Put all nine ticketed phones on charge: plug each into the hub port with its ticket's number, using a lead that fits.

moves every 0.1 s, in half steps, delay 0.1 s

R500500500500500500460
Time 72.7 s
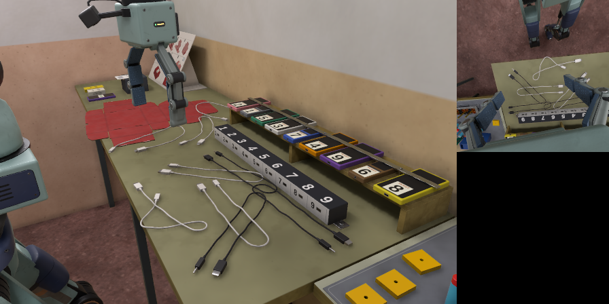C525 R463550401499600500440500580138e386437399

R511508499500506500460
R531520498500518500460
R554534496500532500460
R573546495500544500460
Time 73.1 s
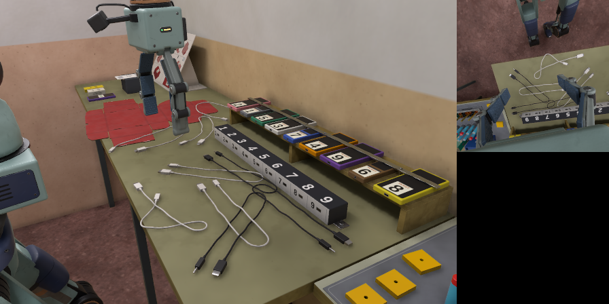C525 R470554401499600500451500587102e395438400

R583552492500550500460
R586554492500552497460
R587556494500554497460
R587554494500552497465
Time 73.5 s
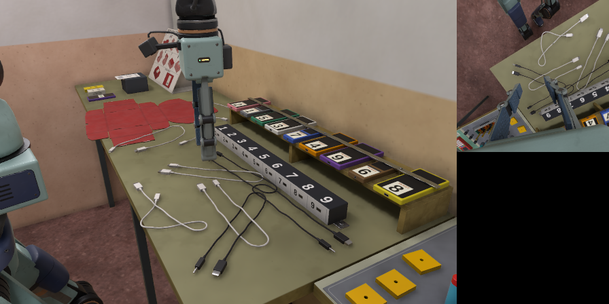C525 R488566400499600500488500599044e417444402

R589554492500552497500
R587554494500552497500
R589556492500554497500
R587554494500552497500
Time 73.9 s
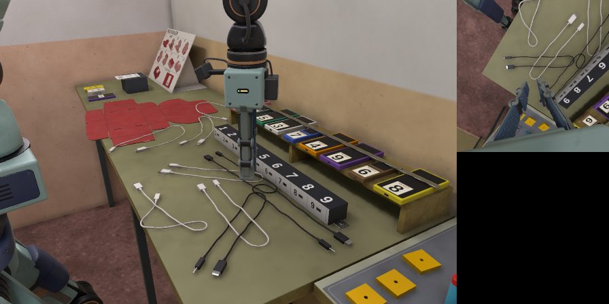C525 R507578398499600500528500596023e437456405

R587552494500552497500
R589554495500554497500
R589556495500554497500
R589554495500552497500
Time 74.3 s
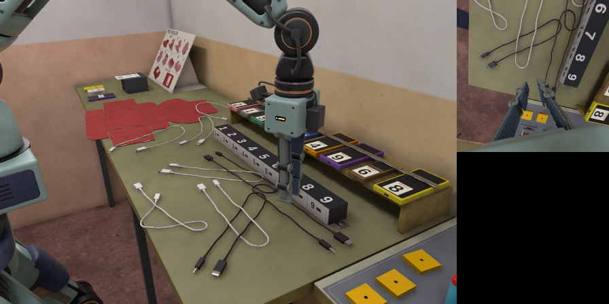C525 R526590397499600500563501577024e454473408

R587548494500548497500
R592542492500542497500
R580530493500530497500
R559514496501514498500
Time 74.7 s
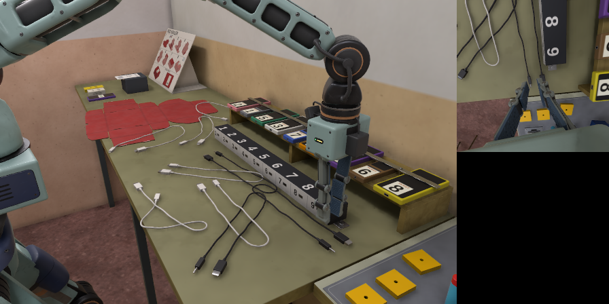C525 R545599395498600500584501555024e466494407

R537502497
hold
R504500501500500497500
hold
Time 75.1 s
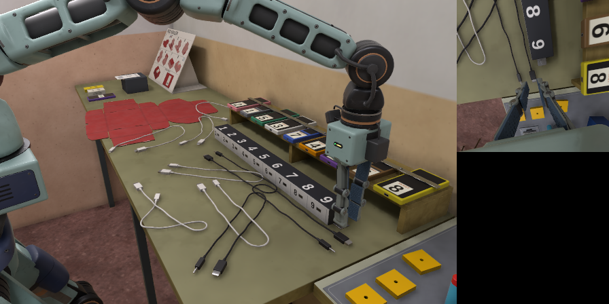C525 R550600395499600500585501553024e468499406

hold
R496508505
R494524513500502500500
R494542516
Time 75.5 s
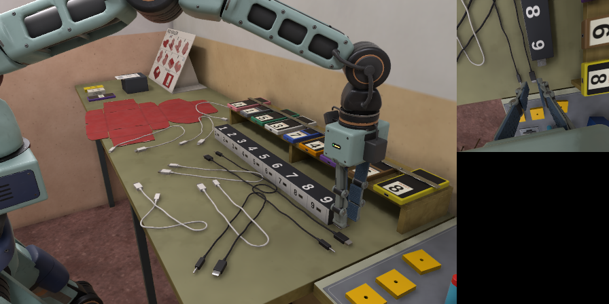C525 R549602396499600500585500552024e468499407

R495552512
R496548507
R499532502
R500518500
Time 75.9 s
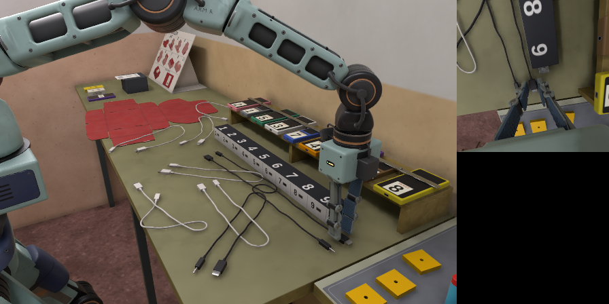C525 R548612398499600500585501552024e470504408

hold
hold
R500498500500500500476
hold
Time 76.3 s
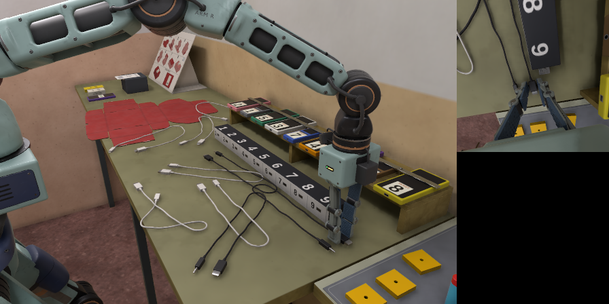C525 R548612398499600500585500552020e470504408

hold
hold
hold
hold
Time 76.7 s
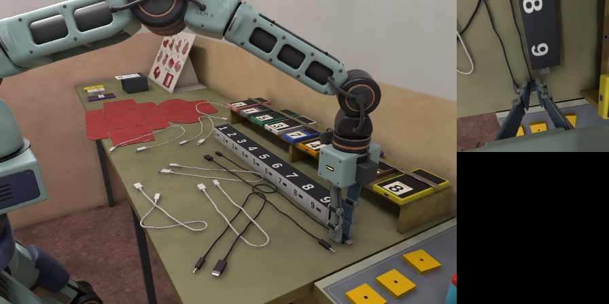C525 R548612398499600500585500552016e470504408

hold
hold
R488480495
R475460492500496500500
R461448506500480500500
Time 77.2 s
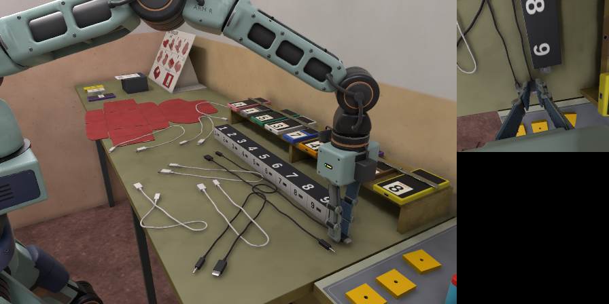C525 R546608397500600500585500553016e468499408

R451452526500462500500
R453470549499446502500
R459490563499438502500
R461502570499434502500
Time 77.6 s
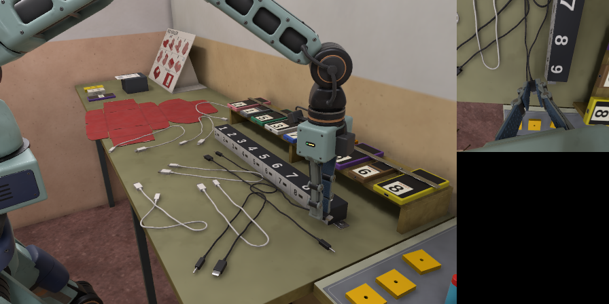C525 R536602406500600500560500580016e461485412

R463502571499432502500
R463500571502432501500
R463500568502434501500
R463500568502434501500
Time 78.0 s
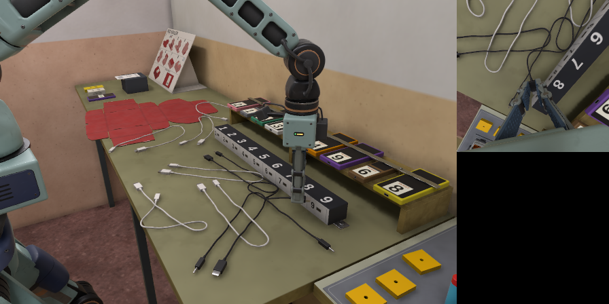C525 R528602421500600500512500599016e457479416

R461500570500432500500
R461504570499432502500
R465510565500438503500
R481524547502458501500
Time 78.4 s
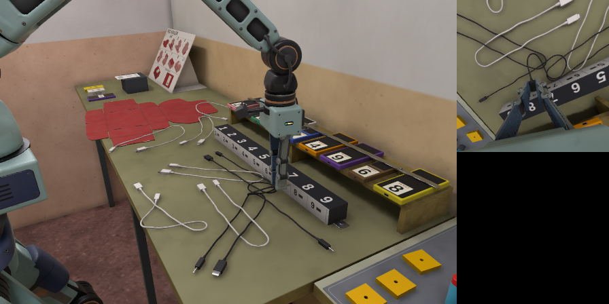C525 R519602436499600500463500593016e454476419

R493534526502478501500
R499524510
R500508503501500498500
hold
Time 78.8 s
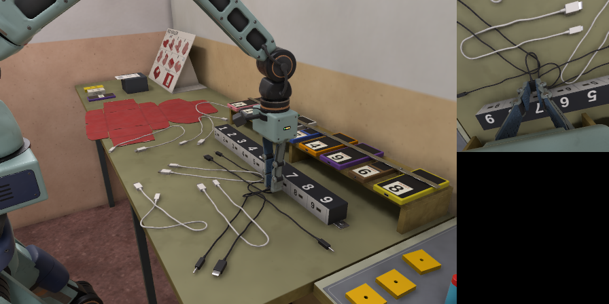C525 R519607440499600501454499589016e456479420

hold
R506500500499500502500
R510500501
R507500501499500502500
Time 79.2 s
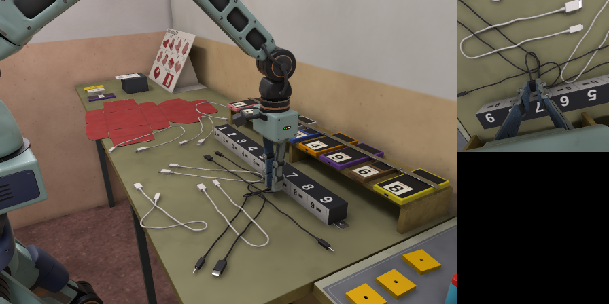C525 R520607440499600500454499589016e457480421

hold
hold
R502502501
R505502504
R509502508501500498500
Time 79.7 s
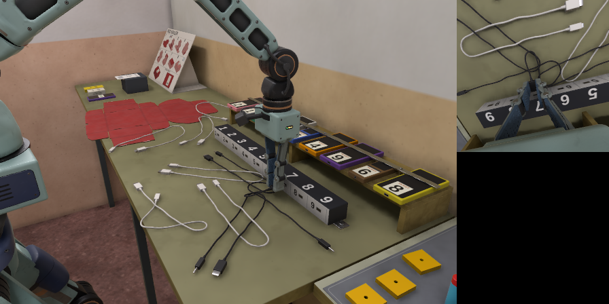C525 R520607440499600500454499589016e457480421

R513500509
R518500510501500496500
R522500511
R524500512501500496500
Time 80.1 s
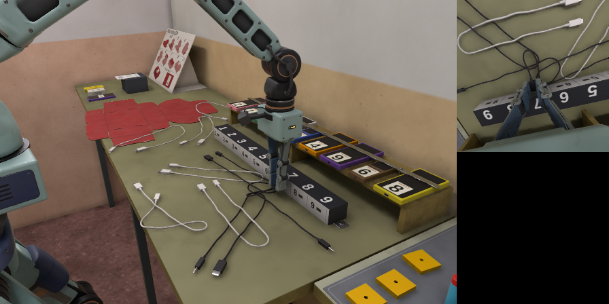C525 R522608442500600500454500589016e458482422

R528500514502500494500
R529500515
R525500514
R515500507502500494500
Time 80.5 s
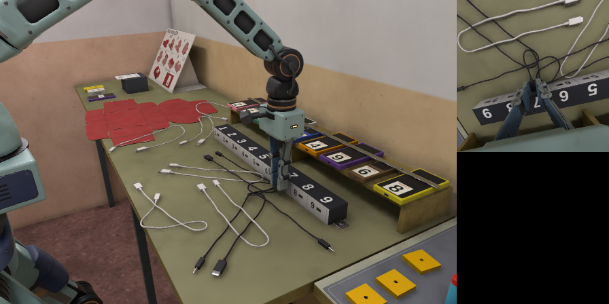C525 R522608442498600499454500589016e458483422

R504500501503500497500
R502500501501500498500
hold
hold
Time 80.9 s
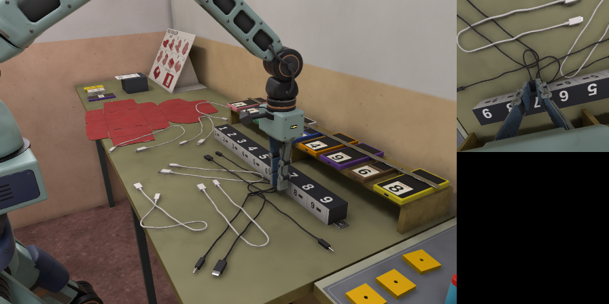C525 R522608442499600500454499589016e458482422

R502500501500500500510
R502500501500500500508
hold
R500500500
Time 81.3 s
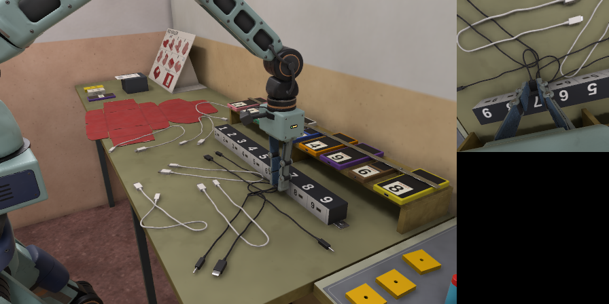C525 R523608442499600500454500589024e458482422

R498488499
R498468496500502500500
R501456480500514500493
R509458455500534500500
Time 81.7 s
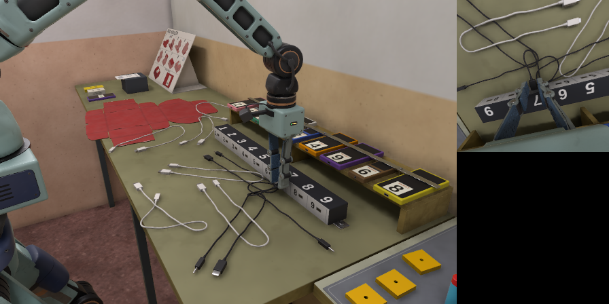C525 R522603441499600500456500590022e456479421

R518472439500550500500
R523488430500560500500
R526500430500560500500
R527504426500562500500
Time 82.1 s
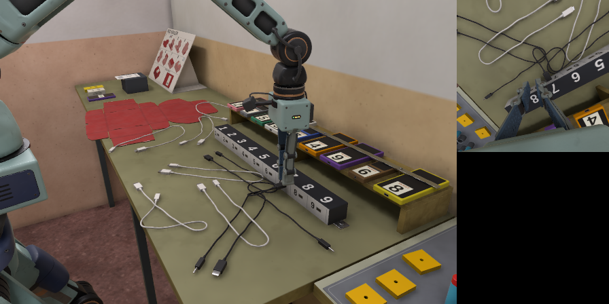C525 R526598428499600500493500600017e456478416

R526504427500562500500
R527502428500562500500
R526502430498560499500
R526504430498560499500
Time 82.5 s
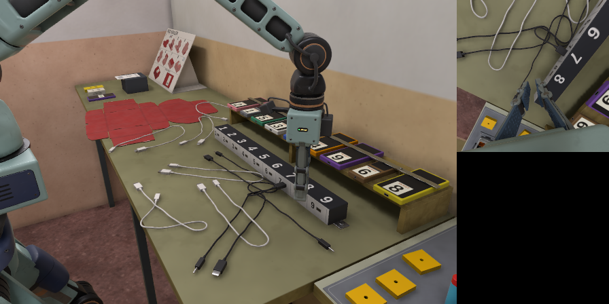C525 R532599412499600501539500592017e460482412

R526504430498560499500
R527504426500562500500
R524502436501556498500
R517502449500544500500
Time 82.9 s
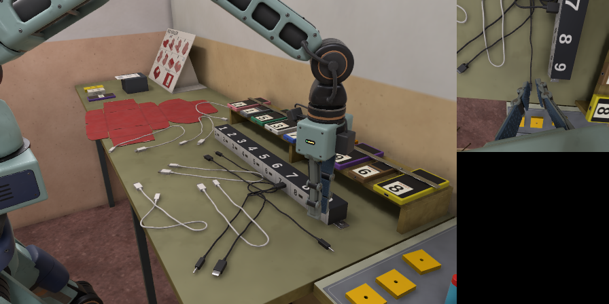C525 R538600396499600501576500565017e463487407

R513500469498528499500
R506502487498512499500
hold
hold
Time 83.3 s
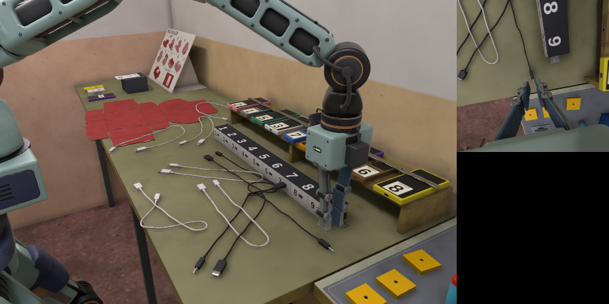C525 R540600391500600500586500550017e464489406

R496516507
R492534512
R492548512
R495550506
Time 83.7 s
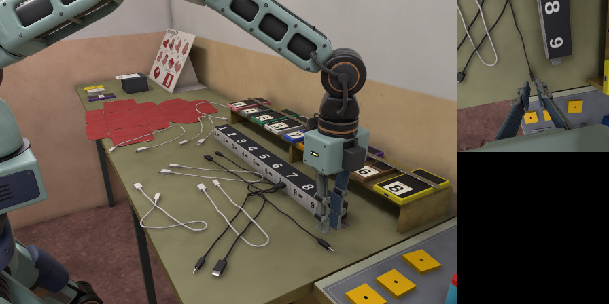C525 R539604392500600500586500551017e465491407

R497542503
R500526500
R500512500500498500500
hold
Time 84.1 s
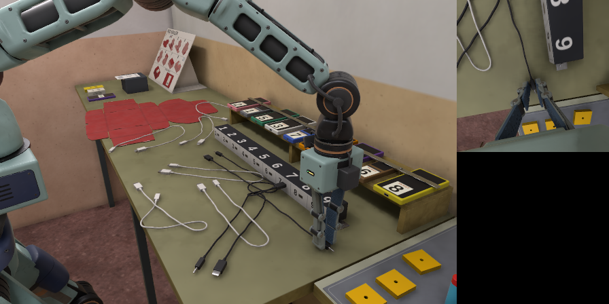C525 R539612393499600500586500551017e467495407

hold
R500500500500500500483
hold
hold
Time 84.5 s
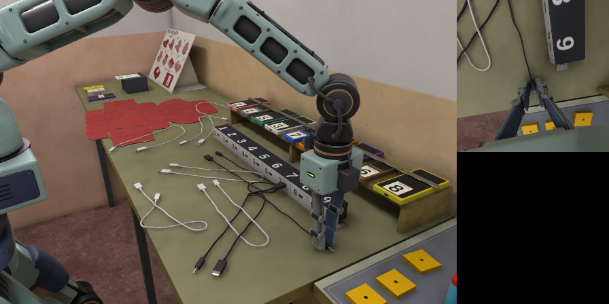C525 R539613393499600500586500552013e467495407

hold
hold
hold
hold
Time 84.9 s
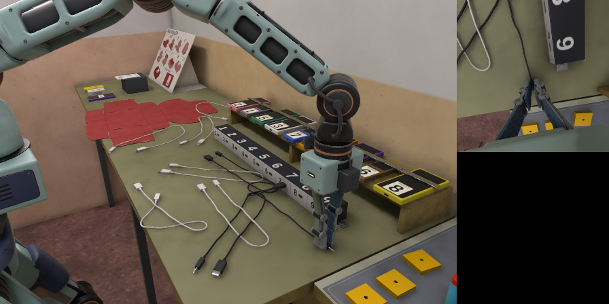C525 R539613393499600500586500552009e467495407

hold
R497476500
R492452503500498500500
R470436516500490500500
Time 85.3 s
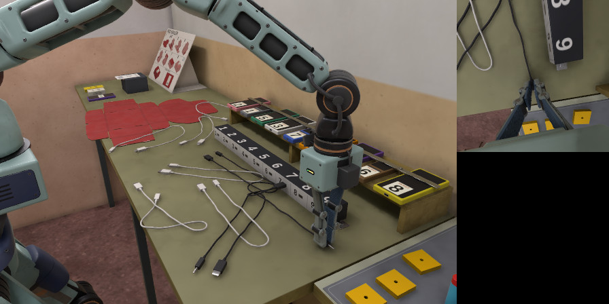C525 R538608393500600500585500552008e465491408

R444438528500482500500
R424448540499476502500
R414464542499474502500
R410472546500472503500
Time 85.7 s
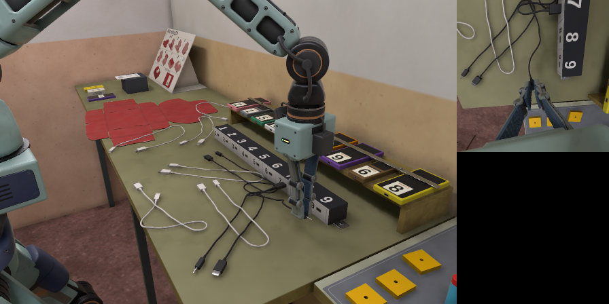C525 R523597400501600500576500565008e454473412

R407472547500470503500
R410474546500472503500
R411474545500472503500
R411472545500472503500
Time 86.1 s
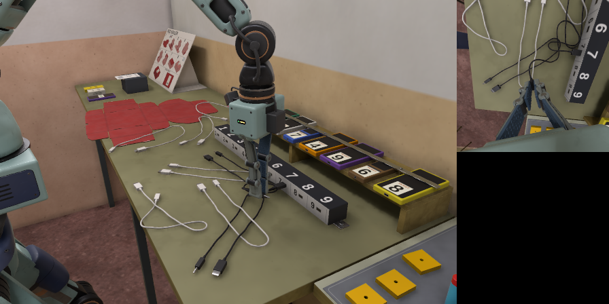C525 R503590411500600500560500580008e440459415

R411472545500472503500
R411474545500472503500
R411474548499470502500
R422476554499470502500
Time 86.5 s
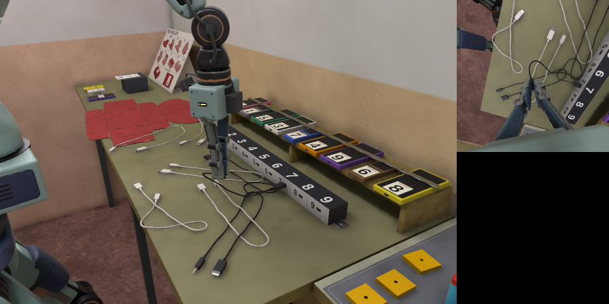C525 R483584420500600499540500591008e424449416

R441480560502468501500
R471490565500466503500
R499498568500464503500
R532508573502466501500
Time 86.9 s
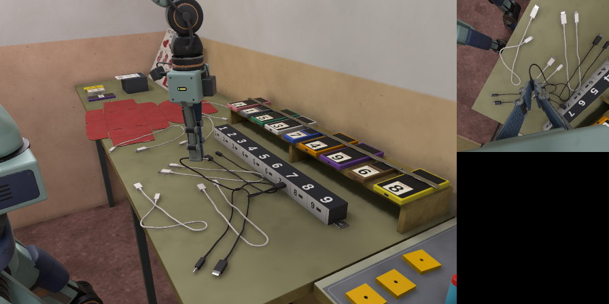C525 R476582434500600499516501599008e419447418

R555516574502468501500
R572520570500470500500
R577520567501472498500
R580522566501472498500
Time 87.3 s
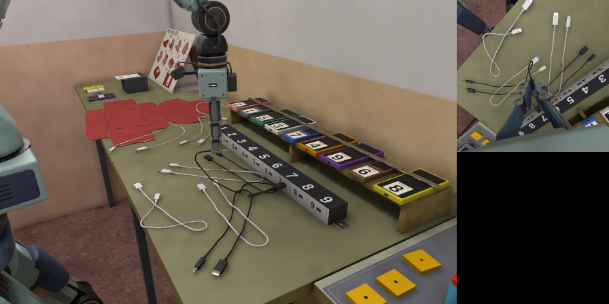C525 R490585450499600499492501600008e431456426

R579522565501472498500
R580522566501472498500
R579520565503474497500
R579520565503472497500
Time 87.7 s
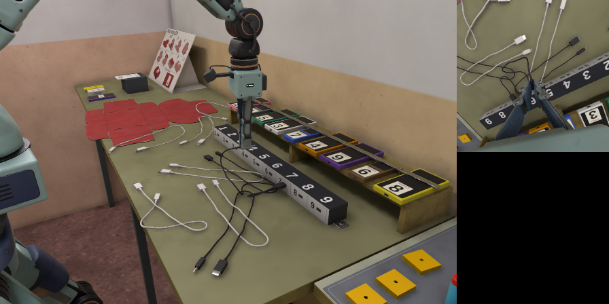C525 R507590464499600499472500596008e444469433

R577520564501472498500
R568520553501478498500
R556514543501484498500
R540506530501490498500
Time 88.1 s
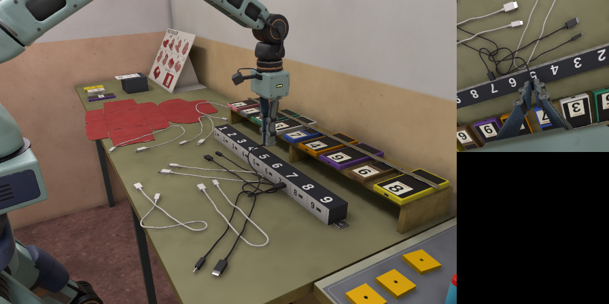C525 R522594476498600499456500590009e454486438

R528502519
R515500507
hold
hold
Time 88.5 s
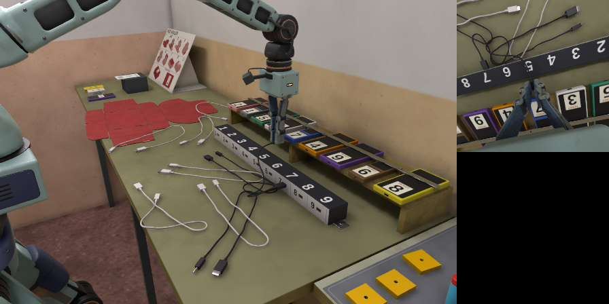C525 R526595479499600500454500589008e456491439

hold
R503500503
R507500504
R507500504
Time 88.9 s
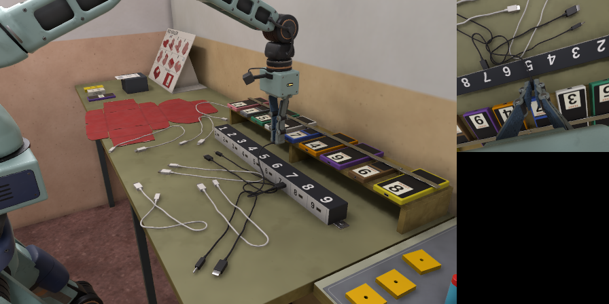C525 R527595479499600500454500589008e456492439

R507498504
R509498505
R510500506
R516502509
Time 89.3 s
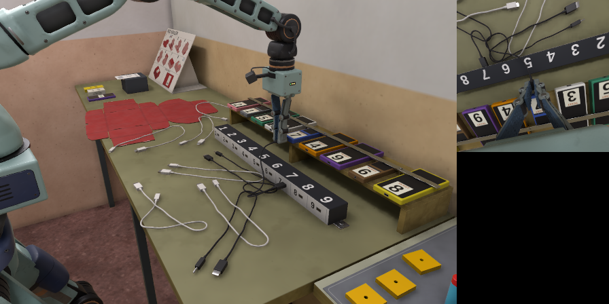C525 R528594480499600500454500589008e457495440

R518500510501500498500
R521500510503500497500
R524500512
R525500514501500496500
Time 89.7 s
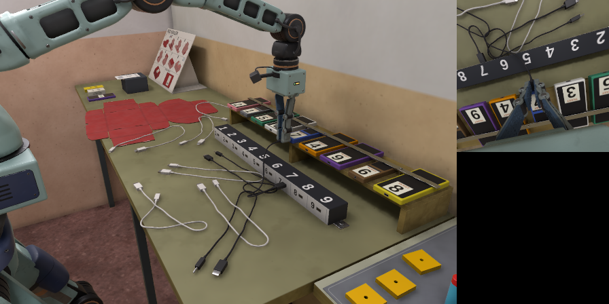C525 R531594481498600500454499589008e459500441

R529500515502500494500
R531500516504500493500
R528500514
R516500509504500493500
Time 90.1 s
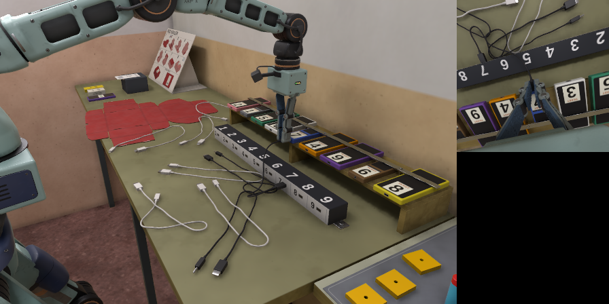C525 R531594481497600499454500589008e459502441

R506500502503500497500
R503500503
hold
hold
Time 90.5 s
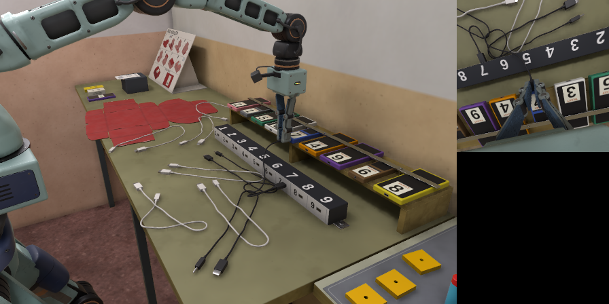C525 R531594481498600500454499589008e459499441

R506500502501500498510
R505500504501500498508
hold
hold
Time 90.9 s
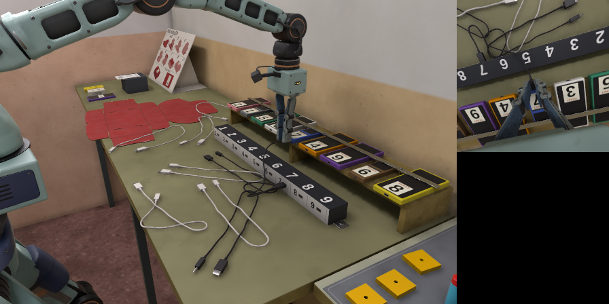C525 R531594482498600500454499589016e458499441

R501498498
R494480492500494500500
R482462487500486497503
R461470477502466494500
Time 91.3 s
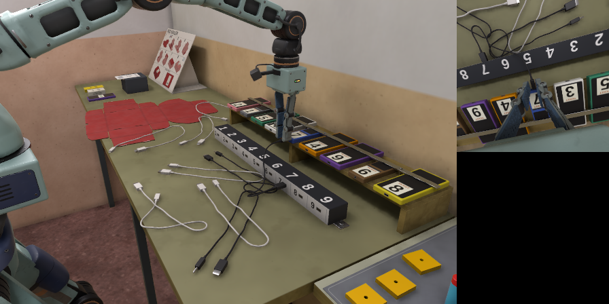C525 R529590480499600500450500587019e457493439

R447490470505446494500
R442502463507438492500
R441502465508436494500
R436504464510434495500
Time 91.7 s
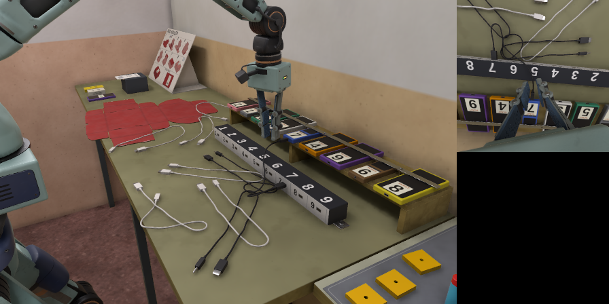C525 R517589473504600506418500557020e450474429

R439506463510434495500
R439506463510434498500
R438504465510434501500
R441506465511436502500
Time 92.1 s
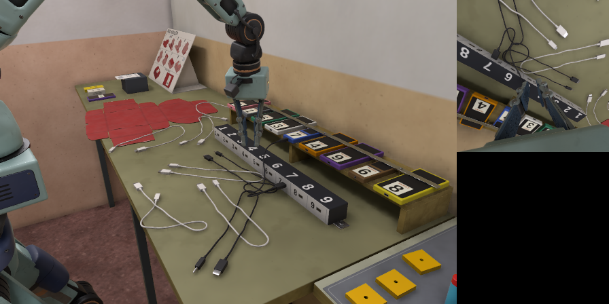C525 R504590465502599516401500511020e447465415

R438510462511436502500
R430522458510440503500
R429536460507450504500e511508438
R442540469505468504500e512510458
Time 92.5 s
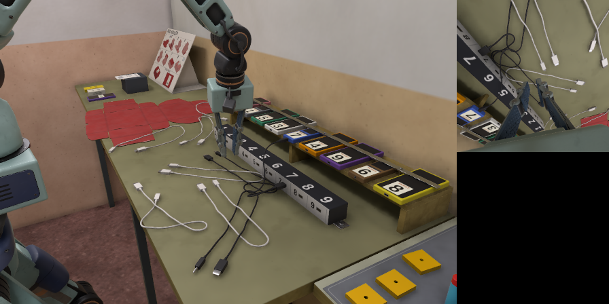C525 R489595457492597522405500468020e447464400

R460536479503486503500
R479520490
hold
hold
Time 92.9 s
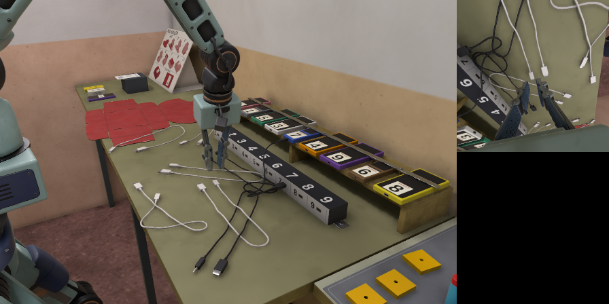C525 R483599454490597523408500462020e448465397

hold
R502518501
R502536504
R500548503
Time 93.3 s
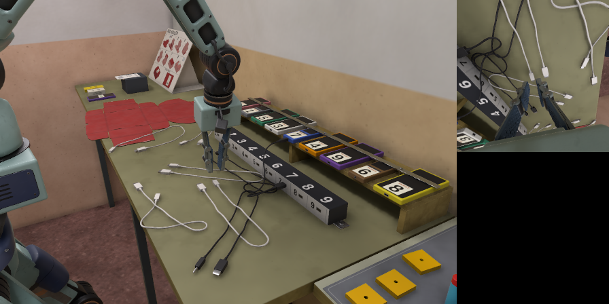C525 R484603454490597523408499462020e451468398

R499548502
R499538502
R500524500
R500510500
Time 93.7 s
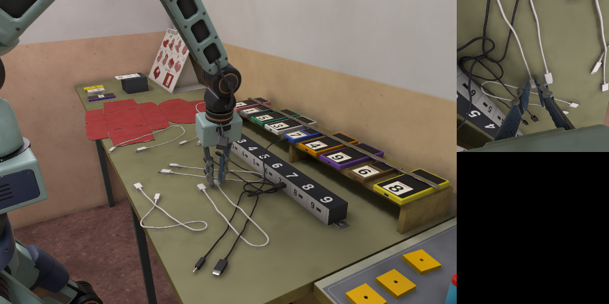C525 R484611455490597523408499462020e455473400

R500504500
hold
R500500500500500500480
hold
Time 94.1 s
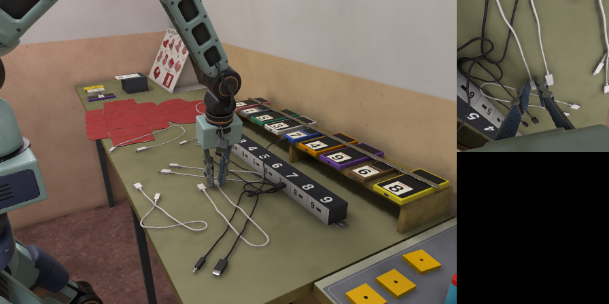C525 R484612455490597523408499462020e455473400

hold
hold
hold
hold
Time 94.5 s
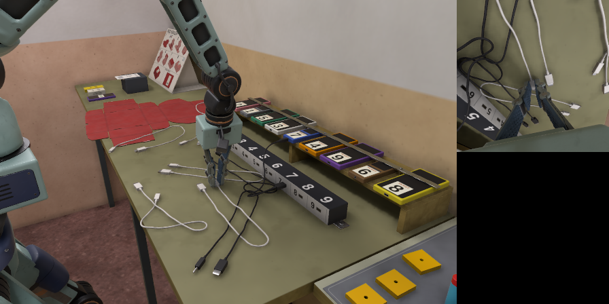C525 R484612455490597523408499462011e455473400

hold
hold
R500476500
R500450500
R501424498
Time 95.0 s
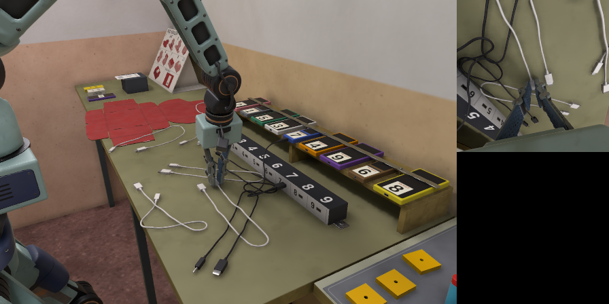C525 R484608455490597523408500462011e452470399

R508408494500504500500
R532418475499518502500
R558440457499532502500
R575470446502542501500
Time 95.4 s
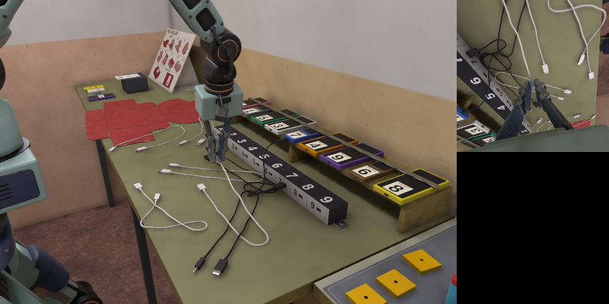C525 R488591451492597523404499471011e444461395

R583492440500548500500
R588502438500550500500
R590500438500550500500
R588500438500548497500
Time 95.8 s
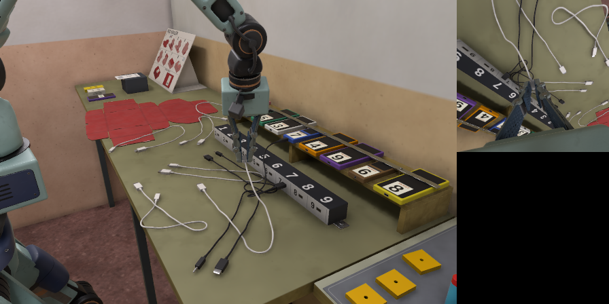C525 R507589438500597525400498506011e447464392

R589500437500550497500
R588500438498550499500
R588500438498550499500
R586500440498548499500
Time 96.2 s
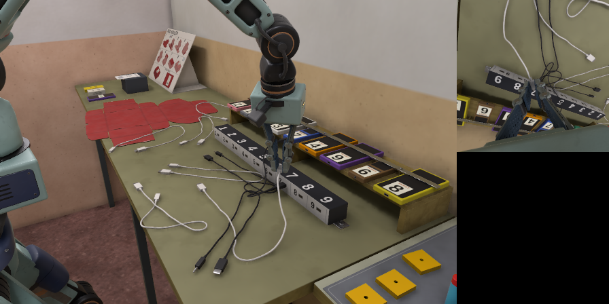C525 R526589425509597523409498542011e452469391

R585498438500548497500
R585498438500548497500
R586500440498550499500
R589502439498550499500
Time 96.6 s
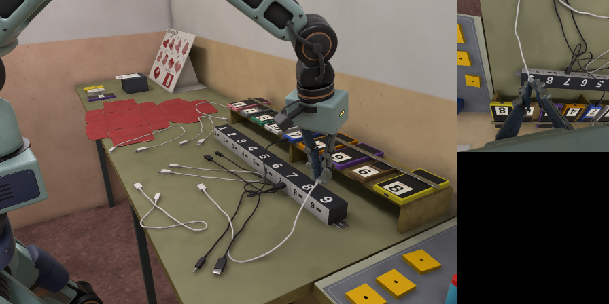C525 R545588411517597518431499572011e458478392

R584508446500544497500
R566520470500530497500
R548532496498514499500
R535526512498504499500
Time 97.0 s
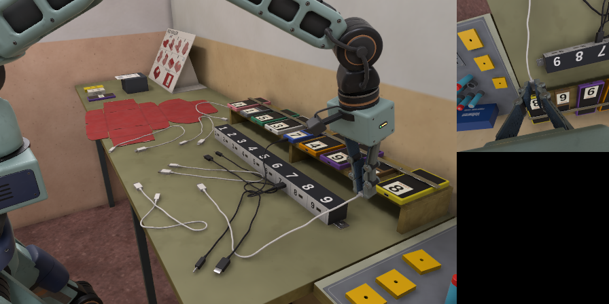C525 R561591402521597512453499588011e466492394

R528512514
R515500507
hold
hold
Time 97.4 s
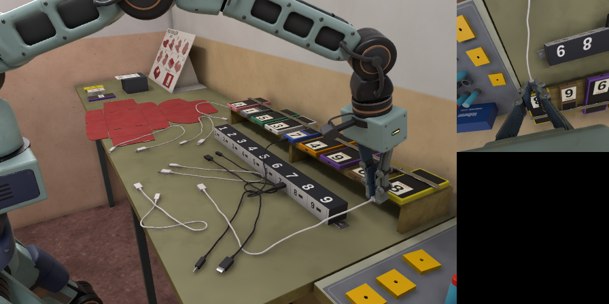C525 R566594404521597512454499589011e468497395

R500500500
hold
R504500501503500497500
R507500504502500494500
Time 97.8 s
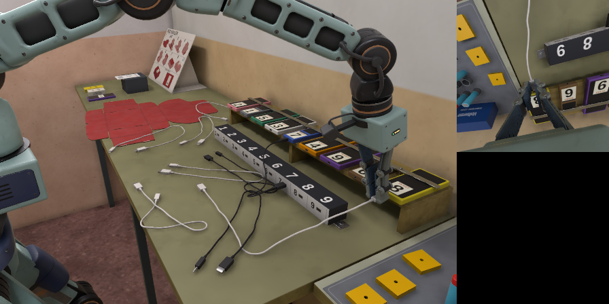C525 R566594404522597512454499589011e468497395

R510500503
R513500506501500498500
R518500510503500497500
R524500512
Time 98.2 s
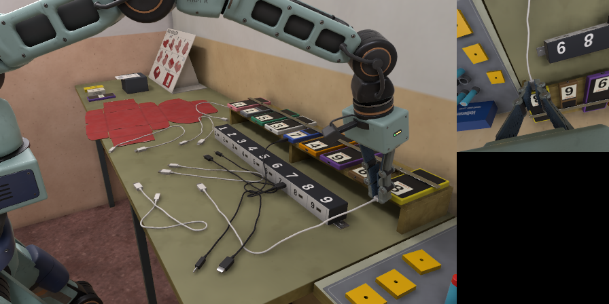C525 R567594405523596513454499589011e468499395

R529500515502500494500
R528500514
R529500515502500491500
R527500515
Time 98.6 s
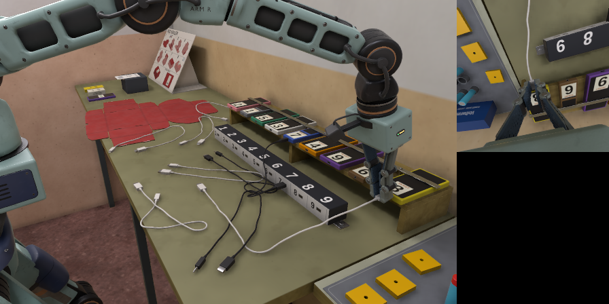C525 R568594405522597513454498589011e469502396

R516500509501500493500
R506500502501500496500
R502500501
hold
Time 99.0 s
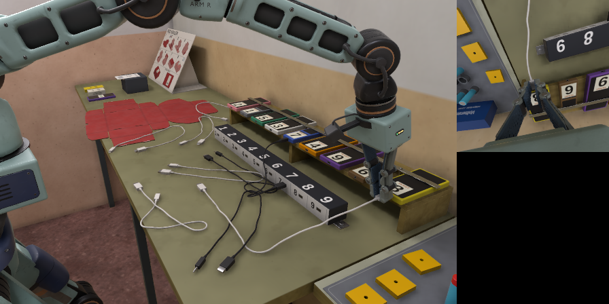C525 R568594405523596513454499589011e469499395

hold
R503498503500500500510
R503498503500500500508
hold
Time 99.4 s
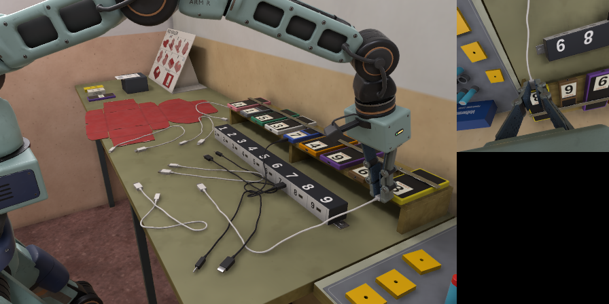C525 R569594405523596513454499589019e469499396

R500502500
R498498499
R491480495500504500500
R481464491500514500504
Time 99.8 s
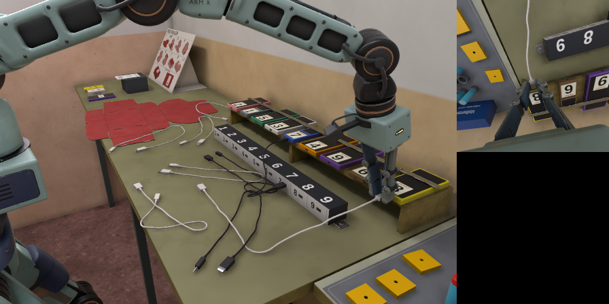C525 R568593405523596513455499590019e468497395

R465472486499534502500
R449488483498552506500
R443498480499562507500
R442502479499564507500
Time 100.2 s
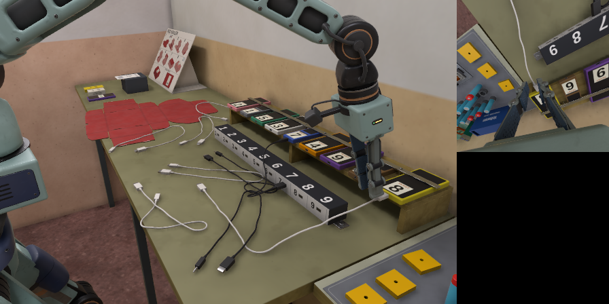C525 R558589401524597504488499599023e462484400

R439502479501564508500
R442502482501564508500
R442502479502566507500
R443502480502562507500
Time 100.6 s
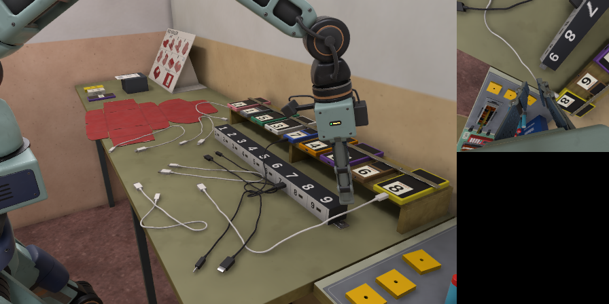C525 R545589397518598494537499593023e457476408

R440502480502564507500
R442504482503564505500
R442504482505564507500
R442502479505564507500
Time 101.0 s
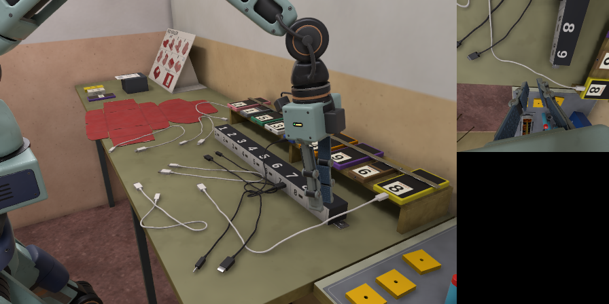C525 R532590392510599490576499565023e453472413

R440504480506564505500
R442502482506564502500
R442502482506564502500
R442502482506564502500
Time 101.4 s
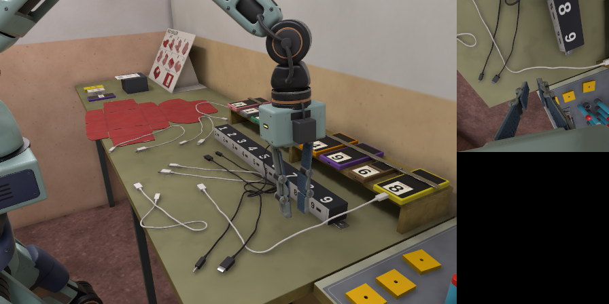C525 R519590388503600491598499522023e450469416

R440502480507564501500
R440504480507564501500
R442504479507562501500
R439510479507564501500
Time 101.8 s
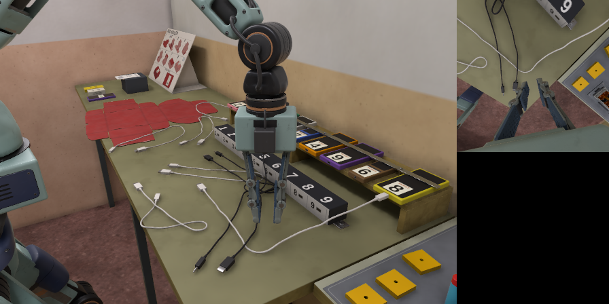C525 R507591384499600496597500474023e446465416

R432522478506558500500
R427534477504548498500
R440536480503530500500
R462530486502512501500
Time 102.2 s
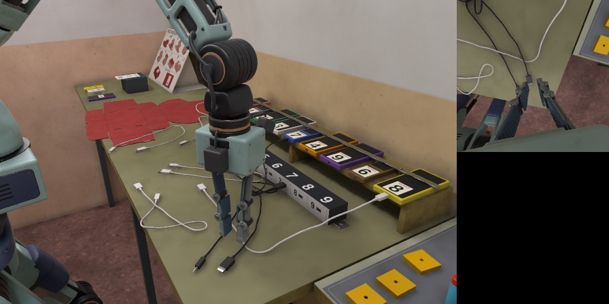C525 R492597379500600500582500442023e444462413

R481520491
R496506499500500500500
R502500501
hold
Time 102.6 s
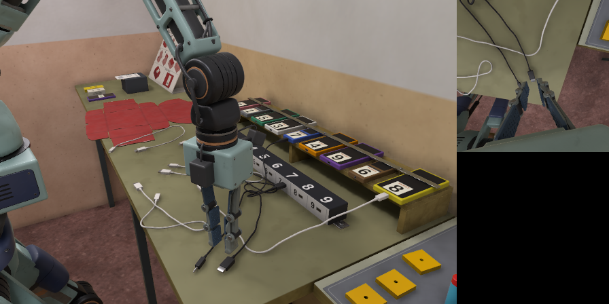C525 R490599379500600500580500441023e444462412

R502504501
R506516508500498500500
R510532513
R510546513500498500500
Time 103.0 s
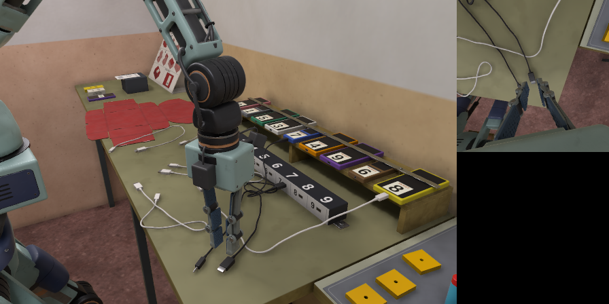C525 R491603380499600500581500441023e447465413

R506550511
R503540505
R502526501
R498512499
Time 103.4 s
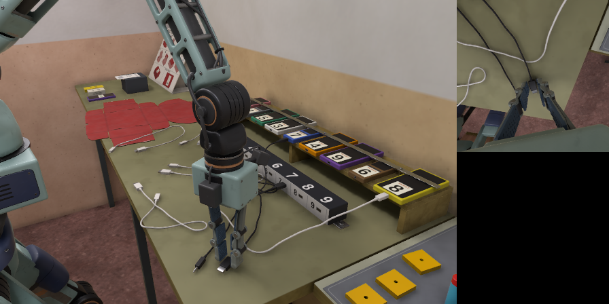C525 R492612382499600500581501442023e452470412

hold
hold
R502500501500500500477
hold
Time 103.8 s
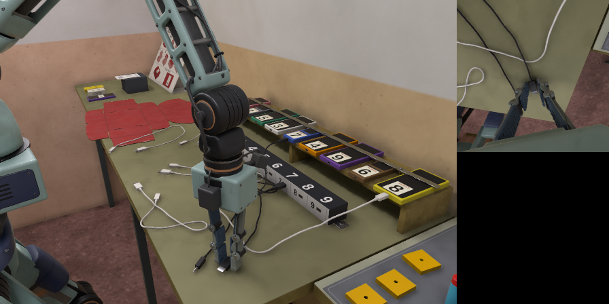C525 R492612381500600500581500442023e452470412

R500500500
hold
hold
hold
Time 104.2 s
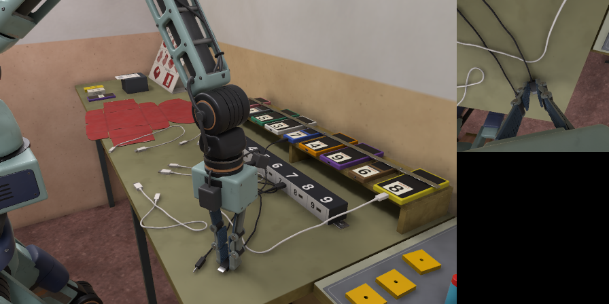C525 R492612381500600500581500442016e452470412

hold
hold
R500476500
R502452501500498500500
R503430508500490500500
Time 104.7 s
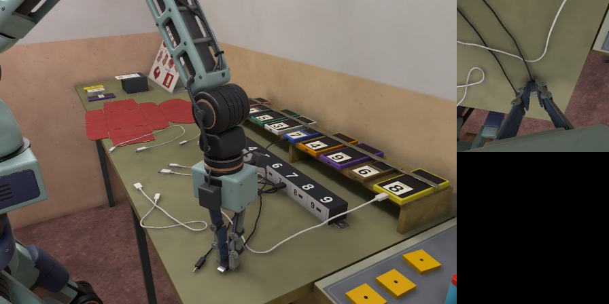C525 R492609381500600500581500442016e449467413

R507428519499478502500
R511448536499460502500
R515480550499446502500
R520496557499438502500
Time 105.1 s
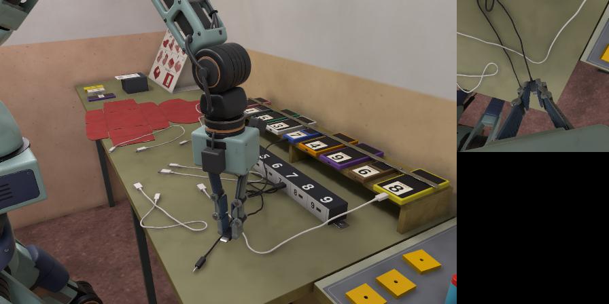C525 R494596387500600499592500461016e442461416

R520500559500434500500
R519502558500434500500
R519500558498436499500
R519500558500436500500
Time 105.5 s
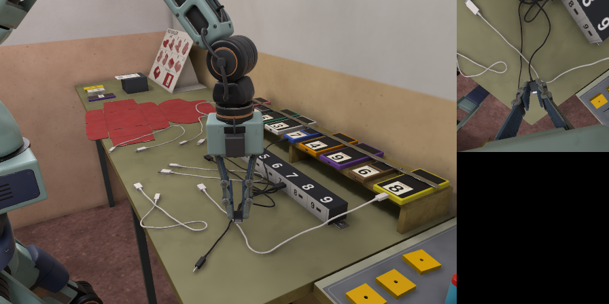C525 R498596400500600499599500510016e441461419

R518500555501438498500
R520500557501436498500
R519500558498436499500
R519500558498436499500
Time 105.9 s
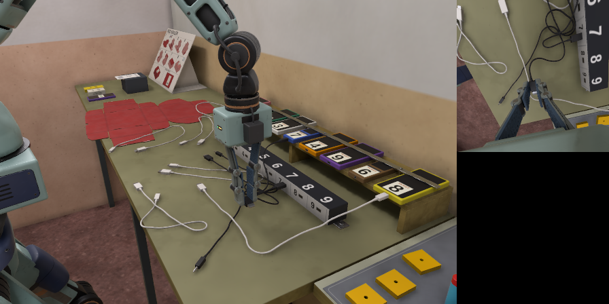C525 R502596412501600499583500555016e442462420

R519502558500436500500
R518500555500438500500
R517500557501436498500
R517500560501434498500
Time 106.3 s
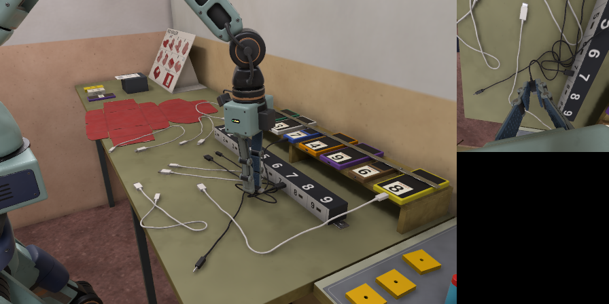C525 R506596425502600499547500588016e443464421

R520500557500436500500
R519500558498436499500
R519500558500436497500
R519500558501436498500
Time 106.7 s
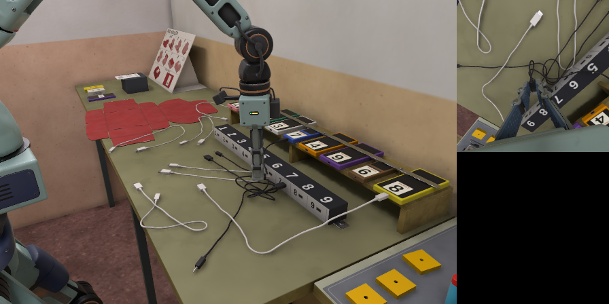C525 R510596437503600500500500600016e446467422

R518502555500438500500
R515508547500448500500
R511514536501460498500
R506512518501480498500
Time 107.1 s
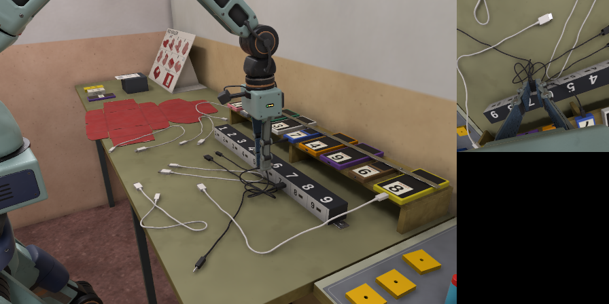C525 R514597449503600501459500591016e449471423

R502504504
hold
R500500500500500500500
R500502500
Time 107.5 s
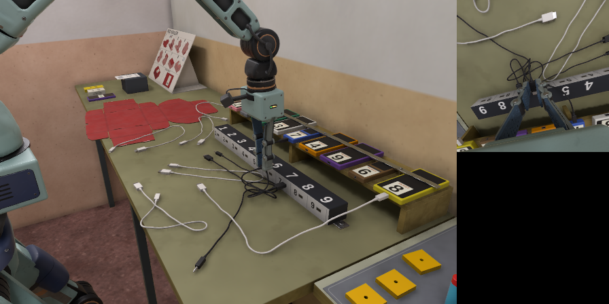C525 R514598450503600502454500589016e450471423

R502514501
R503526500
R502532501
R500532500
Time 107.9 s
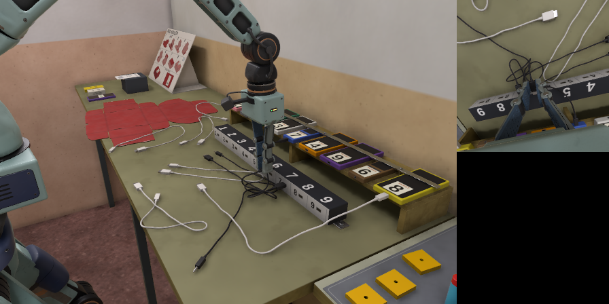C525 R514602450503600502454500589016e452474424

R497526503
R498520506
R494510510
R492504512
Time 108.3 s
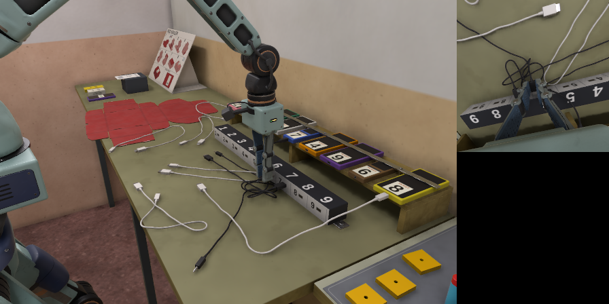C525 R514607451503600502454500589016e453476425

R493500515
R493500515
hold
hold
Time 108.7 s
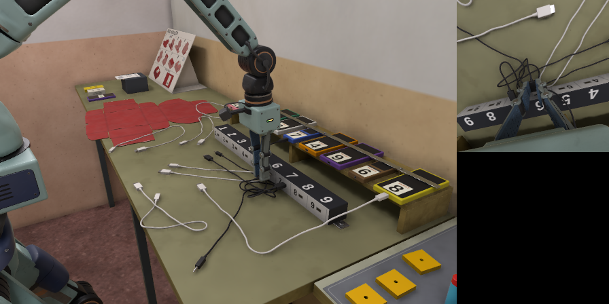C525 R512607454503600502454500589016e452476427

hold
R503498503499500504500
R506498505496500507500
R510500506
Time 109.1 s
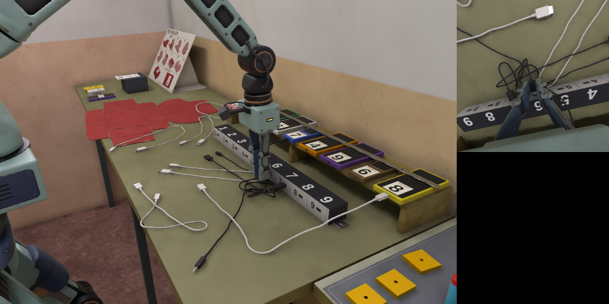C525 R513607454501600501454499589016e453478427

R515502507500500500500
R518500510503500497500
R524500512
R527500515502500494500
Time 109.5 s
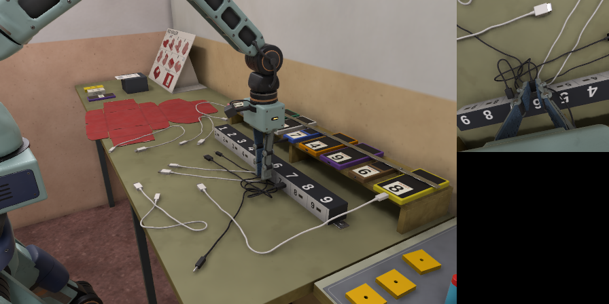C525 R515607455499600500454499589016e455480428

R529500515
hold
R527500515
R515500507502500494500
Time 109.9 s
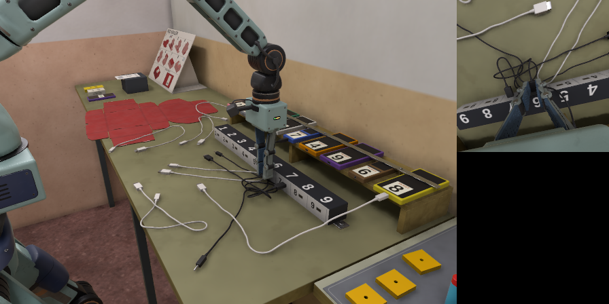C525 R515607455498600500454500589016e455481429

R502500501503500497500
R498500499
hold
hold
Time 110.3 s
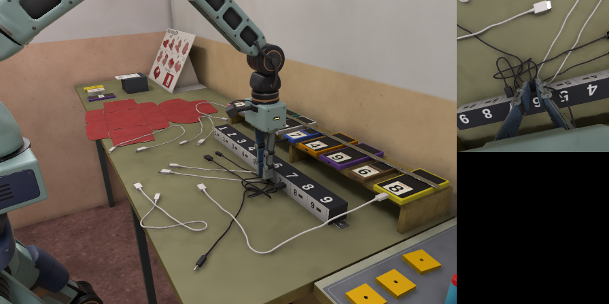C525 R515607455500600501454499589016e454480428

R500498500500500500510
R500498500500500500508
hold
hold
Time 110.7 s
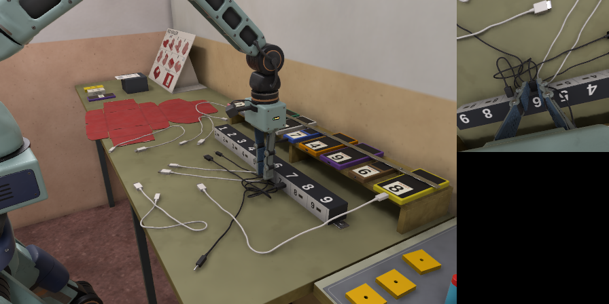C525 R515607455500600501454499589024e454480428

R500498500
R498478499
R498454499
R497426497
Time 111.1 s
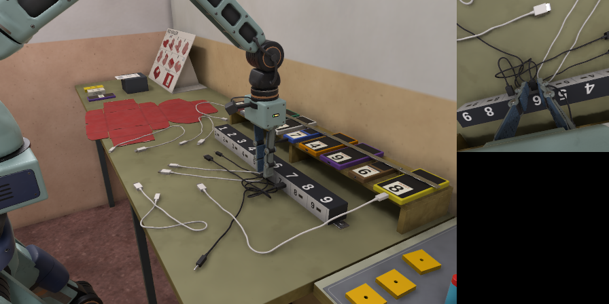C525 R515602455500600501454499589024e452477427

R493414499500496500500
R477434499500478500500
R460470497499460502500
R450496497499446502500
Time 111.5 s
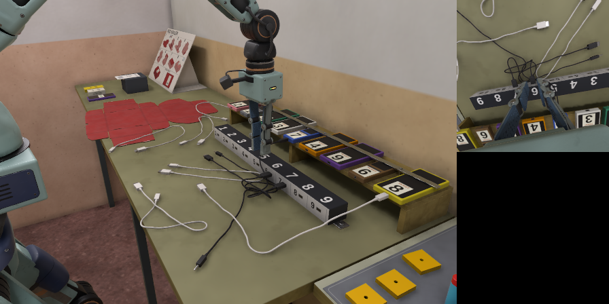C525 R510589455500600501440499580024e446467424

R444512497499438502500
R440520496499436502500
R443518496500438500500
R443518499500438500500
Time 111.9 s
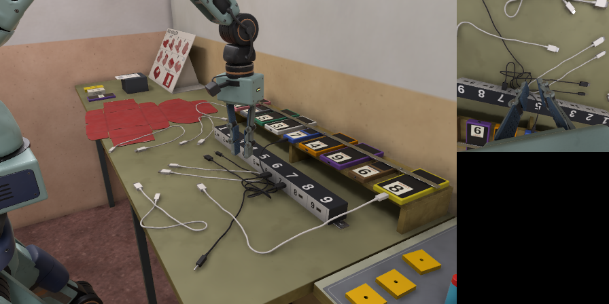C525 R498592454500600500410500544024e442462420

R442518497499438502500
R442518497499436502500
R442518497500436500500
R442520497500436500500
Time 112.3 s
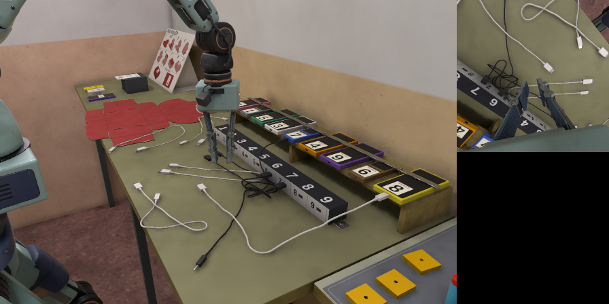C525 R485596453500600500400500497024e440459417

R444518497499438502500
R450516497499446502500
R460512497500458500500
R476506498500476500500
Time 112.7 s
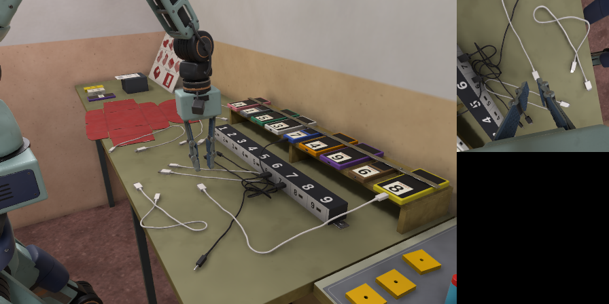C525 R474599453500600500409500458024e438458415

hold
R500500500500500503500
hold
R500500500500500500500
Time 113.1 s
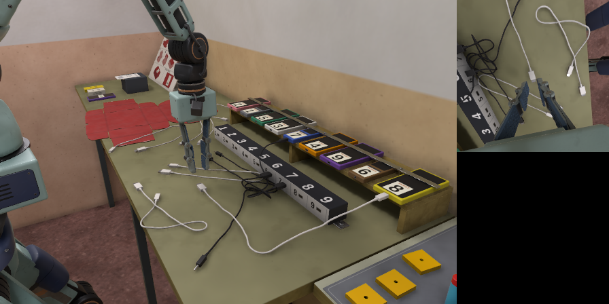C525 R473599453499600500411499455024e438458415

hold
hold
R504518493
R506536490500498500500
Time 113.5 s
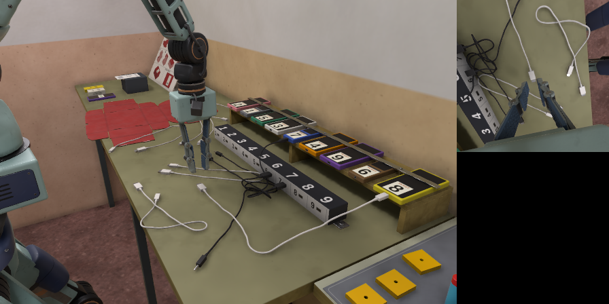C525 R473601452500600500411500455024e439458415

R505548491
R504550493
R501540496500500500500
R501524498
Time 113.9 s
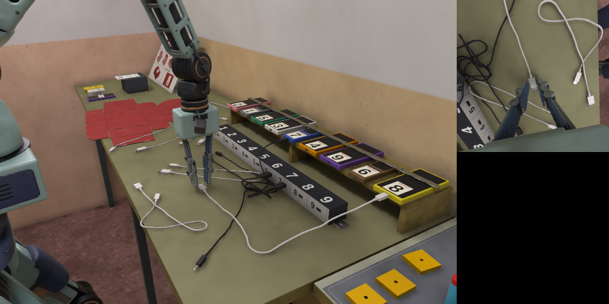C525 R474611450499600500411499454024e445464418

R500510500
R500504500
hold
R500500500500500500476
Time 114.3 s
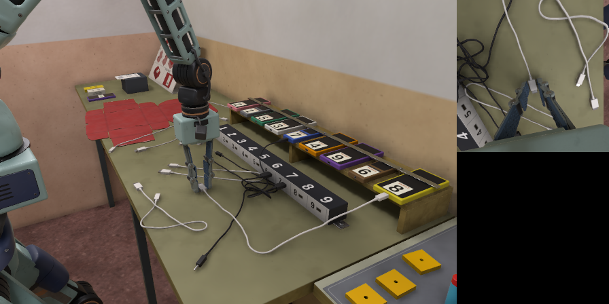C525 R474612450499600500411499454024e446465418

hold
hold
hold
hold
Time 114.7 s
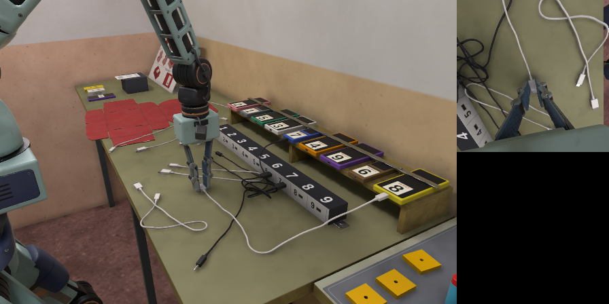C525 R474612450499600500411499454016e446465418

hold
hold
hold
R500474500
R503448497500504500500
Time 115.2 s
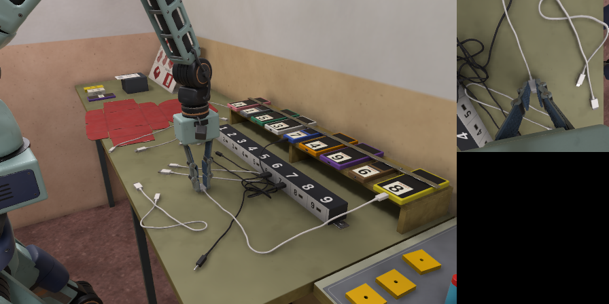C525 R474610451499600500411499454016e445464417

R518438479500518500500
R537442460500536500500
R554464444499552502500
R564486431499564502500
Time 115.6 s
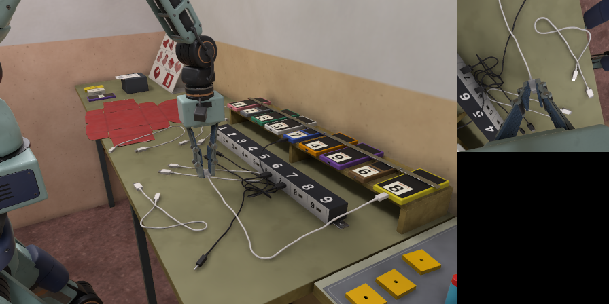C525 R481598443499600500403499477016e440458411

R570500428500568500500
R570500428500570500500
R569500433498568499500
R571500439498568499500
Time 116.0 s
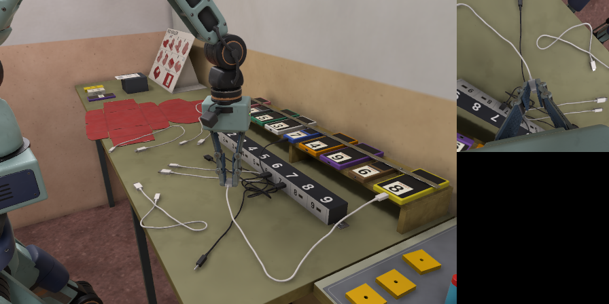C525 R496598428499600500404499528016e444461406

R575500453498568499500
R578500474500566497500
R582502497500566497500
R583506514498564499500
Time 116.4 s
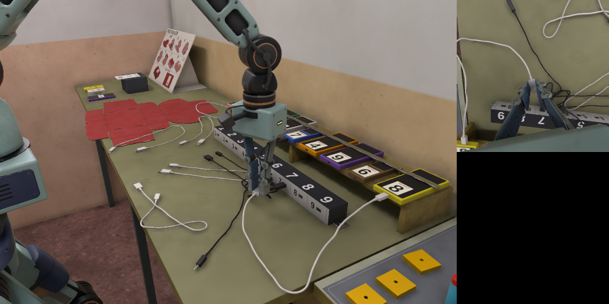C525 R513598422499600500431499572016e451469407

R571530519498550499500
R552552519500534497500
R537546516500520497500
R525524511
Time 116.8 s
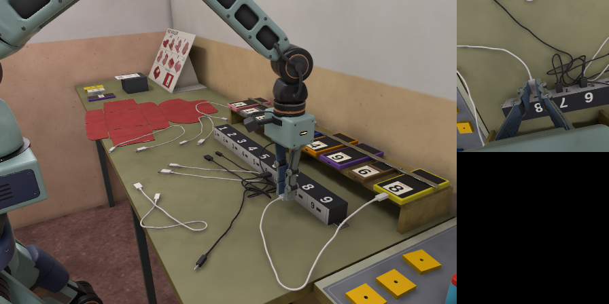C525 R526607425499600500454500589016e459481413

R513508506
hold
hold
hold
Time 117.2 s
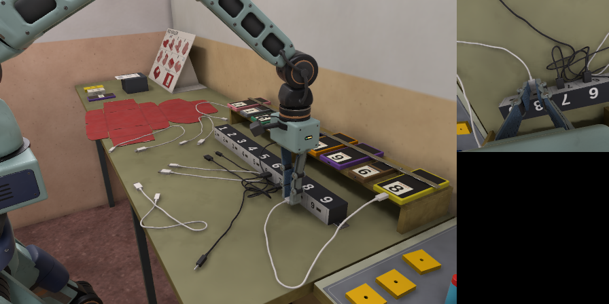C525 R528608426499600500454500589016e460483414

R503500503502500501500
R506500505
R510502506503498500500
R513502509
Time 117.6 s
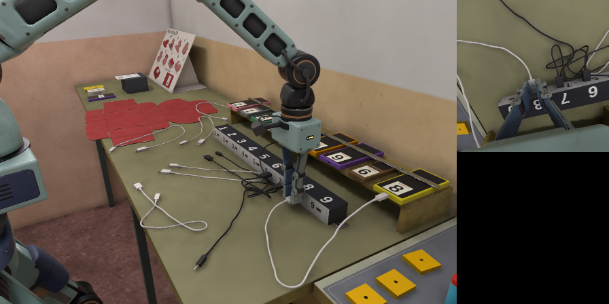C525 R529608427499600501454499589016e461484413

R519500511501500498500
R522500514501500496500
R527500515
R528500516502500494500
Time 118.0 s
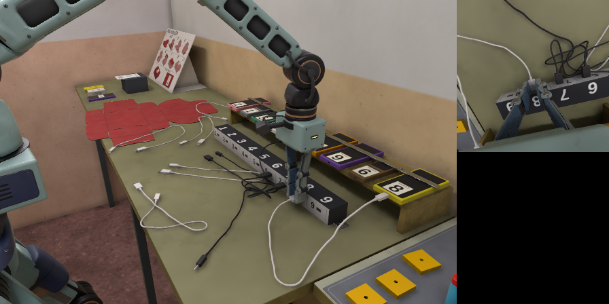C525 R531608428498600501454499589016e462487414

hold
R527500515
R513500506502498494500
R500500500501498496500
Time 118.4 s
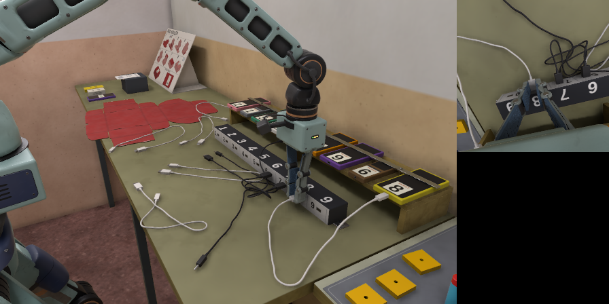C525 R531608428498600501454498589016e462487414

R497500500
R497500500500500500500
hold
hold
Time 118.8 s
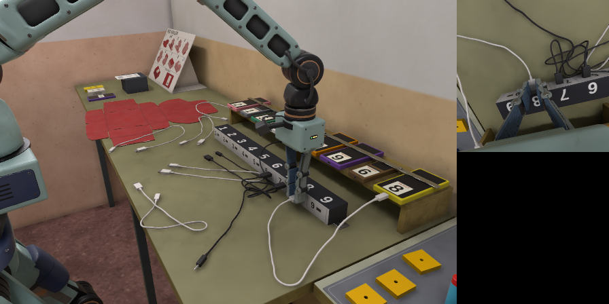C525 R531608428499600501454499589016e462485414

hold
hold
R497500500500500500510
R497500500500500500508
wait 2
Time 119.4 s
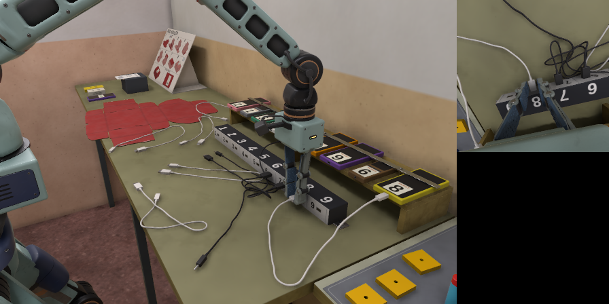C525 R530608428499600501454499589024e461485414

R501488498
R501466498
R498440499
R497416497
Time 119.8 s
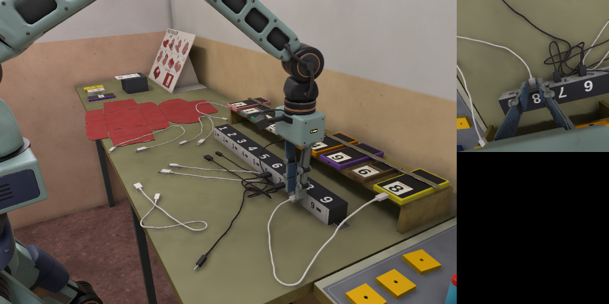C525 R530601428499600501454499589024e459481413

R489418491500510500493
R477444480500530500500
R467474471501546498500
R460496463500558497500
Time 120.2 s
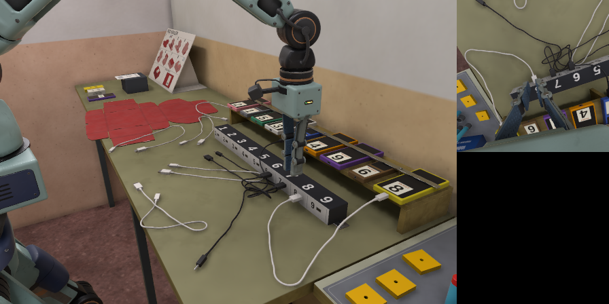C525 R526588424501600501472499596017e452471412

R456508459500562497500
R455512461501564498500
R456512459501564498500
R457510461498562499500
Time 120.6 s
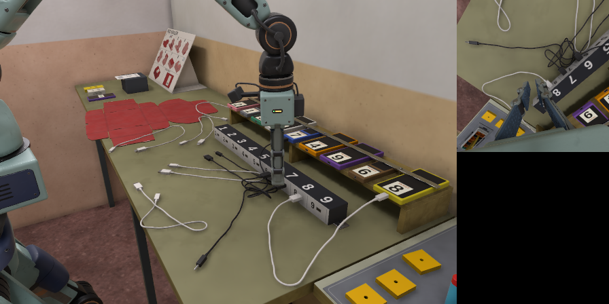C525 R516590415503600501520499598017e446464413

R456510462498562499500
R456510462498562499500
R456512459498562499500
R456512462498562499500
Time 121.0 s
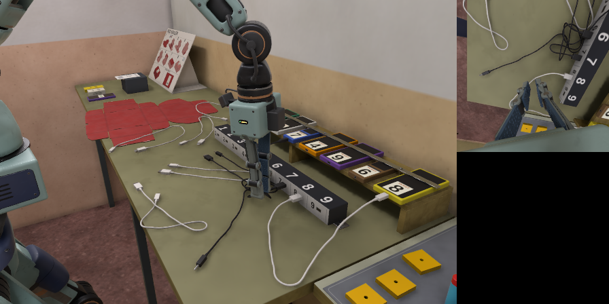C525 R506592406504600498563499578017e441460415

R456512462497562500500
R455512461497564500500
R455510461497562500500
R456510459497562500500
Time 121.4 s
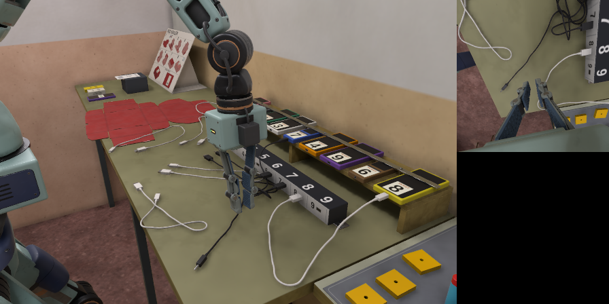C525 R496595398503600494591500540017e439459417

R456512459497562500500
R454512458497564500500
R455512461497564500500
R456512462496562502500e500504503
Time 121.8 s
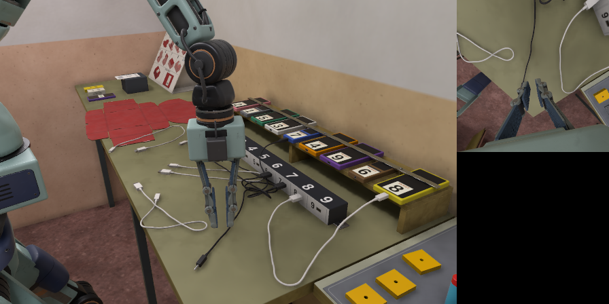C525 R487597389500600492600500493017e438459419

R459510465497558503500e502504501
R465508467499548502500e505504504
R474506481499532502500e505504504
R491502492499514502500
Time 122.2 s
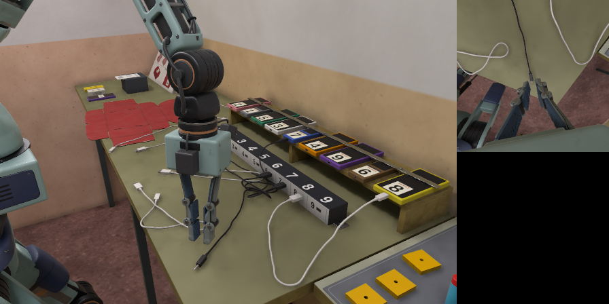C525 R479599383495600491591500459017e439459419

R497500497
R500500500500500500500
hold
R500510503
R500526506
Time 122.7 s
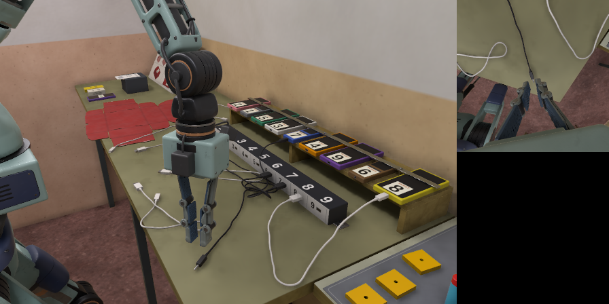C525 R479599382495599491590501457017e439460419

R502542507
R503550505
R502546501
R502532501
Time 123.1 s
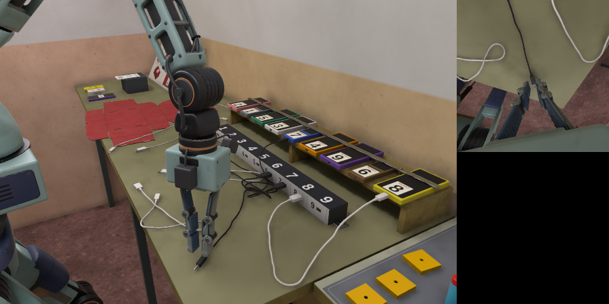C525 R479609384495599491590501457017e446466419

R500516500
R500506500
R500502500
hold
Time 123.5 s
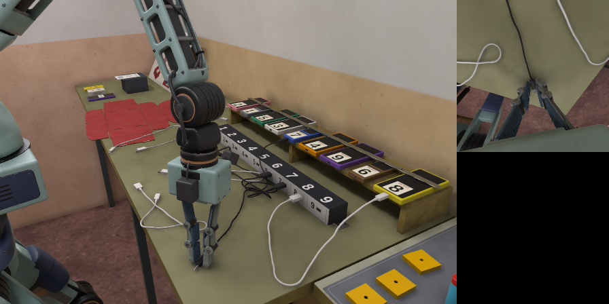C525 R479612384495599491590501457017e447467418

R500500500500500500483
hold
hold
hold
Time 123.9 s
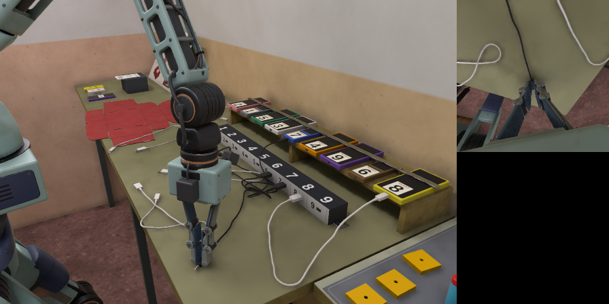C525 R479612384495599491590501457009e447467418

hold
hold
hold
hold
R500476500
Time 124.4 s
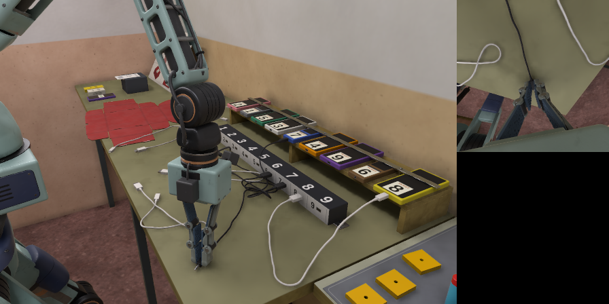C525 R479612384495599491590501457008e447467418

R502450501500498500500
R512428508500488500500
R526422512500474500500
R546442521499456502500
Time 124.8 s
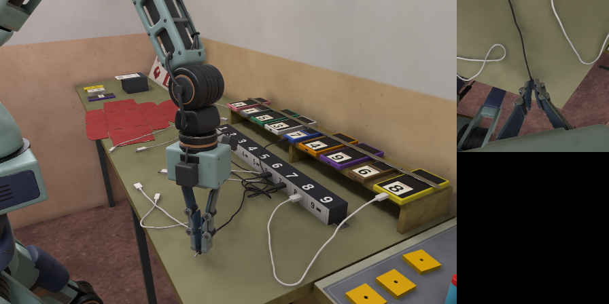C525 R481600385496600491593500463008e438459420

R559470530499442502500
R566492533500436500500
R568498535500434500500
R565500532501436498500
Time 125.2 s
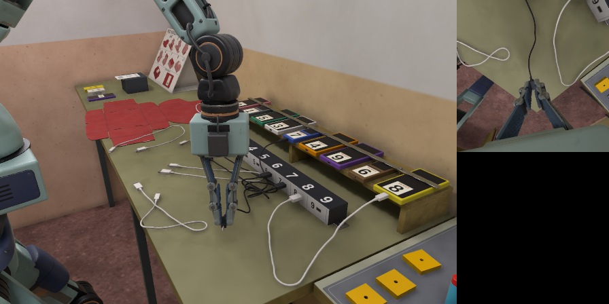C525 R494594391500599490600501506008e439460420

R566502533500436497500
R565500532500436497500
R566500533500434500500
R565500532500436500500
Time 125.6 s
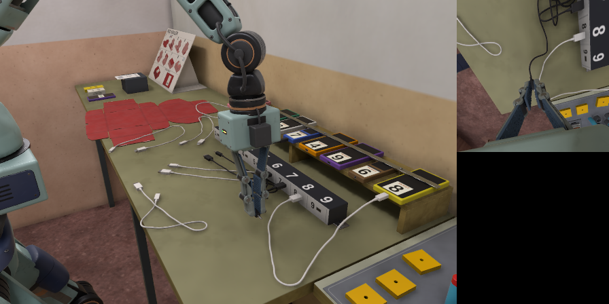C525 R508594398505599491585501552009e444464418

R566500533501434498500
R565500535501434498500
R563500534501436498500
R565500535500436500500
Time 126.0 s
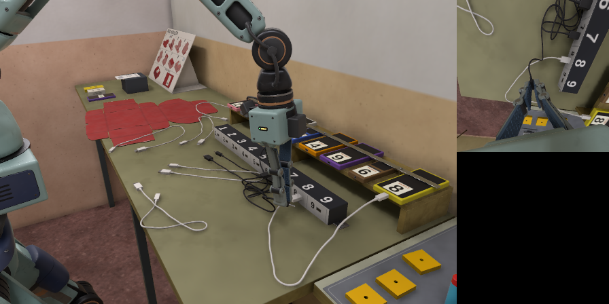C525 R523594405508600495550500587009e450469413

R566500533500434500500
R565500532501436498500
R566500533501436498500
R563500534500436500500
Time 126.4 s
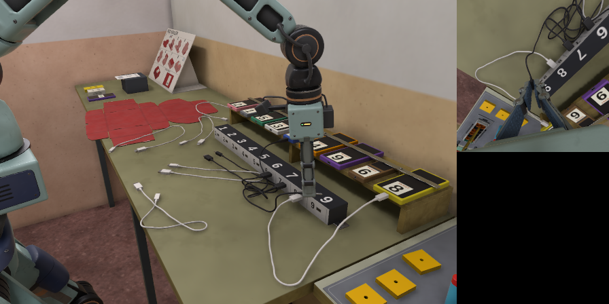C525 R537594413509600500503500600009e458478409

R563500534500436500500
R559500530501446498500
R550500525501460498500
R538500520501476498500
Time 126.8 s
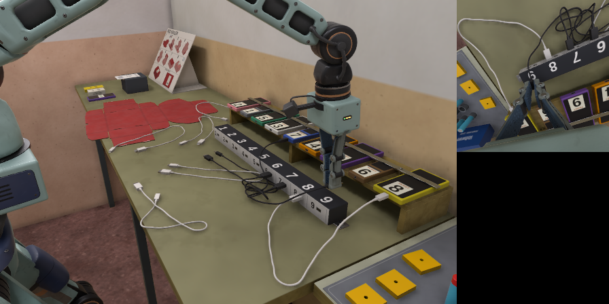C525 R550594420508600504461499592009e465491407

R528500516
R516500509
R506500502498500499500
R500500500
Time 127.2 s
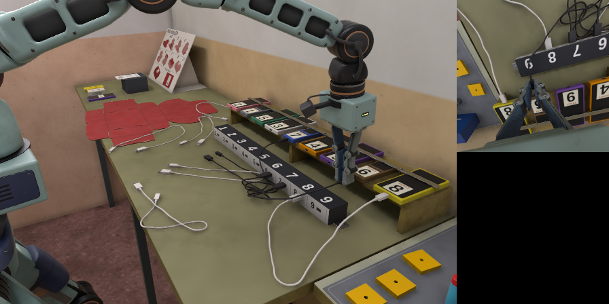C525 R555594422508600505454499589009e467496408

hold
hold
R503498503501500498500
R506498505
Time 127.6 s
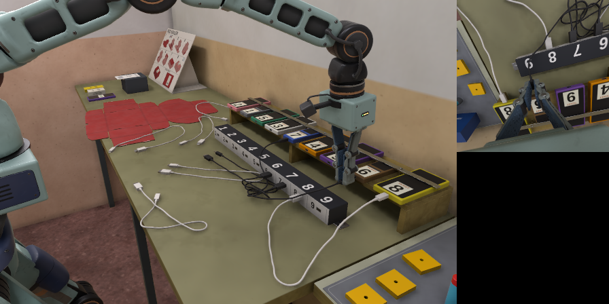C525 R556594422508600505454500589009e467496408

R509500505
R510502506
R515500507501500498500
R518498510503500497500
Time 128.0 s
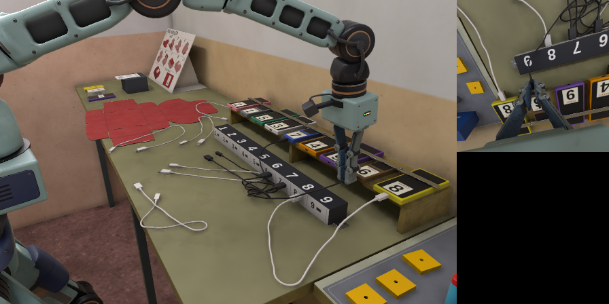C525 R557594423509600505454499589009e468499409

R519498511
R521498513
R524498512501500496500
R527500515504500493500
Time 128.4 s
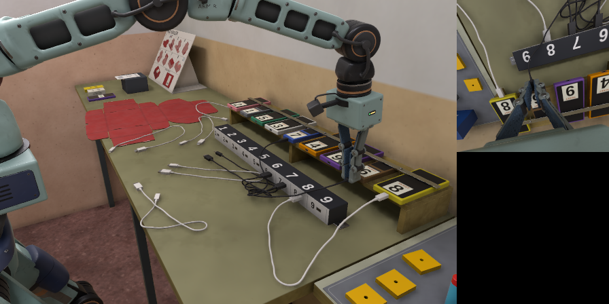C525 R560594424508600505454499589009e470505409

R528500516
R527500515
R513498509502500494500
R500498500500500497500
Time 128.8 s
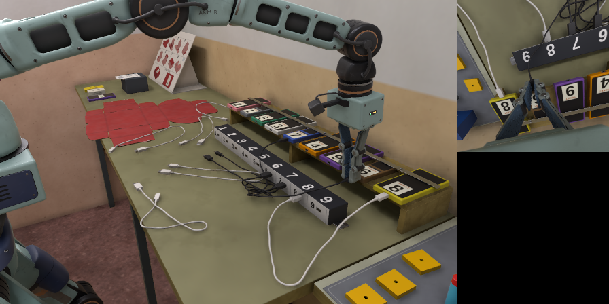C525 R560594424508600506454499589008e470505409

R497498500
hold
hold
R499498502502500501510
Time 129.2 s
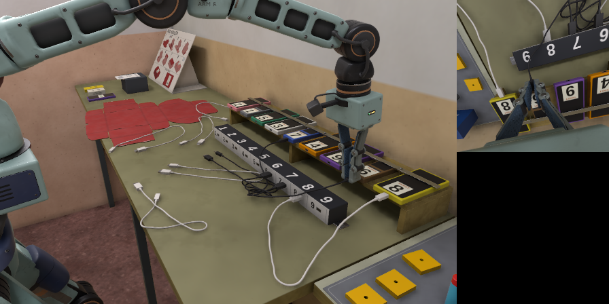C525 R559594424509599505454499589008e469502409

R499498502500500500508
R499498502500500500500
R498500499
R498498499
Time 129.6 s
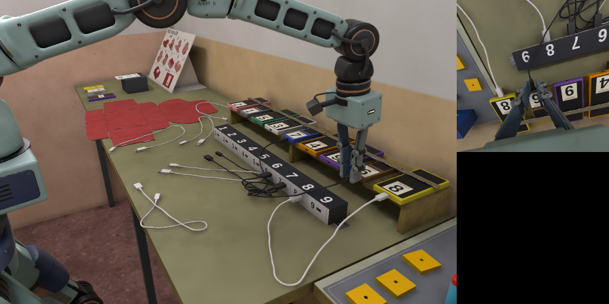C525 R559594425509599505454499589017e469502409

R491480498500498500500
R479462500498492499507
R448470508497480500500
R421490519499468502500
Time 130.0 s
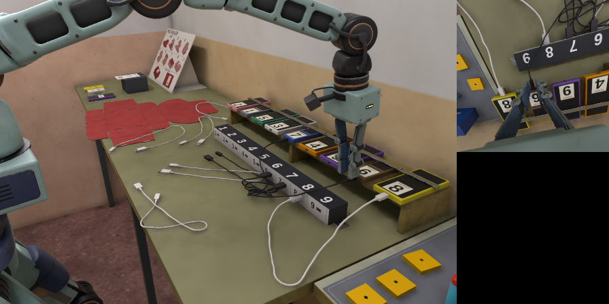C525 R556589425509599505450500587020e465491409

R408500524499464502500
R407502523497462503500
R407504523498462506500
R407504523499462504500
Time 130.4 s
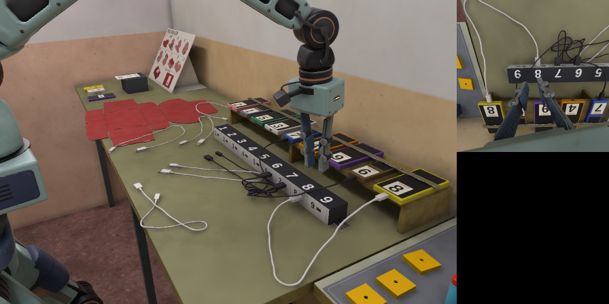C525 R536589430507600506428501570024e455475408

R407502523499464504500
R405502524497464503500
R407504523497462503500
R405502524497462503500
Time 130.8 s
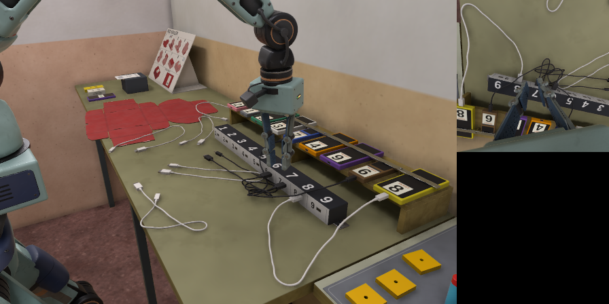C525 R516589435504600506412500547024e446464408

R407502523497462503500
R407502525497462503500
R408502524497464503500
R408504524497464503500
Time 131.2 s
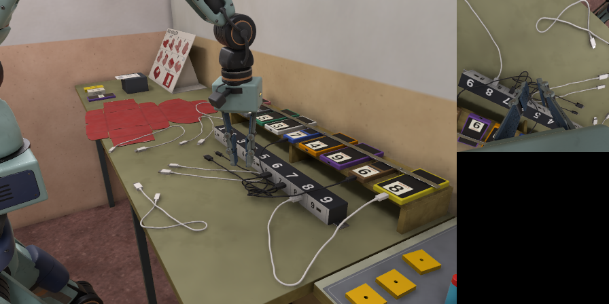C525 R495590440501600505402500520024e438456408

R409504522497464503500
R408502524497464503500
R408502524497462500500
R407502523497462500500
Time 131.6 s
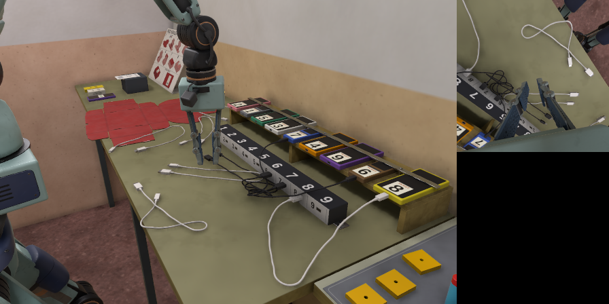C525 R475590445500600503400500492024e429451410

R405502524499462502500
R410502525499464502500
R408504524497464500500
R408506524497464500500
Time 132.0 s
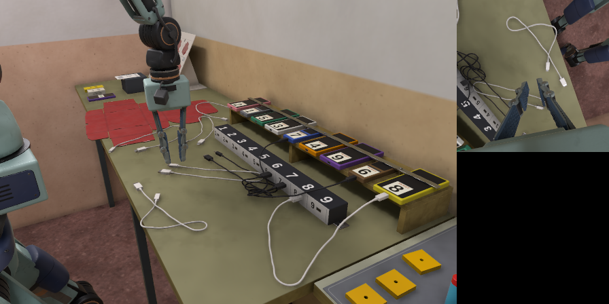C525 R455591450500600501407500464024e421447413

R405520524499468502500
R408534524499476502500
R432538518499486502500
R457534510
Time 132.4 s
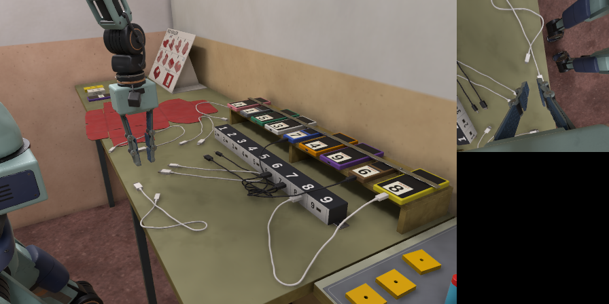C525 R435596455500600499416500445024e418447421

R480520504
R494506500
hold
hold
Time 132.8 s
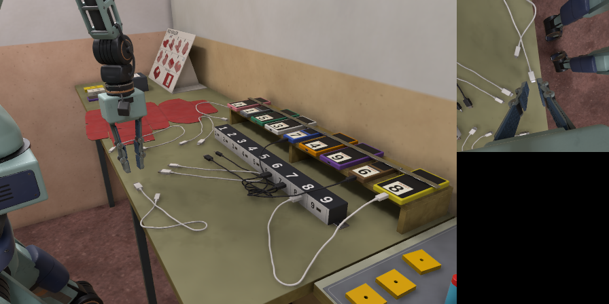C525 R431599456499600499417499444024e418448424

R504516495
R508534491
R506548490
R504550493
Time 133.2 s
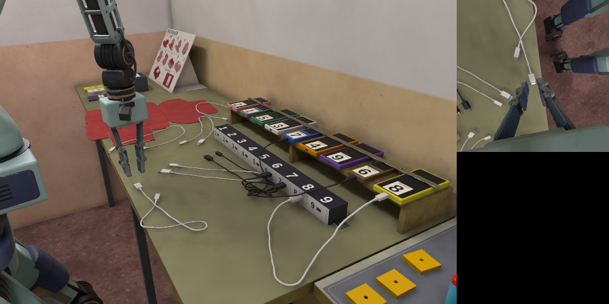C525 R432604454499600499417499445024e423452429

R503538497
R501524498
R500510500
hold
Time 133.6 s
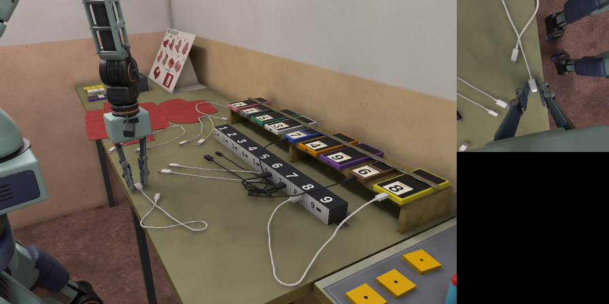C525 R432612454499600499417499445024e425456435

R500500500
R500500500500500500476
hold
hold
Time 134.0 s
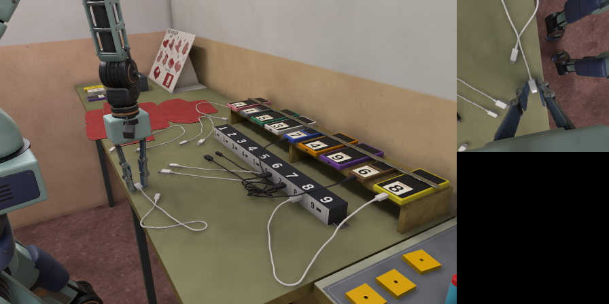C525 R432612454499600500417499445019e425456435

hold
hold
hold
hold
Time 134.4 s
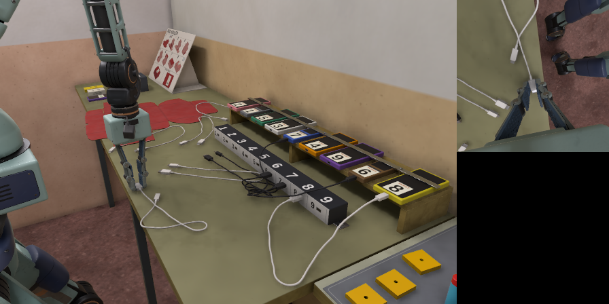C525 R432612454499600499417499445016e425456435

hold
R500478500
R503454497500502500500
R515434492500508500500
R531428485500514500500
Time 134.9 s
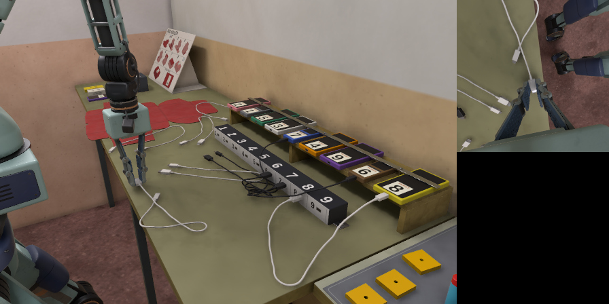C525 R433605453500600499416499446016e422450426

R562452474499528502500
R584484464499540502500
R599500459500546500500
R598502457501548498500
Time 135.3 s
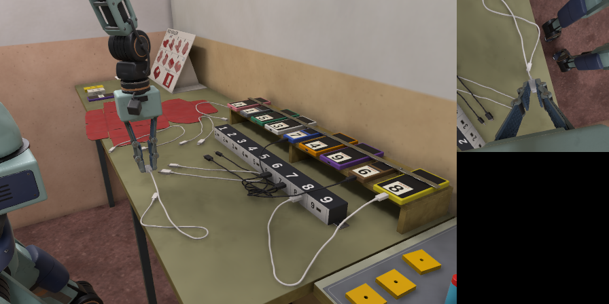C525 R447597447499600499406498466016e424449415

R596500456500548497500
R596500456498546499500
R595500458498546499500
R596500459498546499500
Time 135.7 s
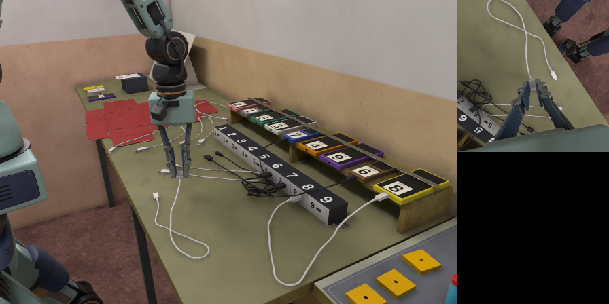C525 R468597438498600500400498502016e432453410

R593500459498544499500
R595500458500546497500
R598500457500546497500
R596500459501546498500
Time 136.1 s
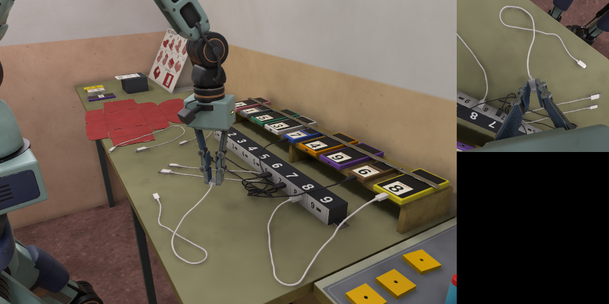C525 R489597429499600500407499536016e441459407

R595500460501546498500
R596500459500546497500
R598500457498546499500
R593500459498546499500
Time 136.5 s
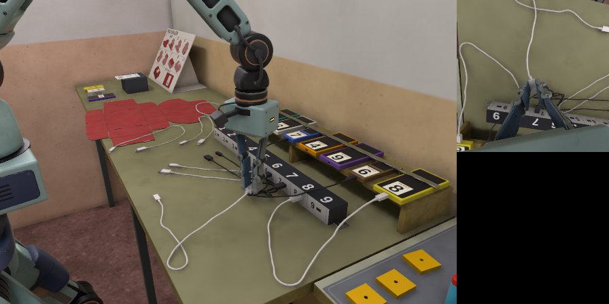C525 R510597420498600500425499566016e450468405

R596504459500548497500
R589512464500542497500
R563538475500528497500
R535558490500514497500
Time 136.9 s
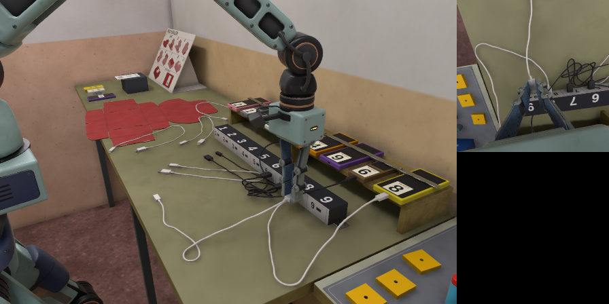C525 R530599412498600500450499587016e460481405

R523548501500506497500
R519522509
R512506508
hold
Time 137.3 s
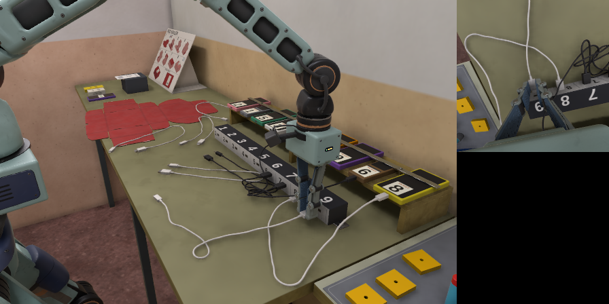C525 R535608412499600500454499589016e463487405

hold
hold
R503500503
R508500507
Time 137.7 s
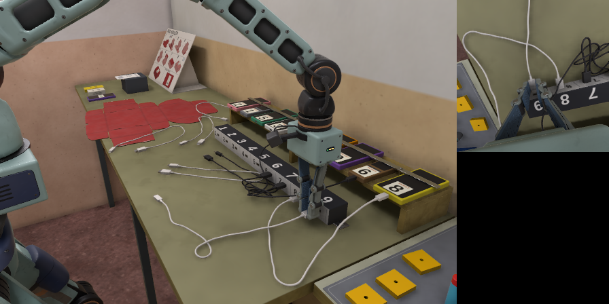C525 R535608412499600500454499589016e463487405

R512500508501500498500
R515500507
R518500510503500497500
R524500512
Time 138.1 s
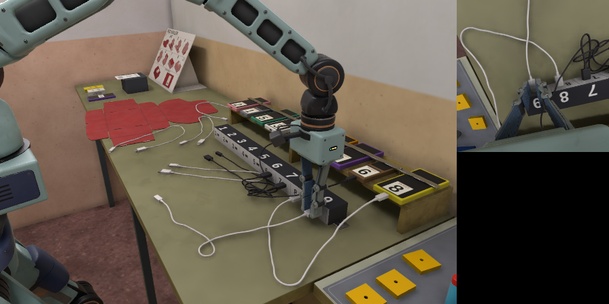C525 R537608413499600501454499589016e464489406

R527500515502500494500
R528500516
R531500516
R527500515
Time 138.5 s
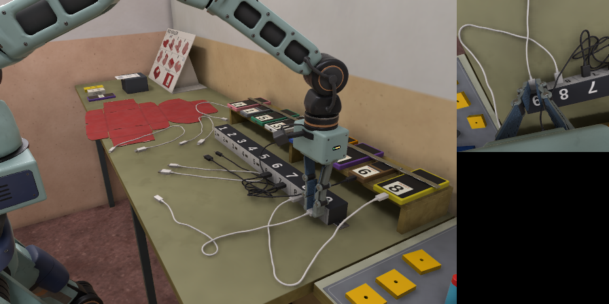C525 R538608414498600501455499589016e465492406

R515500507502498494500
R502500501501498496500
R499500502500498497500
R499500502
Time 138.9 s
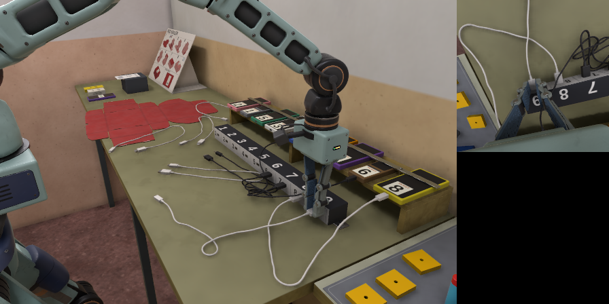C525 R538608414500600501454499589016e465490406

hold
hold
R499500502500500500510
R499500502500500500508
hold
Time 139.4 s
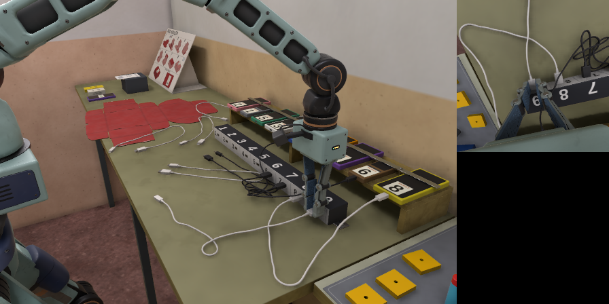C525 R538608414500600500454500589019e464490406

hold
R500488497
R500466497
R498436499
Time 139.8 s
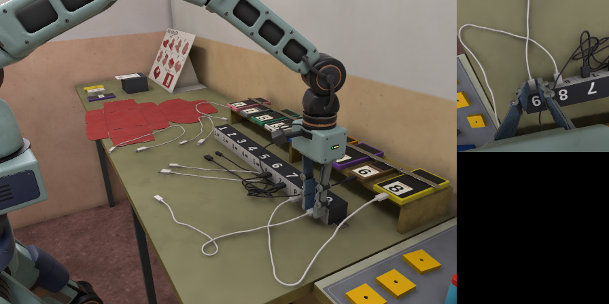C525 R538606414500600501454500589024e463487406

R497414497
R479418503500488500495
R447450512500470500500
R419482523500454500500
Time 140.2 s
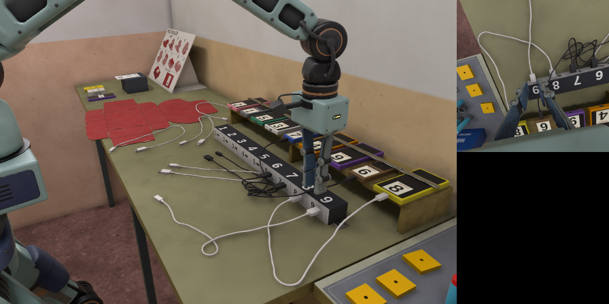C525 R534590414501600501448500586019e456475405

R406502527500444500500
R404512528500442500500
R400514530502440501500
R400514530502442501500
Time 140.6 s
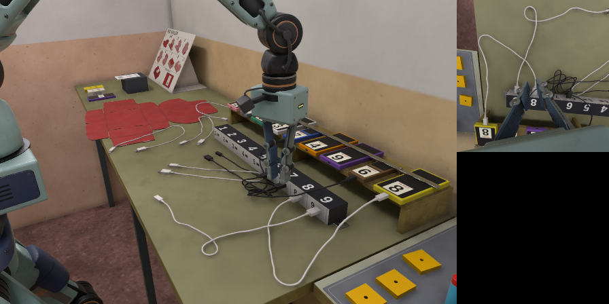C525 R514590420501600501418500557019e446463404

R399514529502442501500
R400514530502440501500
R400514530502440501500e471476488
R401514529500442503500
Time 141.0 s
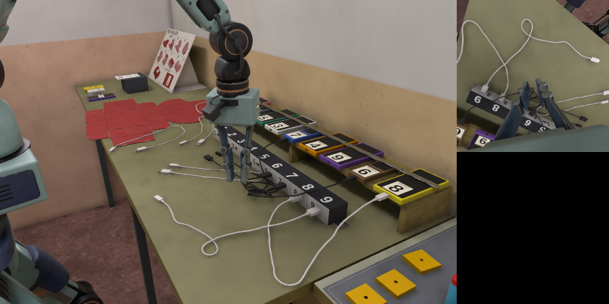C525 R492593427501600503401500515019e437456402

R403514530500442503500
R400516530502442501500
R400514530503442503500
R400514530502442504500
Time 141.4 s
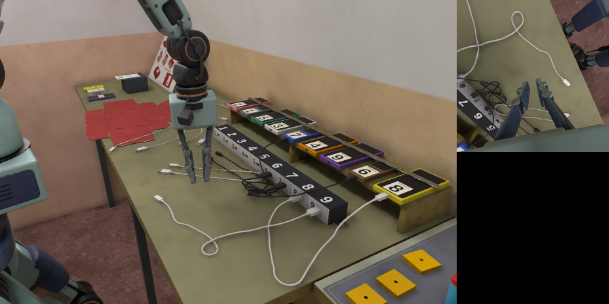C525 R470596433499600504404500471019e431452403

R406514530500444503500
R417512526502450501500
R436510519502462501500
R461506511500478503500
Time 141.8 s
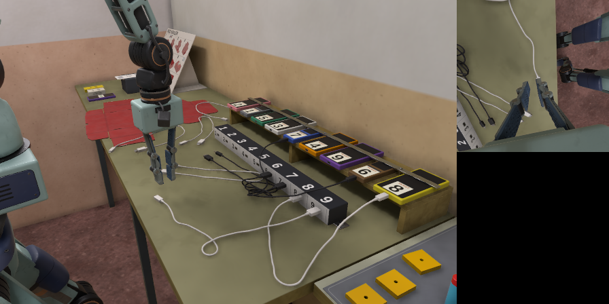C525 R451599439497600503423500436019e428450406

hold
hold
R500500500502500501500
R500500500
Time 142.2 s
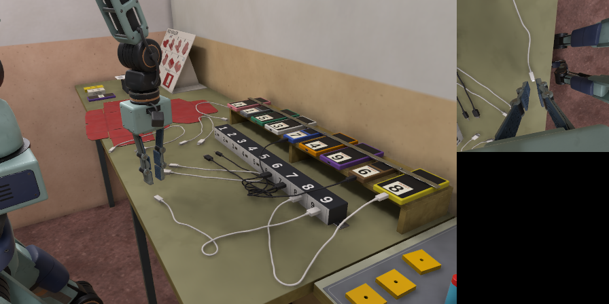C525 R447599440496600503427499431019e428450406

R500500500500500500500
R504510498
R505526494
R505540494
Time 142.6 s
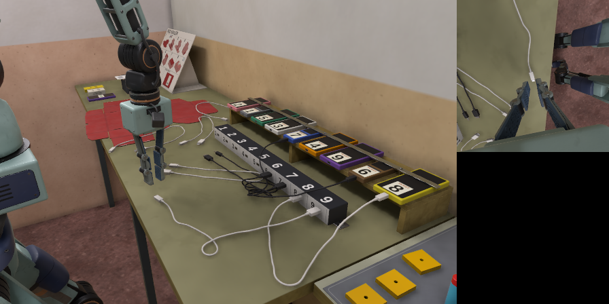C525 R448601440496600503428499431019e431451407

R504550495
R503544497
R501530498
R500516500
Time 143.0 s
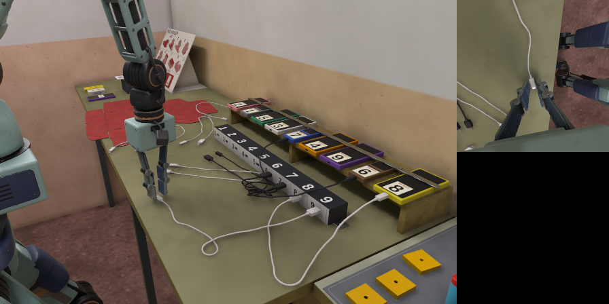C525 R448610438495600503428499431019e438457413

R500506500
hold
R500500500
R500500500500500500481
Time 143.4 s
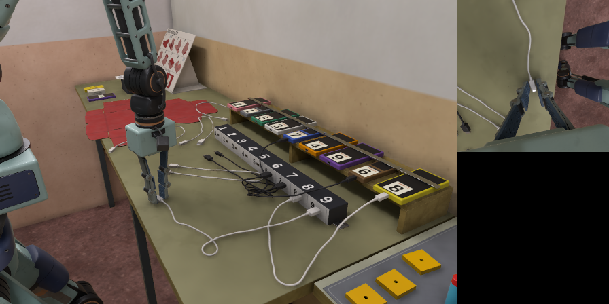C525 R448612439496600503428499431019e438458414

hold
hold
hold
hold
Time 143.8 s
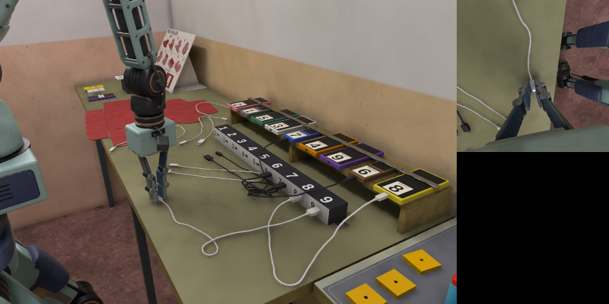C525 R448612438495600503428499431011e438458414

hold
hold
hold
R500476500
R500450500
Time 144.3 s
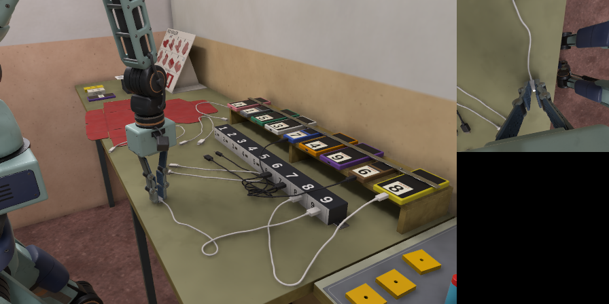C525 R448611439495600503428499431011e437456412

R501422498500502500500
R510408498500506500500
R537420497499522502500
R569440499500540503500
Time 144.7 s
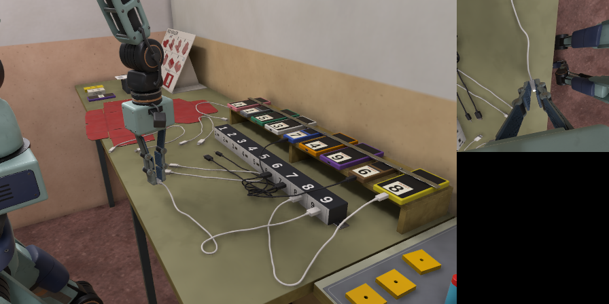C525 R450594438497600503425500434012e424447402

R594468502502552501500
R605490501500560500500
R605502501500560500500
R611502500500562497500
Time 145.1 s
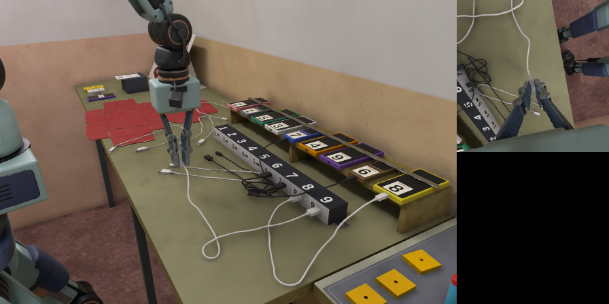C525 R470588438497600504405498468011e430451402

R609500499500562497500
R608500501500562497500
R605500501500560497500
R608500501500562497500
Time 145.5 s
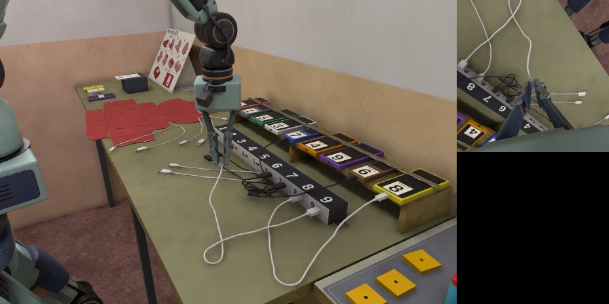C525 R494589439499600505401499515011e441458405

R605500501500562497500
R605500501500562497500
R608500501500562497500
R608500501500562497500
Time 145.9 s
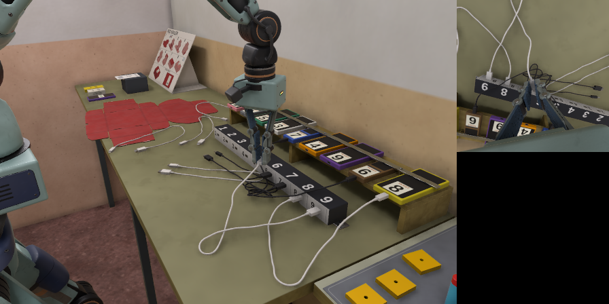C525 R517589439502600504419499558011e451469411

R607502502501560498500
R601506502501554498500
R580522508500536497500
R554532514500516497500
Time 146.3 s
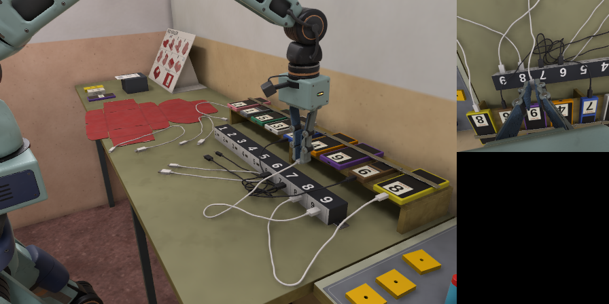C525 R540590439502600503450499587011e461486416

R537522516500506497500
R529508512
R516502506
hold
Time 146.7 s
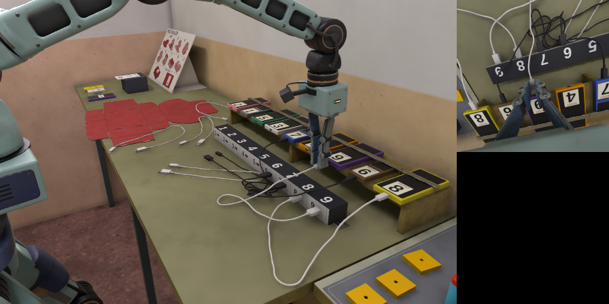C525 R547594442503600502454499589011e465495418

hold
R500498500
hold
R503498503499500502500
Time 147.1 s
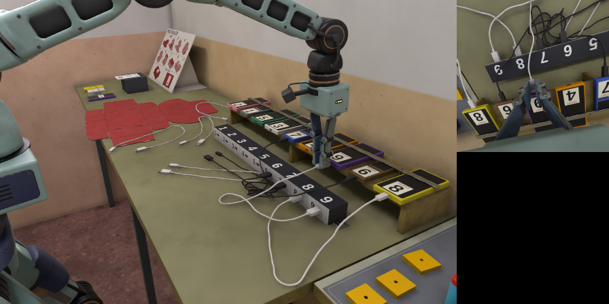C525 R547594442504600503454499589011e465495418

R507498504497498503500
R510500506
R510502506
R515498510501500498500
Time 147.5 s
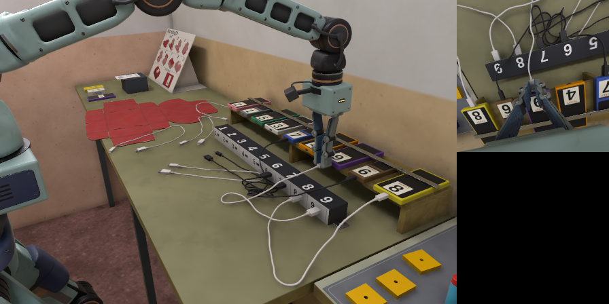C525 R549594443502600501454500589011e466500419

R521500513504500495500
R525500514
R528500516504500493500
R530500518
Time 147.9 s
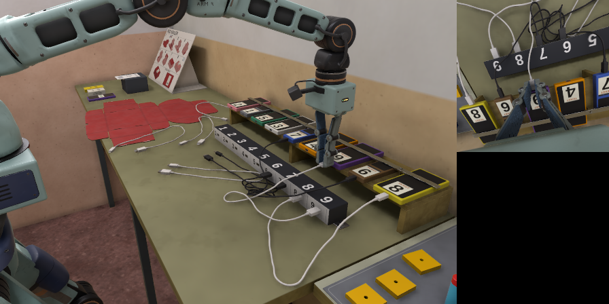C525 R550594443500600501454499589011e468505420

R527500515
R515500507504500493500
R502500501501500496500
R497500500
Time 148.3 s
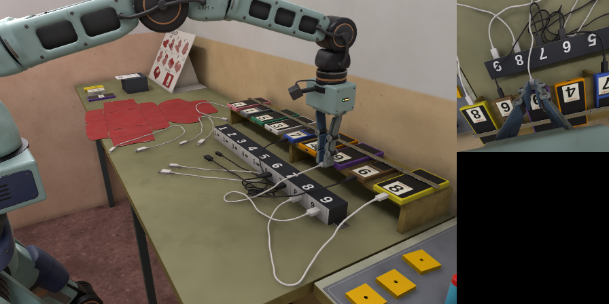C525 R550594443501600501454499589011e467502420

hold
hold
R500498500502498501510
R500498500500498500508
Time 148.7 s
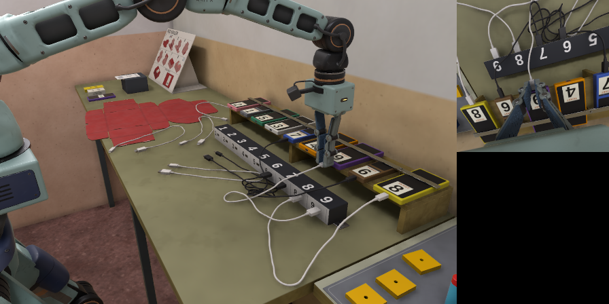C525 R550594443502600501454500589011e467501420

R500500500500500500500
hold
R498498499
R492480501500496500500
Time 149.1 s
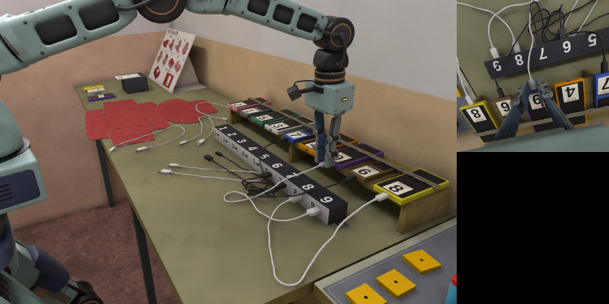C525 R550594443502600502454499589019e467500420

R479464503498490499504
R451468511498468499500
R424488521499446502500
R408500527499436502500
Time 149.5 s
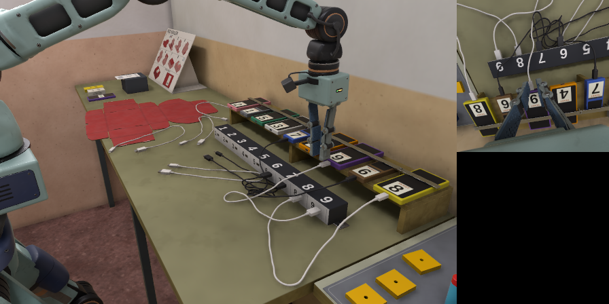C525 R542589445502600501440500580019e461486419

R407502528499434502500
R407502528499434502500
R408504527500436503500
R408504527500436503500
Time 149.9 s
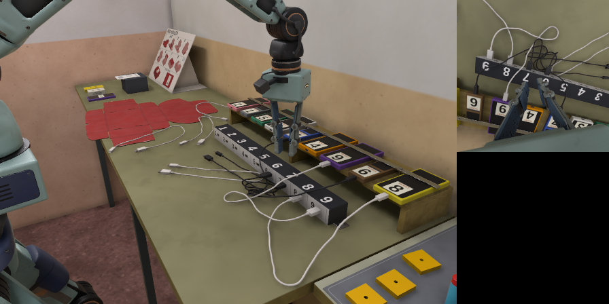C525 R522589451502600501409501541023e452472417

R408502527499434502500
R410502528499434502500
R411504526497436503500
R408504527497436503500
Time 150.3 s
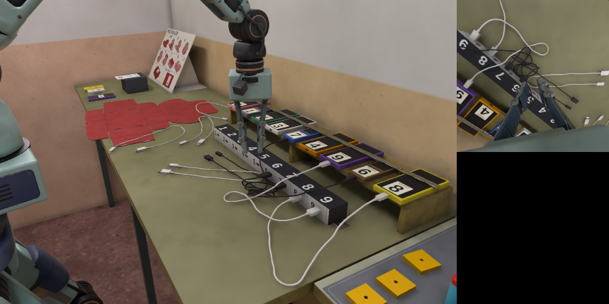C525 R502590457500600501400501493023e445464416

R410502528499436502500
R411502526499436502500
R411504526499436502500
R410504528500436503500
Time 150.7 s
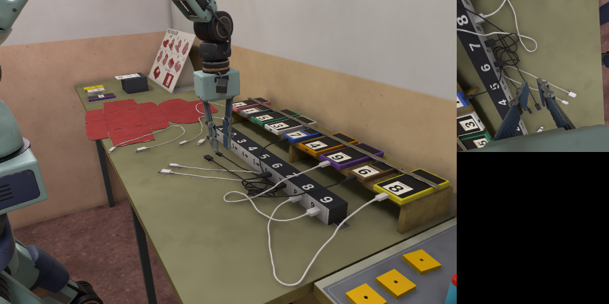C525 R482590463500600500416500446023e438458416

R410502528500436503500e483486498
R409502529499436502500e483486501
R410508528500440500500
R407522528500448500500
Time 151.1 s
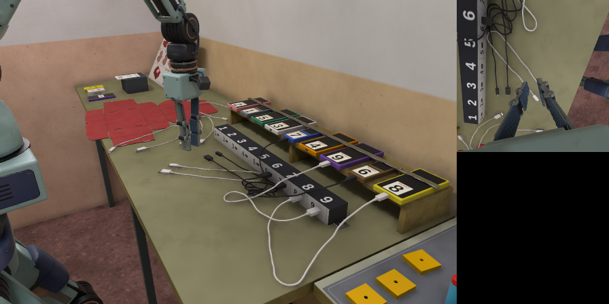C525 R462591469500600500451500413023e434455417

R415534525499460502500
R436538519499478502500
R460534513502492501500
R482518506502498501500
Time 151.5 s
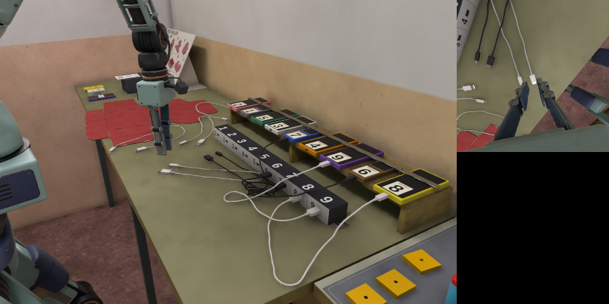C525 R446598474500600499474499403023e433457424

hold
hold
hold
R510516498
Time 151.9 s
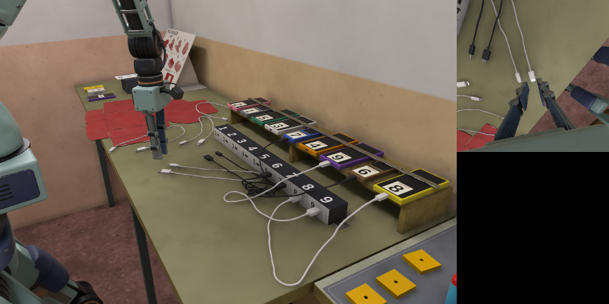C525 R445599474499600500475499403023e433457425

R517534496500502500500
R517548496
R513550498
R507540498
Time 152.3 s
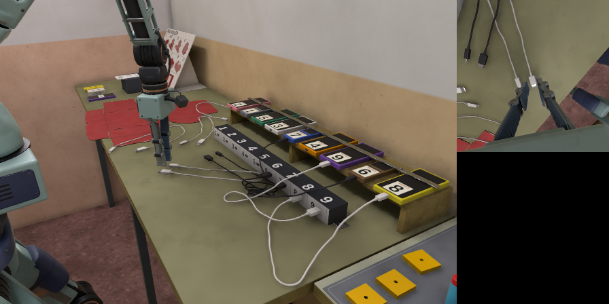C525 R448607473499600499474499403023e439463429

R500526500
R498512499
hold
hold
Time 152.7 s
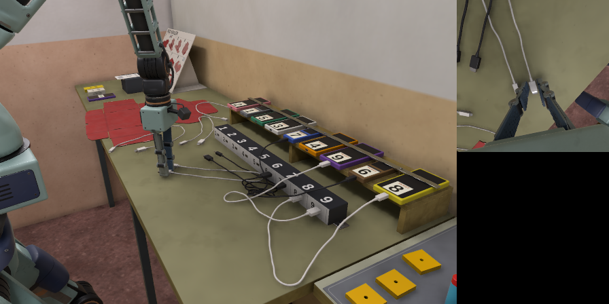C525 R448612473499600500474499403023e440465431

R500500500500500500477
R500500500
hold
hold
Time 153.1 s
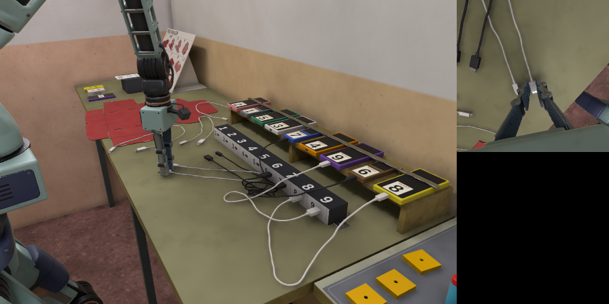C525 R448612473499600500474499403016e440465431

hold
hold
hold
hold
R500476500
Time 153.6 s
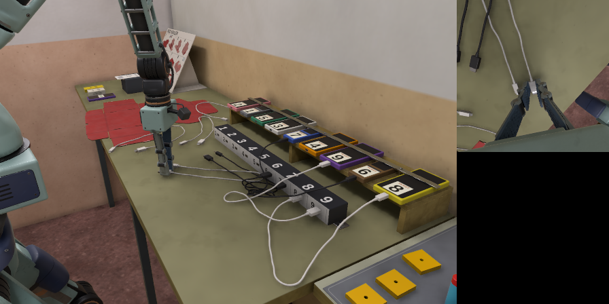C525 R448612473499600500474499403016e440465431

R504452498500504500500
R518448497500524500500
R535460496500546500500
R546478495500558500500
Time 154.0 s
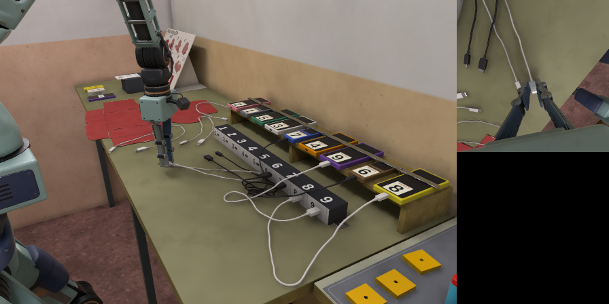C525 R451603473500600500462500407016e436459425

R551492493500564500500
R551500493500566500500
R552500495500564500500
R553500493500566497500
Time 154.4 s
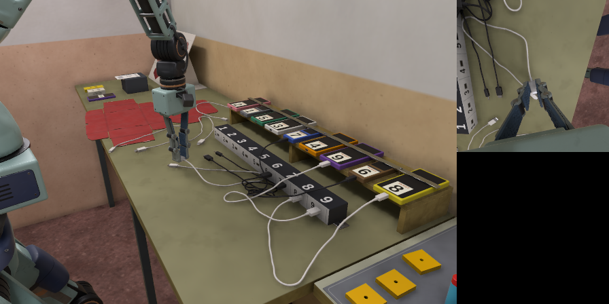C525 R462601471499600500424499436016e438461425

R552500492500566497500
R551500493501566498500
R553500493500566500500
R551500493500564500500
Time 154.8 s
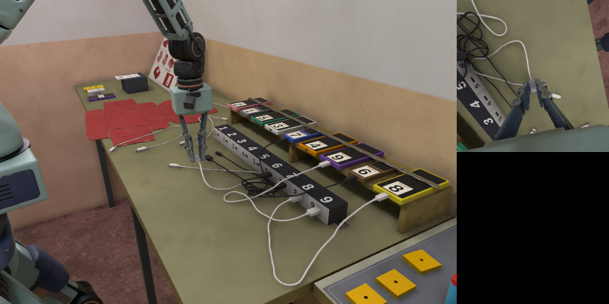C525 R473601470499600500402499481016e439463427

R551500493500566500500
R552500495500566497500
R551500493500566497500
R549500495500566500500
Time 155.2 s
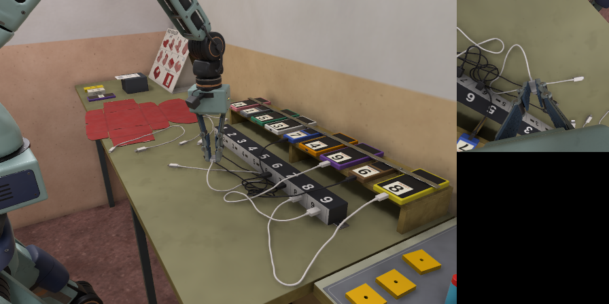C525 R484601468500600500405500530016e441466430

R552500495500566500500
R552500492500566500500
R551504493501564498500
R546518495501556498500
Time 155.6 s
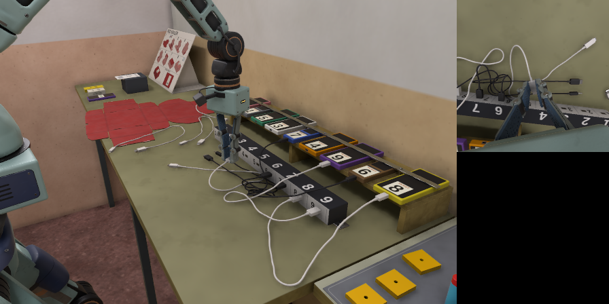C525 R496601467499600500431500573016e444470433

R541532498501546498500
R533530505500528500500
R525518508
R513508506
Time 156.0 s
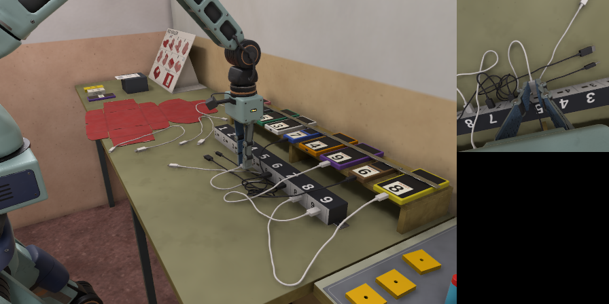C525 R504607467499600500454499589016e449477436

hold
R500500500
hold
hold
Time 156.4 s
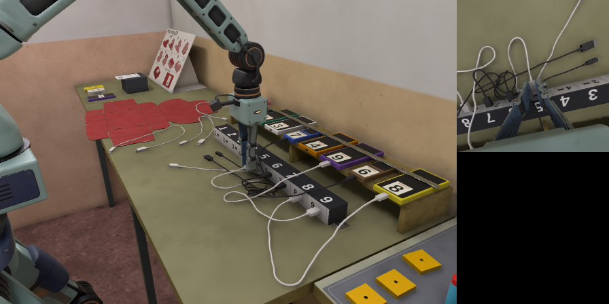C525 R505608468499600500454500589016e449478436

R503500503
R506500505
R512500508501500498500
R515500507
R521500510
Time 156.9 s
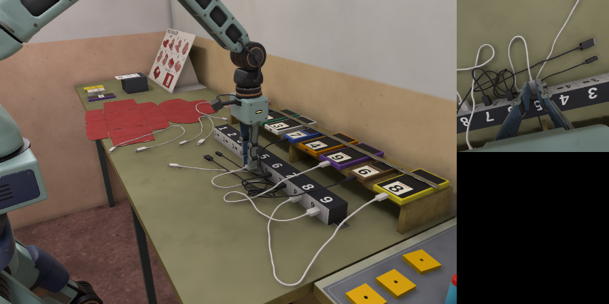C525 R506608469499600500454499589016e450479437

R525500514501500496500
R528500516502500494500
R528500516504500493500
R531500516
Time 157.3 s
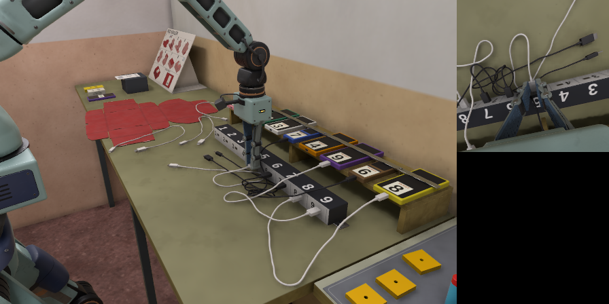C525 R508608470499600499454500589016e451481438

R528500514
R515500507504498495500
R502500501501498498500
R498500499
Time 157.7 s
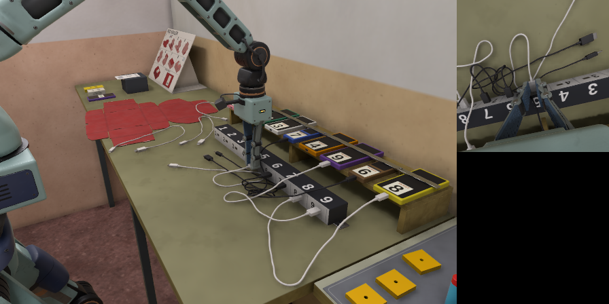C525 R508608470499600500454499589016e450481437

hold
hold
R500498500500500500510
R500498500500500500508
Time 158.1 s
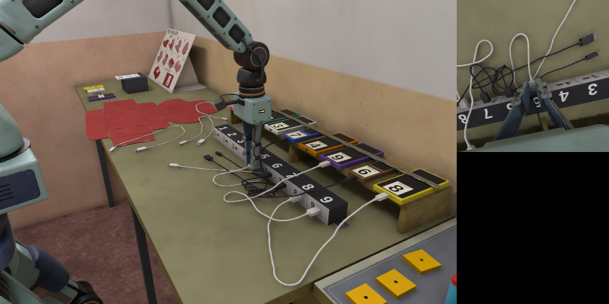C525 R508608469499600500454500589016e450480437

hold
hold
R500498500
R498480499
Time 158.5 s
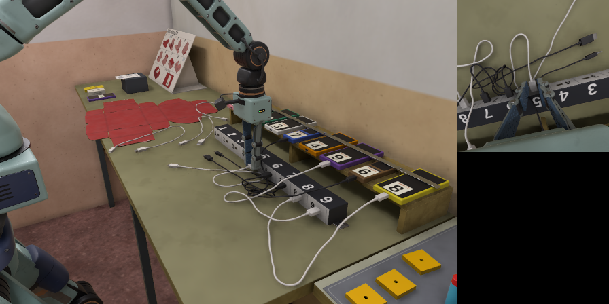C525 R508607469499600500454500589024e450480437

R498454499
R498426499
R493412499500504500500
R479428503500520500500
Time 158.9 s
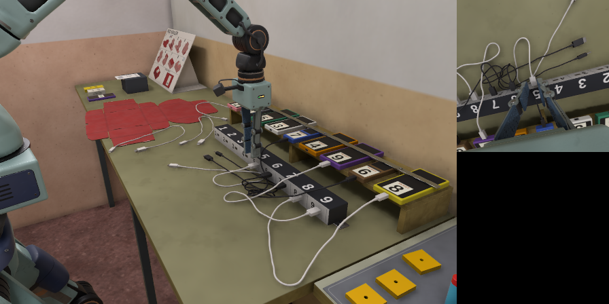C525 R507593469500600500455500589024e445472434

R462458507500538500500
R451488511500552500500
R446502511500560500500
R443510511499562502500
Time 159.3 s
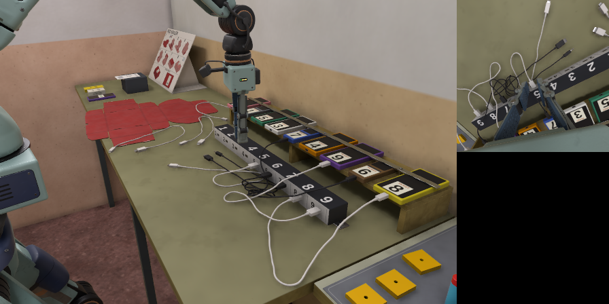C525 R497588471500600500490500599024e436465437

R444512513500562500500
R444510513500562500500
R443508511502562501500
R441510513502564501500
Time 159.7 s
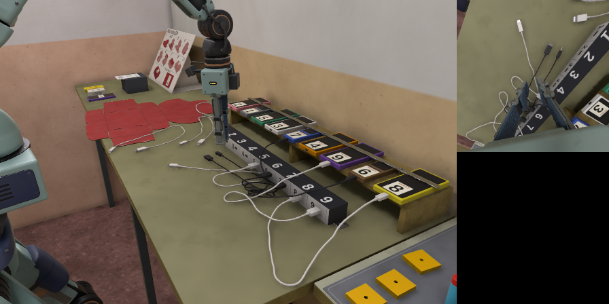C525 R485591474500600500536500593024e428461442

R444510513500564500500
R444510513499562502500
R443510511500562500500
R443510511500564500500
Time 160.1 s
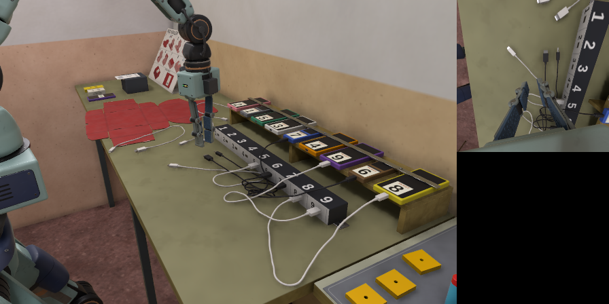C525 R472593476500600500575500566024e419459447

R444510513500562500500
R443512514500564503500
R444510513502562501500
R443510511500562500500
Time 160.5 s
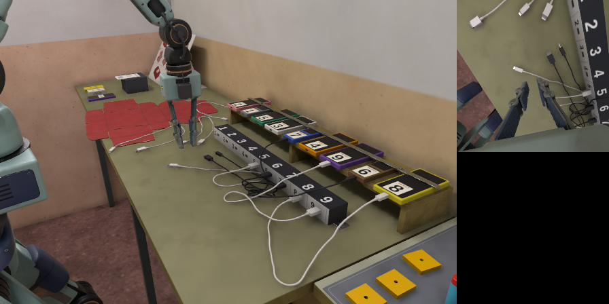C525 R460595479500600500597500524024e410458451

R443510511499560502500
R450510512499556502500
R461506509500544500500
R478504504500526500500
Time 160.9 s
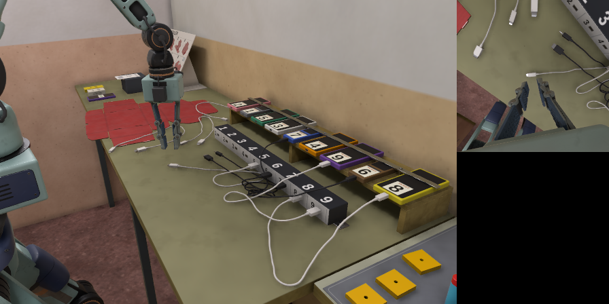C525 R449597481500600499599500484024e401458455

hold
hold
hold
hold
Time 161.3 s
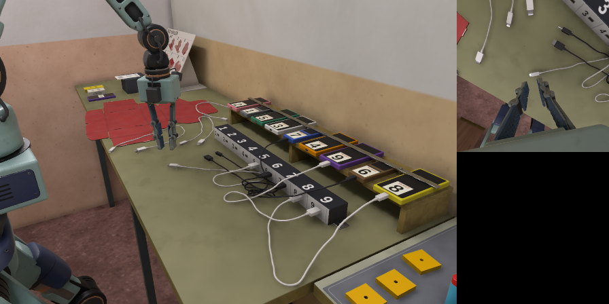C525 R449597481500600499598500480024e401458455

B502503498
B507509495
B512515492
B516520489
B520525486
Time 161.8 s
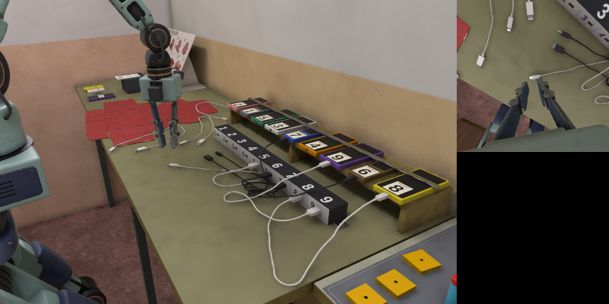C525 R450597486500600499598500478024e402458462

R500500500 B523529484
B525532482
B527534481
B528535480
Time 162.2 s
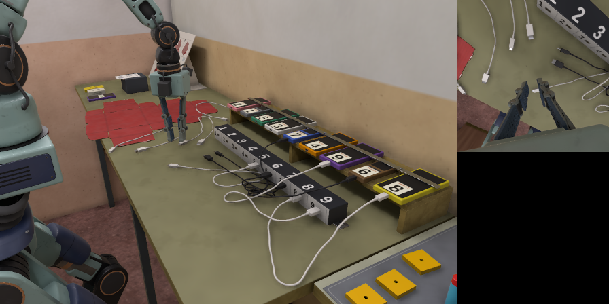C525 R455597498500600499596500473024e406458477

B528535480
B527533481
B525530483
B522527485
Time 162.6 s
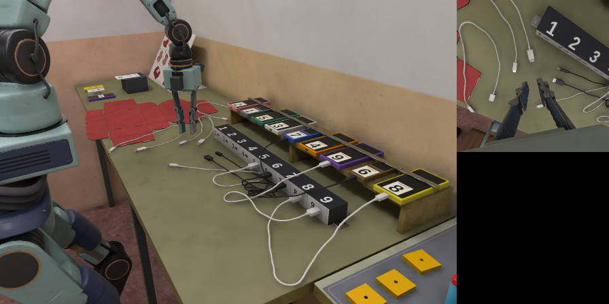C525 R462597512500600499595500468024e412458494

B518523487
B514518490
B510512493
B505506496
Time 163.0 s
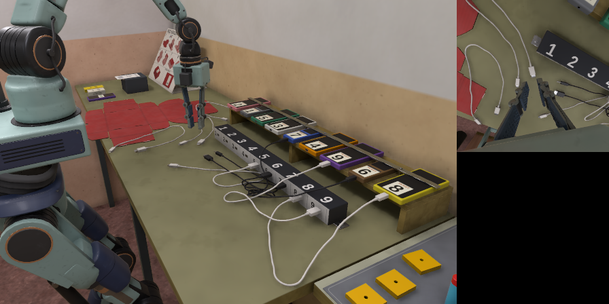C525 R467597521500600499593500464024e416458504

hold
hold
hold
hold
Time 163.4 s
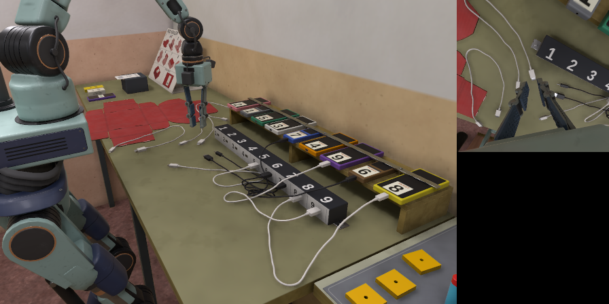C525 R468597522500600499593500464024e416458504

hold
R503520505
R506542511500502500500
R507558514
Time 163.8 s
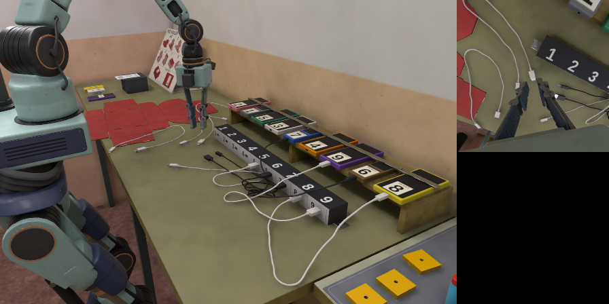C525 R468601523500600499593500463024e418461507

R506562511500502500500
R503550505
R502530501
R498512499
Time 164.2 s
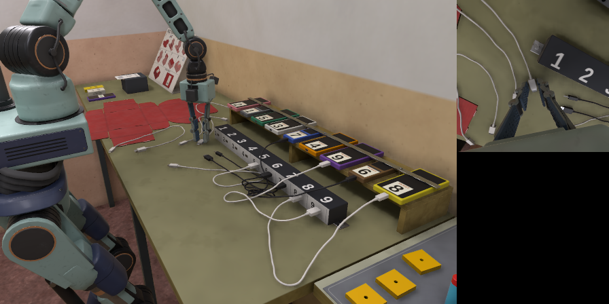C525 R469612524499600499593500463024e424468511

hold
hold
R500500500500500500476
hold
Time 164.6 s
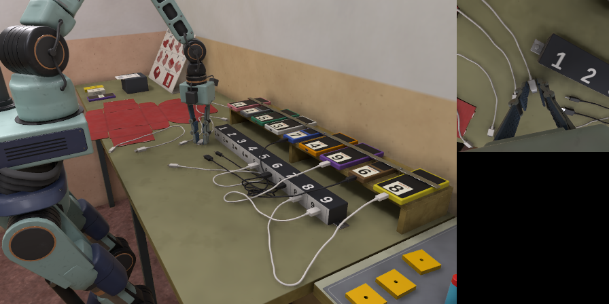C525 R469612524500600499593500463023e424468511

hold
hold
hold
hold
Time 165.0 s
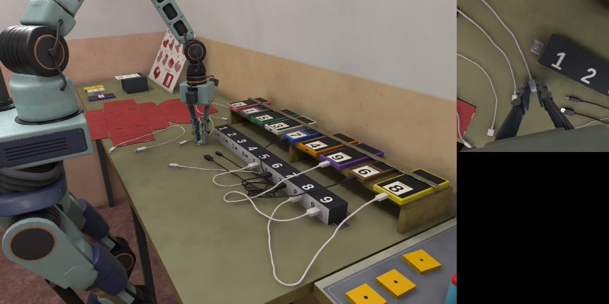C525 R469612524500600499593500463016e424468511

hold
hold
R501480498500496500500
R503462497500486500500
R507462492500466500500
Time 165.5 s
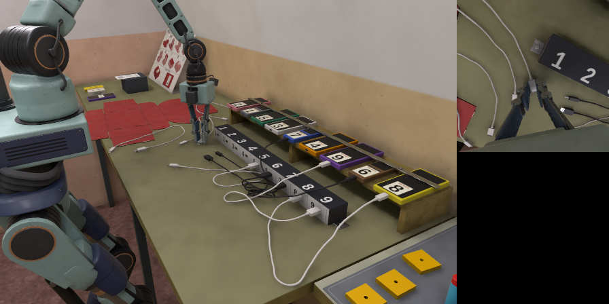C525 R469610524500600499594500465016e422465509

R510474488498446499500
R512486486498438499500
R510492488500438500500
R512496486500438500500
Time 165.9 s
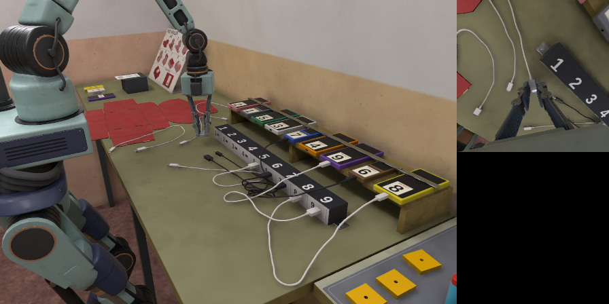C525 R471604522501600499600499504016e425462504

R512498486500436500500
R510500485500436500500
R510500485499438502500
R510500485499438502500
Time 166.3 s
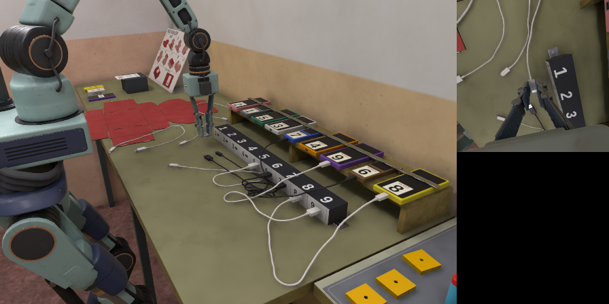C525 R473604519501600499587500550016e429461498

R512500486500438500500
R512500486500438500500
R510500485500436500500
R510500485500436500500
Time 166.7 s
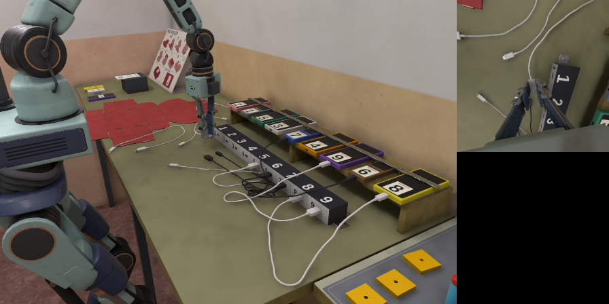C525 R476604516501600500554500584016e434460492

R510500485500438500500
R512500486499438502500
R512500486499438502500
R512502486500438500500
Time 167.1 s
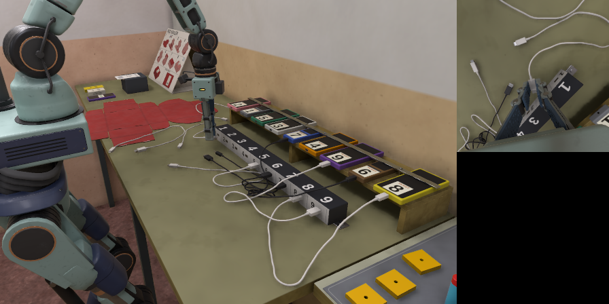C525 R478604513500600500509500600016e439460487

R512504486500438500500
R512510486499440502500
R513516490499444502500
R517516499500466500500
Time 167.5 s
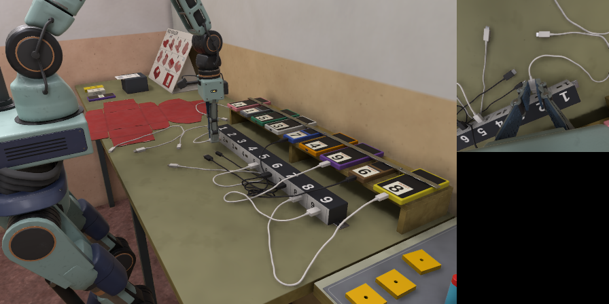C525 R481606510500600500463500593016e444462482

R519510506
R513504506
hold
hold
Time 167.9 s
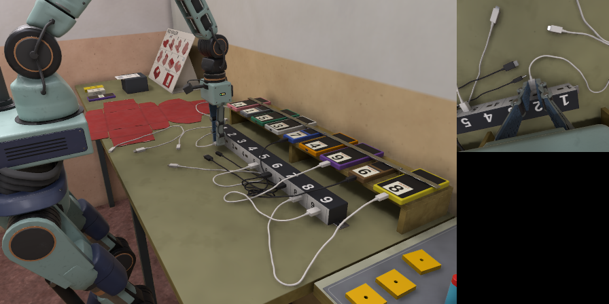C525 R484608511499600500454500589016e446464482

hold
R503500503
R507498504500498500500
R507498504
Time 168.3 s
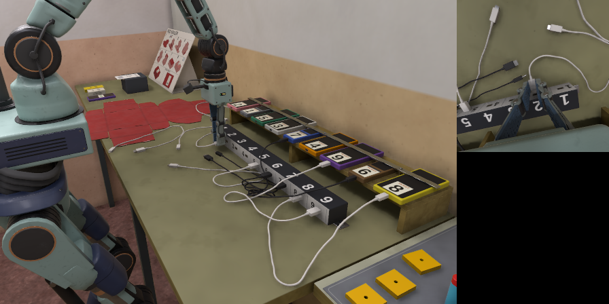C525 R484608511500600500454500589016e446464482

R510500503501500498500
R513500506
R516498509
R519498511503500497500
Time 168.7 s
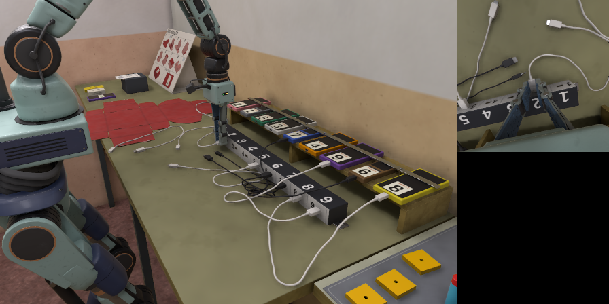C525 R486608512500600500454500589016e447465482

R524500512502500494500
R525500514502500494500
R529500515
R531500516
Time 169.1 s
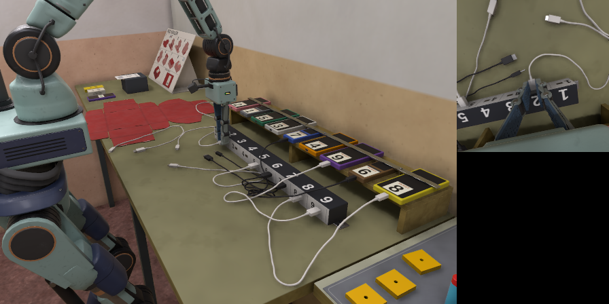C525 R487608512499600500454500589016e448466483

R528500514
R515500507504500495500
R502498501503500497500
R500498500
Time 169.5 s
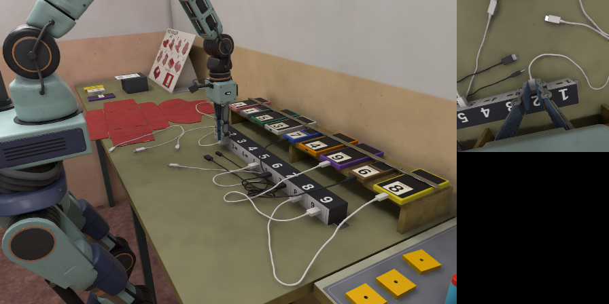C525 R487608512499600500454500589016e448465482

R500498500
R500498500
hold
R500498500500500500510
R500498500500500500508
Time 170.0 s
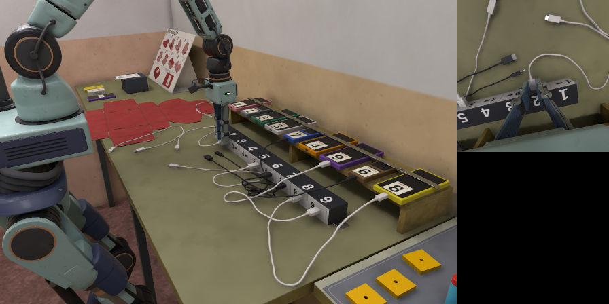C525 R487608512500600500454500589016e447465482

hold
hold
R498498499
R498478499
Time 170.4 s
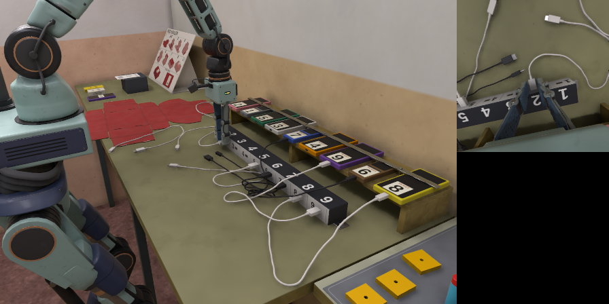C525 R487607512500600500454500589024e447465482

R497454500
R497426500
R497414497500496500500
R497428495499478502500
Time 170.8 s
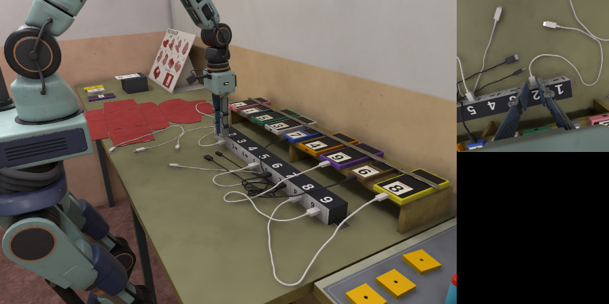C525 R487595512500600501453500588024e439456477

R495460493499458502493
R498484493499444502500
R497496492500436500500
R497502492500436500500
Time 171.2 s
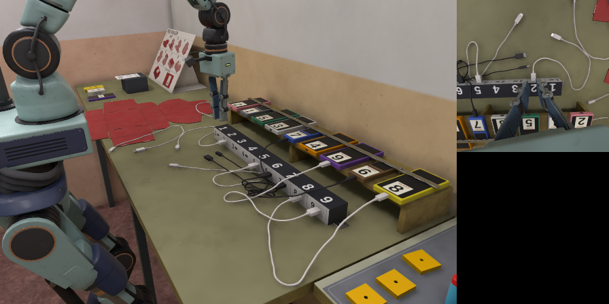C525 R486587511500600500427500568017e438454472

R497504492500436500500
R497506492500434500500e515504476
R498508490500436500500e517506475
R498510490499434502500e514506478
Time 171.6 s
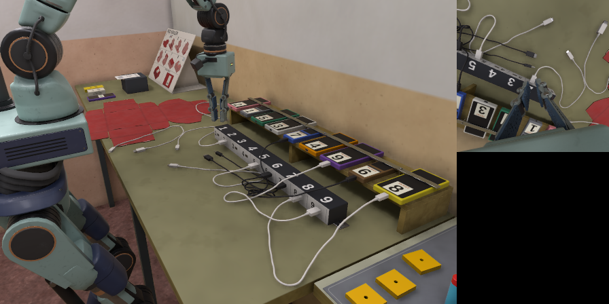C525 R485588509500600501403500525017e440454467

R495510490499434502500e514506481
R494512489500434500500e514506481
R495516488500438500500e515508479
R496524486500438500500
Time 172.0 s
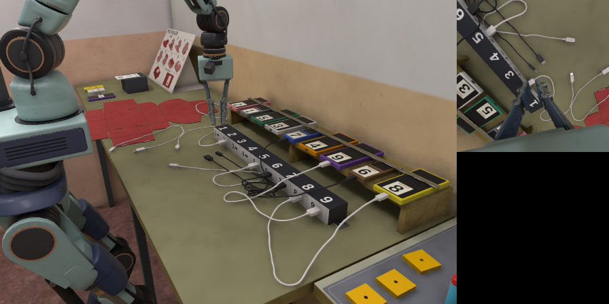C525 R484591506499600500403499476017e444456463

R496530483500440500500
R493536483500454500500
R493536486500472500500
R497524492500488500500
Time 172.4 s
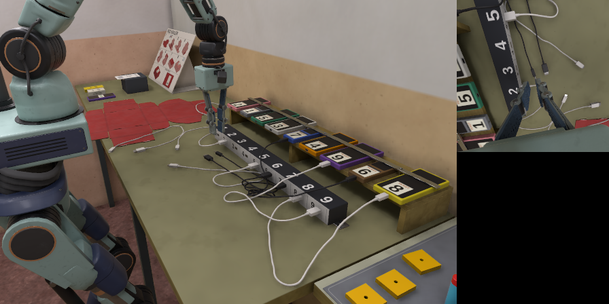C525 R483597503499600500419499441017e448460460

hold
R498500499
hold
R501502498
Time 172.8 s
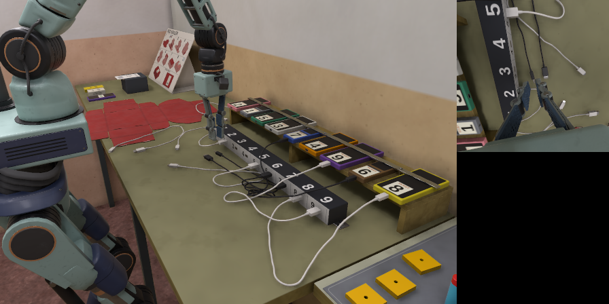C525 R483599502499600500421499439017e449460460

R509512487
R515524473
R514542475
R509554487
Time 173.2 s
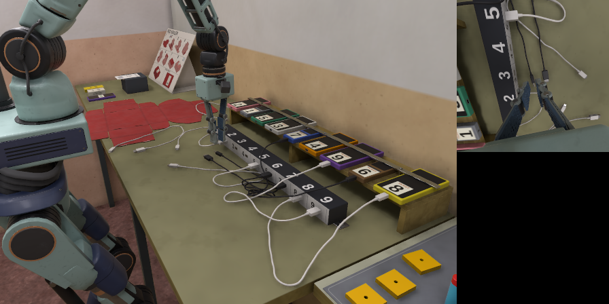C525 R485603499499600500421499439017e452463459

R504548495498500499500
R501530498
R500512500
hold
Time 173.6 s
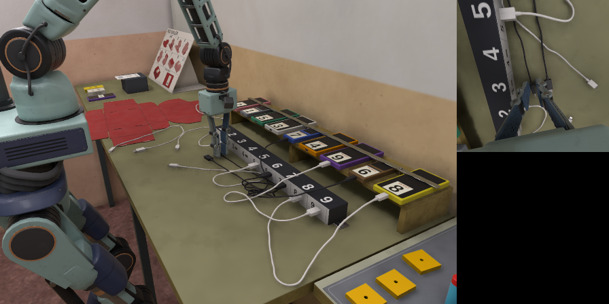C525 R485612498499600500421499439017e456467462

R500500500
R500500500500500500483
hold
hold
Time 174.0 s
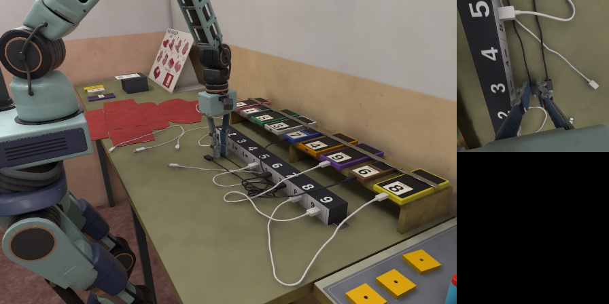C525 R485612498499600500421499439010e456467462

hold
hold
hold
hold
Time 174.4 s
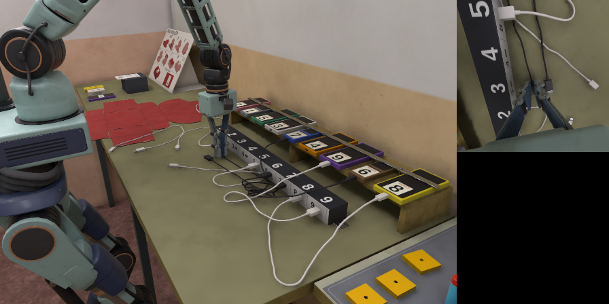C525 R485612498499600500421499439008e456467462

hold
R500478500
R500454503500502500500
R501432508500512500500
R503426518500526500500
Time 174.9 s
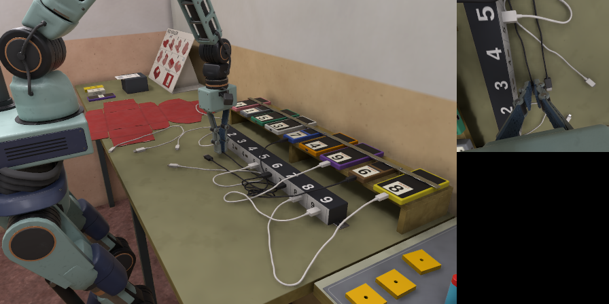C525 R486605498500600500420500440008e451462460

R504444530500544500500
R506468539500556500500
R507486543500562500500
R507494543500562500500
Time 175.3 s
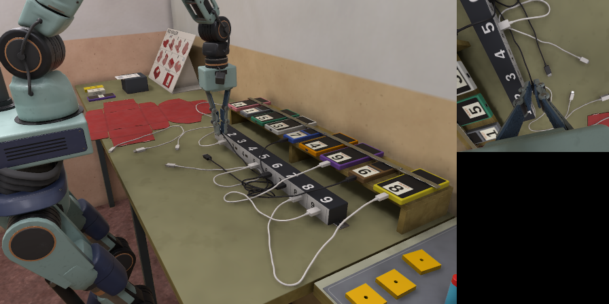C525 R487595505500600499404500471008e446458465

R507500543500564500500
R507500543500562500500
R507500543501562498500
R506498542501562498500
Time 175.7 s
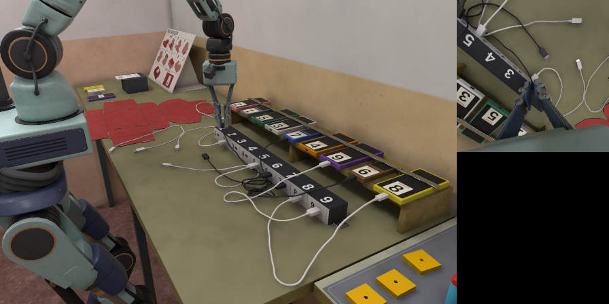C525 R488594515499600499402499519008e446460474

R505500544500562500500
R506500545500564500500
R507500543501562498500
R507498543501562498500
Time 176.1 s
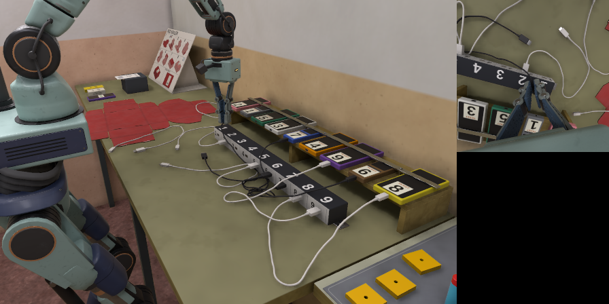C525 R490594524499600499422500562008e444462483

R510500540500556500500
R514500539500548500500
R519500530501530498500
R520500517501512498500
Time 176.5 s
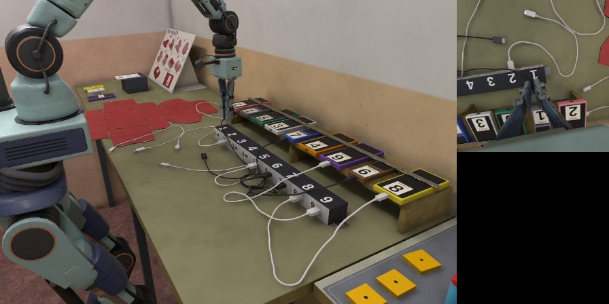C525 R492594532499600499451500587008e444466490

R515500507502504501500
R506500502
R500500500500500500500
hold
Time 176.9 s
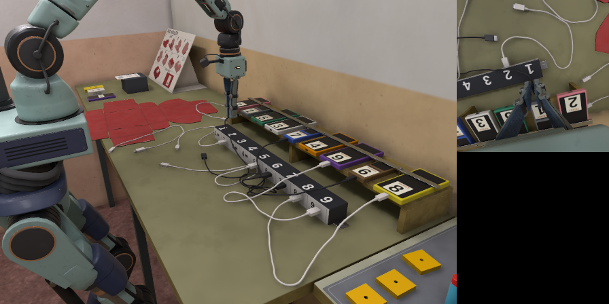C525 R495594534499600500454500589008e445467490

hold
R500500500502500494500
R499498502505500491500
R499496502504500493500
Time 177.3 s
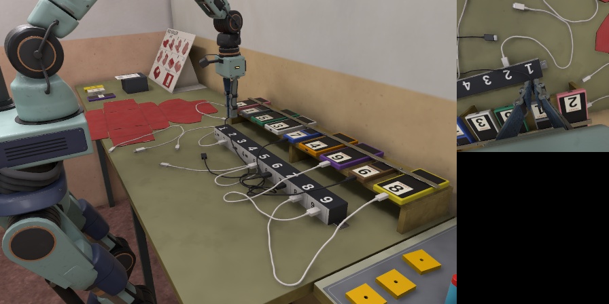C525 R495594534502600501454500589008e444465490

hold
hold
hold
R503502500
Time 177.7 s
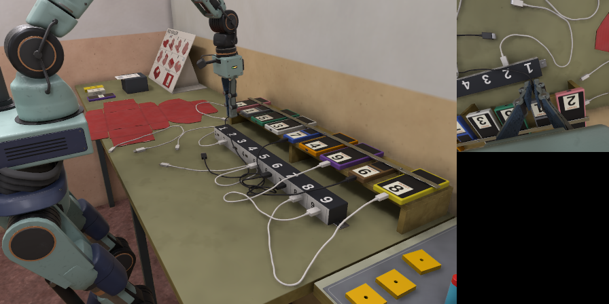C525 R495594534504600502454500589008e443465490

R506504502500500503500
R510504503
R512502505500500500500
R515500507501500496500
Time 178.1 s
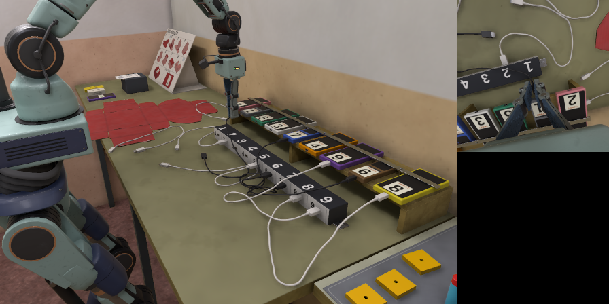C525 R496595535502600502454500589009e445467490

R518498510
R521498510503500497500
R524498512
R529498515502500494500
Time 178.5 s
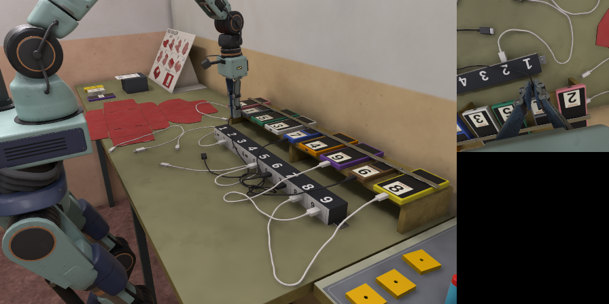C525 R498595536503600502454500589009e446468491

R529500515504500493500
R529500515
R527500515
R513500506504500495500
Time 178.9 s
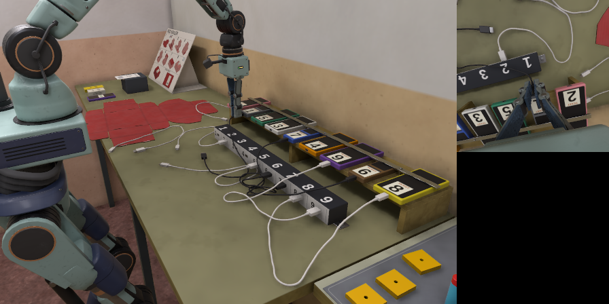C525 R499595536502600501454500589008e446469491

R500498500503500497500
R498498499
R498498499
hold
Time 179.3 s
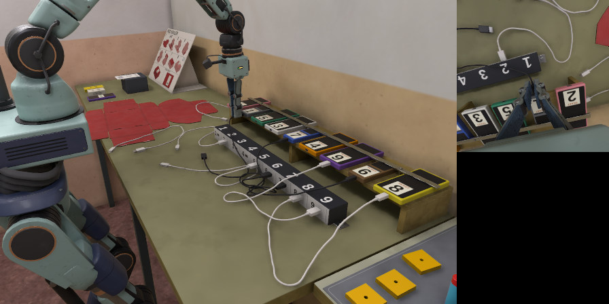C525 R499595536503600502454500589008e446468491

hold
R498498499500500500510
R498498499500500500508
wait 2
R497490497500498500500
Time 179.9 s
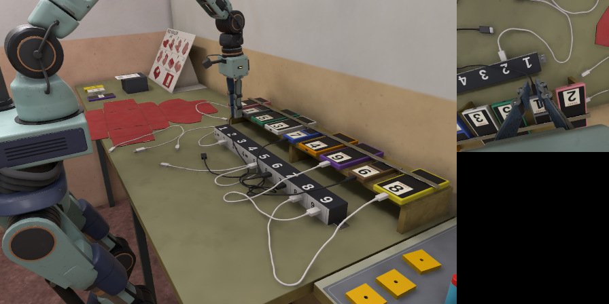C525 R498594536502600502454499589017e446468490

R492468493500494500500
R483464480498478499507
R470480461497454500500
R463498447497438503500
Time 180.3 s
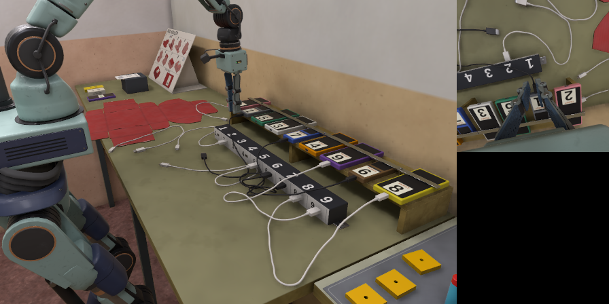C525 R495589533503600502443500582021e442462485

R463504445497434503500
R462506446499434502500
R459506446499432502500
R460506445497434503500
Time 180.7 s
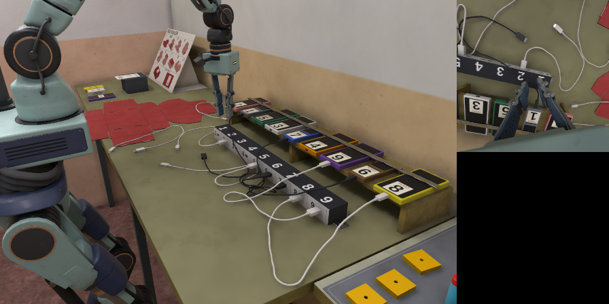C525 R487590521501600502411500545024e441457475

R462508443496434502500
R459516441496438502500
R454530437499444502500
R457538439499458502500
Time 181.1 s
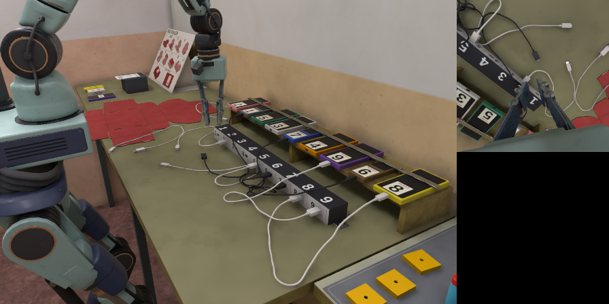C525 R478592508500600500400500499024e439454467

R468538454499478502500
R482528474
hold
hold
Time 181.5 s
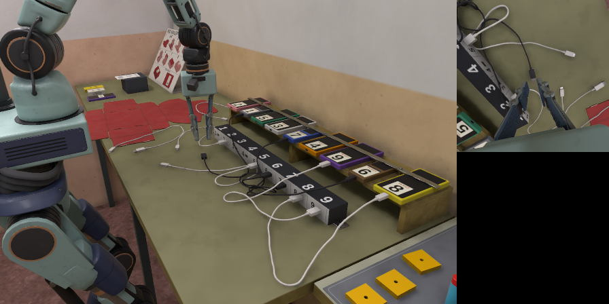C525 R472599500499600500401499484024e441454466

hold
R500500500
R500510497
R501526490
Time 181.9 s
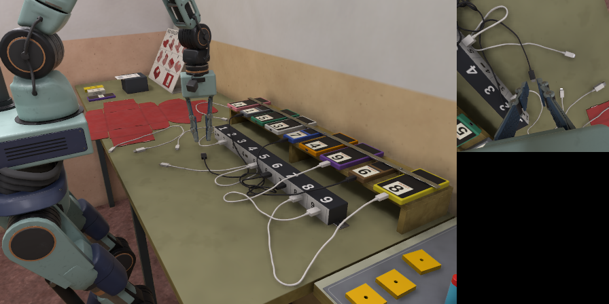C525 R472599500499600500401499484024e441455466

R500542487
R502550489
R502544494
R501532498
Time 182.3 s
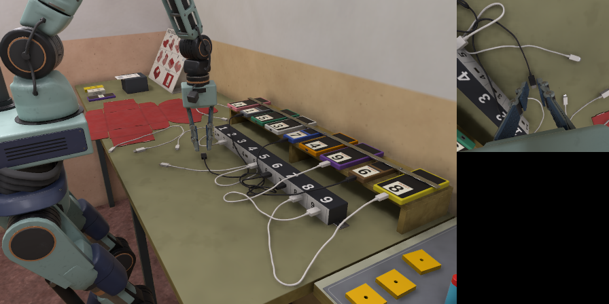C525 R472609497499600500401499484024e447460469

R500518500
hold
R500500500
hold
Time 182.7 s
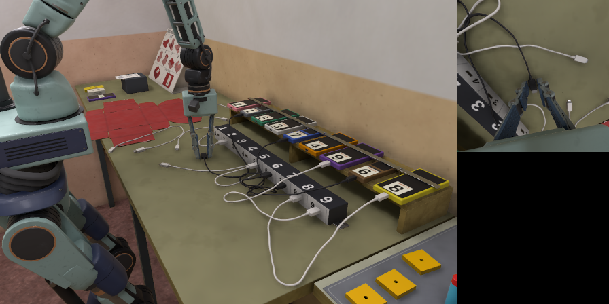C525 R473612497499600500401499484024e448462470

R500500500500502500476
hold
hold
hold
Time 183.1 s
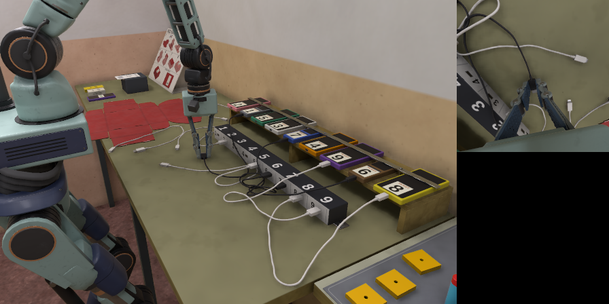C525 R473612497499600500401499485016e448462471

hold
hold
hold
hold
R497476503500502500500
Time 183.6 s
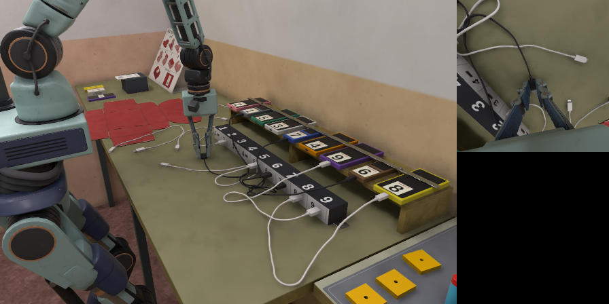C525 R473612497499600500401499485016e448462471

R491456508500510500500
R469460524500532500500
R448474542500554500500
R443488551498564499500
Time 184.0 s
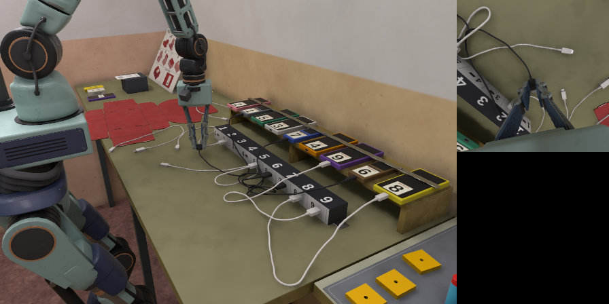C525 R466604502499600500400500508016e440455473

R454496550500566500500
R479500548502566501500
R502500549500568503500
R528500548500566503500
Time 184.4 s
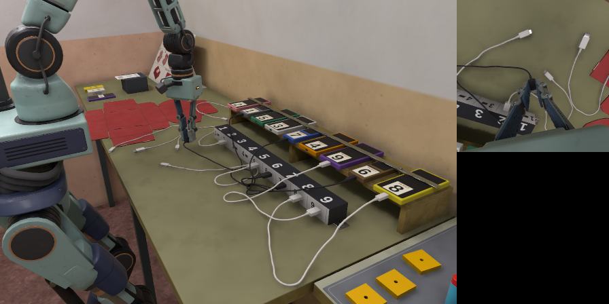C525 R461604513499600499417500555016e434455484

R550502546500564500500
R560510544501562498500e521530531
R558518540501554498500e525534529
R547516528501532498500e521528521
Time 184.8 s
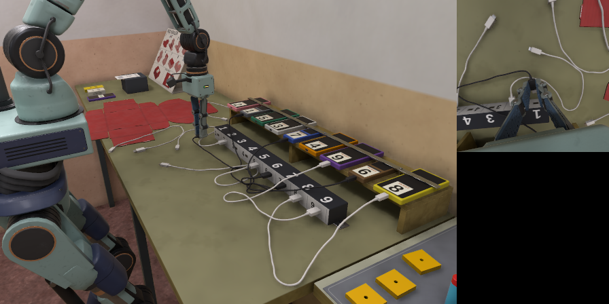C525 R473606522498600499450500586016e438462491

R531512516e516520512
R515506507e509508505
R506502502501500498500e502502501
hold
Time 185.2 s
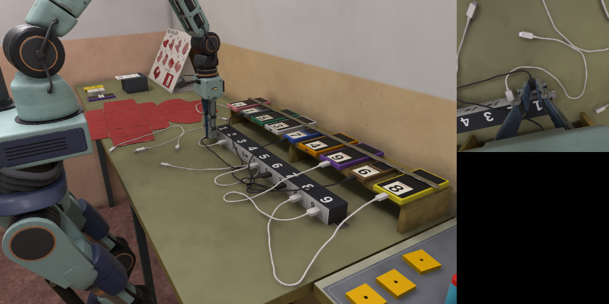C525 R477607525499600500454500589016e441464492

hold
R503498503
R506498505
R510500506500502500500
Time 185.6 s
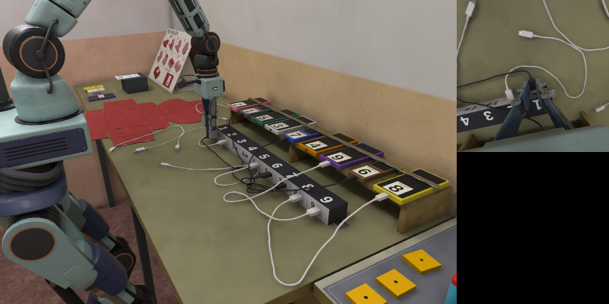C525 R478607525499600500454500589016e441465492

R515502507
R518500510501500496500
R524500512
R527500515504500495500
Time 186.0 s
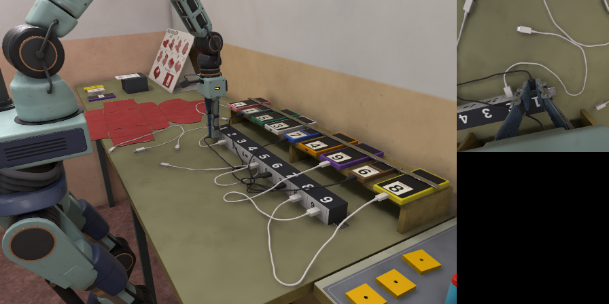C525 R480607526499600499454501589016e441466494

R527500515504500495500
R528500516
R525500514
R512500508504500495500
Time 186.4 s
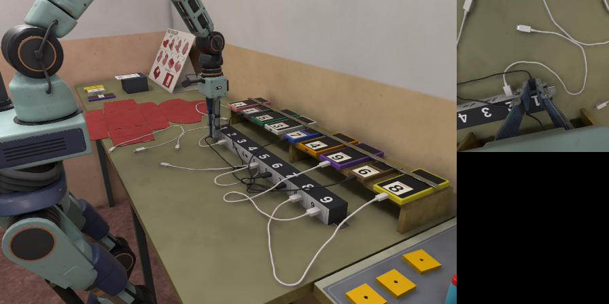C525 R480607526498600499454500589016e442467494

R500498500501500498500
R497498500
hold
R498498499
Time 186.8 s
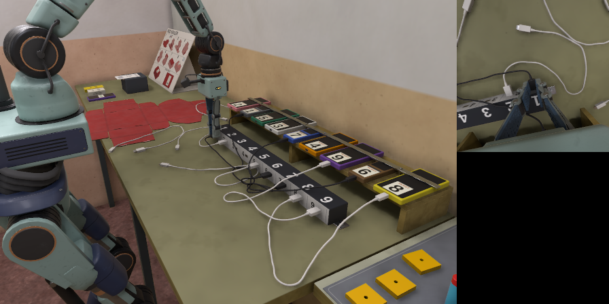C525 R480607526499600499454500589016e441466493

hold
R498498499500500500510
R498498499500500500508
hold
hold
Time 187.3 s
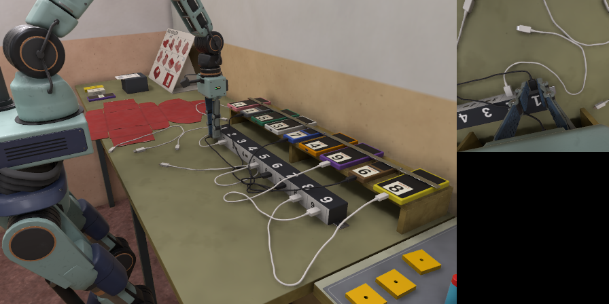C525 R480607526499600499454500589024e441466493

R500498500
R498480499
R497456500
R497430500
R496416499500504500495
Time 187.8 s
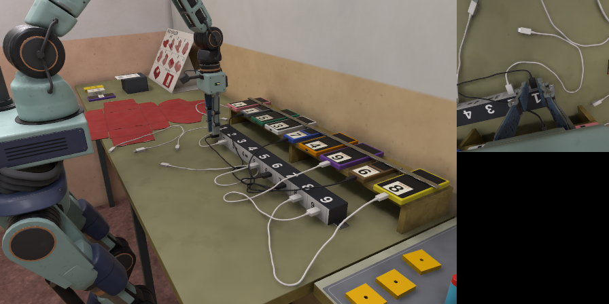C525 R479600526499600499454500589024e437460490

R490432494500520500500
R481460491499536502500
R472488489499550502500
R469508487500558500500
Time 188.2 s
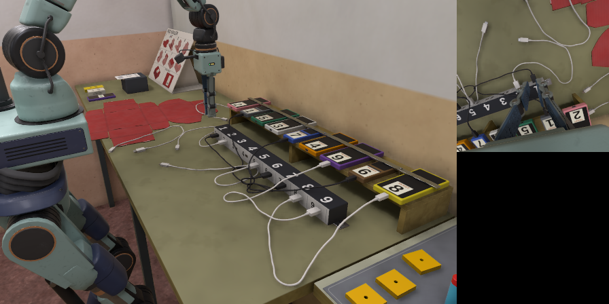C525 R476588525499600499472500596019e429454487

R471514485500564500500
R471514485500564500500
R469514487500562500500
R468514488500560500500
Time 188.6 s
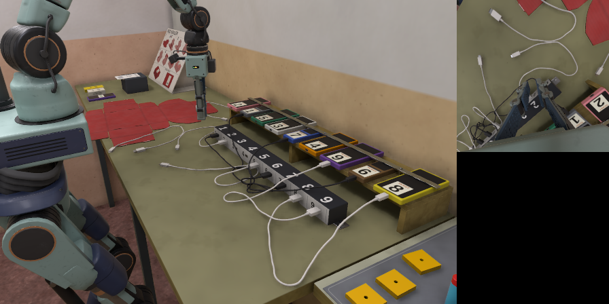C525 R470591521499600500519500598019e424453489

R469514487500562500500
R469514487500562500500
R469514487500560500500
R469514487500562500500
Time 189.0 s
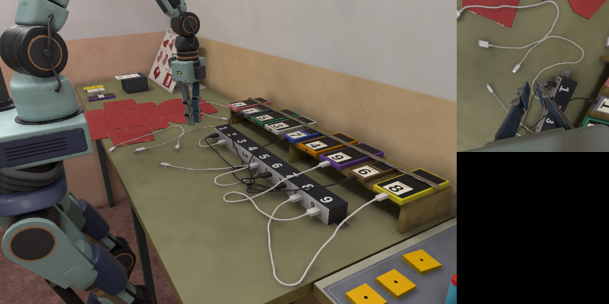C525 R463594519500600500562500579019e420452491

R468514485500562500500
R468514485500562500500
R469514487498562499500
R471514485499560502500
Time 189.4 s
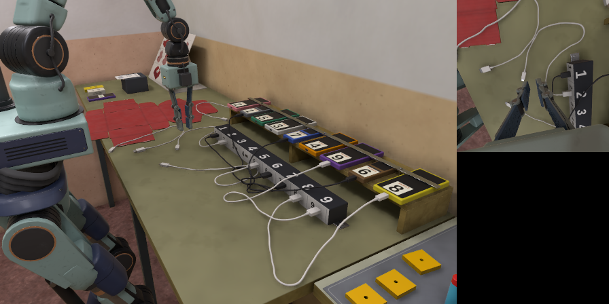C525 R456597515500600500591500542019e415452494

R474514488500554500500
R478510489500546500500
R487504494500526500500
R496502499
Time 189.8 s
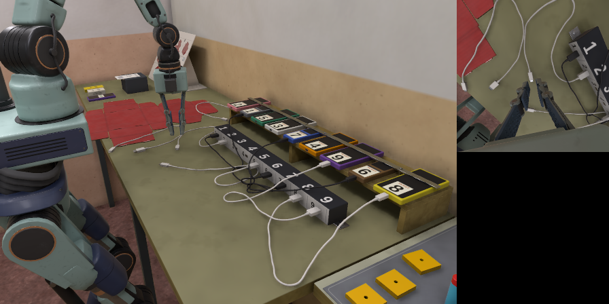C525 R451599513500600499600500506019e413452496

hold
hold
R499516507
R500534513
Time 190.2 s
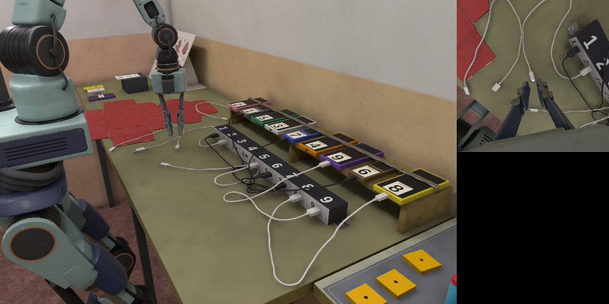C525 R450600513500600500600500504019e413453497

R500548513
R499550507
R500540503500500500500
R500526500
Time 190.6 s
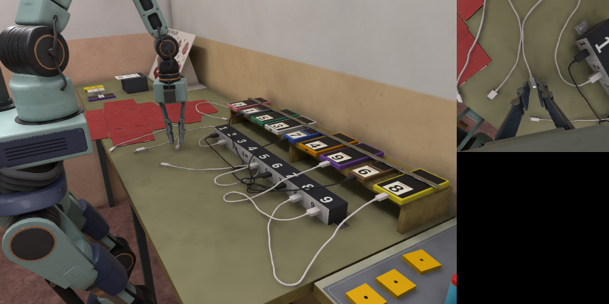C525 R450610515500600499600500504019e420459503

hold
R500502500
hold
R500500500500500500481
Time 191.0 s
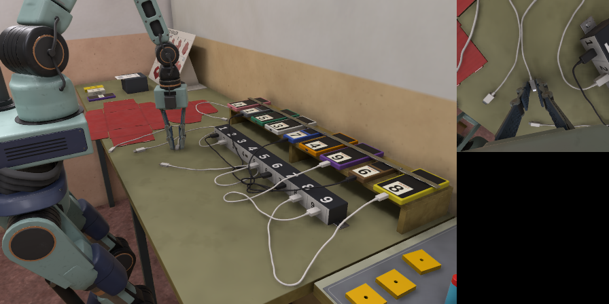C525 R450612515500600499600500504019e421460504

hold
hold
hold
hold
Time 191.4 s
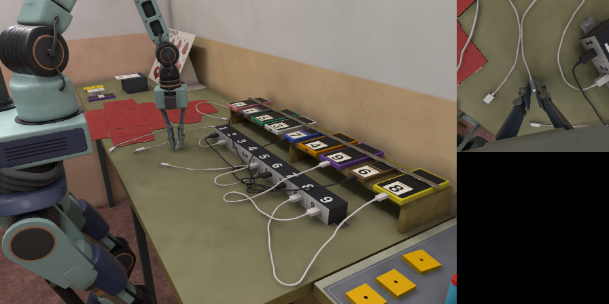C525 R450612515500600499600500505011e421460504

hold
hold
hold
R500476500
R502450501
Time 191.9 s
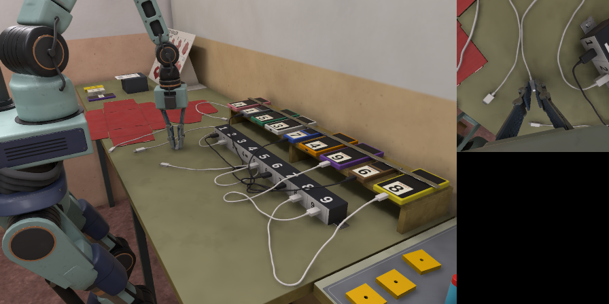C525 R450612515500600499600500504011e420459503

R500424503500498500500
R502410504500492500500
R513420516497472500500
R526440531497452500500
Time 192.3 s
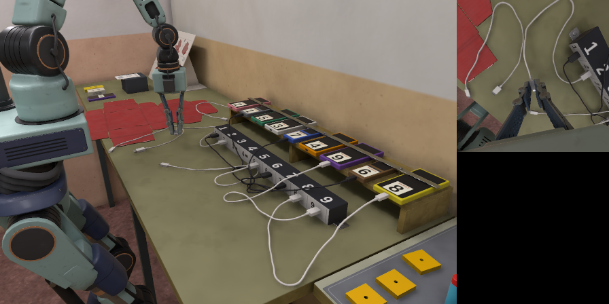C525 R451595516500600500600500510011e409450494

R535468538497442500500
R539488541500436500500
R539498541500434500500
R536500541500436500500
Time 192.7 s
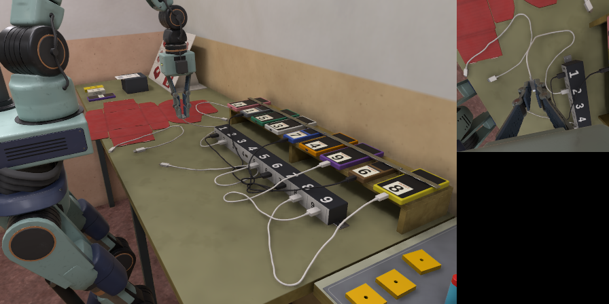C525 R458589524500600499585501552011e412451495

R536500541501438498500
R537500540503436500500
R537500540502436501500
R536500541500434500500
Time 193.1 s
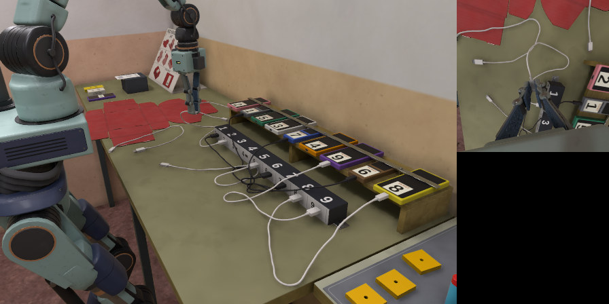C525 R466588533500600499551500586011e420455497

R537500543501434498500
R536500541501436498500
R537500540500436500500
R536502541500436500500
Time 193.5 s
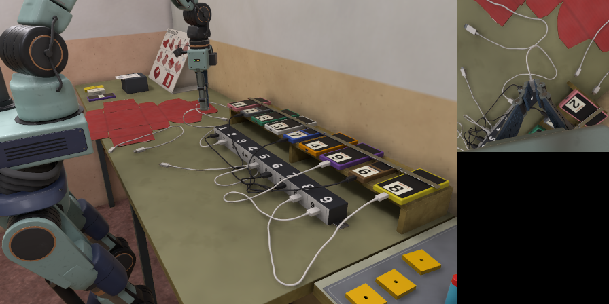C525 R474589542500600500504500600011e427460499

R540504542500436500500
R541510541500440500500
R538522533500458500500
R533532526501478498500
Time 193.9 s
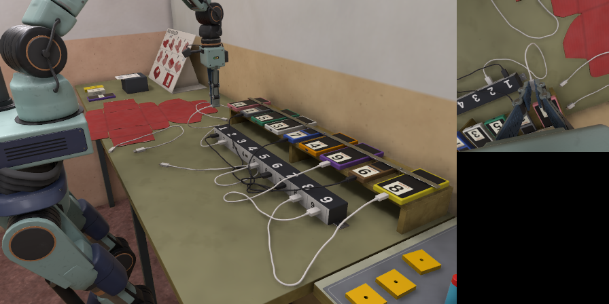C525 R483590551500600499460501592011e435468502

R531524519
R527508515
R516500509500500500500
hold
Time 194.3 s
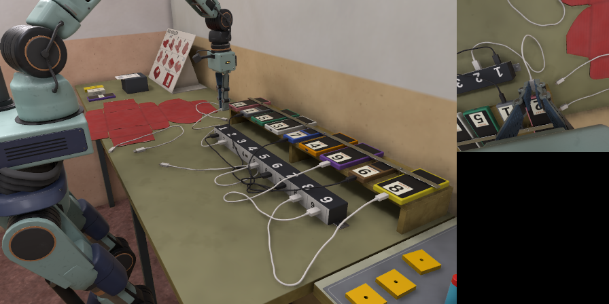C525 R489594555500600500454500589011e439473504

hold
hold
hold
hold
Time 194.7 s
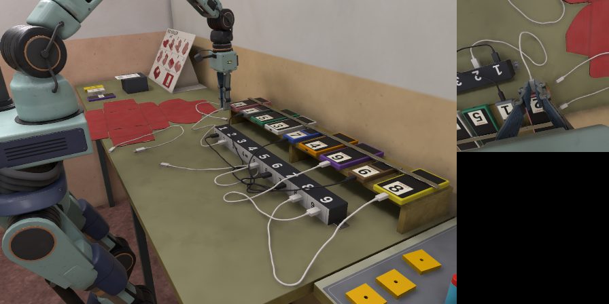C525 R489594555500600500454500589011e439473504

hold
hold
hold
hold
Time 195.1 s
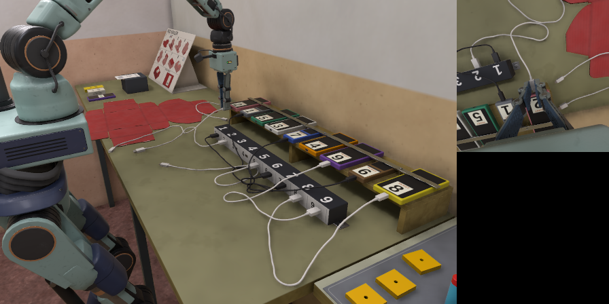C525 R489594555500600500454500589011e439473504

hold
R503502500502500501500
R507502501
R512500505
R513500506
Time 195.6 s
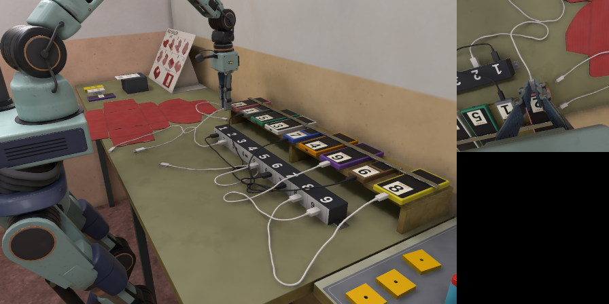C525 R491594556499600500454500589011e440474504

R516500509501500498500
R521500510504500495500
R524502512
R528500514502500494500
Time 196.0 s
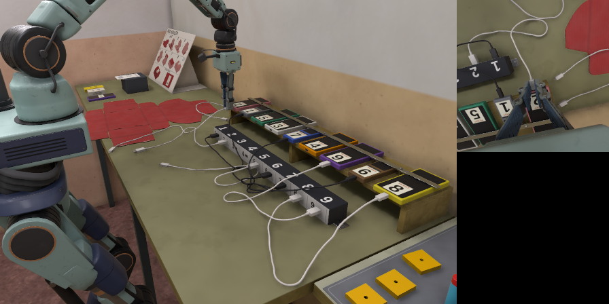C525 R492594556499600500454499589011e442475505

R529502515
R527502515
R513500506504500495500
R500500500503500497500
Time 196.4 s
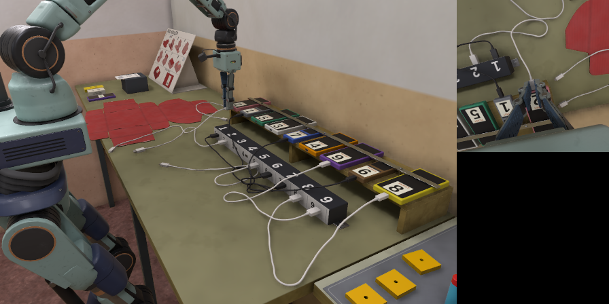C525 R492594556499600500454500589011e442476505

R498500499501500498500
R498500499
hold
hold
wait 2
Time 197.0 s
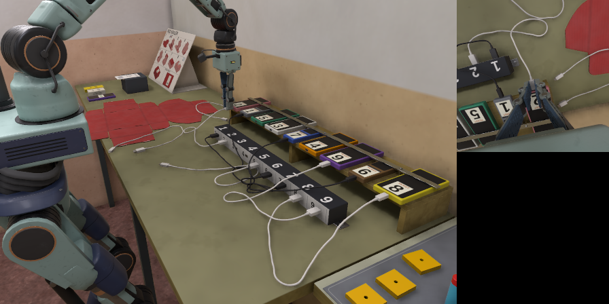C525 R492594556500600501454499589011e441474504

R497500497
hold
hold
R497500497499500502510
R497500497499500502508
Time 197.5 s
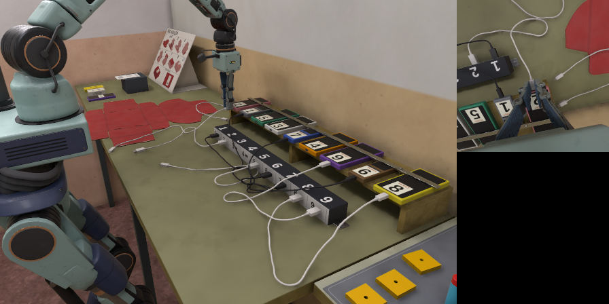C525 R492594556500600501454499589011e441474504

hold
hold
R499488502
R497466500
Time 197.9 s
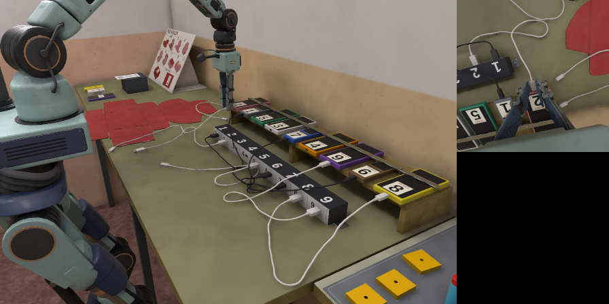C525 R491593556499600500454499589019e441474504

R499454510501512498504
R506460529504532498500
R515474547507548498500
R520490557510558498500
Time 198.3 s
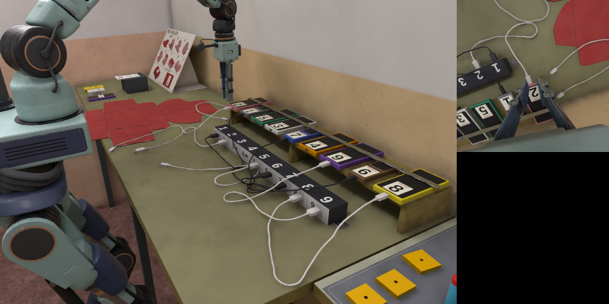C525 R493585562501600503473497596023e438472505

R523498559511562496500
R523500559510562495500
R521500558508562494500
R522500561508564494500
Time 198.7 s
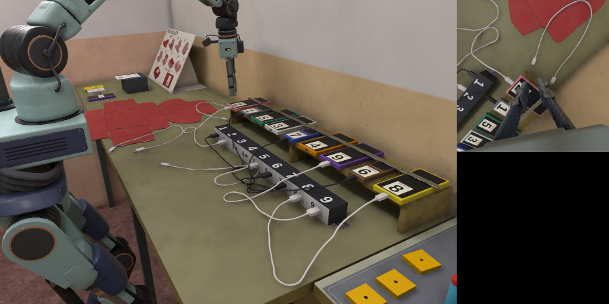C525 R498585574507599508520491598023e436479513

R523504559507562492500
R526510559507562492500
R528530548507552492500
R536558531504538493500
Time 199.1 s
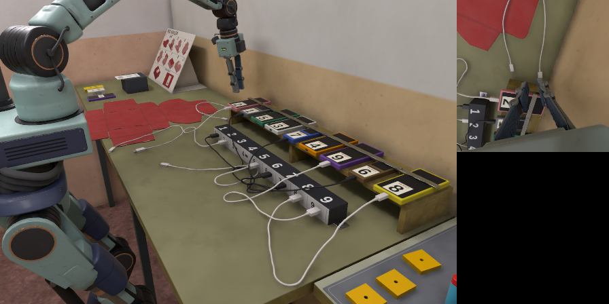C525 R503588587515599507560486579023e435491522

R537568516501522496500
R527558505501510498500
R517532499
R506514500
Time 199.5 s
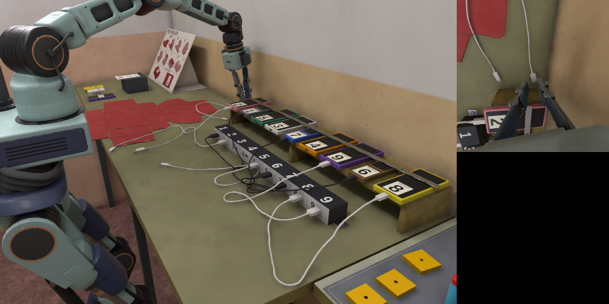C525 R509600588517598505568485572023e439504525

hold
hold
hold
hold
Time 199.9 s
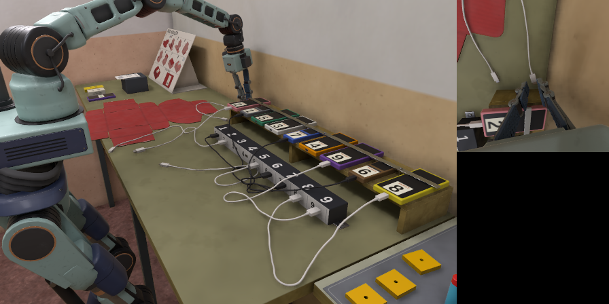C525 R509600588517598505567484572023e439504525

hold
R503500500
hold
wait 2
R503516505
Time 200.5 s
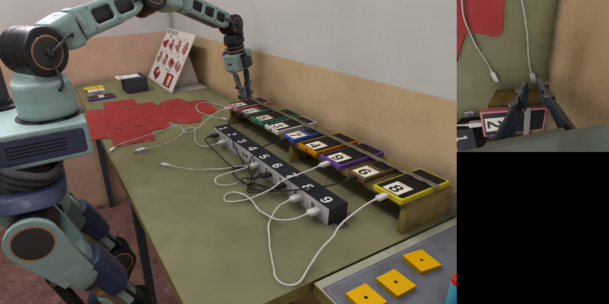C525 R510600588517598505567484572023e439505525

R505532510500498500500
R506546508
R505546504
R502538501
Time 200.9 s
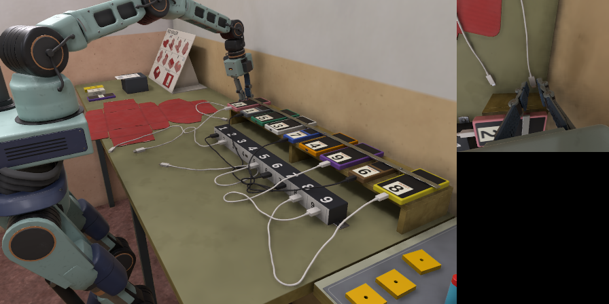C525 R510607590517598505567484573023e441513525

R502526501501500498500
R502512501
hold
hold
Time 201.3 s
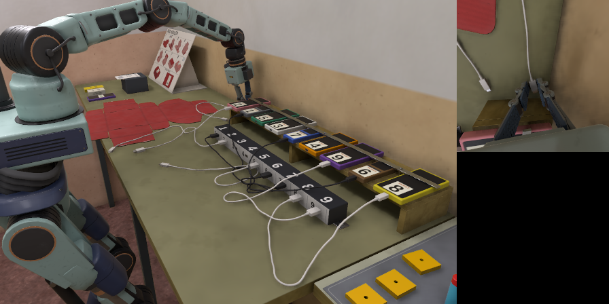C525 R511612590518598506567484573023e441515526

R500500500500500500477
hold
hold
hold
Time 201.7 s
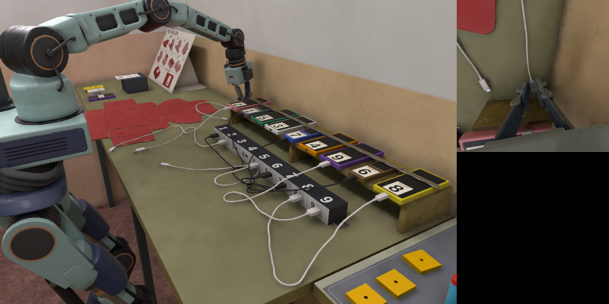C525 R511612590518598506567484573016e441515526

hold
hold
hold
hold
R500474500
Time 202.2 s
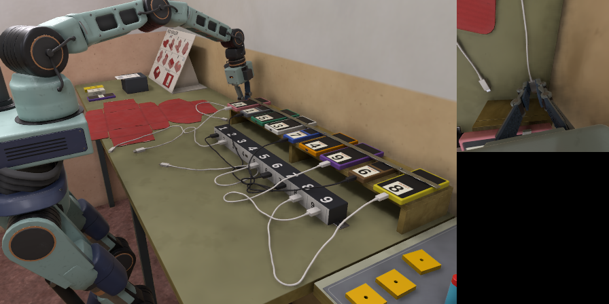C525 R511612590518598506567484573016e441515526

R496448499
R482424493500496500500
R465422483497490500500
R435448471496482502500
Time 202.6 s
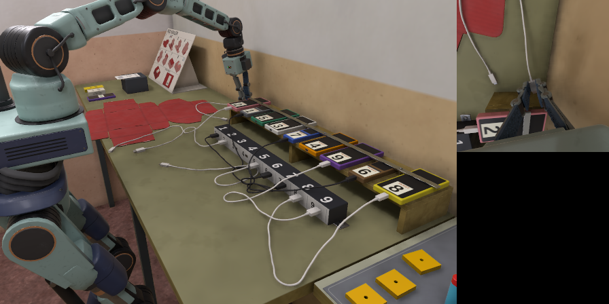C525 R507598588518598507564483575016e437500524

R411484460495474503500
R397498454495470503500
R396498450495472503500
R397500451495472503500
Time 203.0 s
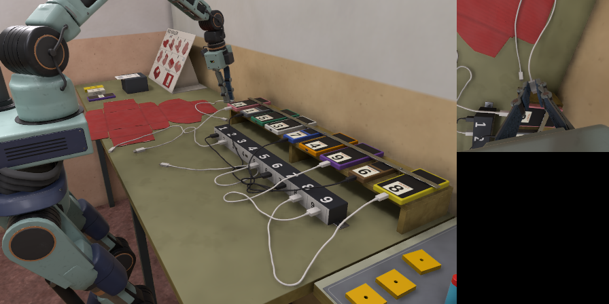C525 R486595579516598508547486587016e425479520

R400500451493470505500
R410500439493468505500
R426500426495468503500
R454500410495466503500
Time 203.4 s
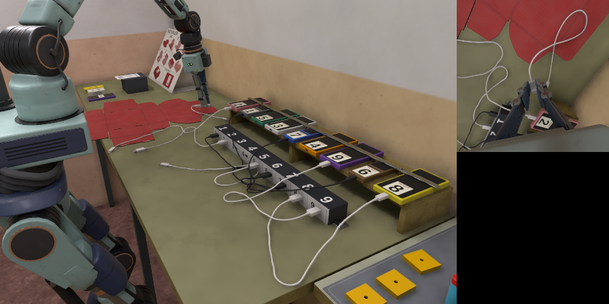C525 R467595566512599508525489596016e418465511

R482500398492464503500
R512502391493466502500
R532502393493470502500
R538502395493470502500
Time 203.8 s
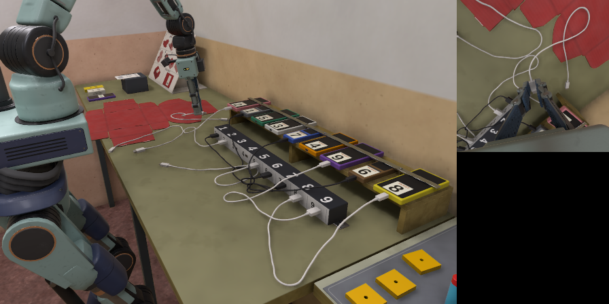C525 R467595543510599507500493600016e422457499

R540502395494470500500
R542500396496472499500
R542500396494472500500
R542502396494472500500
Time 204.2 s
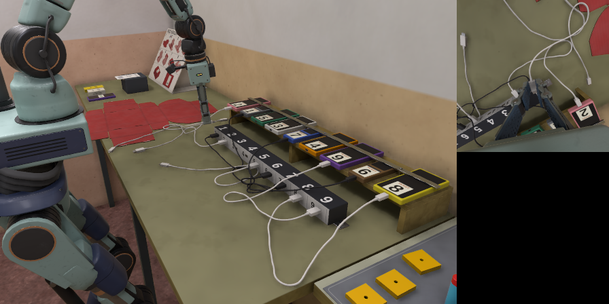C525 R476595521508600505478497597016e430454486

R542502396496472499500
R541504398496472499500
R540512402496472499500
R530540431496480499500
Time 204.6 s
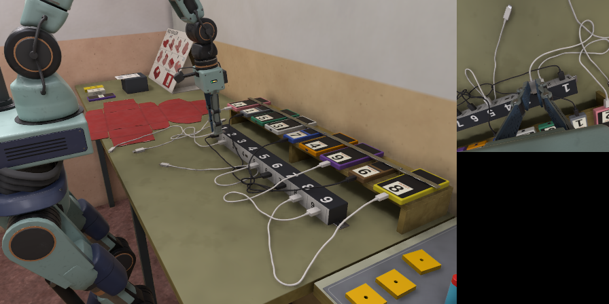C525 R485596499508600505458499591016e437453472

R519564469
R518554497498498499500
R521526510
R512508508
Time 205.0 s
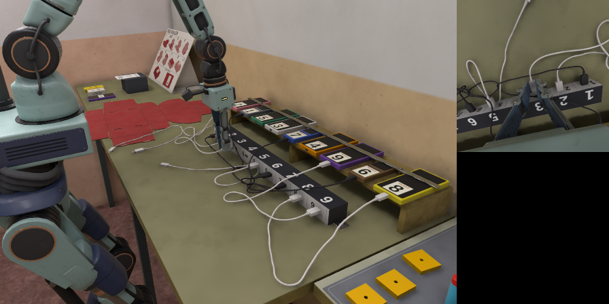C525 R489606495507600504454500589016e445460473

R505502504
R500498500500498500500
hold
R500500500500500500500
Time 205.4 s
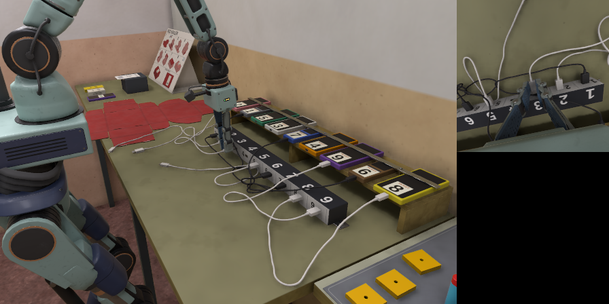C525 R490607496508600504454500589016e446460474

hold
R503502500507500504500
R504502498516500509500
R505502497521502510500
R504500498518502507500
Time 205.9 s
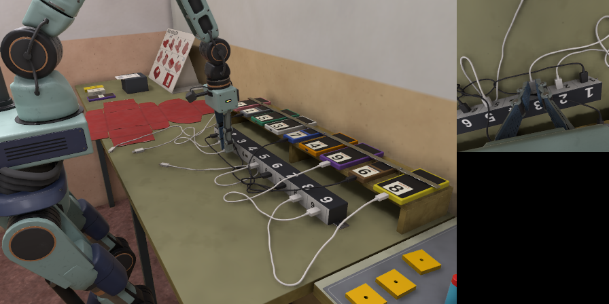C525 R491607496504599511454492588016e450462464

R503500500510500503500
hold
R500500500502500501500
hold
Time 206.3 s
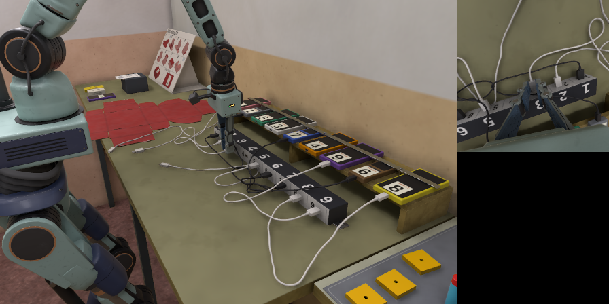C525 R491607496501598518455485588016e452463459

hold
R503500503
R507500504
R512500505
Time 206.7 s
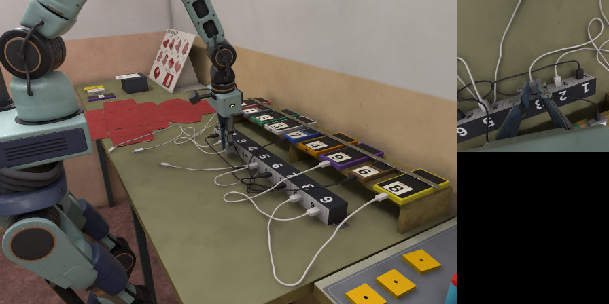C525 R491607496501598518455484588016e452463459

R515502507500500497500
R521502510501500496500
R522502511
R525502511503500497500
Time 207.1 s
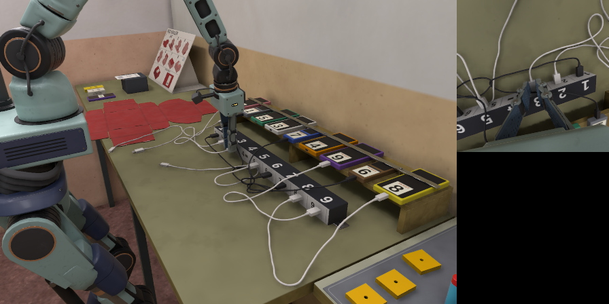C525 R493607497501598518454484588016e453464460

R529502515
R531502516
R528502514
R515502507501502493500
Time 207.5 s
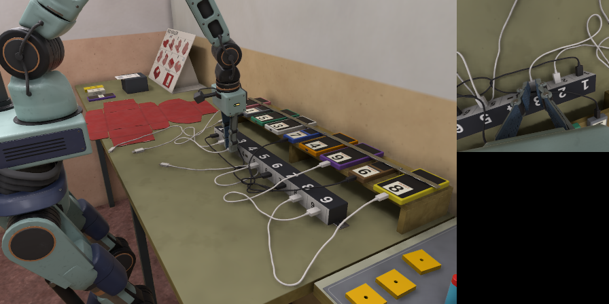C525 R493607497500598518454484587016e453464459

R503502500500502497500
R500502500
hold
R500502500
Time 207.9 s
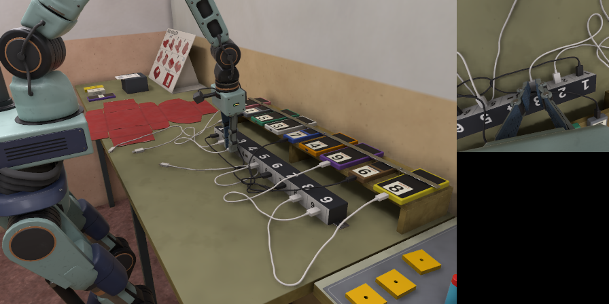C525 R493607497501598518454484588016e453464460

hold
R500500500500500500510
R500500500500500500508
hold
hold
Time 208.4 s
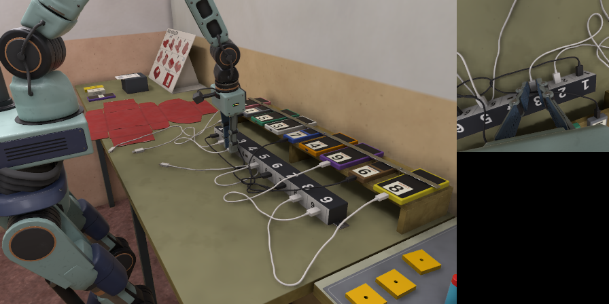C525 R493607497501598518454485588024e453464459

R500498500
R498478499
R498454499
R496426499
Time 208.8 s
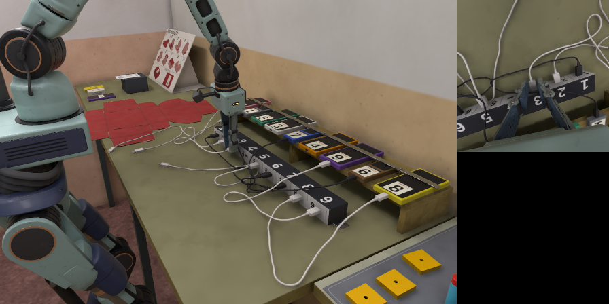C525 R493603497501598518454485588024e449460459

R490412499500504500495
R464434506498522499500
R434468512497544500500
R415494516497556500500
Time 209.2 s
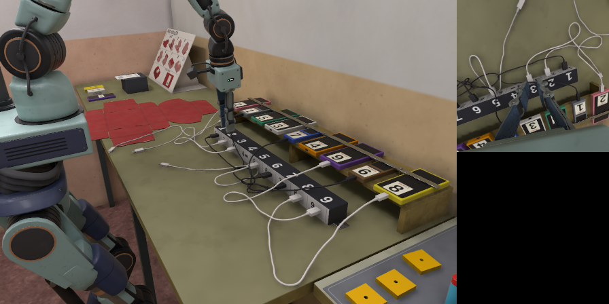C525 R488589497504598517464486592019e435450461

R408508518497562500500
R409512517496562499500
R408512518496562502500
R413512518496560502500e445490545
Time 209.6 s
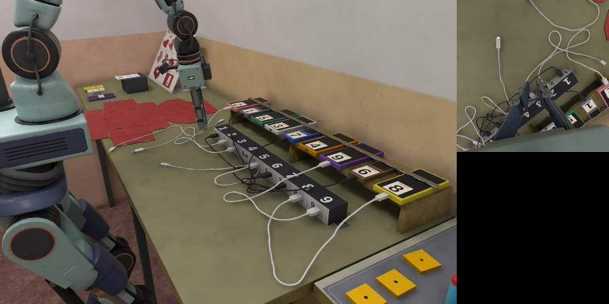C525 R468590501511599511509488599019e420445471

R418512516496558502500
R416512518497556503500
R413512518497558503500
R411512518497560503500
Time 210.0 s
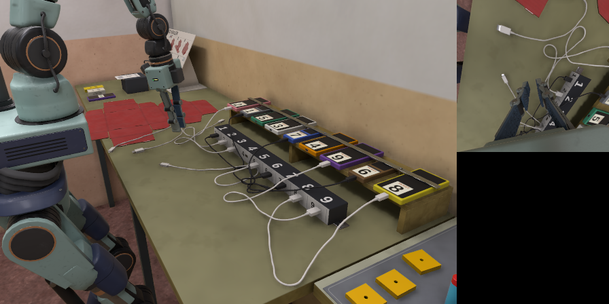C525 R450592504513599503550491586019e408444481

R405512518497562503500
R403514517496562505500
R402514519498564506500
R405512518498564506500
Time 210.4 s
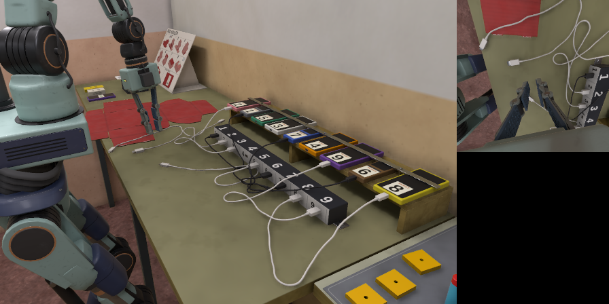C525 R430595507511599494583494555019e395445489

R402512519499566504500
R405512518500562506500
R406514517499562507500
R418512516500556506500
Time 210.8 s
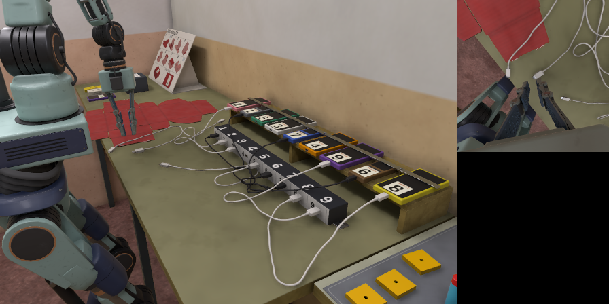C525 R410598511504599489599497510019e384447494

R433508513500544506500
R458504509502526504500
R482502506502512504500
R496500502
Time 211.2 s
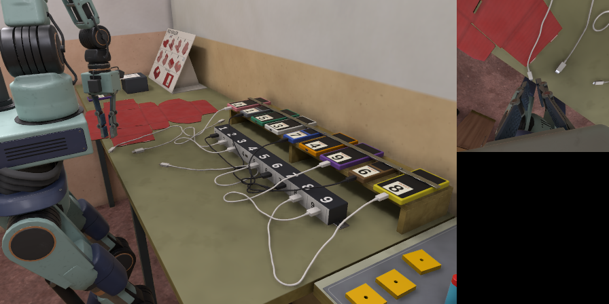C525 R397599513499599489598499481019e381448494

hold
hold
R500516503
R502536507500502500500
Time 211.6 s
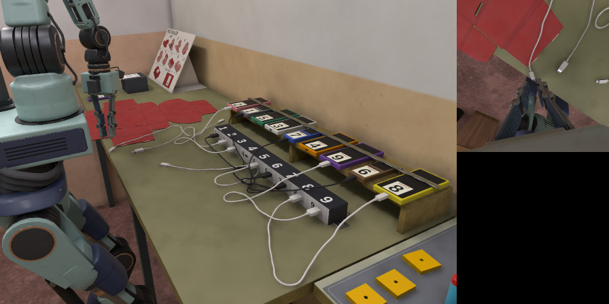C525 R397600513498599489598500481019e381449496

R502546507
R502548504
R502540501
R502524501
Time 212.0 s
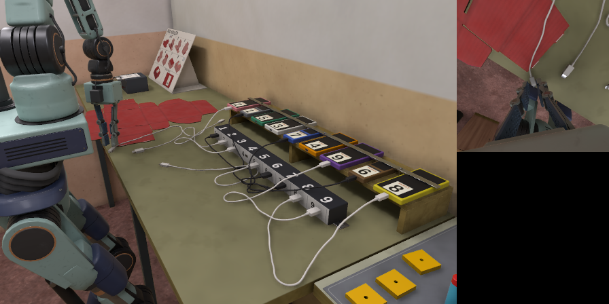C525 R397610514498599489598500480019e385455507

R500510500
hold
hold
R500500500500500500481
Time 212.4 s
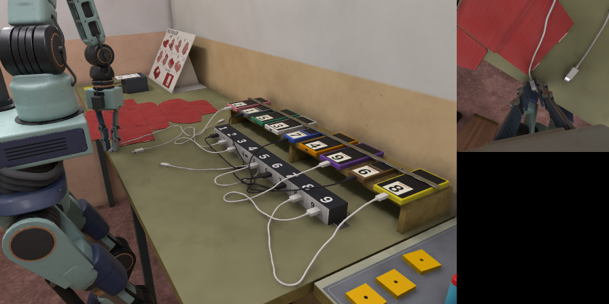C525 R397612515498599489598500480019e386456508

hold
hold
hold
hold
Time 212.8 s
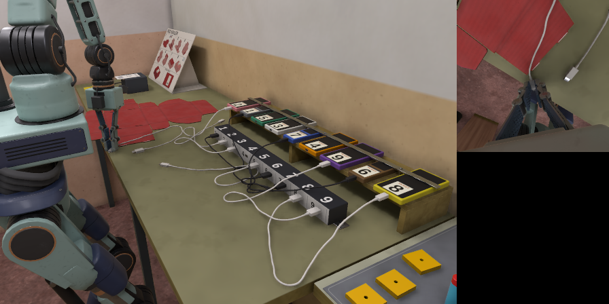C525 R397612514498599489598500480011e386456508

hold
hold
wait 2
Re508498499
Re515498497
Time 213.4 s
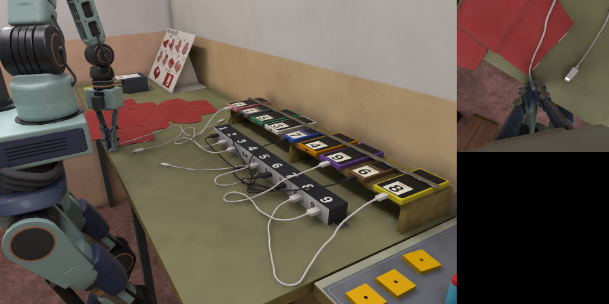C525 R397612514498599489598500480011e387456508

R502490501
R500468500
R497440500
R498416499e472446410
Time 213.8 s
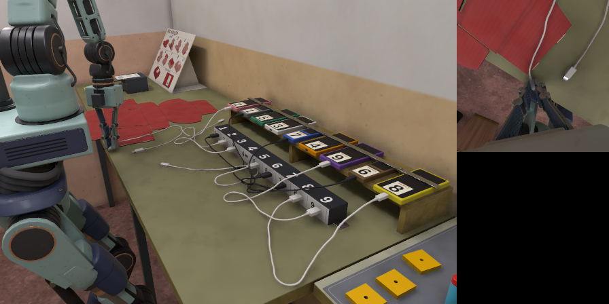C525 R398607515497599489598500480011e385451501

R508406494498496499500e491446394
R529408485498486499500e519452392
R555432476498474499500e531468415
R583464466498462499500e528486453
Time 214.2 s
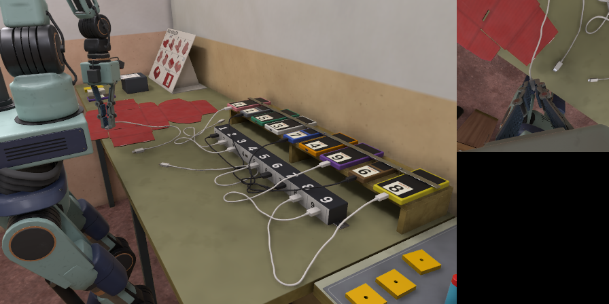C525 R401588513499599490599500487011e387441478

R596492459497456497500e526496485
R599502459497454497500
R600504457497452497500
R602504456498450499500
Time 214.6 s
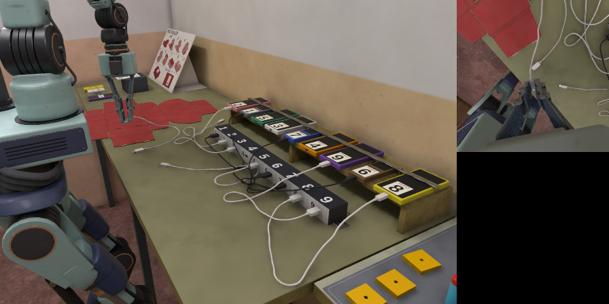C525 R421585505502599489598501519011e393440476

R602504456500450497500
R603504457498452496500
R602504458498452496500
R603504457497450497500
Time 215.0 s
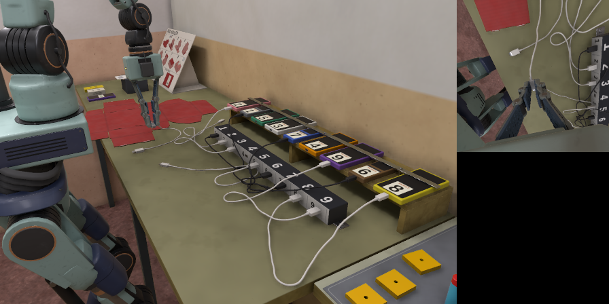C525 R443586496506599491585500552011e402441477

R602504456498450499500
R599504456500452497500
R600504457500452497500
R600502457498452499500
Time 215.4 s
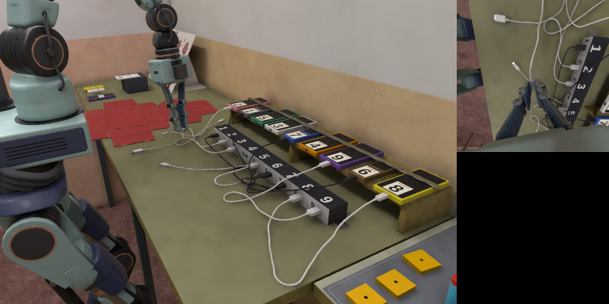C525 R464587486509599493561500580011e414444476

R598502457498454499500
R596502459500454497500
R596502459500452497500
R595502458498452499500
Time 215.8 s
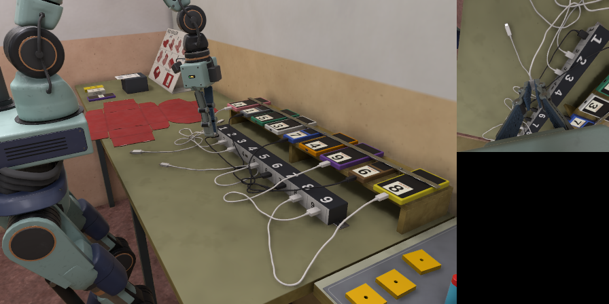C525 R486587477511599497529500596011e428448471

R598502457498452499500
R596502459501454498500
R596502459501454498500
R598502457500452497500
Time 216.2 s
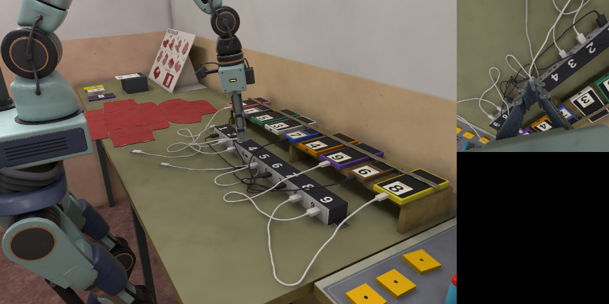C525 R507588468511599501494499600011e442454462

R596504459498452499500
R596506459498454499500
R587516469500462497500
R564528490500478497500
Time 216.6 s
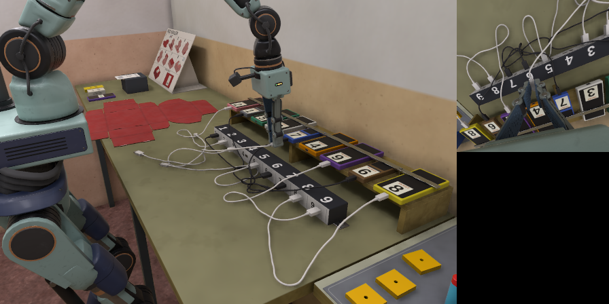C525 R528589460510599505460499592011e455465453

R542530507500492497500
R531518516
R521506513
R510500506
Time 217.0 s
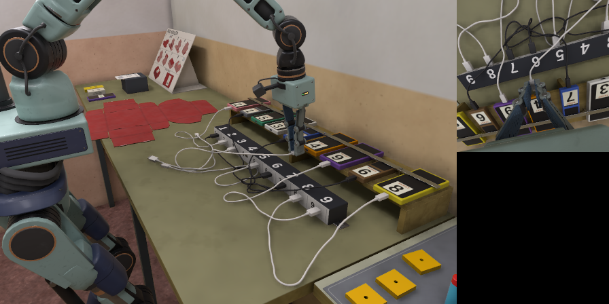C525 R537594461510599506454499589011e460471453

hold
hold
hold
hold
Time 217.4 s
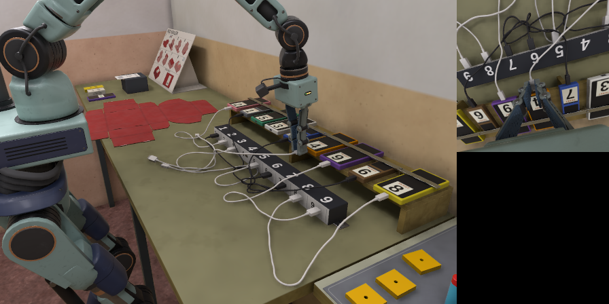C525 R538594461511599506454500589011e460471453

hold
hold
hold
hold
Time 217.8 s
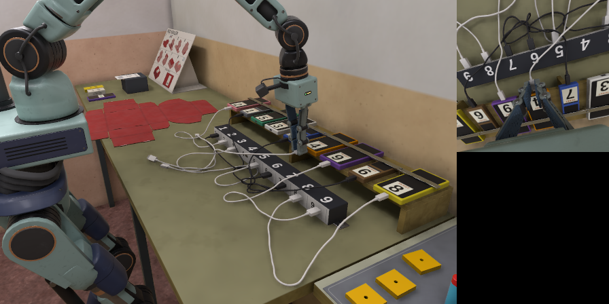C525 R538594461511599506454500589011e460471453

hold
hold
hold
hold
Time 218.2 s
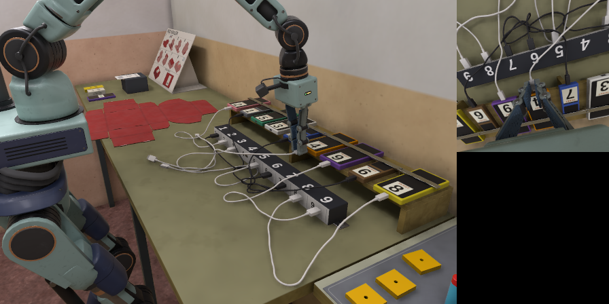C525 R538594461511599506454500589011e460471453

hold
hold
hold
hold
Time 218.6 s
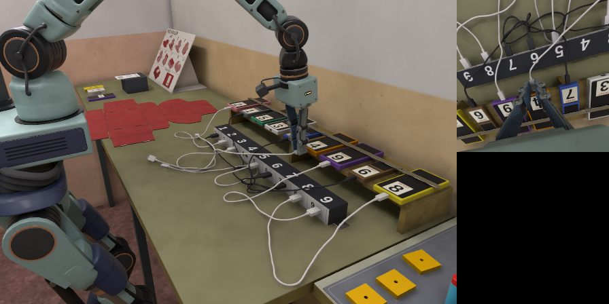C525 R538594461511599506454500589011e460471453

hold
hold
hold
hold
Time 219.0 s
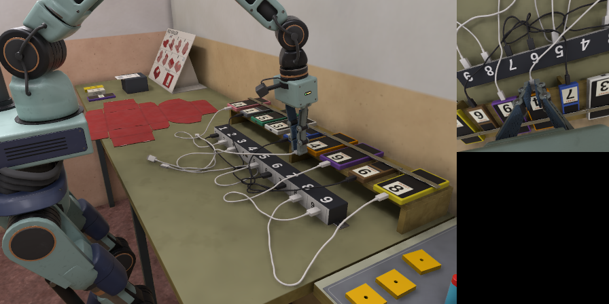C525 R538594461511599506454500589011e460471453

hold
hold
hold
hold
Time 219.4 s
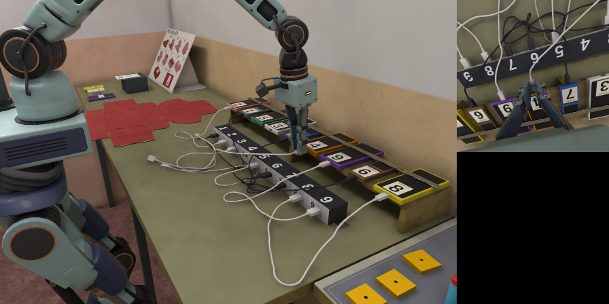C525 R538594461511599506454500589011e460471453

R504500501500498500500
R507500501
R510500503
R513500506
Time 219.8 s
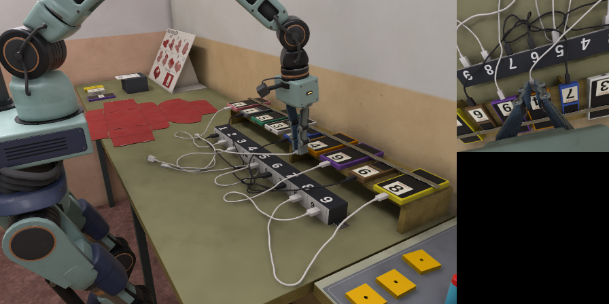C525 R539594462510599506453500589011e461473453

R518500510501500498500
R522500511503500497500
R525500514502500494500
R528500514
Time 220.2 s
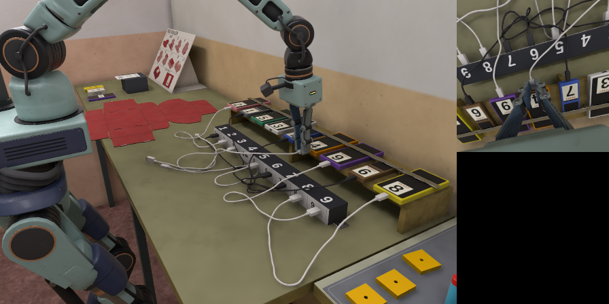C525 R540594462509599506454499589011e462474454

R529500515504500493500
R528500514504500493500
R513500506502500494500
R500500500498500496500
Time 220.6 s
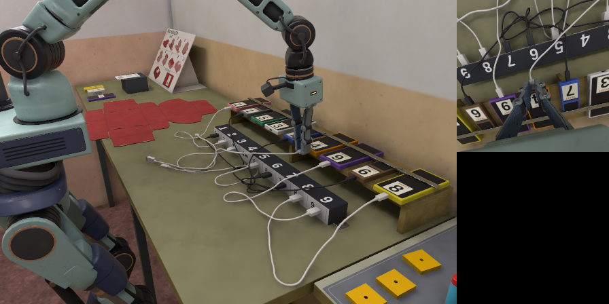C525 R540594462509599507454498589011e462474453

R498498499
R498498499500500500500
hold
hold
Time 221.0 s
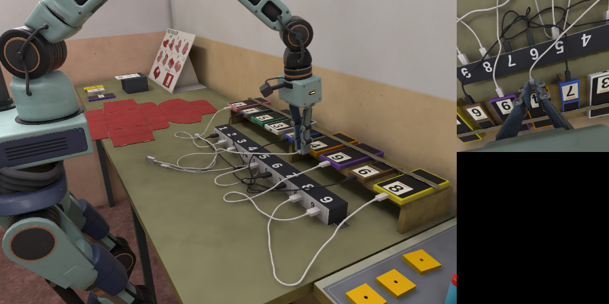C525 R540594462510599506454499589011e462473453

R500498500500500500510
R498498499500500500508
hold
R499502502
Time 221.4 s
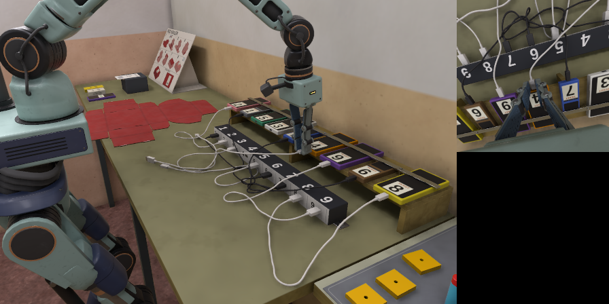C525 R540594462510599506454499589019e461473453

R499498502500498500500
R492480501500496500500
R479462503500490500511
R447470515500470503500
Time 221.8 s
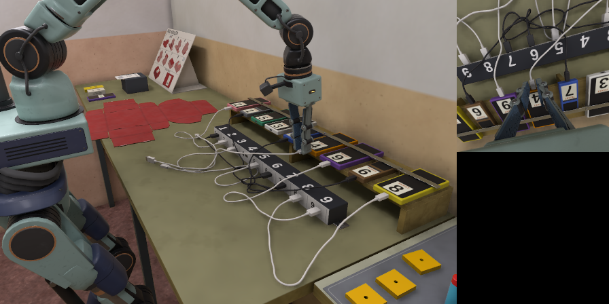C525 R539591462510599507452499588019e459470453

R414488526500450503500
R398500533502438504500
R395502533500436506500
R398504533500436506500
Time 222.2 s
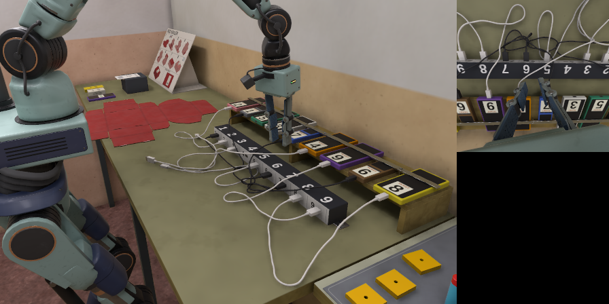C525 R520588468505599510423498564030e450461450

R396504535500436506500
R396504532498438506500
R398504533498438506500
R396502535498436506500
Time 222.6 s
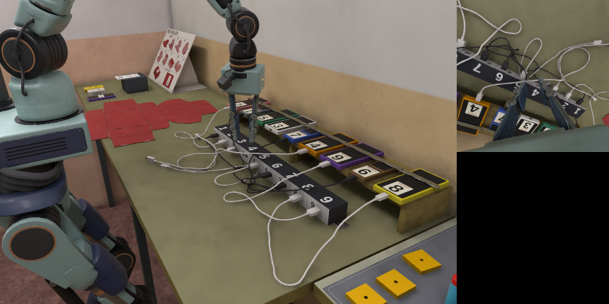C525 R497589475497600510402496520030e442454449

R399502532498438506500
R398504533498438506500
R398504533498438506500
R395504533497436503500
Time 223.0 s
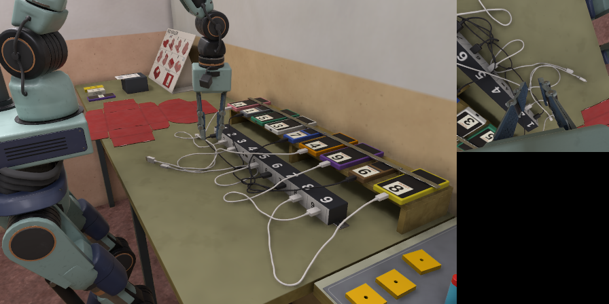C525 R475590482491599505404492473030e435449452

R398504533497438503500
R396504535496438505500
R400506533496440505500
R402520531497448503500
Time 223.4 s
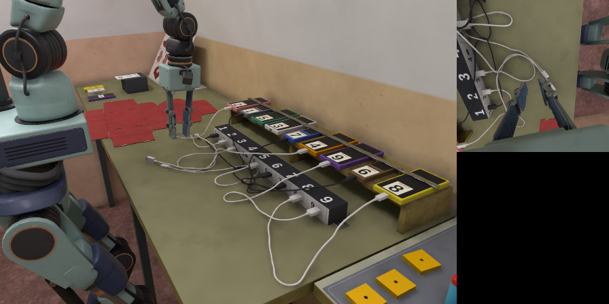C525 R452591490489599497427490432030e428446458

R410536528499464502500
R434540522499480502500
R460534513
R480520504
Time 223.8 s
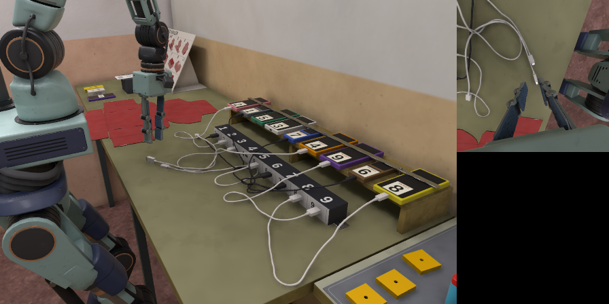C525 R435598495489599493446488417030e430448467

R493506502502500501500
hold
hold
hold
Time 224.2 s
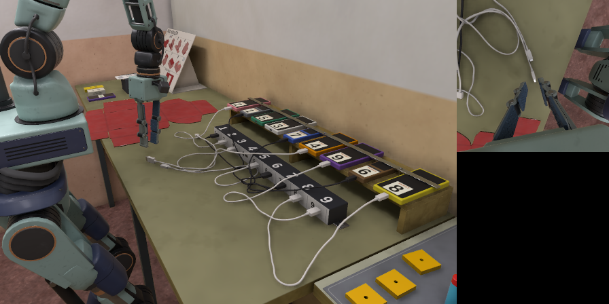C525 R434599495489599493446488417030e431449467

hold
R504516495
R505532491
R504538493
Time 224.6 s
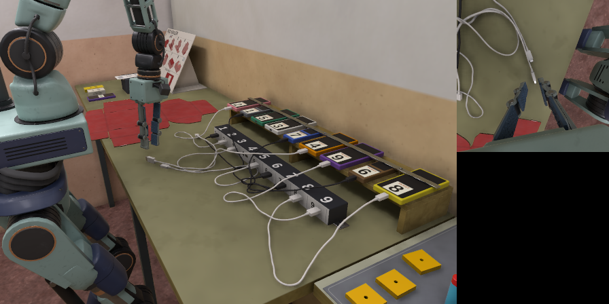C525 R434603494489599493446488417030e434451469

R502536494
R503534497
R502526501
R502512504
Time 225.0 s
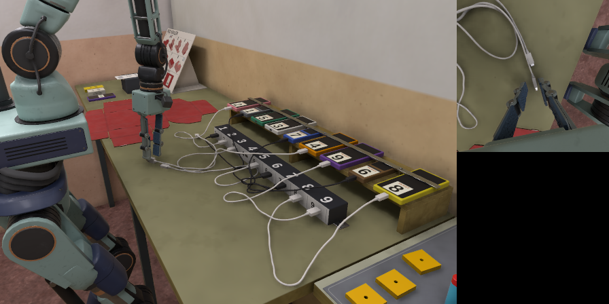C525 R435610493488599493446488417030e439456475

R505498507
R506494508
R508494509
R505494510
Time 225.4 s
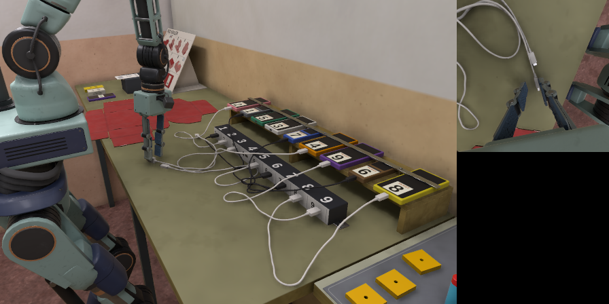C525 R436609495489599493446488417030e439455475

R505492507
R499484504501500498500
R492476503505500497500
R489474501505500497500
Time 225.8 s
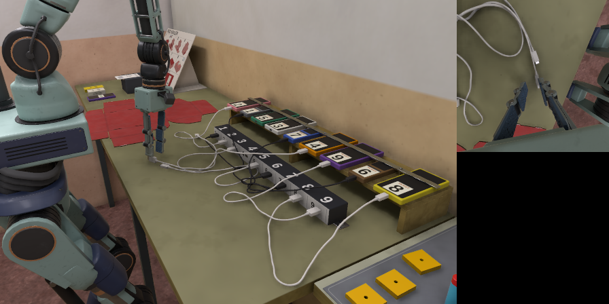C525 R436606496490599495446490417030e436453472

R490478499504500498500
R494486500
hold
R500502500500500500500
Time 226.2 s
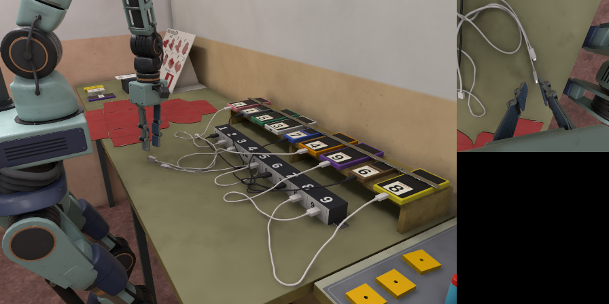C525 R434602496491600497446492416030e433450469

R500502500
hold
R501500498499500502488
R502506491495504506500
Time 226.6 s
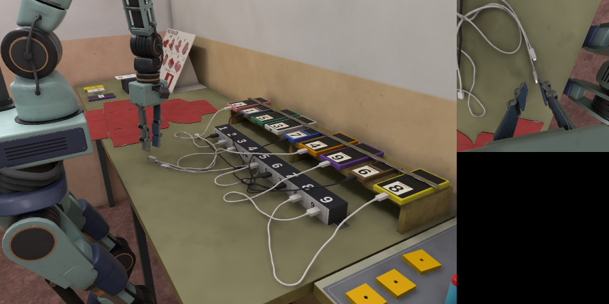C525 R434603496491600496446492416030e433450470

R503512484490508512500
R504518483488508514500
R503522487491506511500
R501522493
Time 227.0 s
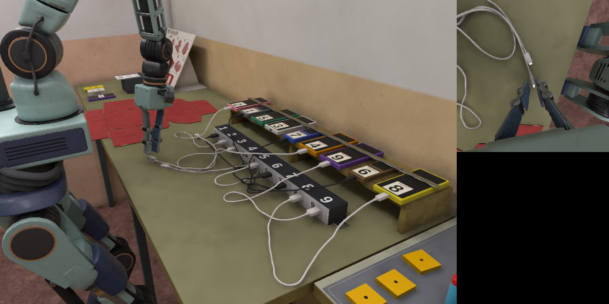C525 R435606493482598490443481420018e441455470

R498518496
R497506495
R492498491
R492494488
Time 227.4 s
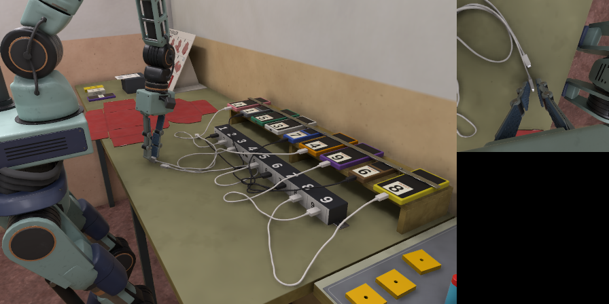C525 R434608492482598490442481421018e442457471

R490496487
R492500488
R492502488
R489502488
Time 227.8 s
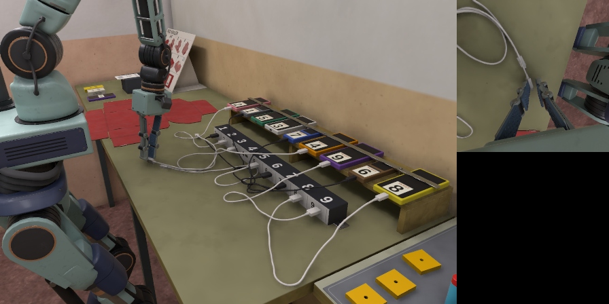C525 R432608489482598490442481421018e441456470

R492500491500498500505
R497490503501494498500
R502478513503492497500
R503474518503490497500
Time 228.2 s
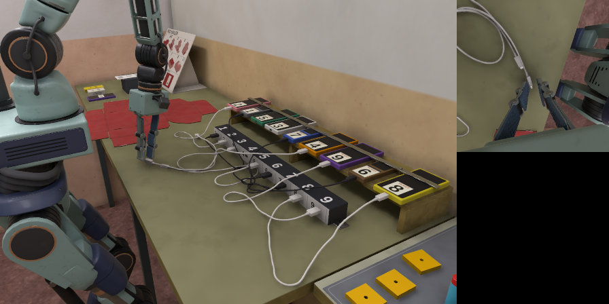C525 R432606489483598490445482418023e438453469

R506478518504490498500
R504488511
hold
R500500500
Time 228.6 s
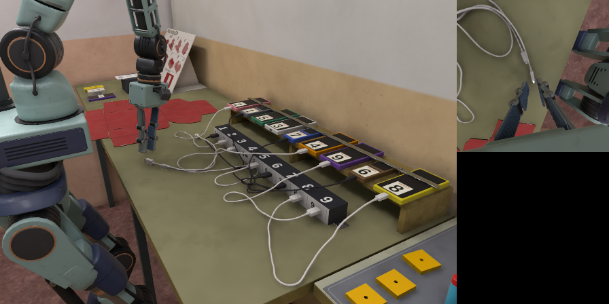C525 R432603492484598491448484416023e436452467

hold
R501502498
R507510492501506498500
R512520486501510498500
R509526484500508500500
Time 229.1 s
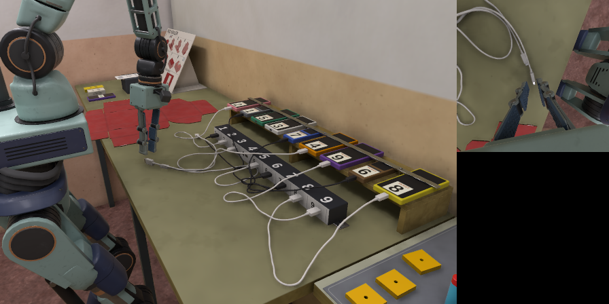C525 R433605490485598492445485418023e438453467

R505530488500506500500
R500528494
R500520497
hold
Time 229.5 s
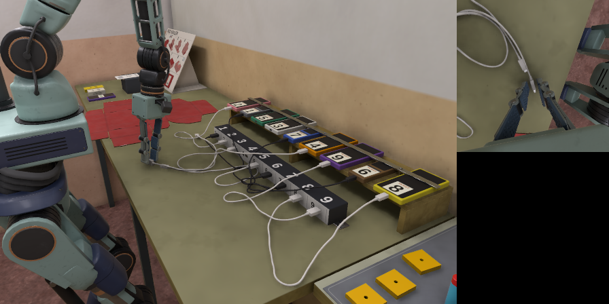C525 R434611488484598493443485419023e442457471

R500502500
hold
R500500500500500500477
hold
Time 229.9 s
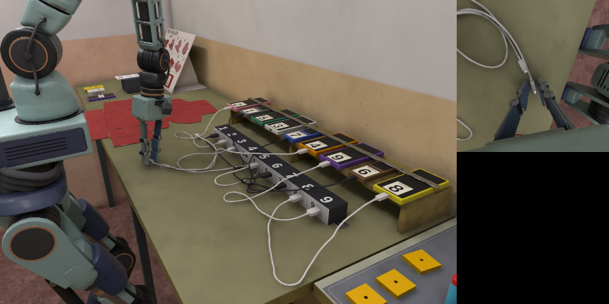C525 R434611488484598493443485419022e442457471

hold
hold
hold
hold
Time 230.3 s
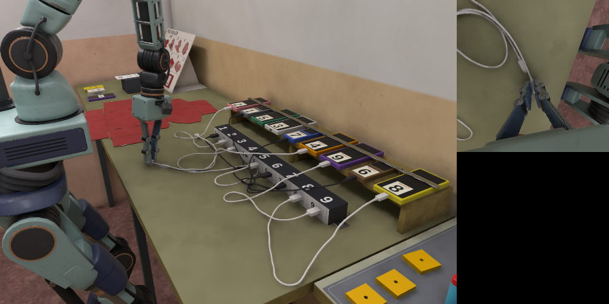C525 R434611488484598493443485419008e442457471

hold
hold
R494486513
R487474531501500498500
R479480558503500497500
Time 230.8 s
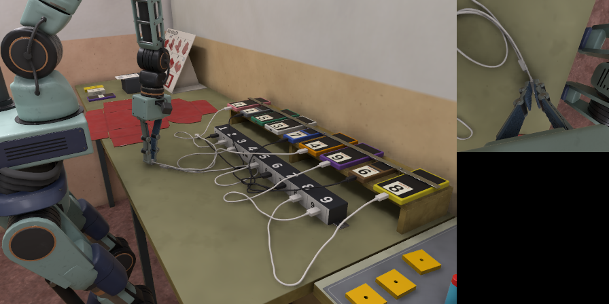C525 R433609490485599493443485419008e439455471

R475494581507502495500
R480500591510502495500
R485500588510502495500
R493500581508502497500
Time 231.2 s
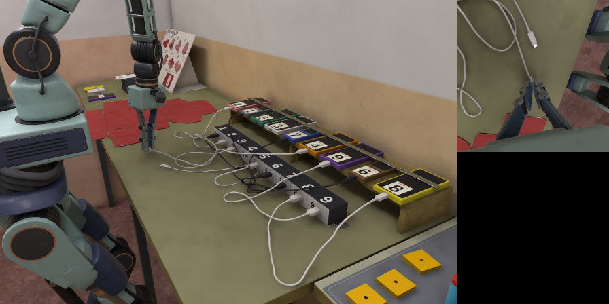C525 R429607507488599497442491419008e435455481

R502500578507502495500
R508500570507502495500
R512500563507502495500
R514506541505500497500
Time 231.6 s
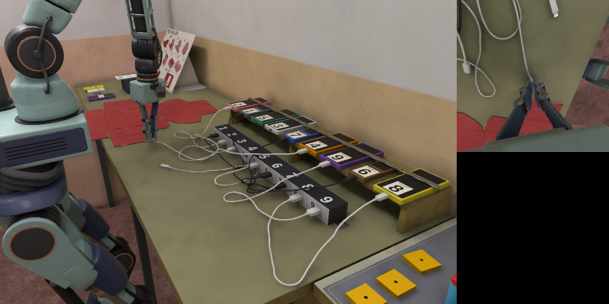C525 R429607524492600502440497420008e434457488

R518514516504500498500
R521516497
R519514490
R512508492
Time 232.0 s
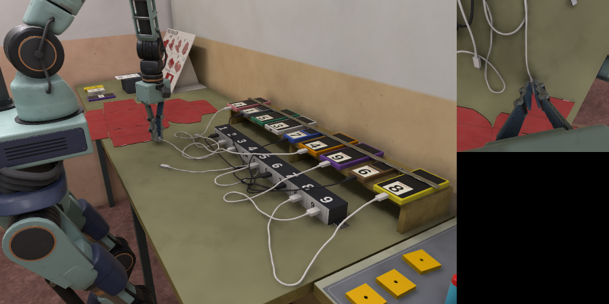C525 R433610527493600504440499420008e436459489

hold
R500500500
hold
R500500500500500500519
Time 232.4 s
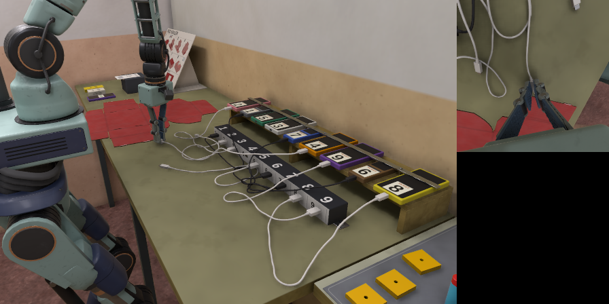C525 R434611526493600504440499420008e437460489

hold
hold
hold
hold
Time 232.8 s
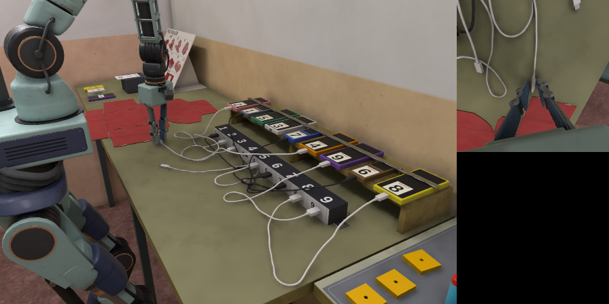C525 R434611526493600504440499420027e437460489

hold
R500498500
R497480500498500499500
R493462502495500496500
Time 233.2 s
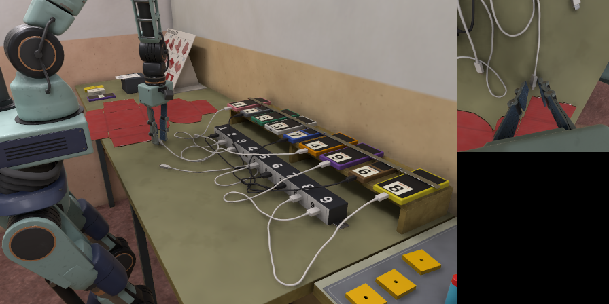C525 R434610526493600504440499420027e436458488

R488458505494500492500
R483466507494500489500
R489480506
hold
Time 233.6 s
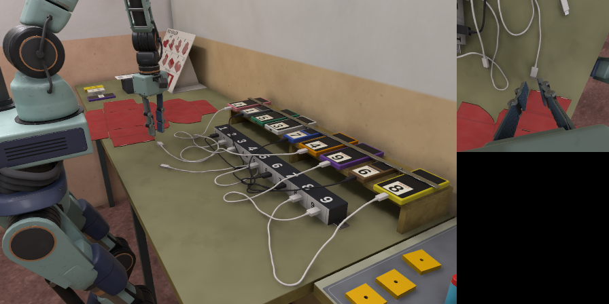C525 R431602527499600500440500420027e427453488

hold
hold
R505500488498520499497
R512502476498542499500
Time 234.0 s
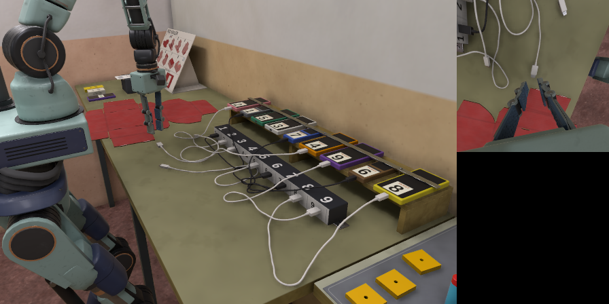C525 R432602527499600500439499421027e426453488

R516504472500554500500
R518512470500554500500
R513530479500538500500
R505546488500522500500
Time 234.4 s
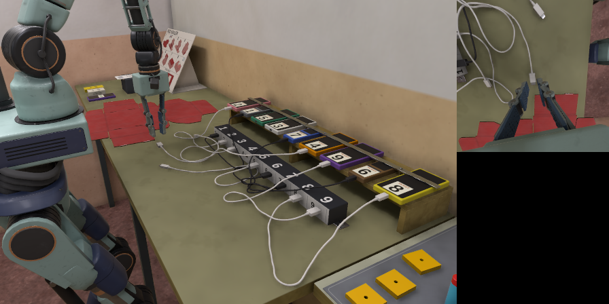C525 R435604521499600499414499449024e426454489

R501542496
R500528500500502500476
R500512500
hold
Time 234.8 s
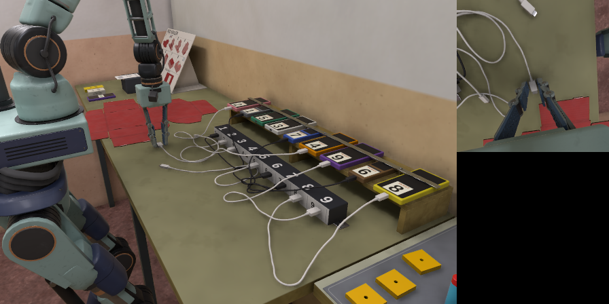C525 R435612520499600499411499455022e429458495

hold
R500500500
hold
hold
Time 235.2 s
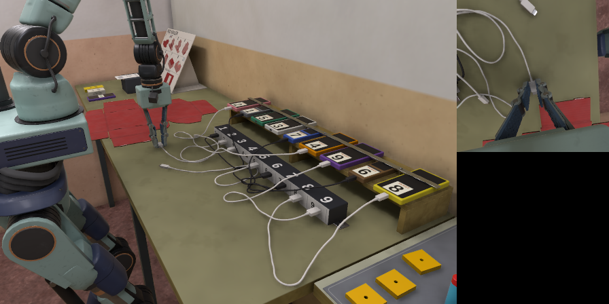C525 R435612520499600500411499455016e428458495

hold
R500478500
R503452497
R510430488500508500500
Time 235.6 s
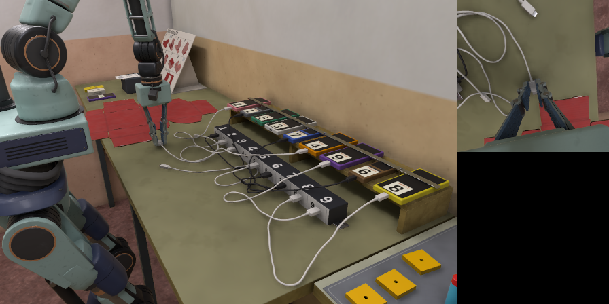C525 R435607520499600500411499455016e427454490

R521424476500518500500
R542450452499534502500
R560482430499550502500
R571498418500558500500
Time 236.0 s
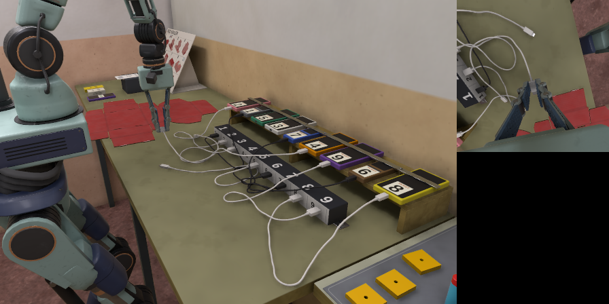C525 R444596510499600500402499478016e424448476

R569500420500558500500
R571500418498558499500
R571500418498558499500
R569500423498558499500
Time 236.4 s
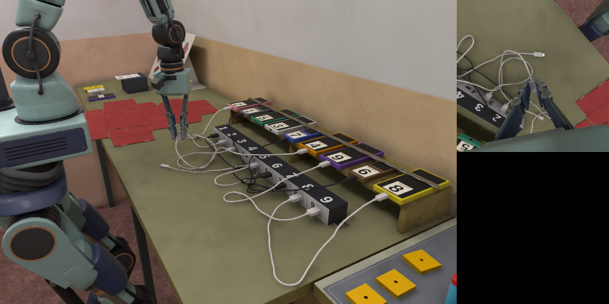C525 R459596493499600500402499522016e428448468

R574498429498560499500
R585498441498562499500
R592500461498562499500
R598502484498560499500
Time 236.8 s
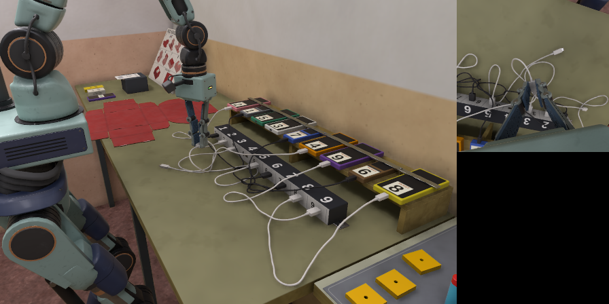C525 R477596480499600500423499564016e435451464

R599506501498558499500
R586526511498548499500
R568546513500536497500
R539550510500520497500
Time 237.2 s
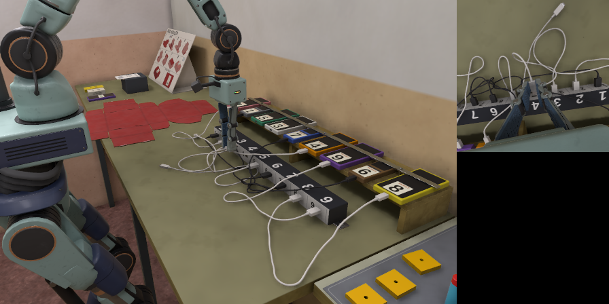C525 R496601481498600499452500588016e447460469

R513542506
R503524503501500498500
hold
hold
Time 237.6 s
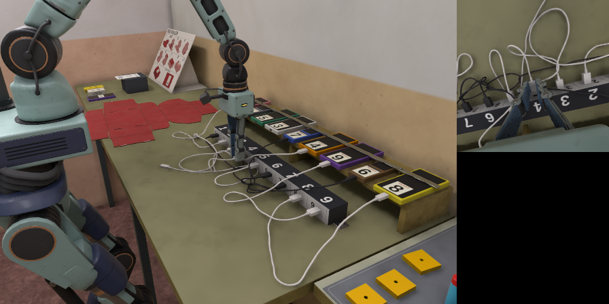C525 R498607482499600500454500589016e451464470

hold
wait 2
R503502503
R506502505
R510502506501500498500
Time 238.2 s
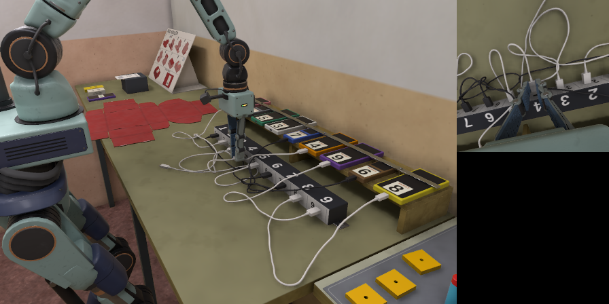C525 R498607482499600500454500589016e451465471

R515500507
R518500510
R522500514501500496500
R525502514
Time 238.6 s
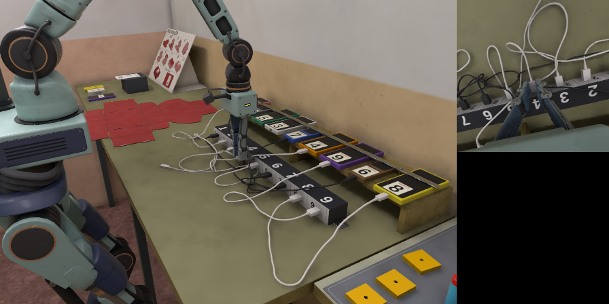C525 R501608484499600500454499589016e452466471

R527502515502498494500
R529502515
R527502515
R513500506503498497500
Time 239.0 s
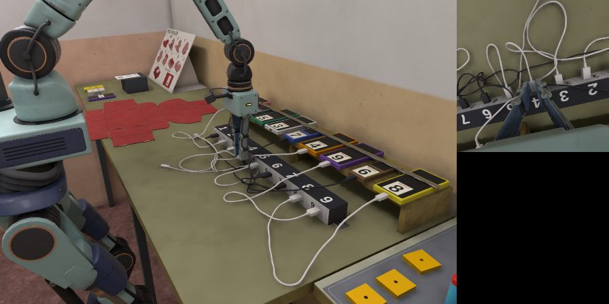C525 R501608484499600500454500589016e453466471

R500500500501498498500
R497500500
R497500500
hold
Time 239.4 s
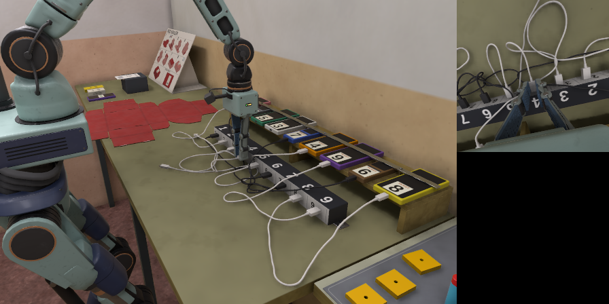C525 R501608484499600500454500589016e452465471

hold
R497500500500500500510
R497500500500500500508
hold
hold
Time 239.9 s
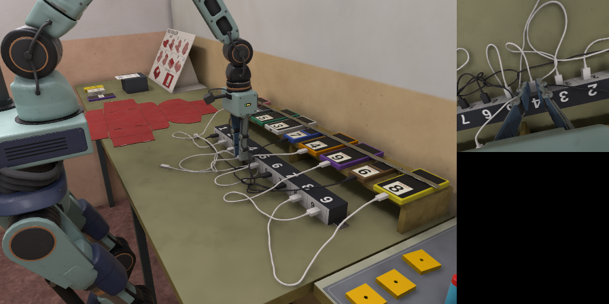C525 R500608484499600500454500589024e452465471

R501486498
R501462498
R498434499
R497408497
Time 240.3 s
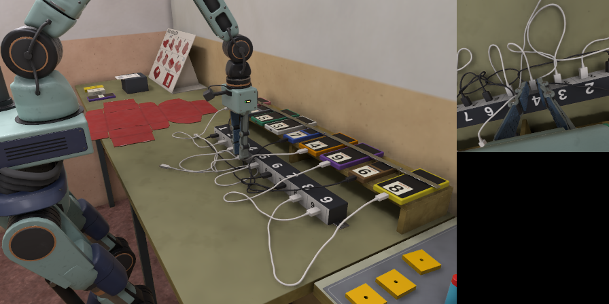C525 R500602484500600500454500589024e448461470

R484414518499486502495
R464450551496460505500
R449482578495442506500
R444498586495436506500
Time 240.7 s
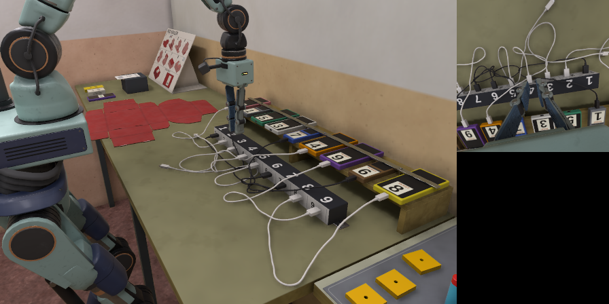C525 R495587490498600499438500578019e439454471

R443504588495432506500
R443508588493432505500
R446506588495434503500
R443506591495432503500
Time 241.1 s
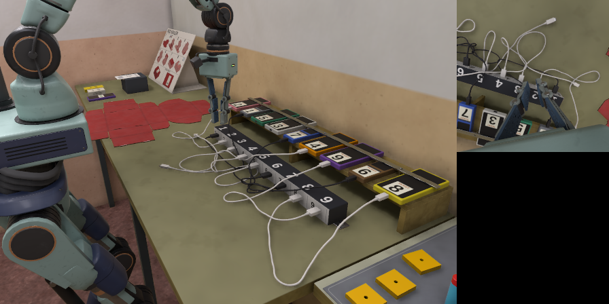C525 R483588509497600493407500538019e436455479

R443506588493434502500
R444508586492436501500
R445518585494442500500
R447536583497452500500
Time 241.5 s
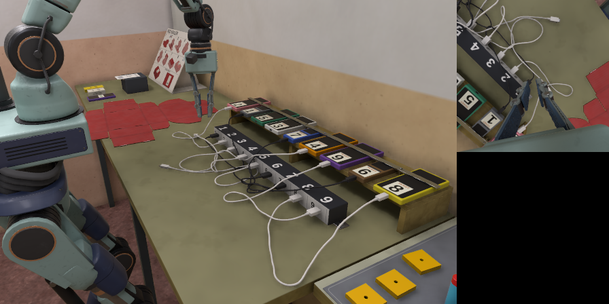C525 R471590529501599486401500489019e434458489

R456546570497468500500
R471542546498486499500
R483530523
R495512506
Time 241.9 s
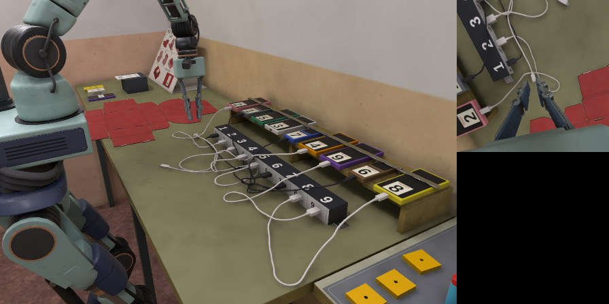C525 R462599541504599484405499469019e434464499

R499502502502500501500
R500500500
hold
R502508494
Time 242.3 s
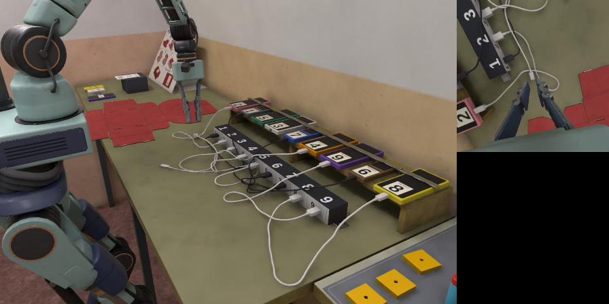C525 R462599542504599485405499469019e435464499

R506522484
R508536478
R504546483
R502544491
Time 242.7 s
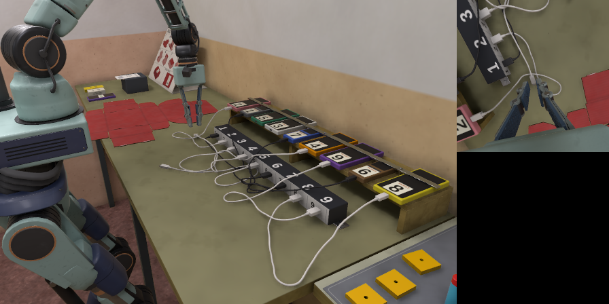C525 R463605538504599485405499469019e437467500

R501532496
R501518498
R500508500
hold
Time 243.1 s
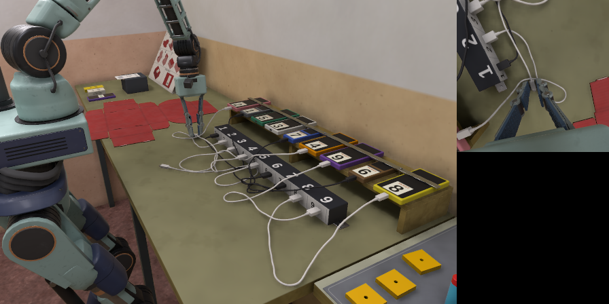C525 R463611538504599485405499469019e439470502

hold
R500500500500500500481
hold
hold
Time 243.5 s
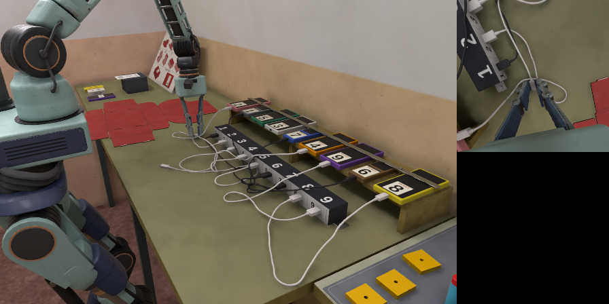C525 R463611538504599485405499469013e438470502

hold
hold
hold
hold
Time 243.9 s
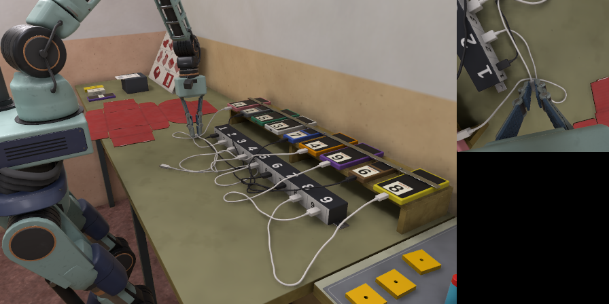C525 R463611538504599485405499469011e439470502

hold
R500476500
R500452500
R504426495500504500500
R513416488502512501500
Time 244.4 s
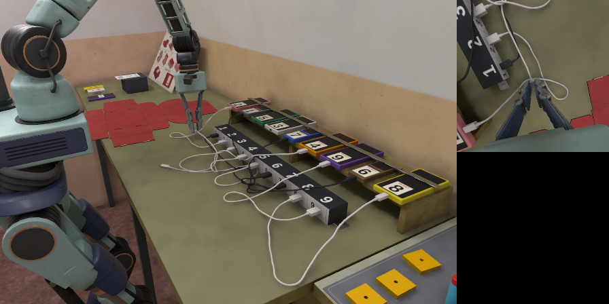C525 R463604538504599485405499469011e436464498

R536428468506530502500
R556456448509546502500
R569480438511556502500
R570492437513558500500
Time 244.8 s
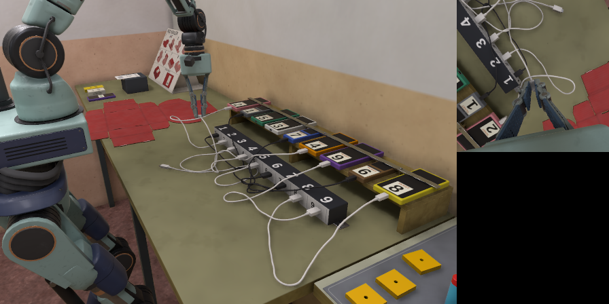C525 R472591530500600490400499495011e436458486

R573496436513560498500
R571496439511560496500
R570496437511560494500
R570496437509558492500
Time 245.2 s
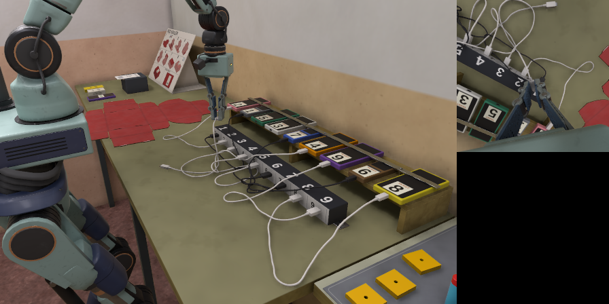C525 R488590516499600500408499540011e440457477

R572496435509558492500
R572496438509558492500
R571500439508558491500
R571504442506556490500
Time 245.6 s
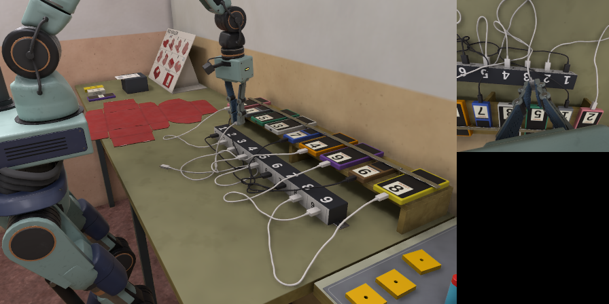C525 R504589502506600506434499575011e443458471

R559518469504536493500
R546530495501516496500
R532524512500504497500
R524508512
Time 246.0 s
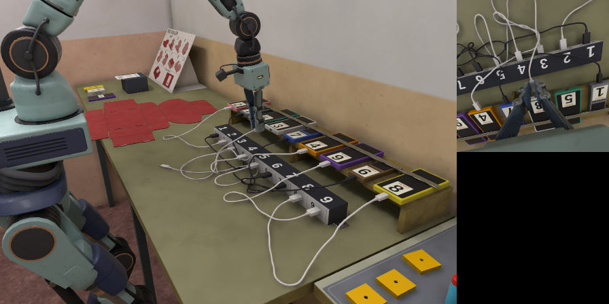C525 R515594497511599507453499588011e449463472

R515500507
hold
hold
hold
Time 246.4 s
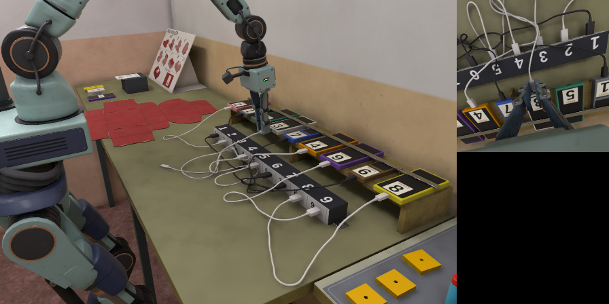C525 R518594498512599507453500588011e450464473

R502500501
R503502503500502500500
R503502503
hold
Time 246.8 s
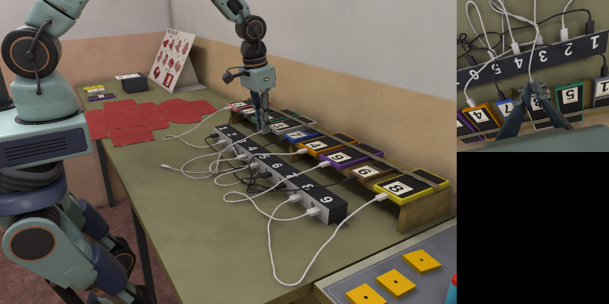C525 R518595499512599507454500589011e450464473

hold
hold
R503502500
R507502501499498502500
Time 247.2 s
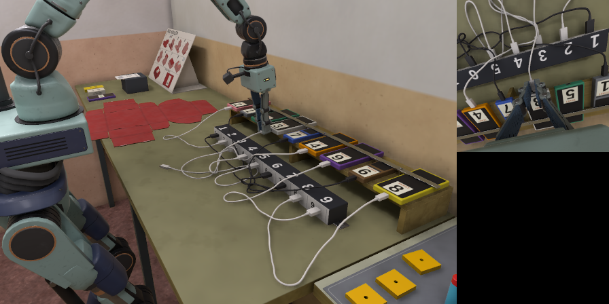C525 R518595499512599507454500589011e450464473

R510504503
R513504506500500500500
R518504510503500497500
R524504512
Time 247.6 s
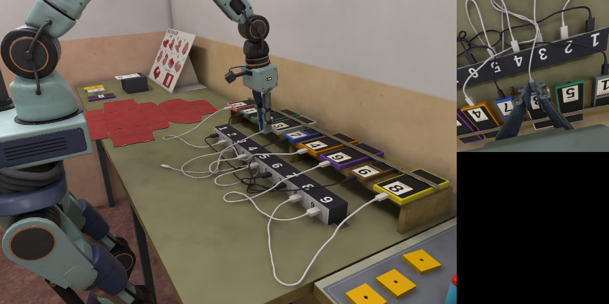C525 R520594499511599507453499588011e451465474

R528504514501500496500
R531504516502500494500
hold
R529506515
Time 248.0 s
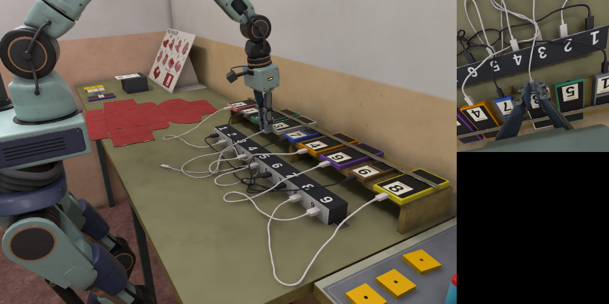C525 R520594500510599506454499589011e452466474

R516504509501500496500
R503504500500498497500
R500504500
hold
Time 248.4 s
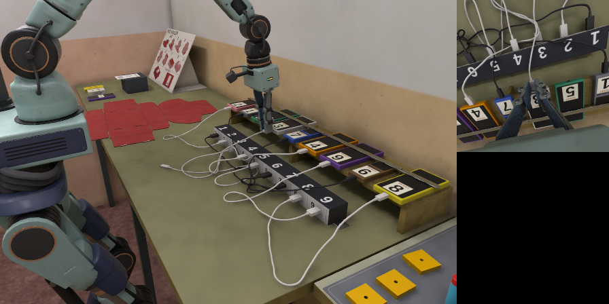C525 R520595500512599507453500588011e451465474

hold
R502504501499500502510
R502504501499500502508
hold
hold
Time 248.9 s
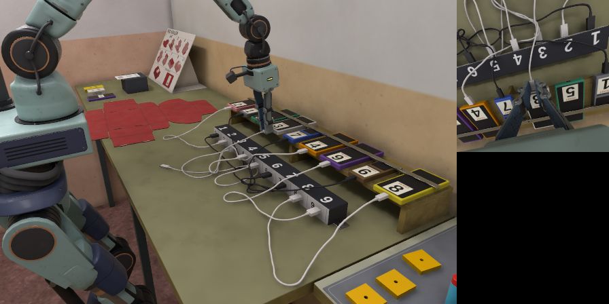C525 R520595500511599506453500588019e452466474

R497488497
R491466495501496498500
R475462492501482498500
R449476488500458500500
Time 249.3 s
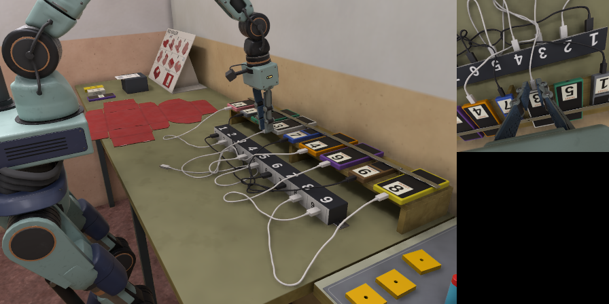C525 R519590499512599507451500587019e448462472

R435492486500440500500
R432500484500436500500
R432504484500436500500
R432504484499436502500
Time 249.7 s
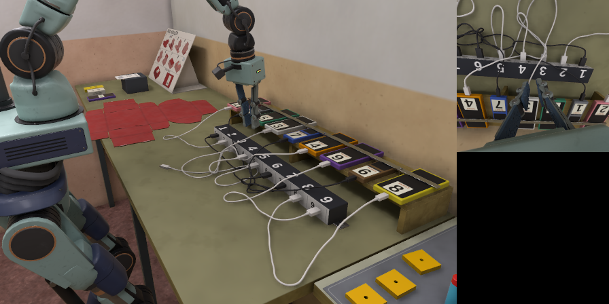C525 R505589496508599511419500558019e443455462

R431504485500434503500
R431504485500434503500
R432502484502436501500
R432504484500436500500
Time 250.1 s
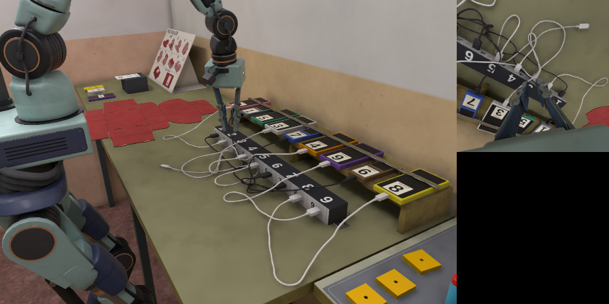C525 R490589492502599514401500512019e439452454

R432504484499436502500
R431504485500434503500
R432502484500434503500e482490482
R433502482500436500500
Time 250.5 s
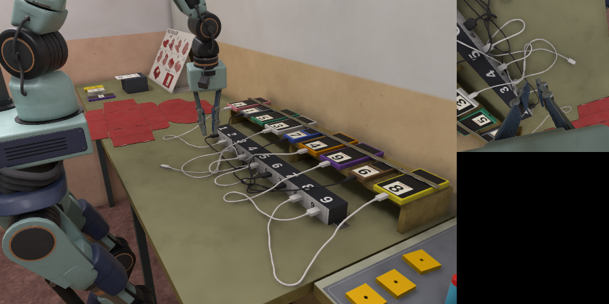C525 R475590489495599514407500464019e435450449

R429504484499434502500
R428506483500434503500
R425516483500440503500
R421530482500448503500
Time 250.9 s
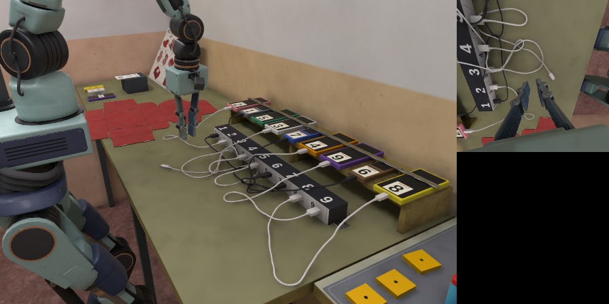C525 R460591485488599510435500424019e431448446

R429538484500462500500
R448538487500480500500
R471526494
hold
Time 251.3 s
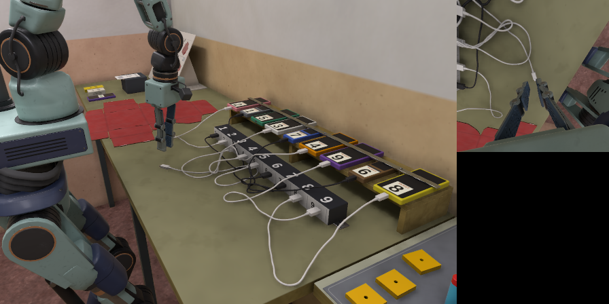C525 R446598482486599507454500411019e434449448

hold
hold
hold
R501518498
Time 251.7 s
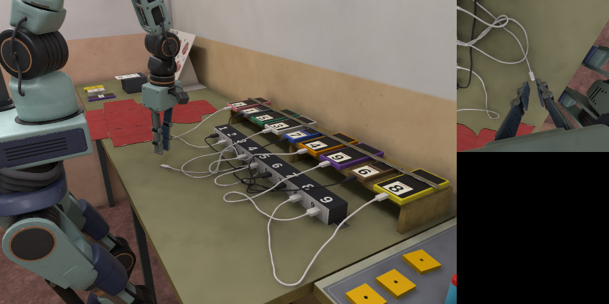C525 R446599482486599507454500411019e434450448

R504536498
R504548498
R503548500
R501538498
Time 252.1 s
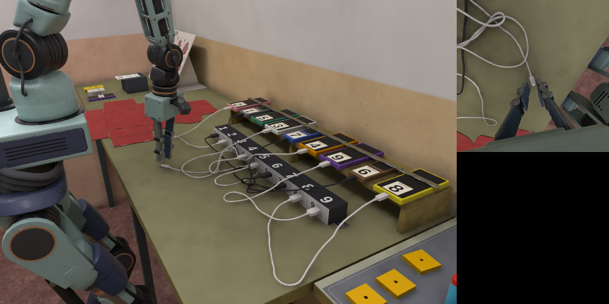C525 R446608482486599507454500411019e444456452

R501522498
R500510500
hold
hold
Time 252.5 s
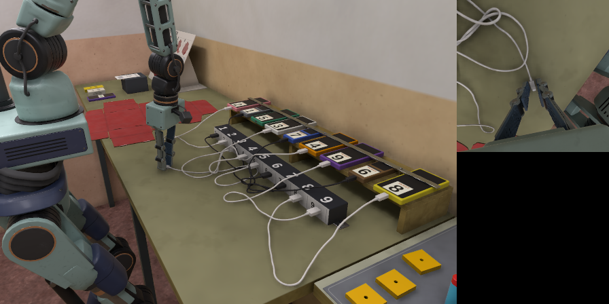C525 R446612481486599507454500411019e447458454

R500500500500500500481
hold
hold
hold
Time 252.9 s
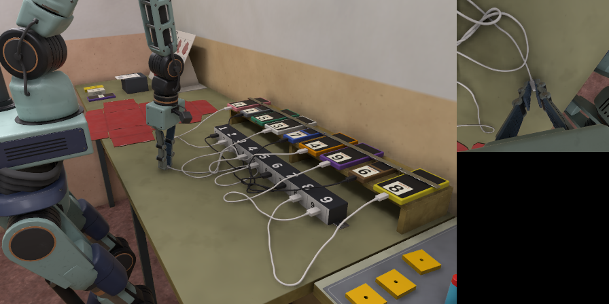C525 R446612481486599507454500411012e447458454

hold
hold
hold
hold
R505480507500508500500
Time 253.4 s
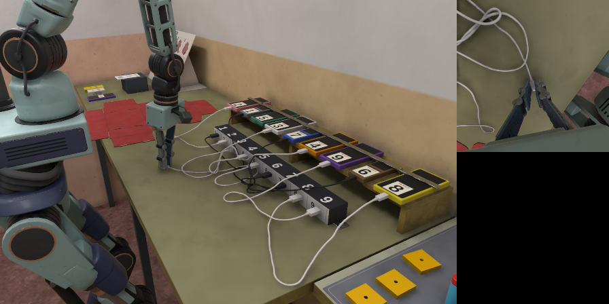C525 R446612481486599507454500411011e447458454

R511462518500520500500
R525460535500538500500
R538470551500554500500
R544480559500564500500
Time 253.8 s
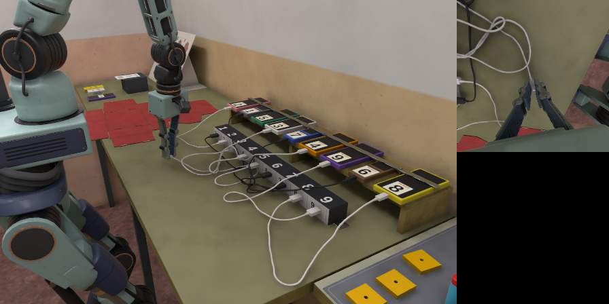C525 R452604488489599510432499427011e441453454

R544488559500566500500
R547490556500564500500
R548488555501564498500
R549488547501564498500
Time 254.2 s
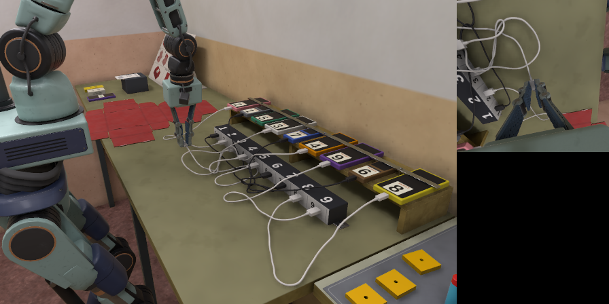C525 R462601501494599513405499468011e440453462

R554488541501564498500
R561488534501564498500
R564488526500562500500
R567488521500562500500
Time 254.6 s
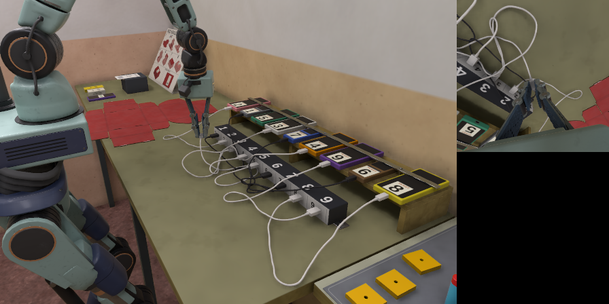C525 R475599509501599514401499517011e439454469

R569488518501564498500
R572486517500566497500
R572486515498564499500
R569488515500562500500
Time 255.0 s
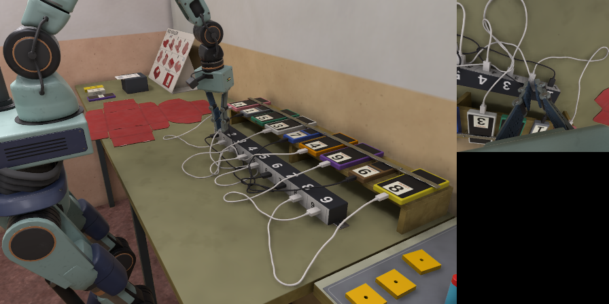C525 R490596512508599511421499561011e439456478

R569488515501562498500
R564490515500552497500
R554492514498540499500
R541496514500524500500e505520531
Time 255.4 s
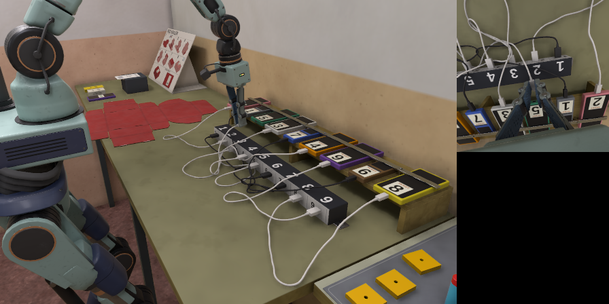C525 R504594515512599507450500587011e440461486

R529500512e507516519
R515500507e505506507
Re502502501
hold
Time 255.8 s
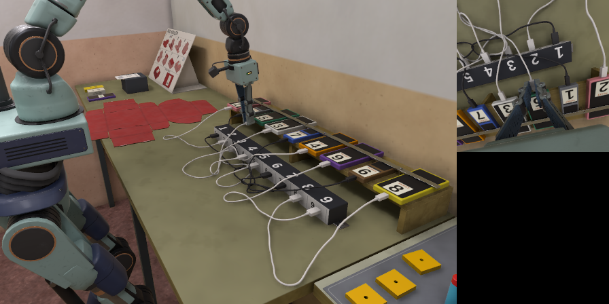C525 R508594517512599507454500589011e441463489

R500500500
hold
R504502501500502500500
R507502504
R509500505
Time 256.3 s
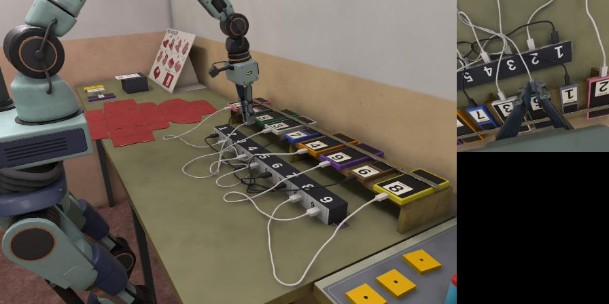C525 R508594517512599507454500589011e442464489

R512500505
R518502507500500497500
R522502511501500496500
R528502514
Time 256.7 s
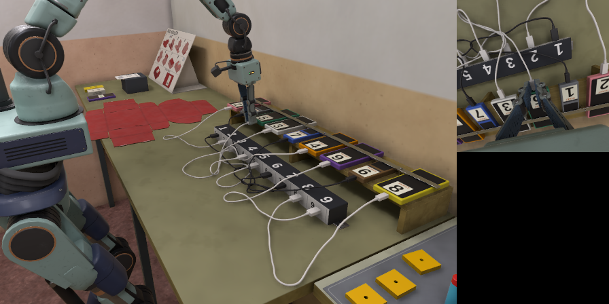C525 R510594518512599506454500589011e443465490

R529502515502500494500
R531502516
R528502514
R515502507502500494500
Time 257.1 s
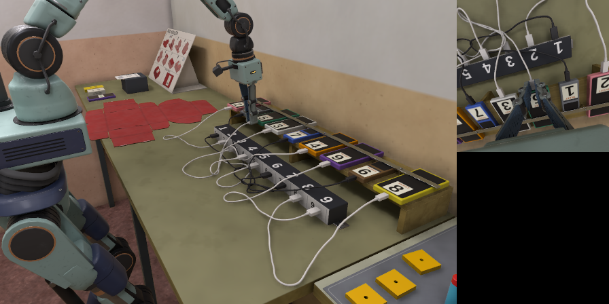C525 R510594518511599505455500589011e443466490

R503502500503500497500
R498502499501500498500
hold
hold
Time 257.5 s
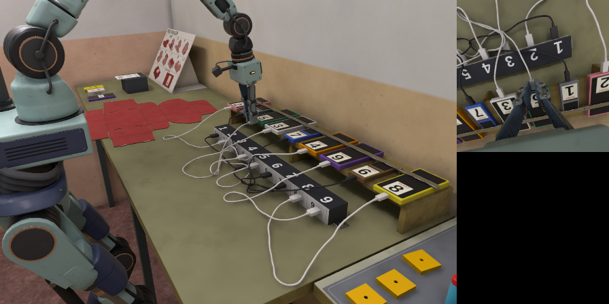C525 R510594518512599506455500589011e442465490

hold
R500500500500500500510
R500500500500500500508
hold
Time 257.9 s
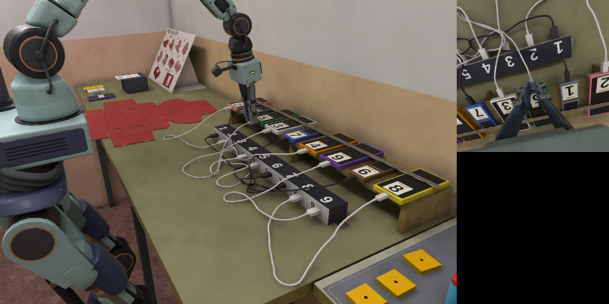C525 R510594518513599506455500589020e442464490

hold
R500498500
R498478499
R498454499
R498426499
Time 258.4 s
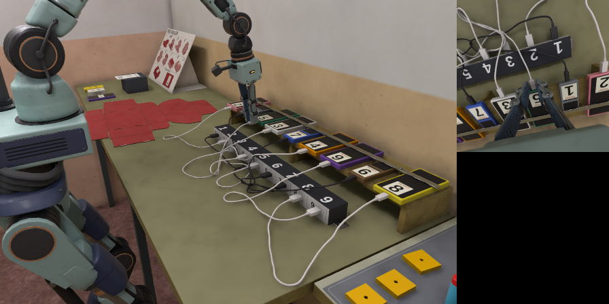C525 R510591518513599506455500589019e440462489

R494410498
R482406493
R468420485500500500521
R444458470
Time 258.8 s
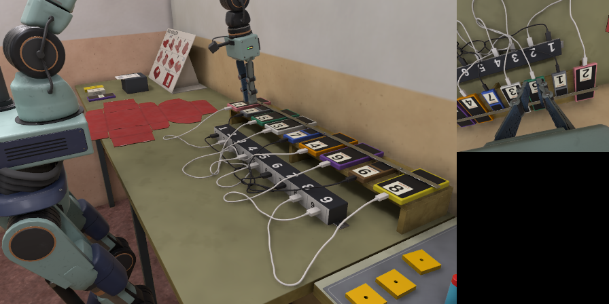C525 R508572517513599507454500589019e430453483

R420490458499500502500
R410506454
R406508453
R409506453
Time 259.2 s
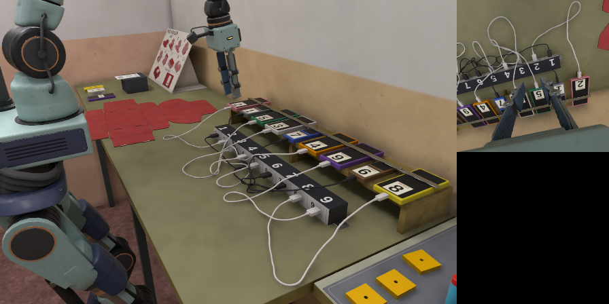C525 R490569508513599506454500589040e417444474

R414504455
R434502467
R454502476
R478502489
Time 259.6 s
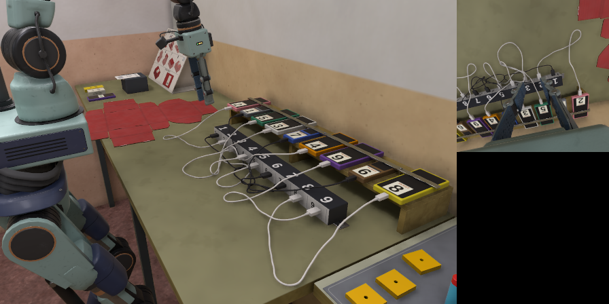C525 R474570500513599506454500589040e407440466

hold
hold
hold
hold
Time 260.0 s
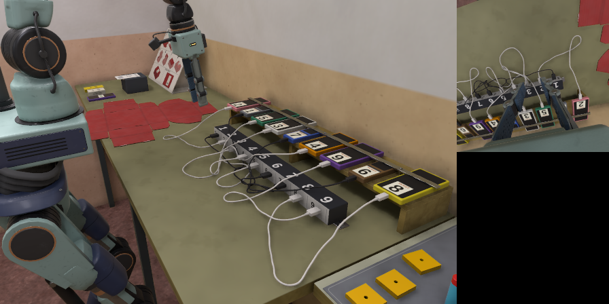C525 R472570499513599506454500589040e406440466

hold
hold
hold
hold
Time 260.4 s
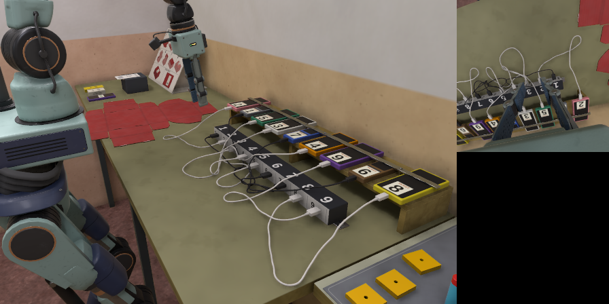C525 R472570499513599506454500589040e407440466

hold
hold
hold
hold
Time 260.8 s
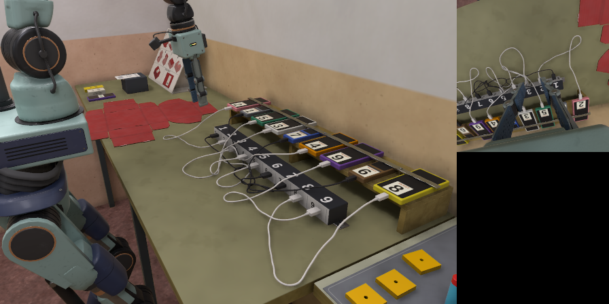C525 R472570499513599506454500589040e407440466

done
